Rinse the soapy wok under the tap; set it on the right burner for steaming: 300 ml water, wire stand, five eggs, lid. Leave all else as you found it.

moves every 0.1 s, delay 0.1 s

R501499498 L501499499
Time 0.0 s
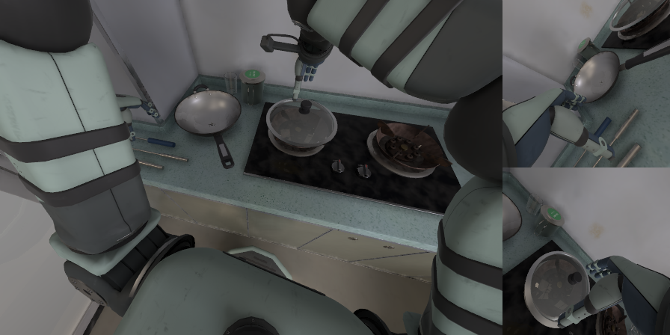C558 R538567354501600500536500593081t513490603i518589604m503590605r489590602e554522268 L428589338501600500466500406081t513510603i518411604m503410605r489410602e464509287 E520557

Lt506497501i500497499m500499500
Lt531478501i501492497m500492499r500497499
R500500499 Lt549452489i503479488m500478494r499490496
Lt543430472i504473481m500472489r497477487
Lt511424460i504477481m500475486r496474483
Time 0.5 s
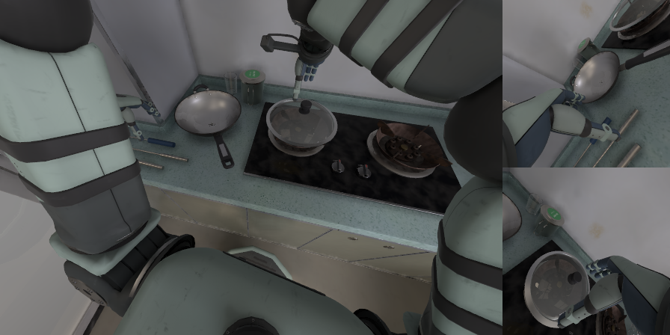C558 R538567354501600500536500593081t513490603i518589604m503590605r489590602e554522268 L428589338501600500466500406081t531500605i518407602m503406605r489408602e464509287 E520557

Lt489445468i502486486m500482486r497483488
Li501496496m500492493r498491492
Li500502501
Li499517510m501510507r500502501
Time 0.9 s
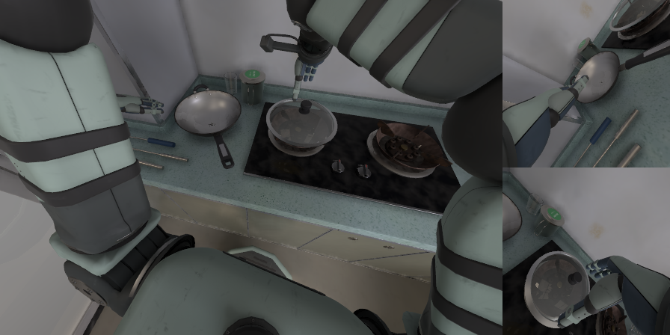C558 R538567354501600500536500593081t513490603i518589604m503590605r489590602e554522269 L428589338501600500466500406027t554418565i522381584m503374589r486382586e464509287 E520557

Lt501501501i498536510m501530512r502518511
Lt501503503i498543502m501543507r503539511
R501499498 Lt504505503i498533495m500539499r503546502
Lt502502501m500527493r502532496
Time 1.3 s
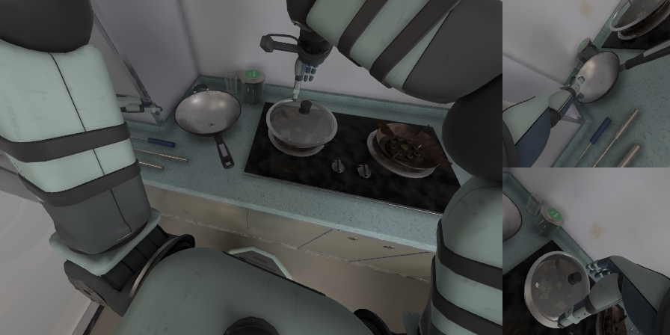C558 R538567354501600500536500593081t513490603i518589604m503590605r489590602e554522269 L428589338501600500466500406000t551416565i520416595m504403600r487399595e464509287 E520557

Lt503502501i500506496r501515495
Lr500506497
Lt502502501
Lt502509505
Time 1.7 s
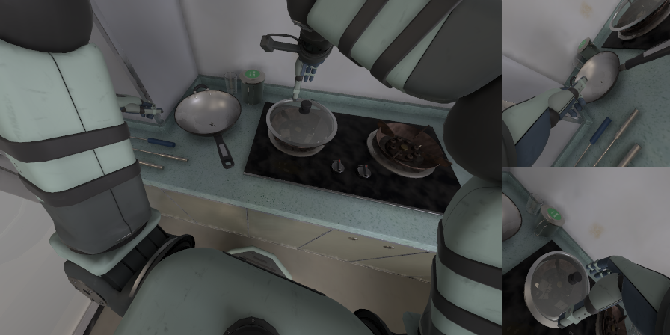C558 R538567354501600500536500593081t513490603i518589604m503590605r489590602e554522268 L428589338501600500466500406000t554419567i519433588m504429593r489432590e464509287 E520557

hold
Lt515520508
Lt523531507
Lt521533506
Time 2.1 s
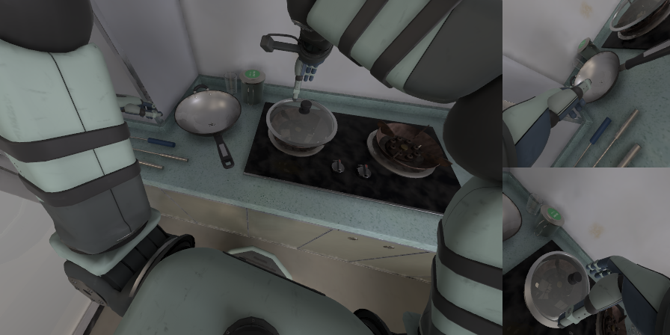C558 R538567354501600500536500593081t513490603i518589604m503590605r489590602e554522268 L428589338501600500466500406000t558429573i520433588m504429593r489434589e464509287 E520557

Lt511530506
Lt503528506
Lt501528505
Lt498528503
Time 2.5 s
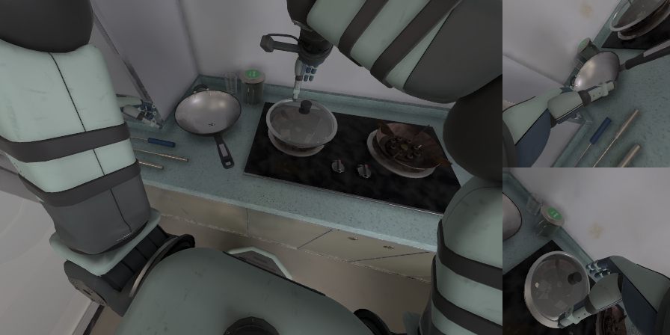C558 R538567354501600500536500593081t513490603i518589604m503590605r489590602e554522268 L428589338501600500466500406022t578466581i520433588m504429593r489434589e464509287 E520557

Lt496527502
Lt492524503
Lt491518503
Lt487512506
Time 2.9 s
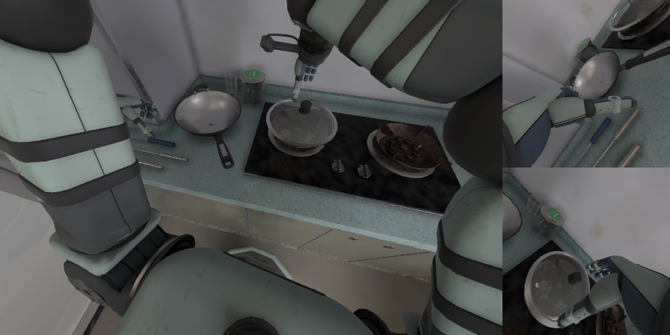C558 R538567354501600500536500593081t513490603i518589604m503590605r489590602e554522268 L428589338501600500466500406054t574498586i520433588m504429593r489434589e464509287 E520557

Lt485507507
L500499498t484504508
L501498497t483503507
Lt482502506
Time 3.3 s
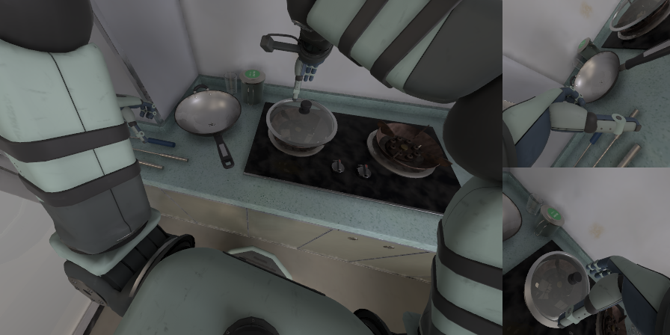C558 R538567354501600500536500593081t513490603i518589604m503590605r489590602e554522268 L428589338501600500466500406066t560510592i520433588m504429593r489434589e464509287 E520557

Lt482501505
Lt481500505
Lt481500504
Lt481499502
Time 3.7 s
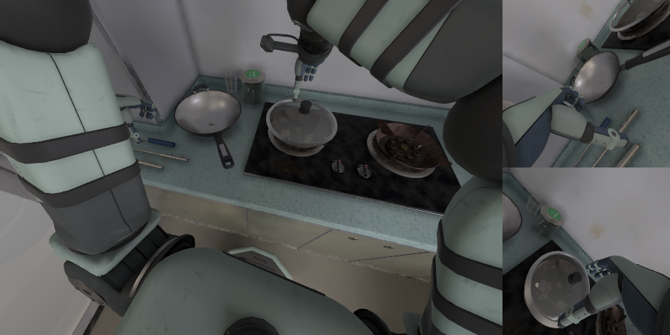C558 R538567354501600500536500593081t513490603i518589604m503590605r489590602e554522268 L428588337501600500466500406068t535512601i520433588m504429593r489434589e464509287 E520557

R501494498e500495501 L500493498t483498501e500495501
R501485498e500487501 L500485498e500486501
R501477498e499481501 L501478499e500480501
R500475498e498479501 L501475499e500478500
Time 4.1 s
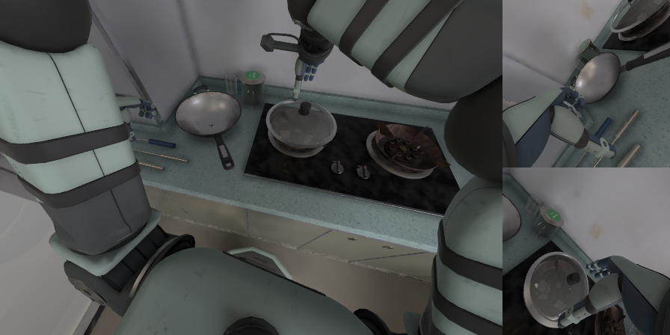C558 R538567354501600500536500593081t513490603i518589604m503590605r489590602e554521268 L428588337501600500466500406067t514511603i520433588m504429593r489434589e464508287 E520557

R500478498e498480501 L501477498e500479501
R501483499e501482502 L501483498e499482503
R501492499e501491502 L501492499e499490503
Le499498502
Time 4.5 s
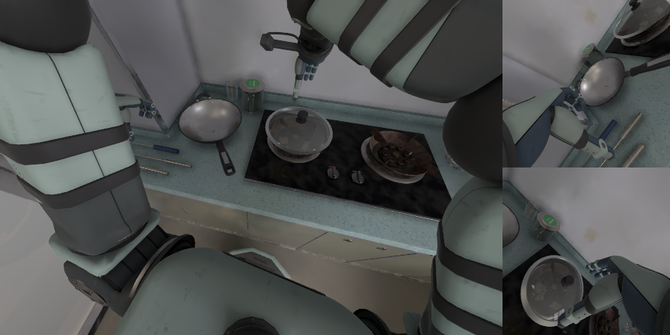C558 R538567354501600500536500593081t513490603i518589604m503590605r489590602e554522269 L428588337501600500466500406067t512510603i520433588m504429593r489434589e464508287 E520557

L500499499
hold
hold
R507500494502500500500t500501500i500499500m500499500r500499500 L505501499500502501500
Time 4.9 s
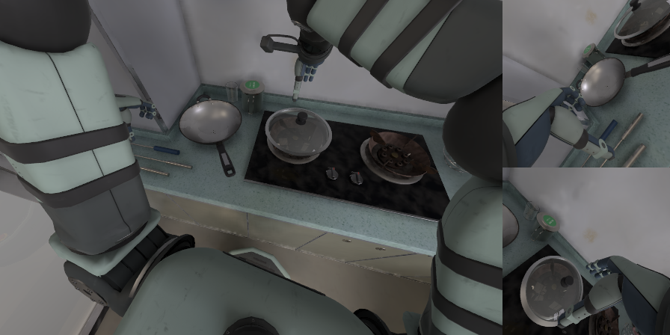C558 R538567354501600500536500593081t513490603i518589604m503590605r489590602e554522268 L428588337501600500466500406067t512510603i520433588m504429593r489434589e464508287 E520557

R515502490503499500500t500504501i500496501m500495500r500495500 L511503500500505501500
R527505483505498499500t500508501i500492501m500492500r500492500 L519506501499509501500
R536508477507497498500t500510501i500490501m500490500r500490500 L524509501499512502500
R542509473509496498500t500511500i500489500m500489500r500489500 L528511502499514503500
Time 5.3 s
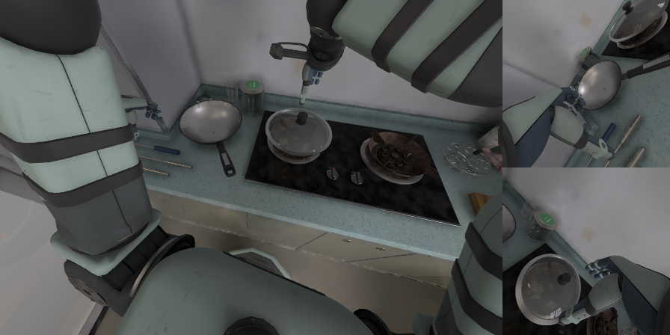C558 R542568351501600502535497594081t513492604i518586605m503587605r490587602e564519265 L431590338500600499461499408067t512510603i520433588m504429593r489434589e466509288 E520557

R543510472509496498500t500511500i500490500m500489500r500489500 L530512502499514503500
R543511471508496498500t500511500i500489500m500489500r500489500 L530513503499515503500e510504504
R542511472508497498500t500511500i500489500m500489500r500489500 L530513503499516502500e508503502
R543512472509497498500t500505500i500496500m500495500r500495500 L530512503499515502500e511505504
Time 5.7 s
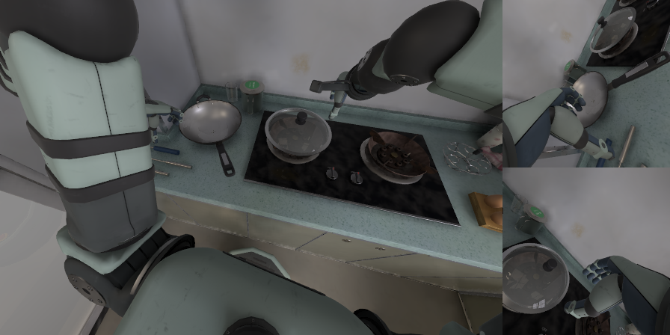C558 R562574340504598517528483594052t513507605i518571606m503572605r490572602e588517252 L444596340495600498441495420067t512510603i520433588m504429593r489434589e470511290 E520557

R544512471509496498500t500504500i500496500m500495500r500495500 L530513503498515503500
R544511472508496498500t500503500m500497500 L531512503498516503500
R544511472508497498500t500507499i500494499e544533459 L531512503499516503500e508504503
R543511472509497498500t499500500i500499500 L530512503499515503500e507504501
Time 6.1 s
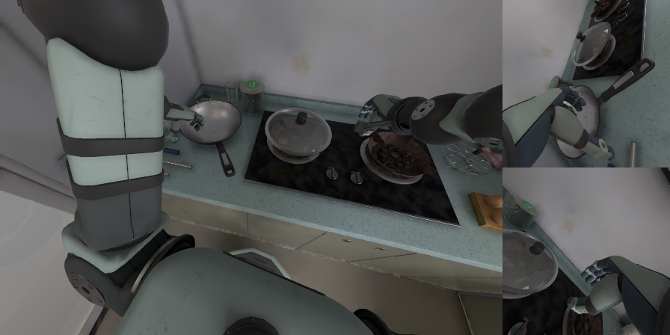C558 R580579329506595530523470593038t513513605i518564606m503564605r490564602e608525236 L457601341490599497424490436067t512510603i520433588m504429593r489434589e476514292 E520557

R543511472509497497500t500502500i500498500m500499500 L529512503499515502500e511508505
R543510473508497497500t500499500i500501500 L527512502499514502500e513510507
R540510476508497498500i500501500 L525512502499513502500e509507505
R530508481506498499500 L519508502499510502500e503503503
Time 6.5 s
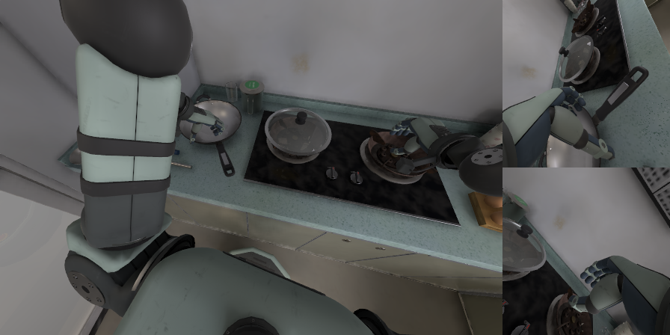C558 R599584318507591542517458589034t512516604i518562605m503563605r490564602e624545215 L469607343486599498412486454067t512510603i520433588m504429593r489434589e480517294 E520557

R518504487503499499500 L511505501499506501500e500501502
R507501494 L503502501500503500500e499500501
hold
hold
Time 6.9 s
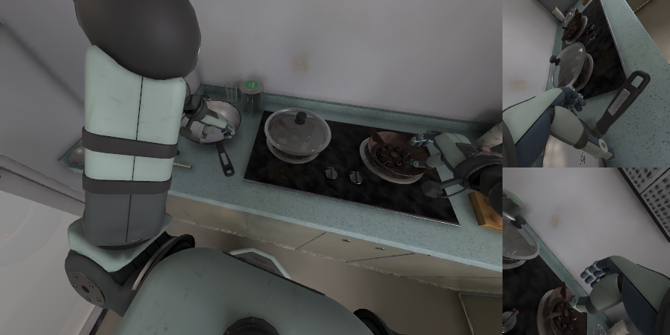C558 R608586312507588547514452587035t512516604i518563605m503563605r490564602e627560204 L475609344484599498408484464067t512510603i520433588m504429593r489434589e480517295 E520557

hold
hold
R499499499501500500500
L498500499
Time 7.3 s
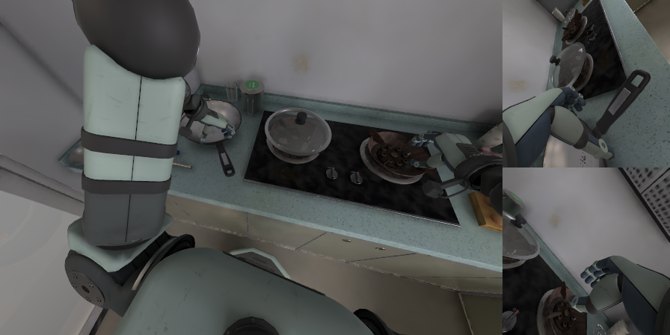C558 R608587312507588547514452587035t512516604i518563605m503563605r490564602e627560204 L475609344484599498408484464067t512510603i520433588m504429593r489434589e481517294 E520557

L497500500
hold
hold
hold
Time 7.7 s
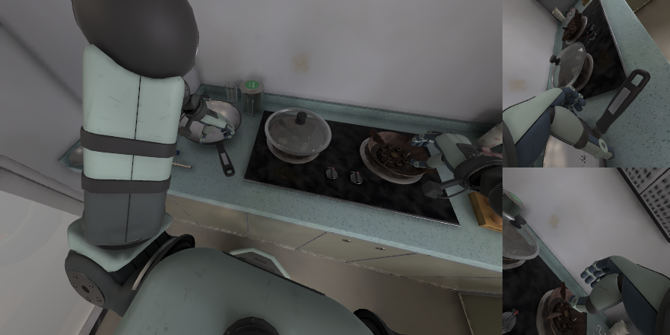C558 R608586312507588548514452586035t512516604i518563605m503563605r490564602e628561204 L475609344484599498408484464067t512510603i520433588m504429593r489434589e480517295 E520557

L499505498
L500512497
L500523495
L500530494
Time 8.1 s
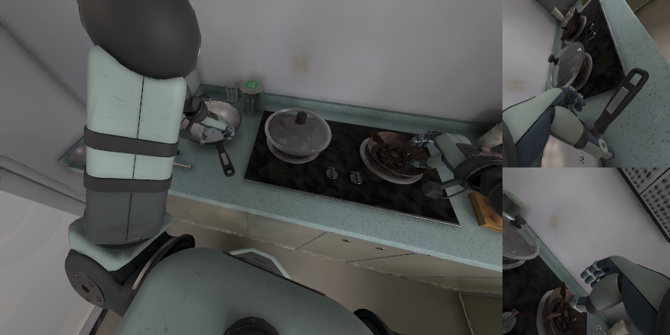C558 R608586312507588548514452586035t512516604i518563605m503563605r490564602e628561204 L475612344484599498408484464067t512510603i520433588m504429593r489434589e481518296 E520557

L500533494
L500532495500501499500
L500529496
L499526498
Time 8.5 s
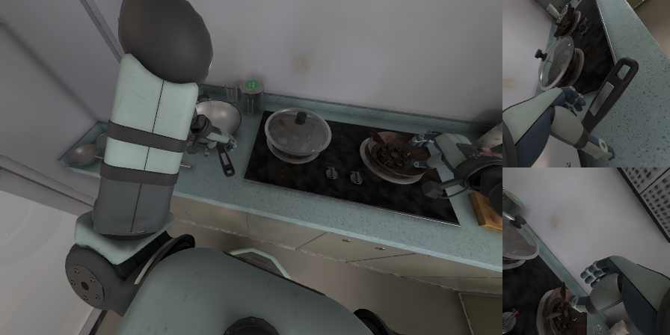C558 R608586312507588548514452586035t512516604i518563605m503563605r490564602e628561204 L476624342484599498408484464067t512510603i520433588m504429593r489434589e481524302 E520557

L499524499
L499521500
L500516500
L500509499
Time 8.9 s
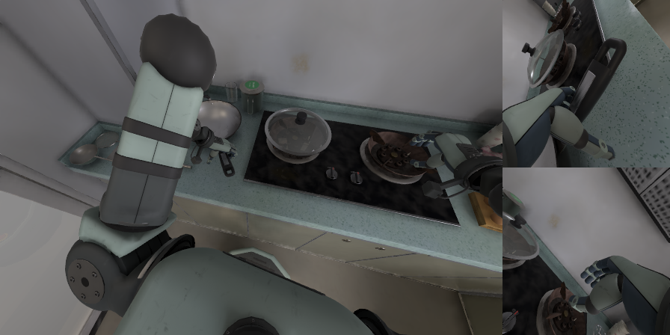C558 R608586312507588548514452586035t512516604i518563605m503563605r490564602e628561204 L476636341484599498408484465067t512510603i520433588m504429593r489434589e481531308 E520557

L499504499
hold
hold
hold
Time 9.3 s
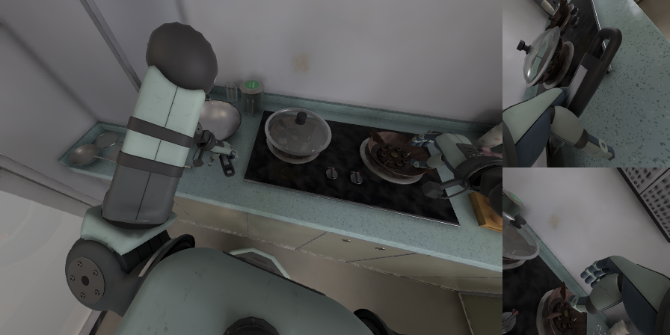C558 R608586312507588548514452586035t512516604i518563605m503563605r490564602e628561204 L476639341484599499408484465067t512510603i520433588m504429593r489434589e481533310 E520557

Lt500482501i500506503m499507504r499506503
Lt500473502
Lt499465501i500511496m500512495r500511495
Lt502465495i500511495m501512495r501512495
Lt505464488i500510495m501512494r501511494
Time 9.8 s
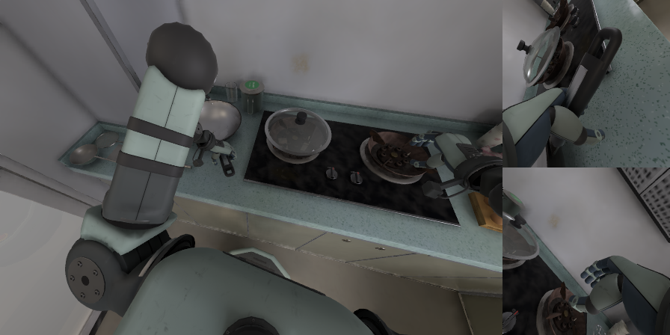C558 R608586312507588548514452586035t512516604i518563605m503563605r490564602e628561204 L476639341484599498408484465028t512481605i520442587m504440593r488443588e481533310 E520557

Lt507466482i499509494m500510493r501510493
Lt507470478i499509493m500510493r501509493
Lt506476473i499508493m500509492r502508492
Lt506478471i499507493m500508492r502507492
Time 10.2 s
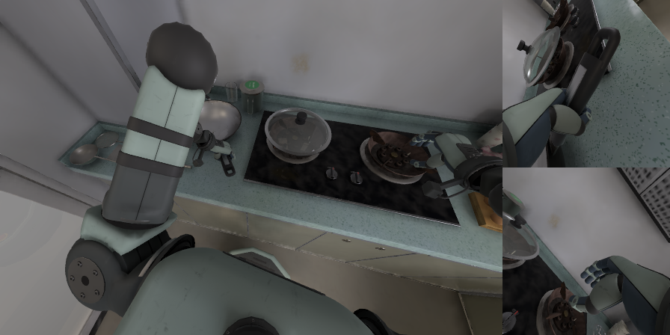C558 R608586312507588548514452586035t512516604i518563605m503563605r490564602e628561204 L476639341484599498408485465000t517449592i520450580m504453585r489456580e481533310 E520557

Lt506479470i498507493m500507491r502506492
Li498506493m500506491r502505491
Li498505493m500505491r500505491
Li498505493m500505491r500505491
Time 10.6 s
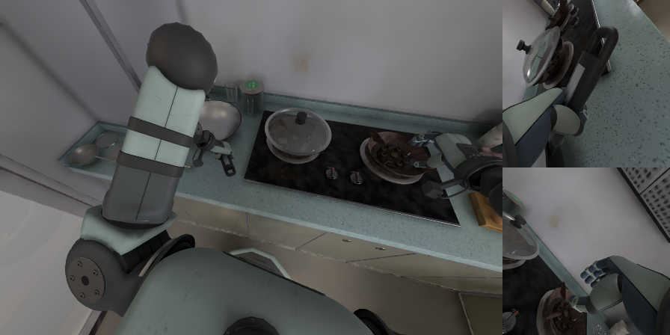C558 R608586312507588548514452586035t512516604i518563605m503563605r490564602e628561204 L476639341484599498408484465000t517444586i520451573m504459577r491462573e481533310 E520557

Lt507485476i499504493r499504491
Li499504494r498504491
Lm500505491r498504491
hold
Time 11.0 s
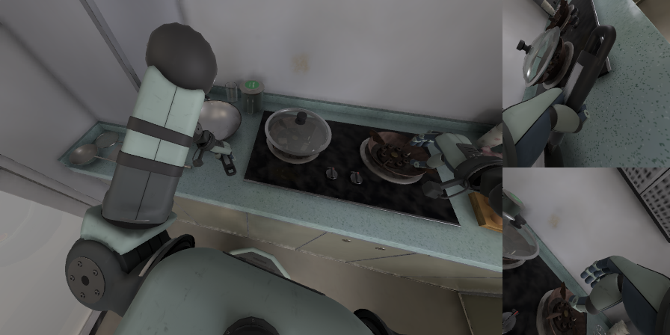C558 R608586312507588548514452586035t512516604i518563605m503563605r490564602e628561204 L476639341484599498408485465000t518442584i520449567m504461577r491465570e480533310 E520557

Lm500505490
hold
L500494498502500501500
L501490495503500502500t504485476m501502491
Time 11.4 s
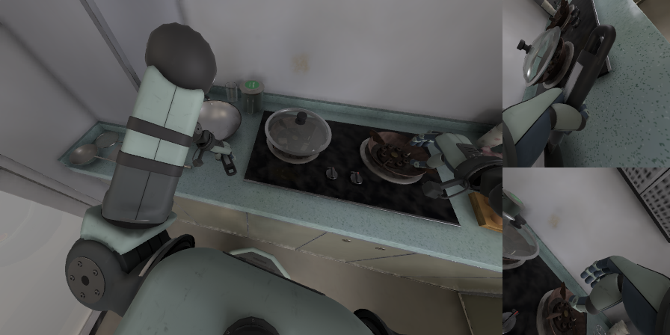C558 R608586312507588548514452586035t512516604i518563605m503563605r490564602e628561204 L476639341485599498408485465000t519442585i520449567m504465568r490468567e480533310 E520557

L502483491505500502500m502502491
L503475488507501503500t502485476i499505499
L504467487507502503500i499506500m501501493e510474470
L505463488507503503500i499506501e499468465
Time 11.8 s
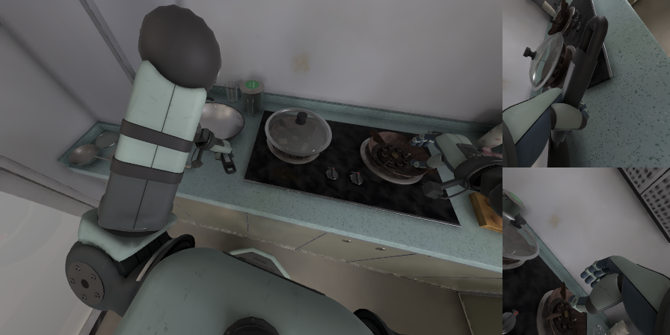C558 R608586312507588548514452587035t512516604i518563605m503563605r490564602e628561203 L477633338483599501408484464000t518442584i519450565m505467565r490468568e484527303 E520557

L504458491508505503500m500500494e493467460
L503453494509507502500
L505453492508509502500
L508458490506510502500
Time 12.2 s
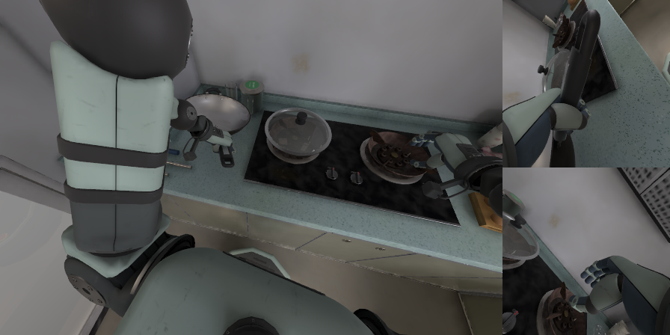C558 R608586312507588548514452586035t512516604i518563605m503563605r490564602e628561203 L479614334482598508405485471000t518443585i519452566m505467565r490468569e481514289 E520557

L510467487506513502500
R499499499 L512477484506515501500
L514485481505516500500
L515490479504517500500
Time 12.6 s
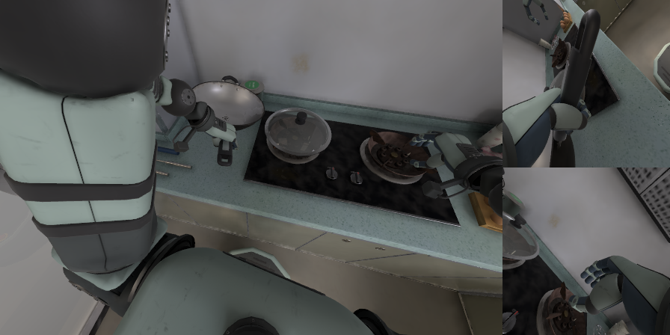C558 R608586312507588548514452587035t512516604i518563605m503563605r490564602e627561204 L484603328483598513402484491000t518443585i519452566m505467565r490468569e482509277 E520557

L515492479504517500500e502498485
L514492480505516500500e498496483
L511493484505512499500e498496486
L507494490505507499500e500499490
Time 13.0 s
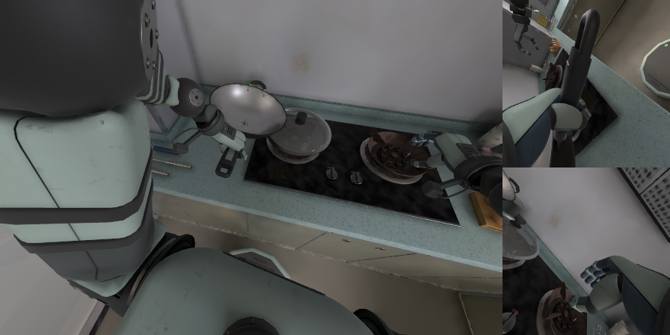C558 R608586312507588548514452587035t512516604i518563605m503563605r490564602e627561204 L490601321486598516402484513000t518443585i519452566m505467565r490468569e482507271 E520557

L502496495505503499500
hold
L499497499507500498500
L499496499507500497500
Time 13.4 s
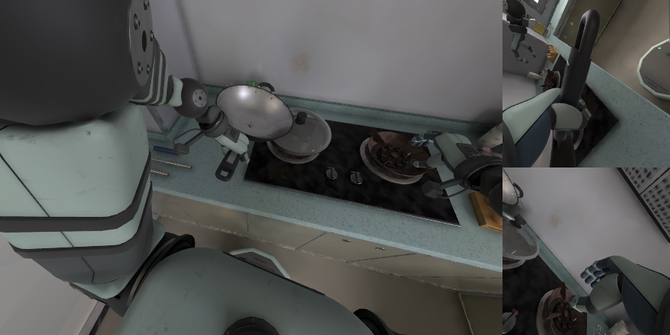C558 R608586312507588548514452587035t512516604i518563605m503563605r490564602e627561204 L492600318487598517403484519000t518443585i519452566m505467565r490468570e482507269 E520557

L499496499507500497500
hold
L499497499506500498500
hold
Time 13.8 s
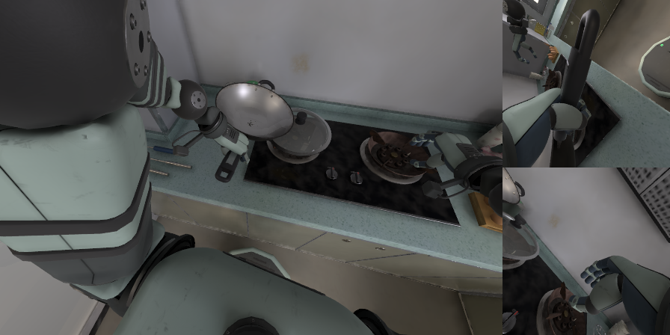C558 R608586312507588548514452586035t512516604i518563605m503563605r490564602e627561204 L492600318488597520403484519000t518443585i519452566m505467565r490468570e482506268 E520557

L500496499506500498500
hold
L499497499 E498499
E487495
E464488
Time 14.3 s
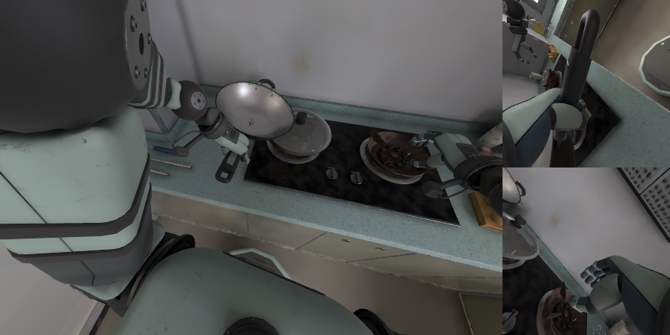C558 R608586313507588548514452586035t512516604i518563605m503563605r490564602e627561204 L492600318488597520403484519000t518443585i519452566m505467565r490468570e482506268 E520557

E433477
E402467
E376457
E355450
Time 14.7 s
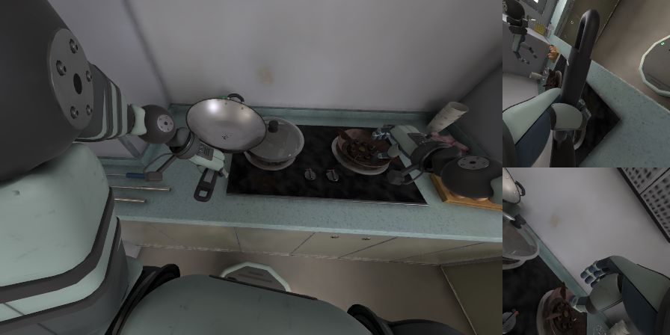C554 R592588328498588548498452588035t512516604i518563605m503563605r490564602e630562225 L477601314485597518401484501000t518443585i519452566m505467565r490468570e476508263 E510554

L500496499506500500500 E342445
E336444
E340445
E351449
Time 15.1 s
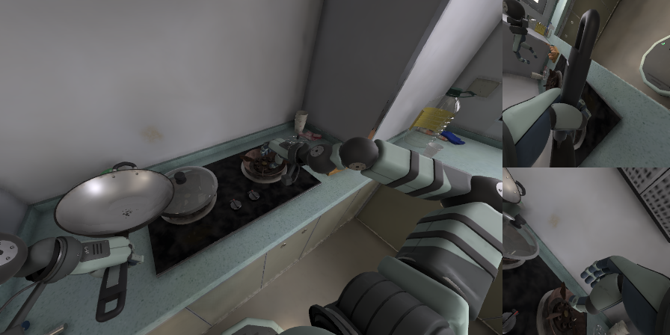C540 R508593359468588536442452566035t512516604i518563605m503563605r490564602e604567306 L430606274477597504424484437000t518443585i519452566m505467565r490468570e462513234 E470540

E370456
E397465
E430476
hold
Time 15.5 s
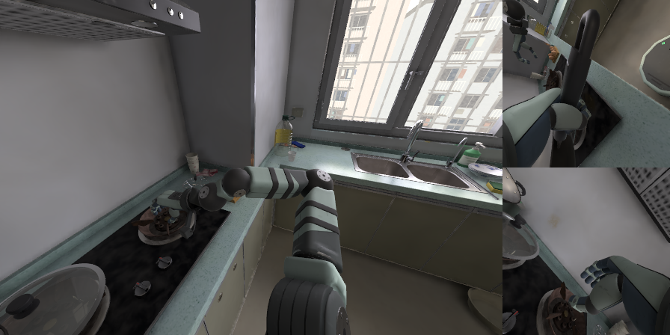C529 R434597337453588511415452522035t512516604i518563605m503563605r490564602e544571347 L417611223478597490472484405000t518443585i519452566m505467565r490468570e466517208 E436529

hold
hold
hold
hold
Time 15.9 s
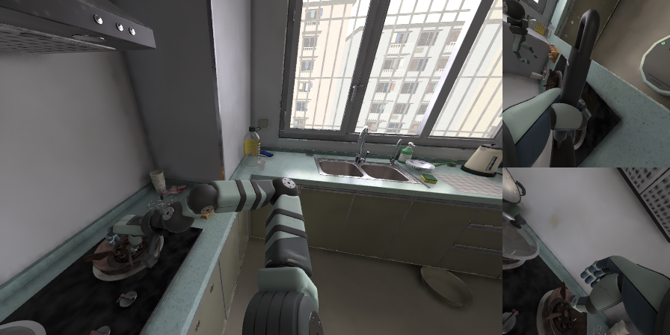C526 R420598327452588505413452510035t512516604i518563605m503563605r490564602e528572351 L418612211480597488485484402000t518443585i519452566m505467565r490468570e469518203 E428526

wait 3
Le500496489
Le501493480
Le501492476
Le501492476
Le501492476
Le501492476
Le501492476
Le501492476
Le501492476 B500499499
Le501492476 B498495497
Le501492476 B496488493
Le501492476 B494481488
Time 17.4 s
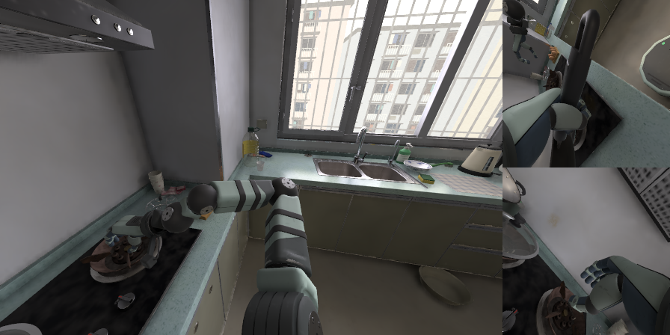C526 R420598327452588505413452510035t512516604i518563605m503563605r490564602e528572351 L419612212480597488485485402000t518443585i519452566m505467565r490468570e469518203 E428526

L503495502e501492476 B492474483
R503500503500500500500 Le501492476 B489468479
Le501493480 B487462476
R503499500 Le501494482 B485457473
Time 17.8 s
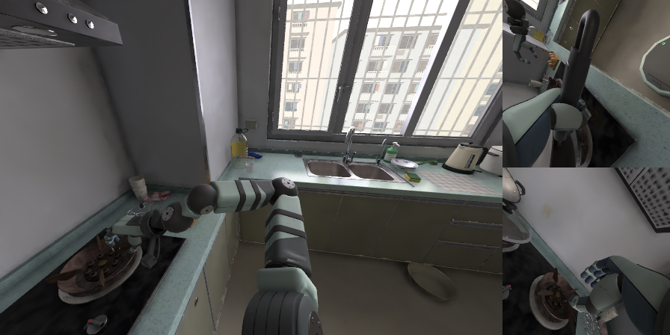C526 R420598327452588505413452510035t512516604i518563605m503563605r490564602e526572350 L419612211480597488485485402000t518443585i519452566m505467565r490468569e469518200 E428526

Le500494482 B484451470
Le499495482 B482447466
Le499494482 B481444464
Le500494482 B479441462
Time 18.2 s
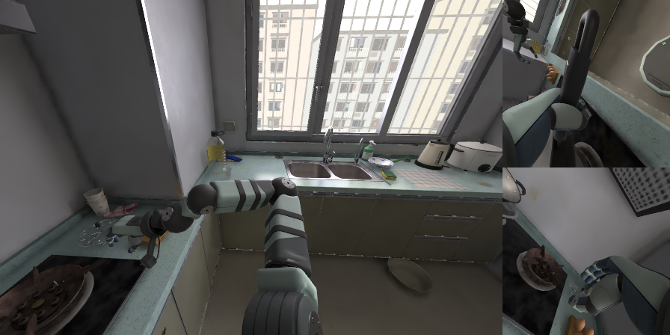C526 R420598327452588505413452510035t512516604i518563605m503563605r490564602e524572348 L418612211480597488485485402000t518443585i519452566m505468565r490468570e468518198 E428526

Le501494482 B478438461
Le501494482 B477437459
Le501494482 B478437459
Le501494482 B477436459
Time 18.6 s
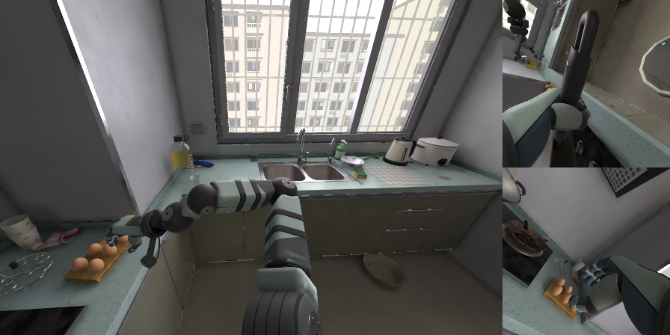C526 R420598327452588505413452510035t512516604i518563605m503563605r490564602e523572348 L418612211480597488485485402000t518443585i519452566m505468565r490468570e468518198 E428526

Le501494482 B478437460
Le501494482 B479439461
Le501494482 B480441462
Le501494482 B480445464
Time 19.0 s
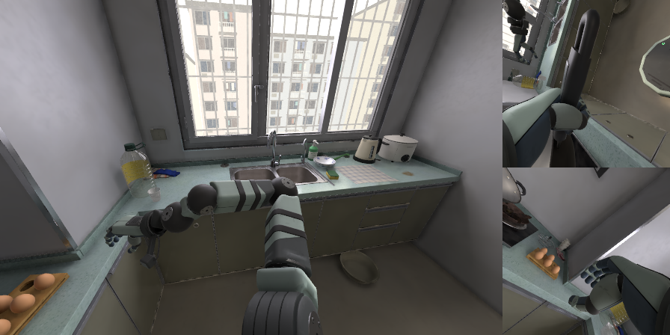C526 R420598327452588505413452510035t512516604i518563605m503563605r490564602e527572350 L418612211480597488485485402000t518443585i519452566m505468565r490468570e469518201 E428526

Le502494483 B481448466
Le502494483 B484452470
Le502494483 B486456473
Le502494483 B488463477
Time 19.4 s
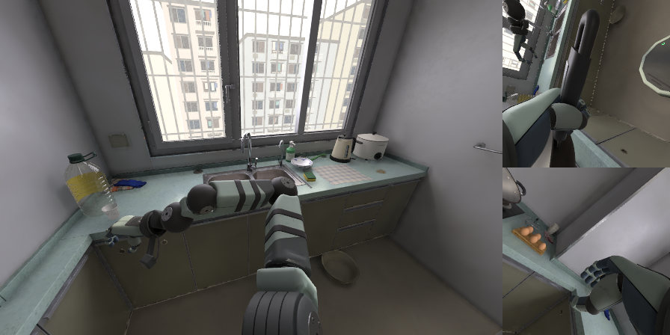C526 R420598327452588505413452510035t512516604i518563605m503563605r490564602e524572348 L418612211480597488485485402000t518443585i519452566m505467565r490468570e467518198 E428526

Le502494483 B489469480
Le502494483 B492476484
Le503494483 B494482488
Le503494483 B496489493
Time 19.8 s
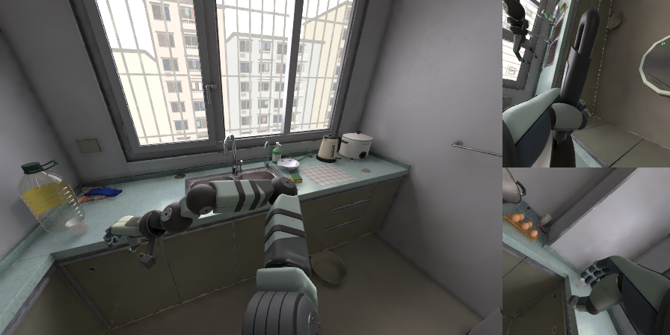C526 R419598326452588505413452510035t512516604i518563605m503563605r490564602e525572349 L418612211480597488485485402000t518443585i519452566m505467565r490468570e468518199 E428526

Le503494483 B499495497
Le503494483 B503496495
Le503494483 B509492488
Le503494483 B515486479
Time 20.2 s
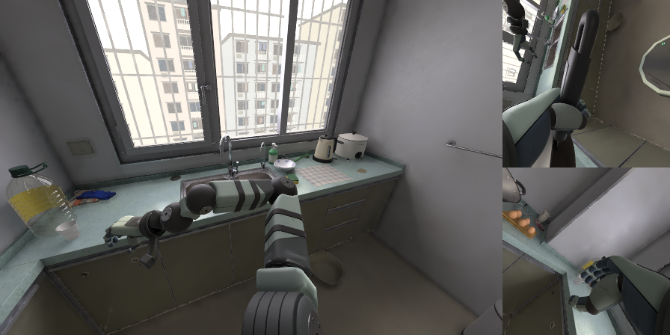C526 R419598327452588506413452510035t512516604i518563605m503563605r490564602e526572351 L418612211480597488485485402000t518443585i519452566m505468565r490468570e469518202 E428526

Le503494482 B521480471
Le502494482 B526474463
Le502494482 B531468456
Le502494482 B535464449
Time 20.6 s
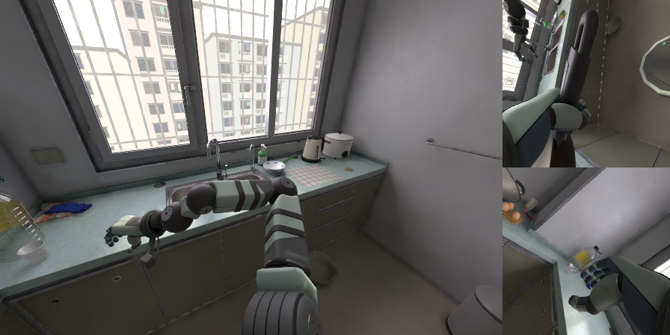C526 R419598327452588506413452510035t512516604i518563605m503563605r490564602e526572350 L418612211480597488485485402000t518443585i519452566m505468565r490468569e470518199 E428526

Le502494482 B539460443
Le502494482 B542456438
Le502494482 B544453435
L502496501500500506500e503495482 B546451431
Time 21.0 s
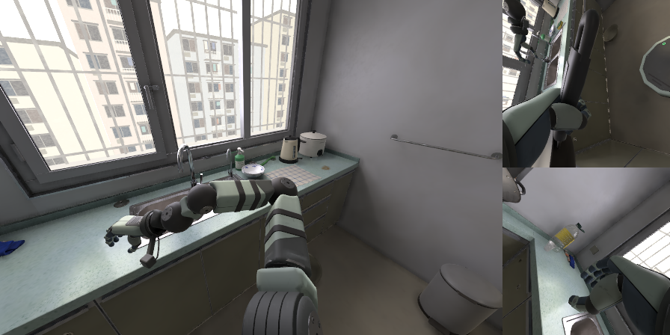C526 R420598327452588506413452510035t512516604i518563605m503563605r490564602e528572351 L418612211480597488485485402000t518443585i519452566m505468565r490468569e469518202 E428526

Le502494482 B548449429
B549448427
B549448427
B548449429
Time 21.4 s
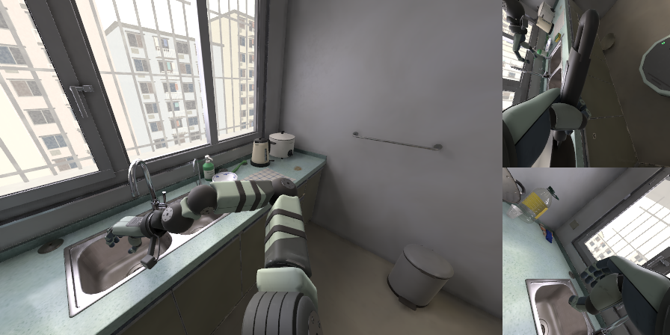C526 R420599327452588505413452510035t512516604i518563605m503563605r490564602e526573348 L418613211480597487485484402000t518443585i519452566m505468565r490468569e473516193 E428526

B546451432
B544453435
B542456438
B539460444
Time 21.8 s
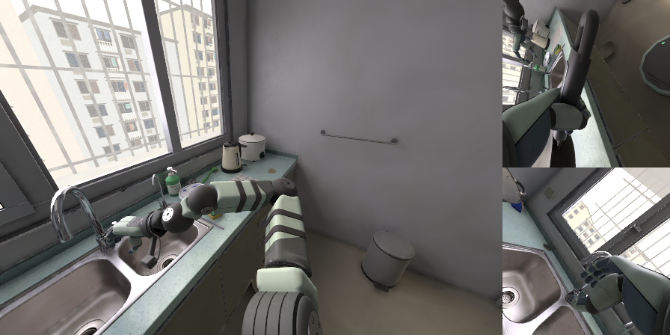C526 R420599327452588505413452510035t512516604i518563605m503563605r490564602e527573348 L419612211480597487485484402000t518443585i519452566m505468565r490468570e473516193 E428526

B535464449
B530470456
B526475463
B521480471
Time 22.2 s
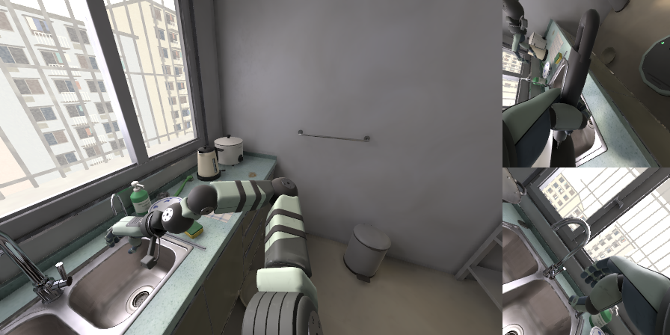C526 R420599326452588505413452510035t512516604i518563605m503563605r490564602e527572348 L419612211480597487485484402000t518443585i519452566m505467565r490468570e472516194 E428526

B515485479
L501496498 B508492487
hold
hold
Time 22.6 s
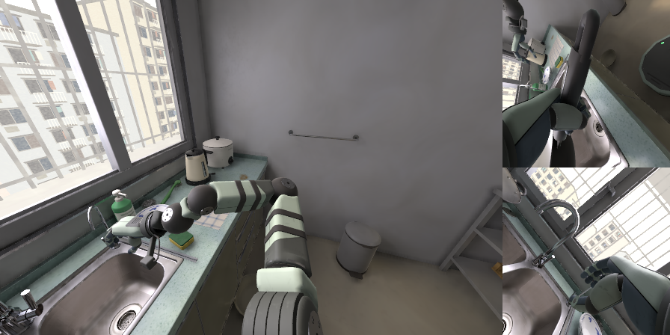C526 R420599326452588505413452510035t512516604i518563605m503563605r490564602e528572349 L419612210480597487485483403000t518443585i519452566m505467565r490468570e471516196 E428526

hold
L500497500502499505500
hold
hold
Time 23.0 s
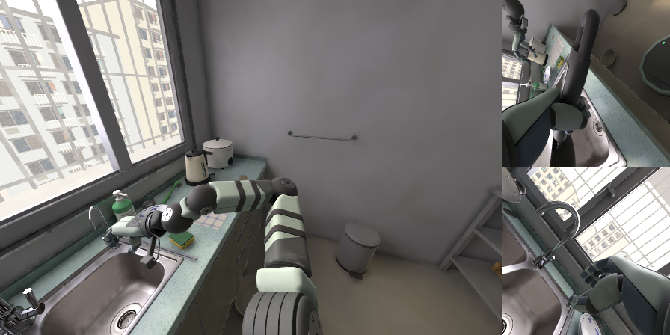C526 R420599327452588506413452510035t512516604i518563605m503563605r490564602e527572351 L418612211480597487486484402000t518443585i519452566m505467565r490468570e470516198 E428526

L501496500502501505500
hold
hold
hold
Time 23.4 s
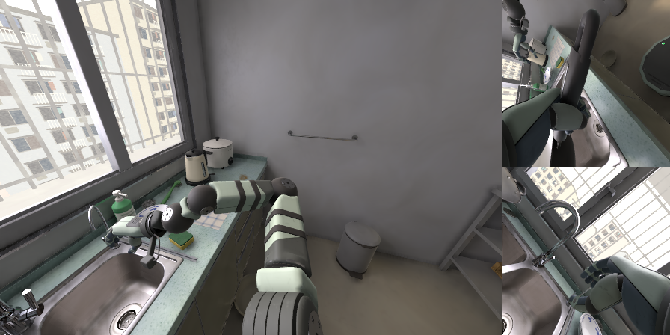C526 R420599327452588505413452510035t512516604i518563605m503563605r490564602e527572351 L418612211480597488485484402000t518443585i519452566m505468565r490468570e469516197 E428526

E503500
E519503
L502497499 E546507
E580513
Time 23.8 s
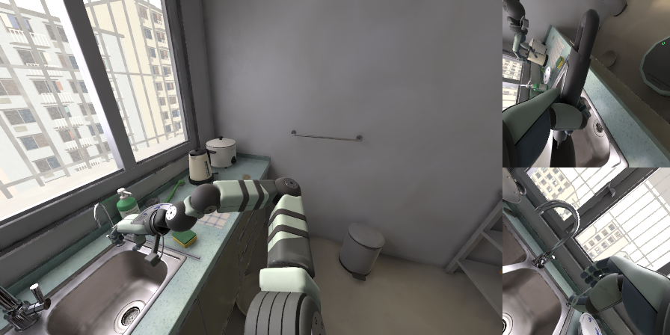C526 R422599329452588506413452512035t512516604i518563605m503563605r490564602e530572350 L418612213480597488483484403000t518443585i519452566m505468565r490468570e469516198 E429526

E610517
E633521
E648523
E650524
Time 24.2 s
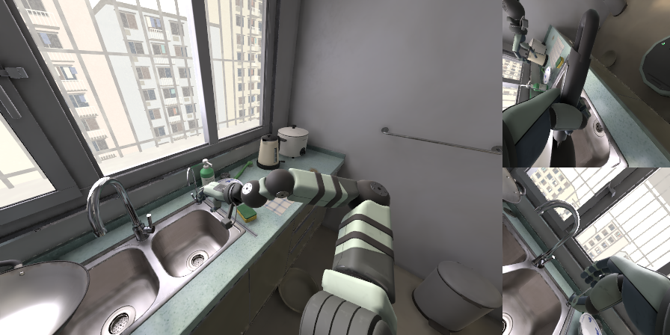C531 R479597356461588528429452551035t512516604i518563605m503563605r490564602e585571324 L422611256476597499439484422000t518443585i519452566m505468565r490468570e459514218 E458530

E641523
L500496499 E622520
E594515
E559509
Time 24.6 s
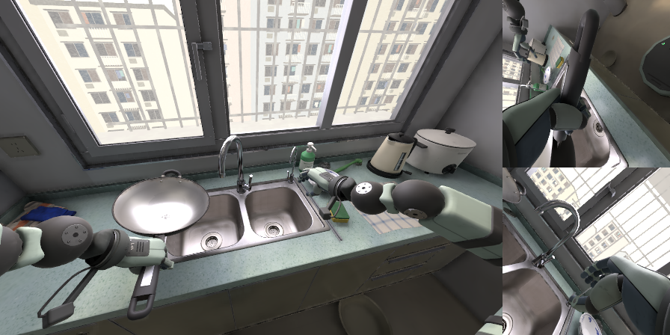C536 R555595349483588545470452582035t512516604i518563605m503563605r490564602e625568263 L451608298480597512406484469000t518443585i519452566m505468565r490468570e462512246 E491536

hold
hold
hold
hold
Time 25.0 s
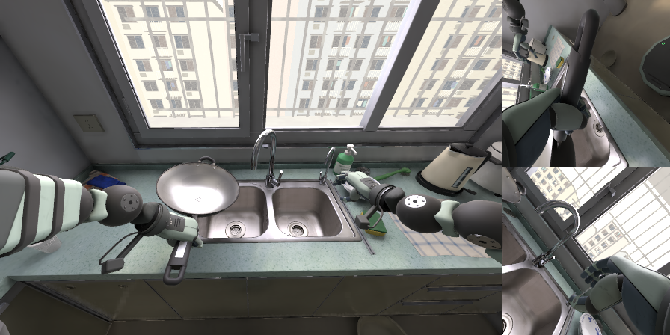C538 R573594340490588547482452586035t512516604i518563605m503563605r490564602e629568245 L462608305482597515403484483000t518443585i519452566m505468565r490468570e465512252 E500537

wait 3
Rt500498501i500503501m500498499
Rt500491501i499510501m500487492r500493498
Rt500482501i497519500m501479478r501479485
Rt500478499i495521498m502477466r502470465
Rt500482497i496516497m501487467r502479459
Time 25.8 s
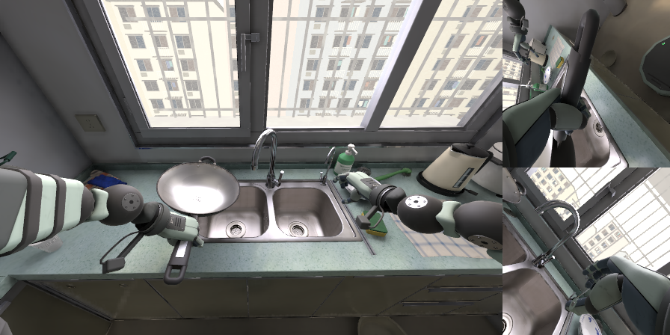C538 R573594340490588547482452586045t512503606i516577606m504545591r490549594e629568245 L463608305482597515403484483000t518443585i519452566m505468565r490468570e465512252 E500537

Rt500490498m501495482r501491470
Rm500498493
Rm500500496r500500495
hold
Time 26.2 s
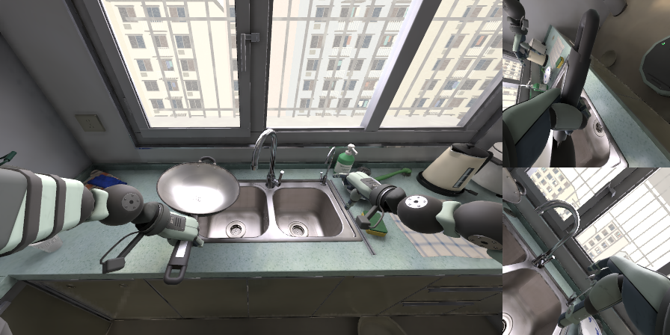C538 R573594340490588547482452586060t512490603i513589604m505536565r492533557e629568245 L463608305482597515403484483000t518443585i519452566m505468565r490468570e465512252 E500537

hold
R499501502500500502500t500506501i500492502 L501499501506500499500
R499503506499500506500t500510501i500489502 L502501504
R499506513497500510500t500512501i500487501 L503502507506500498500
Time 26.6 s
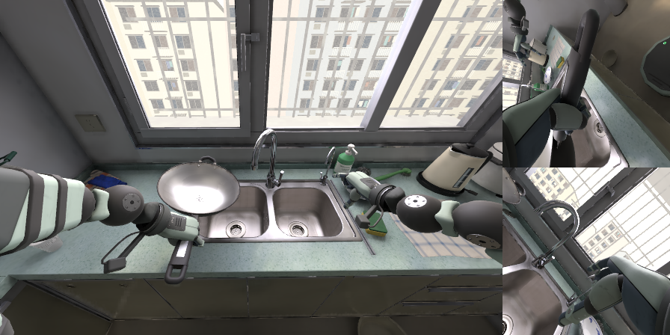C538 R573595341488588547484452586056t512493604i513585605m505537562r492533556e629568246 L463608306483597516403485483000t518443585i519452566m505467565r490468570e465512253 E500537

R499508518497500514500t500512500i500488500 L504504509506500497500
R499510522497500517500t500511500i500489500 L505506512507500495500
R499511522496500517500t500511500i500489500 L506508515507499495500
R499511522496500517500t500506500i500495500 L507509517508499495500
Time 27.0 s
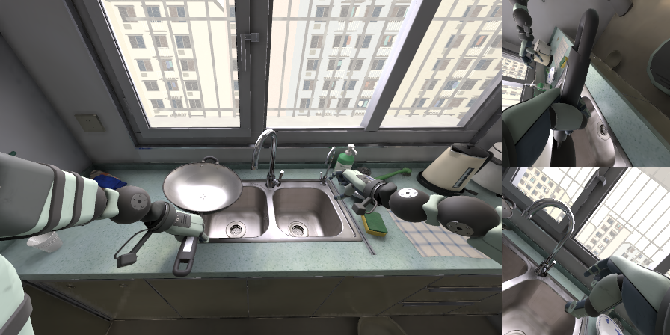C538 R572599349469585542494454589034t512507604i513570605m505537562r492533556e629568248 L465612311488598517402491483000t518443585i519452566m505468565r490468570e462513258 E500537

R498511522497501518500t500504500i500496500 L508509517508499494500
R499512522497501518500t500503500i500498500 L508509517508500494500
R498511522497500517500t500503500 L508510517508500494500
R498511522496500518500i500496500 L508510517508500494500
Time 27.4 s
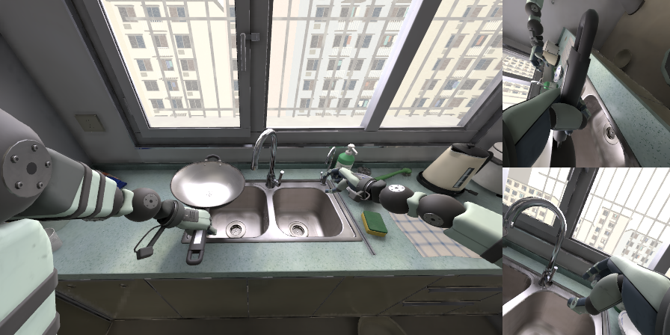C538 R571604358451578538505459591026t512512605i513565605m505537562r492533556e627568254 L468617318494598519402498481000t518443585i519452566m505468565r490468570e457517268 E500537

R498511522496500518500t501509499i501489498m500500498r500500498 L508509517508499494500
R498511522497500517500t500501500i500499500m500499500r500501500 L509509517508499494500
R498511522497500517500i500503500m500500501 L510509517508499495500
R498512523496501518500i499506501r500500501 L510508516507500495500
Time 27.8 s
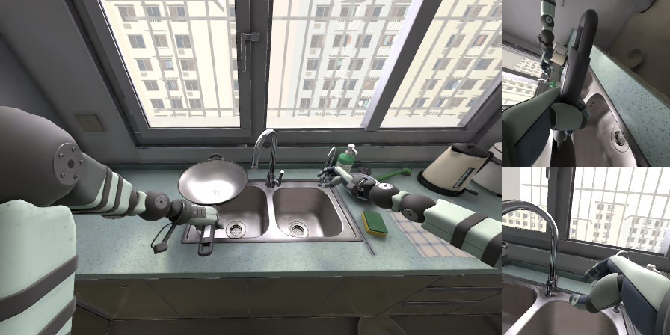C538 R570609369430563533515468593018t513518604i513559605m505536562r492534555e623569264 L473624327504597523403509479000t518443585i519452566m505468565r490468569e453523277 E500537

R499512523496501518500 L511508515507500496500
R498512522497500517500 L513507514507500497500
R498512521497500517500 L514506513507500497500
R498512521497501518500 L515506513507500497500
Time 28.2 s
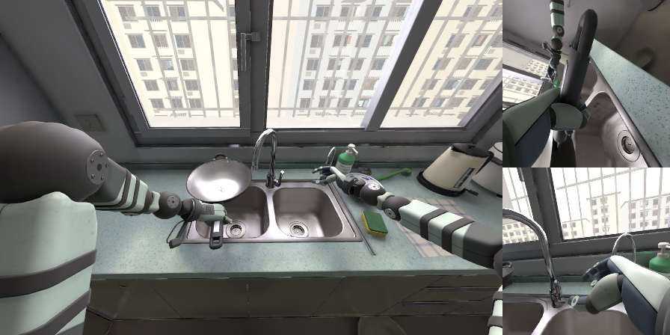C538 R569614380416545530523479595022t513515605i513564606m505537563r492534556e618575274 L478628334510596525403515479000t518443585i519452566m505468565r490469569e451529283 E500537

R498512522496501518500 L515506512
R497512522496500517500 L517505511506500499500
R496512521497500517500 L518504510
R494513519497501515500 L519503509
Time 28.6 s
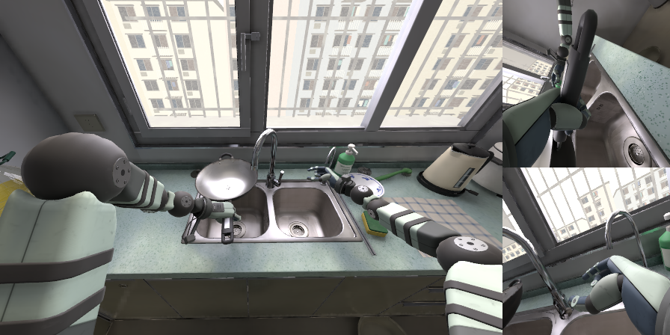C538 R568619390407523528527491596022t513515605i513564606m505537563r492534556e609586284 L486633339512596526404518479000t518443585i519452566m506468565r490469569e453534288 E500537

R491514517497501513500 L518503509
R485514514498501509500 L518503509
R479515511499501506500 L516503508
R476514508 L513502506
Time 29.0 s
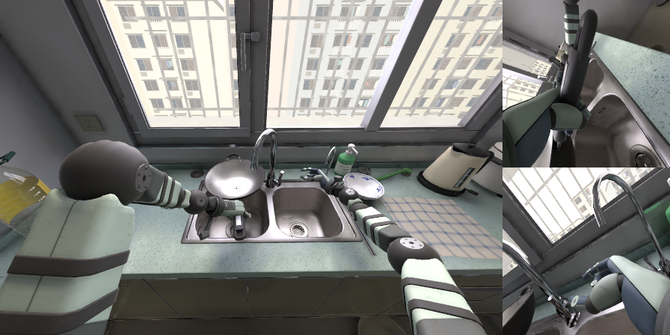C538 R562625398404508528528500596022t513515605i513564606m505537563r492534556e595601292 L493636344512596526404518479000t518443585i519452566m506468565r490469569e457538291 E500537

R475514505 L511500505
R479509503 L508499504
R486504501 L506498502
R493501498 L503497500
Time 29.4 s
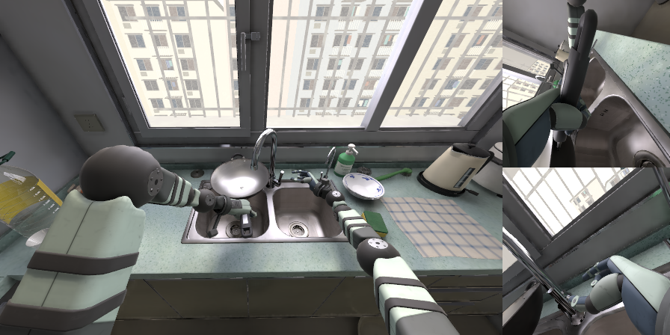C538 R554631401404507528528500596022t513515605i513564606m505537563r492534556e582609296 L498637346512596526404518479000t518443585i519452566m506468565r490469569e460541292 E500537

L501497499
hold
hold
L499496499
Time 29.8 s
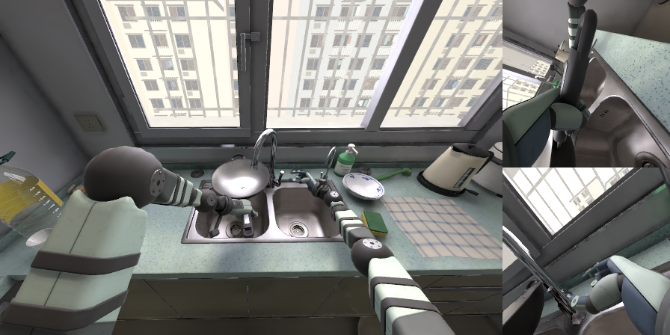C538 R553632402404507529529500596022t513515605i513564606m505537563r492534556e579610296 L499638347512596526404518479000t518443585i519452566m506468565r490469569e461542293 E500537

hold
hold
hold
L499495500
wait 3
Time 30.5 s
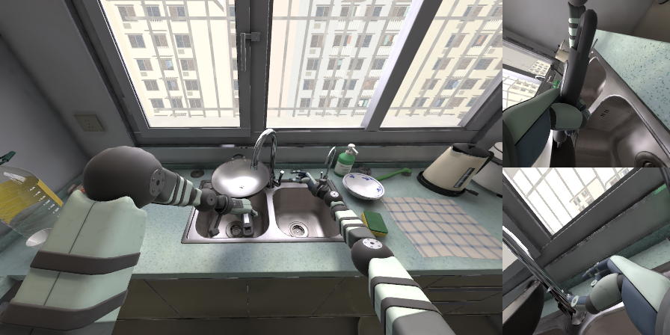C538 R553632402404507529529500596022t513515605i513564606m505537563r492534556e579610296 L499637347512596526404518479000t518443585i519452566m506468565r490469569e461542293 E500537

R495496496 L499496498506499501500
R491495496 L499495497506498501500
R486493495 L499495497505498500500
R481493495 L499495497505498500500
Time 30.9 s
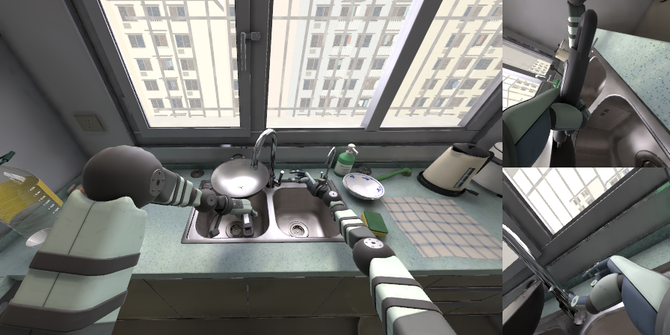C538 R551632402404507529529500596022t513515605i513564606m505537563r492534556e580609296 L498637347512596527404518478000t518443585i519452566m506468565r490469569e461541292 E500537

R479493495 L499495497506498500500
R479494496 L499495498506498500500
R484495496 L499495498
R489496496 L499495497505498501500
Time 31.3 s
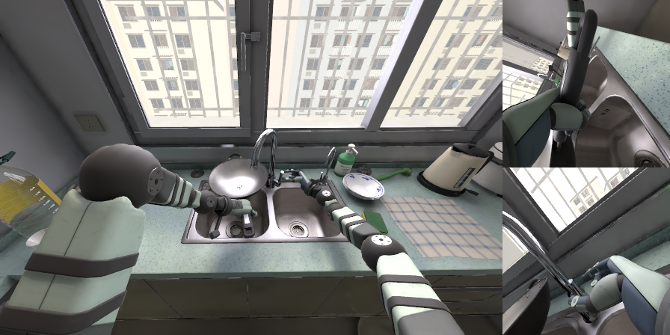C538 R544630401404507529529500596022t513515605i513564606m505537563r492534556e584605296 L498637346512596527405519475000t518443585i519452566m506468565r490469569e461540291 E500537

R495496497
hold
hold
R499498497
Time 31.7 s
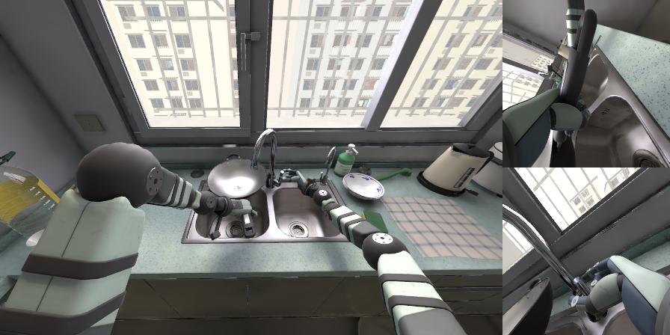C538 R541629401404507529529500596022t513515605i513564606m505537563r492534556e584604297 L498636346511596527406519473000t518443585i519452566m506468565r490469569e461539291 E500537

Rt500503500i500498500
Rt500506500i500494500
hold
Rt500505500i500494500
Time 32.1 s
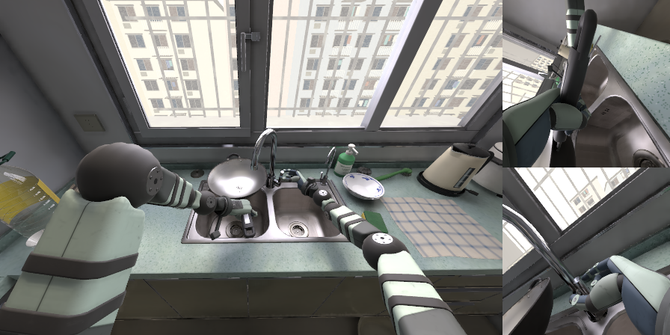C538 R541629401404507529529500596017t513519605i513561606m505537563r492534556e584604296 L498636346511596527406519473000t518443585i519452566m506468565r490469569e461539291 E500537

Rt500504500i500494500
Rt500504500i500494500
Rt500504500i500494500
Rt500504500i501494500
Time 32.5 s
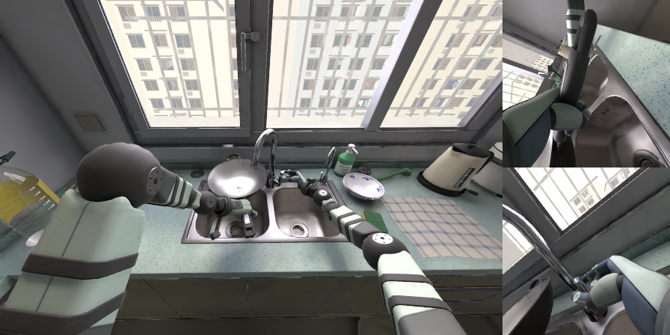C538 R541629401404507529529500596009t513524605i513554606m505537563r492534556e584604296 L498636346511596527406519473000t518443585i519452566m506468565r490469569e461539291 E500537

Rt500505500i500498500
Rt500505500i500499499
Rt500505500
Rt500505500
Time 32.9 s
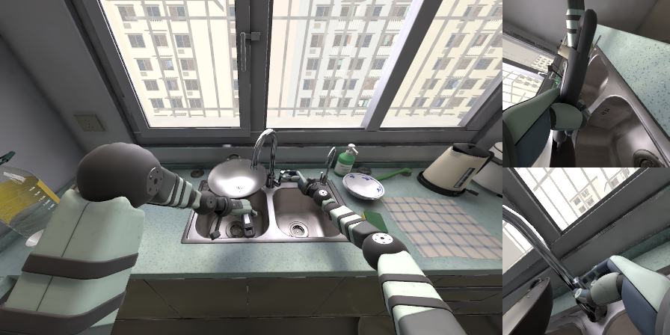C538 R541629401404507529529500596004t513529605i513553606m505537563r492534556e584604296 L498636346511596527406519473000t518443585i519452566m506468565r490469569e461539291 E500537

Rt500501499i500497499
Rt501510496i502486496m500500498r500500498
Rt502520491i504477491m500500497
Rt503526487i505472486r500500497
Rm500500497
Rr500500498
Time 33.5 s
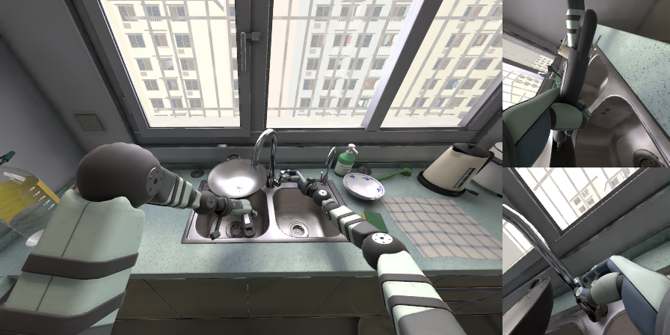C538 R541629401404507529529500596000t513532604i514551605m505537560r492534554e584604296 L498636346511596527406519473000t518443585i519452566m506468565r490469569e461539291 E500537

Rm500500497r500500498
Rt503524488r500500498
hold
R500497496m500500498r500500498
R493499489 L500496498
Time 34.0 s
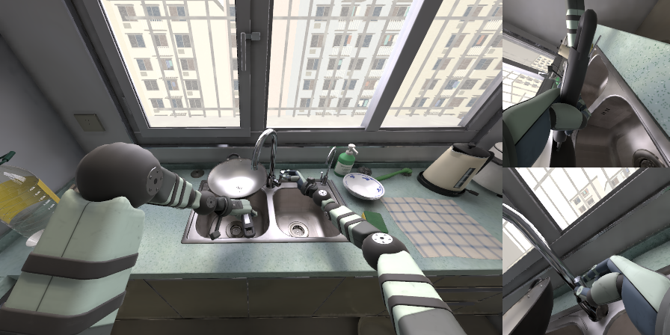C538 R540629401404507529529500596000t513532604i514551605m505537557r492534551e584604296 L498636346511596527406519473000t518443585i519452566m506468565r490469569e462539291 E500537

R485502481 L500495497
R481508476500500500500t503519490m500500498r500501498
R485513476t503513494m500500498
R489517479
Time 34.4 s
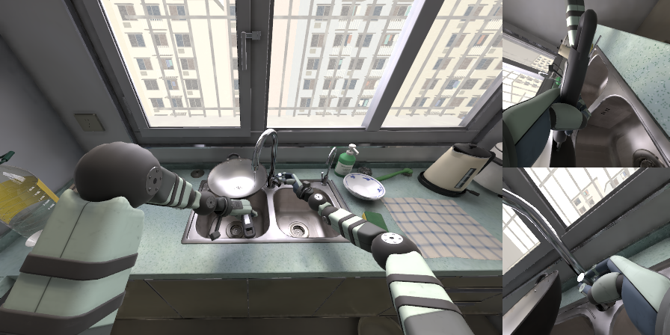C538 R534631395405506529529499596000t512541600i515550605m505537555r492534548e589602295 L498636345512596527406519473000t518443585i519452566m506468565r490469569e462539290 E500537

R494518484
Rt507513494m500501499r500501499
hold
R506506495
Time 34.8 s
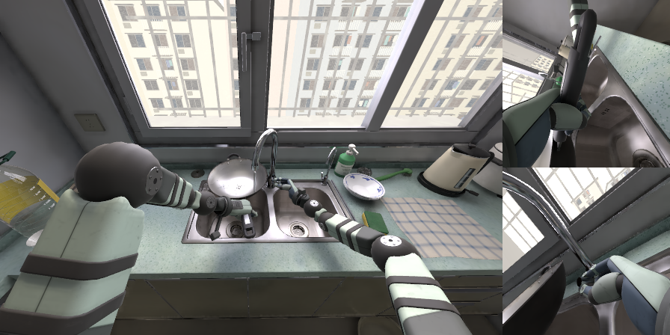C538 R530634392404506528528499596000t510540601i516548604m505538553r492535547e589603295 L499636345512596527406519473000t518443585i519452566m506468565r490469569e462539291 E500537

Rt509514493i502476488r500501500
hold
hold
Rt510514493 L499495496
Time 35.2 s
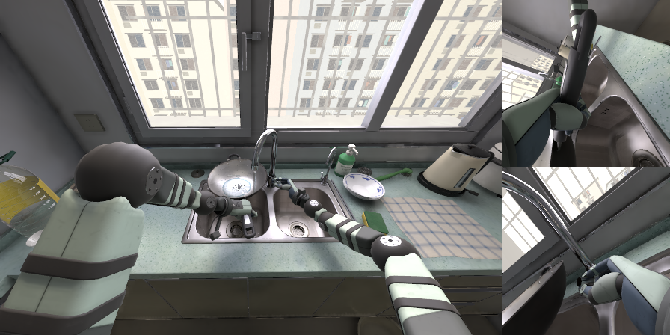C538 R530634392404506528528498596000t510540601i516548604m505538553r492536547e589603295 L499636345512596527406519473000t518443585i519452566m506468565r490469569e462539291 E500537

L496494492505500502500
L495493491504499502500
Rt511514492 L496494490
L496495490505499501500
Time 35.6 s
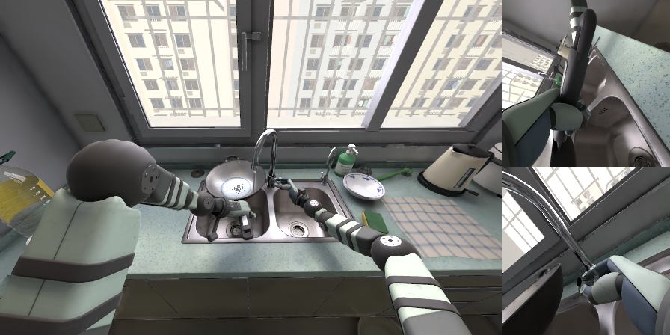C538 R530634392404506528528498596000t510539601i516548604m505538553r492536547e589603295 L497635343511596525406518472000t518443585i519452566m506468565r490469569e462537290 E500537

L496494490505499501500
Rt512515492i503476487 L497494490504499501500
L498494490
L498494490504499502500
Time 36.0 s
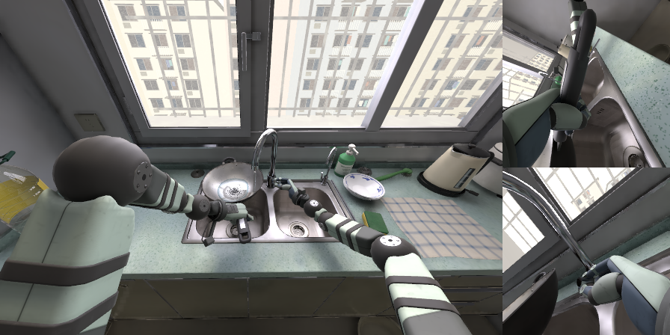C538 R530634392404506528528498596000t510539601i515548604m505538553r492536547e589603295 L495635339511597524406518471000t518443585i519452566m506468565r490469569e461535288 E500537

L499494490
L499494489505499502500
Rt514515492i504477488 L500494489505499501500
L500493489505499501500
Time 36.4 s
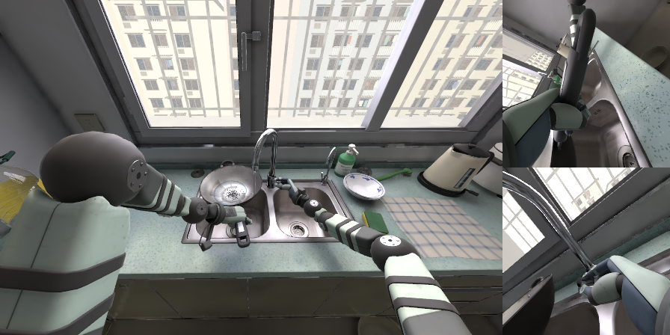C538 R530634392404506528528498596000t510539601i515548604m505538553r492536547e589604295 L494634335510597522406517469000t518443585i519452566m506468565r490469569e461533286 E500537

Rt505517491i503477488 L500493489504499502500
L501493489504499502500
L502493489
L502493489505499501500
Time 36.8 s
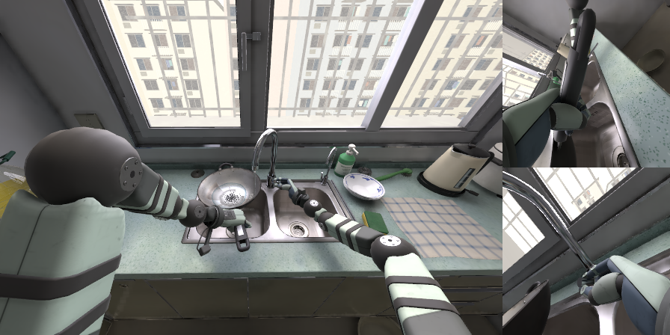C538 R530634392404506528528498596000t508539601i515548604m505538553r492536547e589604295 L494633331510598519407516467000t518443585i519452566m506468565r490469569e461531284 E500537

L502493489504499501500e504499496
L502493489504499501500e504499496
Rt508516492 L503493489505499501500e504499496
L504492489505499501500e504498496
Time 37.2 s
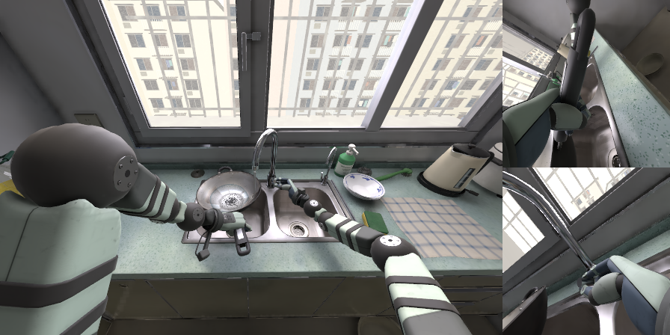C538 R530634392404506528528499596000t508539601i515548604m505538553r492536547e589604295 L494632326511598516408516466000t518443585i519452566m506468565r490469570e461529283 E500537

L504492489505499501500e504498495
L504492489504499501500e504498495
L504491490504499501500e504498494
L505491490504499501500e504498494
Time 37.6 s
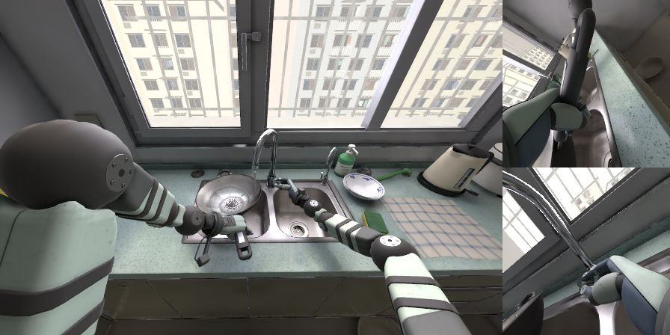C538 R530634392404506528528499596000t508539601i515548604m505538553r492536547e589604295 L495631322513598513408517464000t518443585i519452566m506468565r490469570e462528281 E500537

L505491490504500501500e504498494
L505490490504500501500e504498494
Rt509516492 L505489491504499501500e504498494
L504491494505499501500e504499495
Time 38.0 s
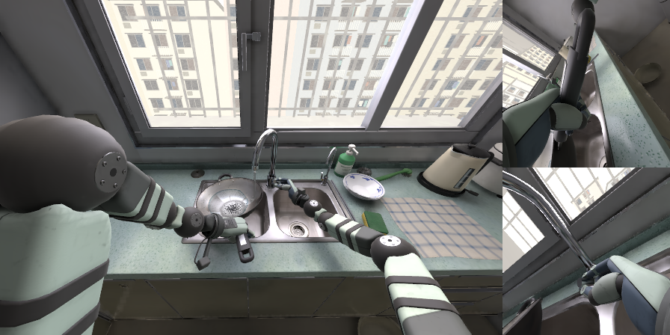C538 R530634392404506528528499596000t508539601i515548604m505538553r492536547e589604295 L497629319515598509409517463000t518443585i519452566m506468565r490469570e462526279 E500537

Le504500497
hold
hold
hold
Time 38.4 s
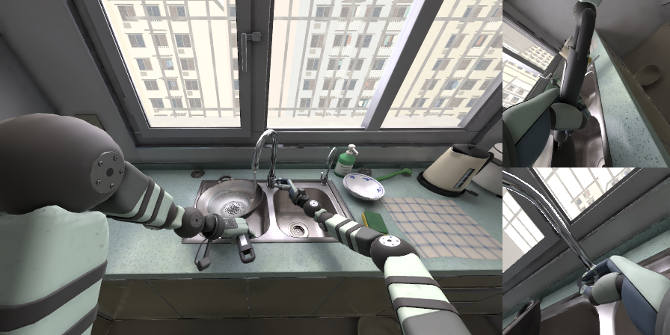C538 R530635392404506528528499596000t509539601i515548604m505538553r492536547e589604295 L497628318516598508409517462000t518443585i519452566m506468565r490469570e462525278 E500537

hold
hold
Rt510517491
hold
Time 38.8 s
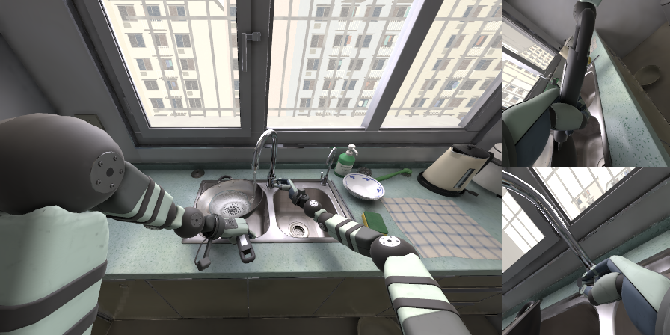C538 R530635392404506528528499596000t509539601i515548604m505538553r492536547e589604295 L497628318516598508409517462000t518443585i519452566m506468565r490469570e462525278 E500537

hold
L504492495506500502500
L506489492505500501500
L506488490505500500500
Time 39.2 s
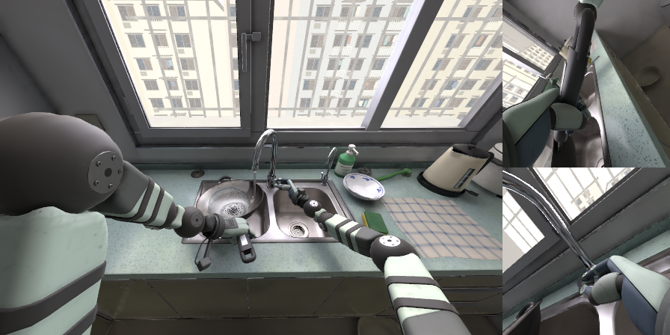C538 R530635392404506528528499596000t509539601i516548604m505538553r492536547e589604295 L498627317516599506409517462000t518443585i519452566m506468565r490469570e462525278 E500537

L506487491505500500500
L506487492504500500500
L507487492504501500500
L507488492505501500500
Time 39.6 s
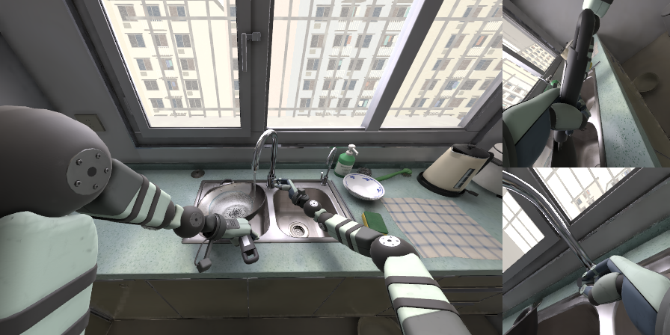C538 R530635392404507528528499596000t509539601i516548604m505538553r492536547e589604295 L500624313520598502410519461000t518443585i519452566m506468565r490469570e462523275 E500537

L507488493505501500500
L507488494505501500500
L507488494505500500500
L507488495505500500500
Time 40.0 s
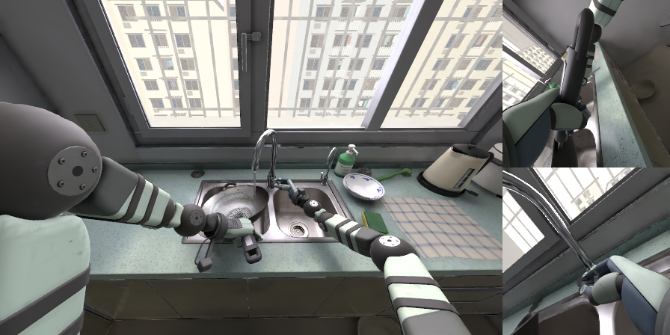C538 R530635392404507528528499596000t509539601i516548604m505538553r492536547e589604295 L503621311523597497410520461000t518443585i519452566m506468565r490469570e461522274 E500537

L507488495505500500500
L507489496505500499500
Rt511517491 L508489496505500499500
L508489496506500499500
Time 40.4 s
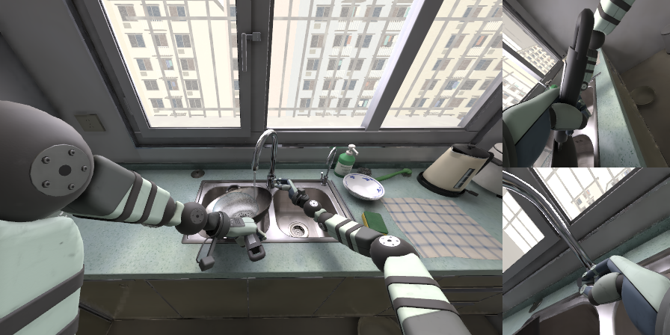C538 R530635392404506528528499596000t509539601i516548604m505538553r492536547e589604295 L505618309527596493411522460000t518443585i519452566m506468565r490469570e460521273 E500537

L508490496507500499500
L508491496507500498500
L508491496507501498500
L508491497508500499500
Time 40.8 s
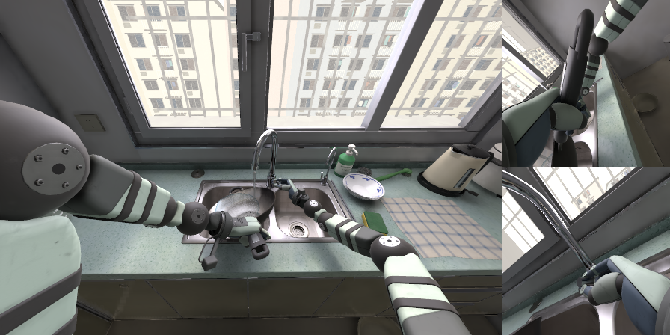C538 R530635392404507528528499596000t509539601i516548604m505538553r492536547e589604295 L509616308533594491412526460000t518443585i519452566m506468565r490469570e459521273 E500537

L508491497508500499500
L508491497508500498500
L508492497508500498500
L508491498508500498500
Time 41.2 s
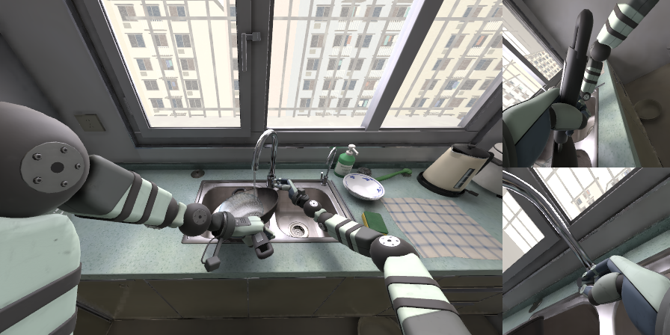C538 R530635392404507528528499596000t509539601i516548604m505538553r492536547e589604295 L512614307538592490414531459000t518443585i519452566m506468565r490470570e458521274 E500537

L508491499508500498500
L508491499508500498500
L508491499509500498500
L508491500509500498500
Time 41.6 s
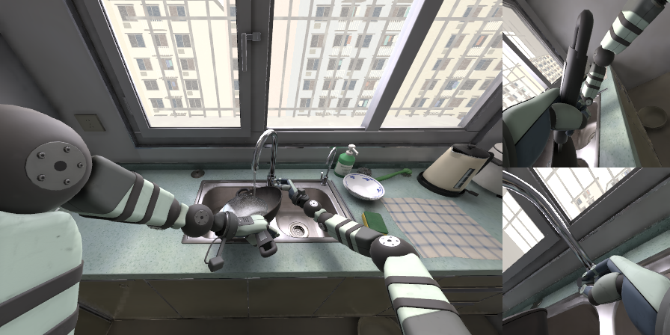C538 R530635392404507528528499596000t510539601i516548604m505538553r492536547e589604295 L515612307544589490416537459000t518443585i519452566m506468565r490470570e457522275 E500537

L508492500509500498500
Rt512517491 L508492500508500498500
L508492501509500499500
L508493501509499499500
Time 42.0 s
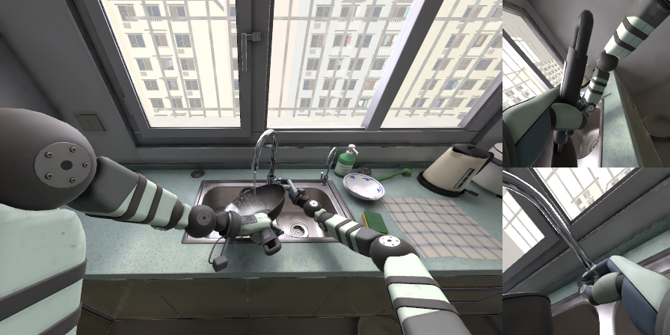C538 R530635392404507528528499596000t510539601i516548604m505538553r492536547e589604295 L518610308549586491419542459000t518443585i519452566m506469565r490470569e456524277 E500537

L508493501509499498500
L508493501509499498500
L508493502509499498500
L508493503509500499500
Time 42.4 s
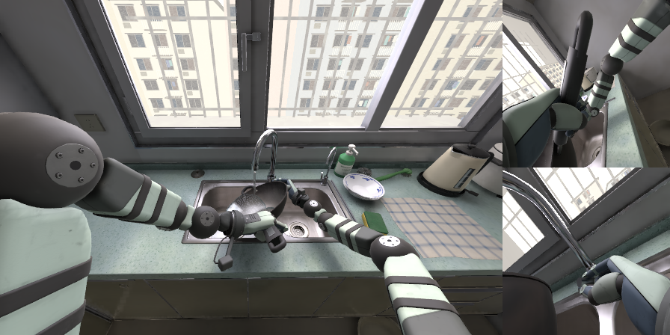C538 R530635392404507528528499596000t510539601i516548604m505538553r492536547e589604295 L522609310554584494422547458000t518443585i519452566m506469564r490471569e456525279 E500537

L507493503509500499500e505505502
L507493503509499499500e504505502
L507493504509498499500e503505502
L506492505509498499500e502505502
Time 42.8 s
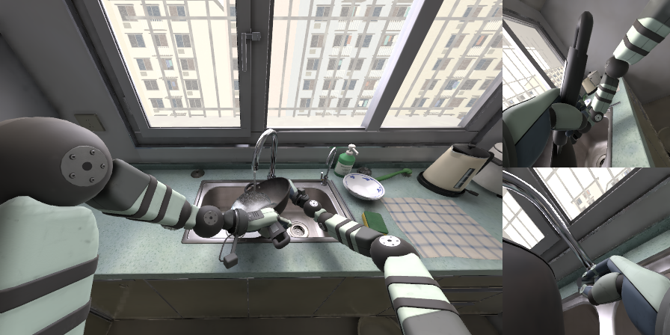C538 R530635392404507528528498596000t510539601i516548604m505538553r492536547e589604295 L524608312558581496425552459000t518443585i519452566m506469564r490471569e456527281 E500537

L505492505509498499500e502505502
L503494503509499500500e503503501
Le503501500
hold
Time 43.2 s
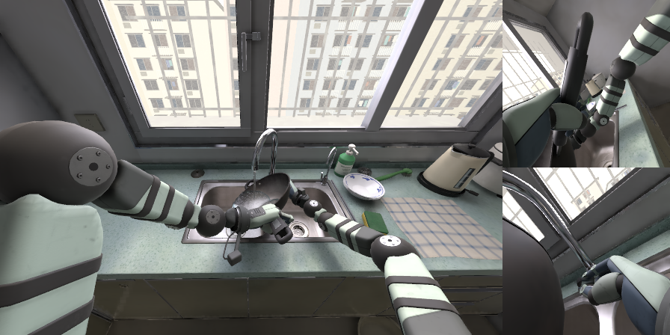C538 R530634392404507528528499596000t510539601i516548604m505538553r492536547e589604295 L526606314562578499428556458000t518443585i519452566m506469564r490472569e456529283 E500537

hold
Rt513518490
hold
hold
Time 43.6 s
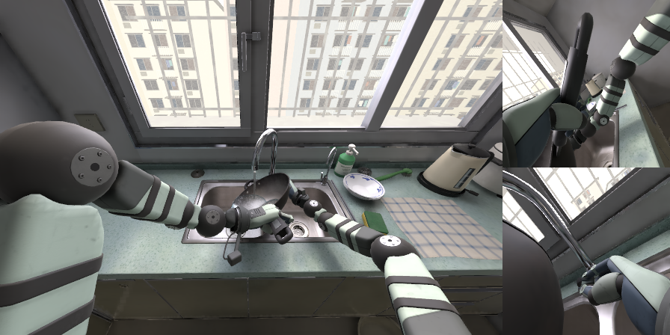C538 R530634392404507528528499596000t510539601i516548604m505538553r492536547e589604295 L526607314562578499428556459000t518443585i519452566m506469564r490472568e456529283 E500537

hold
hold
hold
hold
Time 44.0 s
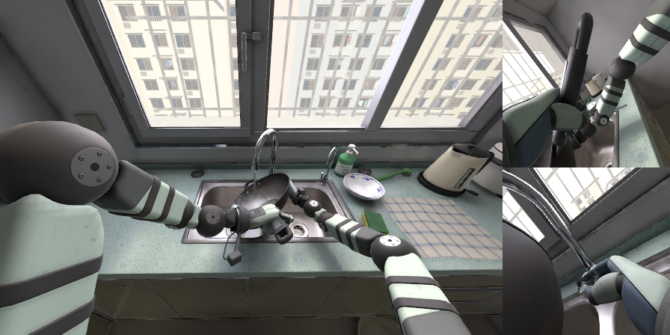C538 R530634392404507528528498596000t510539601i516548604m505538553r492536547e589604295 L526607314562578499428556459000t518443585i519452566m506469564r490472568e456529283 E500537

hold
hold
hold
hold
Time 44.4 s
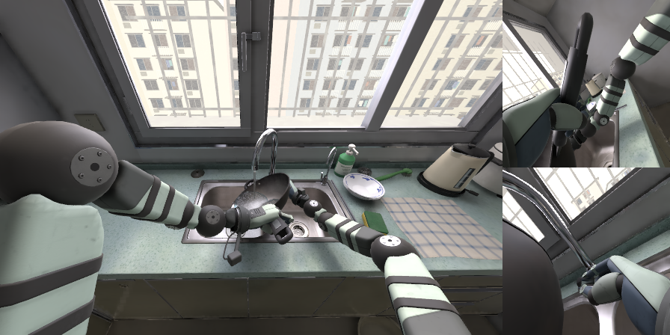C538 R530634392404507528528498596000t510539601i516548604m505538553r492536547e589604295 L526607314562578499428556459000t518443585i519452566m506469564r490472568e456529283 E500537

hold
hold
hold
hold
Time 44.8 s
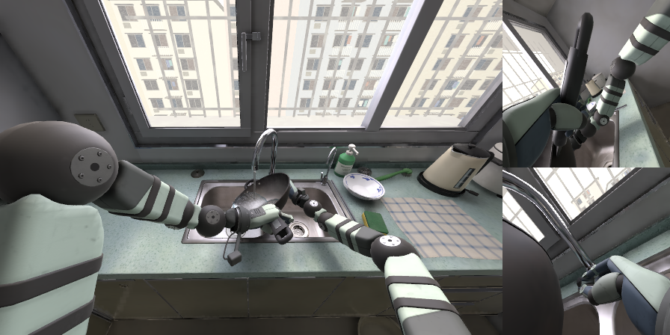C538 R530634392404507528528498596000t510539601i516548604m505538553r492536547e589604295 L526607314562578500428556459000t518443585i519452566m506469564r490472568e456529283 E500537

hold
hold
hold
hold
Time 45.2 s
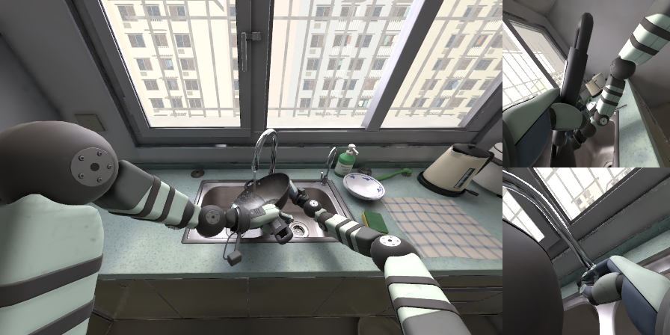C538 R530634392404507528528498596000t510539601i516548604m505538553r492536547e589604295 L526607314562578500428556459000t518443585i519452566m506469564r490472568e456529283 E500537

L502495502508499501500
L504494505509498499500
L505494507509498498500
L505495507509499499500
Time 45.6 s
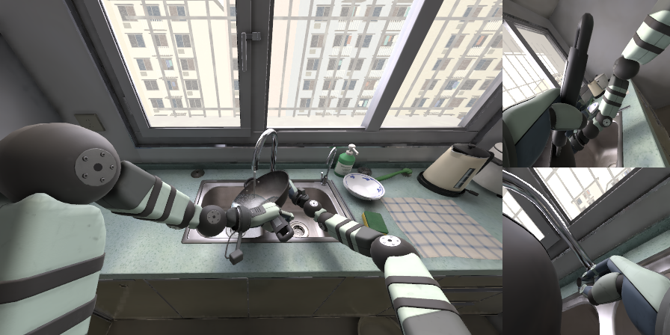C538 R530635392404507528528498596000t510539601i516548604m505538553r492536547e589604295 L527606316564577502431559458000t518443585i519452566m506469564r490472568e455530284 E500537

L505496506510499500500
L505497506510498500500
L505498505510498501500
L506499504510498502500
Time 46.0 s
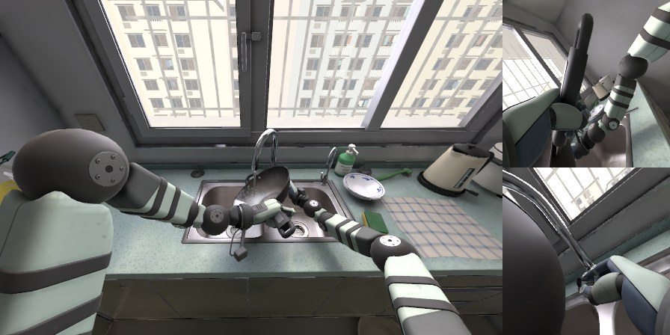C538 R530635392404507528528498596000t510539601i516548604m505538553r492536547e589604295 L529606320567574506434563459000t518443585i519452566m506469564r490472568e455532286 E500537

L506499504510498502500
L506499505510498502500
L506500505510498503500
L506501504510498503500
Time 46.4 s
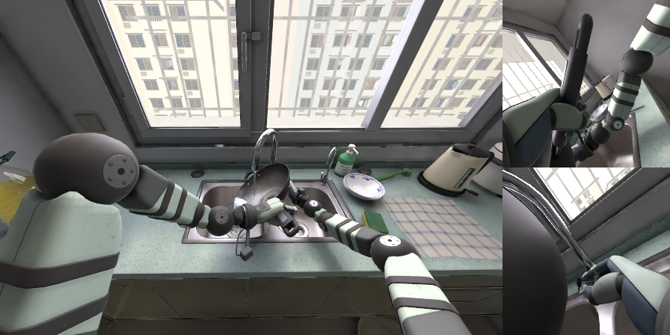C538 R530635392404507528528498596000t510539601i516548604m505538553r492536547e589604295 L531607323567573512436565460000t518443585i519452566m506470564r490473568e457534288 E500537

L505501503511498503500
L504502503511498503500
L504502503511499503500
L504502502511499503500
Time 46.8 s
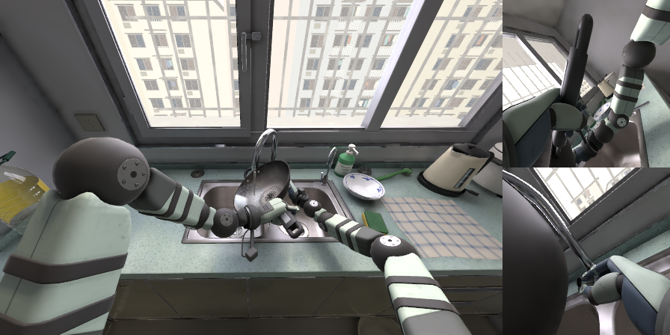C538 R530635392404507528528498596000t510539601i516548604m505538553r492536547e589604295 L533610326566573519436567463000t518443585i519452566m506470564r490473568e459536289 E500537

L504502502511499503500
L504503502511499503500
L503504501512499504500
L503505501512499504500
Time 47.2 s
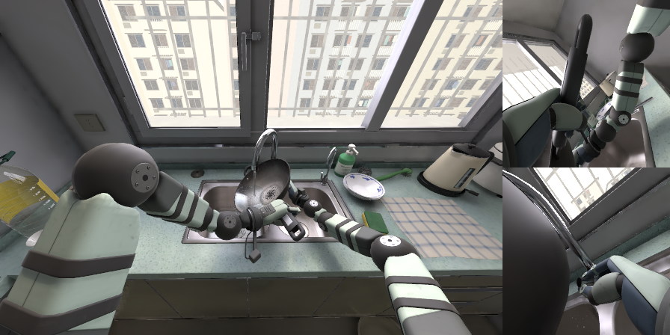C538 R530635392404507528528498596000t510539601i516548604m505538553r492536547e589604295 L534613328565572524436569466000t518443585i519452566m506470564r490473568e460540291 E500537

Rt514518490 L502506501513499504500
L502506501513499504500
L501505501513500504500
L501505502512500504500
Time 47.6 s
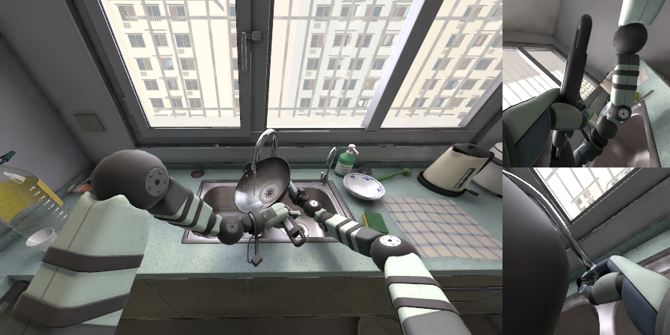C538 R530635392404507528528498596000t511539601i516548604m505538553r492536547e589604294 L535616329564571531436571470000t518443585i519452566m506470564r490473568e462544294 E500537

L501506502512500504500
L501506502513500504500
L501506502513500504500
L501506502512500505500
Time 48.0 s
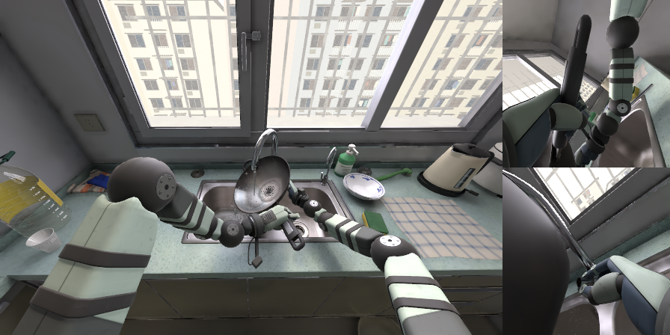C538 R530635392404507528528498596000t511539601i516548604m505538553r492536547e589604294 L535620331563569536435572476000t518443585i519452566m506470564r490473568e462549296 E500537

L501506502512500505500
L500507502513499505500
L499507502513499505500
L499506502512500506500
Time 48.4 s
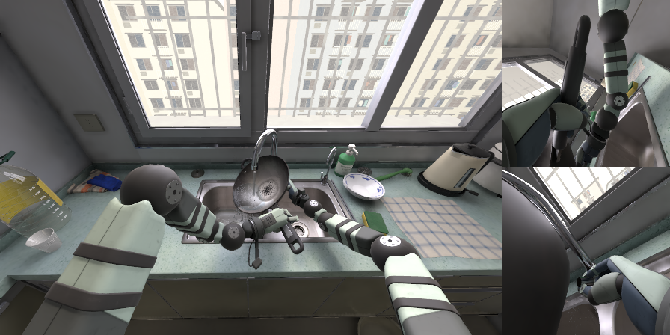C538 R530635392404507528528498596000t511539601i516548604m505538553r492536547e589604294 L535625333560567543433572483000t518443585i519452566m506470564r490473569e463554298 E500537

L499506503512500506500
L499506503512500506500
L499505503511499506500
L499504503511499505500
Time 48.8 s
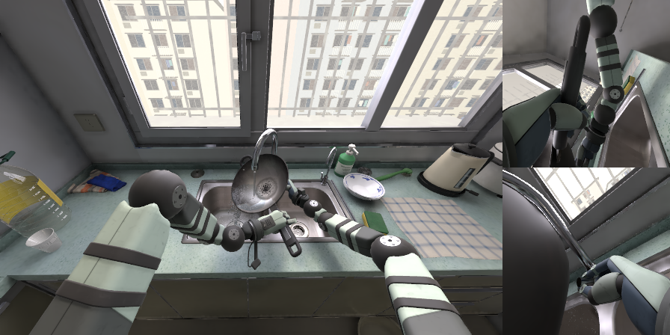C538 R530635392404507528528498596000t511539601i516548604m505538553r492536547e589604294 L534629335558566548431571487000t518443585i519452566m506470564r490473569e464558300 E500537

L499503504511499505500
L499502504511499505500
L499501504510498505500e496504502
L499501503509498505500e494503502
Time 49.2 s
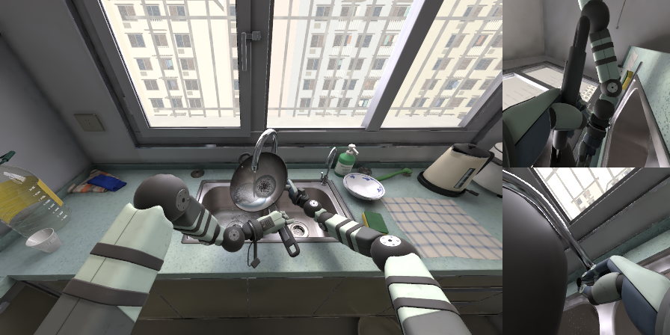C538 R530635392404507528528498596000t511539601i516548604m505538553r492536547e589604294 L533632337556564553429570491000t518443585i519452566m506470564r490473569e464561301 E500537

L499499501508499504500
L500497499
hold
hold
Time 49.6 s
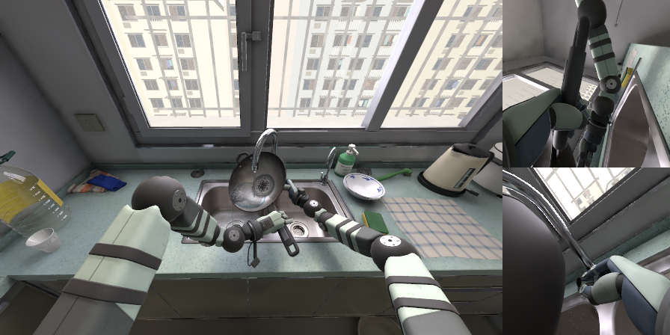C538 R530635392404507528528498596000t511539601i516548604m505538553r492536547e589604294 L533633339554563555429569491000t518443585i519452566m506471564r490473569e462563302 E500537

hold
hold
hold
hold
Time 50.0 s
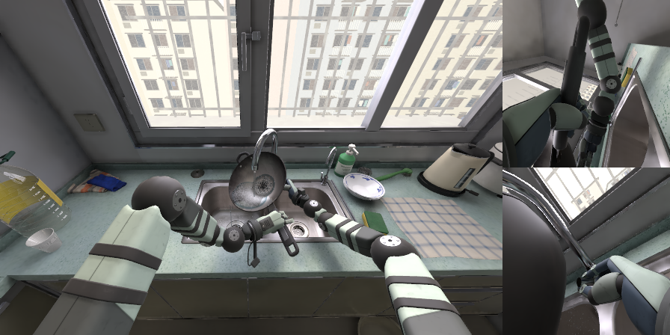C538 R530635392404507528528498596000t511539601i516548604m505538553r492536547e589604294 L533633339554563555429569491000t518443585i519452566m506471564r490473569e462563302 E500537

hold
L500498501508500504500
L499499504510500505500
L498499505510499505500
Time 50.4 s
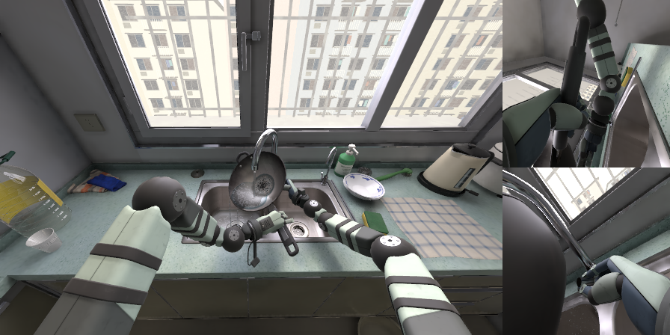C538 R530635392404507528528498596000t511539601i516548604m505538553r492536547e589604294 L533633340554562556428569492000t518443585i519452566m506471564r490473569e462564302 E500537

L498499504510499505500
L498499504510499506500
L498499505510499506500
Rt514519489i503477489 L498499505510499505500
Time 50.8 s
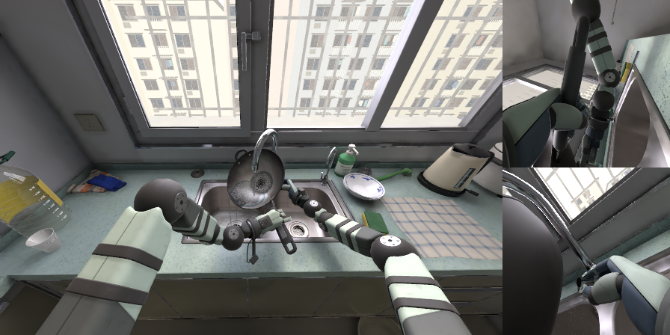C538 R530635392404507528528498596000t511539601i516548604m505538553r492536547e589604294 L531634343552561560427568495000t518443585i519452566m506471564r490473570e462565302 E500537

L498499505509499505500
L499497505509499505500
L499497506508499505500
Ri504478489 L499497506508498505500
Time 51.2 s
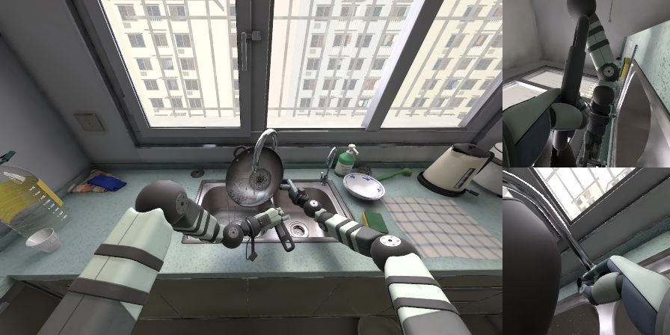C538 R530634392404507528528498596000t510539601i515548604m505538553r492536547e589604294 L530635346550559563426567496000t518443585i519452566m506471564r490473570e462566302 E500537

L498497505507498505500
L499496505507497505500
L498496506507497505500
L498496506507497505500
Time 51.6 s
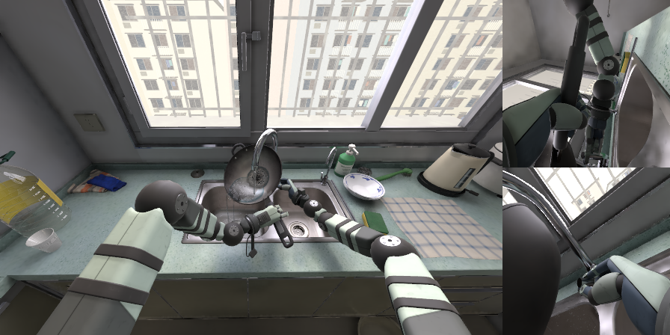C538 R530634392404507528528498596000t510538601i514548604m505538553r492536547e589604294 L529635349547559566425566495000t518443585i519452566m506471564r490473570e462566302 E500537

L497496505
L497495504506498504500
L497496504505497504500
L497496505505497504500
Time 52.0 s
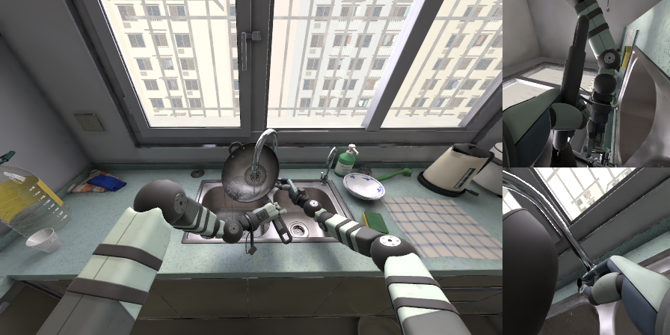C538 R530634392404506528528498596000t510538601i514548604m505538553r492536547e589604294 L528635352545559568424565493000t518443585i519452566m506471564r490473570e461566302 E500537

L497496505505497504500
L496496504
L496496503506498505500
L496496503505497505500
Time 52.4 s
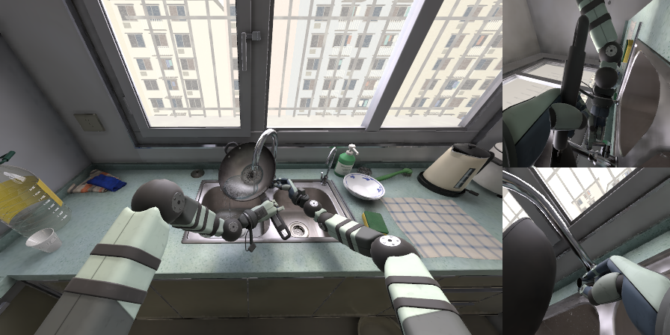C538 R530634392404506528528498596000t510538601i514548604m505538553r492536547e589604294 L526635355542559569425565489000t518443585i519452566m506471564r490473570e460566302 E500537

L496496502
L496497501505498504500
L495497500506497505500
L495497498506497505500
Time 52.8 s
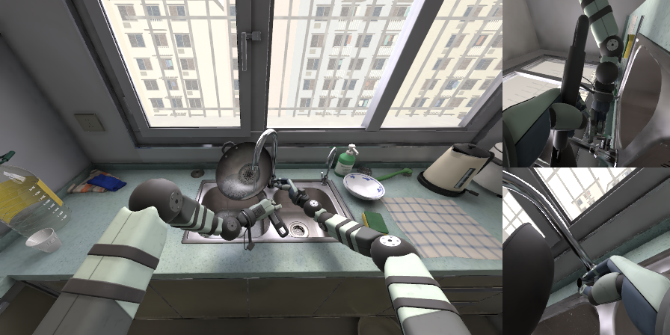C538 R530634392404506528528498596000t510538601i514548604m505538553r492536547e589604294 L524635357539560570425565487000t518443585i519452566m506471564r490473570e459565302 E500537

L495496498505498505500
L495497497505498505500
L495497497505498505500
L496497496506498506500
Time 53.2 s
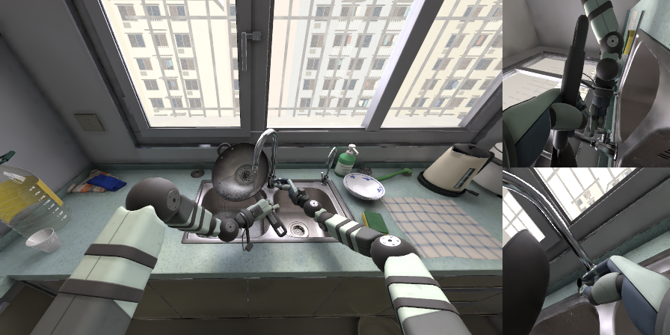C538 R530634392404506528528498596000t510538601i514548604m505538553r492536547e589604294 L521636357536561571425564483000t518443585i519452566m506471564r490473570e458565302 E500537

L496497496506498506500
L496497495505497506500
L496497494
L499494489503502504500
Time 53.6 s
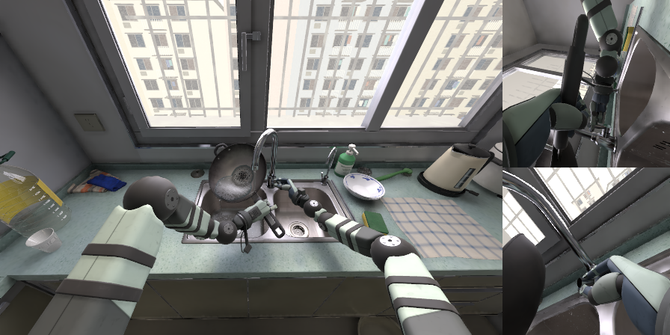C538 R530634392404506528528498596000t510538601i514548604m505538553r492536547e589604294 L519636356533561572425563480000t518443585i519452566m506471564r490472570e458564302 E500537

L501491484501505502500
L502490481499506501500
L502490482499506501500
L502489483499507502500
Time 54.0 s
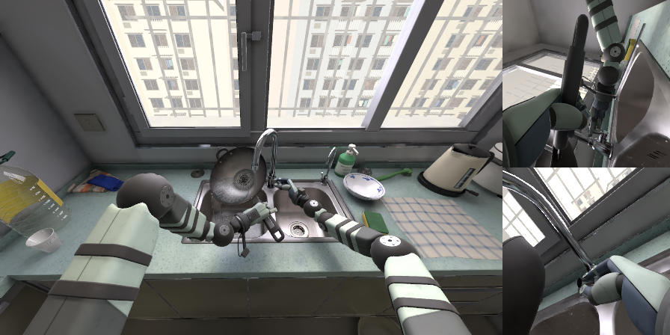C538 R530634392404506528528498596000t510538601i514548604m505538553r492536547e589604294 L519634351539564566427565481000t518443585i519452566m506471564r490472570e456561302 E500537

L502489484499506502500
L502492489502504503500
hold
hold
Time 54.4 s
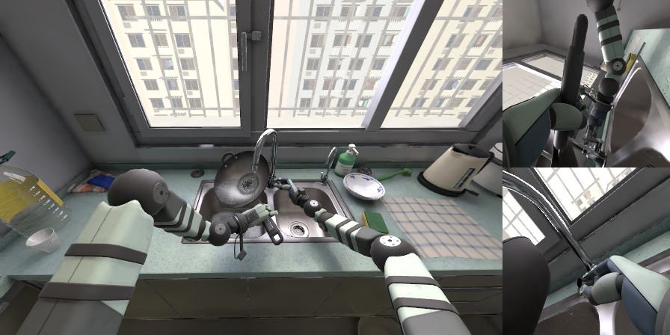C538 R530634392404506528528498596000t510538601i514548604m505538553r492536547e589604294 L520632345547567557428566481000t518443585i519452566m506471564r490472570e455558301 E500537

hold
hold
hold
hold
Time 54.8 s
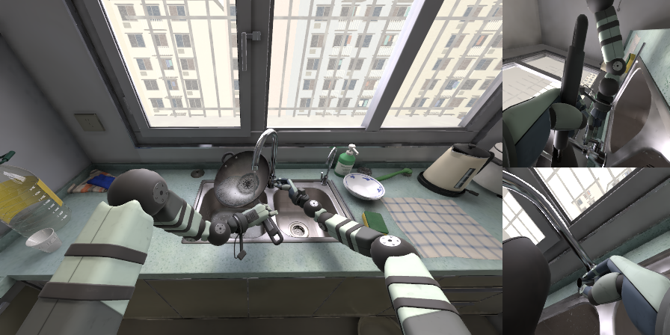C538 R530634392404506528528498596000t510538601i514548604m505538553r492536547e589604294 L520632345547568557428566481000t518443585i519452566m506471564r490472570e455558301 E500537

hold
hold
L501493491504502503500
L501490485501504501500
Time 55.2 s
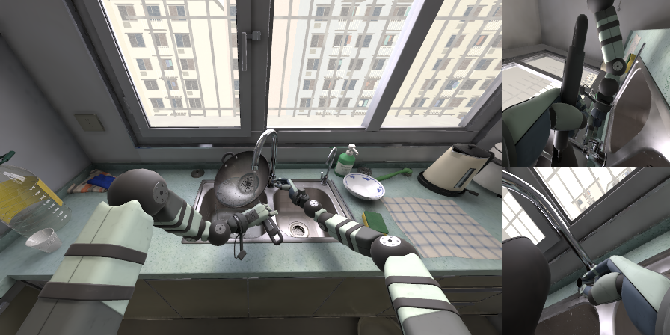C538 R530634392404506528528498596000t510538601i514548604m505538553r492536547e589604294 L520632345547568556428566481000t518443585i519452566m506471564r490472570e455558301 E500537

L501488483500504500500
L500488484500504501500
L500487484499504501500
L500488485499504501500
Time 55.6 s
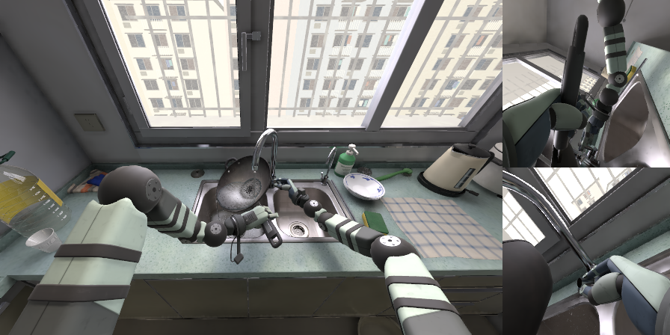C538 R530634392404506528528498596000t510538601i514548604m505538553r492536547e589604294 L520629338555570546431569479000t518443585i519452566m506471564r490473570e453556300 E500537

L501488485500504501500
L500489487500504501500
L500492491
L501494496506500503500t503484476
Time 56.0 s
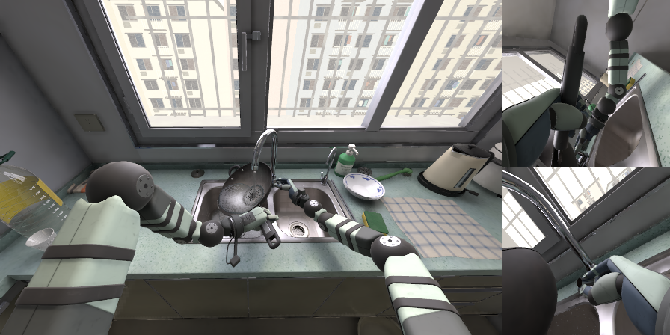C538 R530634392404506528528498596000t510538601i514548604m505538553r492536547e589604294 L520625333561571536433570475000t518443585i519452566m507471564r490472571e451553299 E500537

Lt502484476
R508504496 L501496498508500504500
R512498500
R517491505
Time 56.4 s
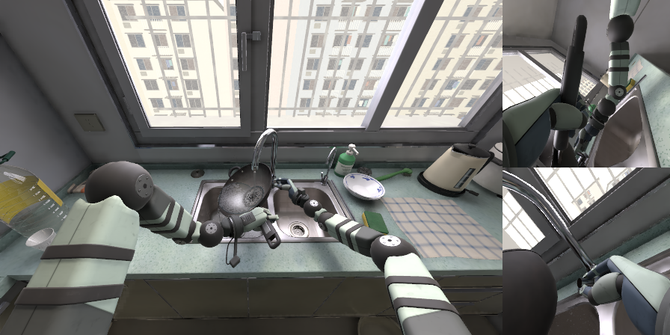C538 R530634392404507528528498596000t510538601i514548604m505538553r492536547e589604295 L520625333561571536434570475000t517442585i519452566m507471564r490472571e450553299 E500537

R524487511t514520489i504480491
R528487515
R529490516
R527495514t507520489i504480490
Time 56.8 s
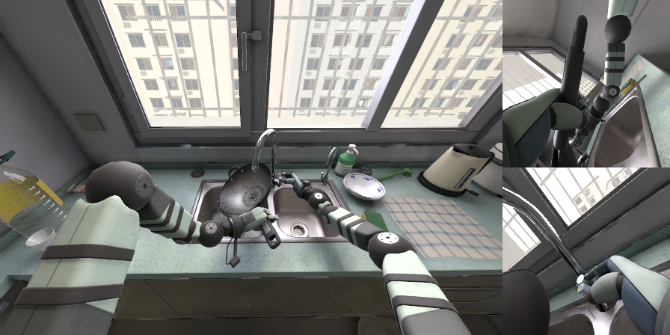C538 R536630398404507528528500596000t516538602i514547604m505538553r492536547e588602295 L520625333561571536434570475000t517442585i519452566m507471564r490472571e450553299 E500537

R521497507
Rt502519490i504480490 L501495497507500504500
R513497498 L501493496506500504500
R512497497 L502490495504501503500
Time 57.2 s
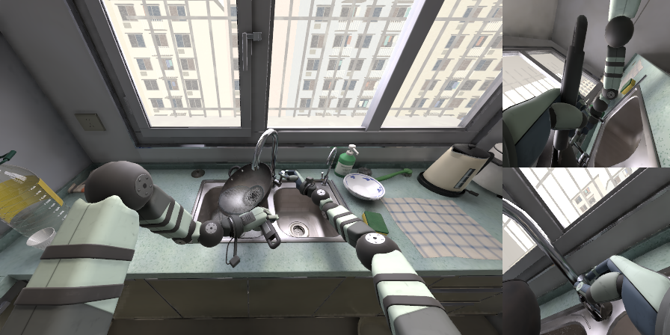C538 R539629402404507527527500596000t518537602i514546604m505538553r492536547e582605297 L520625333561571536434570475000t517442585i519452566m507471564r490472571e451552299 E500537

R511497496t502520489 L503484492500501502500
R510497495 L502478489497501501500
Rt501520489 L501474488496500501500
L501474488496500501500
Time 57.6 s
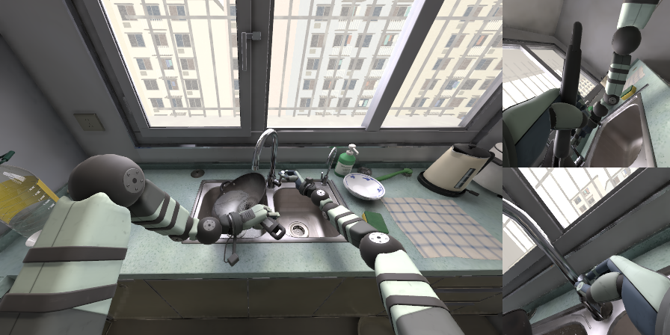C538 R539629401404507528528500596000t518538602i514546604m505538553r492536547e584604296 L521619329565571527436570468000t518443585i519452566m506470566r490470573e450547296 E500537

Rt500519490i504480490 L502474488496501501500
L502475489495502501500
L501476490494501501500r499500488
Rt499518490i504479489 L501476491494501501500
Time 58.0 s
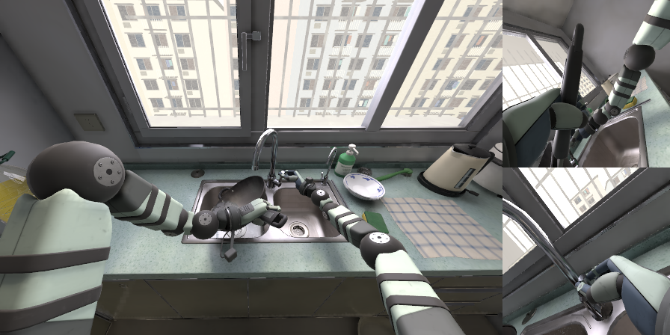C538 R539629401404507528528500596000t517538602i514547604m505538553r492536547e584604297 L521609325569570516440568459000t518443585i519452566m506470565r490469572e448539291 E500537

L501477492494501502500
L500478493494501502500
L500479493494501501500
L500481494494501501500
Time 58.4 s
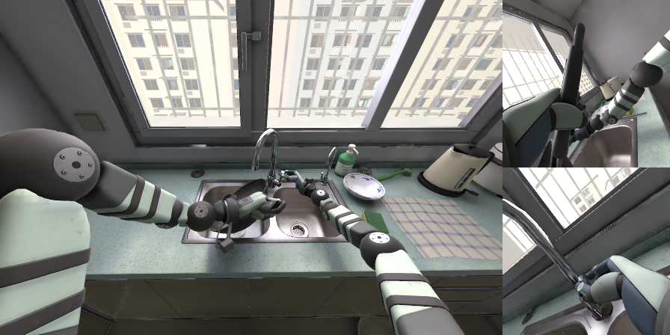C538 R539629401404507528528500596000t516538602i514547604m505538553r492536547e584604297 L521600322573569503442564449000t517442585i519452566m506470565r490469572e446532285 E500537

Rt498518490 L501485495496501501500
L501490496500500502500
L501493497502500503500
hold
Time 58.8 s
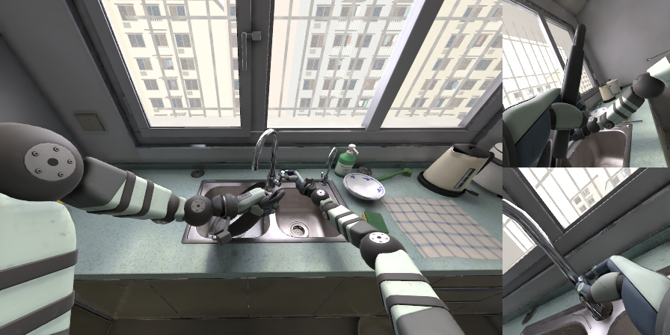C538 R539629401404507528528500596000t515538602i514547604m505538553r492536547e584604297 L521596321575566496444560443000t517442585i519452566m506470565r490469571e445529283 E500537

Rt497518490i504478488
hold
hold
hold
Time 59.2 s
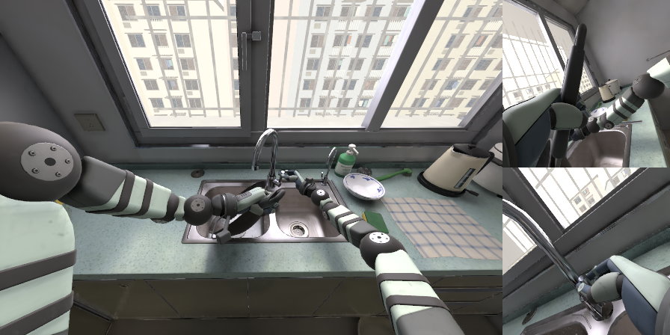C538 R539629401404507528528500596000t515538602i514547604m505538553r492536547e584604297 L521596321575566495444560443000t517442585i519452566m506469565r490469571e445529282 E500537

L502498498503500504500
Rt496518490 L503498497503500505500
L504498496
L504497496
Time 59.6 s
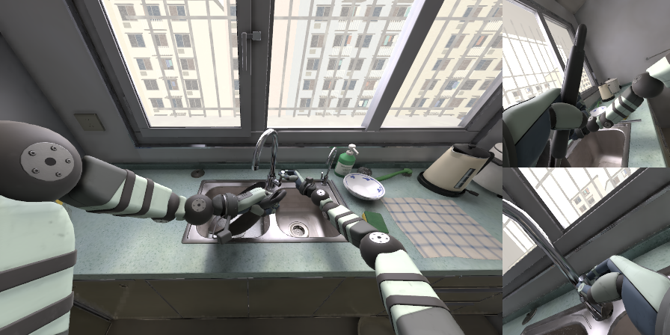C538 R539629401404507528528500596000t514538602i514547604m505538553r492536547e584604297 L521596321574567495443559443000t517442585i519452566m506469565r490469571e445529282 E500537

L503497497503500503500
hold
L501497498503500504500
hold
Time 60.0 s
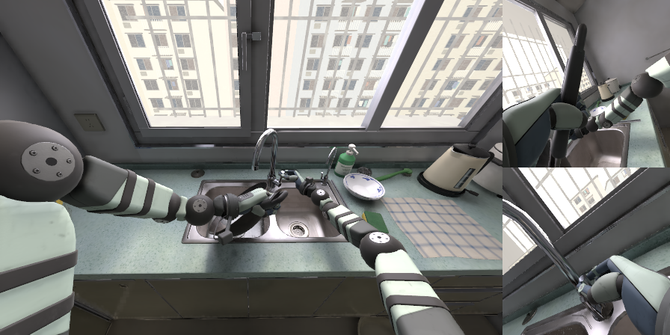C538 R539629401404507528528500596000t514538602i514547604m505538553r492536547e584604297 L522596320574567495443558442000t517442585i519452566m506469565r490469571e446528282 E500537

Rt496518490i504478488
L502497498
hold
L502499498506502504500
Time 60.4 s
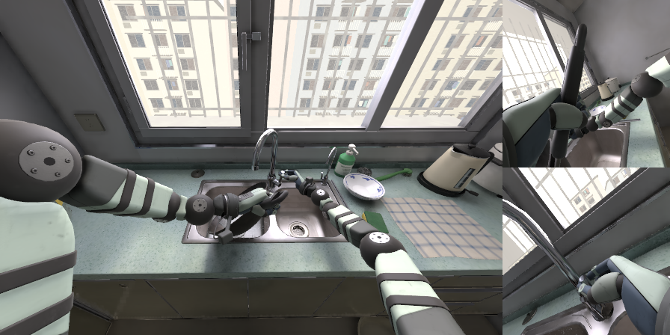C538 R539629401404507528528500596000t513538602i514546604m505538553r492536547e584604297 L521596321573568495442558442000t517442585i519452566m506469565r490469571e446528282 E500537

L501502497508504504500
Rt495518490 L500506497512507505500
L500510498515509507500
L499512499517511507500
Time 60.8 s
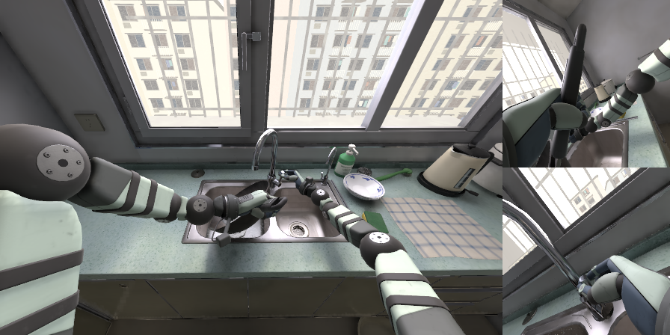C538 R539629401404507528528500596000t512538602i514546604m505538553r492536547e584604297 L521599320572570495437561452000t517442585i519452566m506469565r490469571e446530284 E500537

L498513499517511507500
L496515500518511507500
L495515501518511507500
L494516503518511507500
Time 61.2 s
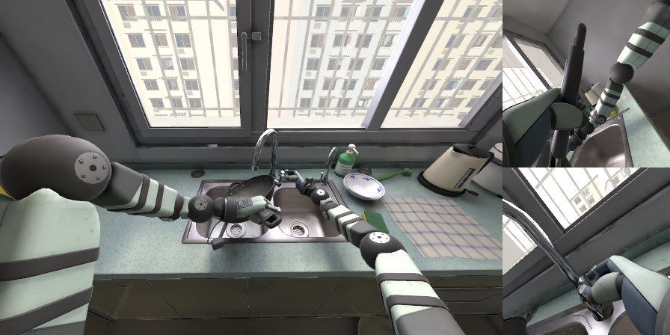C538 R539629401404507528528500596000t510538602i515546604m505538553r492536547e584604297 L519607321567575499427564476000t517442585i519452566m506469565r490469571e447535288 E500537

L493517504518511507500
L492518506518511508500
L493517507518509509500
L494513509516507511500
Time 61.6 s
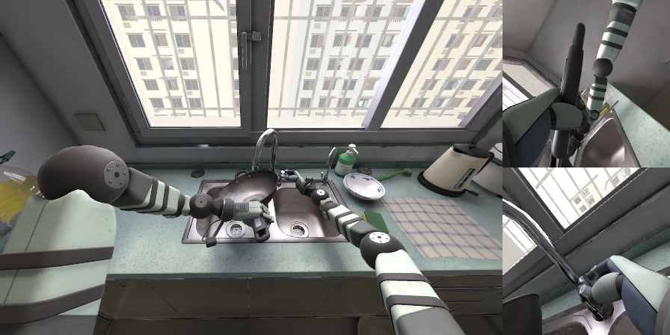C538 R539629401404507528528500596000t510538602i515546604m505538553r492536547e584604297 L515616324561579503421561500000t517442585i519452566m506469565r490469572e447542293 E500537

L496510510515504513500
L497508511513501515500
L498506512512500517500
L498504512512499517500
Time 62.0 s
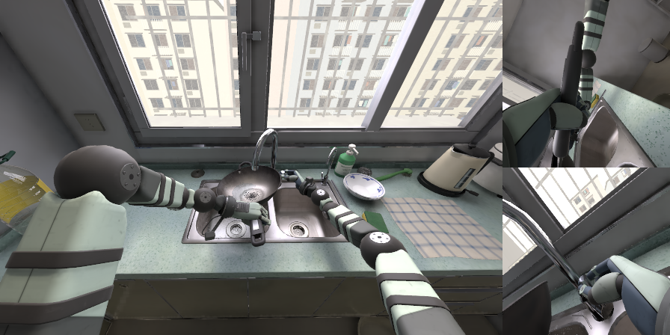C538 R539629401404507528528500596000t510538602i515546604m505538553r492536547e584604297 L512622329547588510412546511000t517442585i519452566m506469565r490468573e452542293 E500537

L498503511512498516500
L498501508511498512500
L499500505509499508500
L500498501
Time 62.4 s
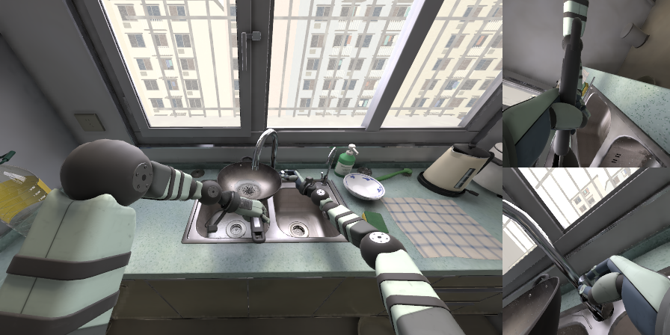C538 R539629401404507528528500596000t510538602i515546604m505538553r492536547e584604297 L510625334530594517405528513000t517442585i519452566m506469566r490468574e460538290 E500537

hold
Rt498519490i503478489
L502496499507500500500
hold
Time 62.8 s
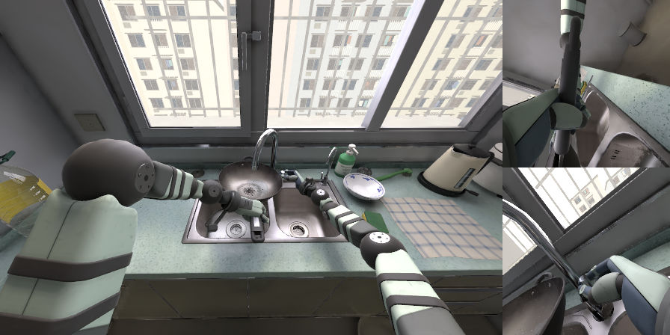C538 R539629401404507528528500596000t510538602i515546604m505538553r492536547e584604297 L510625334528594519404526513000t517442585i519452566m506469566r490467574e461537290 E500537

hold
hold
Rt499520488
hold
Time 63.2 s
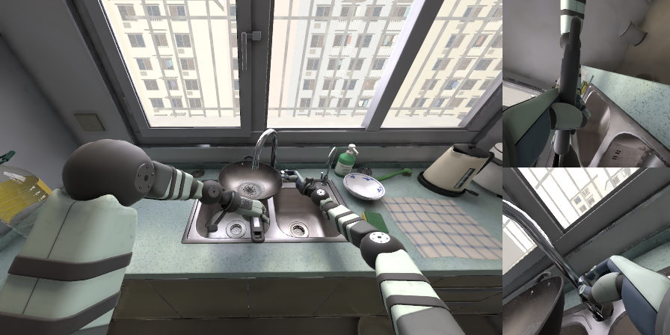C538 R539629401404507528528500596000t510538602i515546604m505538553r492536547e584604297 L510625335529594519404526513000t517442585i519452566m506469566r490467574e460538290 E500537

L501495499
hold
hold
hold
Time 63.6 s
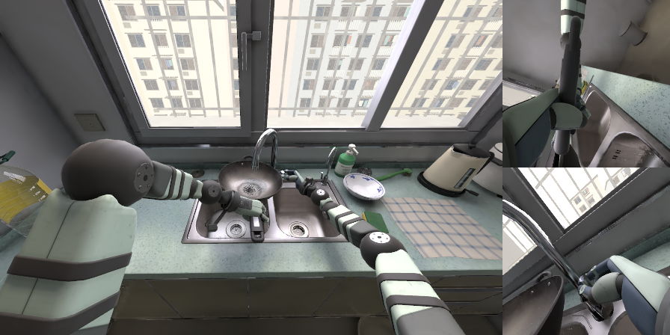C538 R539629401404507528528500596000t510538602i515546604m505538553r492536547e584604297 L510625335529594519404526513000t517442585i519452566m506469566r490467574e460538290 E500537

L502496498
hold
hold
hold
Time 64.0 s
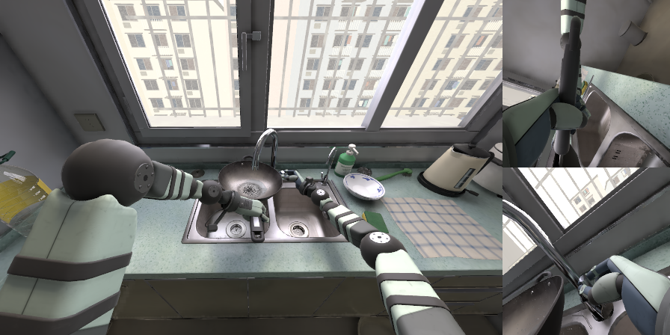C538 R539629401404507528528500596000t510538602i515546604m505538553r492536547e584604297 L510625335529594519404526513000t517442585i519452566m506469566r490467574e460537290 E500537

hold
hold
hold
hold
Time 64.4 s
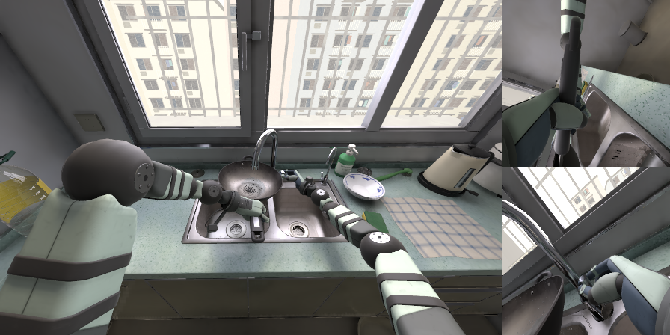C538 R539629401404507528528500596000t510538602i515546604m505538553r492536547e584604297 L510625335529594519404526513000t517442585i519452566m506469566r490467574e460537290 E500537

hold
hold
hold
hold
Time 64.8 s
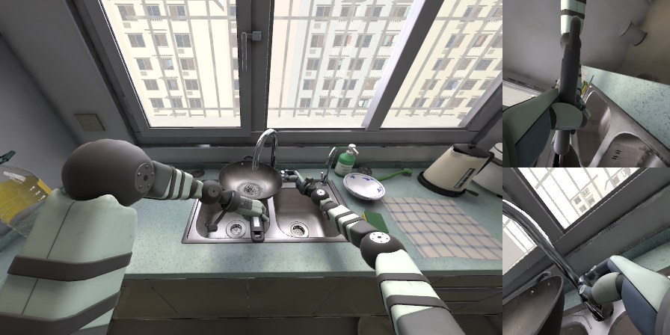C538 R539629401404507528528500596000t510538602i515546604m505538553r492536547e584604297 L510625335529594519404526513000t517442585i519452566m506469566r490467574e460537290 E500537

hold
hold
hold
hold
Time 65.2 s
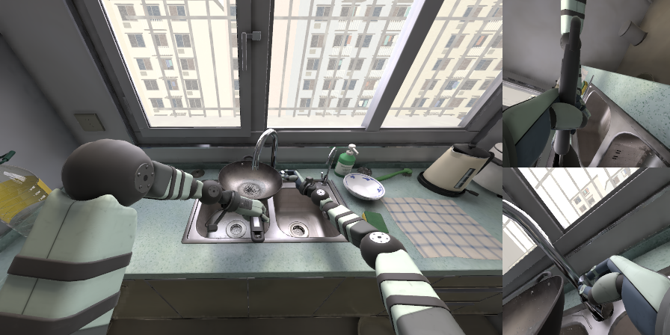C538 R539629401404507528528500596000t510538602i515546604m505538553r492536547e584604297 L510625335529594519404526513000t517442585i519452566m506469566r490467574e460537290 E500537

hold
hold
hold
hold
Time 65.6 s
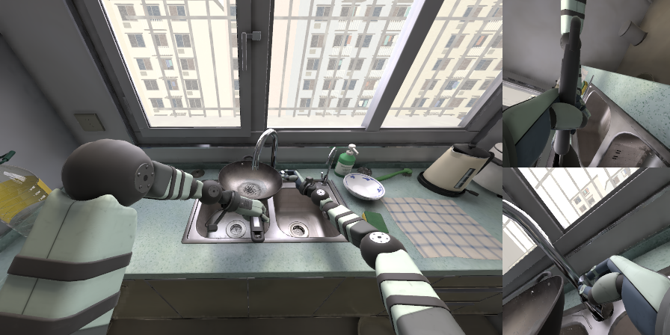C538 R539629401404507528528500596000t510538602i515546604m505538553r492536547e584604297 L510625335529594519404526513000t517442585i519452566m506469566r490467574e460537290 E500537

hold
hold
hold
hold
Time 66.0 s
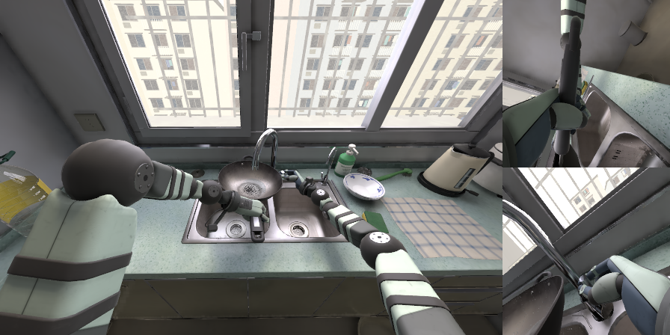C538 R539629401404507528528500596000t510538602i515546604m505538553r492536547e584604297 L510625335529594519404526513000t517442585i519452566m506469566r490467574e460537290 E500537

hold
hold
hold
hold
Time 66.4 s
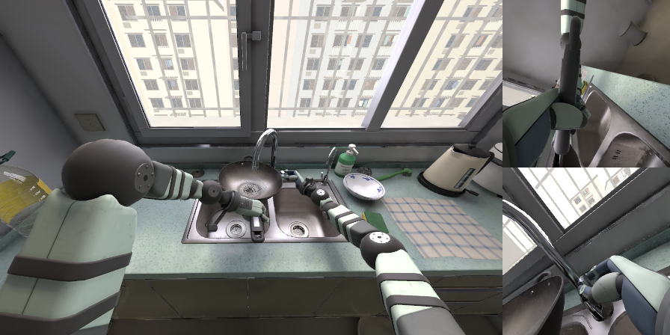C538 R539629401404507528528500596000t510538602i515546604m505538553r492536547e584604297 L510625335529594519404526513000t517442585i519452566m506469566r490467574e460537290 E500537

hold
hold
hold
hold
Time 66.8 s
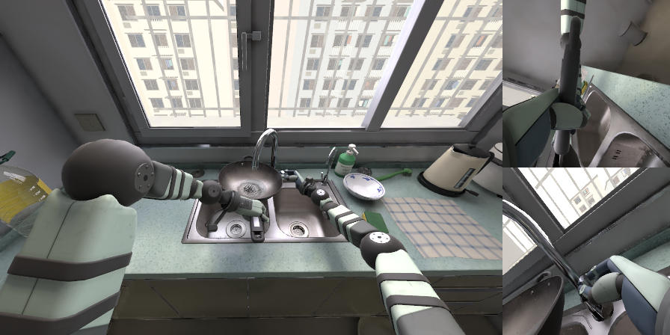C538 R539629401404507528528500596000t510538602i515546604m505538553r492536547e584604297 L510625335529594519404526513000t517442585i519452566m506469566r490467574e460537290 E500537

hold
hold
hold
hold
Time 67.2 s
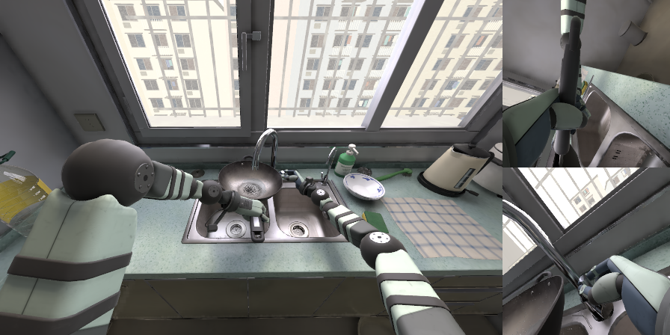C538 R539629401404507528528500596000t510538602i515546604m505538553r492536547e584604297 L510625335529594519404526513000t517442585i519452566m506469566r490467574e460537290 E500537

hold
hold
hold
Rt500520489i503479489
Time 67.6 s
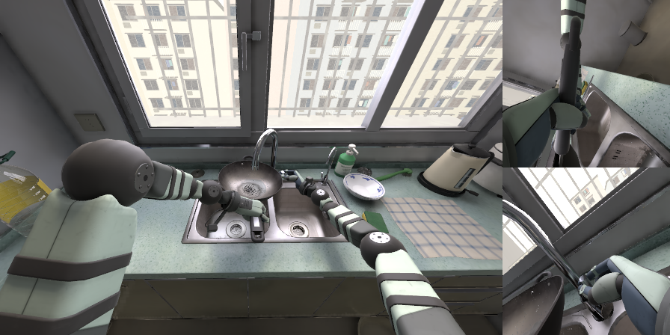C538 R539629401404507528528500596000t510538602i515546604m505538553r492536547e584604297 L510625335529594519404526513000t517442585i519452566m506469566r490467574e460537290 E500537

hold
hold
hold
hold
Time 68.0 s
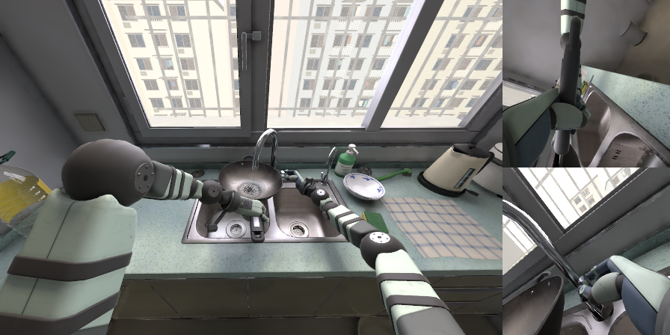C538 R539629401404507528528500596000t510538602i514546604m505538553r492536547e584604297 L510625335529594519404526513000t517442585i519452566m506469566r490467574e460537290 E500537

hold
hold
hold
hold
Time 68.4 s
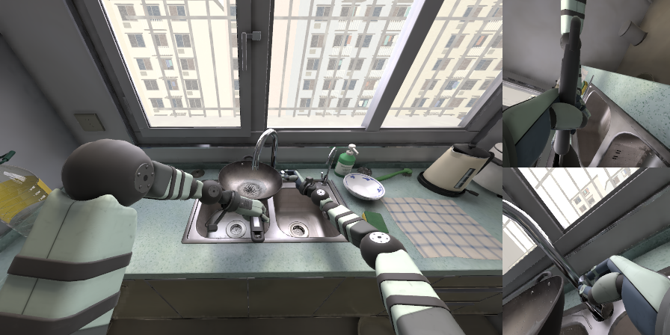C538 R539629401404507528528500596000t510538602i514546604m505538553r492536547e584604297 L510625335529594519404526513000t517442585i519452566m506469566r490467574e460537290 E500537

hold
hold
hold
hold
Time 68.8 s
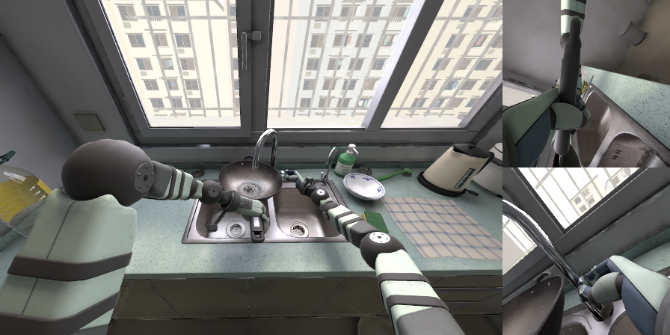C538 R539629401404507528528500596000t510538602i514546604m505538553r492536547e584604297 L510625335529594519404526513000t517442585i519452566m506469566r490467574e460537290 E500537

hold
hold
hold
hold
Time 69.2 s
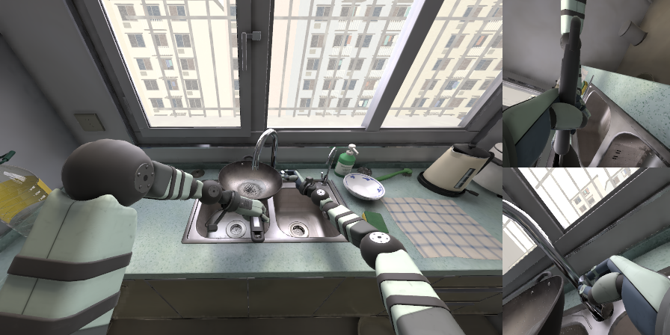C538 R539629401404507528528500596000t510538602i514546604m505538553r492536547e584604297 L510625335529594519404526513000t517442585i519452566m506469566r490467574e460537290 E500537

hold
hold
hold
hold
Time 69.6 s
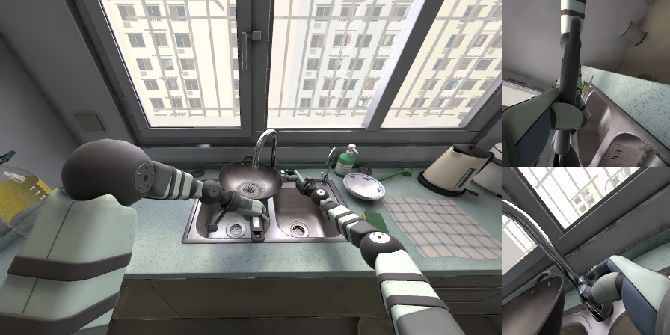C538 R539629401404507528528500596000t510538602i514546604m505538553r492536547e584604297 L510625335529594519404526513000t517442585i519452566m506469566r490467574e460537290 E500537

hold
hold
hold
hold
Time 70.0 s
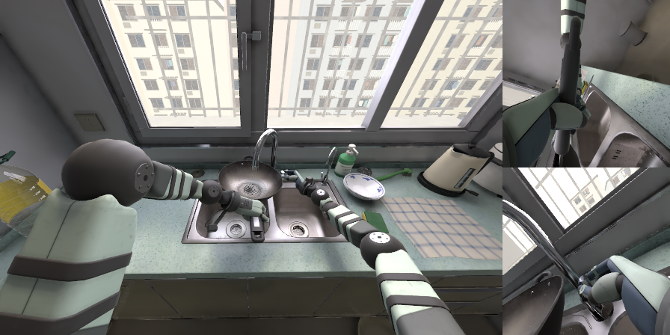C538 R539629401404507528528500596000t510538602i514546604m505538553r492536547e584604297 L510625335529594519404526513000t517442585i519452566m506469566r490467574e460537290 E500537

hold
hold
hold
hold
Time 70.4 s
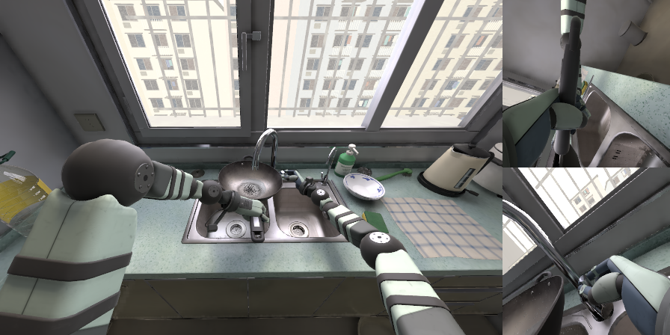C538 R539629401404507528528500596000t510538602i514546604m505538553r492536547e584604297 L510625335529594519404526513000t517442585i519452566m506469566r490467574e460537290 E500537

hold
hold
hold
hold
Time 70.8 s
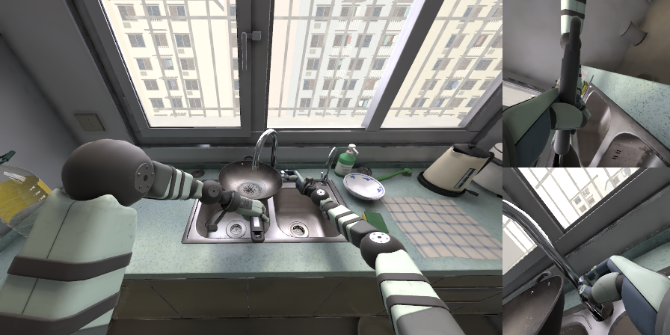C538 R539629401404507528528500596000t510538602i514546604m505538553r492536547e584604297 L510625335529594519404526513000t517442585i519452566m506469566r490467574e460537290 E500537

hold
hold
hold
hold
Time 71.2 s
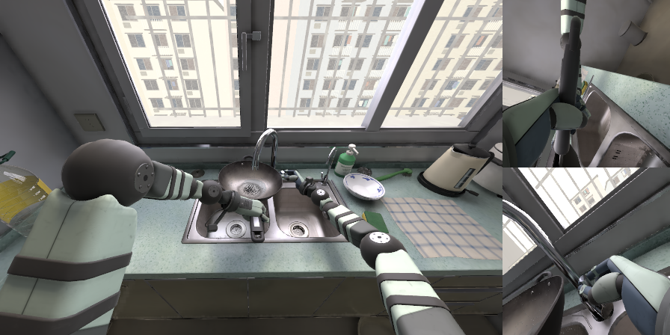C538 R539629401404507528528500596000t510538602i514546604m505538553r492536547e584604297 L510625335529594519404526513000t517442585i519452566m506469566r490467574e460537290 E500537

hold
hold
hold
hold
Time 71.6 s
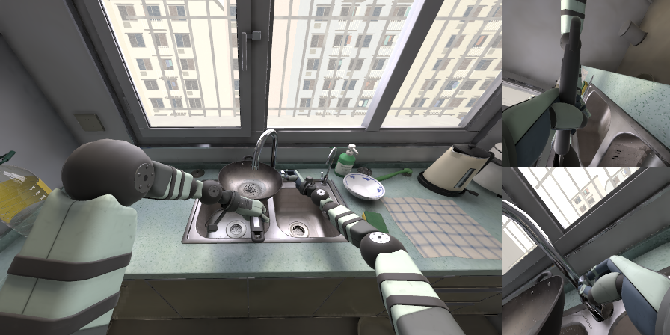C538 R539629401404507528528500596000t510538602i514546604m505538553r492536547e584604297 L510625335529594519404526513000t517442585i519452566m506469566r490467574e460537290 E500537

hold
hold
hold
hold
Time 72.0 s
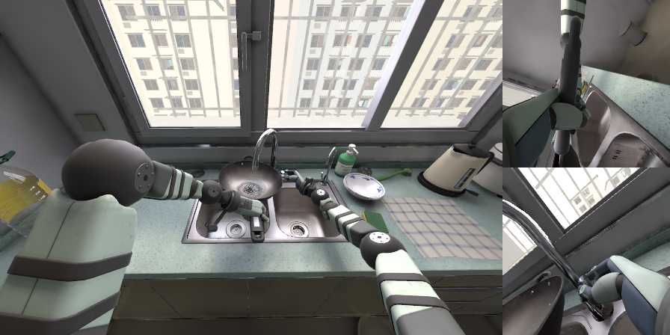C538 R539629401404507528528500596000t510538602i514546604m505538553r492536547e584604297 L510625335529594519404526513000t517442585i519452566m506469566r490467574e460537290 E500537

hold
hold
hold
hold
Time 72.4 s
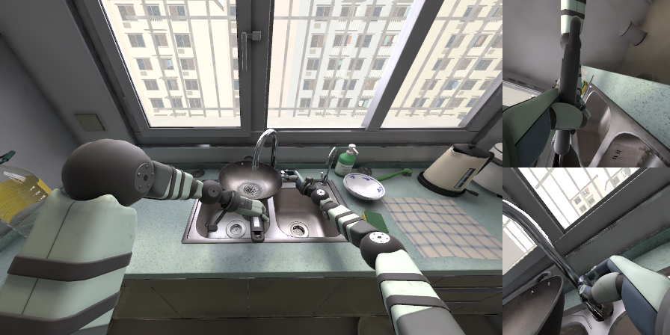C538 R539629401404507528528500596000t510538602i514546604m505538553r492536547e584604297 L510625335529594519404526513000t517442585i519452566m506469566r490467574e460537290 E500537

hold
hold
hold
hold
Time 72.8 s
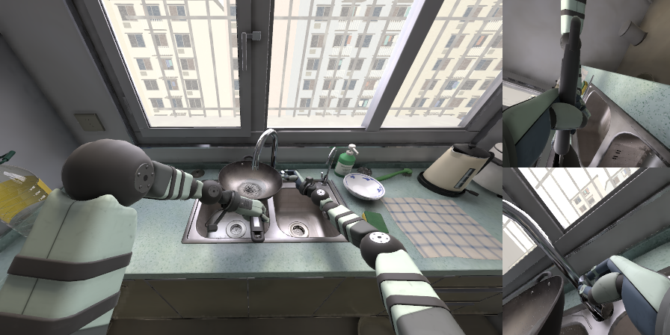C538 R539629401404507528528500596000t510538602i514546604m505538553r492536547e584604297 L510625335529594519404526513000t517442585i519452566m506469566r490467574e460537290 E500537

hold
hold
Rt500521488
hold
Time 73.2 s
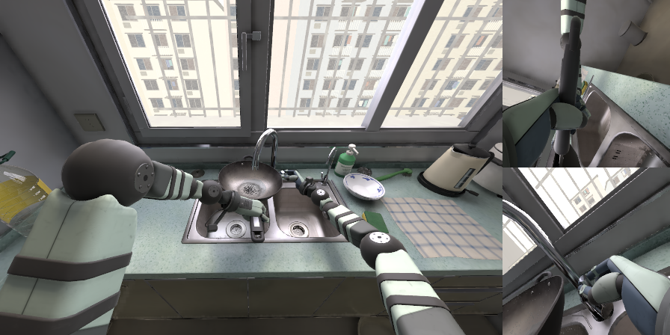C538 R539629401404507528528500596000t510538602i514546604m505538553r492536547e584604297 L510625335529594519404526513000t517442585i519452566m506469566r490467574e460537290 E500537

hold
hold
hold
hold
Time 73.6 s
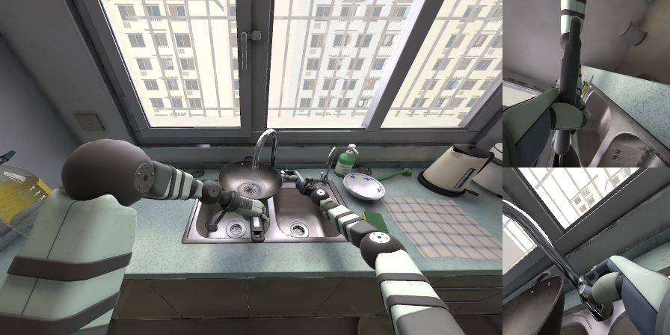C538 R539629401404507528528500596000t510538602i514546604m505538553r492536547e584604297 L510625335529594519404526513000t517442585i519452566m506469566r490467574e460537290 E500537

hold
hold
hold
hold
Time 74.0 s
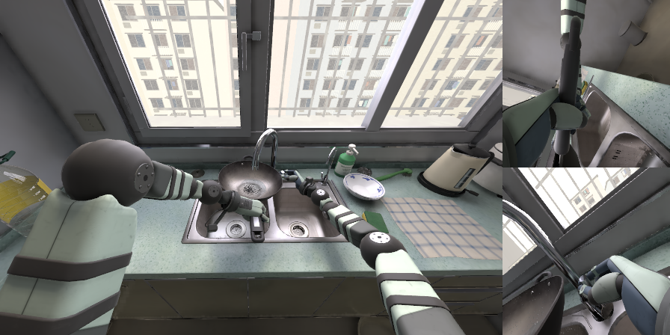C538 R539629401404507528528500596000t510538602i514546604m505538553r492536547e584604297 L510625335529594519404526513000t517442585i519452566m506469566r490467574e460537290 E500537

L502495501509497498500
L503494503512493495500
L503493503512492494500
L502494502512492495500
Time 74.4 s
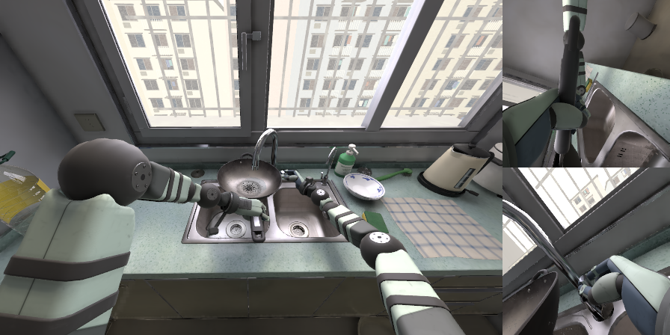C538 R539629401404507528528500596000t510538602i514546604m505538553r492536547e584604297 L510625336532591526405531509000t517442585i519452566m506469566r490467575e460537289 E500537

L502495501
hold
hold
hold
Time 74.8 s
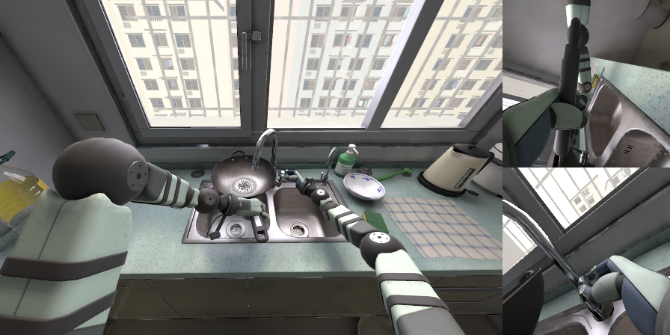C538 R539629401404507528528500596000t510538602i514546604m505538553r492536547e584604297 L511624337534588532406535504000t517442585i519452566m506469566r490468574e459537289 E500537

hold
R502501488
R494504480
R489510476
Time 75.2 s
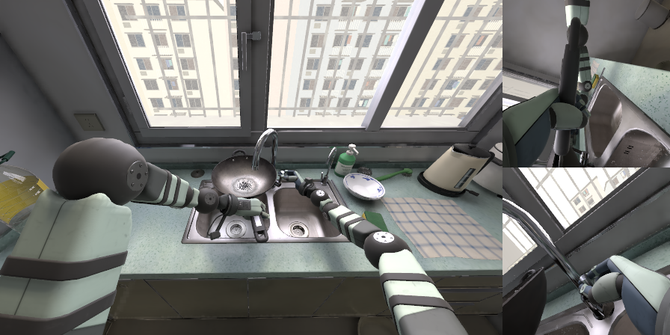C538 R538629400404507529529500596000t509540601i514548604m505538553r492536547e586603296 L511624337534588532406535505000t517442585i519452566m506469566r490468574e458537289 E500537

R489515476t501517490
R492519479t508515492i504476487
R497520484e501514495
R503516489
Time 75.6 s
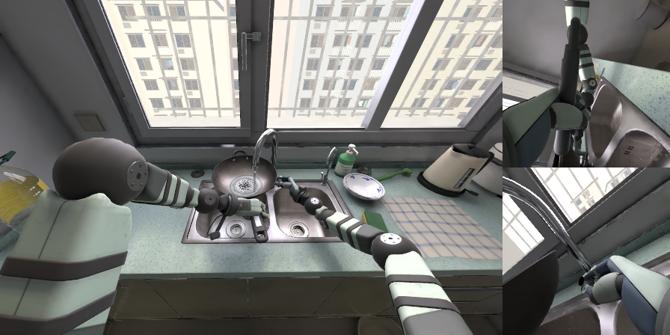C538 R531633393404506528528499596000t506542600i515546604m505538553r492536547e589602295 L511624337534588532406535505000t517442585i519452566m506469566r490468574e458537290 E500537

hold
hold
hold
hold
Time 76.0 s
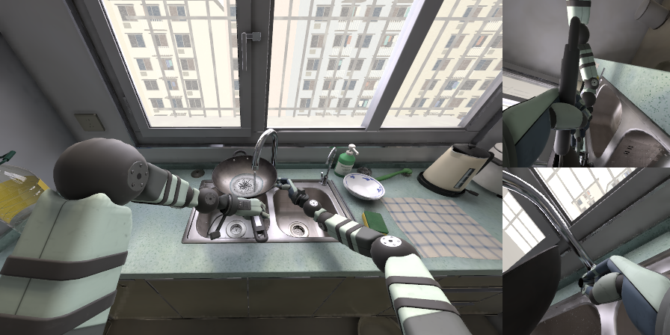C538 R530634392404506528528498596000t506541600i515546604m505538553r492536547e590604295 L511624338534588532406535505000t517442585i519452566m506469566r490468574e458537290 E500537

hold
hold
hold
hold
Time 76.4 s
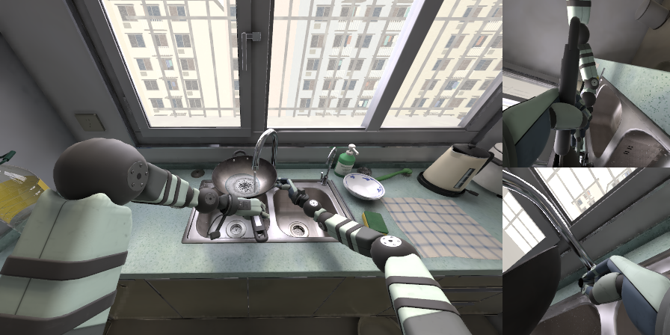C538 R530634392404506528528498596000t506541600i515546604m505538553r492536547e590604295 L511624338534588532406535505000t517442585i519452566m506469566r490468574e458537290 E500537

hold
hold
hold
hold
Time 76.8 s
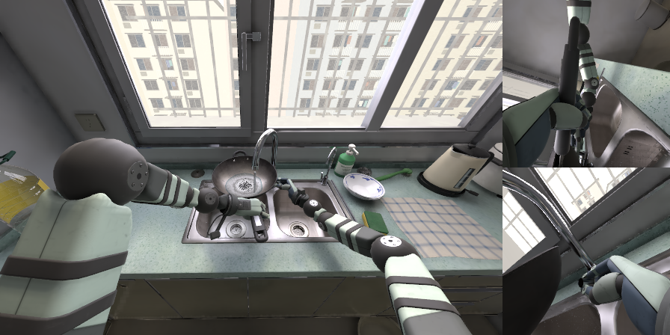C538 R530634392404507528528498596000t506541600i515546604m505538553r492536547e590604295 L511624338534588532406535504000t517442585i519452566m506469566r490468574e458537290 E500537

hold
hold
hold
hold
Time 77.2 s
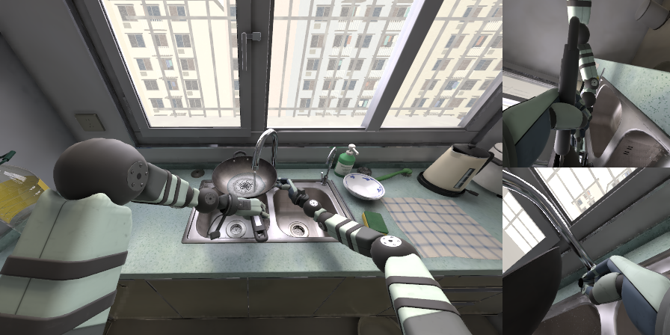C538 R530634392404507528528498596000t506541600i515546603m505538553r492536547e590604295 L511624338534588531406535504000t517442585i519452566m506469566r490468575e458537290 E500537

hold
hold
hold
hold
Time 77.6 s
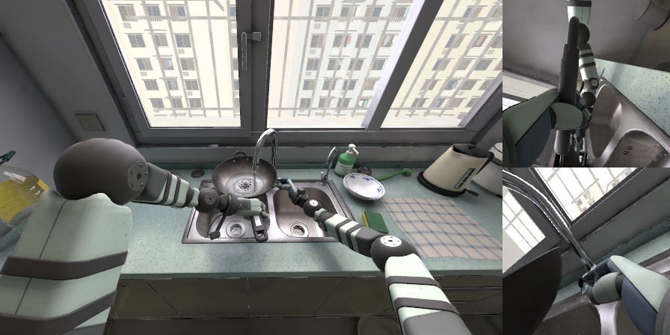C538 R530634392404507528528498596000t506541600i515546603m505538553r492536547e590604295 L511624338535588531406535504000t517442585i519452566m506469566r490468575e458537290 E500537

hold
hold
hold
hold
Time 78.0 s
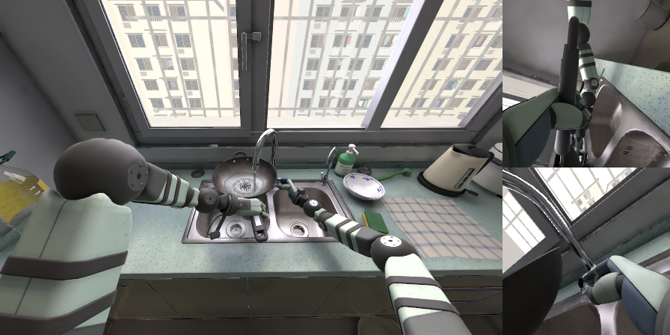C538 R530634392404507528528498596000t506541600i515546603m505538553r492536547e590604295 L511624338535589531406535504000t517442585i519452566m506469566r490468575e458537290 E500537

hold
hold
hold
hold
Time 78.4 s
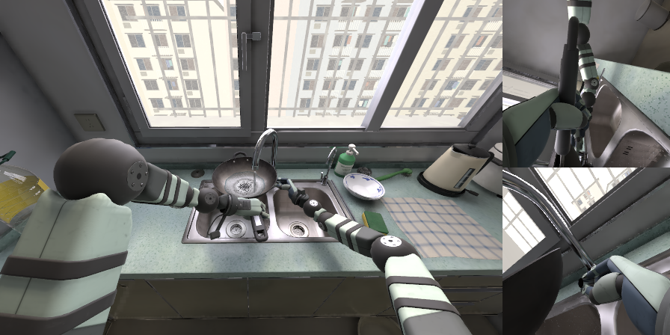C538 R530634392404507528528498596000t506541600i515546603m505538553r492536547e590604295 L511624338535589531406535504000t517442585i519452566m506469566r490468575e458537290 E500537

R509508495
R511504497 L501495498507500503500
R514499500
R520492506
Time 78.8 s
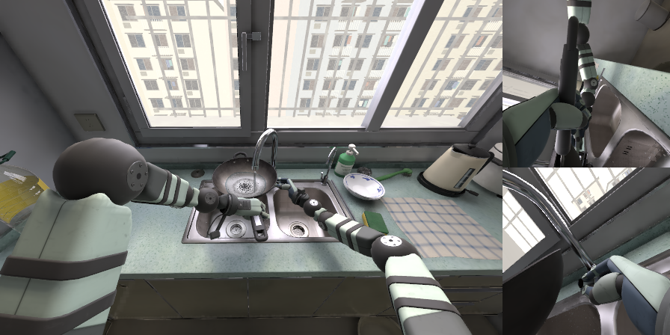C538 R530634392404507528528499596000t505540600i515545603m505538553r492536547e590604294 L510624337534589531406534504000t517442585i519452566m506469566r490468575e458537290 E500537

R527486512t510518491i503481490
R531488516
R531492516 L503496498
R527496512
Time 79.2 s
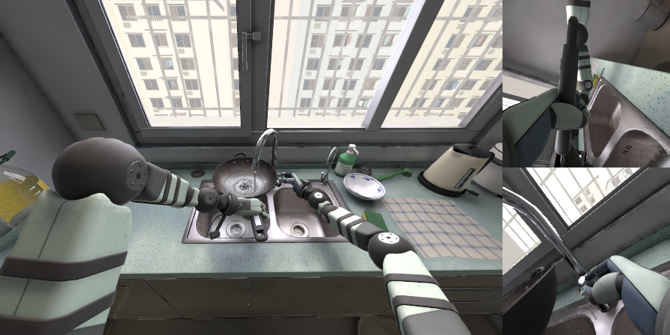C538 R536629398404507527527500596000t508538602i515544603m505538553r492536547e588602296 L510624337534589531406534504000t517442585i519452566m506469566r490468575e459537289 E500537

R522499507
R518500501
Rt503521489i503482490
R515500499t506521489i504481489
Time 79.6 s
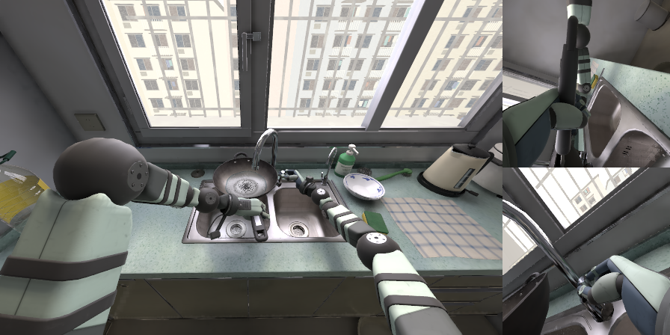C538 R539629402404507527527500596000t510537602i515544603m505538553r492536547e583605297 L511624337534589531406534504000t517442585i519452566m506469566r490468575e459537290 E500537

hold
hold
R513500497t504516492i503486493
R512500495t501506498i501495498
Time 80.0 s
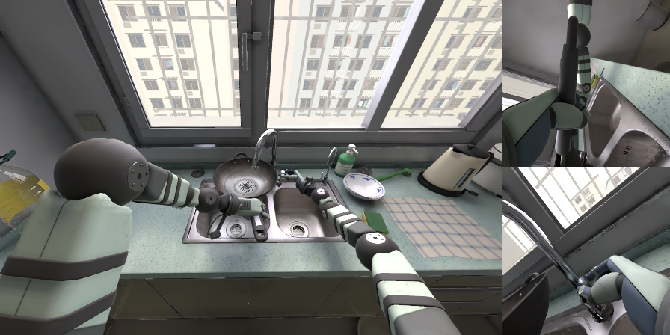C538 R539629402404507527527500596000t510536603i514543603m505538553r492536547e582605298 L511624338534589531406534504000t517442585i519452566m506469566r490468575e459537290 E500537

R511499494t500499500i501500500
Ri500500499
R509499495i500498499
Rt500501499i500497498
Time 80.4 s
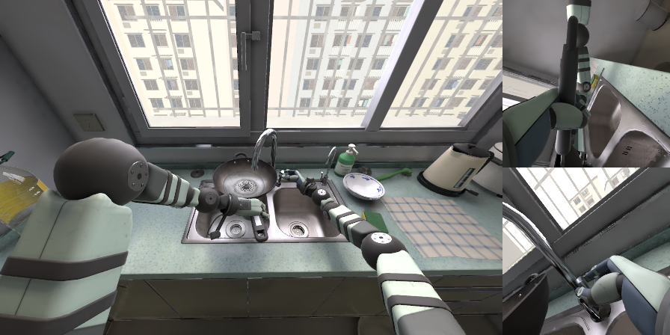C538 R540629401404507528528500596000t510532604i514550605m505538553r492536547e584604296 L510624337534589531406534504000t517442585i519452566m506469566r490468575e458537289 E500537

Rt500500499i500497498
Rt501493500i500502499m500499502r500499502
Rt502487500i500509500m500499503r500499504
R503498496t502482500i499514500m500499506r500499504
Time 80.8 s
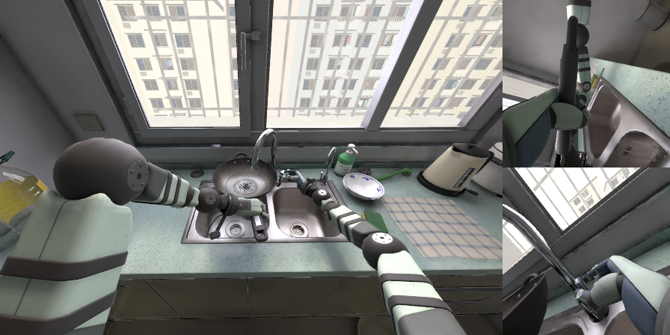C538 R540629401405507529529500596005t511528603i513553604m505538554r492536548e584604296 L510624337534589531406534504000t517442585i519452566m506469566r490468575e458537289 E500537

R504498495t501488501i499513501m500500505r500499505
R508497494t500495501i499506501m500500505r500499504
R517496491t500500501i500500501m500500504r500499504
R524495489i500498500
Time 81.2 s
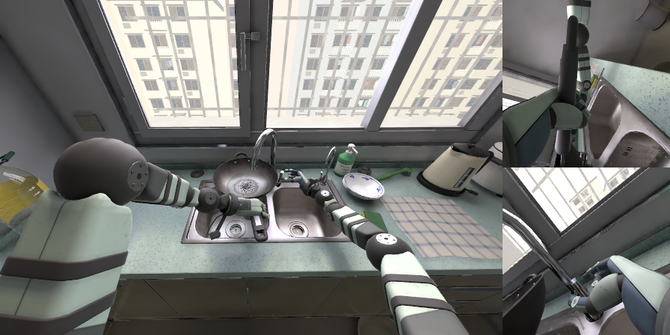C538 R543629400405507529529500596024t512514604i512566605m505537560r492534554e586603296 L510624337534589531406534504000t517442585i519452566m506469566r490468575e458537290 E500537

R527494487501500498500
R525492485501500496500
R520489482502499493500
R515487480503499490500
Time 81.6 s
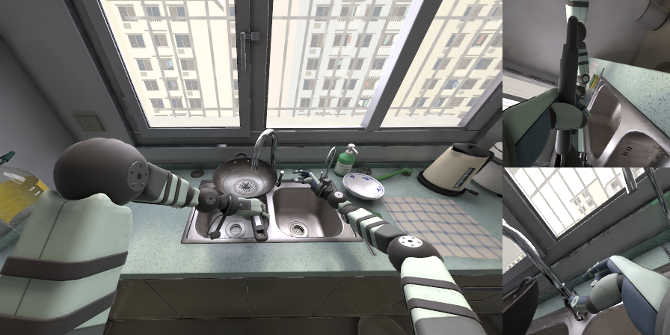C538 R554628396405509529529499596023t512515605i513564605m505537562r492534555e595600292 L510624337534589531406534504000t517442585i519452566m506469566r490468575e457537290 E500537

R510485477503500487500
R506483475503500484500
R504482474504499482500
R504482474504499482500
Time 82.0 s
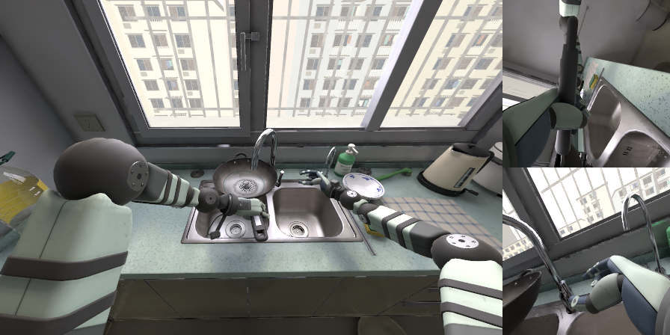C538 R559623387408526530528489595023t512515605i513564605m505537562r492534555e608587285 L510624337534589531406534504000t517442585i519452566m506469566r490468575e457537290 E500537

R504482474504500482500
R503482474504500482500
R503483474504499482500
R503482474504499482500
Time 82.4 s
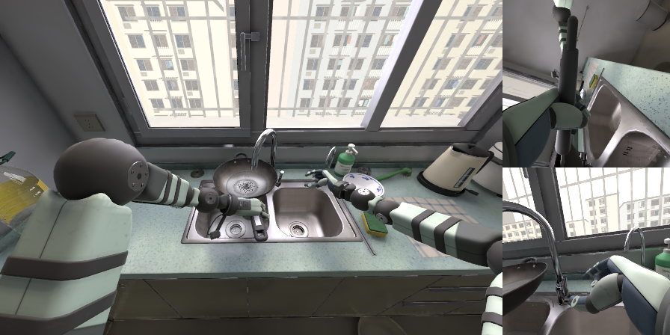C538 R562617377418547532523477594023t512515605i513564605m505537562r492534555e616574276 L510624338534589531406534504000t517442585i519452566m506469566r490468575e457537290 E500537

R503482474504499482500
R503483474504500482500e511489477
R503483474504500482500
R503483474503499482500
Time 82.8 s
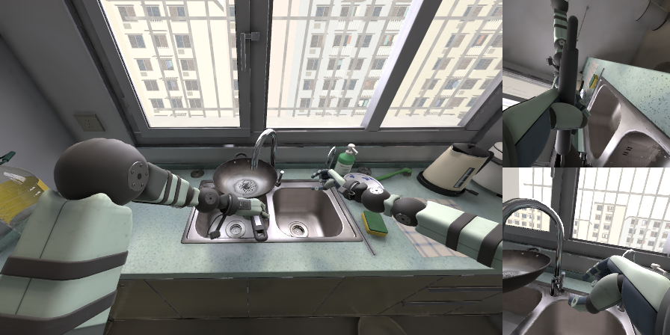C538 R564610367433565535515466593023t512515605i513564605m505537562r492534555e622567265 L510624338534589531406534504000t517442585i519452566m506469566r490468575e457537290 E500537

R503483474504499482500
R503483474504500482500
R503484474504500482500
R503484474504500482500
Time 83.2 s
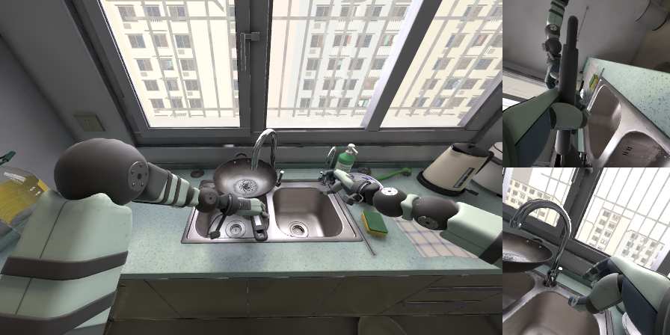C538 R567604355454580539503457590023t512515605i513564605m505537562r492534555e626564255 L510624338534589531406534504000t517442585i519452566m506469566r490468575e457537290 E500537

R503484474504499482500
R503483474504499482500
R502484474503500483500
R502485476503500484500
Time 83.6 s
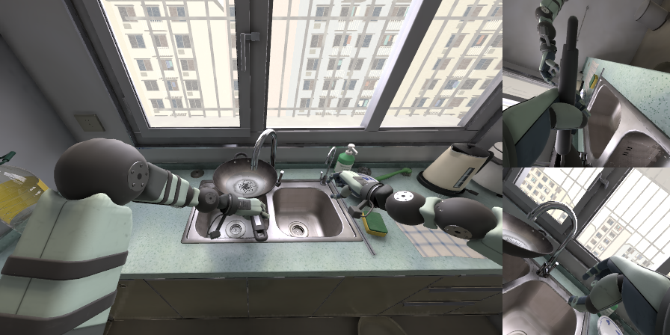C538 R569598345476586544490453588023t512515605i513564605m505537562r492534555e628564247 L510624338534589531406534504000t517442585i519452566m506469566r490468575e457537290 E500537

R502489481503500487500e501501496
R501493488502500492500e501504500
R500497493e500501501
R499498497500500499500
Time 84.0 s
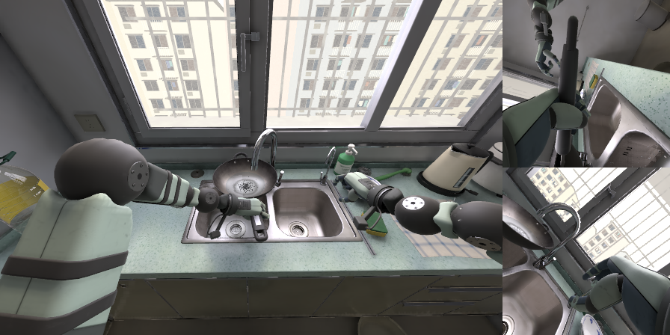C538 R571594339490588547482452586023t512515605i513564605m505537562r492534555e629565245 L510624338534589531406534504000t517442585i519452566m506469566r490468575e457537290 E500537

hold
hold
hold
hold
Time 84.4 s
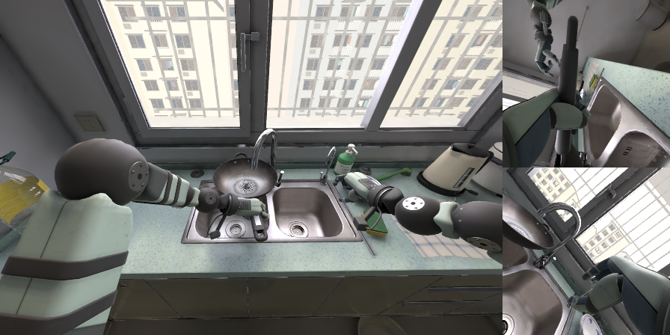C538 R571594339490588547482452586023t512515605i513564605m505537562r492534555e629565245 L510624338534589531406534504000t517442585i519452566m506469566r490468575e457537290 E500537

R499498497
R498497496
hold
R498498497
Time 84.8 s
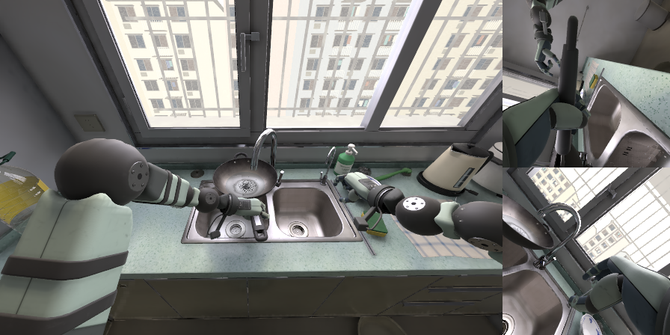C538 R571594338490588547482452586023t512515605i513564605m505537562r492534555e629565244 L510624338534589531406534504000t517442585i519452566m506469566r490468575e457537290 E500537

hold
hold
L496495496
L492495493
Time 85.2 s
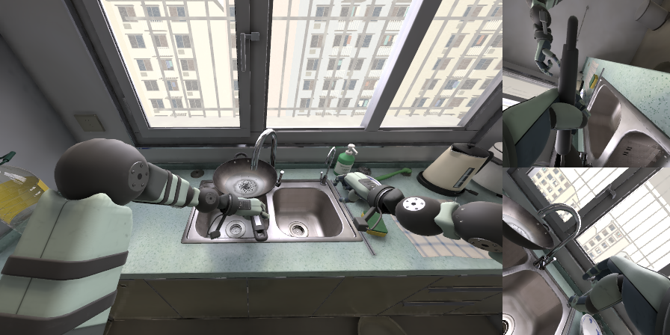C538 R571594338490588547482452586023t512515605i513564605m505537562r492534555e629565244 L510624338534589531406534504000t517442585i519452566m506469566r490468575e457537290 E500537

L485494489
L480493486508501501500
L477493484509501501500
L477493482509501502500
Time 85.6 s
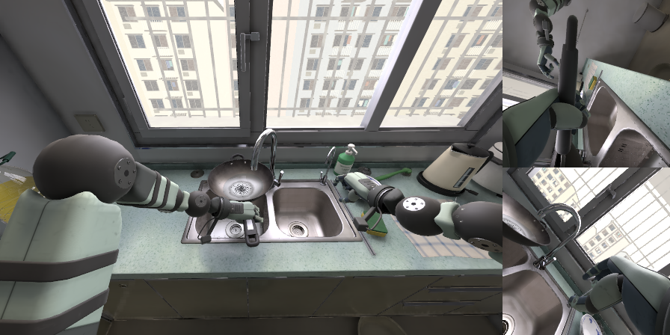C538 R570594338490588547482452586023t512515605i513564605m505537562r492534555e629565245 L504624333534589531406535505000t517442585i519452566m506469566r490468576e454535289 E500537

L477493482508502502500
L477494482
L477494482
L477494483508502502500
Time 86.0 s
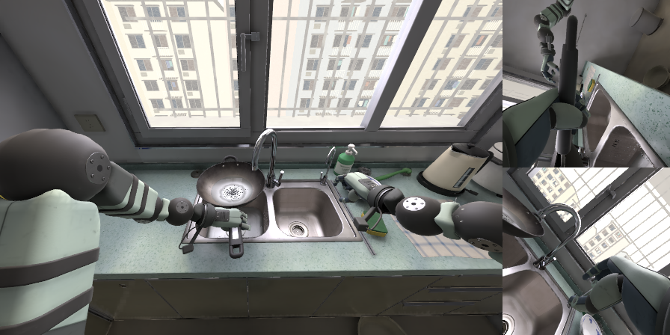C538 R571594338490588547482452586023t512515605i513564605m505537562r492534555e629565245 L494623326535588531406535507000t517442585i519452566m506469566r490467576e448532287 E500537

L476494483
L476494483508502502500
L477495482
L477494482508501501500
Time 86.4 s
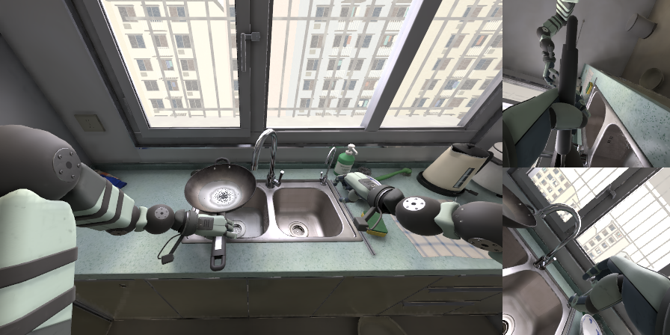C538 R571594338490588547482452586023t512515605i513564605m505537562r492534555e629565245 L486622320535588531406534509000t517442585i519452566m506469566r490467576e442530284 E500537

L478492483508501501500
L479491484508502502500
L481488487e493496491
L483485489e494494489
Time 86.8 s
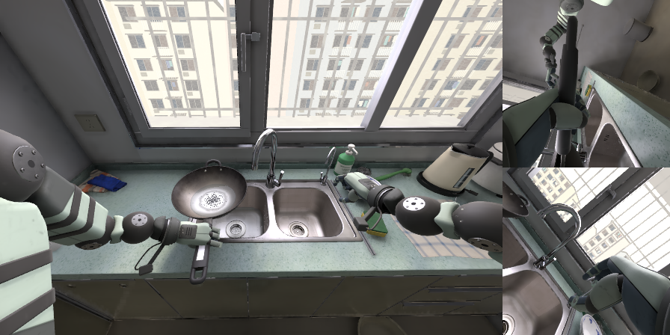C538 R571594338490588547482452586023t512515605i513564605m505537562r492534555e629565245 L476620312536588531407534511000t517442585i519452566m506469566r490468576e436528280 E500537

R500499498 L485481491e495492485
L487477492e496490482
L490473495e499488479
L492470497e500488478
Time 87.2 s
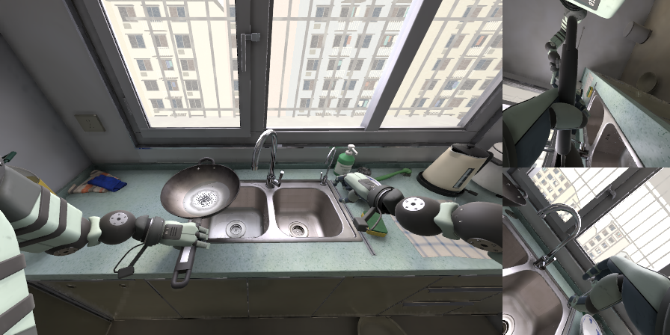C538 R571594338490588547482452586023t512515605i513564605m505537562r492534555e629565245 L470614309537588531407535511000t517442585i519452566m506469566r491468576e434524275 E500537

L493470497e501489478
L493471498e500490480
L495477498e500494484
L497483498e500497490
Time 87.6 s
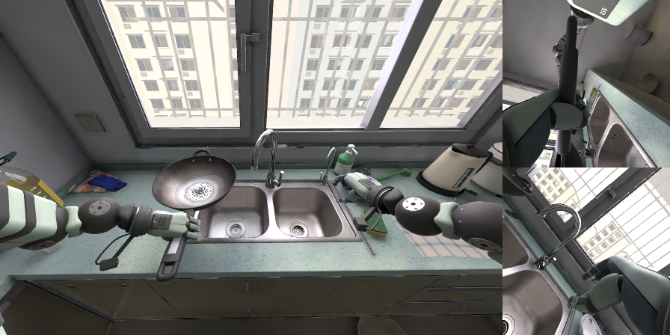C538 R571594338490588547482452586023t512515605i513564605m505537562r492534555e629565245 L467603309537588531407535511000t517442585i519452566m506469566r491468576e434518266 E500537

Le502499495
L499494499
hold
hold
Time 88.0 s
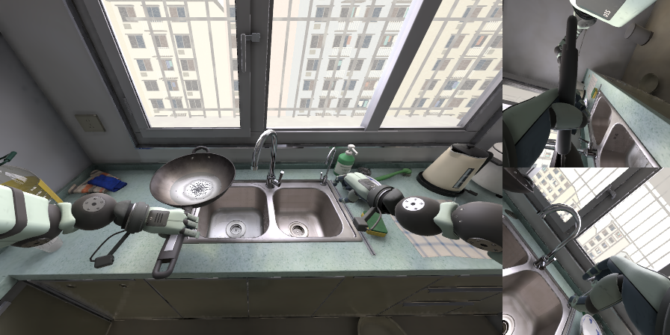C538 R571594338490588547482452586023t512515605i513564605m505537562r492534555e629565245 L467601309536588531407535511000t517442585i519452566m506469566r491468576e434517264 E500537

hold
hold
B499501502
B495505510
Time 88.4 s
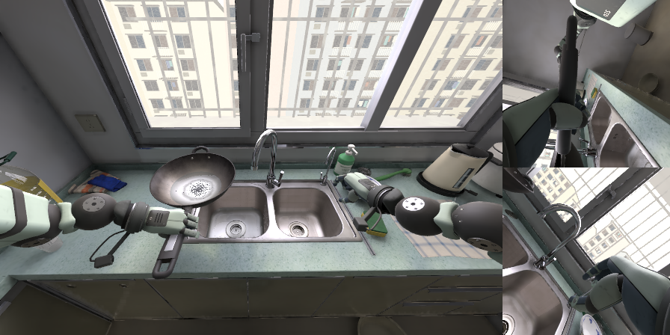C538 R571594338490588547482452586023t512515605i513564605m505537562r492534555e629565245 L467601309536588531407535511000t517442585i519452566m506469566r491468576e434517264 E500537

B489510521
B483515532
L495495496508500501500 B478519542
B473523551
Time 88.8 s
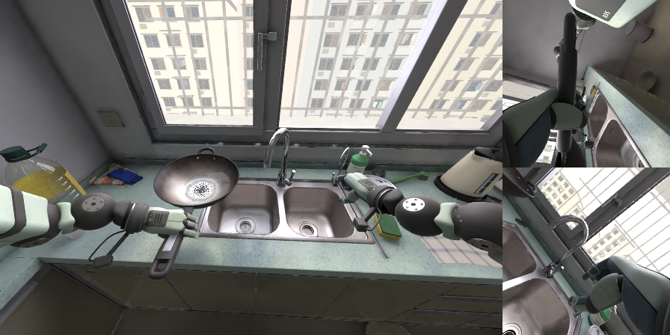C538 R570594338490588547482452586023t512515605i513564605m505537562r492534555e628565244 L466601308536588531407534512000t517442585i519452566m506469567r491467576e433517262 E500537

B468527559
L500495498508499499500 B464530566
L499495497 B461532572
B459533576
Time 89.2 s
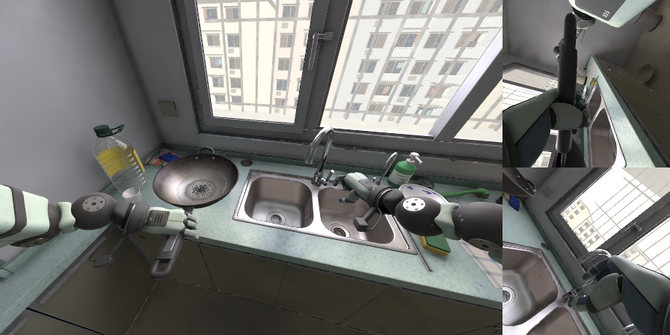C538 R571594338490588547482452586023t512515605i513564605m505537562r492534555e631565243 L467601309536588531407534512000t517442585i519452566m506469567r491467576e438517266 E500537

L499495497509500500500 B457534578
B456535579
L501495498508500500500 B457535579
B458534578
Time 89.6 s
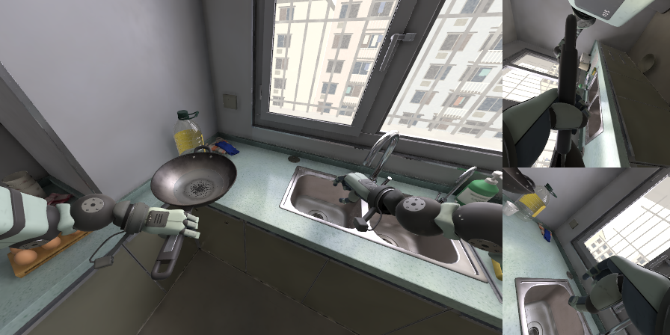C538 R571594338490588547482452586023t512515605i513564605m505537562r492534555e629565244 L467601309537587532407535512000t517442585i519452566m506469566r491467576e435517263 E500537

B460532575
B463530568
L502495498508501500500 B467528562
B471524554
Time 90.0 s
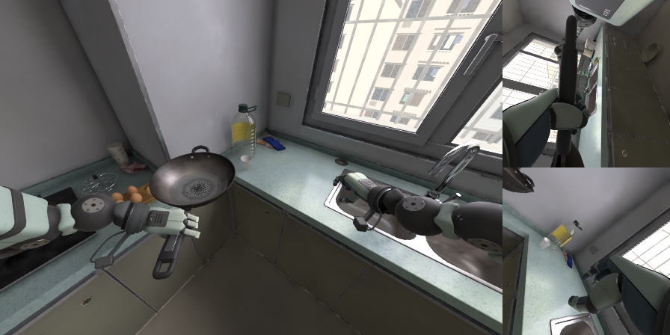C538 R571594338491588547482452586023t512515605i513564605m505537562r492534555e632565244 L467601309537587533407535511000t517442585i519452566m506469566r491468576e438517267 E500537

L502496499507501500500 B476520546
L502496500 B481516536
B487512525
B492507514
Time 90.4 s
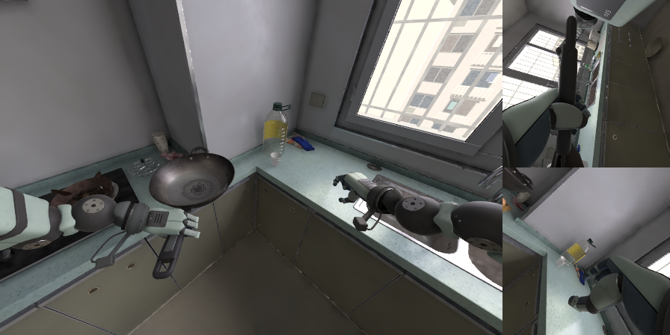C537 R571593339491588547482452586023t512515605i513564605m505537562r492534555e630565246 L467601309539586532408537512000t517442585i519452566m506469566r491468576e434518265 E500537

L502495499507500501500 B499503506
B505505507
L502496500508501503500 B512511514
B518518523
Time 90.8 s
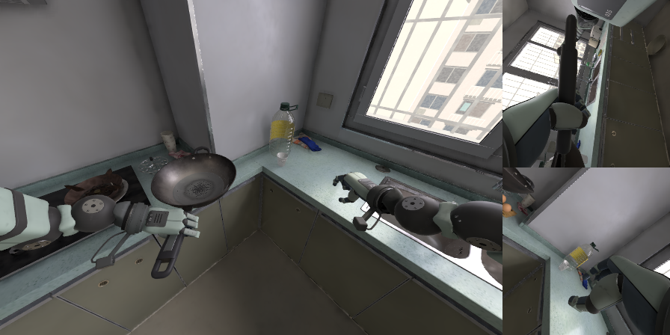C537 R570594339490588547482452586023t512515605i513564605m505537562r492534555e628565245 L467601310539586532408537511000t517442585i519452566m506469566r491467576e432518265 E500537

B525525533
B530531541
L495496499507499500500 B535537547
L498495498 B539542553
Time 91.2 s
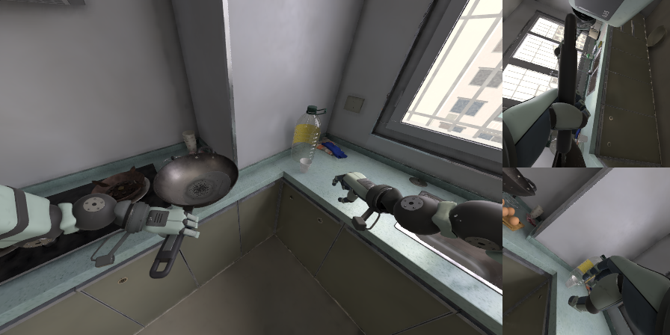C538 R570594339490588547482452586023t512515605i513564605m505537562r492534555e630564241 L466602310537587532407535513000t517442585i519452566m506469567r491467576e435518264 E500537

B541545557
B544548561
B546549563
B547551565
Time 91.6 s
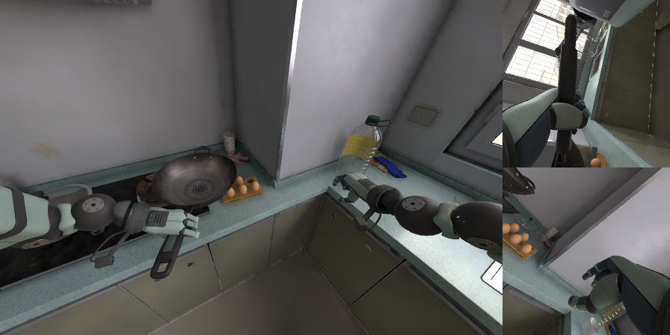C538 R570594338490588547482452586023t512515605i513564605m505537562r492534555e632565239 L467601309538587532407536512000t517442585i519452566m506469567r491467576e436517263 E500537

L499496498508500501500 B547551565
L499495497 B547550564
B545548562
B542546559
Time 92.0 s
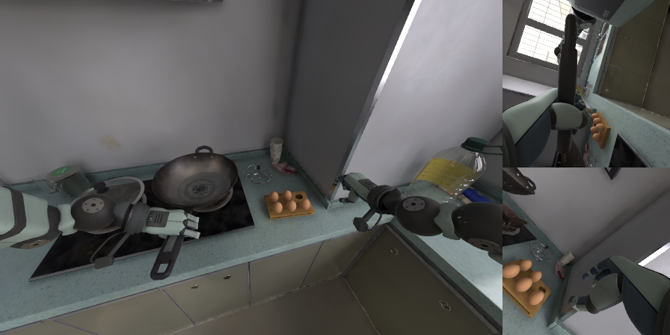C538 R571594338490588547482452586023t512515605i513564605m505537562r492534555e632565239 L467601309537587532407535512000t517442585i519452566m506469567r491467576e438517262 E500537

B539542554
B534536547
B530531540
B524525532
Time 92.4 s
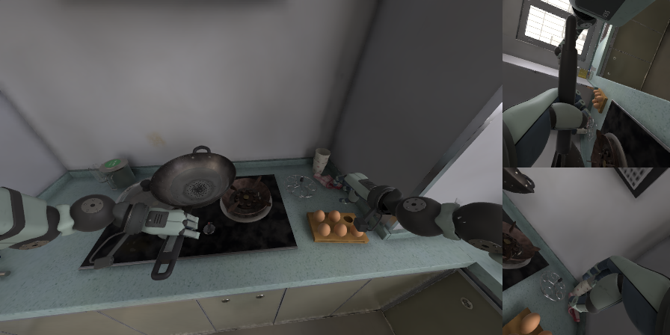C538 R571594338491588547482452586023t512515605i513564605m505537562r492534555e632565240 L467601308537587532407536512000t517442585i519452566m506469566r491468576e437517262 E500537

B519519525
B512512517
B506505508
hold
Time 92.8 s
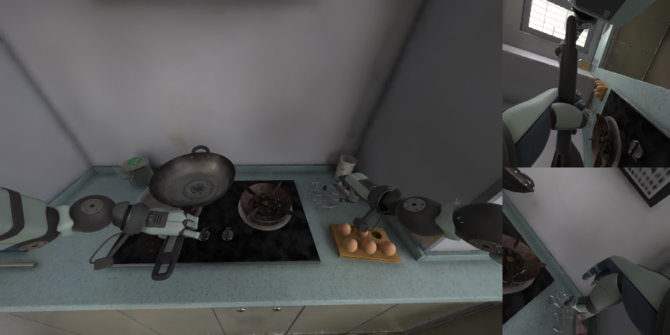C538 R571594338491588547482452586023t512515605i513564605m505537562r492534555e631565243 L467601308538587532407536512000t517442585i519452566m506469566r491468576e435517262 E500537

hold
hold
hold
L497497500507500502500
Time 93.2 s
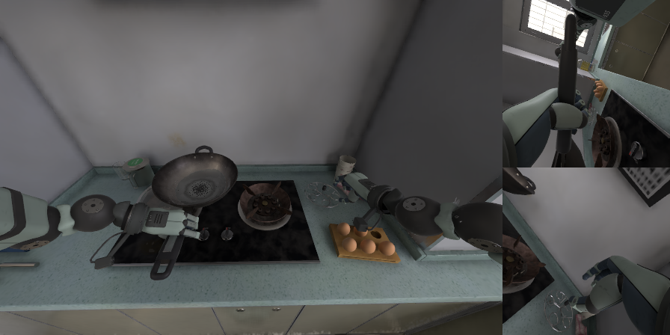C538 R571594338490588547482452586023t512515605i513564605m505537562r492534555e628565245 L467601309538587533407536512000t517442585i519452566m506469566r491468576e433517264 E500537

hold
hold
hold
L500496497
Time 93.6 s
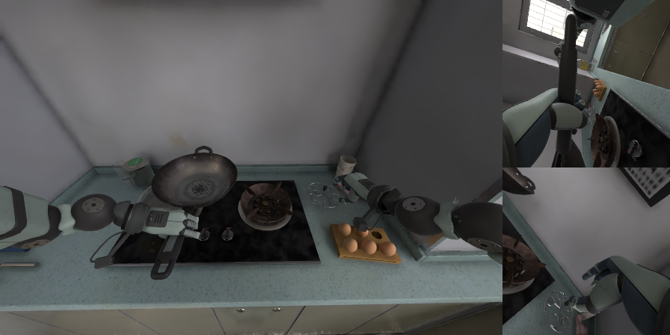C538 R571594338490588547482452586023t512515605i513564605m505537562r492534555e629565245 L467601309537587532407535512000t517442585i519452566m506469566r491468576e434517263 E500537

hold
hold
hold
hold
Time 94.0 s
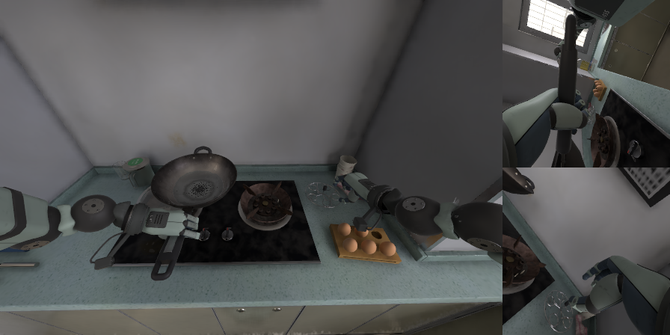C538 R571594338490588547482452586023t512515605i513564605m505537562r492534555e629565245 L467602309537587532407535512000t517442585i519452566m506469566r491468576e434517264 E500537

R500499498
hold
hold
hold
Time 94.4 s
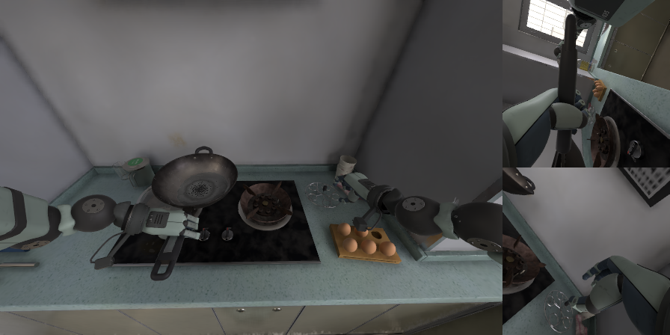C538 R571594338490588547482452586023t512515605i513564605m505537562r492534555e629565245 L467602309537587532407535512000t517442585i519452566m506469566r491468576e434517264 E500537

hold
hold
hold
hold
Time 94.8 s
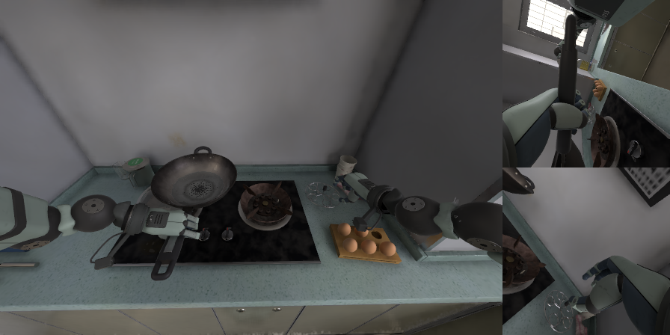C538 R571594338490588547482452586023t512515605i513564605m505537562r492534555e629565245 L467602309537587532407535512000t517442585i519452566m506469566r491468576e434517264 E500537

hold
hold
hold
hold
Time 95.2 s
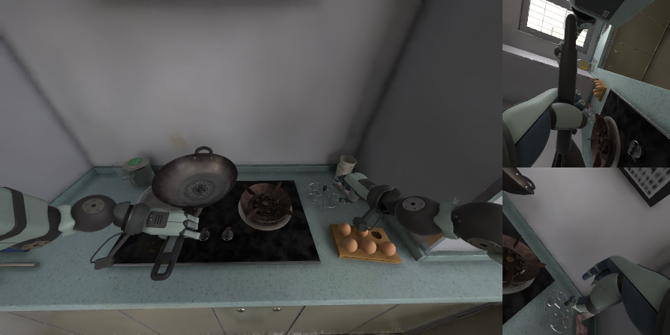C538 R571594338490588547482452586023t512515605i513564605m505537562r492534555e629565245 L467602309537587532407535512000t517442585i519452566m506469566r491468576e434517264 E500537

hold
hold
hold
hold
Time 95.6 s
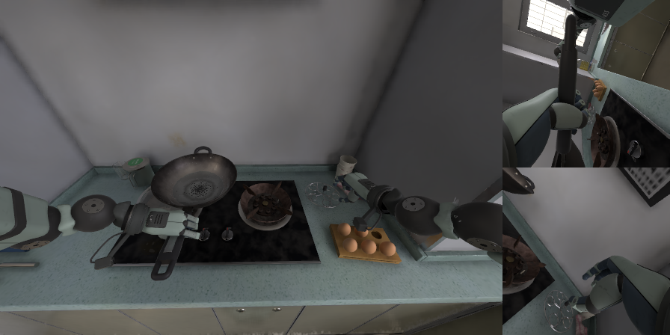C538 R571594338490588547482452586023t512515605i513564605m505537562r492534555e629565245 L467602309537587532407535512000t517442585i519452566m506469566r491468576e434517264 E500537

hold
hold
hold
hold
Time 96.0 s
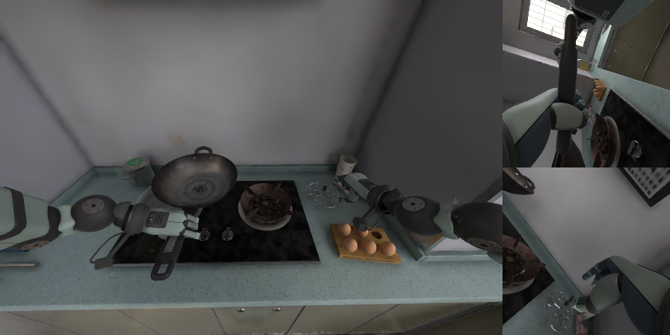C538 R571594338490588547482452586023t512515605i513564605m505537562r492534555e629565245 L467602309537587532407535512000t517442585i519452566m506469566r491468576e434517264 E500537

hold
hold
hold
hold
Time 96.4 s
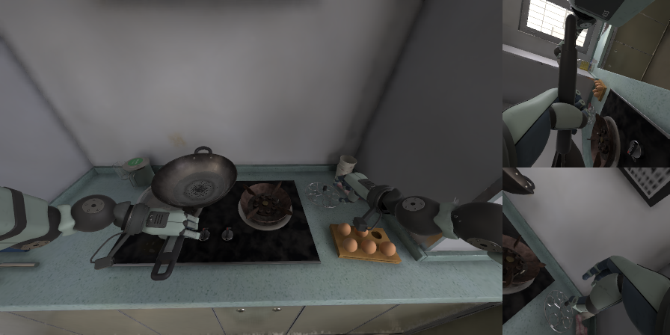C538 R571594338490588547482452586023t512515605i513564605m505537562r492534555e629565245 L467602309537587532407535512000t517442585i519452566m506469566r491468576e434517264 E500537

hold
hold
hold
hold
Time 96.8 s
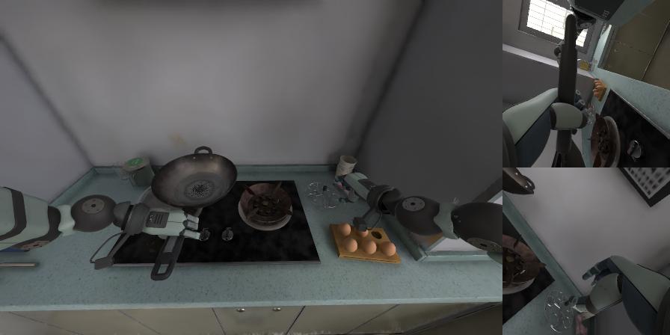C538 R571594338490588547482452586023t512515605i513564605m505537562r492534555e629565245 L467602309537587532407535512000t517442585i519452566m506469566r491468576e434517264 E500537

hold
hold
hold
hold
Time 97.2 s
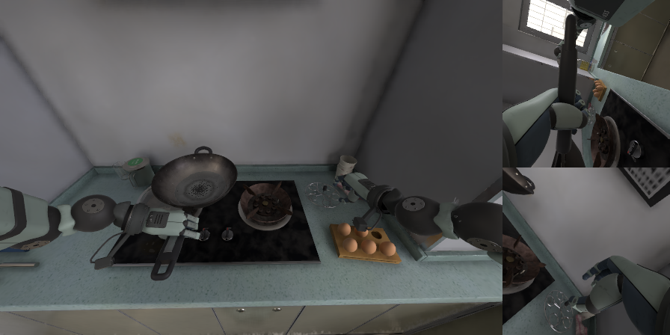C538 R571594338490588547482452586023t512515605i513564605m505537562r492534555e629565245 L467602309537587532407535512000t517442585i519452566m506469566r491468576e434517264 E500537

hold
hold
hold
hold
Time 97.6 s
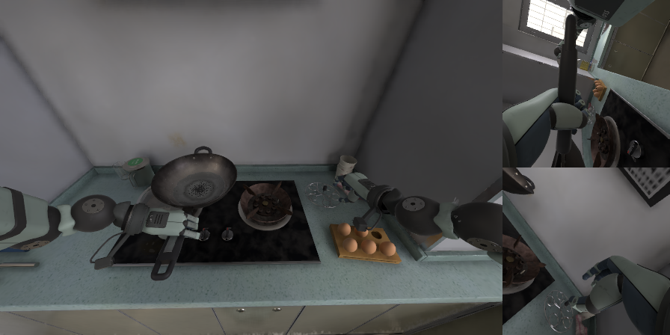C538 R571594338490588547482452586023t512515605i513564605m505537562r492534555e629565245 L467602309537587532407535512000t517442585i519452566m506469566r491468576e434517264 E500537

hold
hold
hold
hold
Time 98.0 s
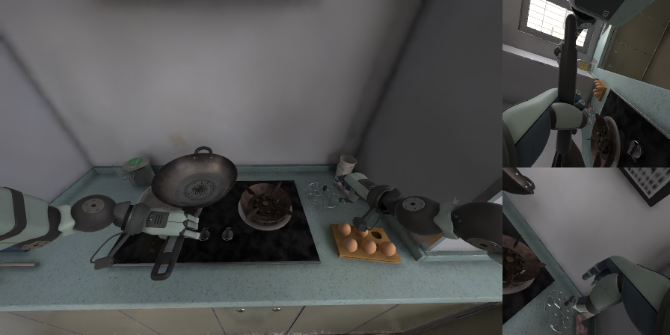C538 R571594338490588547482452586023t512515605i513564605m505537562r492534555e629565245 L467602309537587532407535512000t517442585i519452566m506469566r491468576e434517264 E500537

hold
hold
hold
hold
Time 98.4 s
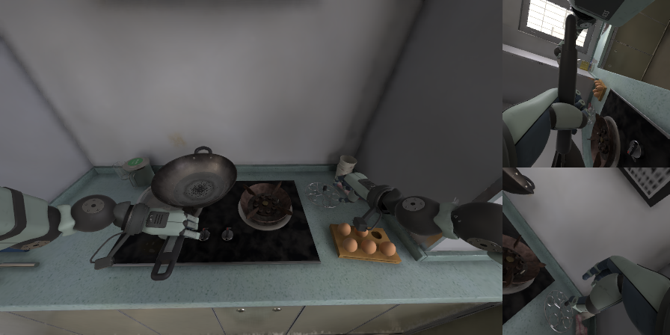C538 R571594338490588547482452586023t512515605i513564605m505537562r492534555e629565245 L467602309537587532407535512000t517442585i519452566m506469566r491468576e434517264 E500537

hold
hold
hold
hold
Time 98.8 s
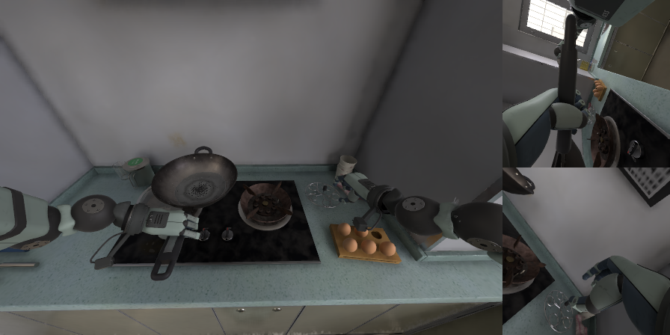C538 R571594338490588547482452586023t512515605i513564605m505537562r492534555e629565245 L467602309537587532407535512000t517442585i519452566m506469566r491468576e434517264 E500537

hold
hold
hold
hold
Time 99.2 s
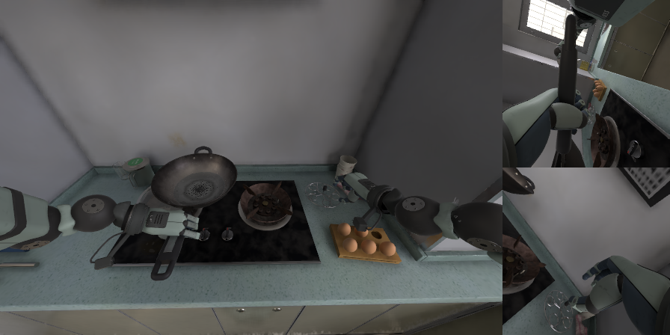C538 R571594338490588547482452586023t512515605i513564605m505537562r492534555e629565245 L467602309537587532407535512000t517442585i519452566m506469566r491468576e434517264 E500537

hold
hold
hold
hold
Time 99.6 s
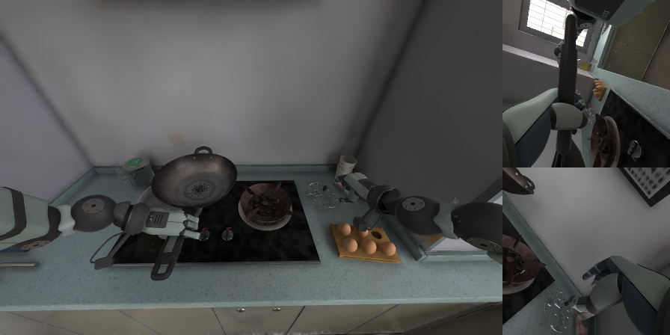C538 R571594338490588547482452586023t512515605i513564605m505537562r492534555e629565245 L467602309537587532407535512000t517442585i519452566m506469566r491468576e434517264 E500537

hold
hold
hold
hold
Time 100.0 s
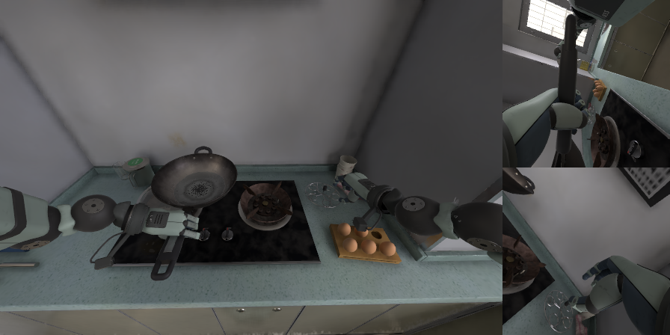C538 R571594338490588547482452586023t512515605i513564605m505537562r492534555e629565245 L467602309537587532407535512000t517442585i519452566m506469566r491468576e434517264 E500537

hold
hold
hold
hold
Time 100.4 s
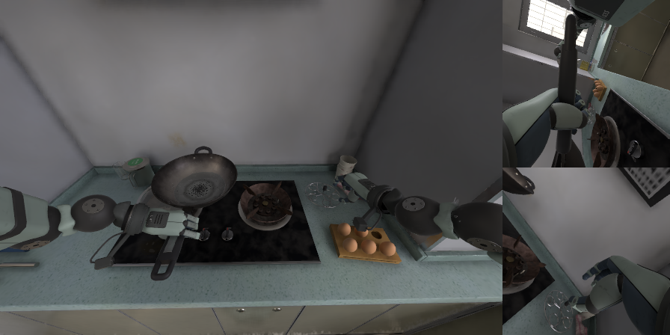C538 R571594338490588547482452586023t512515605i513564605m505537562r492534555e629565245 L467602309537587532407535512000t517442585i519452566m506469566r491468576e434517264 E500537

hold
hold
hold
hold
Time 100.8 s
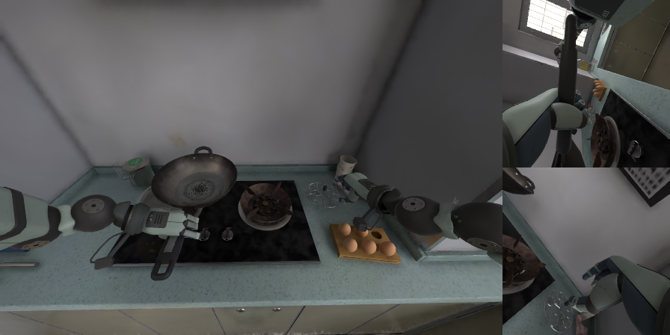C538 R571594338490588547482452586023t512515605i513564605m505537562r492534555e629565245 L467602309537587532407535512000t517442585i519452566m506469566r491468576e434517264 E500537

hold
hold
hold
hold
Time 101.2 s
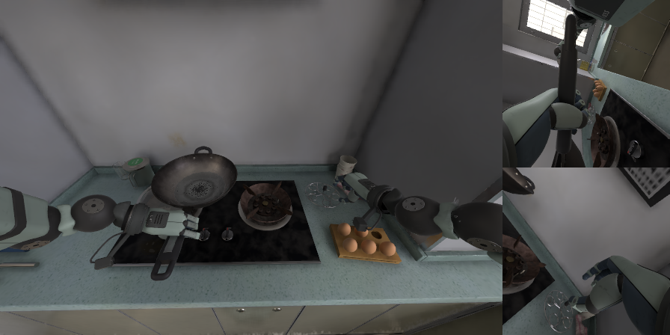C538 R571594338490588547482452586023t512515605i513564605m505537562r492534555e629565245 L467602309537587532407535512000t517442585i519452566m506469566r491468576e434517264 E500537

hold
hold
hold
hold
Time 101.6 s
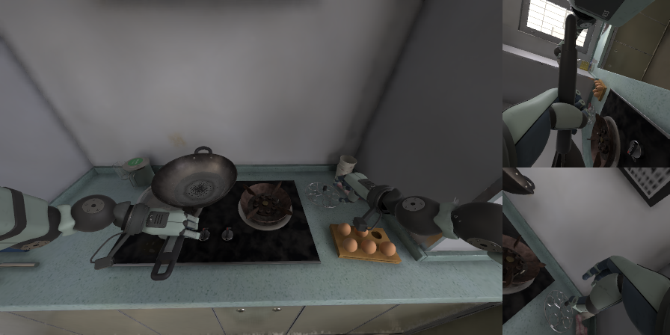C538 R571594338490588547482452586023t512515605i513564605m505537562r492534555e629565245 L467602309537587532407535512000t517442585i519452566m506469566r491468576e434517264 E500537

hold
hold
hold
hold
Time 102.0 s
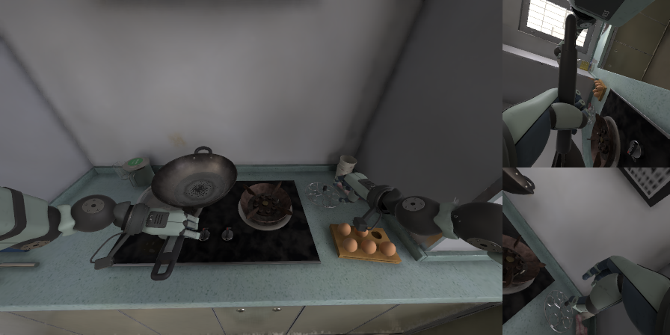C538 R571594338490588547482452586023t512515605i513564605m505537562r492534555e629565245 L467602309537587532407535512000t517442585i519452566m506469566r491468576e434517264 E500537

hold
hold
hold
hold
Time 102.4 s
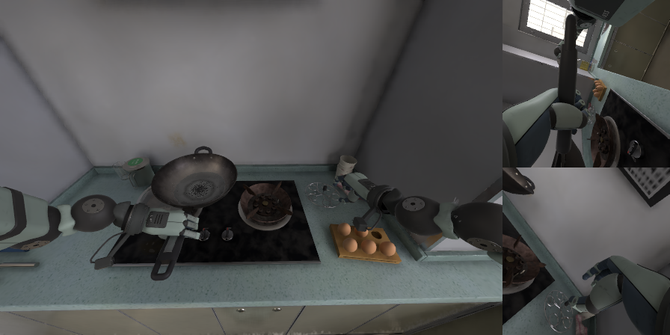C538 R571594338490588547482452586023t512515605i513564605m505537562r492534555e629565245 L467602309537587532407535512000t517442585i519452566m506469566r491468576e434517264 E500537

hold
hold
hold
hold
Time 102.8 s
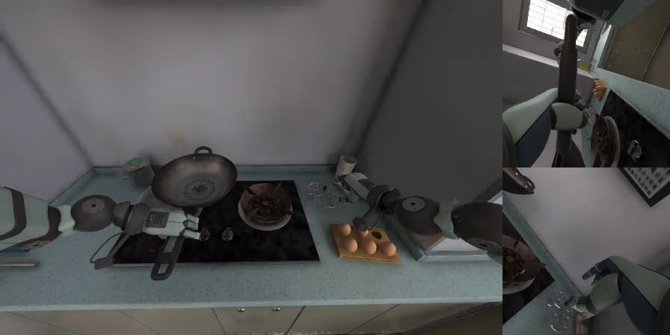C538 R571594338490588547482452586023t512515605i513564605m505537562r492534555e629565245 L467602309537587532407535512000t517442585i519452566m506469566r491468576e434517264 E500537

hold
hold
hold
hold
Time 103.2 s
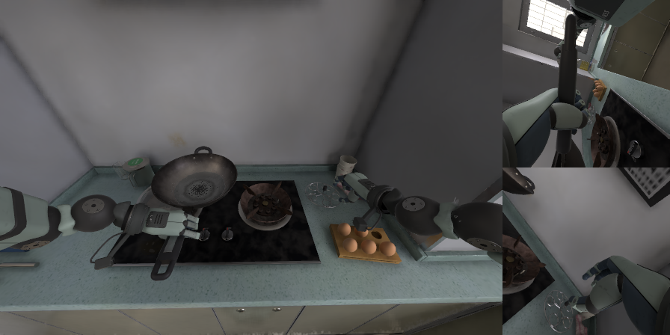C538 R571594338490588547482452586023t512515605i513564605m505537562r492534555e629565245 L467602309537587532407535512000t517442585i519452566m506469566r491468576e434517264 E500537

hold
hold
hold
hold
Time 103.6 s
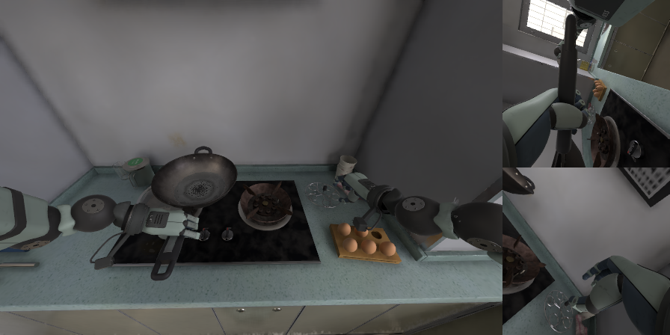C538 R571594338490588547482452586023t512515605i513564605m505537562r492534555e629565245 L467602309537587532407535512000t517442585i519452566m506469566r491468576e434517264 E500537

hold
hold
hold
hold
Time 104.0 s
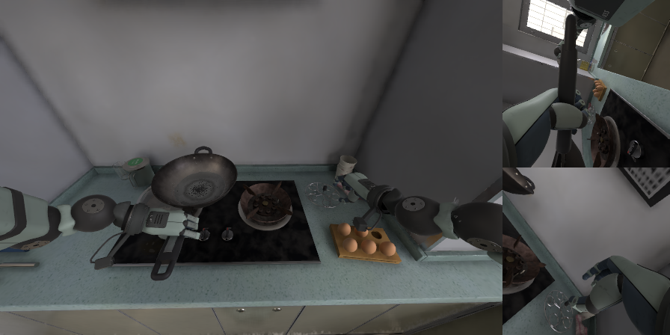C538 R571594338490588547482452586023t512515605i513564605m505537562r492534555e629565245 L467602309537587532407535512000t517442585i519452566m506469566r491468576e434517264 E500537

hold
hold
hold
hold
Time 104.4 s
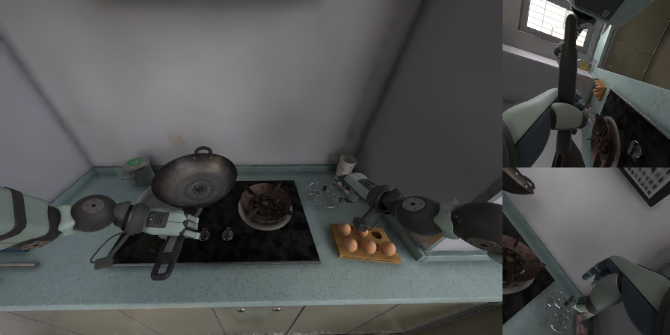C538 R571594338490588547482452586023t512515605i513564605m505537562r492534555e629565245 L467602309537587532407535512000t517442585i519452566m506469566r491468576e434517264 E500537

hold
hold
hold
hold
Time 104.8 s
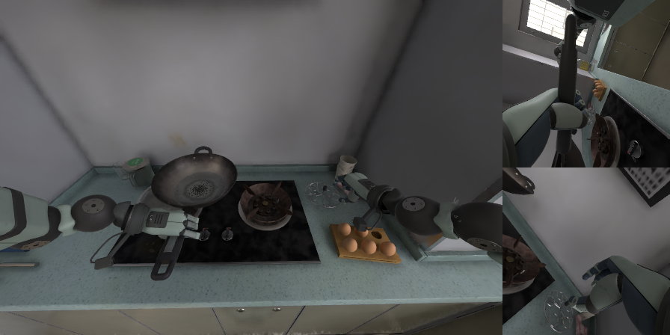C538 R571594338490588547482452586023t512515605i513564605m505537562r492534555e629565245 L467602309537587532407535512000t517442585i519452566m506469566r491468576e434517264 E500537

hold
hold
hold
hold
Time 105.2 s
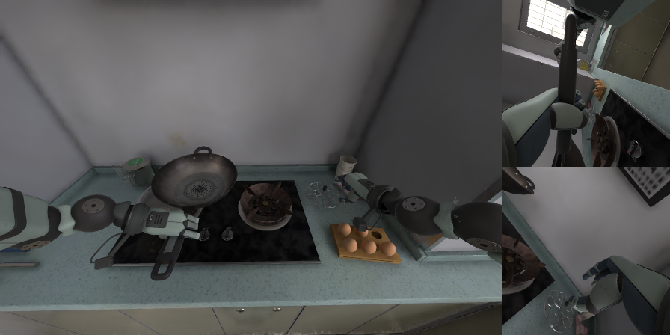C538 R571594338490588547482452586023t512515605i513564605m505537562r492534555e629565245 L467602309537587532407535512000t517442585i519452566m506469566r491468576e434517264 E500537

hold
hold
hold
hold
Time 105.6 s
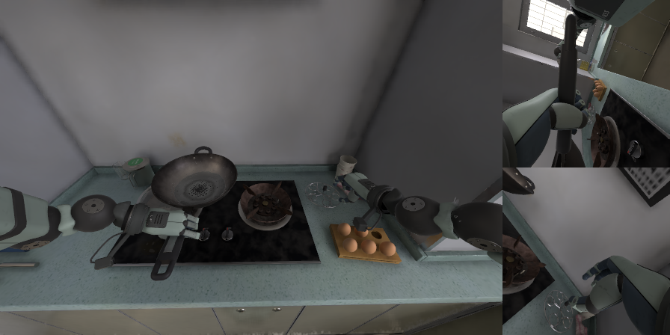C538 R571594338490588547482452586023t512515605i513564605m505537562r492534555e629565245 L467602309537587532407535512000t517442585i519452566m506469566r491468576e434517264 E500537

hold
hold
hold
hold
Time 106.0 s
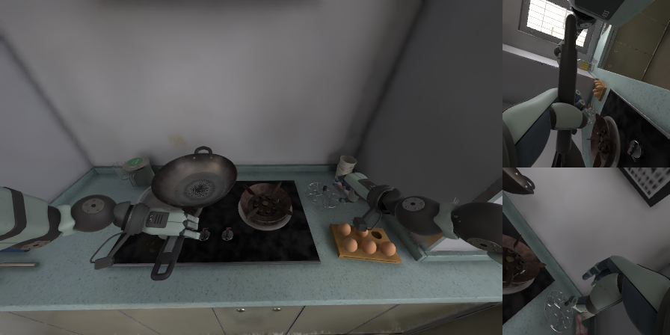C538 R571594338490588547482452586023t512515605i513564605m505537562r492534555e629565245 L467602309537587532407535512000t517442585i519452566m506469566r491468576e434517264 E500537

hold
hold
hold
hold
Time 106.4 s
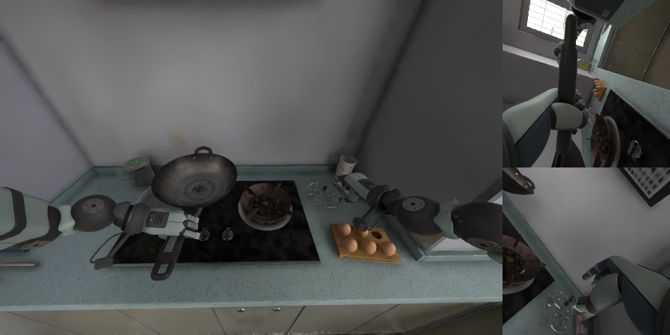C538 R571594338490588547482452586023t512515605i513564605m505537562r492534555e629565245 L467602309537587532407535512000t517442585i519452566m506469566r491468576e434517264 E500537

hold
hold
hold
hold
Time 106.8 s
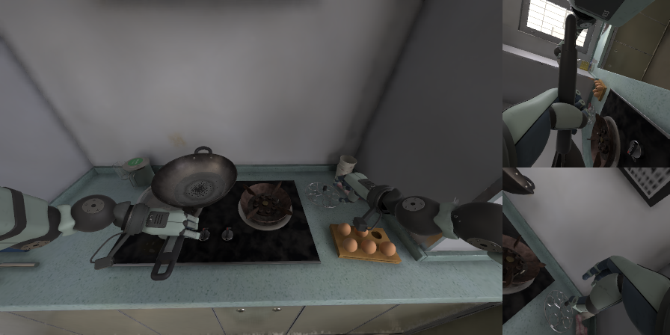C538 R571594338490588547482452586023t512515605i513564605m505537562r492534555e629565245 L467602309537587532407535512000t517442585i519452566m506469566r491468576e434517264 E500537

hold
hold
hold
hold
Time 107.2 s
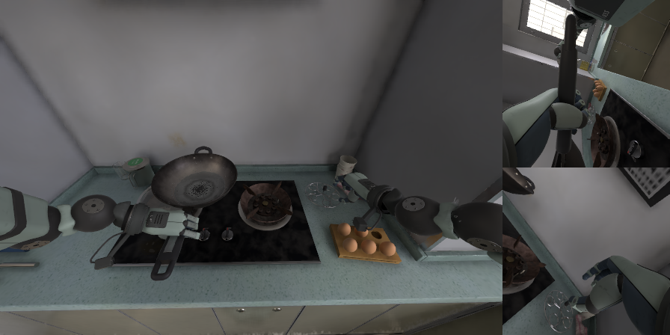C538 R571594338490588547482452586023t512515605i513564605m505537562r492534555e629565245 L467602309537587532407535512000t517442585i519452566m506469566r491468576e434517264 E500537

hold
hold
hold
hold
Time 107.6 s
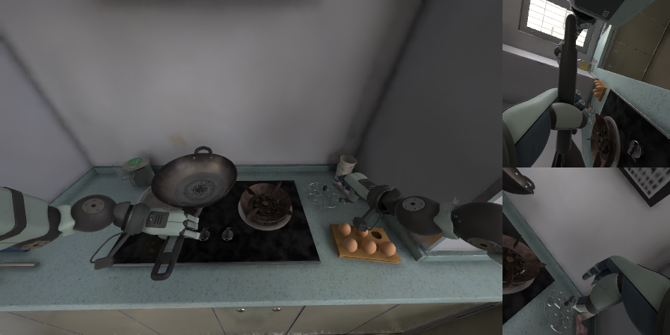C538 R571594338490588547482452586023t512515605i513564605m505537562r492534555e629565245 L467602309537587532407535512000t517442585i519452566m506469566r491468576e434517264 E500537

hold
hold
hold
hold
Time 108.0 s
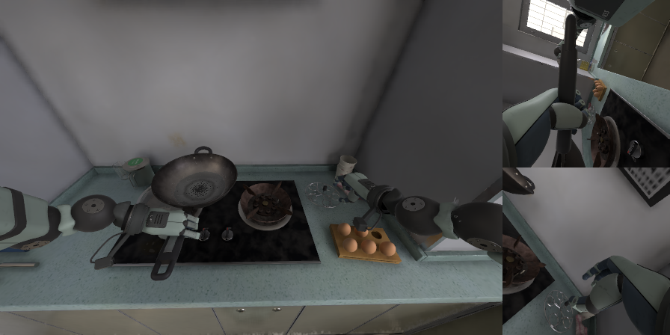C538 R571594338490588547482452586023t512515605i513564605m505537562r492534555e629565245 L467602309537587532407535512000t517442585i519452566m506469566r491468576e434517264 E500537

L504496500
L510497503507501501500
L519498506507503501500
L527499509508504501500
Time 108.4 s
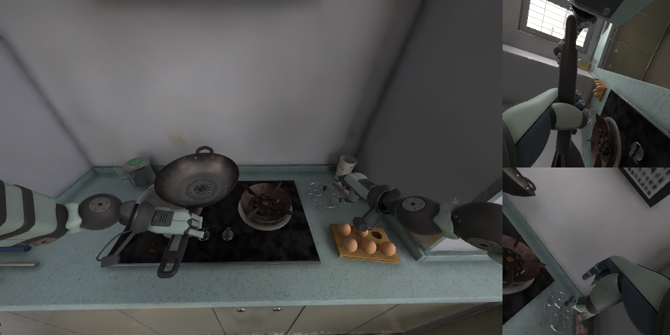C538 R571594338490588547482452586023t512515605i513564605m505537562r492534555e629565245 L469602310537587532407535512000t517442585i519452566m506469566r491468576e435517265 E500537

L532499510508505501500
L533499510508505500500
L533499510508504500500
L532499511508504500500
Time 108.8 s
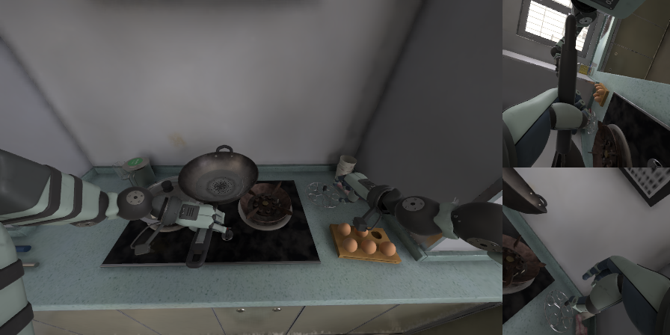C538 R571594338490588547482452586023t512515605i513564605m505537562r492534555e629565245 L484604315540587529409536519000t517442585i519452566m506469566r491468576e441519270 E500537

L532499511508504500500
L532500510508504500500
L531502510508503499500
L529504509508503499500
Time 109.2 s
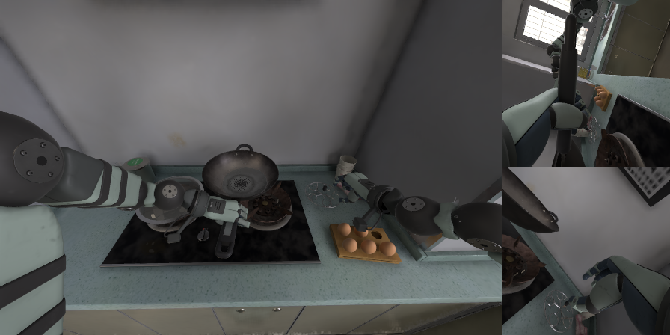C538 R571594338490588547482452586023t512515605i513564605m505537562r492534555e629565245 L498605320542587527410536525000t517442585i519452566m506469566r491468576e448523276 E500537

L526508508
L525512507507502500500
L523517506506502500500
L521521505506501500500
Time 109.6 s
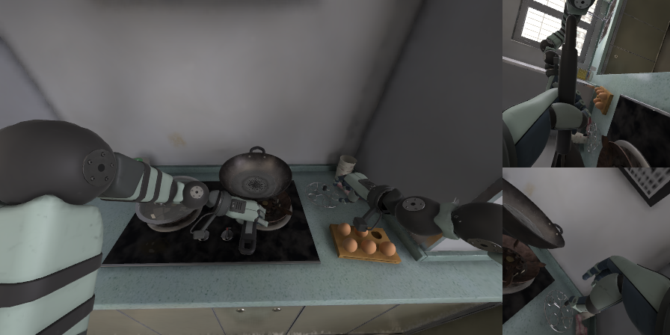C538 R571594338490588547482452586023t512515605i513564605m505537562r492534555e629565245 L509610324543586525411537527000t517442585i519452566m506469566r491468576e455528283 E500537

L518522504505500500500
L517522504
L512519502506499499500
L507513500
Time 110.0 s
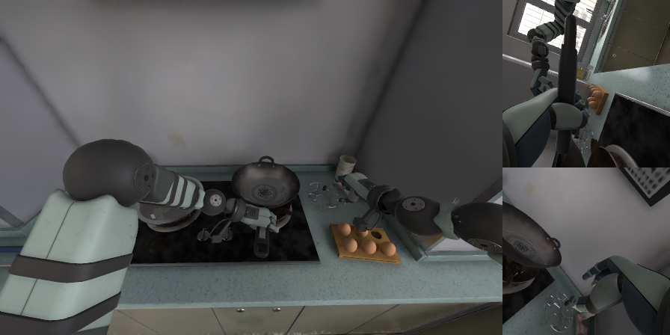C538 R570594338490588547482452586023t512515605i513564605m505537562r492534555e628565245 L518623326543587522411537526000t517442585i519452566m506469566r491468576e460537290 E500537

L502509500
L499507499508500500500
L498506499
L498506498
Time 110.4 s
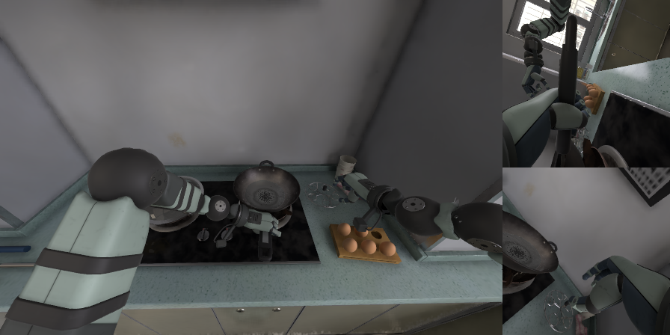C538 R570594338490588547482452586023t512515605i513564605m505537562r492534555e628565245 L520629327544587522411538526000t517442585i519452566m506469566r491468576e461543293 E500537

L499504499
L499502499
L499499499506500500500
hold
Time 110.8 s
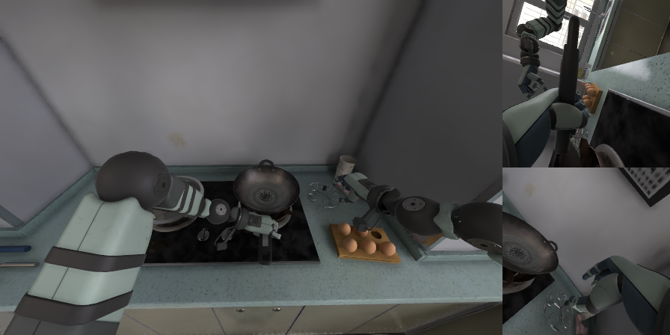C538 R570594338490588547482452586023t512515605i513564605m505537562r492534555e628565245 L520632327544587524411537527000t517442585i519452566m506469566r490468575e461545295 E500537

hold
hold
hold
hold
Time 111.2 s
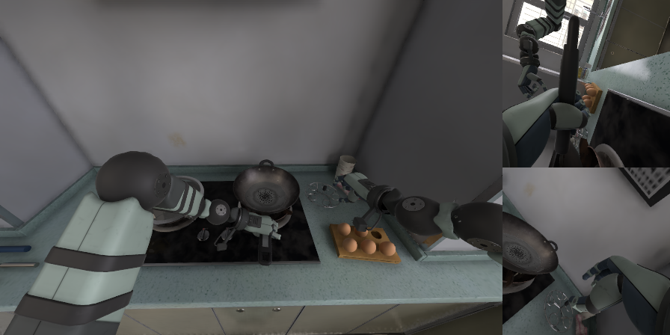C538 R570594338490588547482452586023t512515605i513564605m505537562r492534555e628565245 L520632327544587524411537527000t517442585i519452566m506469566r490468575e461545295 E500537

hold
hold
hold
hold
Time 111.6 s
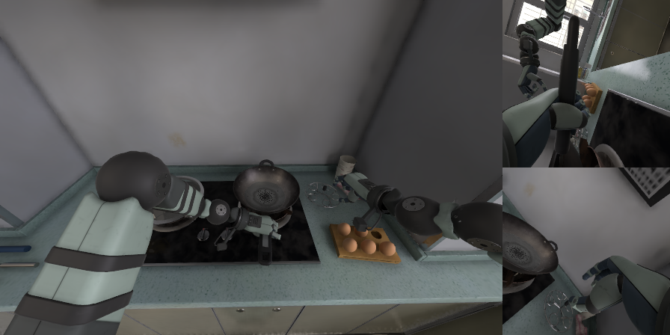C538 R570594338490588547482452586023t512515605i513564605m505537562r492534555e628565245 L520632327544587524411537527000t517442585i519452566m506469566r490468575e461545295 E500537

hold
hold
hold
hold
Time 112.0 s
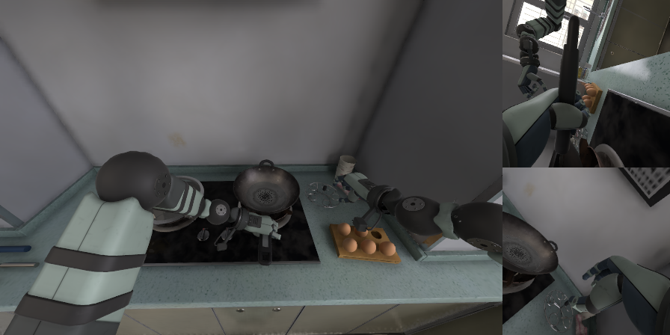C538 R570594338490588547482452586023t512515605i513564605m505537562r492534555e628565245 L520632327543587524411537527000t517442585i519452566m506469566r490468575e461545295 E500537

hold
hold
hold
hold
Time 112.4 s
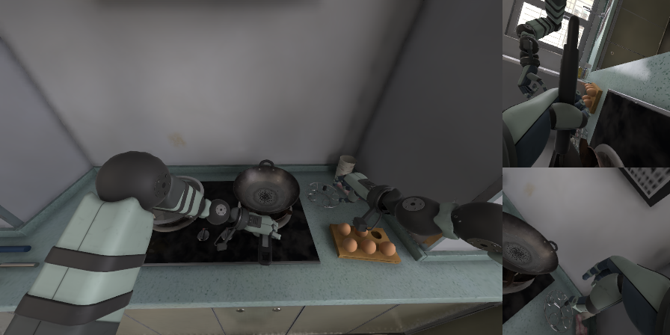C538 R570594338490588547482452586023t512515605i513564605m505537562r492534555e628565245 L520632327544587524411537527000t517442585i519452566m506469566r490468575e461545295 E500537

hold
hold
hold
hold
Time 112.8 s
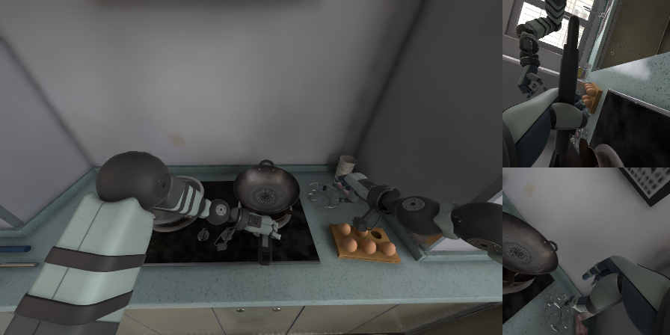C538 R570594338490588547482452586023t512515605i513564605m505537562r492534555e628565245 L520632327544587524411537527000t517442585i519452566m506469566r490468575e461545295 E500537

hold
hold
hold
hold
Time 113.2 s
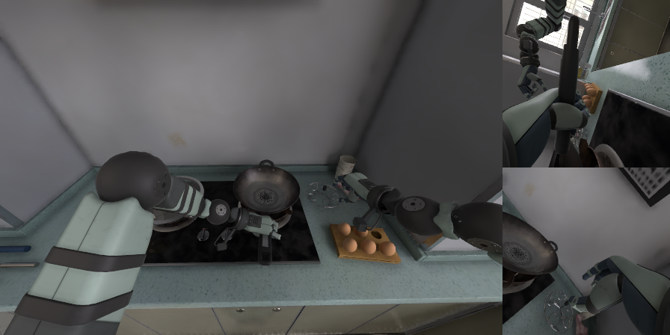C538 R570594338490588547482452586023t512515605i513564605m505537562r492534555e628565245 L520632327544587524411537527000t517442585i519452566m506469566r490468575e461545295 E500537

hold
hold
hold
hold
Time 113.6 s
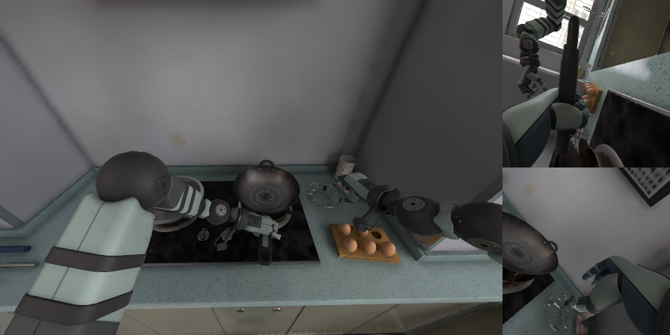C538 R570594338490588547482452586023t512515605i513564605m505537562r492534555e628565245 L520632327544587524411537527000t517442585i519452566m506469566r490468575e461545295 E500537

hold
hold
hold
hold
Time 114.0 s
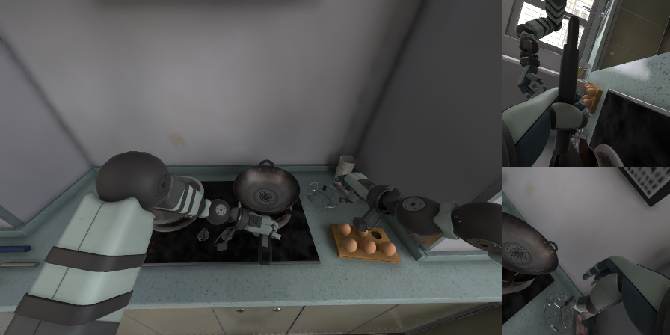C538 R570594338490588547482452586023t512515605i513564605m505537562r492534555e628565245 L520632327544587524411537527000t517442585i519452566m506469566r490468575e461545295 E500537

hold
hold
hold
hold
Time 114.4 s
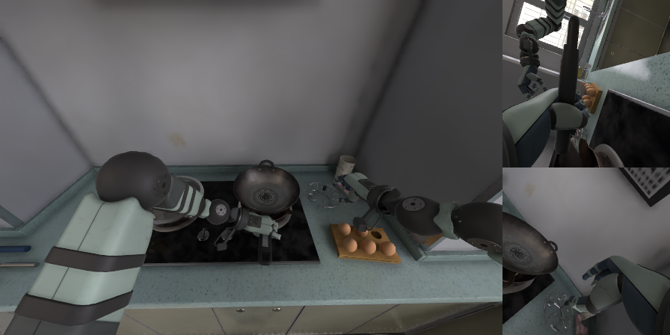C538 R570594338490588547482452586023t512515605i513564605m505537562r492534555e628565245 L520632327544587524411537527000t517442585i519452566m506469566r490468575e461545295 E500537

hold
hold
hold
hold
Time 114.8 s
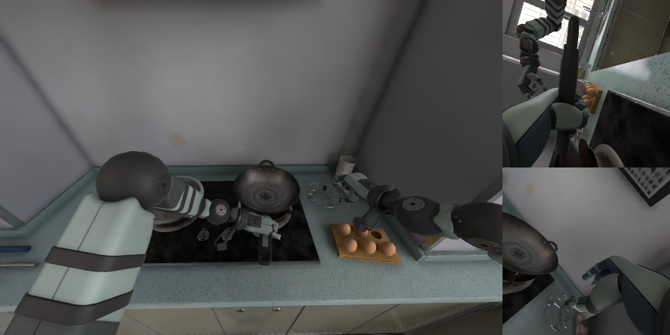C538 R570594338490588547482452586023t512515605i513564605m505537562r492534555e628565245 L520632327544587524411537527000t517442585i519452566m506469566r490468575e461545295 E500537

hold
hold
hold
hold
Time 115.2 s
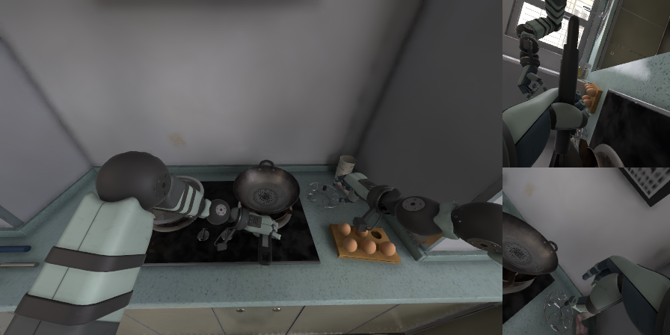C538 R570594338490588547482452586023t512515605i513564605m505537562r492534555e628565245 L520632327544587524411537527000t517442585i519452566m506469566r490468575e461545295 E500537

hold
hold
hold
hold
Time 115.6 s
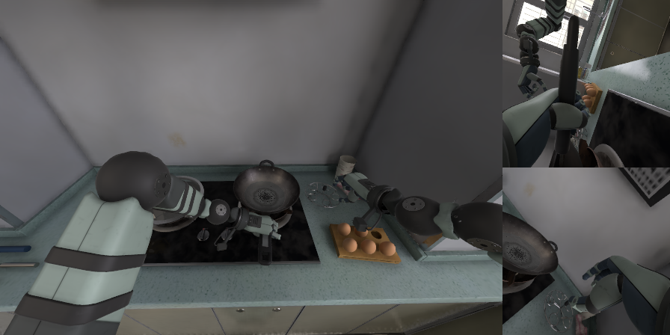C538 R570594338490588547482452586023t512515605i513564605m505537562r492534555e628565245 L520632327544587524411537527000t517442585i519452566m506469566r490468575e461545295 E500537

hold
hold
hold
L499500500498500499500t502485480i499504502m500499495r499501489
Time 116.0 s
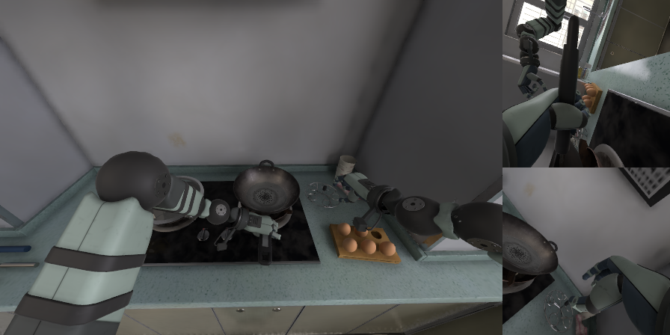C538 R570594338490588547482452586023t512515605i513564605m505537562r492534555e628565245 L520632327544587523411537527000t517442585i519452566m506469566r490468575e461545295 E500537

Lt502490490i499505513m499498499r499502489
Lt499510511i500494531m499495516r500499502
Lt499544521i501472536m497470536r501485521
Lt498560514i502456529m497453537r500457529
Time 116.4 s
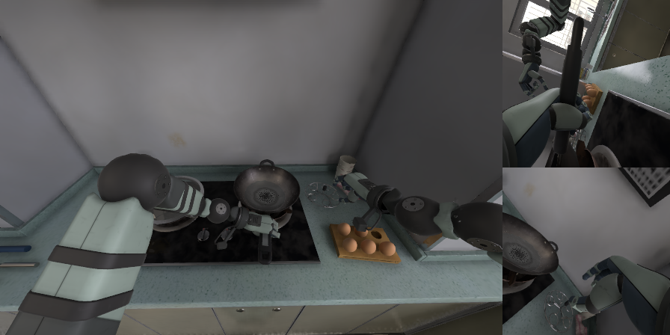C538 R570594338490588547482452586023t512515605i513564605m505537562r492534555e629565245 L520632327545587520412539525000t516452595i518457582m505467574r490467576e460546296 E500537

L499499498t496548504m497454523r499447522
Lt497532497i498482499m500471506r499462509
Li498494498m501483500r499483499
Li498497499m501490499r499491499
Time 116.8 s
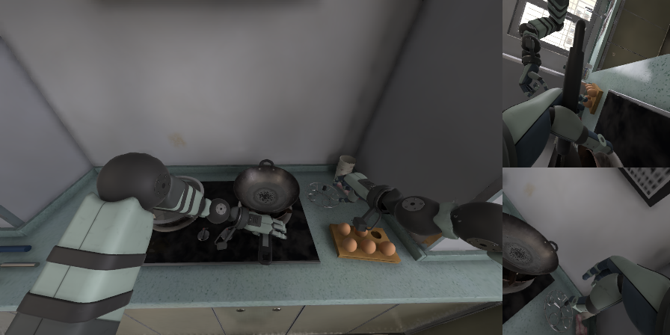C538 R570594339490588547482452586023t512515605i513564605m505537562r492534555e628565245 L520632327544587522411539526075t513505605i520413605m502420606r490419604e461546296 E500537

hold
Rt500498500i500502501m500500502
Rt500492501i501509502m499501514
Rt500483501i502517501m499511531
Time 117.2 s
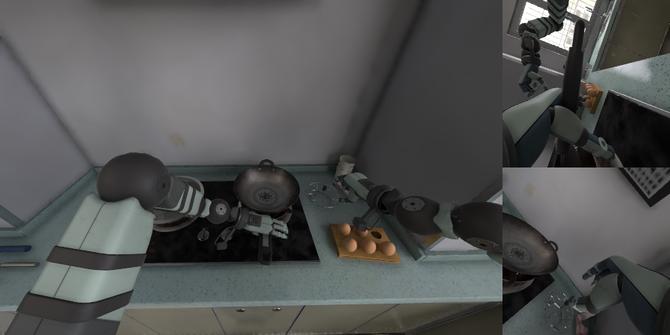C538 R570594339490588547482452586023t512515605i513564605m505537562r492534555e628565245 L520632327544587522411538526081t513510603i518410604m503411605r489410603e461546296 E500537

Rt501478499i505518499m499538539
Rt501482497i504515497m500550529
Ri505509497m501538512
Rm501522501
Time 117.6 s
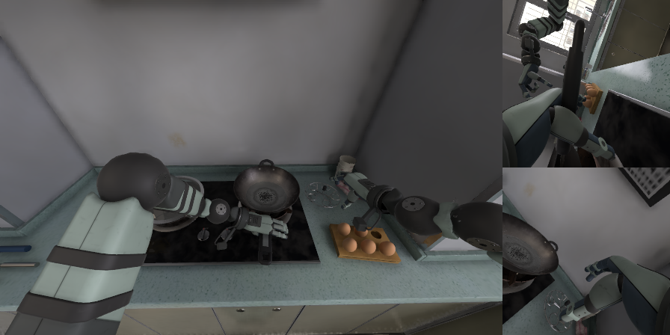C538 R570594339490588547482452586068t513494605i517583606m504567604r492534555e628565245 L520632327544587522411538526081t513511603i518410604m503411605r489410603e461546296 E500537

Rm501509499
hold
R499499500t500507501i501500500m500496500 L498498499t500498501i500502501m500503501r500502500
R500501503499500500500t500511501i501496500m500492500 L496493500502500500500t500495501i500506501m500507500r500506500
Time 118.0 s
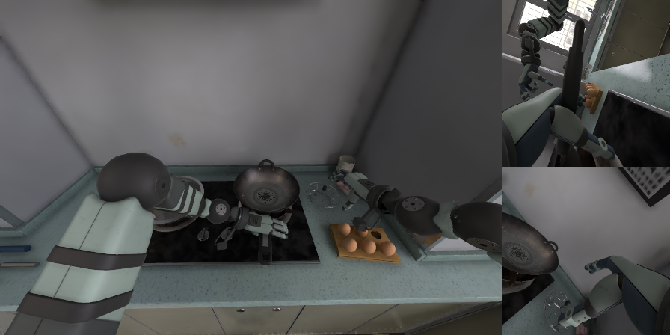C538 R570594339490588547482452586081t513490603i519586605m505589605r492534555e628565245 L520632327544587522411538526081t513511603i518410604m503411605r489410603e461546296 E500537

R502503506498501500500t500513501i500493500m500489500 L494485501t500492501i500509501m500510500r500509500
R503503508498501499500t499512500i500492499m500489500 L490473502t500489501i500510501m500511500r500510500
R503503510497501499500t499512500m500489500 L486465503500499501500t500490500i500506500m500505500r500510500
R504505515496502500500t500512500i500495499m500489500 L481464505500497501500t500493500i500505500m500505500r500504500
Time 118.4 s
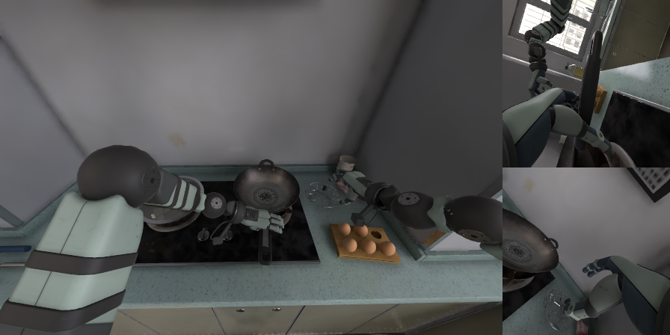C538 R572595342491589545483455587059t513504604i520576606m505576605r492534555e628563247 L517624328544587523411538526068t513502605i518421606m503422605r489420603e459541293 E500537

R505508520495503500500t500506500i500493500m500489500 L476469507498494501500i500504500m500504500r500504500
R507509523495503499500t500505500i500490500m500495500 L470477509496490502500t500504499m500502500e488484487
R507509524494503499500i500495500m500496500 L465484511494486502500t500487500i500512499m500507499
R508509524494503499500i500496500 L463488511493484503500t500498500i500501500m500501500
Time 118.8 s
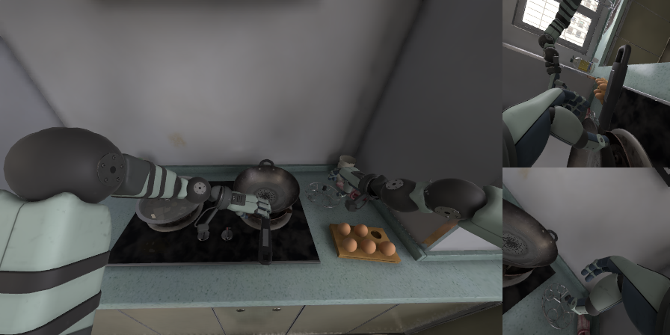C538 R575599351493592538486462591041t512513604i520568605m505566605r492534555e624557253 L506612332539589525408536515060t513498605i518426606m503426605r489425603e454532286 E500537

R507509523494503499500t500502500m500498500 L461490511493483503500t500489499i500504500m500503500
R507510523494503500500t501510499i500494499m500494499r500500498 L460491512494483503500t500504499i500495500m500498500
R508510524494503500500t500501500i500498500m500499500r500499500 L460491512494483503500
R508509525494503499500t501506499i500496499m500497499r500500499 L461491512493483504500m500498500
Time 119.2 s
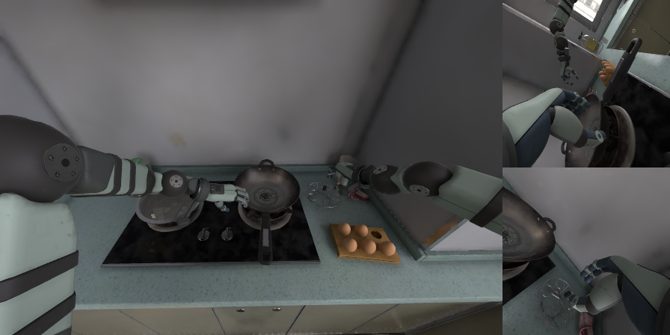C538 R579604361496596529490471595031t513519604i520563605m505562605r492534555e618552263 L489608337529593524406533488050t513491605i518429605m503428605r489426603e448526281 E500537

R509509525494503499500t500495501i500501501m500502501r500500501 L460491512493482504500
R508510524494503499500 L460491512493482504500
R508510523494503499500m500502501 L461491512493483503500
R508510524494503499500t500498500 L461491512493483503500
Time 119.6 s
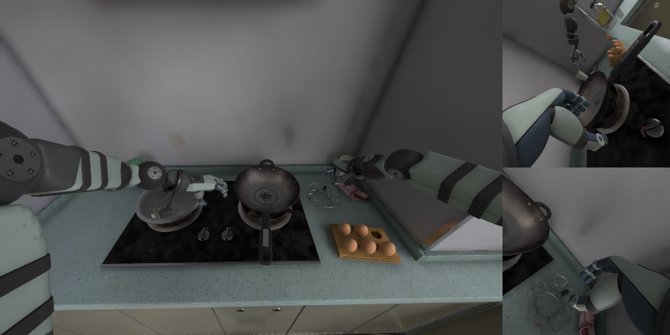C538 R583608371498598521494479598033t513517604i520563606m505562605r492534555e611549273 L474605342519596520411526463055t513494604i518427605m503426605r489426603e443523276 E500537

R508511523494503499500 L460491513494482503500
R506511520494502499500 L460491513493482504500
R506512517495502499500 L461491512493483504500
R505513514496502500500 L461491512493483503500
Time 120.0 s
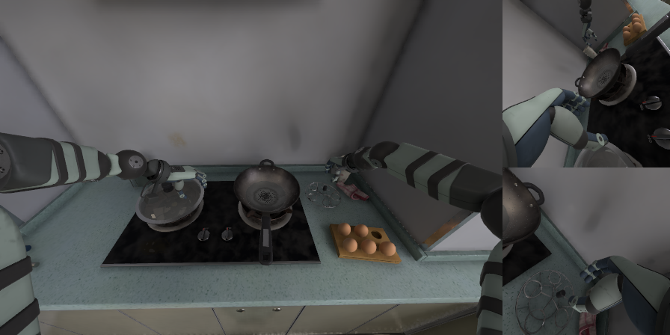C538 R586613381499599511498489599036t513515604i520564606m505563605r492534555e602551283 L455602348509599512424515437055t513494604i518427605m503426605r489426603e440521273 E500537

R504513511496502500500i500500499 L461491512494482503500
R503514508496501500500 L462492513494483503500
R502514504497500499500 L462494515494483503500
R501515501497500499500 L464500522495482502500
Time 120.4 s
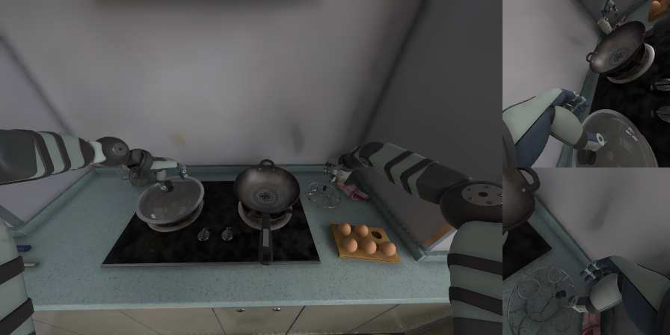C538 R588618386500600505500495600036t513515604i520563605m505563605r492534555e595555290 L440599353504600505440506420055t513494604i518427605m503426605r489426603e438521273 E500537

R500514500 L466506528497482502500
R500512500498500500500 L470512533499483501500
R500508499 L474514534500485500500
R500506499499500500500 L481512526501489500500
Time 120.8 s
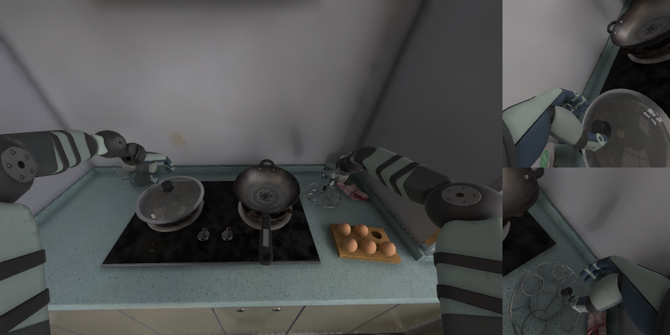C538 R588625386500600501500499600036t513515604i520564605m505563605r492534555e593558293 L424602366501600500465500406055t513494604i518427605m503426605r489426603e434528280 E500537

R500504498 L488507515501492500500
R500501498 L496502505
L499499500
R500499498 L500499499
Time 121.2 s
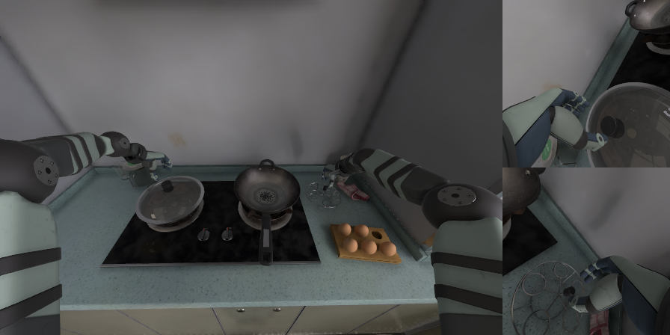C538 R589627386500600500500500600036t513515604i520564605m505563605r492534555e593559293 L419605372501600500474500403055t513494604i518427605m503426605r489426603e432534285 E500537

hold
hold
hold
R500500499 L499499498
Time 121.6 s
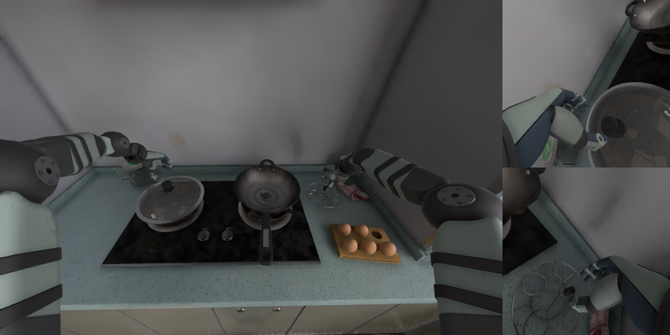C538 R588627386500600500500500600036t513515604i520564605m505563605r492534555e592560293 L419605372501600500474500403055t513494604i518427605m503426605r489426603e431534285 E500537

R501500499 L498499498
hold
L500500499
hold
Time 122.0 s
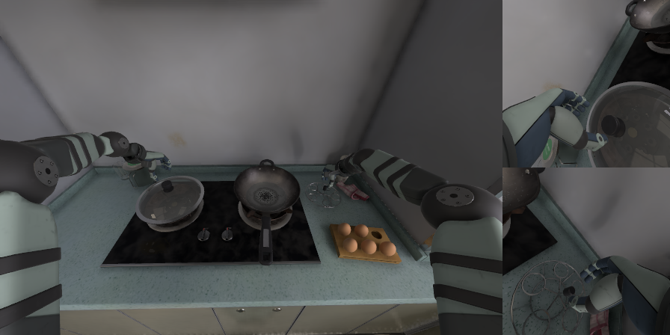C538 R589627387500600500500500600036t513515604i520564605m505563605r492534555e592560294 L419605372501600500474500403055t513494604i518427605m503426605r489426603e431534285 E500537

hold
hold
hold
hold
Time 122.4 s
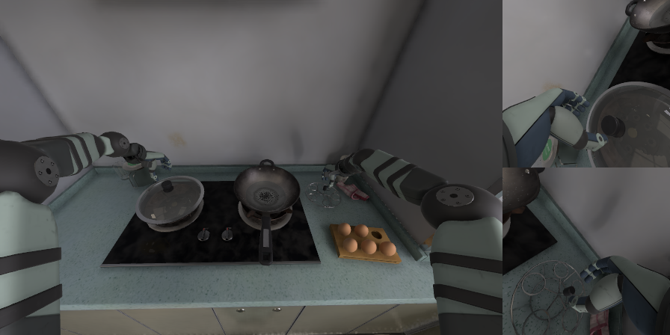C538 R589627387500600500500500600036t513515604i520564605m505563605r492534555e592560294 L419605372501600500474500403055t513494604i518427605m503426605r489426603e431535285 E500537

hold
hold
hold
hold
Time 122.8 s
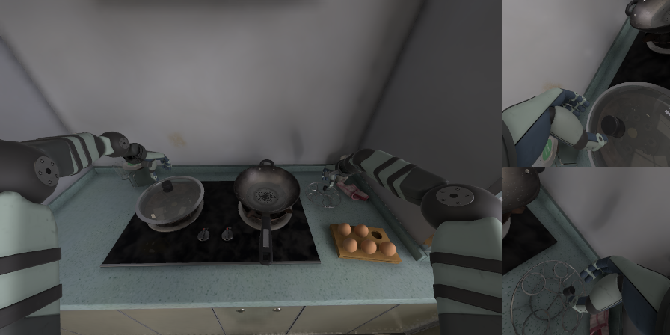C538 R589627387500600500500500600036t513515604i520564605m505563605r492534555e592560294 L419605372501600500474500403055t513494604i518427605m503426605r489426603e431535285 E500537

hold
hold
hold
hold
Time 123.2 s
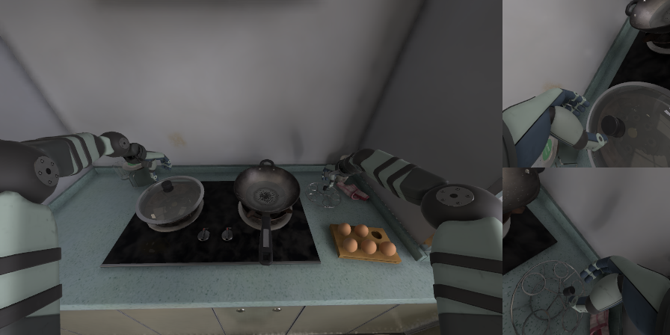C538 R589627387500600500500500600036t513515604i520564605m505563605r492534555e592560294 L419605372501600500474500403055t513494604i518427605m503426605r489426603e431535285 E500537

hold
hold
hold
hold
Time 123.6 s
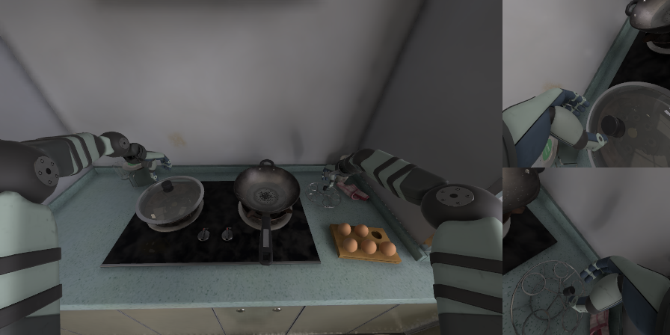C538 R589627387500600500500500600036t513515604i520564605m505563605r492534555e592560294 L419605372501600500474500403055t513494604i518427605m503426605r489426603e431535285 E500537

hold
hold
hold
hold
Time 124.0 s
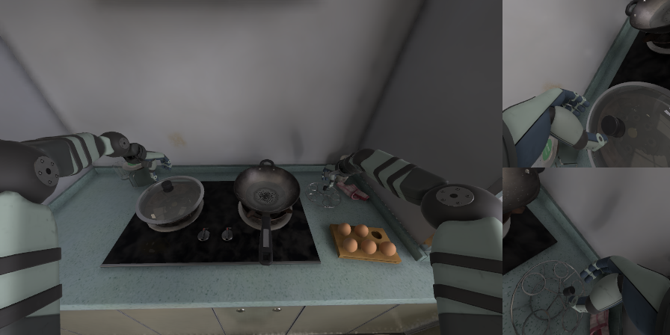C538 R589627387500600500500500600036t513515604i520564605m505563605r492534555e592560294 L419605372501600500474500403055t513494604i518427605m503426605r489426603e431535285 E500537

hold
hold
hold
hold
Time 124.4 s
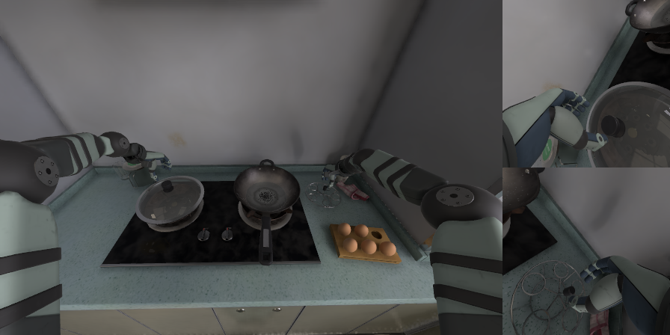C538 R589627387500600500500500600036t513515604i520564605m505563605r492534555e592560294 L419605372501600500474500403055t513494604i518427605m503426605r489426603e431535285 E500537

hold
hold
hold
hold
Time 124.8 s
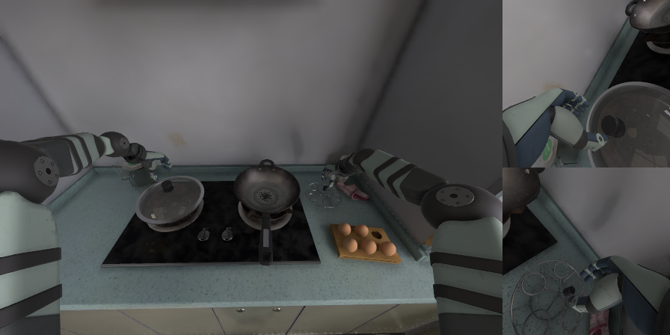C538 R589627387500600500500500600036t513515604i520564605m505563605r492534555e592560294 L419605372501600500474500403055t513494604i518427605m503426605r489426603e431535285 E500537

hold
hold
hold
hold
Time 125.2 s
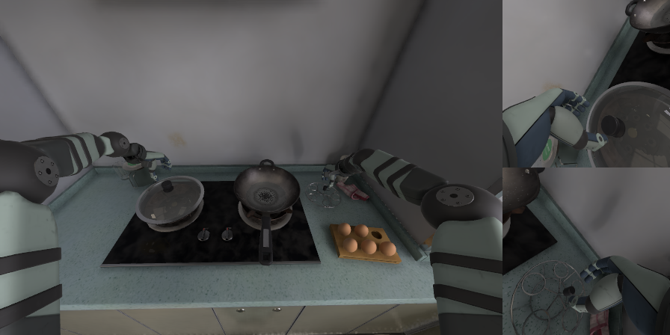C538 R589627387500600500500500600036t513515604i520564605m505563605r492534555e592560294 L419605372501600500474500403055t513494604i518427605m503426605r489426603e431535285 E500537

hold
hold
hold
hold
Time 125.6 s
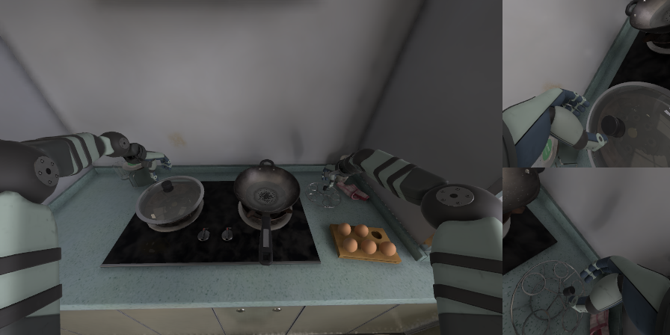C538 R589627387500600500500500600036t513515604i520564605m505563605r492534555e592560294 L419605372501600500474500403055t513494604i518427605m503426605r489426603e431535285 E500537

hold
hold
hold
hold
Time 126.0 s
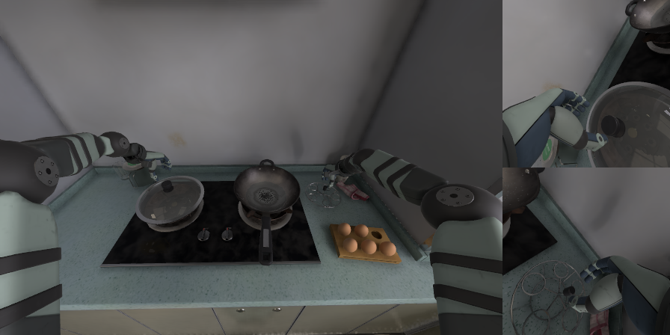C538 R589627387500600500500500600036t513515604i520564605m505563605r492534555e592560294 L419605372501600500474500403055t513494604i518427605m503426605r489426603e431535285 E500537

hold
hold
hold
hold
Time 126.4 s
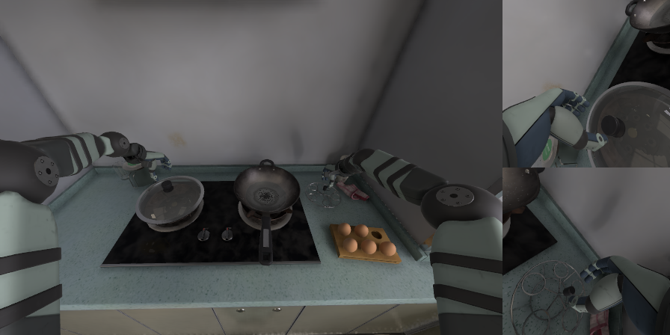C538 R589627387500600500500500600036t513515604i520564605m505563605r492534555e592560294 L419605372501600500474500403055t513494604i518427605m503426605r489426603e431535285 E500537

hold
hold
hold
hold
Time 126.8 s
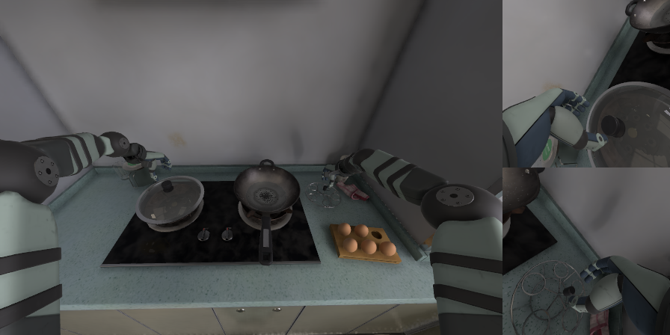C538 R589627387500600500500500600036t513515604i520564605m505563605r492534555e592560294 L419605372501600500474500403055t513494604i518427605m503426605r489426603e431535285 E500537

hold
hold
hold
hold
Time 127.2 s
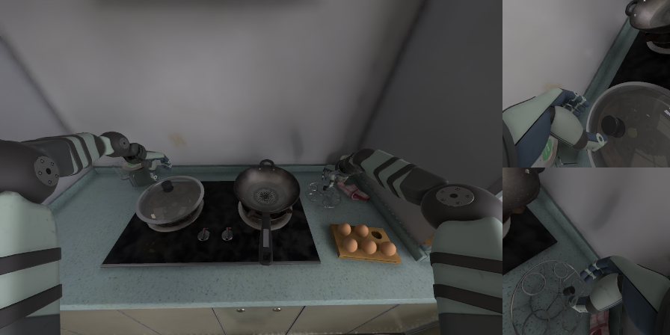C538 R589627387500600500500500600036t513515604i520564605m505563605r492534555e592560294 L419605372501600500474500403055t513494604i518427605m503426605r489426603e431535285 E500537

hold
hold
hold
hold
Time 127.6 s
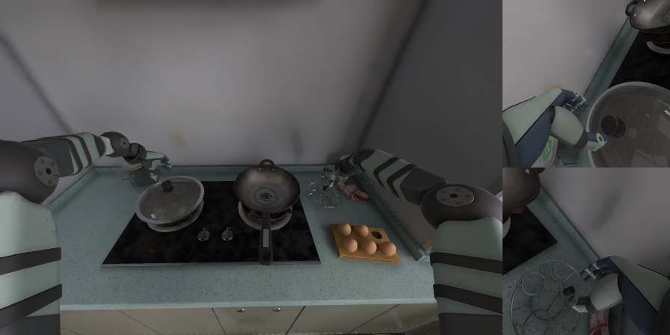C538 R589627387500600500500500600036t513515604i520564605m505563605r492534555e592560294 L419605372501600500474500403055t513494604i518427605m503426605r489426603e431535285 E500537

hold
hold
hold
R500502498
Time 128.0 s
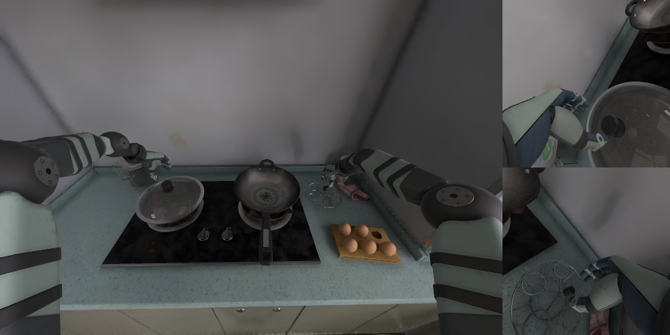C538 R589627387500600500500500600036t513515604i520564605m505563605r492534555e592560294 L419605372501600500474500403055t513494604i518427605m503426605r489426603e431535285 E500537

R500506498
R500512497499501501500
R500515497
R500514498
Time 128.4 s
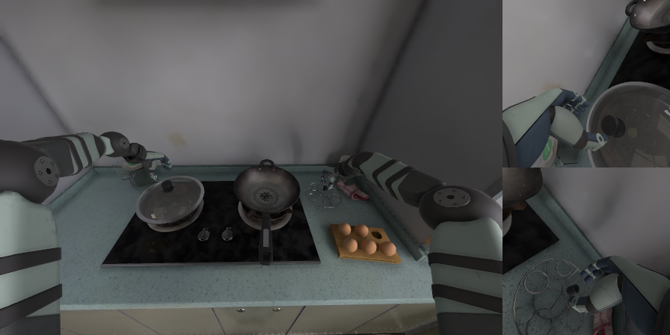C538 R589630386500600500500500600036t513515604i520564605m505563605r492534555e593561294 L419605373501600500474500403055t513494604i518427605m503426605r489426603e431535285 E500537

R500512498
R500508498
R500505498
hold
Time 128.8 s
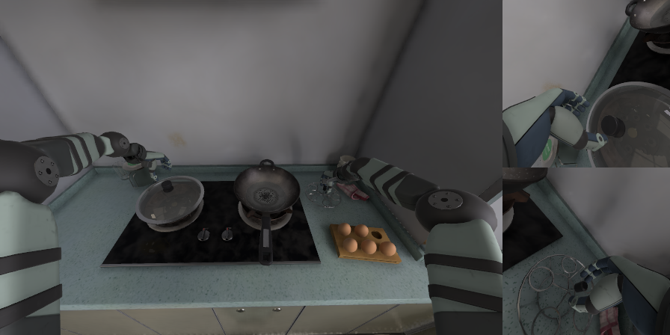C538 R589635386500600499500501600036t513515604i520564605m505563605r492534555e593564294 L419605372501600500474500403055t513494604i518427605m503426605r489426603e431535285 E500537

hold
R500499499
hold
hold
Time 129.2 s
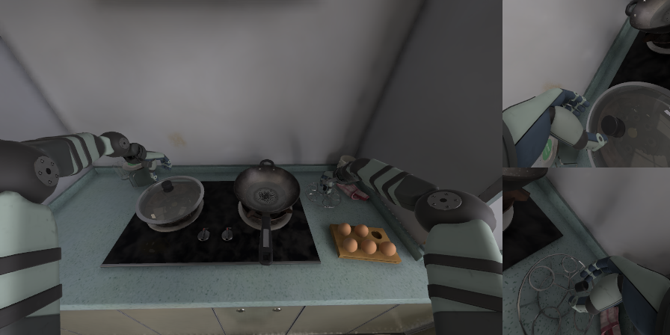C538 R589636386500600499500501600036t513515604i520564605m505563605r492534555e593564295 L419605372501600500474500403055t513494604i518427605m503426605r489426603e431535285 E500537

Rt500503500i500498500m500496500
Rt500505500i500496500m500495500
Rm500495500
Rt500504500i500496500m500495500
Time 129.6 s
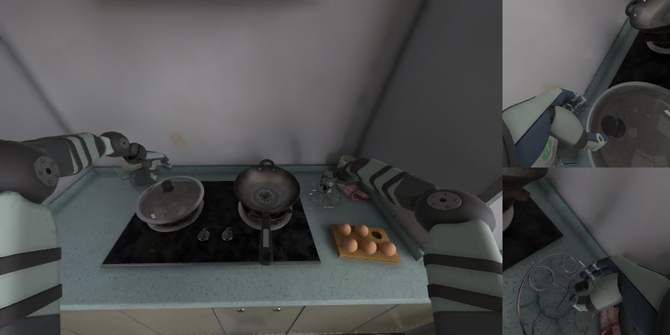C538 R589636386500600499500501600030t513518604i520561605m505559605r492534555e593564295 L419605372501600500474500403055t513494604i518427605m503426605r489426603e431535285 E500537

Rt500504500i500496500m500495500
Rt500504500i500496500m500494500
Rt500504500i500496501m500494500
Rt500504500i500496501m500494500
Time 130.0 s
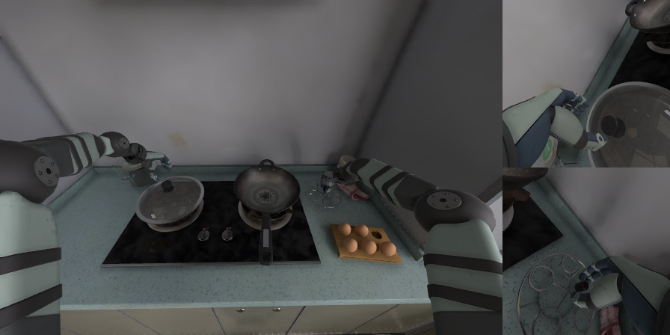C538 R589636386500600499500501600020t513522605i520557605m505553606r492534555e593564295 L419605372501600500474500403055t513494604i518427605m503426605r489426603e431535285 E500537

Rt500504500i500495500m500494500
Rt500505500i500493500m500499500
Rt500503500i500493499m500500499
Rt499500500i500494500
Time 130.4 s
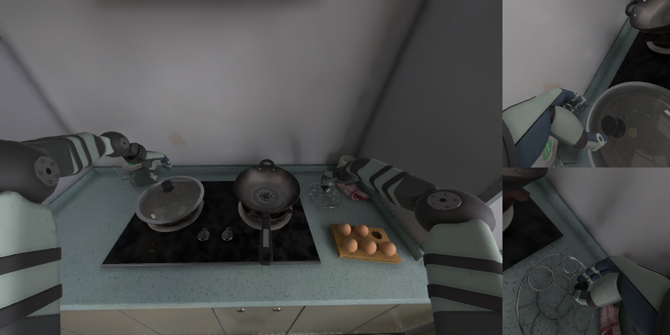C538 R589636386500600499500501600012t513526605i520550606m505549606r492534555e593564295 L419605372501600500474500403055t513494604i518427605m503426605r489426603e431535285 E500537

Rt500504499i500498499m500497499
Rt501510497i499496498m500494498r500500499
Rt501515495i499495497m500493497r500500497
Ri499494498
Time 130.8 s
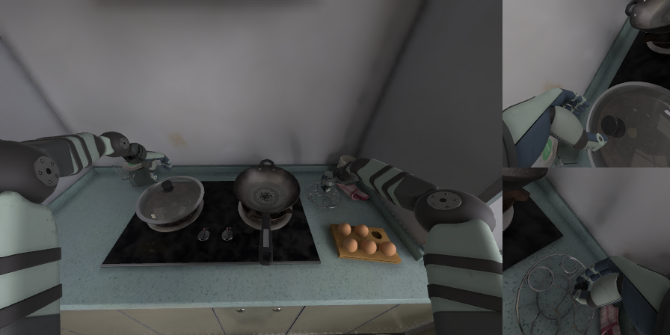C538 R589636386500600499500501600010t513526605i520549605m505549605r492534555e593564295 L419605372501600500474500403055t513494604i518427605m503426605r489426603e431535285 E500537

hold
Rr500500498
Rm499493497r500500498
Rr500500498
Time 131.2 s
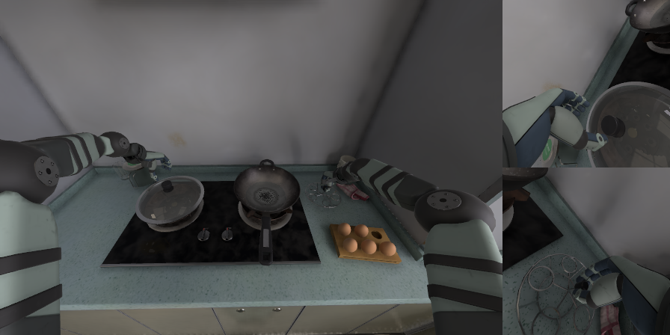C538 R589636386500600499500501600009t513527604i521548605m505548605r492534552e593564295 L419605372501600500474500403055t513494604i518427605m503426605r489426603e431535285 E500537

Rt501514495i498493497r500500498
Rr500500498
Rt501515495r500501498
Rm500493497r500501498
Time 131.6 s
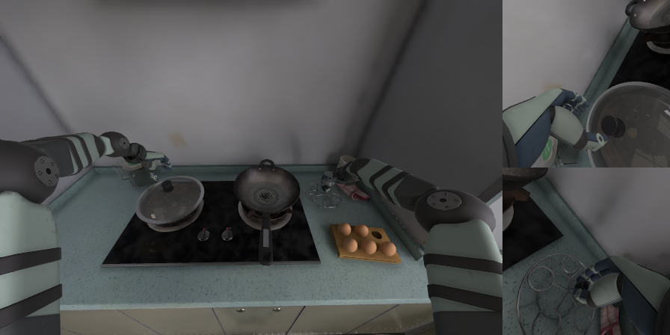C538 R589636386500600499500501600008t513528604i520548605m504548605r492534549e593564295 L419605372501600500474500403055t513494604i518427605m503426605r489426603e431535285 E500537

R500496498
R500490498m500492497r500501499
R500480499t501516495r500501499
R499467499i498492497m500492496e497491499
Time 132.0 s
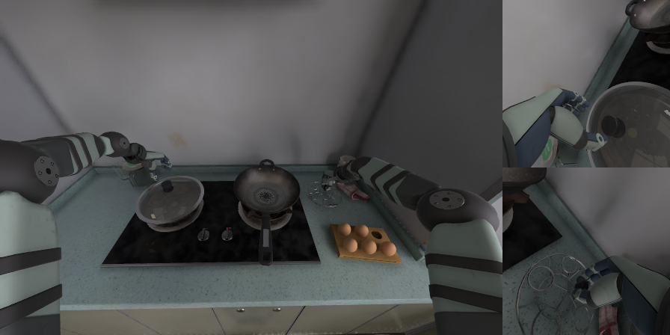C538 R589634386499600499500501600008t513528604i520549605m505548605r492535548e593563294 L419605372501600500474500403055t513494604i518427605m503426605r489426603e431535285 E500537

R499457499t501517494e495486498
R500454498i498491497
R500453499m500492496
R499454499
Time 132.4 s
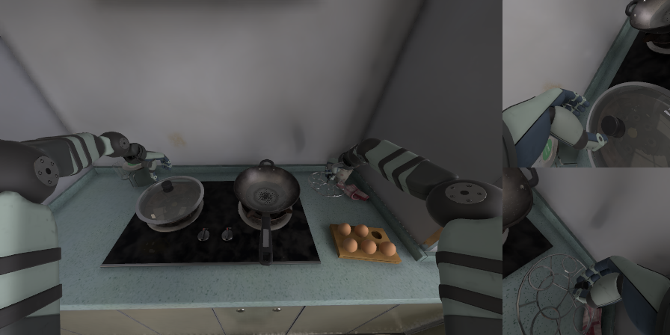C538 R589619386499600500500500600008t513528604i520549605m505548605r492536547e592557292 L419605372501600500474500403055t513494604i518427605m503426605r489426603e431534285 E500537

R495456498500499499500
R487464496500498499500
R476471495500496500500
R463481493500494500500
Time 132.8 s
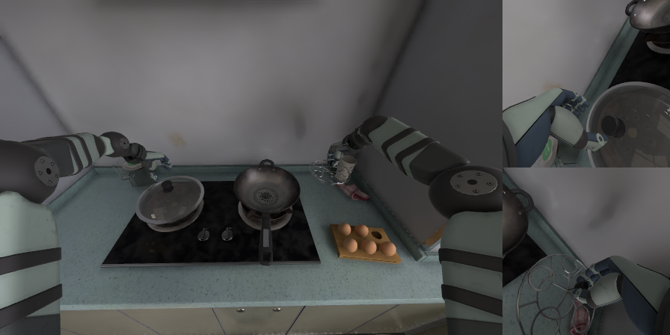C538 R585599386500600500498500600008t513528604i520549605m505548605r492536547e587549291 L419605372501600500474500403055t513494604i518427605m503426605r489426603e431535285 E500537

R454489492500493500500
R448493491500492500500
R446495490500491501500
R445496489500491501500
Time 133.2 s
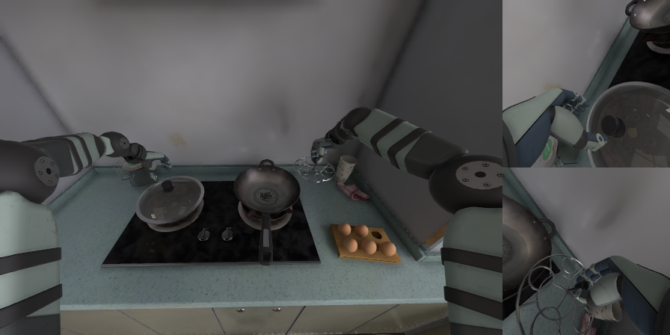C538 R568595383500600499489501599008t513528604i520549605m505548605r492536547e582543290 L419605372501600500474500403055t513494604i518427605m503426605r489426603e431535285 E500537

R446496490500491500500
R446495490500491500500
R447496490500492501500e478501507
R449499491500492501500
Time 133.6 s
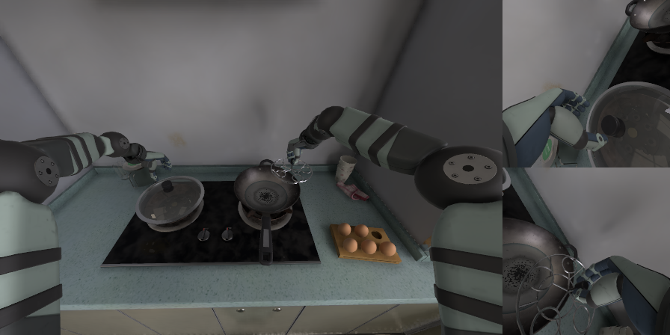C538 R545594380500600499476501597008t513528604i520549605m505548605r492536547e575540290 L419605372501600500474500403055t513494604i518427605m503426605r489426603e431535285 E500537

R456505492500493500500
R465512493500496500500
R475519494500498500500
R482524495
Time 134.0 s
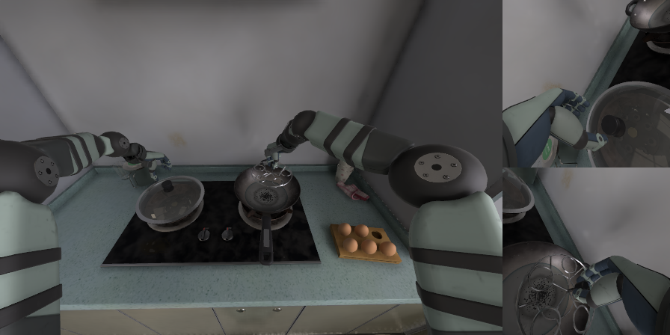C538 R524597376500600499467501594008t513528604i520549605m505548605r492536547e567541293 L419605373501600500474500403055t513494604i518427605m503426605r489426603e432535285 E500537

R488523496
R492517497
R496508498501500501500
hold
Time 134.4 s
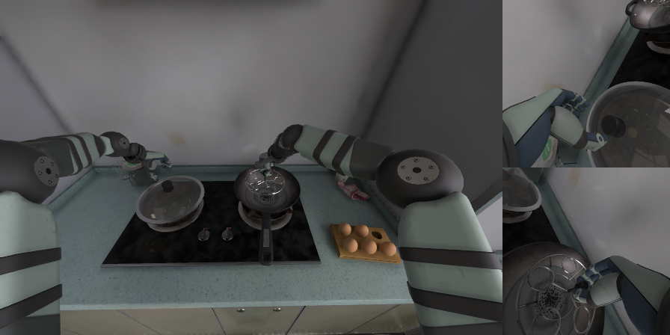C538 R519605376500600499466501594008t513528604i520549605m505548605r492536547e565544295 L419605372501600500474500403055t513494604i518427605m503426605r489426603e431535285 E500537

hold
hold
R501499499
hold
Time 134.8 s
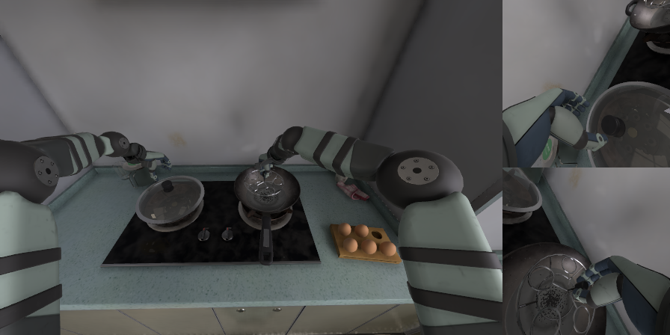C538 R518606376499600500466500594008t513528604i520549605m505548605r492536547e566544295 L419605372501600500474500403055t513494604i518427605m503426605r489426603e431534285 E500537

hold
R502499498
hold
R502499499
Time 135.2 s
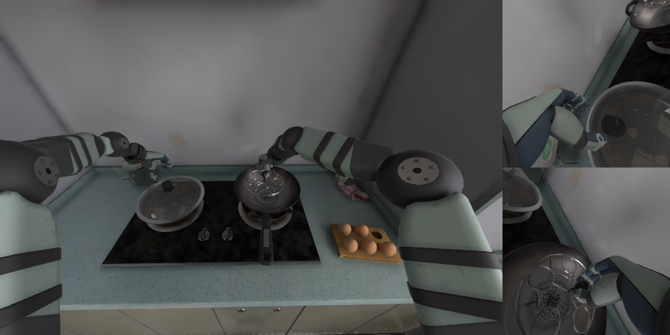C538 R519607376499600500466500594008t513528604i520549605m505548605r492536547e566544295 L419605372501600500474500403055t513494604i518427605m503426605r489426603e432535285 E500537

hold
hold
R501503498
R502507498
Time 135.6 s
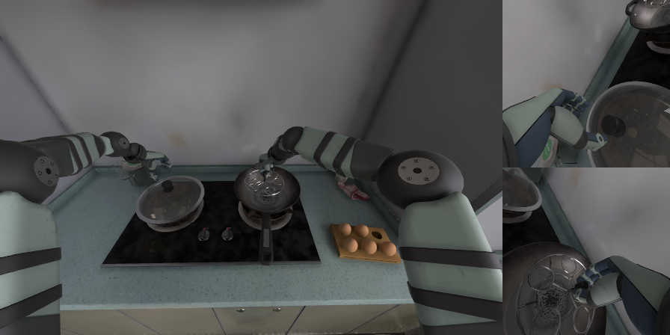C538 R519607376499600500466500594008t513528604i520549605m505548605r492536547e566544295 L419605372501600500474500403055t513494604i518427605m503426605r489426603e431535285 E500537

R503514499
R503520500
R503522499t500517494i499492497m500491495
R503518499
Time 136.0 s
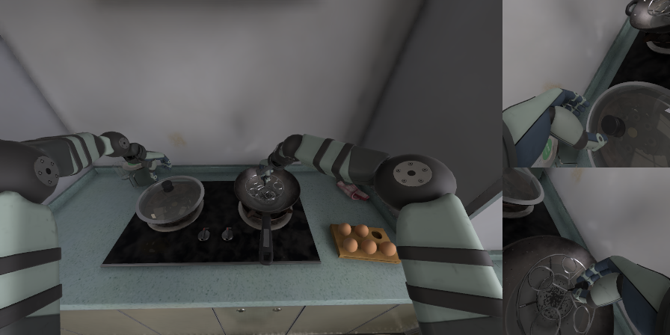C538 R519614376500600500466500594008t513528604i520549605m505548605r492536547e567547297 L419605373501600500474500403055t513494604i518427605m503426605r489426603e431535285 E500537

R503514499
R502510499
R501506498
R500504498
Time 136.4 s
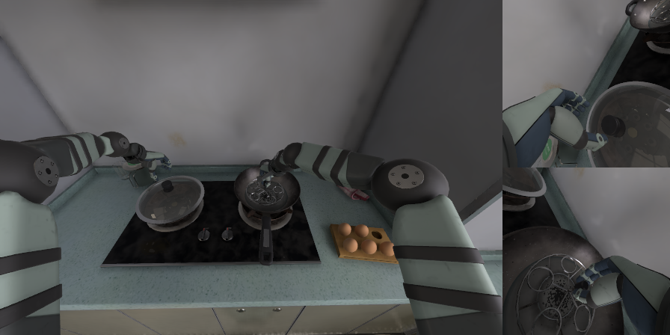C538 R520620376500600500466500594008t513528604i520548605m506548605r492536547e568550298 L419605372501600500474500403055t513494604i518427605m503426605r489426603e431534285 E500537

hold
hold
hold
hold
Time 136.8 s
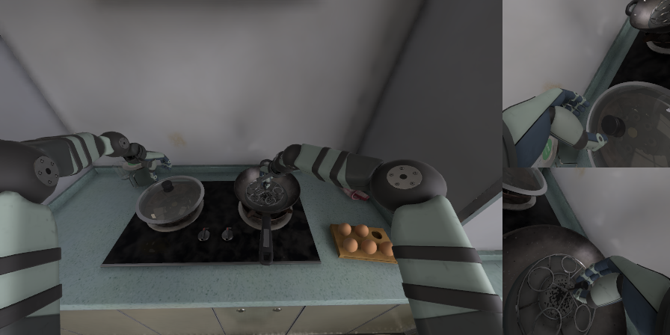C538 R520621376500600500466500594008t513528604i520548605m506548605r492536547e568551298 L419605372501600500474500403055t513494604i518427605m503426605r489426603e431534285 E500537

R501499499t501513496i499494498m499493497
Rt500504499i499498499m500497499
Rt500499500i500501500m500501500
hold
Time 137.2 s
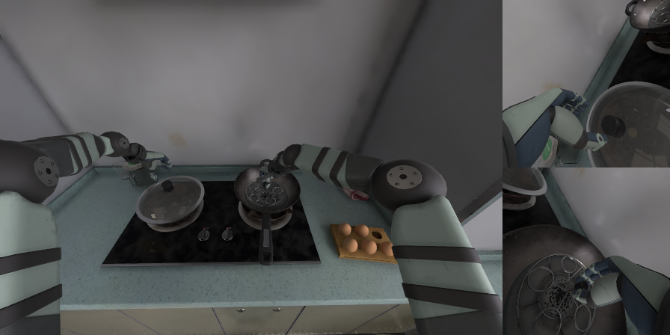C538 R520621376500600500466500594009t513527605i520549605m506548605r492536547e568551298 L419605372501600500474500403055t513494604i518427605m503426605r489426603e431535285 E500537

Ri500501500m500501500
Rt500500499i500501500m500501500
Rt500497500i500503500m500503500
Rt500493500i500508500m500508500r500499502
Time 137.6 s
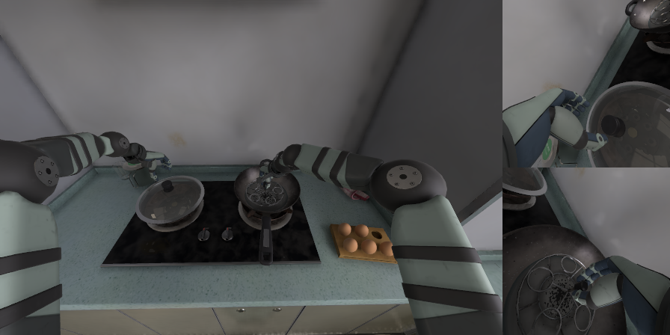C538 R520621376500600500466500594013t513525604i521551605m506550605r492536547e568551298 L419605372501600500474500403055t513494604i518427605m503426605r489426603e431535285 E500537

Rt500491500i500510500m500511500r500499504
Rt500490500i499512500m500512500r500500505
Rt500490500i499511500m500511500r500499505
Rt500489500i500511500m500511500r500499504
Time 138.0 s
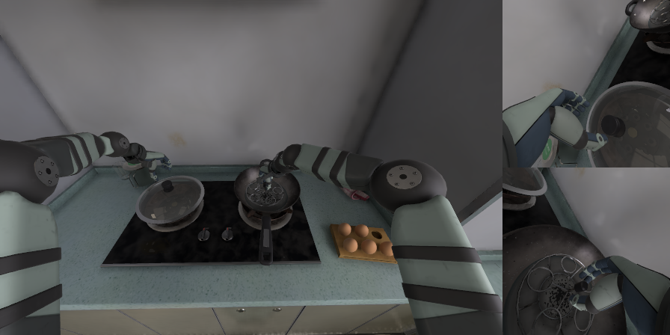C538 R520621376500600500466500594034t513516605i520562606m506562605r492535551e568551298 L419605372501600500474500403055t513494604i518427605m503426605r489426603e431535285 E500537

Rt500490500i500510500m500510500r500499503
Rt500494500
Rr500500501
hold
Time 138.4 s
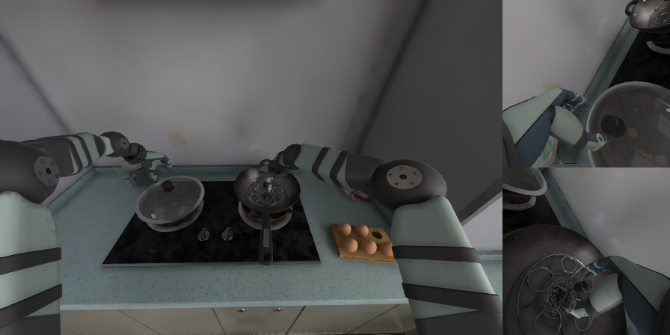C538 R520621376500600500466500594055t513505605i520573606m506573605r492534555e568551298 L419605372501600500474500403055t513494604i518427605m503426605r489426603e431535285 E500537

hold
hold
hold
R501493499
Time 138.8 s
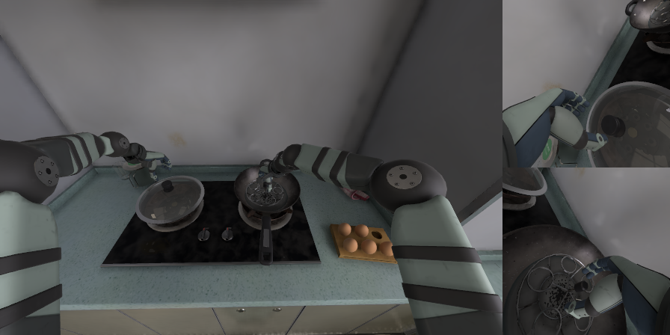C538 R520621376500600500466500594056t513505605i520574606m506574605r492534555e568551298 L419605372501600500474500403055t513494604i518427605m503426605r489426603e431535285 E500537

R502486498
R504477497e502493497
R509472494501499500500e508490494
R523477488502497501500
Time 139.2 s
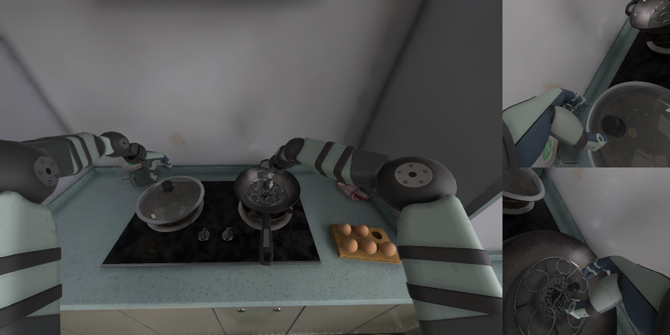C538 R521616376500600500466500594056t513505605i520574606m506574605r492534555e568548297 L419605372501600500474500403055t513494604i518427605m503426605r489426603e432535285 E500537

R536485482503496501500
R544492478504495501500
R547496476504495502500
R547499476503495502500
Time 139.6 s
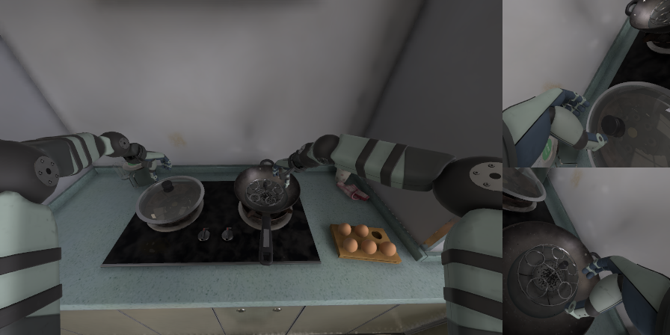C538 R536608368498600505460495591056t513505605i520574606m506574605r492534555e584543290 L419605373501600500474500403055t513494604i518427605m503426605r489426603e431535285 E500537

R546502477503494501500
R546507478502495500500e542514474
R544510478501495500500
R544514479501495500500
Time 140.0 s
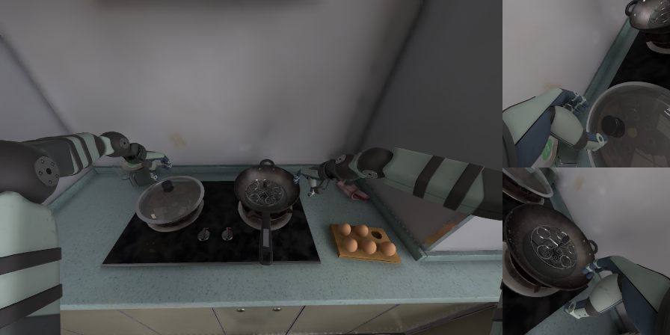C538 R556611359496600508453491588056t513505605i520574606m506574605r492534555e604546278 L419605373501600500474500403055t513494604i518427605m503426605r489426603e431535285 E500537

R544517479501495500500
R544519478500496500500
R543519479500496500500
R541520480500496500500
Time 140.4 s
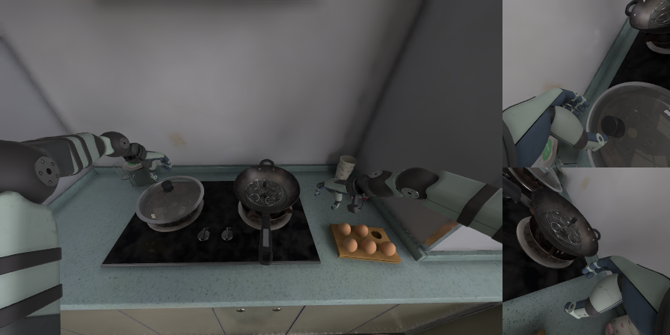C538 R574618350495599509447489584056t513505605i520574606m506574605r492534555e618554266 L419605373501600500474500403055t513494604i518427605m503426605r489426603e431535285 E500537

R538522481499496500500
R532523484
R525523488500499499500
R516519491
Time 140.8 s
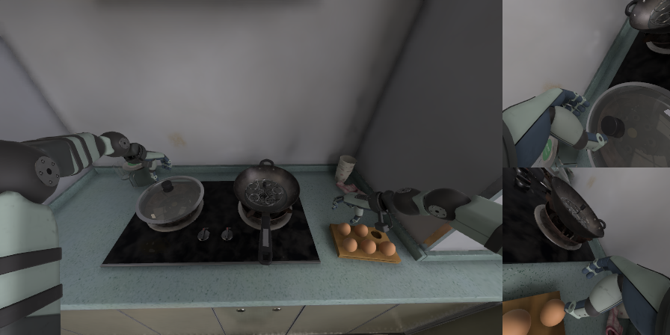C538 R589628343494599508443490581056t513505605i520574606m506574605r492534555e625563256 L419605373501600500474500403055t513494604i518427605m503426605r489426603e431535285 E500537

R509511494
R504505497
hold
R499499499
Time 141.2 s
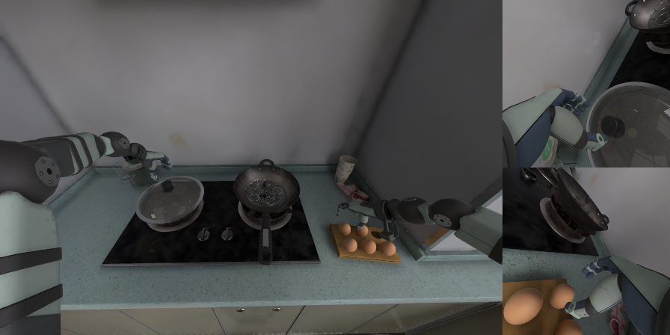C538 R593633341494599508443490581056t513505605i520574606m506574605r492534555e627567253 L419605373501600500474500403055t513494604i518427605m503426605r489426603e431535285 E500537

hold
hold
hold
R499498499
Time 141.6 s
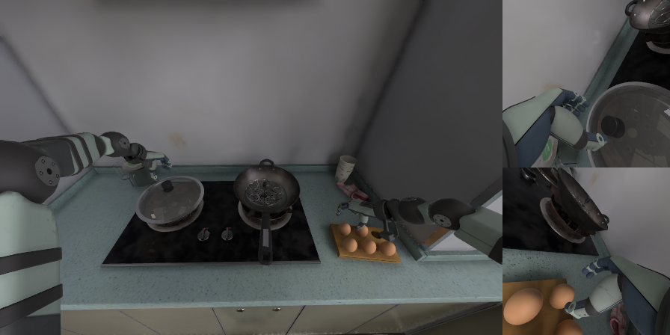C538 R593633341494599508443490581056t513505605i520574606m506574605r492534555e627567253 L419605373501600500474500403055t513494604i518427605m503426605r489426603e431535285 E500537

R498498499
hold
hold
hold
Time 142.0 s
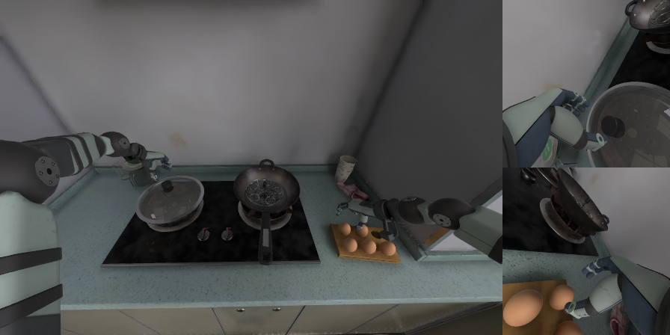C538 R593633341494599508443490581056t513505605i520574606m506574605r492534555e627566253 L419605373501600500474500403055t513494604i518427605m503426605r489426603e431535285 E500537

R500504498
R500510498
R500517498500501500500
R501521498
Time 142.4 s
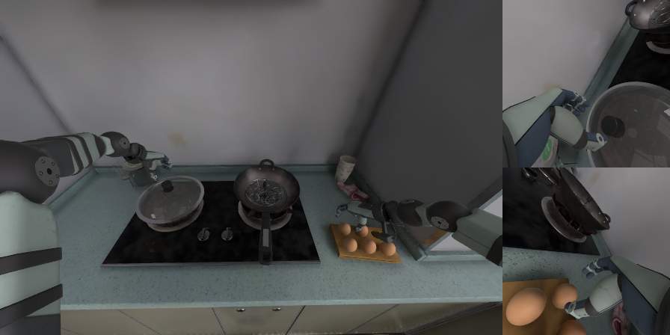C538 R593636341494599508443490581056t513505605i520574606m506574605r492534555e627567254 L419605373501600500474500403055t513494604i518427605m503426605r489426603e431535285 E500537

R500520498
R500516498
R499511499
R499506499
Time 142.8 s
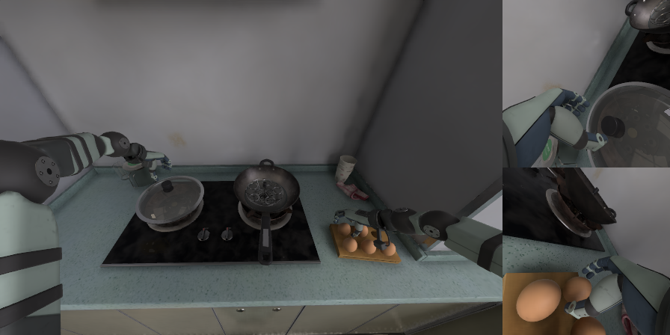C538 R593644341494599508443490582056t513505605i520574606m506574605r492534555e627569255 L419605373501600500474500403055t513494604i518427605m503426605r489426603e431535285 E500537

hold
hold
hold
Rt500503500i500497500m499496500
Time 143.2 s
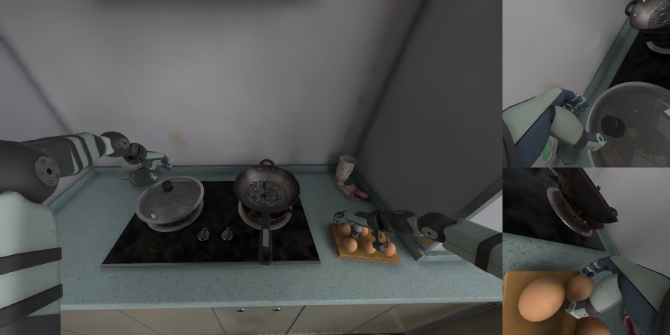C538 R593645341494599508443490582056t513505605i520574606m506574605r492534555e627569256 L419605373501600500474500403055t513494604i518427605m503426605r489426603e431535285 E500537

Rt500505500i500496500m499495500
Rt500505500i500496500m500495500
Rt500504500i500496500m500495500
Rt500504500i500495500m500495500
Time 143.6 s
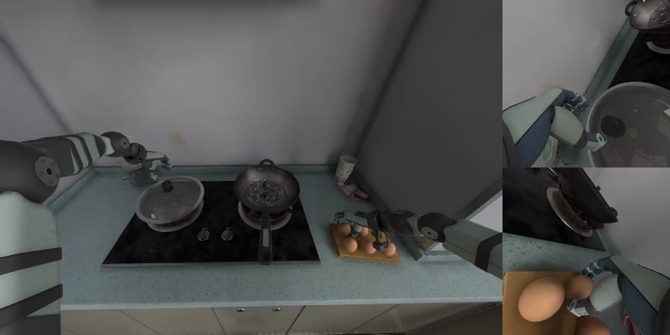C538 R593645341494599508443490582048t513509605i520570606m505569605r492534555e627569256 L419605373501600500474500403055t513494604i518427605m503426605r489426603e431535285 E500537

Rt500504500m500495500
Rt500504500i500495500m500495500
Rt500499500i500495500m500495500
Ri500494500m500499500
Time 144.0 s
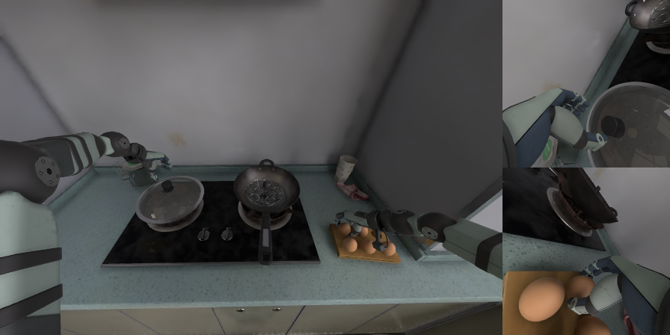C538 R593645341494599508443490582040t513512605i520564606m505564606r492534555e627569256 L419605373501600500474500403055t513494604i518427605m503426605r489426603e431535285 E500537

Ri500494500
Rt500501500i500499500m500499500
R500500498t500506499i500498499m500497499
Rt500510499i499496499m500495499r500500498
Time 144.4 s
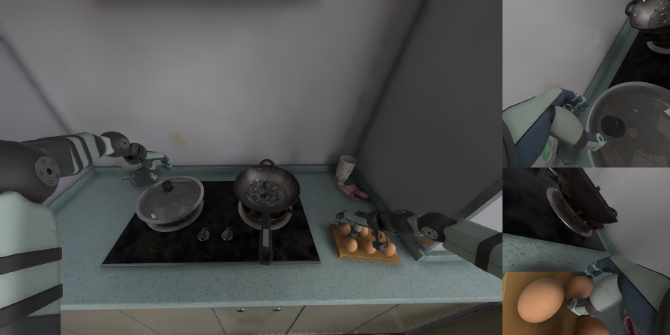C538 R593645341494599508443490582039t513510605i520561606m505563606r492534555e627569256 L419605373501600500474500403055t513494604i518427605m503426605r489426603e431535285 E500537

Rt500510499i499494499m500494499
Rt500507500i499495499m500495499r500500497
hold
Rr500500498
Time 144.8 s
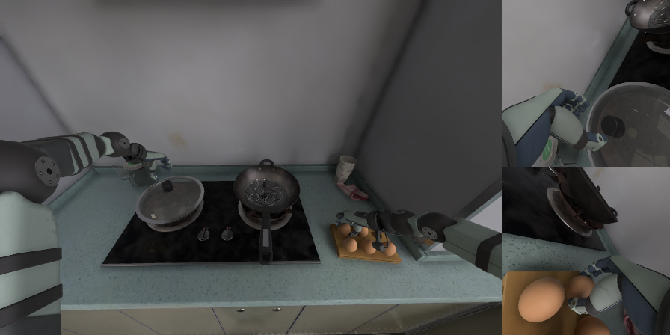C538 R593645341494599508443490582037t513512605i520561605m505562606r492534553e627569256 L419605373501600500474500403055t513494604i518427605m503426605r489426603e431535285 E500537

Rr500500498
hold
Rt501508499i500495499r500500498
R500497499t501510498i500494499m500494498r500500498
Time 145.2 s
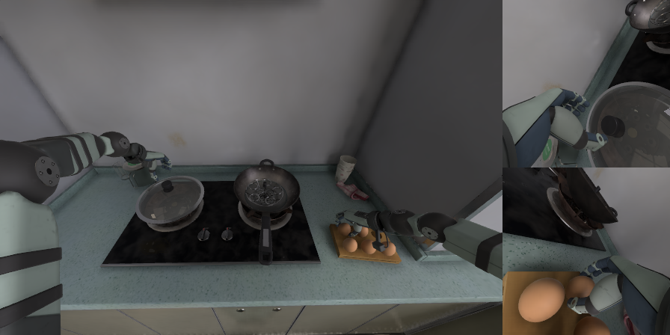C538 R593645341494599508443490582037t513512605i520561605m505562606r492534550e627569256 L419605373501600500474500403055t513494604i518427605m503426605r489426603e431535285 E500537

R500493499t501511498
R499483500t500507499i499496499m500496498r500501498
R497472500m500496499e501497496
R493462503e499491498
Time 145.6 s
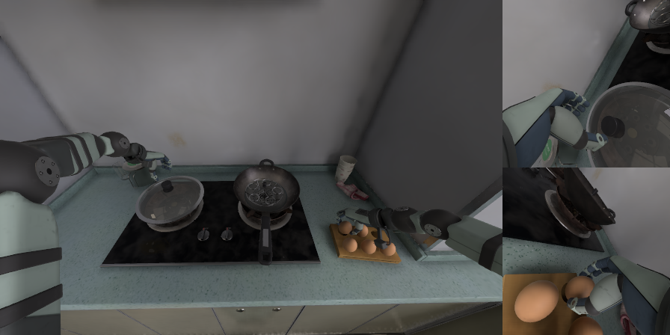C538 R593641341494599508443490582037t513512604i520560605m505562605r492535548e627569255 L419605373501600500474500403055t513494604i518427605m503426605r489426603e431535285 E500537

R488456506t500509499i500496499r500501499
R482452509t500510499i500495499m500495499
R478454511500501500500t501511498
R474461514500502500500m500494498r500501500
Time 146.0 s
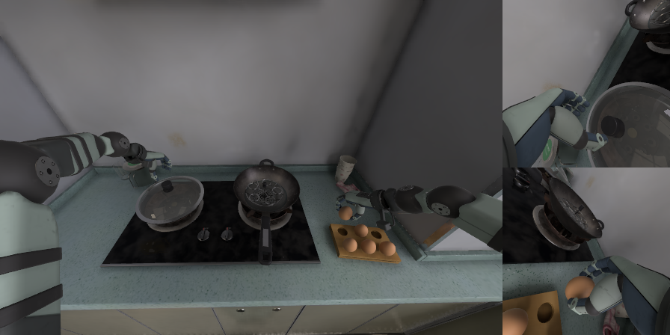C538 R587622344494599508444490582037t512512604i520560605m505562605r492536547e625563255 L419605373501600500474500403055t513494604i518427605m503426605r489426603e431535285 E500537

R470468517500504500500
R464477520500506500500t501511499
R458484524500508501500
R455490525500509501500
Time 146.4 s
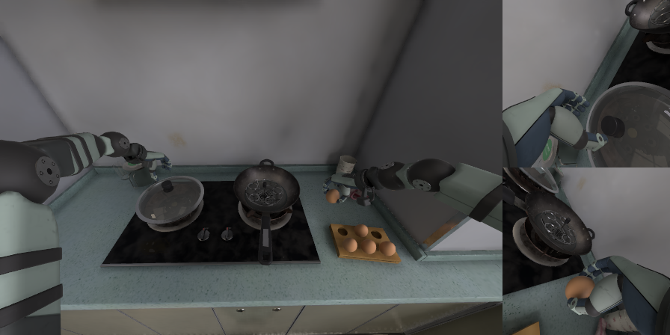C538 R574610353495600509450490586036t513512604i520560605m505561605r492536547e618552263 L419605373501600500474500403055t513494604i518427605m503426605r489426603e431535285 E500537

R455492525501509500500
R456493525501508500500e464490534
R457496524500507500500t500509499m500496499e463495533
R461502522500506500500t500507499i499496499
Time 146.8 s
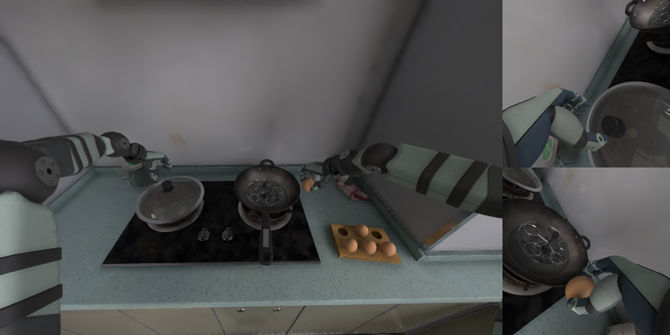C538 R557607363496599509460490591036t513512604i520560605m505561605r492537547e604545277 L419605373501600500474500403055t513494604i518427605m503426605r489426603e431535285 E500537

R465508520501504500500
R468513519501502501500t500509499
R471516517t500511499
R477514513t500508499i500497500
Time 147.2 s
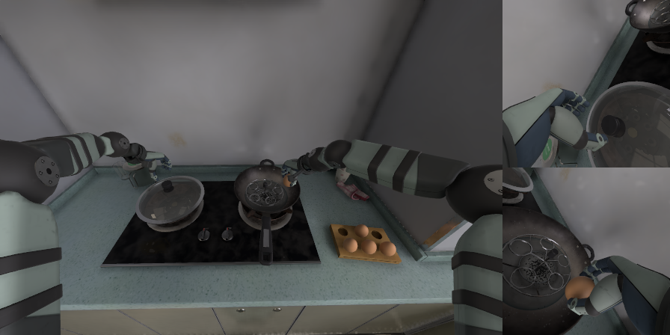C538 R540611373496599510466490593037t513511604i520560605m506561605r492537547e590546288 L419605373501600500474500403055t513494604i518427605m503426605r489426603e431535285 E500537

R484510508
R492505504
R498501500
hold
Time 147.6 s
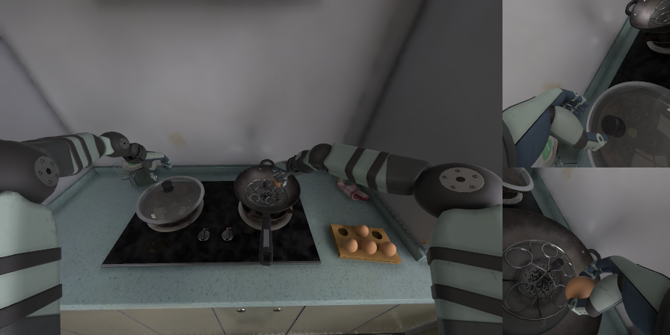C538 R534615377496599510466490593037t513512604i520560605m506562605r492537547e583549293 L419605372501600500474500403055t513494604i518427605m503426605r489426603e432535285 E500537

hold
hold
hold
hold
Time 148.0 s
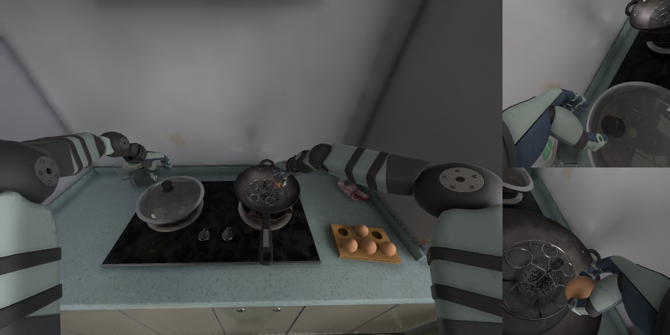C538 R534615377496599510466489593037t513512604i520560605m506562605r492537547e582549294 L419605373501600500474500403055t513494604i518427605m503426605r489426603e431535285 E500537

R502499499
hold
hold
hold
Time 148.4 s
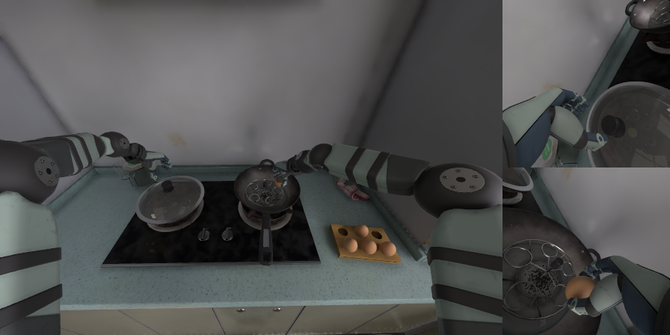C538 R534615377496599510466489593037t513512604i520560605m506562605r492537547e583549293 L419605373501600500474500403055t513494604i518427605m503426605r489426603e431535285 E500537

R500503499
R500508499
R500514499t501508499m499496499
R500518500
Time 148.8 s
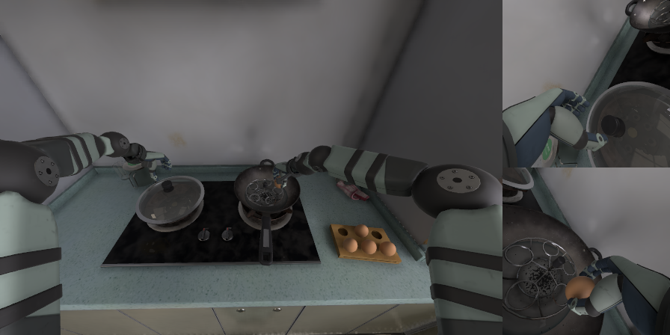C538 R534618377496599510466489593037t513512604i520560605m506562605r492537547e583550294 L419605373501600500474500403055t513494604i518427605m503426605r489426603e431535285 E500537

R501517500
R501512499
R500507498500501500500
R500505498
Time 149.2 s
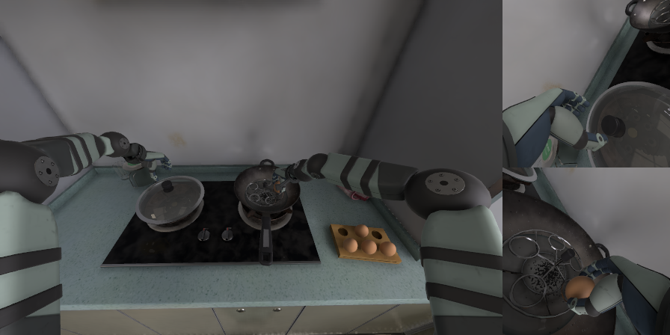C538 R534624377496599510466489593037t513512604i520561605m505562605r492537547e582553295 L419605372501600500474500403055t513494604i518427605m503426605r489426603e431535285 E500537

hold
hold
Rt500506500m500497500
Rt500502500i500499500m500499500
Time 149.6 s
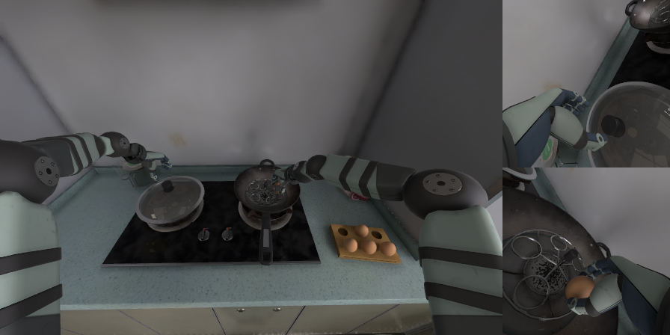C538 R534625377496599510467489594037t513512604i520561605m505562605r492537547e582554296 L419605373501600500474500403055t513494604i518427605m503426605r489426603e431535285 E500537

Rt500499500i500501500m500501500
hold
Rt500499500i500501500m500501500
R501500499t500499500i500501500m500501500
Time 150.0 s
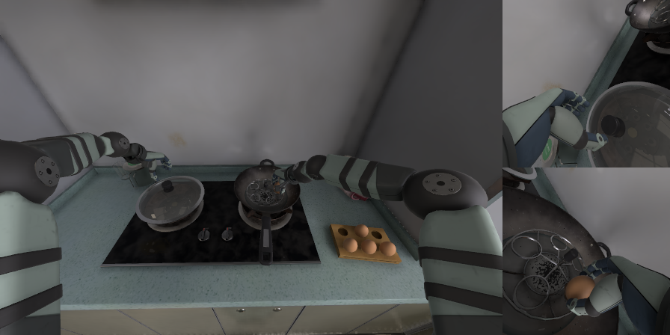C538 R534625377496599510467490594040t513510604i520562605m505563605r492537547e582554296 L419605373501600500474500403055t513494604i518427605m503426605r489426603e431535285 E500537

Rt500497500i500503500m500503500
Rt500494500i500509500m500508500r500499502
Rt500493500i500511500m500509500r500499504
Rt500496500r500499504
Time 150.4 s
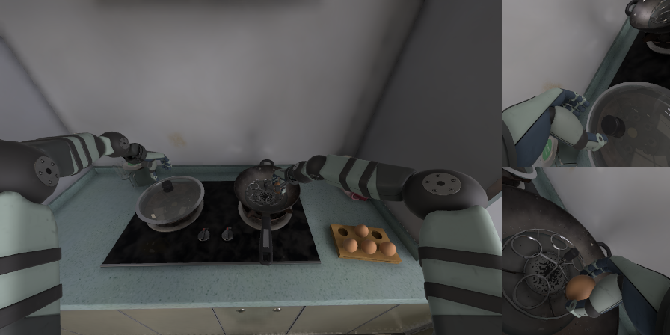C538 R534626377496599510467490594049t513506604i520568606m505568605r492536548e582554296 L419605373501600500474500403055t513494604i518427605m503426605r489426603e431535285 E500537

Rt500499500r500499505
Rt500501500r500499504
Rr500499504
hold
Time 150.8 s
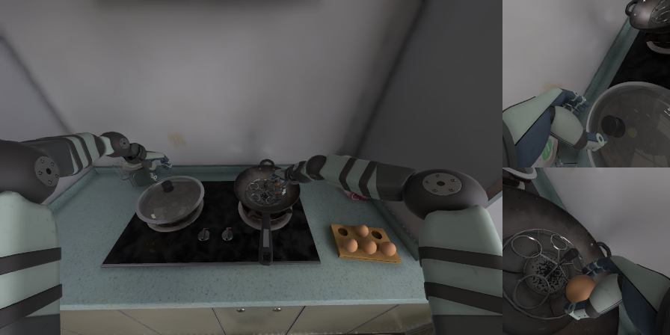C538 R534626377496599510467490594056t513504604i520574605m505573605r492534554e582554296 L419605373501600500474500403055t513494604i518427605m503426605r489426603e431535285 E500537

R500498499
R500493499m501501500
R500486499
R501475498
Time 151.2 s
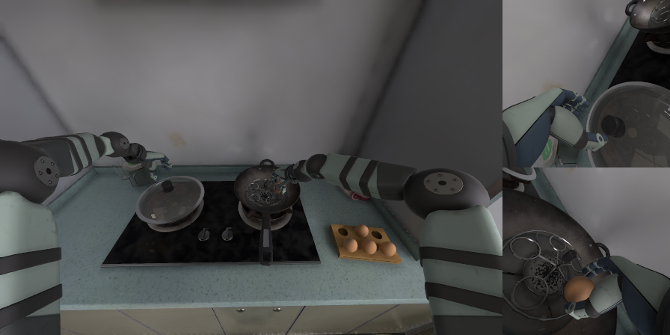C538 R534625377496599510467490594056t513505604i520574605m505573605r492534555e582553296 L419605372501600500474500403055t513494604i518427605m503426605r489426603e431535285 E500537

R503465497
R510467490500502499500e508486489
R519476481500504499500
R530485473500507500500
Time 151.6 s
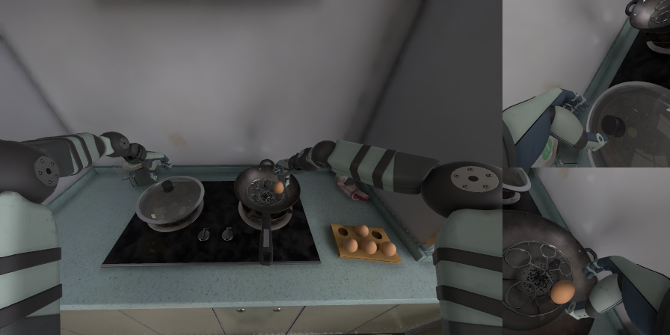C538 R536613376497599510468490594056t513505604i520574605m506574605r492534555e584547292 L419605372501600500474500403055t513494604i518427605m503426605r489426603e432535285 E500537

R538492467500509500500
R540497464500510500500
R538500464500509500500
R538504465499509500500
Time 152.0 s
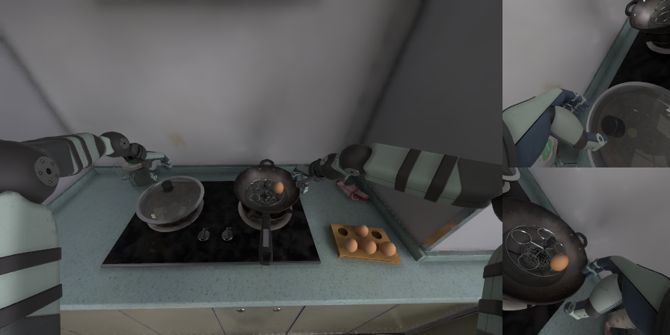C538 R552609361498599511481489598056t513505604i520574605m506574605r492534555e597543281 L419605373501600500474500403055t513494604i518427605m503426605r489426603e431535285 E500537

R538508466499509500500
R537512466500509500500
R536516466500509500500
R535519467500509500500
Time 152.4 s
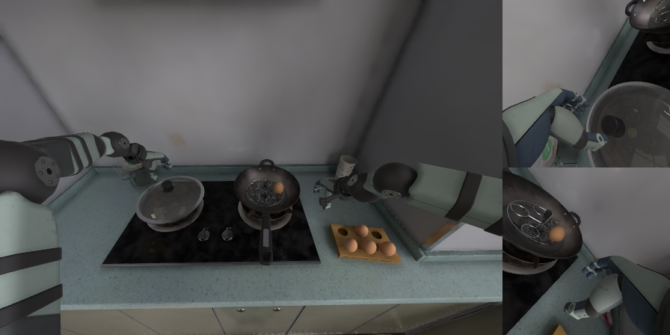C538 R566612349499599511493489599056t513505604i520574605m506574605r492534555e611545269 L419605373501600500474500403055t513494604i518427605m503426605r489426603e431535285 E500537

R535522468500509500500e527526474
R534523470499507499500e526531474
R532523472499506499500
R527524476500505500500
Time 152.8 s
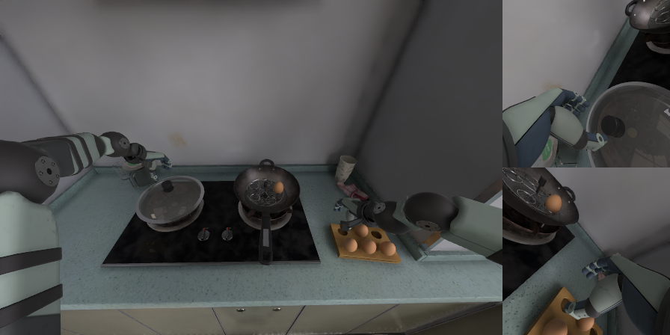C538 R583623334501599510506490599056t513505604i520574605m506574605r492534555e623556257 L419605373501600500474500403055t513494604i518427605m503426605r489426603e431535285 E500537

R521524480
R514518486
R508511492500500499500
R503505496
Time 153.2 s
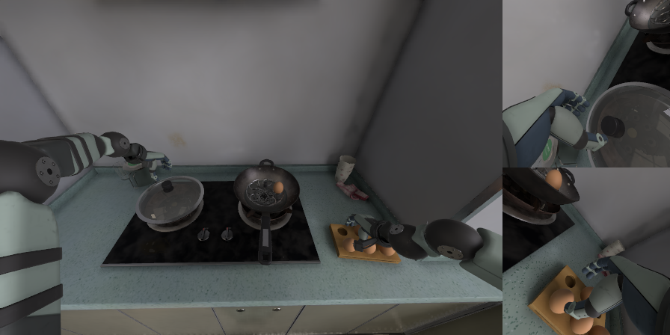C538 R590632327500599510509490599056t513505604i520574605m506574605r492534555e630571246 L419605373501600500474500403055t513494604i518427605m503426605r489426603e431535286 E500537

R501501498
hold
hold
R499499499
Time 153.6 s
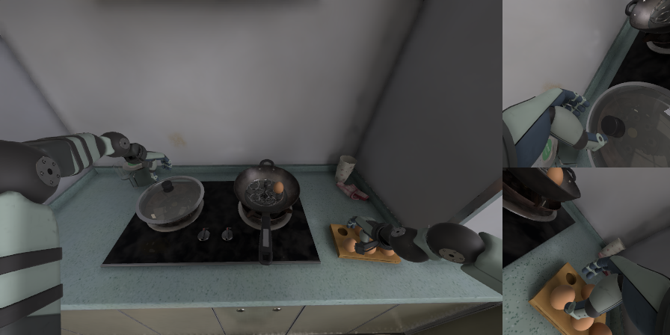C538 R591633326501599510509490599056t513505604i520574605m506574605r492534555e630573245 L419605373501600500474500403055t513494604i518427605m503426605r489426603e431535286 E500537

hold
R500502499
R501506498
R501513497
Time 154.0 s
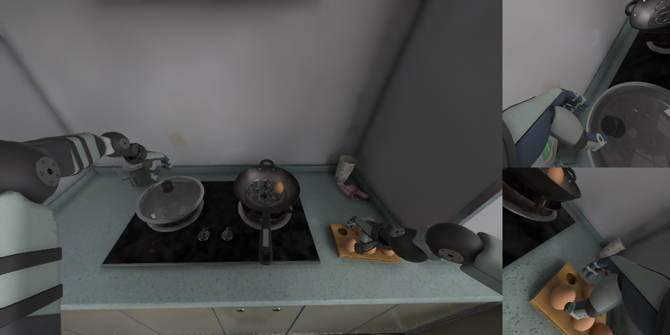C538 R591634326501599510509490599056t513505604i520574605m506574605r492534555e630573245 L419605373501600500474500403055t513494604i518427605m503426605r489426603e431535286 E500537

R502519497
R502521497
R501518498
R500514499
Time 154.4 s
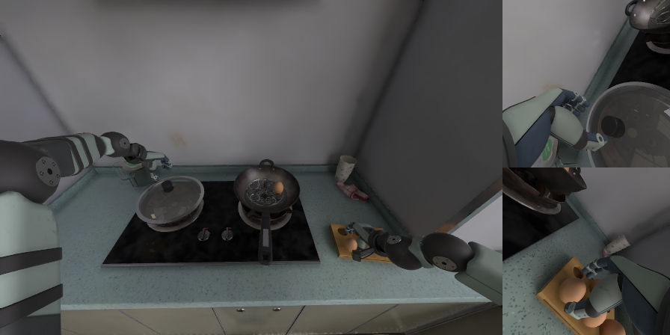C538 R592642325501599510509490599056t513505604i520574605m506574605r492534555e631576244 L419605373501600500474500403055t513494604i518427605m503426605r489426603e431535286 E500537

R499509499
R499504499
hold
hold
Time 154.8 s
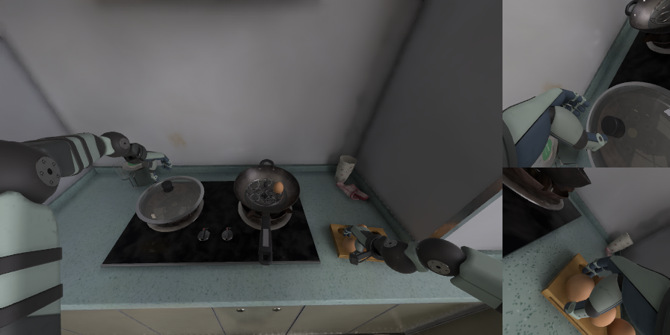C538 R592646325501599510509490599056t513505604i520574605m506574605r492534555e631577244 L419605373501600500474500403055t513494604i518427605m503426605r489426603e431535286 E500537

hold
hold
hold
R499499499
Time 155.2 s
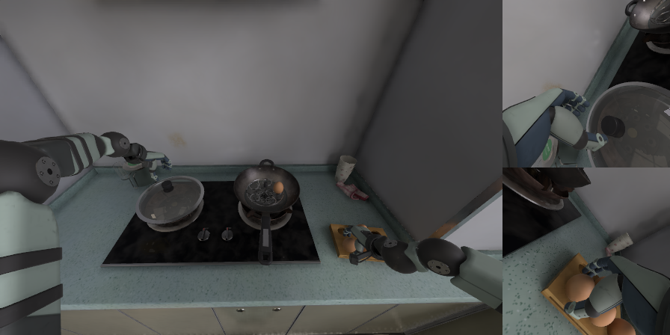C538 R592646325501599510509490599056t513505604i520574605m506574605r492534555e631577244 L419605373501600500474500403055t513494604i518427605m503426605r489426603e431535286 E500537

hold
hold
R499499499
hold
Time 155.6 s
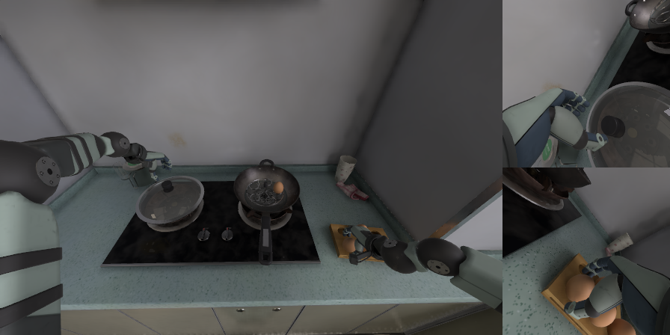C538 R592645326501599510509490599056t513505604i520574605m506574605r492534555e631577244 L419605373501600500474500403055t513494604i518427605m503426605r489426603e431535286 E500537

Rt500503500i500499500m500498500
Rt500506500i500495500m500495500
Rt500506500
Rt500506500i500495500m500495500
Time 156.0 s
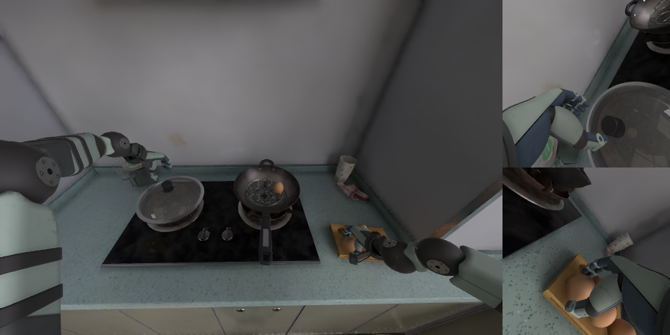C538 R592645326501599510509490599050t513508604i520571605m506571605r492534555e631577245 L419605373501600500474500403055t513494604i518427605m503426605r489426603e431535286 E500537

Rt500505500i500495500m500495500
Ri500495500m500495500
Rt499504500i500495500m500495500
Rt499499500i500494500m500495500
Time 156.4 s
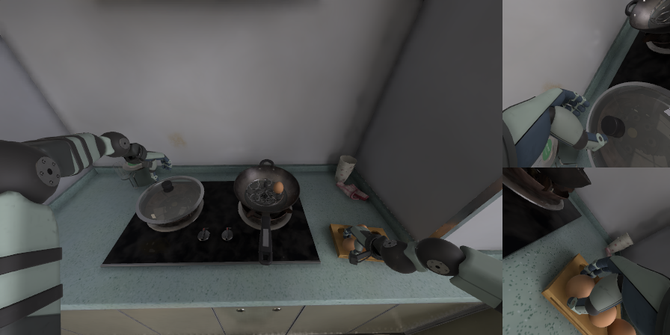C538 R592645326501599510509490599040t513513604i520565605m506565605r492534555e631577245 L419605373501600500474500403055t513494604i518427605m503426605r489426603e431535286 E500537

Ri500494500m499500500
Rt500503500i499499500m500499500
Rt501510499i499498499m500497499r500500498
Rt501514498i499496499m500494498
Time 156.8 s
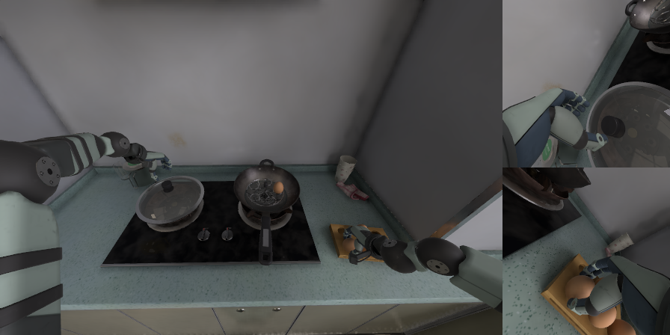C538 R592645326501599510509490599039t512512604i520563606m505564606r492534555e631577244 L419605373501600500474500403055t513494604i518427605m503426605r489426603e431535285 E500537

Rr500500497
Ri499493499m500493498
Rr500500498
Rr500500498
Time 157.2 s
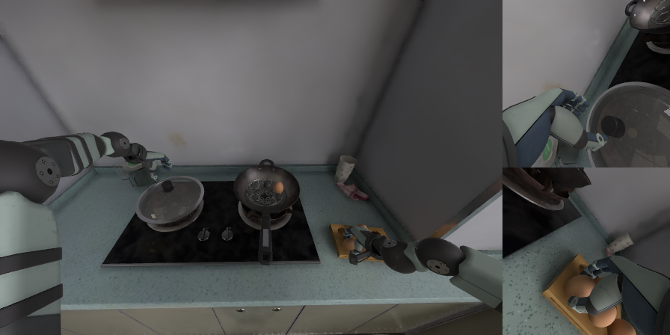C538 R592645326501599510509490599036t513514604i520563605m505563605r492534552e631577245 L419605373501600500474500403055t513494604i518427605m503426605r489426603e431535286 E500537

Rr500500498
hold
Ri500494499r500500498
R500495499
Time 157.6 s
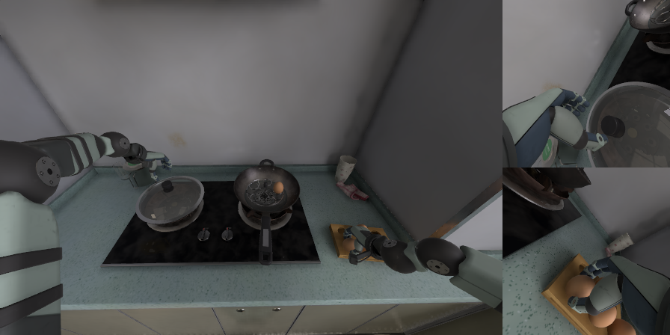C538 R592645326501599510509490599036t513514604i520563605m506563605r492534550e631577245 L419605373501600500474500403055t513494604i518427605m503426605r489426603e431535286 E500537

R500488499
R498477500r500501498
R495468502
R491458506
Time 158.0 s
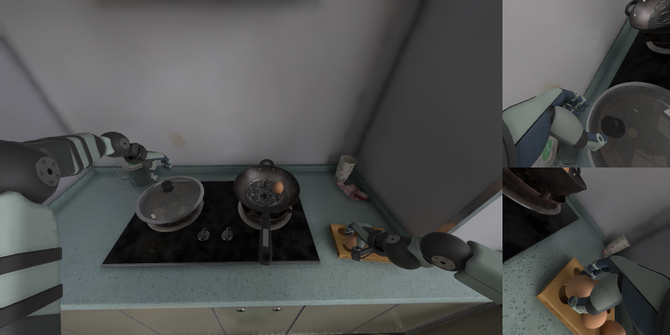C538 R591641326501599510509490599036t513514604i521562605m506563605r492534549e631576244 L419605373501600500474500403055t513494604i518427605m503426605r489426603e431535286 E500537

R487452511
R483453514500499500500t501512498m499494499r500501499
R479458517500498500500
R475466521500497500500
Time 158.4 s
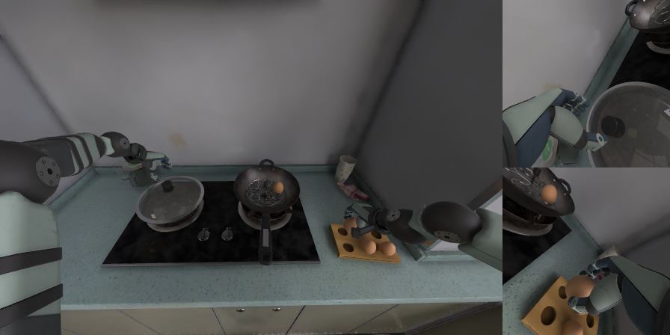C538 R587622330501599510509489599036t513514604i521562605m505563605r492535547e627561250 L419605373501600500474500403055t513494604i518427605m503426605r489426603e431535286 E500537

R471475525500495500500
R466484530500493501500
R462490534500492501500
R461494535500492500500e469488537
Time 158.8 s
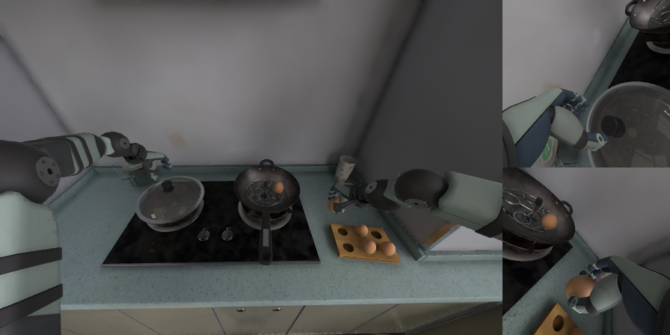C538 R575611341500599510502490599036t513514604i521563605m505563605r492536547e616547261 L419605373501600500474500403055t513494604i518427605m503426605r489426603e431535286 E500537

R461494535501492500500
R461494535501492500500
R461494535501492500500
R461495535500492500500
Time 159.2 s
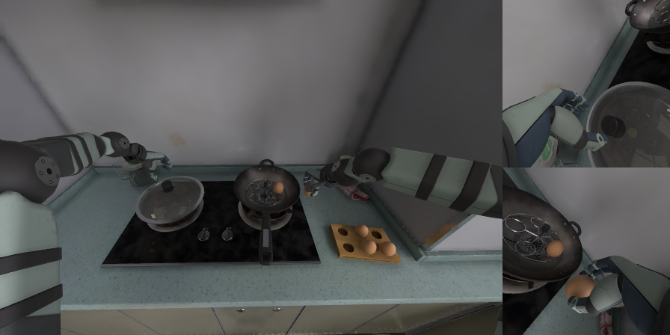C538 R556608359499599510488490599036t513514604i521563605m505563605r492536547e602542276 L419605373501600500474500403055t513494604i518427605m503426605r489426603e431535285 E500537

R462495535500492500500
R463497534501493501500
R466501531501494501500
R469507528501496500500
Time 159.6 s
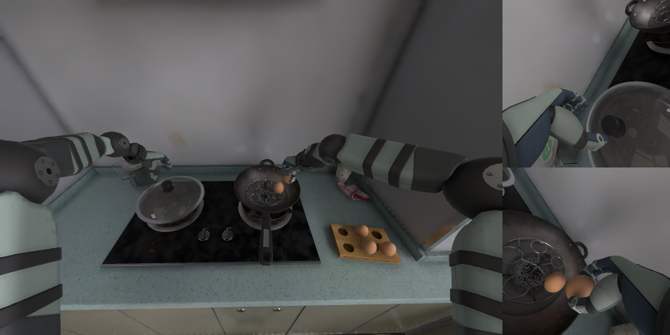C538 R541607373498599510479490597036t513514604i521563605m505563605r492536547e586543288 L419605373501600500474500403055t513494604i518427605m503426605r489426603e431535285 E500537

R471511526501498500500
R474515524
R477516521500500500500
R484513514
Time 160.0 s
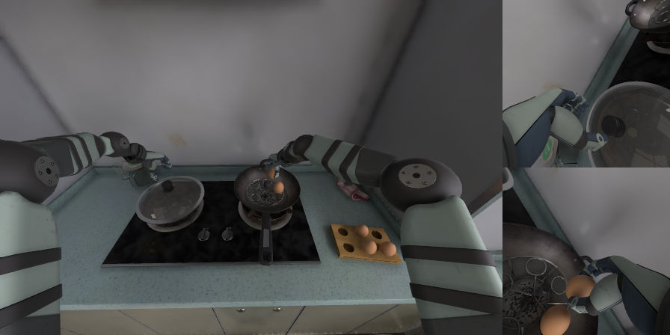C538 R527612386497599510475490596036t513514604i521563605m505563605r492536547e571549297 L419605372501600500474500403055t513494604i518427605m503426605r489426603e432535285 E500537

R491508508
R497503503
hold
hold
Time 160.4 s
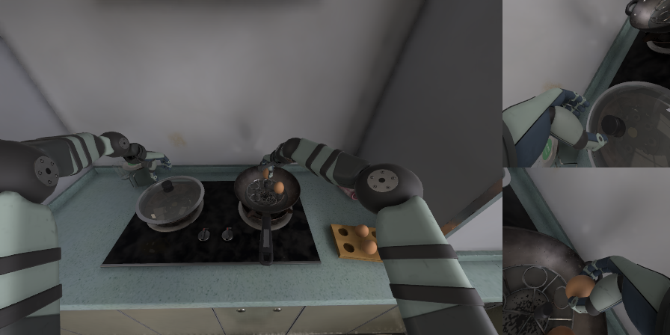C538 R523615390498599510474490596036t513514604i521563605m505563605r492536547e563554300 L419605372501600500474500403055t513494604i518427605m503426605r489426603e432534285 E500537

hold
hold
hold
R502499498
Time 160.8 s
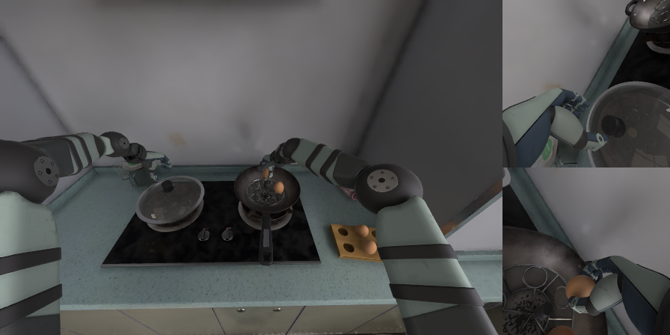C538 R523615390498599510475490596036t513514604i521563605m505563605r492536547e563554300 L419605372501600500474500403055t513494604i518427605m503426605r489426603e431535285 E500537

R503499498
hold
hold
hold
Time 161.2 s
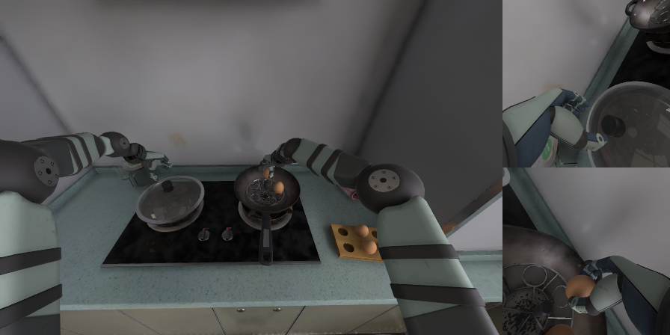C538 R523615390498599510475490596036t513514604i521563605m505563605r492536547e564554300 L419605372501600500474500403055t513494604i518427605m503426605r489426603e431535285 E500537

R502503499
R502507499
R503513499
R503517499
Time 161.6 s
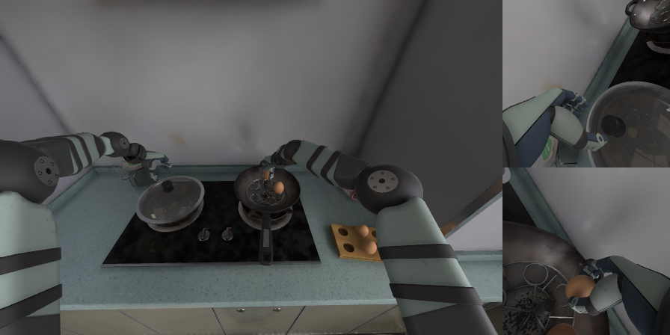C538 R524618390498599510475490596036t513514604i521563605m505563605r492536547e564555300 L419605372501600500474500403055t513494604i518427605m503426605r489426603e431535285 E500537

R503516499
R501513498
R501508498
R501505498
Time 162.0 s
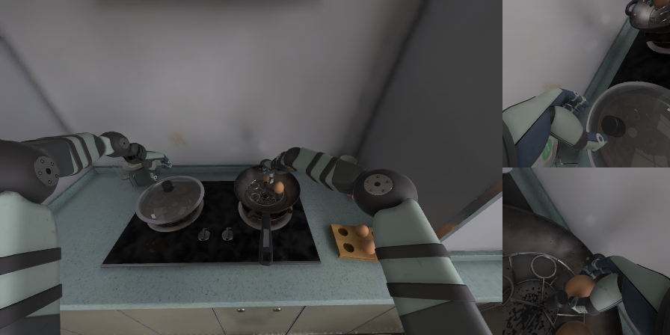C538 R524624390498599510474490596036t513514604i521563605m505563605r492536547e564558302 L419605372501600500474500403055t513494604i518427605m503426605r489426603e431535285 E500537

hold
hold
hold
Rt501506499i499497499m500497499
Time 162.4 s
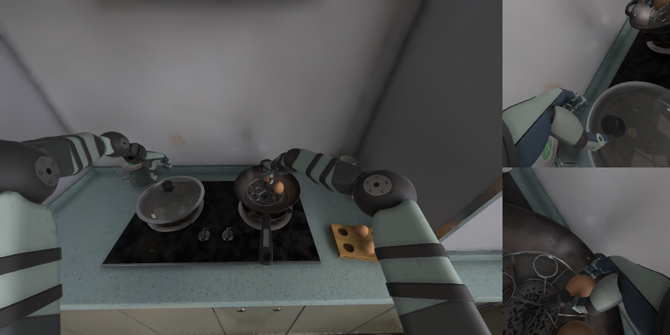C538 R524625390497599511475489596036t513514604i521563605m505563605r492536547e565559302 L419605373501600500474500403055t513494604i518427605m503426605r489426603e432535285 E500537

Rt500501500i500500501m500499500
Rt500499500i500501500m500501500
hold
Rt500499500i500501500m500501500
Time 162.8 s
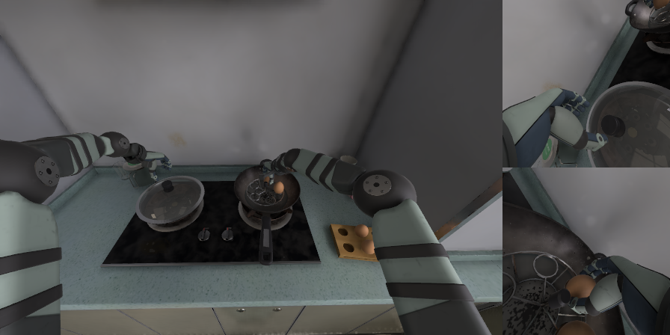C538 R524625390497599510475489596039t513513604i521564606m505565606r492536547e565559302 L419605373501600500474500403055t513494604i518427605m503426605r489426603e431535285 E500537

Rt500499500i500501500m500501500
Rt500495500i500505500m500506500
Rt500492500i500509500m500508500r500499504
Rt500493500r500497505
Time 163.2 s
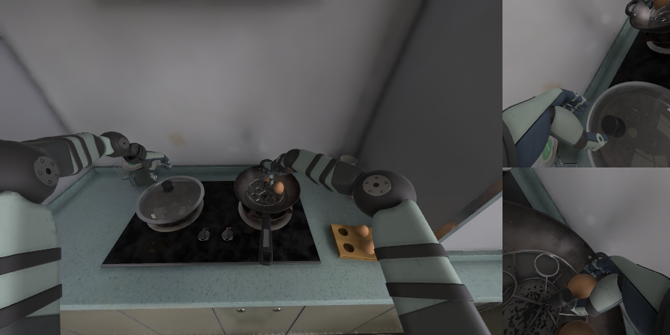C538 R524625390498599510475490596043t513511604i521566606m505567606r492536547e564559302 L419605372501600500474500403055t513494604i518427605m503426605r489426603e431535285 E500537

R501499499t500497501i499505500r500498506
Rt500499500r500499505
Rr500500504
hold
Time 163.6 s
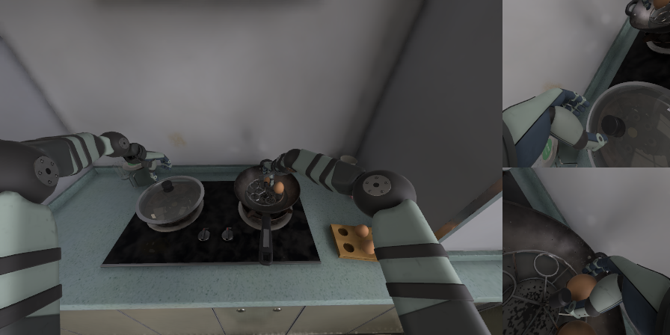C538 R524625390498599510475490596056t513505605i520574606m505573606r492534554e564559302 L419605372501600500474500403055t513494604i518427605m503426605r489426603e431535285 E500537

hold
R501496498
R501490499
R501479499
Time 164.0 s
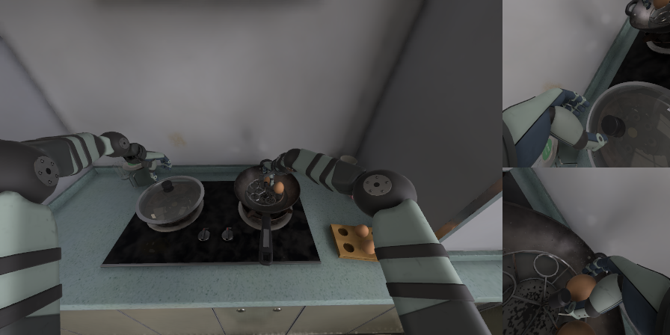C538 R524624390498599510475490596056t513505604i520574606m505573606r492534555e565559302 L419605372501600500474500403055t513494604i518427605m503426605r489426603e431535285 E500537

R501468498e499490496
R508465493
R519472486500502500500
R531481479500504500500
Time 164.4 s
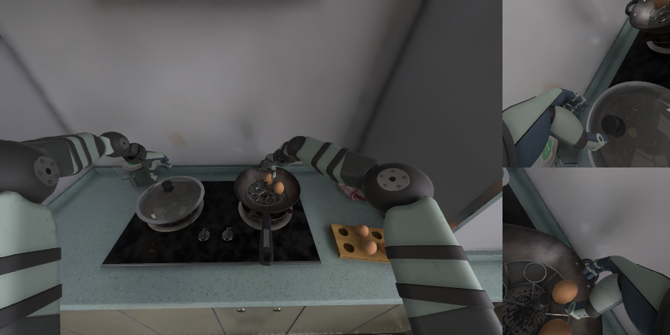C538 R527612388498599510475490596056t513505604i520574606m505573606r492534555e566553299 L419606372501600500474500403055t513494604i518427605m503426605r489426603e432535285 E500537

R540489472500505500500
R545494469500505501500
R546497468500505500500
R545500468500505500500
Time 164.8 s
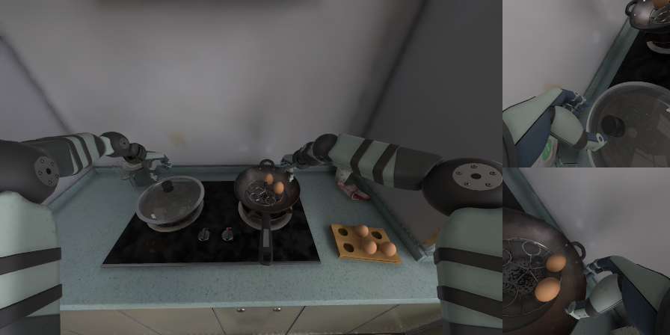C538 R543608377498599511482489598056t513505604i520574606m505573606r492534555e582545292 L419605372501600500474500403055t513494604i518427605m503426605r489426603e431535285 E500537

R544503468500505500500e540501475
R545505468499504500500e540506474
R544507469499503500500
R544509469500503500500
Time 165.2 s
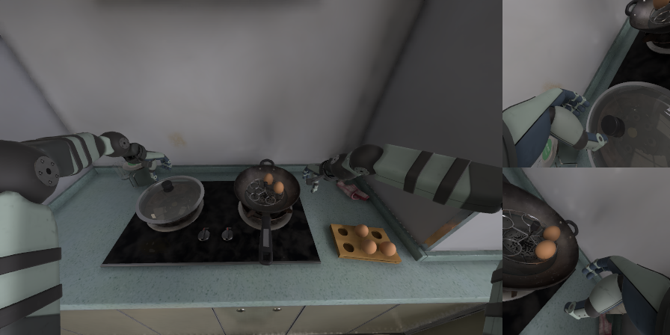C538 R562610364498599510489490599056t513505604i520574606m505573606r492534555e601545280 L419605373501600500474500403055t513494604i518427605m503426605r489426603e431535285 E500537

R544511470500503499500
R544511470500503499500
R544511470500503500500
R544511469500503500500
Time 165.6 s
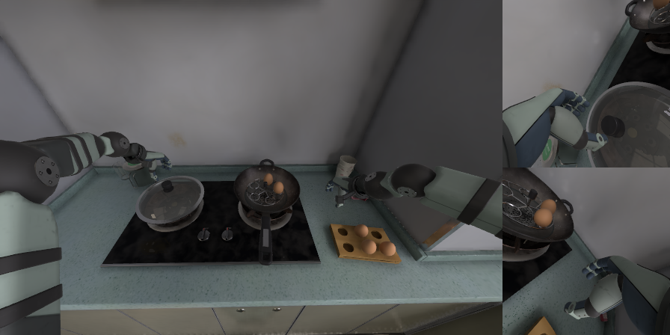C538 R581615351499599511493489599056t513505604i520574606m505573606r492534555e616550266 L419605373501600500474500403055t513494604i518427605m503426605r489426603e431535285 E500537

R544510469500503499500
R544510469500503499500
R544511469499502500500e520552463
R543513470499502500500
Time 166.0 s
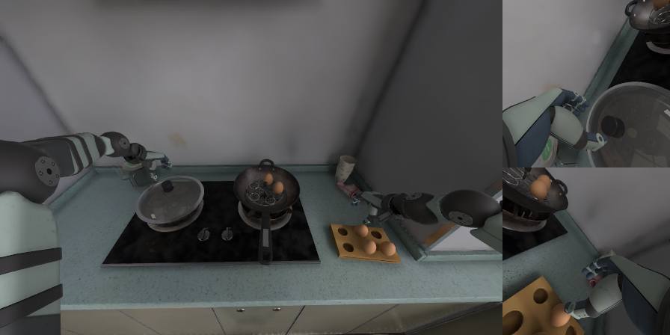C538 R600620338499599511497489599056t513505604i520574606m505573606r492534555e628564248 L419605373501600500474500403055t513494604i518427605m503426605r489426603e431535285 E500537

R542515471499503499500
R536516474500503499500e501543474
R529521478
R521521483
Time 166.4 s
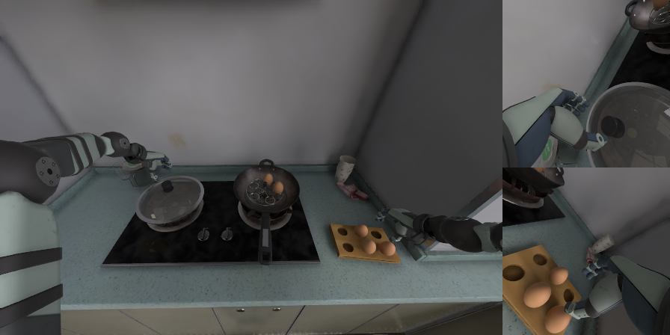C538 R616627327499599511500489599056t513505604i520574606m505573606r492534555e631588235 L419605373501600500474500403055t513494604i518427605m503426605r489426603e431535286 E500537

R512515490
R506508495
R502503497
hold
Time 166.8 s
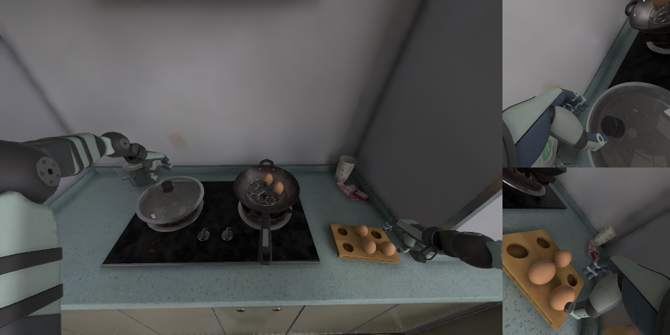C538 R621634323500599511500489599056t513505604i520574606m505573606r492534555e630596229 L419605373501600500474500403055t513494604i518427605m503426605r489426603e431535286 E500537

hold
hold
hold
hold
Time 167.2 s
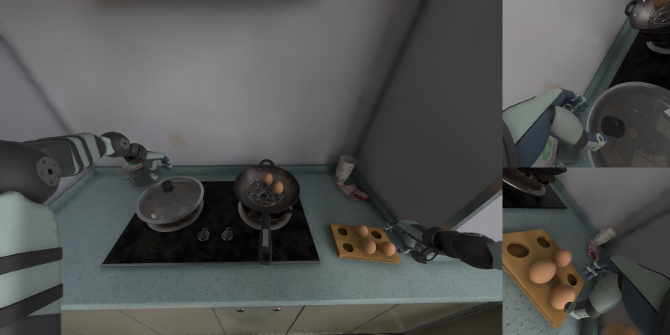C538 R621634323500599511500489599056t513505604i520574606m505573606r492534555e630597229 L419605373501600500474500403055t513494604i518427605m503426605r489426603e431535286 E500537

R497498500
hold
hold
hold
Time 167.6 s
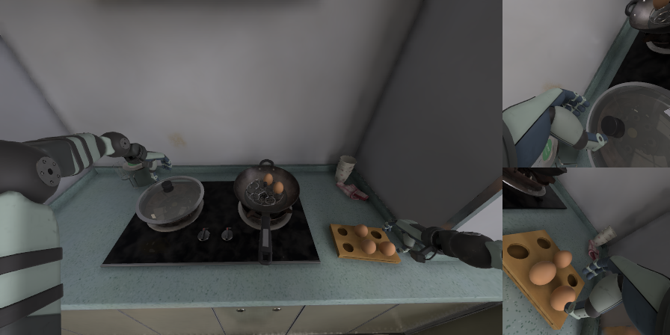C538 R621633323500599511500489599056t513505604i520574606m505573606r492534555e630596229 L419605373501600500474500403055t513494604i518427605m503426605r489426603e431535286 E500537

R500504499
R500509498
R501516497
R501520497500501500500
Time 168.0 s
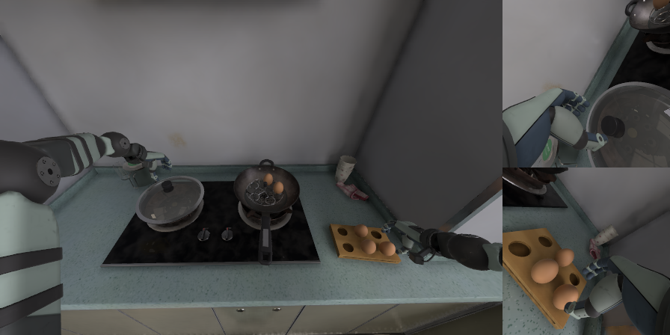C538 R621636323500599511499489599056t513505604i520574606m505573606r492534555e630597228 L419605373501600500474500403055t513494604i518427605m503426605r489426603e431535286 E500537

R500519498
R499516498
R499511499
R499506499
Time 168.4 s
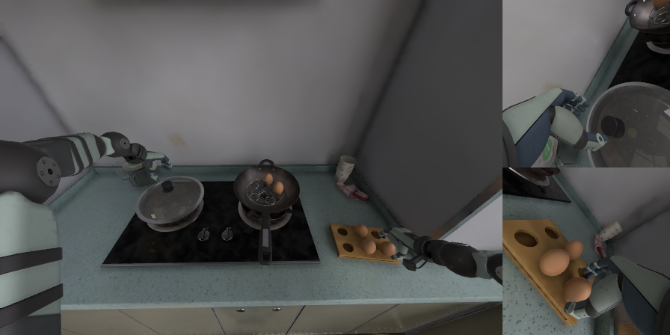C538 R621644323500599510500490599056t513505604i520574606m505573606r492534555e629600226 L419605373501600500474500403055t513494604i518427605m503426605r489426603e431535286 E500537

R499502499
hold
hold
hold
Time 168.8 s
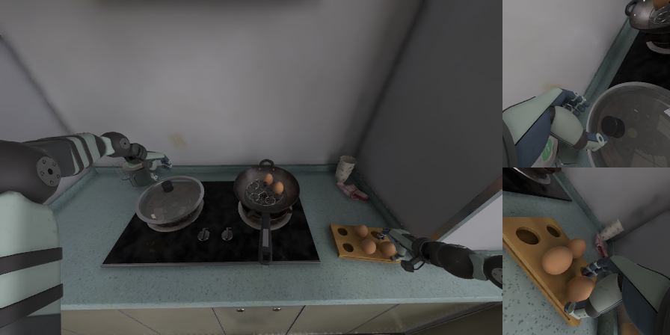C538 R621646323500599511500489599056t513505604i520574606m505573606r492534555e629600226 L419605373501600500474500403055t513494604i518427605m503426605r489426603e431535286 E500537

Rt500504500i500498500m500496500
Rt500506500i500496500m500495500
Rm500495500
Rt500505500i500496500m500495500
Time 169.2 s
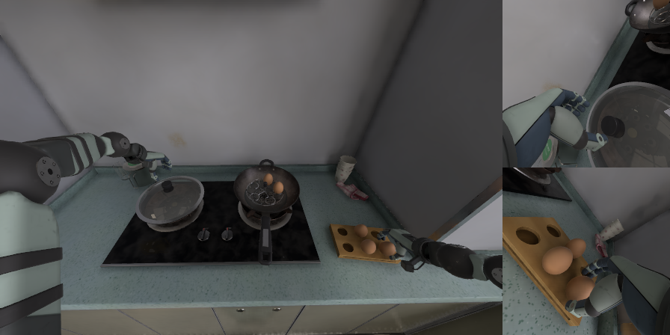C538 R621646323500599510500490599049t513509604i520571606m505570606r492534555e629600226 L419605373501600500474500403055t513494604i518427605m503426605r489426603e431535286 E500537

Rt500505500i500496500m501495500
Ri500496500m501495500
Rt500499500i500495500m500494500
Ri500495500m500494500
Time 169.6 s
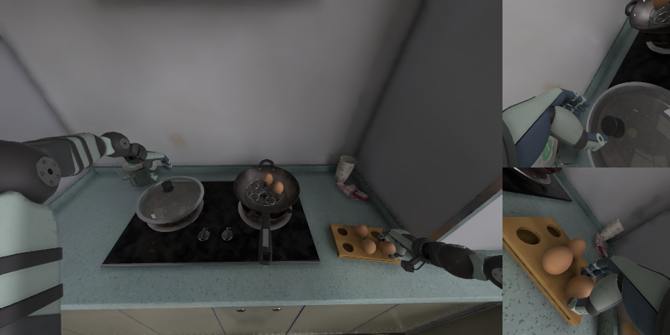C538 R621646323500599510500490599041t513512604i520567606m506564606r492534555e629600226 L419605373501600500474500403055t513494604i518427605m503426605r489426603e431535286 E500537

Ri500494499m500499499
Ri500494499
Ri500495500m500501499
Rt500504500i500499500m500498500
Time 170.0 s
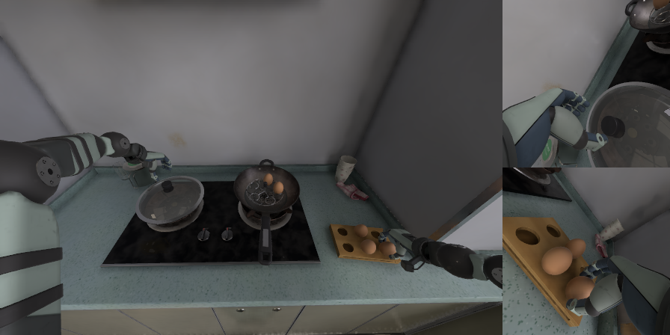C538 R621646323500599511500489599040t513510604i520561605m505563605r492534555e629600226 L419606373501600500474500403055t513494604i518427605m503426605r489426603e431535286 E500537

Rt500508500i500498500m500495500r500500499
Rt500511499i499496499m500494499r500500497
Rt500508499
Rt500508499i499495499m500494498
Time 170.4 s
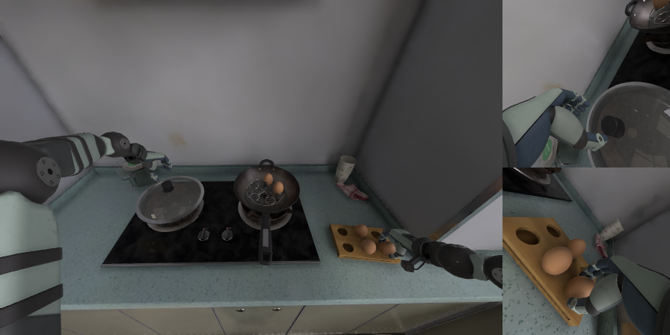C538 R621645323500599511500489599037t513512604i520561605m506562606r492534553e629600226 L419605373501600500474500403055t513494604i518427605m503426605r489426603e431535286 E500537

Rr500500498
Ri500495499r500500498
hold
Rr500500498
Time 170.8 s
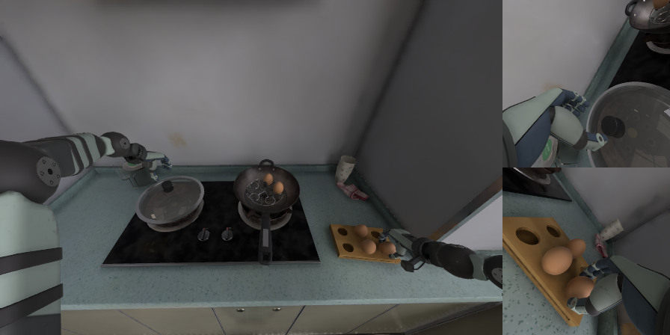C538 R621646323500599511500489599037t513512604i520561605m506562605r492534551e629600226 L419605373501600500474500403055t513494604i518427605m503426605r489426603e431535286 E500537

R500497499
R500492498
R498482499t500509499r500501498
R496471501
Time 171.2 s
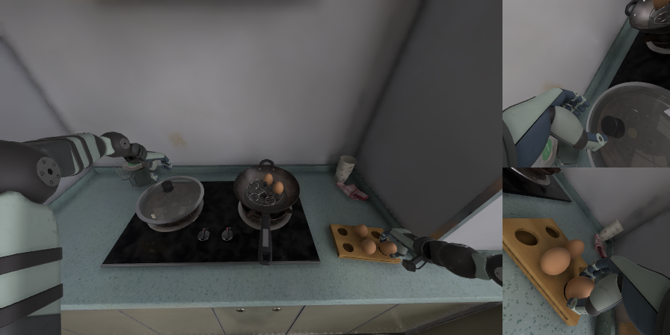C538 R621644323500599510500490599037t513512604i520560605m506562605r492534549e629600226 L419605373501600500474500403055t513494604i518427605m503426605r489426603e431535286 E500537

R492461503
R486453505t501510499r500501499
R480451507500499500500t501512498i499495499m499494498
R475454508t501513498i499494499m499493498
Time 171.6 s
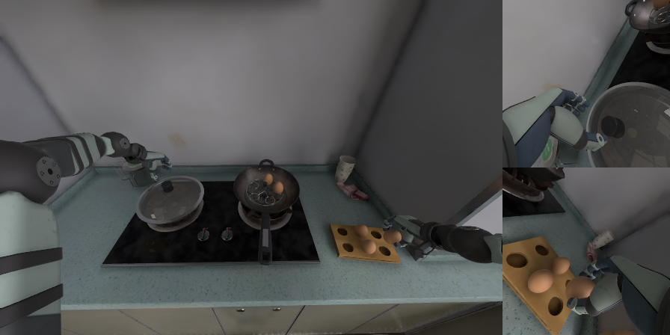C538 R618629324500599511501489599037t513512604i520560605m506562605r492535548e631593231 L419605373501600500474500403055t513494604i518427605m503426605r489426603e431535286 E500537

R470462510500498500500r500501499
R464471513500496500500
R457482516500495500500
R452489518500495500500
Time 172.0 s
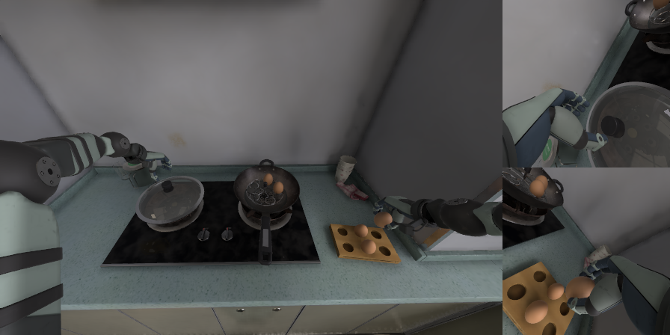C538 R604612330500599510497490599036t513512604i520560605m505562605r492536547e631578239 L419605373501600500474500403055t513494604i518427605m503426605r489426603e431535286 E500537

R448494519500494501500
R448496519500494501500
R449496519501494500500t501511499i499495499
R448495519501494500500t501512499e476473537
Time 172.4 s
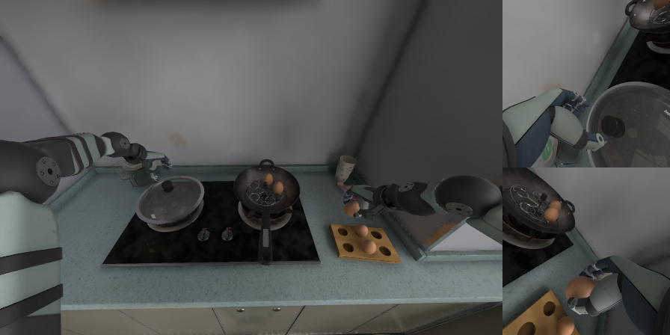C538 R583610338499600510489490599036t513512604i520560605m505562605r492536546e626561252 L419606373501600500474500403055t513494604i518427605m503426605r489426603e431535285 E500537

R449495518500494501500t500511499e473478537
R448495519500493501500t500510499i500496499m500494499e470480537
R449495519501493500500t500509499m500495499e467482535
R448495519501494500500e465485534
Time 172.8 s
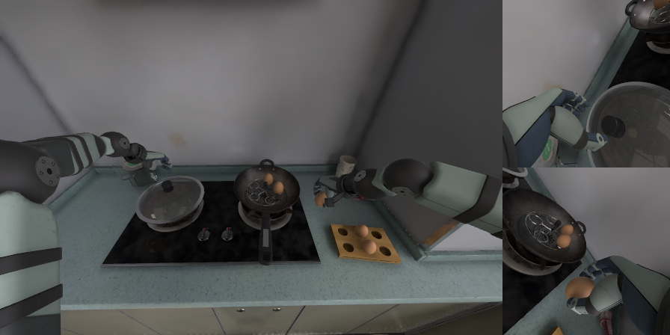C538 R561608347498600510479490597036t513512605i520560605m505561605r492536546e615550267 L419605373501600500474500403055t513494604i518427605m503426605r489426603e431535285 E500537

R449495519500494501500r500500501
R450495519500494501500
R451497518500495500500
R453500517501495500500
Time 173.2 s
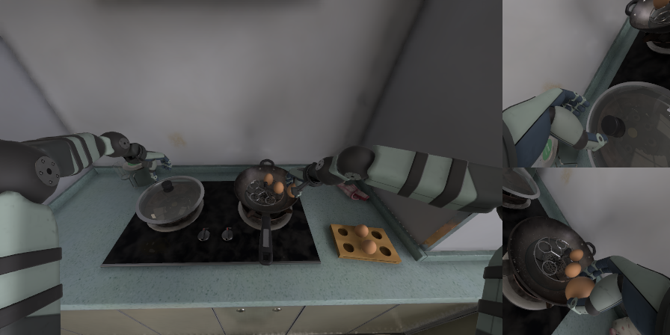C538 R539606356497600509471490595036t513512605i520560605m505562605r492536547e599544281 L419605373501600500474500403055t513494604i518427605m503426605r489426603e431535285 E500537

R456504516501496500500t500510499
R460509515500498500500t500511498i499495499m500494498
R464514513500499501500t500513498m500493498e467512521
R468517512t500509499i499497500m501495499r500500499e471515519
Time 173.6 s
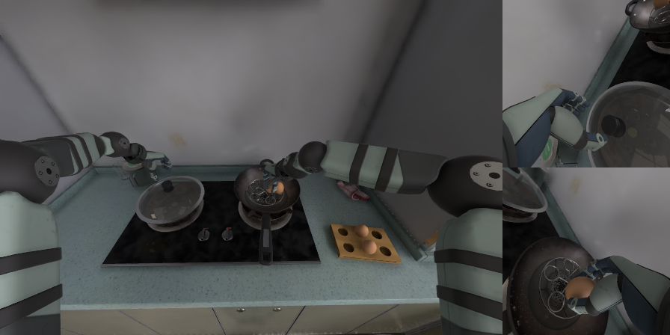C538 R520609363497600509467490594036t513512604i520560605m505561605r492536547e582543290 L419605373501600500474500403055t513494604i518427605m503426605r489426603e431535285 E500537

R476515510e475513514
R483510506e481509509
R491505502i500496499m500494498e489506506
hold
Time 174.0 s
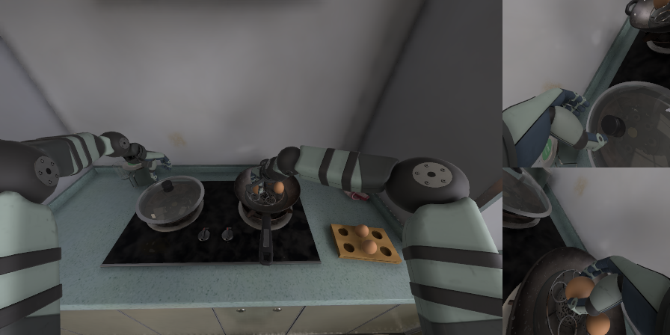C538 R511615367496599509466490594037t513512604i520560606m506562606r492536547e572548296 L419605372501600500474500403055t513494604i518427605m503426605r489426603e432535285 E500537

hold
hold
hold
hold
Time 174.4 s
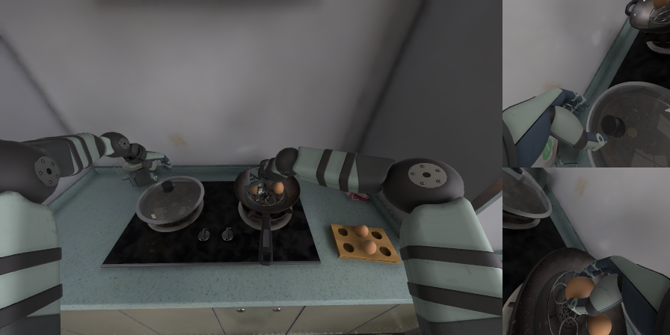C538 R510616367496599510466490594036t513512604i520560605m506561605r492536546e571549297 L419606373501600500474500403055t513494604i518427605m503426605r489426603e431535285 E500537

hold
R502499498
hold
R502499499
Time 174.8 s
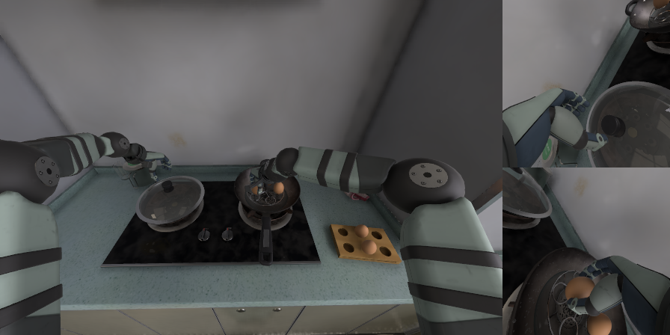C538 R510616367496599510466490594036t513512604i520560605m506561605r492536546e572549297 L419606373501600500474500403055t513494604i518427605m503426605r489426603e432535285 E500537

hold
hold
R500503499
R499508500
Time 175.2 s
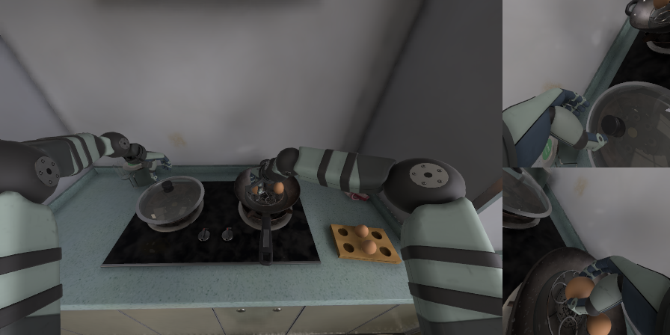C538 R511616367496599510466490594036t513512604i520560605m506561605r492536546e572549297 L419606373501600500474500403055t513494604i518427605m503426605r489426603e431535285 E500537

R497514501
R496518502500499500500
R497516501
R499513500
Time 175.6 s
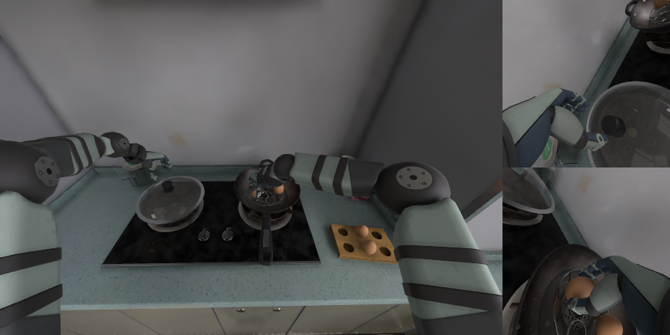C538 R509622368496599509466490593036t513512604i520560605m506561605r492536546e570552298 L419606373501600500474500403055t513494604i518427605m503426605r489426603e431535285 E500537

R500508499
R501505498
R501502498
hold
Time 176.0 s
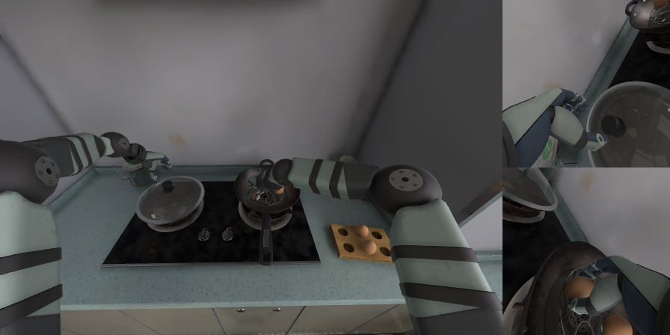C538 R509625369496599510465489593037t512512604i520560605m506562605r492536546e569554300 L419606372501600500474500403055t513494604i518427605m503426605r489426603e431535285 E500537

hold
Rt501505500i500498500m500497499
Rt501500500i500501500m500500501
Rt500499500m500501500
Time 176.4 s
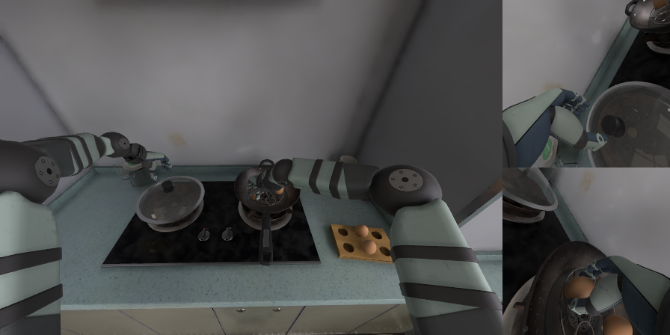C538 R509626369496599510465489593037t512511604i520560605m506562605r492536546e570554300 L419606373501600500474500403055t513494604i518427605m503426605r489426603e431535285 E500537

Ri500501500
Rt500499500i500501500m500501500
Rt500499500i500501500m500501500
Rt500495500i500506500m500505500
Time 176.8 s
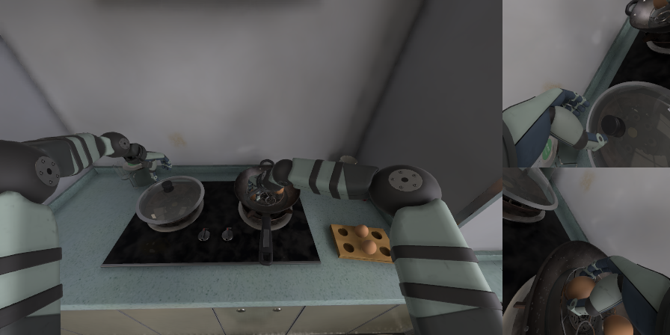C538 R509626368496599510465490593040t513510604i520562605m506564606r492536546e570554300 L419606373501600500474500403055t513494604i518427605m503426605r489426603e432535285 E500537

Rt500493500i500511500m500511499r500499504
Rm500509500r500498506
Rt500498500r500498506
Rt500501500r500499505
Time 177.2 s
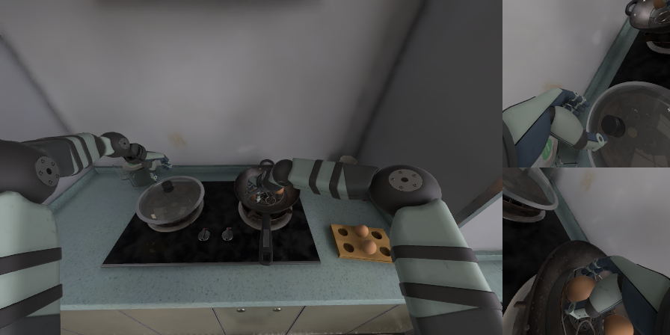C538 R509626368496599510465490593056t513504605i520572605m506573605r492535551e569554300 L419606373501600500474500403055t513494604i518427605m503426605r489426603e431535285 E500537

hold
Rr500500502
hold
R501496499r500500501
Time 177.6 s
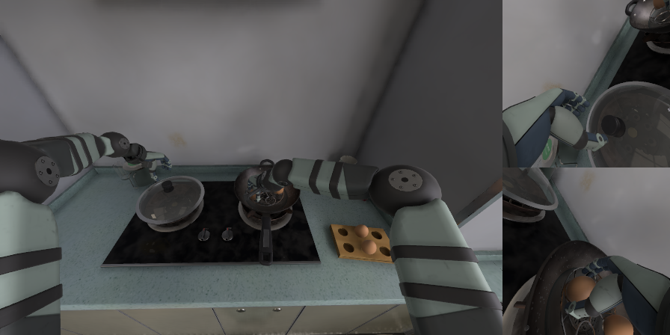C538 R509626368496599510465490593056t513505604i520573605m506574606r492534554e570554300 L419606373501600500474500403055t513494604i518427605m503426605r489426603e431535285 E500537

R501490499
R501480499
R502469498
R509465497500499500500
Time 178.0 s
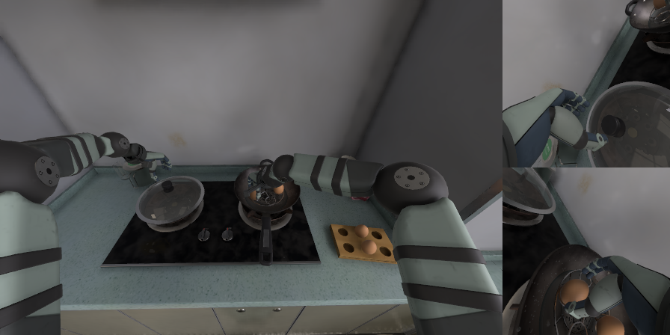C538 R509620368496599510465490593056t513505604i520573605m506574606r492534555e570552298 L419606372501600500474500403055t513494604i518427605m503426605r489426603e431535285 E500537

R520471493500498500500e518489490
R534481489500496499500e532494488
R545490487500495500500
R551495486500495500500
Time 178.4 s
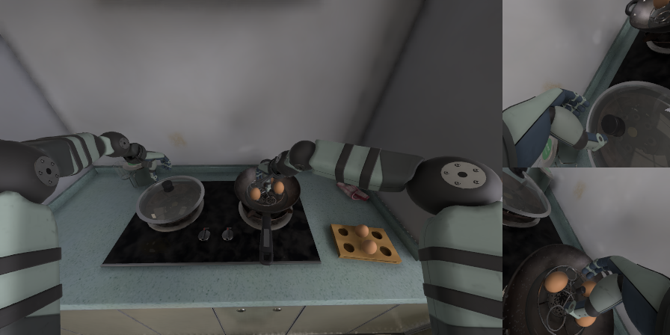C538 R519609366496599509462490592056t513505604i520573605m506574606r492534555e578546294 L419605373501600500474500403055t513494604i518427605m503426605r489426603e432535285 E500537

R553498484500495500500
R552500484500495500500
R552503484500495500500
R550506485500496500500
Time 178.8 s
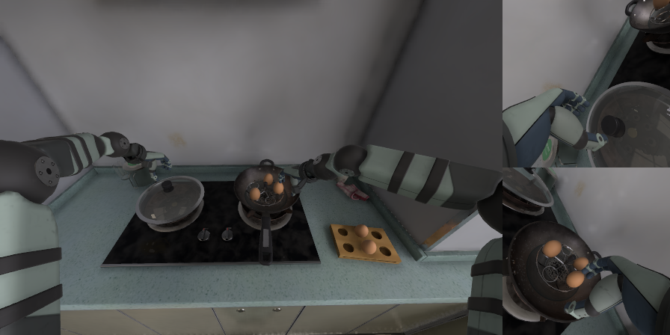C538 R541609359495599509455490589056t513505604i520573605m506574606r492534555e598547284 L419605373501600500474500403055t513494604i518427605m503426605r489426603e431535285 E500537

R550509485500496499500e535518475
R550510485500496499500
R551513485500497500500
R550513485500497500500
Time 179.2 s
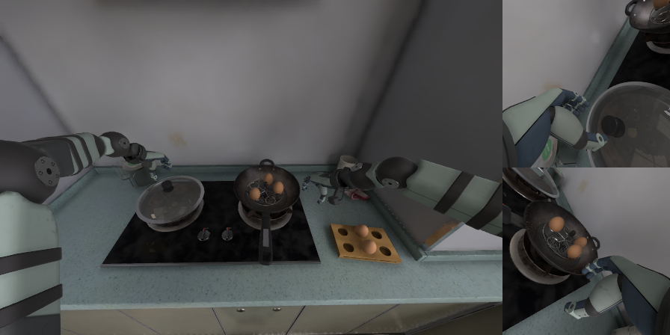C538 R563613353495599509449490586056t513505604i520573605m506574606r492534555e613553272 L419605373501600500474500403055t513494604i518427605m503426605r489426603e431535285 E500537

R549513485500497499500
R549513485500497499500
R549513486500497500500
R549514486
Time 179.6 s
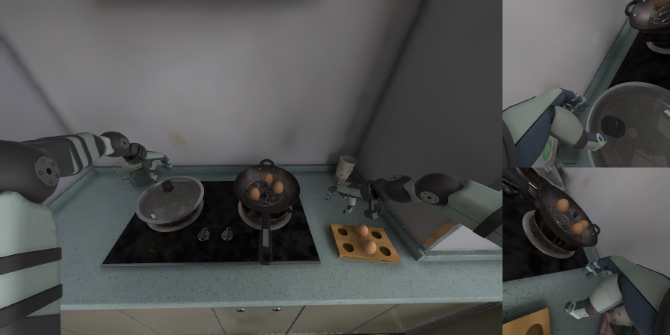C538 R581618348495599509446489583056t513505604i520573605m506574606r492534555e623561260 L419605373501600500474500403055t513494604i518427605m503426605r489426603e431535285 E500537

R547515486500498499500
R540518487500498499500
R533522489
R523521492
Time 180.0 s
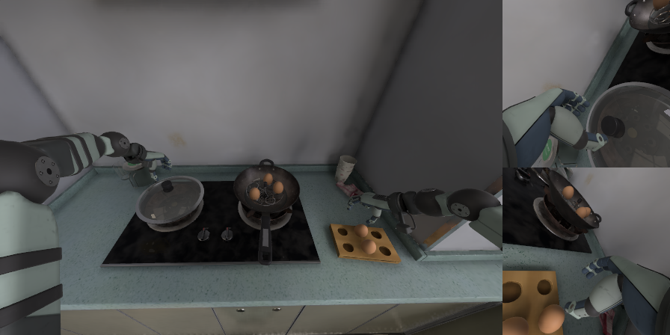C538 R602627342494599509443489581056t513505604i520573605m506574606r492534555e628569252 L419605373501600500474500403055t513494604i518427605m503426605r489426603e431535285 E500537

R514515495
R507508497
R502503498
hold
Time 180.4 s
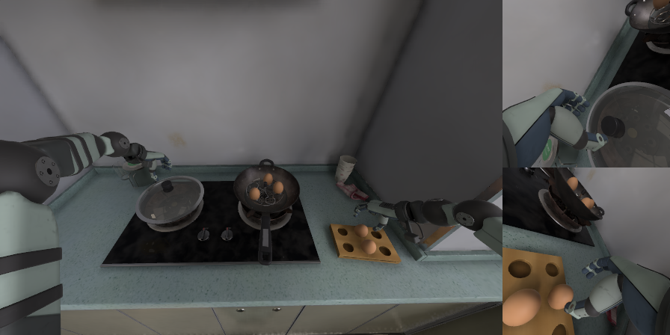C538 R608633340494599509443489581056t513505604i520573605m506574606r492534555e629572250 L419605373501600500474500403055t513494604i518427605m503426605r489426603e431535285 E500537

hold
hold
hold
hold
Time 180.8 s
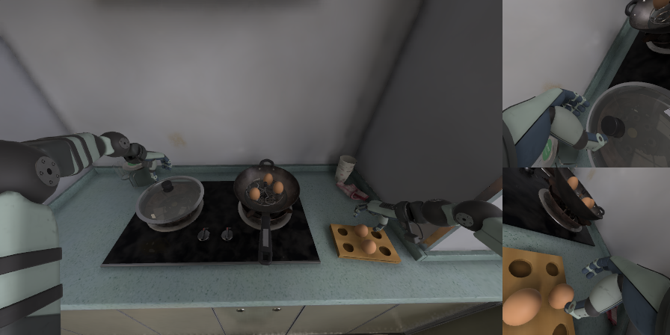C538 R608633340494599509443489581056t513505604i520573605m506574606r492534555e629572250 L419605373501600500474500403055t513494604i518427605m503426605r489426603e431535285 E500537

R498498499
R497498499
hold
hold
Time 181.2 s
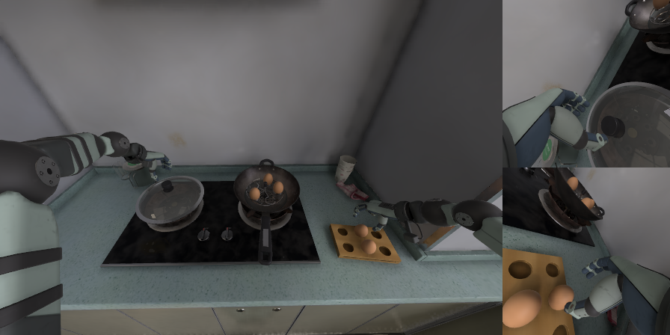C538 R608633340494599509443489581056t513505604i520573605m506574606r492534555e629572250 L419605373501600500474500403055t513494604i518427605m503426605r489426603e431535285 E500537

hold
R500504498
R500509497
R500516496
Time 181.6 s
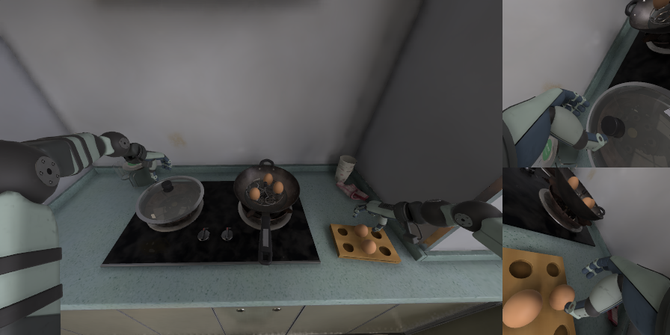C538 R608634340494599509443490581056t513505604i520573605m506574606r492534555e629572250 L419605373501600500474500403055t513494604i518427605m503426605r489426603e431535285 E500537

R500520496
R499520497
R499516499
R499510499500500500500
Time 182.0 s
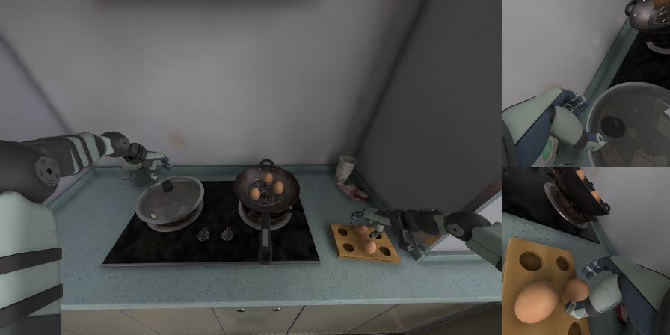C538 R608642339494599509443490581056t513505604i520573605m506574606r492534555e629574250 L419605373501600500474500403055t513494604i518427605m503426605r489426603e431535285 E500537

R500506499
hold
R499500499
hold
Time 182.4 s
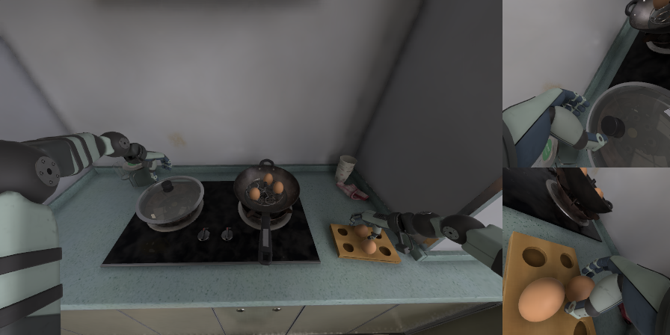C538 R608645339494599508443490581056t513505604i520573605m506574606r492534555e629574251 L419605373501600500474500403055t513494604i518427605m503426605r489426603e431535285 E500537

hold
Rt500502500i500498500m500498500
Rt500505500i500495500m500495500
hold
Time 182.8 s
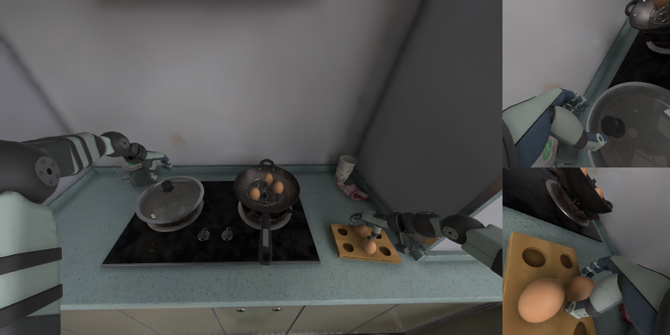C538 R608645339494599508443490581054t513506605i520572605m506573606r492534555e629574251 L419605373501600500474500403055t513494604i518427605m503426605r489426603e431535285 E500537

Rt500505500i500495500m500495500
Rt500504500i500495500m500495500
Rt500504500i500495500m500495500
Rt500499500i500495500m500494500
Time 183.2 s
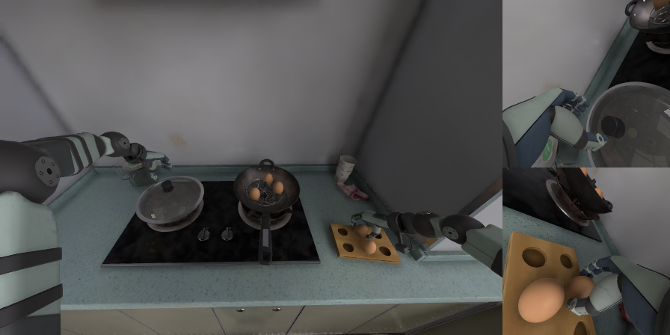C538 R608645339494599508443490581044t513510605i520566605m506567606r492534555e629574251 L419605373501600500474500403055t513494604i518427605m503426605r489426603e431535285 E500537

Ri500495500m500494500
Ri500495500m500494500
Ri500495500m500500499
Rt500501500i499499500m500498499
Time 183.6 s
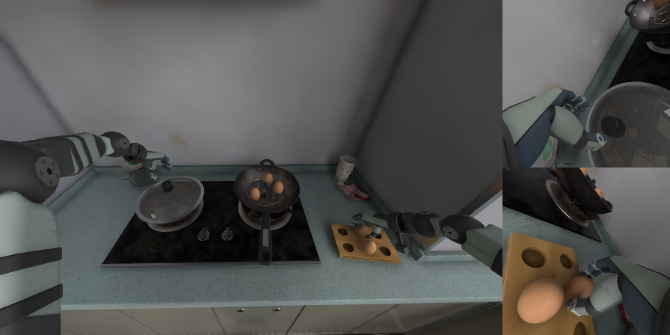C538 R608645339494599509443490581039t513509605i520561605m506562606r492534555e629574251 L419605373501600500474500403055t513494604i518427605m503426605r489426603e431535285 E500537

Rt500507500i499499500m499497499
Rt500512499i499497499m499494499r500500498
Rt500510499m500495499
Rt500510499i500495499m500494499r500500497
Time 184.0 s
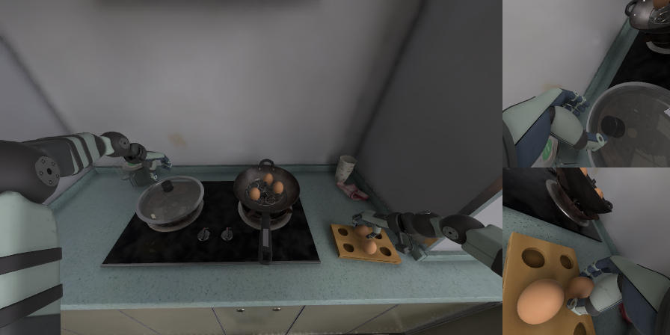C538 R608645339494599508443490581037t513511605i520560605m505561605r492534554e629574251 L419605373501600500474500403055t513494604i518427605m503426605r489426603e431535285 E500537

hold
Rr500500498
Ri499496499r500500498
hold
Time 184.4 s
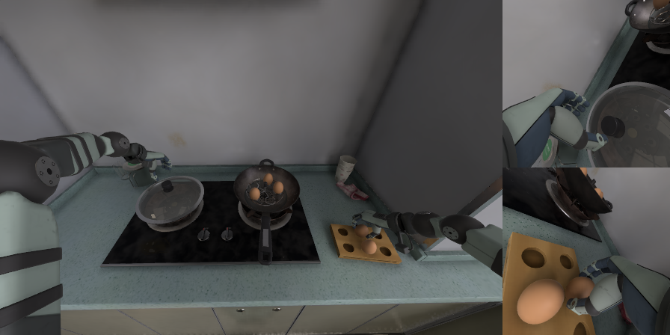C538 R608645339494599509443490581036t513511605i520559605m505560606r492534552e629574251 L419605373501600500474500403055t513494604i518427605m503426605r489426603e431535285 E500537

Rr500500498
hold
R499494499r500500498
R499488499
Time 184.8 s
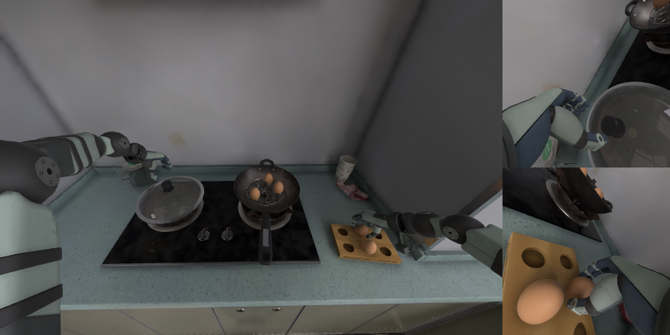C538 R608645339494599508443490581037t512511605i520559605m505560606r492534550e629574251 L419605373501600500474500403055t513494604i518427605m503426605r489426603e431535285 E500537

R498477500
R495466501r500501499
R489456503t500511499m500494498
R483451506t500512498i500495499e496486507
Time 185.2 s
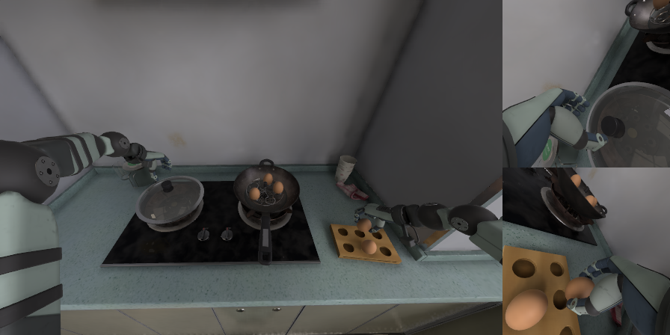C538 R607634340494599509443490582036t512511605i520559605m505560606r492535548e629572250 L419605373501600500474500403055t513494604i518427605m503426605r489426603e431535285 E500537

R477454508t500513498m500493497r500501499
R473459511
R467467514
R461476516
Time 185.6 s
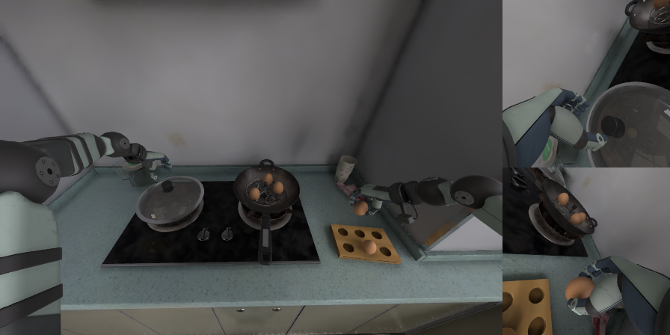C538 R597616345494599509443490582036t512511604i520559605m506560605r492536547e627566253 L419605373501600500474500403055t513494604i518427605m503426605r489426603e431535285 E500537

R455485518500501501500
R452492520500502501500
R450495521
R449495522500502500500
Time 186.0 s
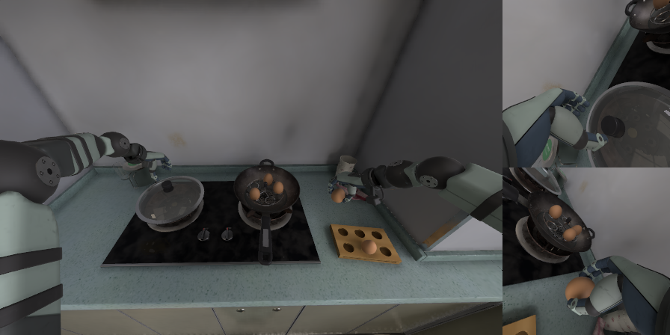C538 R578610353494599508445490583036t512511604i520559605m506560605r492536547e620557263 L419605373501600500474500403055t513494604i518427605m503426605r489426603e431535285 E500537

R449495522
R449495521501502500500e469492533
R450495521e467495532
R450495521500502501500
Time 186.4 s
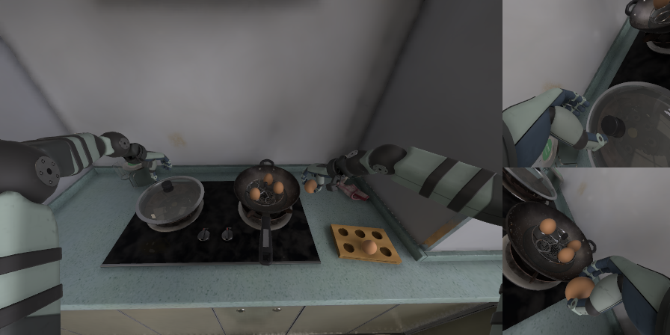C538 R556608363495600508447490584036t512511604i520559605m506560605r492536547e608551277 L419605373501600500474500403055t513494604i518427605m503426605r489426603e431535285 E500537

R450494521
R451495521500501500500
R452498520501501500500
R454501519501502500500
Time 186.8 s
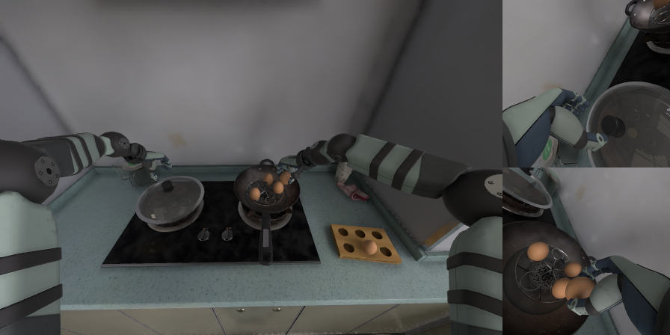C538 R537607371495600508448490585036t512511604i520559605m506560605r492536547e591549289 L419605373501600500474500403055t513494604i518427605m503426605r489426603e431535285 E500537

R459507517
R463512516
R467515514t502513499
R472516512
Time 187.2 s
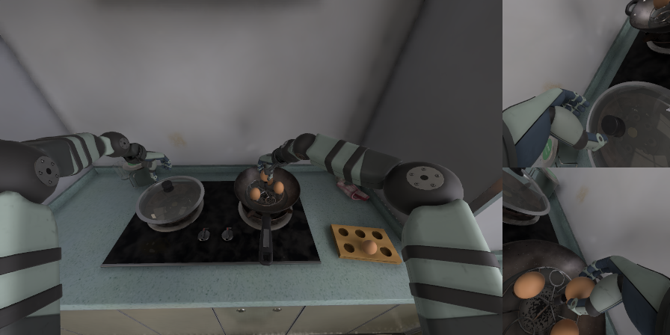C538 R517611381495600509450490586036t512511604i520559605m506560605r492536547e573551297 L419605372501600500474500403055t513494604i518427605m503426605r489426603e432535285 E500537

R479513508
R487508505
R495503501
hold
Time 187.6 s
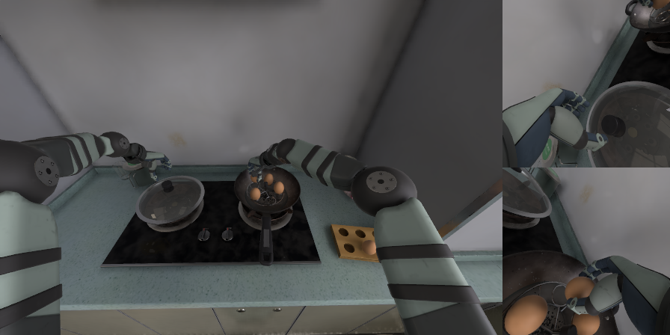C538 R509615384495599509450490586036t513511605i520559605m506560605r492536547e563556301 L419606372501600500474500403055t513494604i518427605m503426605r489426603e432534285 E500537

hold
R502499499
Rt500513498
R500503499
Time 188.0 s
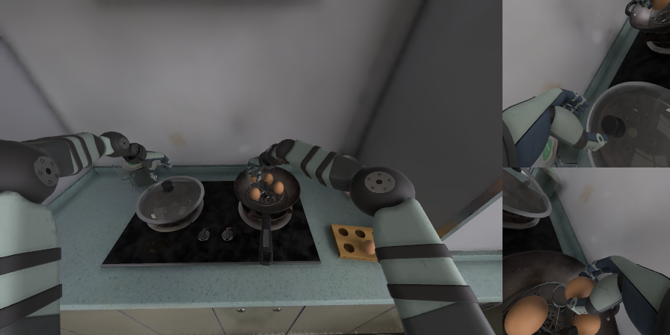C538 R509616384495599509450490586036t513511605i520559605m506560605r492536547e562556301 L419605372501600500474500403055t513494604i518427605m503426605r489426603e431535285 E500537

R500507499
R499513500
R498517500500501501500
R499516499e498515505
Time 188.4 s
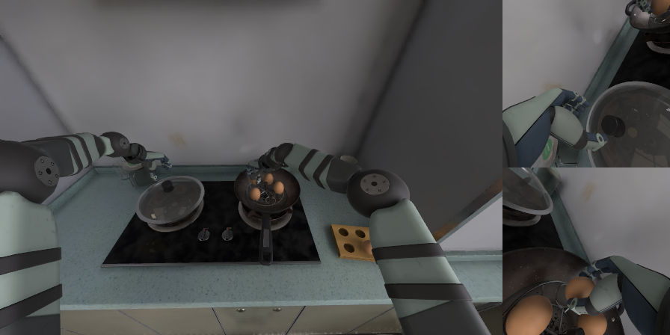C538 R508619385495599509450490586036t513511605i520559605m506560605r492536547e562558302 L419605372501600500474500403055t513494604i518427605m503426605r489426603e432535285 E500537

R500512499500500500500
R501508499
R501504498
R501503498
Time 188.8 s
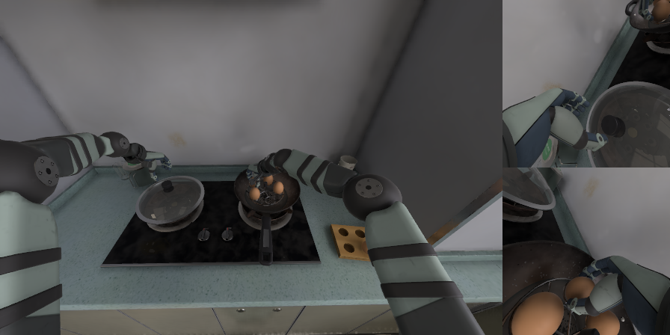C538 R508625385495599509450490586036t513511604i520559605m506560605r492536547e561562303 L419605372501600500474500403055t513494604i518427605m503426605r489426603e431535285 E500537

hold
hold
Rt500510499i499496499m500495499
Rt500503500i500499500m500498500
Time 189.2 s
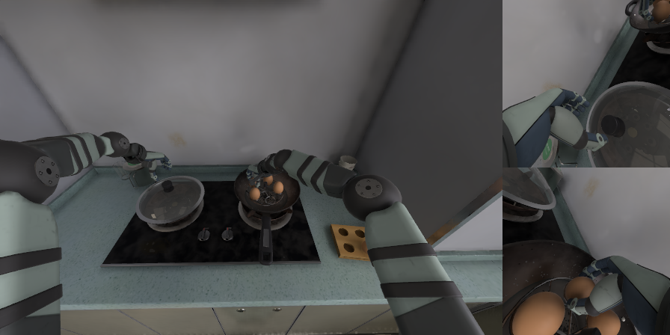C538 R508625385495599509450489586036t513511604i520559605m506560605r492536547e562563303 L419605373501600500474500403055t513494604i518427605m503426605r489426603e431535285 E500537

Rt500499500i500501500m500501500
hold
Ri500501500m500501500
Rt500499500i500501500m500501500
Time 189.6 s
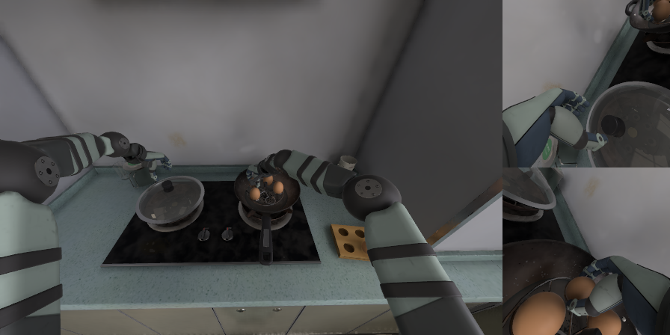C538 R508626385495599509450490586039t513509604i520560605m506562605r492536547e561563303 L419605373501600500474500403055t513494604i518427605m503426605r489426603e431535285 E500537

Rt500497500i500503500m500503500
Rt500494500i500509500m500509500r500499502
Rt500493500i500512500m500511500r500499504
Rt500496500r500498505
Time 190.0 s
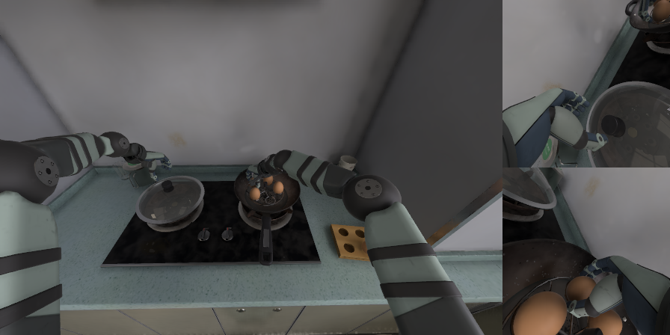C538 R508626385495599509450490586049t513505605i520566605m506567605r492535548e562563303 L419605372501600500474500403055t513494604i518427605m503426605r489426603e431535285 E500537

Rt499500500r500499505
Rt500502500r500499504
Rr500500503
hold
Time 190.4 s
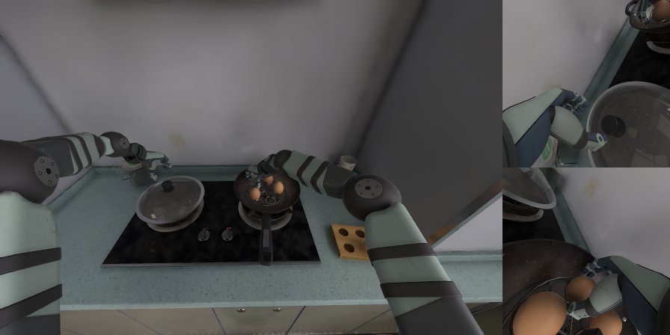C538 R508626385495599509450490586057t512504604i520573605m506573605r492534554e562563303 L419605372501600500474500403055t513494604i518427605m503426605r489426603e432535285 E500537

R501498498t500501500
R501493498
R501485499
R501474499
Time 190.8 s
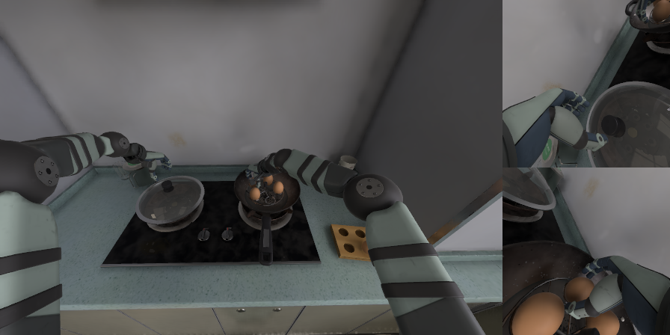C538 R508625385495599509450490586056t513504604i520573605m506573605r492534555e562562303 L419605372501600500474500403055t513494604i518427605m503426605r489426603e432535285 E500537

R503466497500501500500
R513468490501503501500
R525475483502506501500
R538485477503509501500
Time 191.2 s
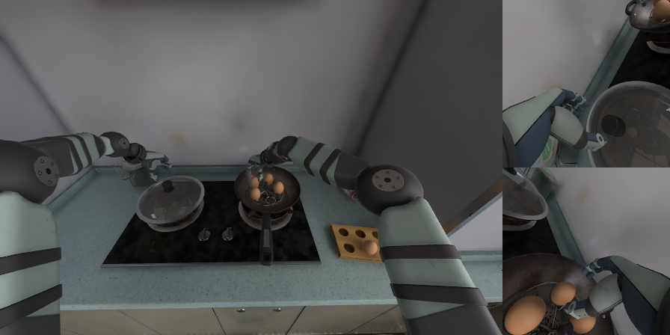C538 R511611383494599510453488588056t513505604i520573605m506573605r492534555e564555300 L419606372501600500474500403055t513494604i518427605m503426605r489426603e432534285 E500537

R544492473504510502500e550490483
R547496471504511502500e551496481
R546498470504510501500
R545501471503509501500
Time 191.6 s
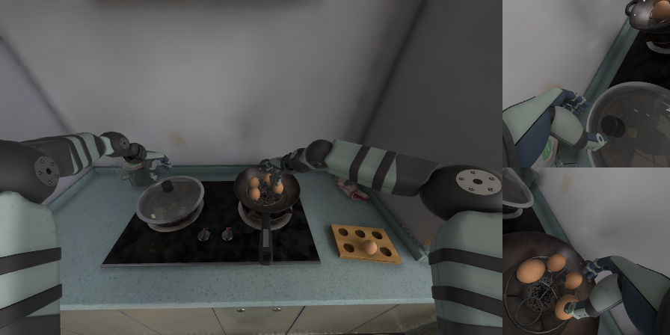C538 R529608372494598517467482593056t513505604i520573605m506573605r492534555e585549293 L419605373501600500474500403055t513494604i518427605m503426605r489426603e431535285 E500537

R545504471502508501500
R545506471501507501500
R545509471500507500500
R545510472500506500500
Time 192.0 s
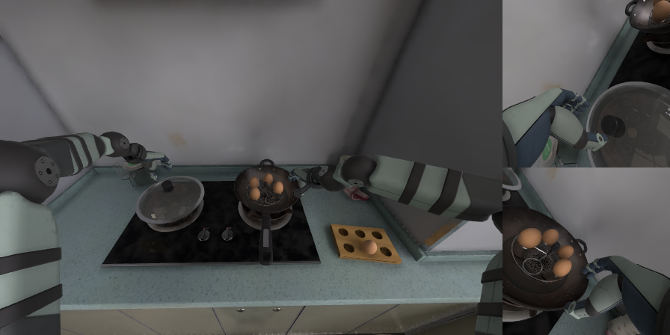C538 R549610360495598521479479595056t513505604i520573605m506573605r492534555e603550281 L419605373501600500474500403055t513494604i518427605m503426605r489426603e431535285 E500537

R545511472500506499500
R545511472499505499500e532521468
R545511471499505500500
R544511472500505500500
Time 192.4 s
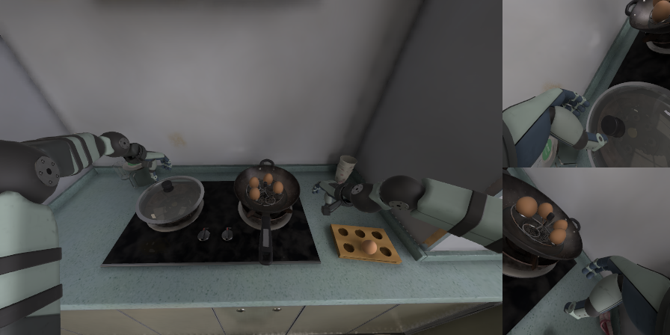C538 R566615350497598521486479597056t513505604i520573605m506573605r492534555e618556267 L419605373501600500474500403055t513494604i518427605m503426605r489426603e431535285 E500537

R544511472500506499500
R545511472500506499500
R545511472500506500500
R543513473500505500500
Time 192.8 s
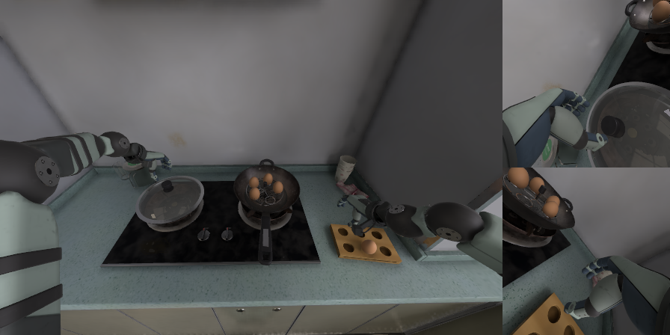C538 R587621337499598521495479598056t513505604i520573605m506573605r492534555e629569250 L419605373501600500474500403055t513494604i518427605m503426605r489426603e431535285 E500537

R541515474500505499500
R533519479
R526522483499502500500
R517519488
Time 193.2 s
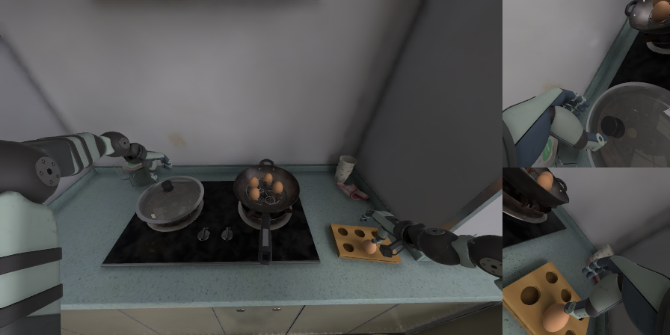C538 R603628327500598521500479598056t513505604i520573605m506573605r492534555e631589233 L419605373501600500474500403055t513494604i518427605m503426605r489426603e431535286 E500537

R509512493
R504505497
hold
R499499499
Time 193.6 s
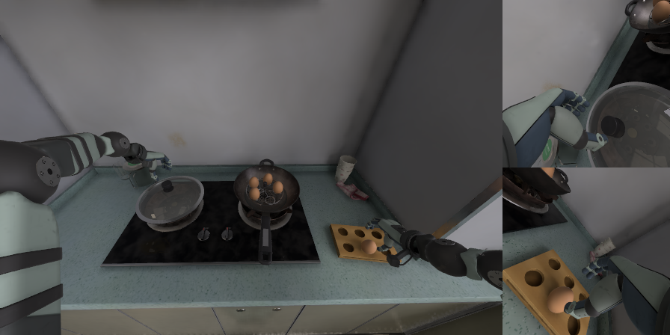C538 R607633325499598521500479598056t513505604i520573605m506573605r492534555e630595227 L419605373501600500474500403055t513494604i518427605m503426605r489426603e431535286 E500537

hold
R499500498
R500504498
R500509497500500499500
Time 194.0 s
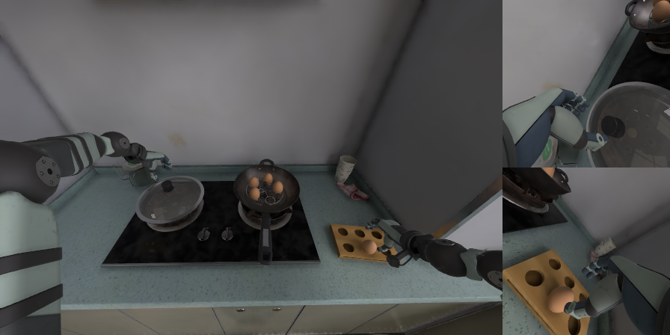C538 R607633325499598521500479598056t513505604i520573605m506573605r492534555e630595227 L419605373501600500474500403055t513494604i518427605m503426605r489426603e431535286 E500537

R501515496
R501519495
R501520497
R500516498501500500500
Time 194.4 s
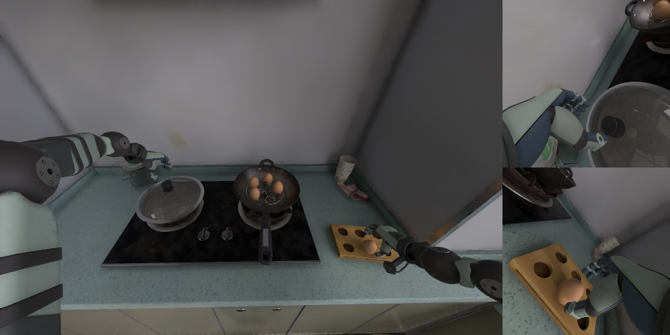C538 R607641323500598520500480598056t513505604i520573605m506573605r492534555e630597224 L419605373501600500474500403055t513494604i518427605m503426605r489426603e431535286 E500537

R499511499
R499507499
hold
hold
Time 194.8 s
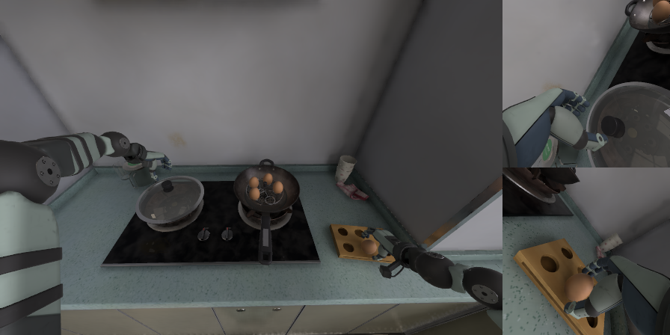C538 R607645323500598521500479598056t513505604i520573605m506573605r492534555e629599223 L419605373501600500474500403055t513494604i518427605m503426605r489426603e431535286 E500537

hold
Rt500504500i500496500m500497500
Rt500505500i500494500m500495500
Rt500505500
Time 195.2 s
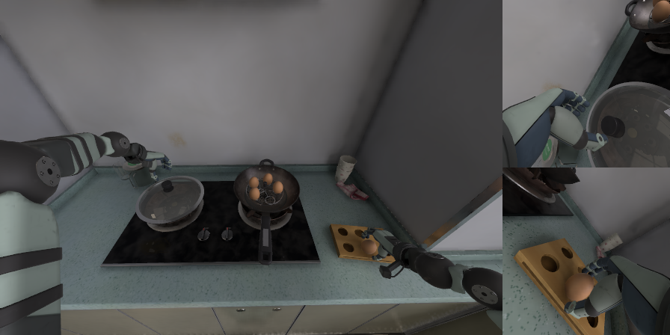C538 R607645323500598521500479598053t513506605i520571605m506572605r492534555e629599223 L419605373501600500474500403055t513494604i518427605m503426605r489426603e431535286 E500537

Rt500505500i500495500m500495500
Rt500504500i500495500m500495500
Rt500504500i500495500m500495500
Rt500504500i499500500m500495500
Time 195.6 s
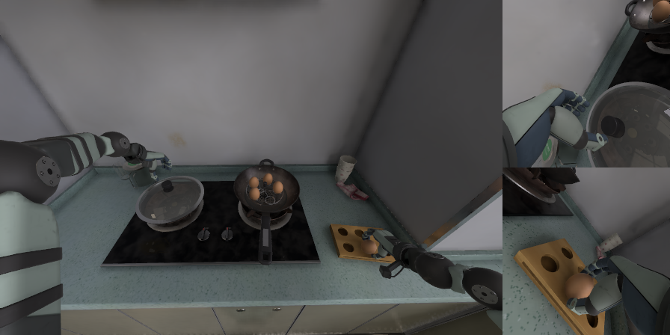C538 R607645323500598521500479598042t513511605i520566605m506567605r492534555e629599223 L419605373501600500474500403055t513494604i518427605m503426605r489426603e431535286 E500537

Rt500504500m500495500
Rt500499500i500501500m500498500
Rt500504500i500497500
Rt500508499i500495500m500497499r500500498
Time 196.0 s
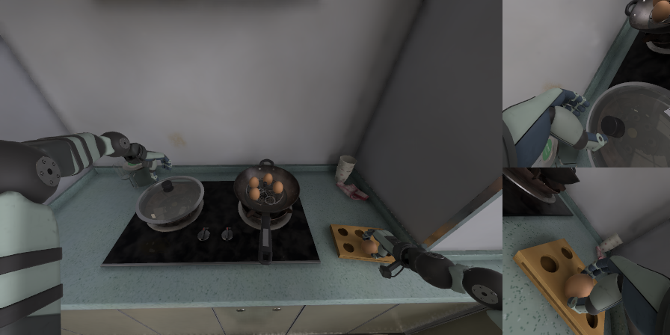C538 R607645323500598521500479598039t513512605i520565605m506563605r492534555e629599223 L419605373501600500474500403055t513494604i518427605m503426605r489426603e431535286 E500537

Rt501512498i499493499m500495498
Rr500500497
Rt501512498i500493499m499494499
Rr500500498
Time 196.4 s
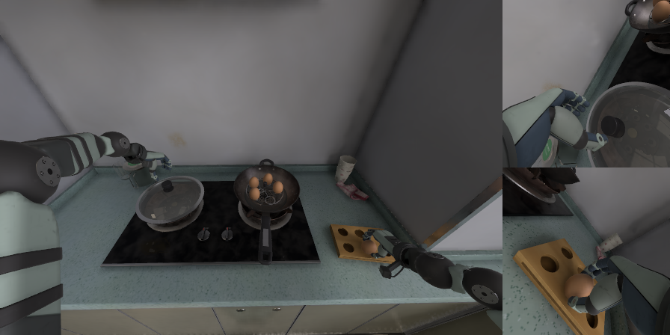C538 R607645323500598521500479598036t513514604i520563605m506563605r492534553e629599223 L419605373501600500474500403055t513494604i518427605m503426605r489426603e431535286 E500537

Rr500500498
Rr500500498
hold
R500497499r500500498
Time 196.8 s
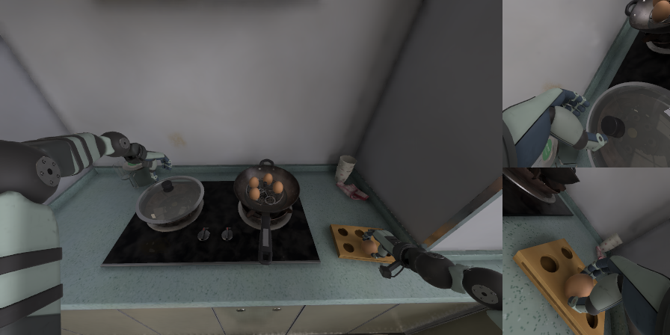C538 R607645323500598521500479598036t513514604i520563605m505562605r492534550e629599223 L419605373501600500474500403055t513494604i518427605m503426605r489426603e431535286 E500537

R500493499
R498484500
R496473500r500501499
R492462502
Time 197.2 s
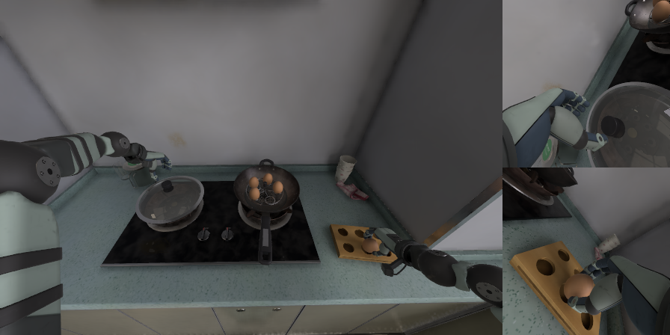C538 R607641324500598521500479598036t513514604i520563605m505562605r492534549e629598223 L419605373501600500474500403055t513494604i518427605m503426605r489426603e431535286 E500537

R486455505
R481453508500499500500i499494499m500494498r500501499
R477455509500498500500
R473462511500497500500
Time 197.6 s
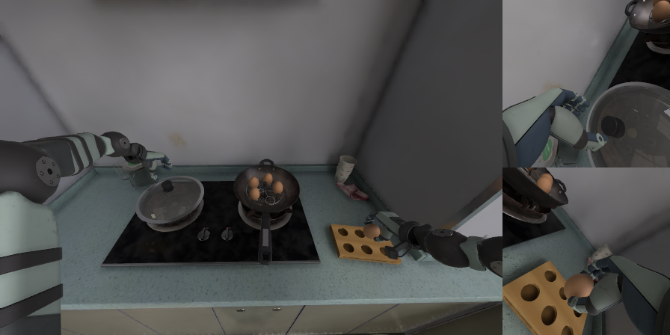C538 R601622326500598521499479598036t513514604i520563605m505562605r492535548e631589231 L419605373501600500474500403055t513494604i518427605m503426605r489426603e431535286 E500537

R468470514500496500500
R462479517500495500500
R456487519500493500500
R453492521500492500500
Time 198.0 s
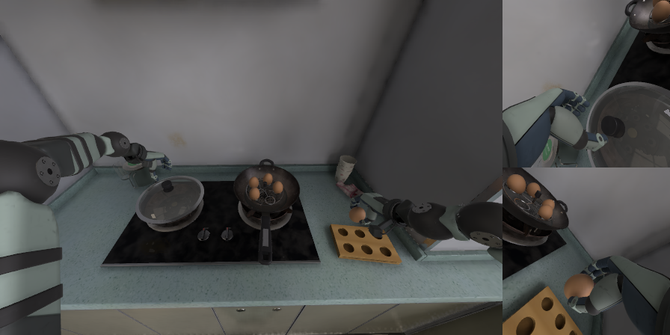C538 R587611333499598521493479598036t513514604i520563605m505562605r492536547e630573244 L419605373501600500474500403055t513494604i518427605m503426605r489426603e431535286 E500537

R452494522500492500500
R452495521500491501500
R452494521501491501500
R452494521501492500500e472481538
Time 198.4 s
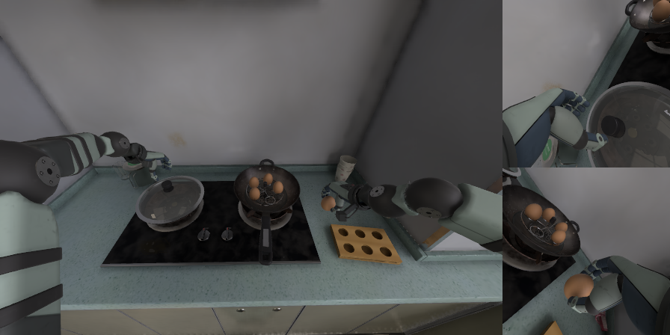C538 R567609343496598520481480596036t513514604i520563605m505562605r492536547e623558259 L419605373501600500474500403055t513494604i518427605m503426605r489426603e431535285 E500537

R452494521500492500500
R454496521500492501500
R456499520500493501500
R459504518501495500500
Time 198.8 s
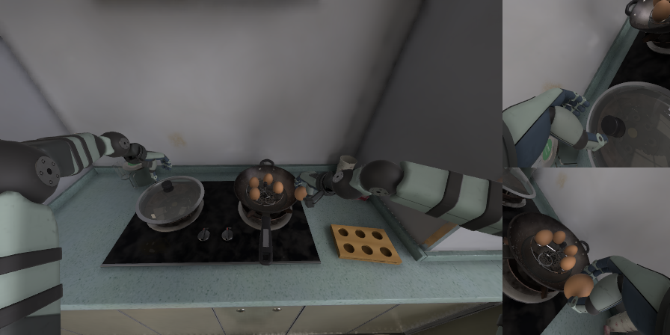C538 R546607352494598520470480593036t513514604i520563605m505562605r492536547e610550274 L419605373501600500474500403055t513494604i518427605m503426605r489426603e431535285 E500537

R462509516501497500500
R466513515t499512498r499501499
R470516513500499500500
R476514510e478510519
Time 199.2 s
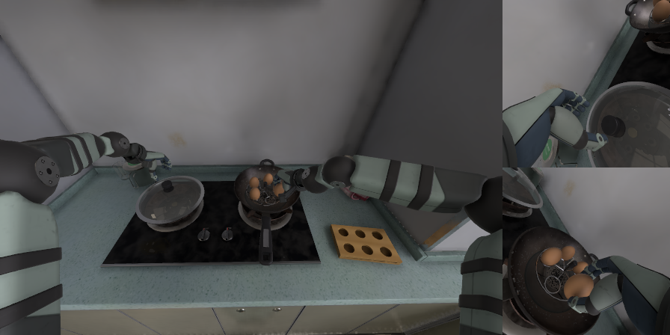C538 R532611359494598520467479592036t513514604i520563605m505562605r492536547e596549286 L419605373501600500474500403055t513494604i518427605m503426605r489426603e431535285 E500537

R484510507
R492505503
hold
R500499499
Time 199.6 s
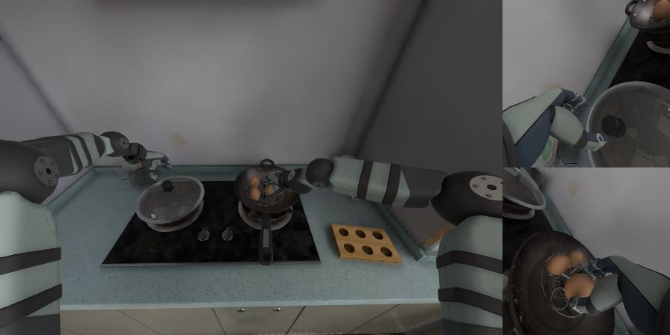C538 R524616363494598519466480592036t512514604i520563605m505562605r491537546e590551291 L419605372501600500474500403055t513494604i518427605m503426605r489426603e431534285 E500537

R501499499
Rt502512498
hold
hold
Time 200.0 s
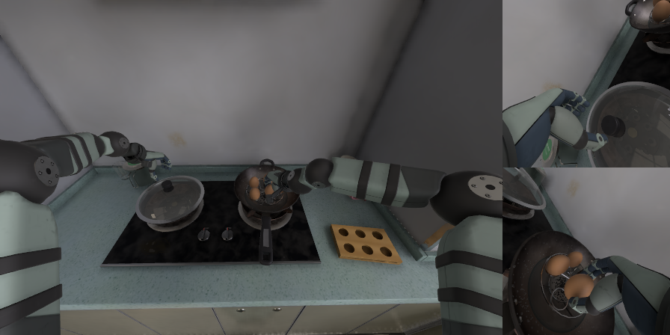C538 R524616363494598520466479592036t512514604i520563605m505562605r491537546e589551292 L419605373501600500474500403055t513494604i518427605m503426605r489426603e431535285 E500537

R502500499
hold
hold
R501499498
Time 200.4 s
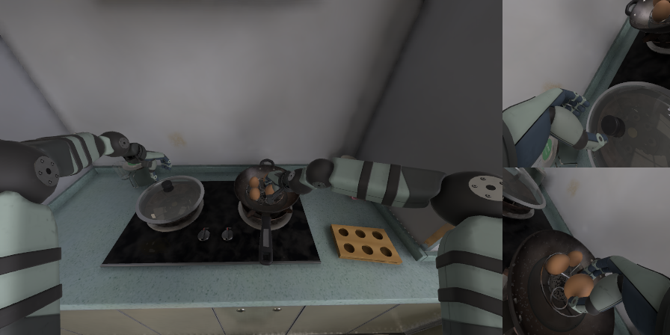C538 R525616363494598520466479592036t513514604i520563605m505562605r491537546e590551292 L419605373501600500474500403055t513494604i518427605m503426605r489426603e431535285 E500537

hold
hold
R501502500
R501506500500500501500
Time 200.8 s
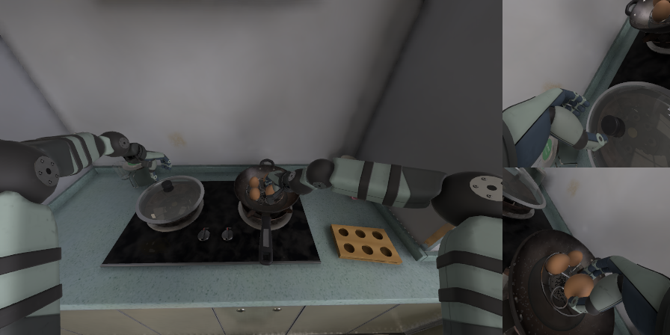C538 R525616363494598520466479592036t513514604i520563605m505562605r491537546e590551291 L419605373501600500474500403055t513494604i518427605m503426605r489426603e431535285 E500537

R501513500
R501517499500501501500
R501515499
R500512499
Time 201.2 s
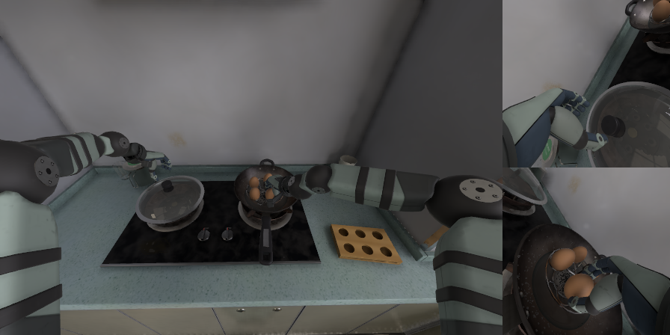C538 R525622363493598520467479592036t513514604i520563605m505562605r491537546e590554293 L419605373501600500474500403055t513494604i518427605m503426605r489426603e431535285 E500537

R500508499
R500504499
hold
hold
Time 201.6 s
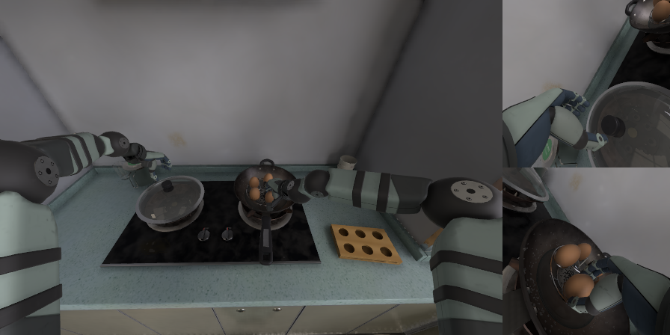C538 R525625363493598520467479592036t513514604i520563605m505562605r491537546e590556294 L419605373501600500474500403055t513494604i518427605m503426605r489426603e431535285 E500537

R500501499t500506499i499497499m500497499 L501502498
Rt500499500i500499500m500499500 L501505498
Ri500501500m500501500 L501506498500500501500
R500499498m500501500 L502505498
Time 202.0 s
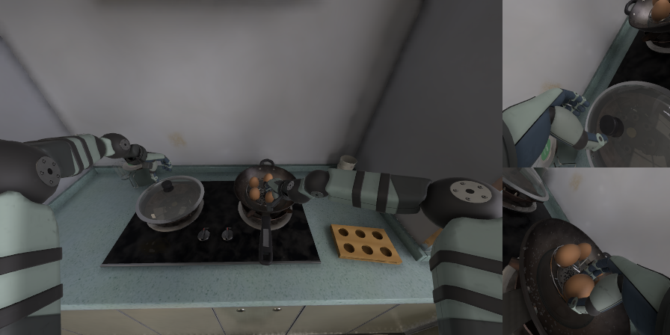C538 R525625364493598520467479592038t512512604i520564605m505562605r491537546e590556294 L419607372501600500474500403055t513494604i518427605m503426605r489426603e431535285 E500537

R501494498t501500500i500501500m500502500 L502505498
R501487499t500499500i500502500 L501505497
R500476499t500495500i500505500m500505500 L501506497
R501466499t500492500i500508500m500509500r500499504 L502507498
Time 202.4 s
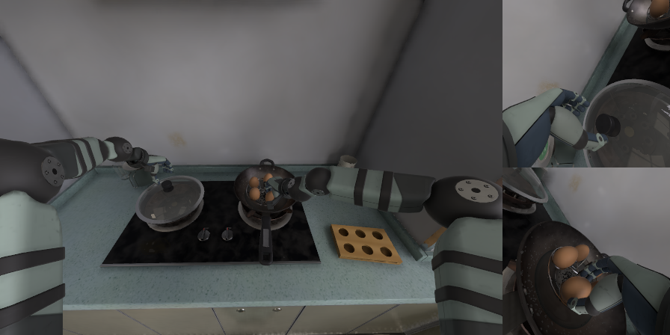C538 R525622363493598519467479592041t513512604i520565605m505564605r491537546e590555293 L419609372500600500474500403055t513494604i518427605m503426605r489426603e432535286 E500537

R505465496501500500500t500494500i500507500r501497505 L502507498
R512467493502501500500r500499505e512489488 L501507498
R522473488503502501500i500502500m500502500r500499505 L501507498
R531480483505503502500r500499504 L501506499
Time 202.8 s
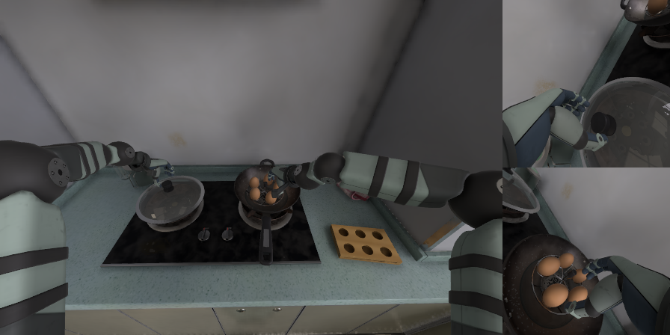C538 R528608362492597522468477592055t512505604i520573605m505573605r491535551e593549288 L420613372500600500474500403055t513494604i518427605m503426605r489426603e433536287 E500537

R538485479506503502500 L502505499
R542487477507503502500 L501504499
R543489476507504502500r500500501 L501505498
R542489477507504502500 L500505499
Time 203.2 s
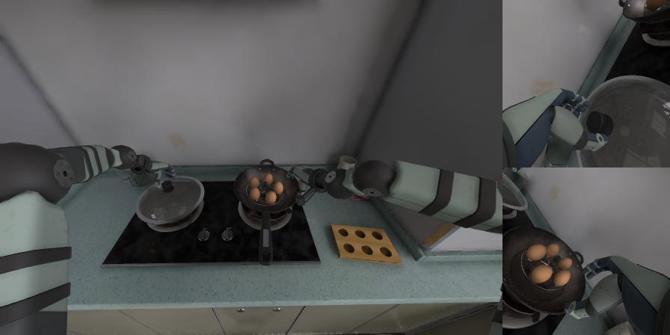C538 R544602353490595531473468591056t512505604i520573605m505573605r491533555e608549276 L420616372500600500474500403055t513494604i518427605m503426605r489426603e432537288 E500537

R542489477507504501500 L500504499
R542489477507504501500 L500503499
R540489477506504501500 L500502499
R538490479506504501500 L500501499
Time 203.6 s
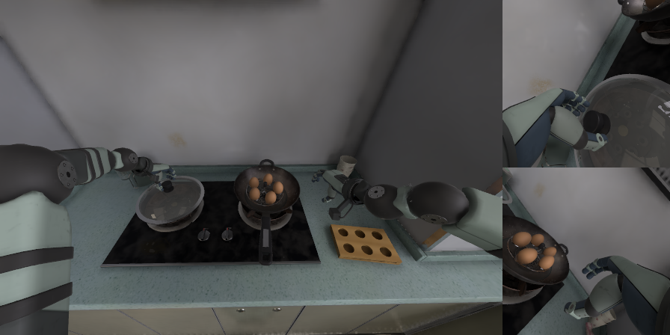C538 R560598345490591540478459588056t512505604i520573605m505573605r491534555e623558259 L420617372500600500474500403055t513494604i518427605m503426605r489426603e432538288 E500537

R528492484505503501500 L500501499
R518495490503501501500 L499502499
R507497495
hold
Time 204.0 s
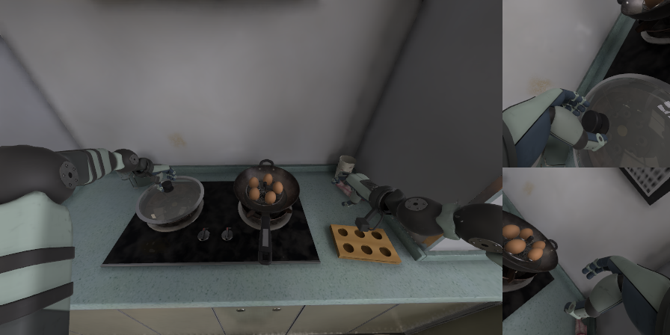C538 R573595339490588547483452586056t512505604i520573605m505573605r491534555e630570246 L420618372500600500474500403055t513494604i518427605m503426605r489426603e432539289 E500537

R499499499
R500499499500501500500
hold
hold
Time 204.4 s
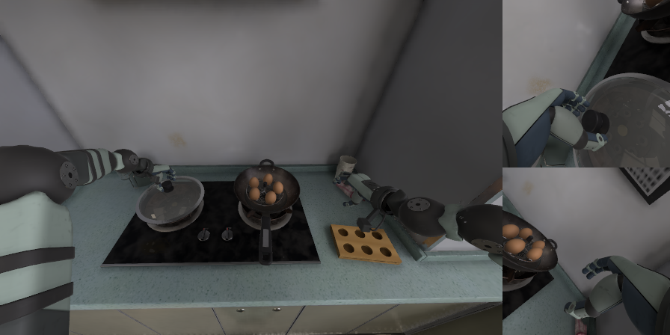C538 R573595339490588547483452586056t512505604i520573605m505573605r491534555e630571245 L420619372500600500474500403055t513494604i518427605m503426605r489426603e432539289 E500537

hold
hold
R499500499
R498499499
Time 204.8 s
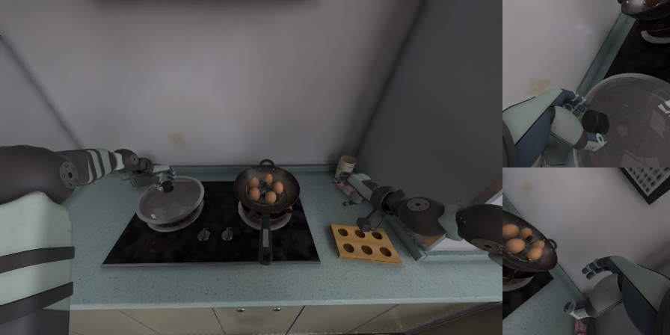C538 R573595339490588547483452586056t512505604i520573605m505573605r491534555e630570245 L420618372500600500474500403055t513494604i518427605m503426605r489426603e432539289 E500537

hold
hold
hold
Lt500495500i500504500m500503500r500503500
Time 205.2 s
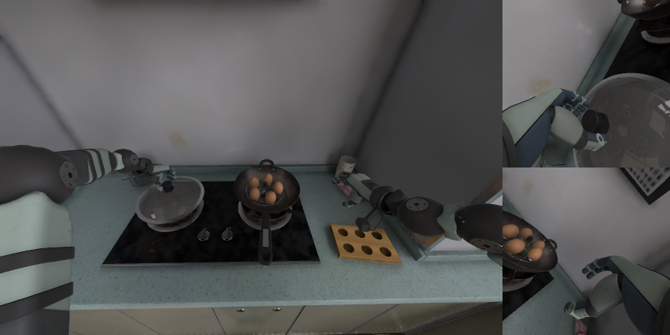C538 R573595339490588547483452586056t512505604i520573605m505573605r491534555e630570245 L420618372500600500474500403055t513494604i518427605m503426605r489426603e432539289 E500537

Lt500494500i500506500m500505500r500504500
Lt500494500r500504500
Lt500495500i500505500m500505500r500504500
Lt500496500i500505500m500505500r500505500
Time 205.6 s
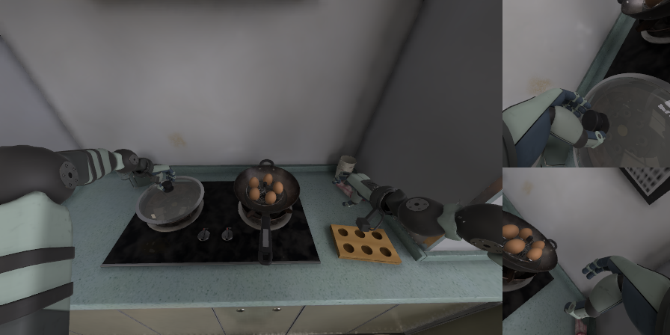C538 R573595339490588547483452586056t512505604i520573605m505573605r491534555e630570245 L420618372500600500474500403045t513489604i518432605m503431605r489429603e432539289 E500537

Lt500496500i500505500m500505500r500505500
Lt500496500i500505500m500505500r500505500
Lt500496500i500505500m500505500r500505500
Li500505500m500505500r500506500
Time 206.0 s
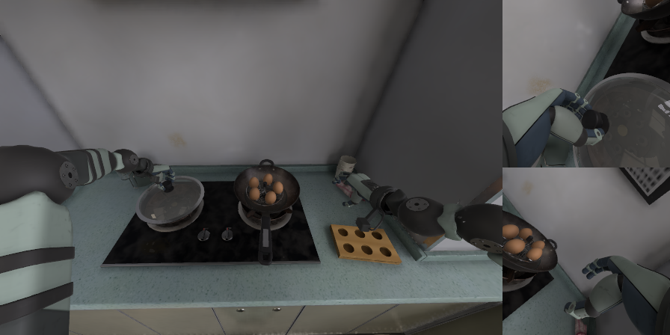C538 R573595339490588547483452586056t512505604i520573605m505573605r491534555e630570245 L420618372500600500474500403035t513485604i518438605m503437605r489435603e432539289 E500537

Lt500501500i499500500m500499500r500506499
Lt501487498i500506499m500502499r500505499
Lt502474493i500513497m500506498
Lt503465487i500519494m501510497
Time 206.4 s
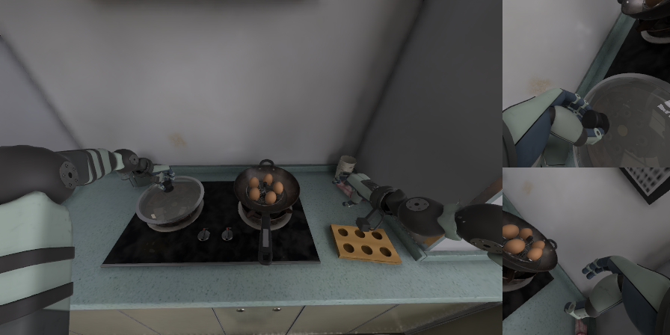C538 R573595339490588547483452586056t512505604i520573605m505573605r491534555e630570245 L420618372500600500474500403032t513483604i518440605m503438605r489442602e432539289 E500537

Lt503468488
Lt503467487i498521493m501513496r500503500
Lt503468487i498521493
hold
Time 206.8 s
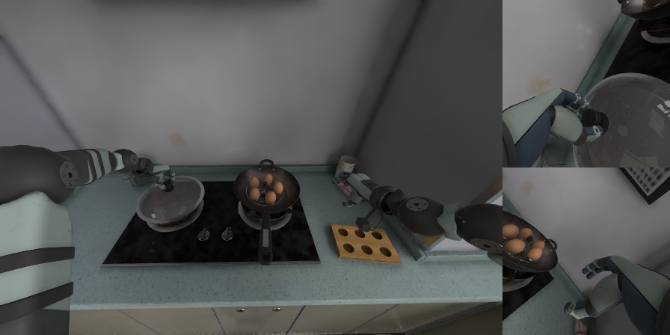C538 R573595339490588547483452586056t512505604i520573605m505573605r491534555e630570245 L420618372500600500474500403029t513481604i518440605m504438605r489444602e432539289 E500537

hold
hold
hold
hold
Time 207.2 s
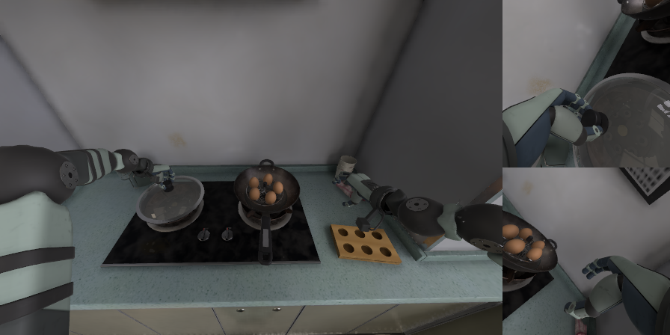C538 R573595339490588547483452586056t512505604i520573605m505573605r491534555e630570245 L420618372500600500474500403029t513481604i518440605m503438605r489445602e432539289 E500537

hold
L500497499
L500494499
L501486499
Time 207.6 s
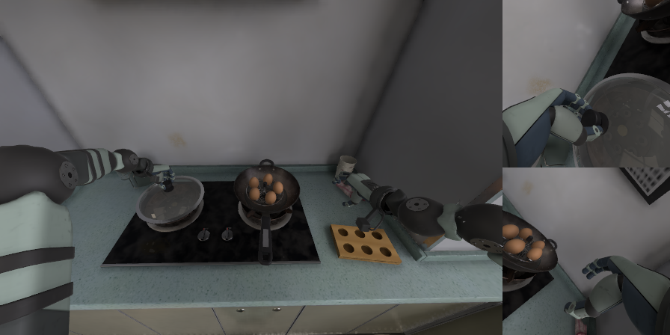C538 R573595339490588547483452586056t512505604i520573605m505573605r491534555e630570245 L420618372500600500474500403029t513481604i518440605m503438605r489445602e432539289 E500537

L503476498
L510467498
L519460498
L526459499
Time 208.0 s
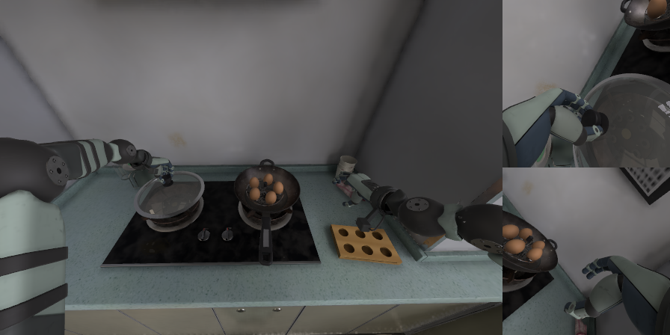C538 R573594338490588547483452586056t512505604i520573605m505573605r491534555e630570245 L423609372500600500474500403029t513481604i518440605m503438605r489445602e434535286 E500537

L529463499500501500500
L533471499500503500500
L538478499500506500500
L542486499500507500500
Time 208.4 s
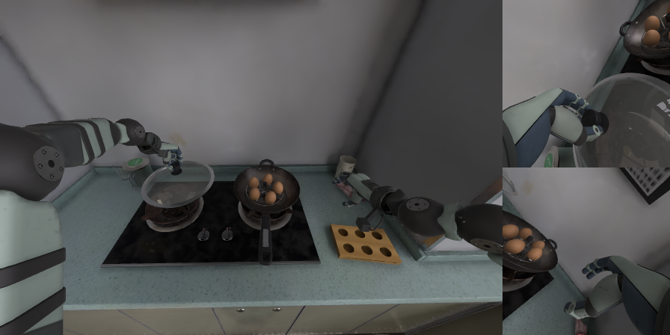C538 R573595339490588547483452586056t512505604i520573605m505573605r491534555e630570245 L436595372500600500471500404029t513481604i518440605m503438605r489445602e440528282 E500537

L545492500500509500500
L547496499500510500500
L547497499500510500500
L547497499501510500500
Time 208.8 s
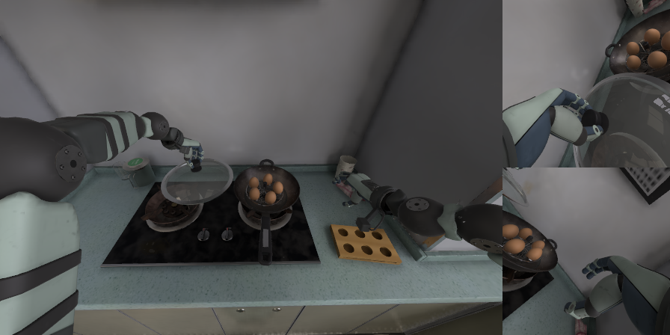C538 R573595339490588547483452586056t512505604i520573605m505573605r491534555e630570245 L455592373500600500459500409029t513481604i518440605m503438605r489445602e448527282 E500537

L547497499501510500500
R499499498 L547496499500510500500
L546496499500510500500
L546496499500509499500
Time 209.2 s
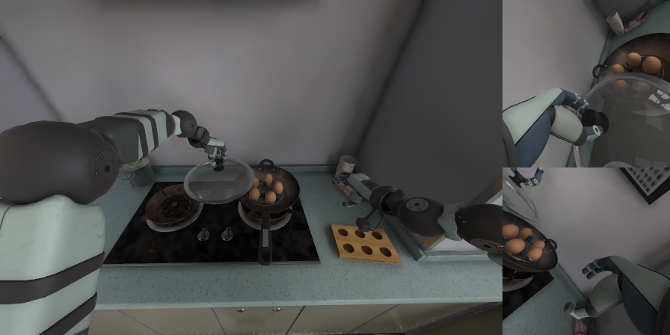C538 R573595339490588547483452586056t512505604i520573605m505573605r491534555e630570245 L474592373499600500447500415029t513481604i518440605m503438605r489445602e455529283 E500537

L546497499500509499500
L545497499501509500500
L545498499501509500500
L542499499500507499500
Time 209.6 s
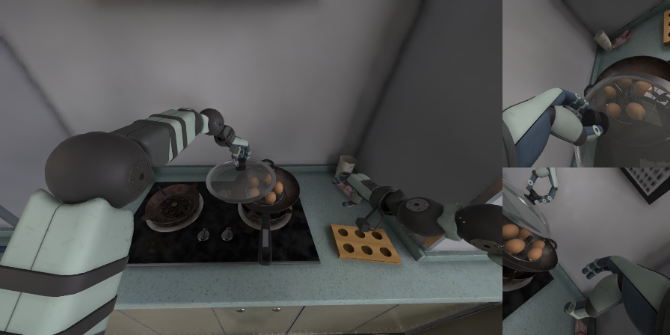C538 R573595338490588547483452586056t512505604i520573605m505573605r491534555e630570245 L496592374499600501434500425029t514481604i518440605m503438605r489445602e462533286 E500537

L539502499500505499500
L535505499
L531506499501501500500
L525506498
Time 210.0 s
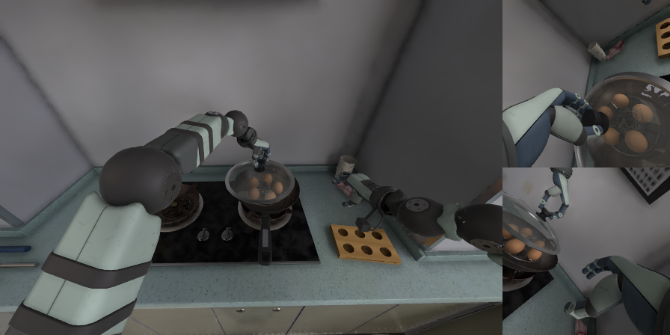C538 R572595338490588547483452586056t512505604i520573605m505573605r491534555e629570245 L512593374500600500430500429029t513481604i518440605m503438605r489445602e468540290 E500537

L517503498
L508500498
hold
hold
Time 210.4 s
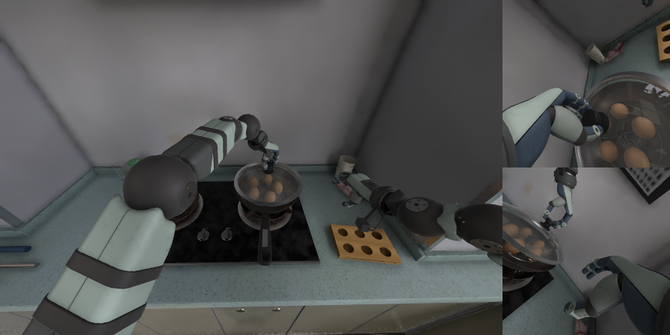C538 R572595338490588547483452586056t512505604i520573605m505573605r491534555e629570245 L520596375500600501430500429029t514481604i518440605m503438605r489445602e473544291 E500537

hold
hold
hold
hold
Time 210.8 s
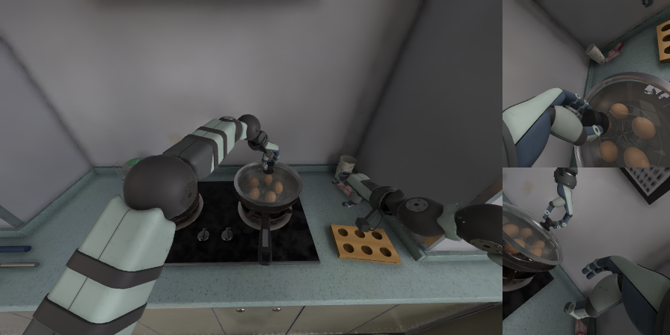C538 R572595338490588547483452586056t512505604i520573605m505573605r491534555e629570245 L520596375500600501430500429029t514481604i518440605m503438605r489445602e473544291 E500537

L497497498
Lt501468487
hold
L498498497
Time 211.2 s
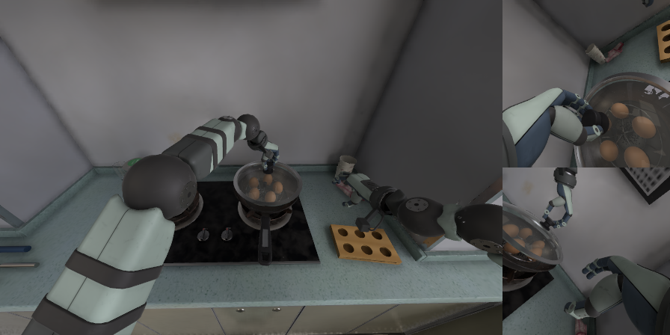C538 R572595338490588547483452586056t512505604i520573605m505573605r491534555e629570245 L520596375500600501430500429029t513481604i518440605m503438605r489445602e473544291 E500537

Lr501504499
hold
L499501498
L498505499
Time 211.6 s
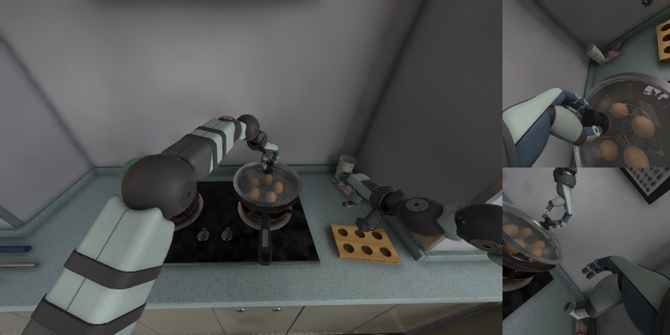C538 R572595338490588547483452586056t512505604i520573605m505573605r491534555e629570245 L519596374500600501430501429029t512481604i518440605m503438605r490446602e473543291 E500537

L497510499
L497513499
L497512498
L498509498
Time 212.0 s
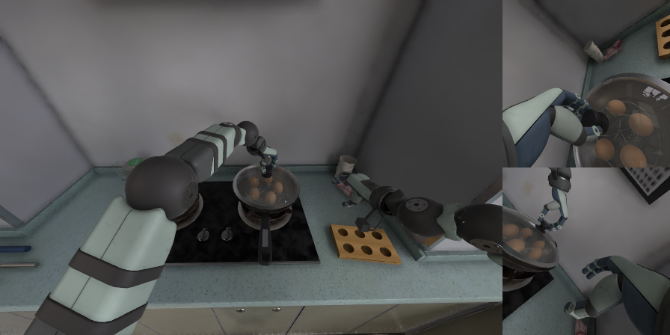C538 R572595338490588547483452586056t512505604i520573605m505573605r491534555e629570245 L519602375500600501430500429029t512481604i518440605m503438605r490446602e473545292 E500537

L499504498
L499502498t503468487m500514496r500503499
hold
hold
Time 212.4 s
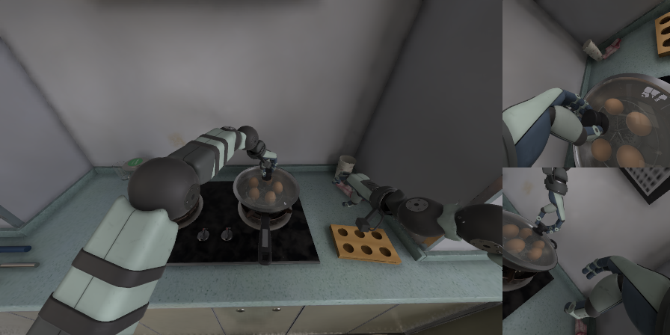C538 R572595339490588547483452586056t512505604i520573605m505573605r491534555e629570245 L519604375500600501430501429029t513481604i518440605m503438605r490447601e473545292 E500537

hold
L497500499t501483495i500511497m501507498r500501500
Lt499500500i500500501m501500500r500499500
Lt499500500i500499500m500499500
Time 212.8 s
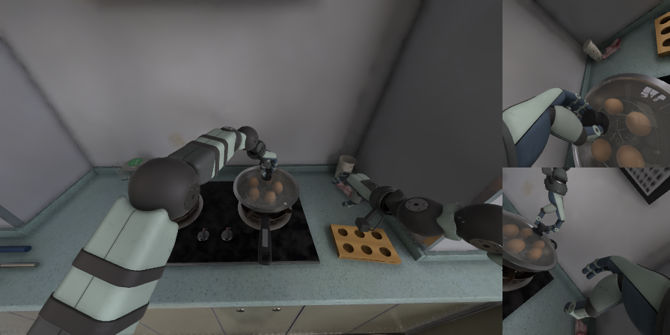C538 R572595339490588547483452586056t512505604i520573605m505573605r491534555e629570245 L519604375500600501429501429030t514482604i518440605m503438605r490447601e473545292 E500537

L499500498t499500500
Lt500499500i500499500m500499500r500498500
Lt500500499i500499500m500498500r500498500
Lt500504499i500495500m500495500r500494500
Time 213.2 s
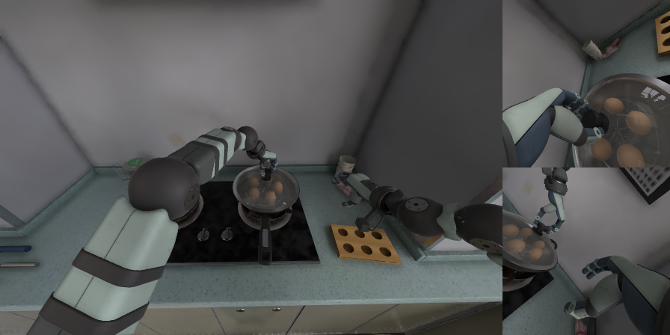C538 R572595339490588547483452586056t512505604i520573605m505573605r491534555e629570245 L519605375500600501430501429034t513484605i518438606m503437605r490445601e473545292 E500537

Lt499509500i500492500m500492500r500489501
Lt499511500i500490500m500490500r500485501
Li500491500m501491500r500487501
Li500495500m501495500r500491500
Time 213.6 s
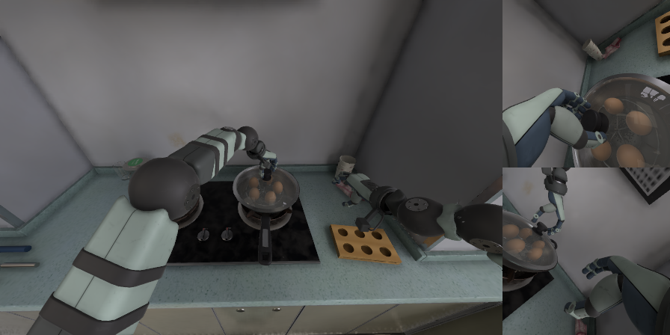C538 R572595339490588547483452586056t512505604i520573605m505573605r491534555e629570245 L519605375500600501430501429052t513493604i518429606m503428606r490432602e473546292 E500537

Lt500501500i500499500m500499500
Lm500502500
hold
hold
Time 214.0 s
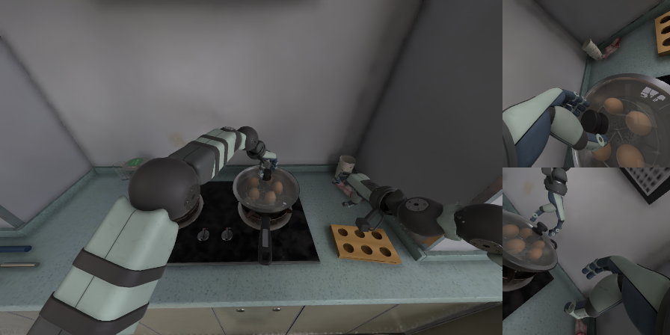C538 R572595339490588547483452586056t512505604i520573605m505573605r491534555e629570245 L519605375500600501430500429057t512495604i518426606m503426606r489426602e473546292 E500537

hold
hold
hold
L499496498
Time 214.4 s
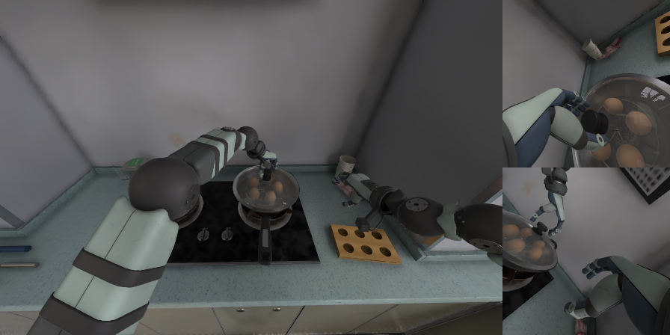C538 R572595339490588547483452586056t512505604i520573605m505573605r491534555e629570245 L519605375500600501430500429056t512495604i518427606m503426606r489426602e473546292 E500537

L498490498
L497481498
L496472497
L487471493501498499500
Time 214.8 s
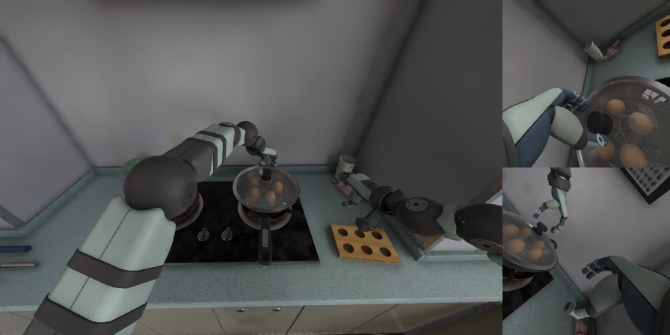C538 R572595339490588547483452586056t512505604i520573605m505573605r491534555e629570245 L518599375500600501430500429056t512495604i518427606m503426606r489426602e473544292 E500537

L473478486503496498500
L460485480504494497500
L452491477505493497500e492465469
L449494476505492497500e492471469
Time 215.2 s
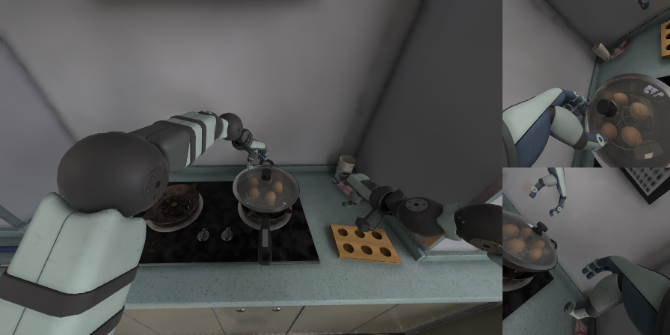C538 R572595339490588547483452586056t512505604i520573605m505573605r491534555e629570245 L506591369503600506435506425056t512495604i518427606m503426606r489426602e469532283 E500537

L448495475505492497500
L449496475505492496500
L448495475505492496500
L447495475505492497500
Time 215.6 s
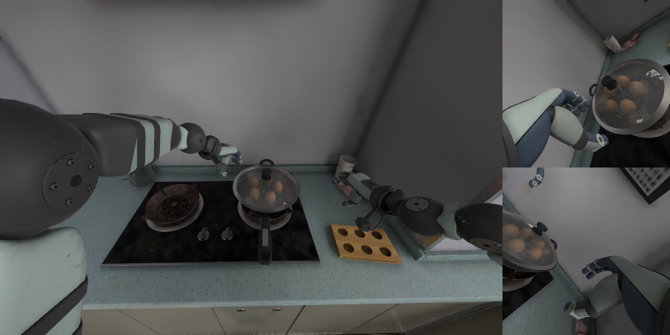C538 R572594339490588547483452586056t512505604i520573605m505573605r491534555e629570246 L485588359507599515445516418056t512495604i518427606m503426606r489426602e464519270 E500537

L448495475505492497500
L448495475505492497500
L449495475505492497500
L450495475505492497500
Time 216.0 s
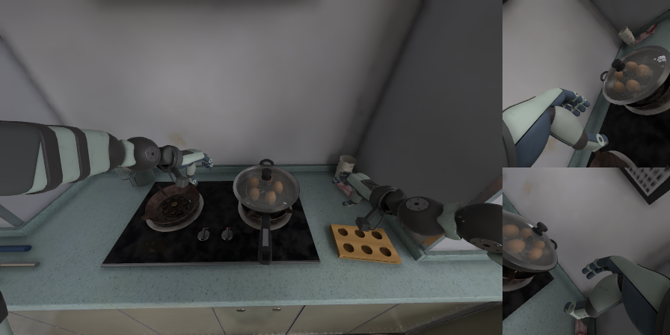C538 R573594339490588547483452586056t512505604i520573605m505573605r491534555e630570246 L466586350510597522455524414056t512495604i518427606m503426606r489426602e455513259 E500537

L451495476505493497500e481494482
L459495480504494497500e492497490
L472497486503496498500e500499497
L485498492501497499500e502500500
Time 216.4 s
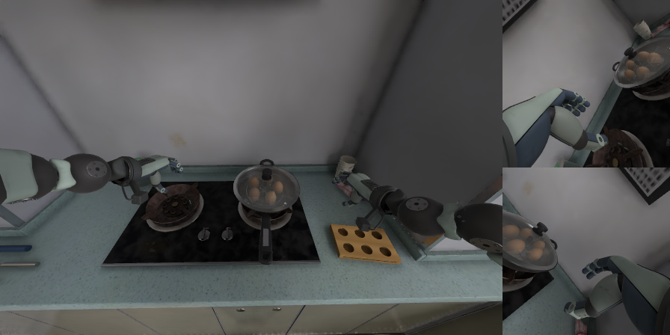C537 R573594339490588547483452586056t512505604i520573605m505573605r491534555e630570246 L445584340512594531466533412056t512495604i518427606m503426606r489426602e448510251 E500537

L494499497500499500500e501500501
Le500500502
hold
hold
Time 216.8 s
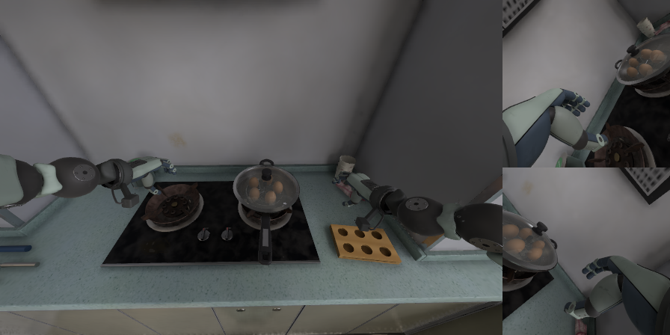C538 R573595339490588547483452586056t512505604i520573605m505573605r491534555e630570246 L442584339511594532468534412056t512495604i518427606m503426606r489426602e448510251 E500537

hold
hold
L500501499
hold
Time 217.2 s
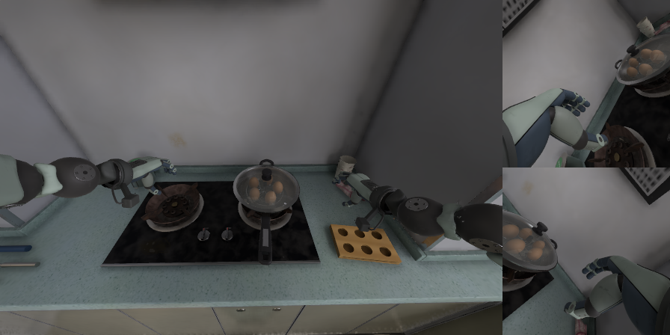C537 R573595339490588547483452586056t512505604i520573605m505573605r491534555e630570246 L442584339511594532468534412056t512495604i518427606m503426606r489426602e448510251 E500537

hold
hold
L499499499
hold
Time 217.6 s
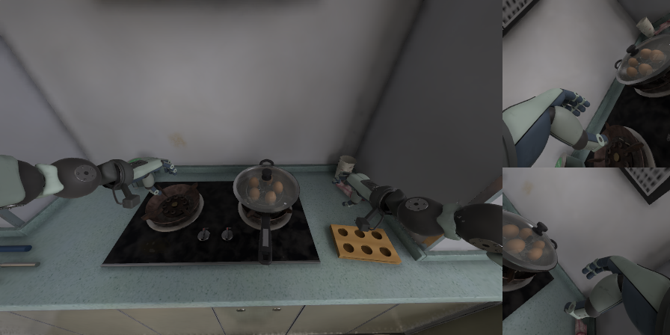C537 R573595339490588547483452586056t512505604i520573605m505573605r491534555e630570246 L443585339511594532468534412056t512495604i518427606m503426606r489426602e448510251 E500537

hold
hold
hold
hold
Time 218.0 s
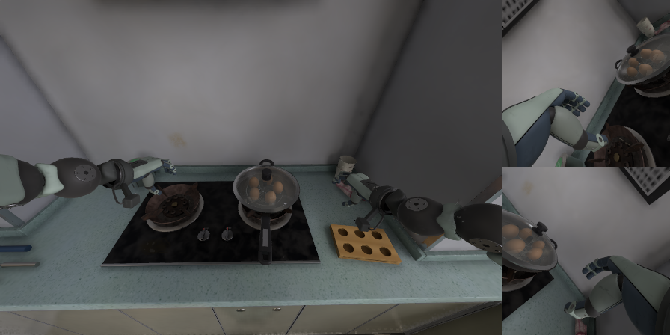C537 R573595339490588547483452586056t512505604i520573605m505573605r491534555e630570246 L443585339511594532468534412056t512495604i518427606m503426606r489426602e448510251 E500537

hold
hold
hold
hold
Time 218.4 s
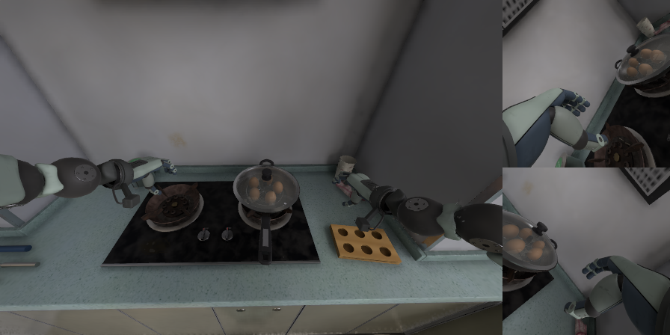C537 R573595339490588547483452586056t512505604i520573605m505573605r491534555e630570246 L443585339511594532468534412056t512495604i518427606m503426606r489426602e448510251 E500537

hold
hold
hold
hold
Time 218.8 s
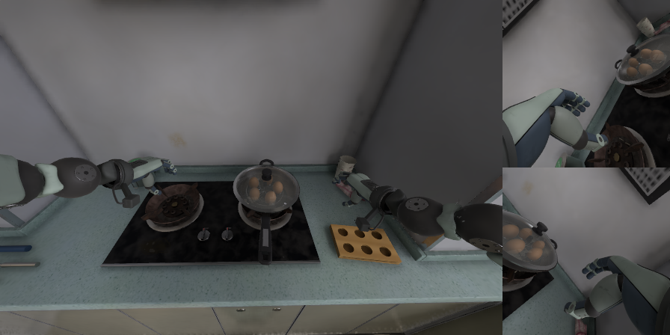C537 R573595339490588547483452586056t512505604i520573605m505573605r491534555e630570246 L443585339511594532468534412056t512495604i518427606m503426606r489426602e448510251 E500537

done
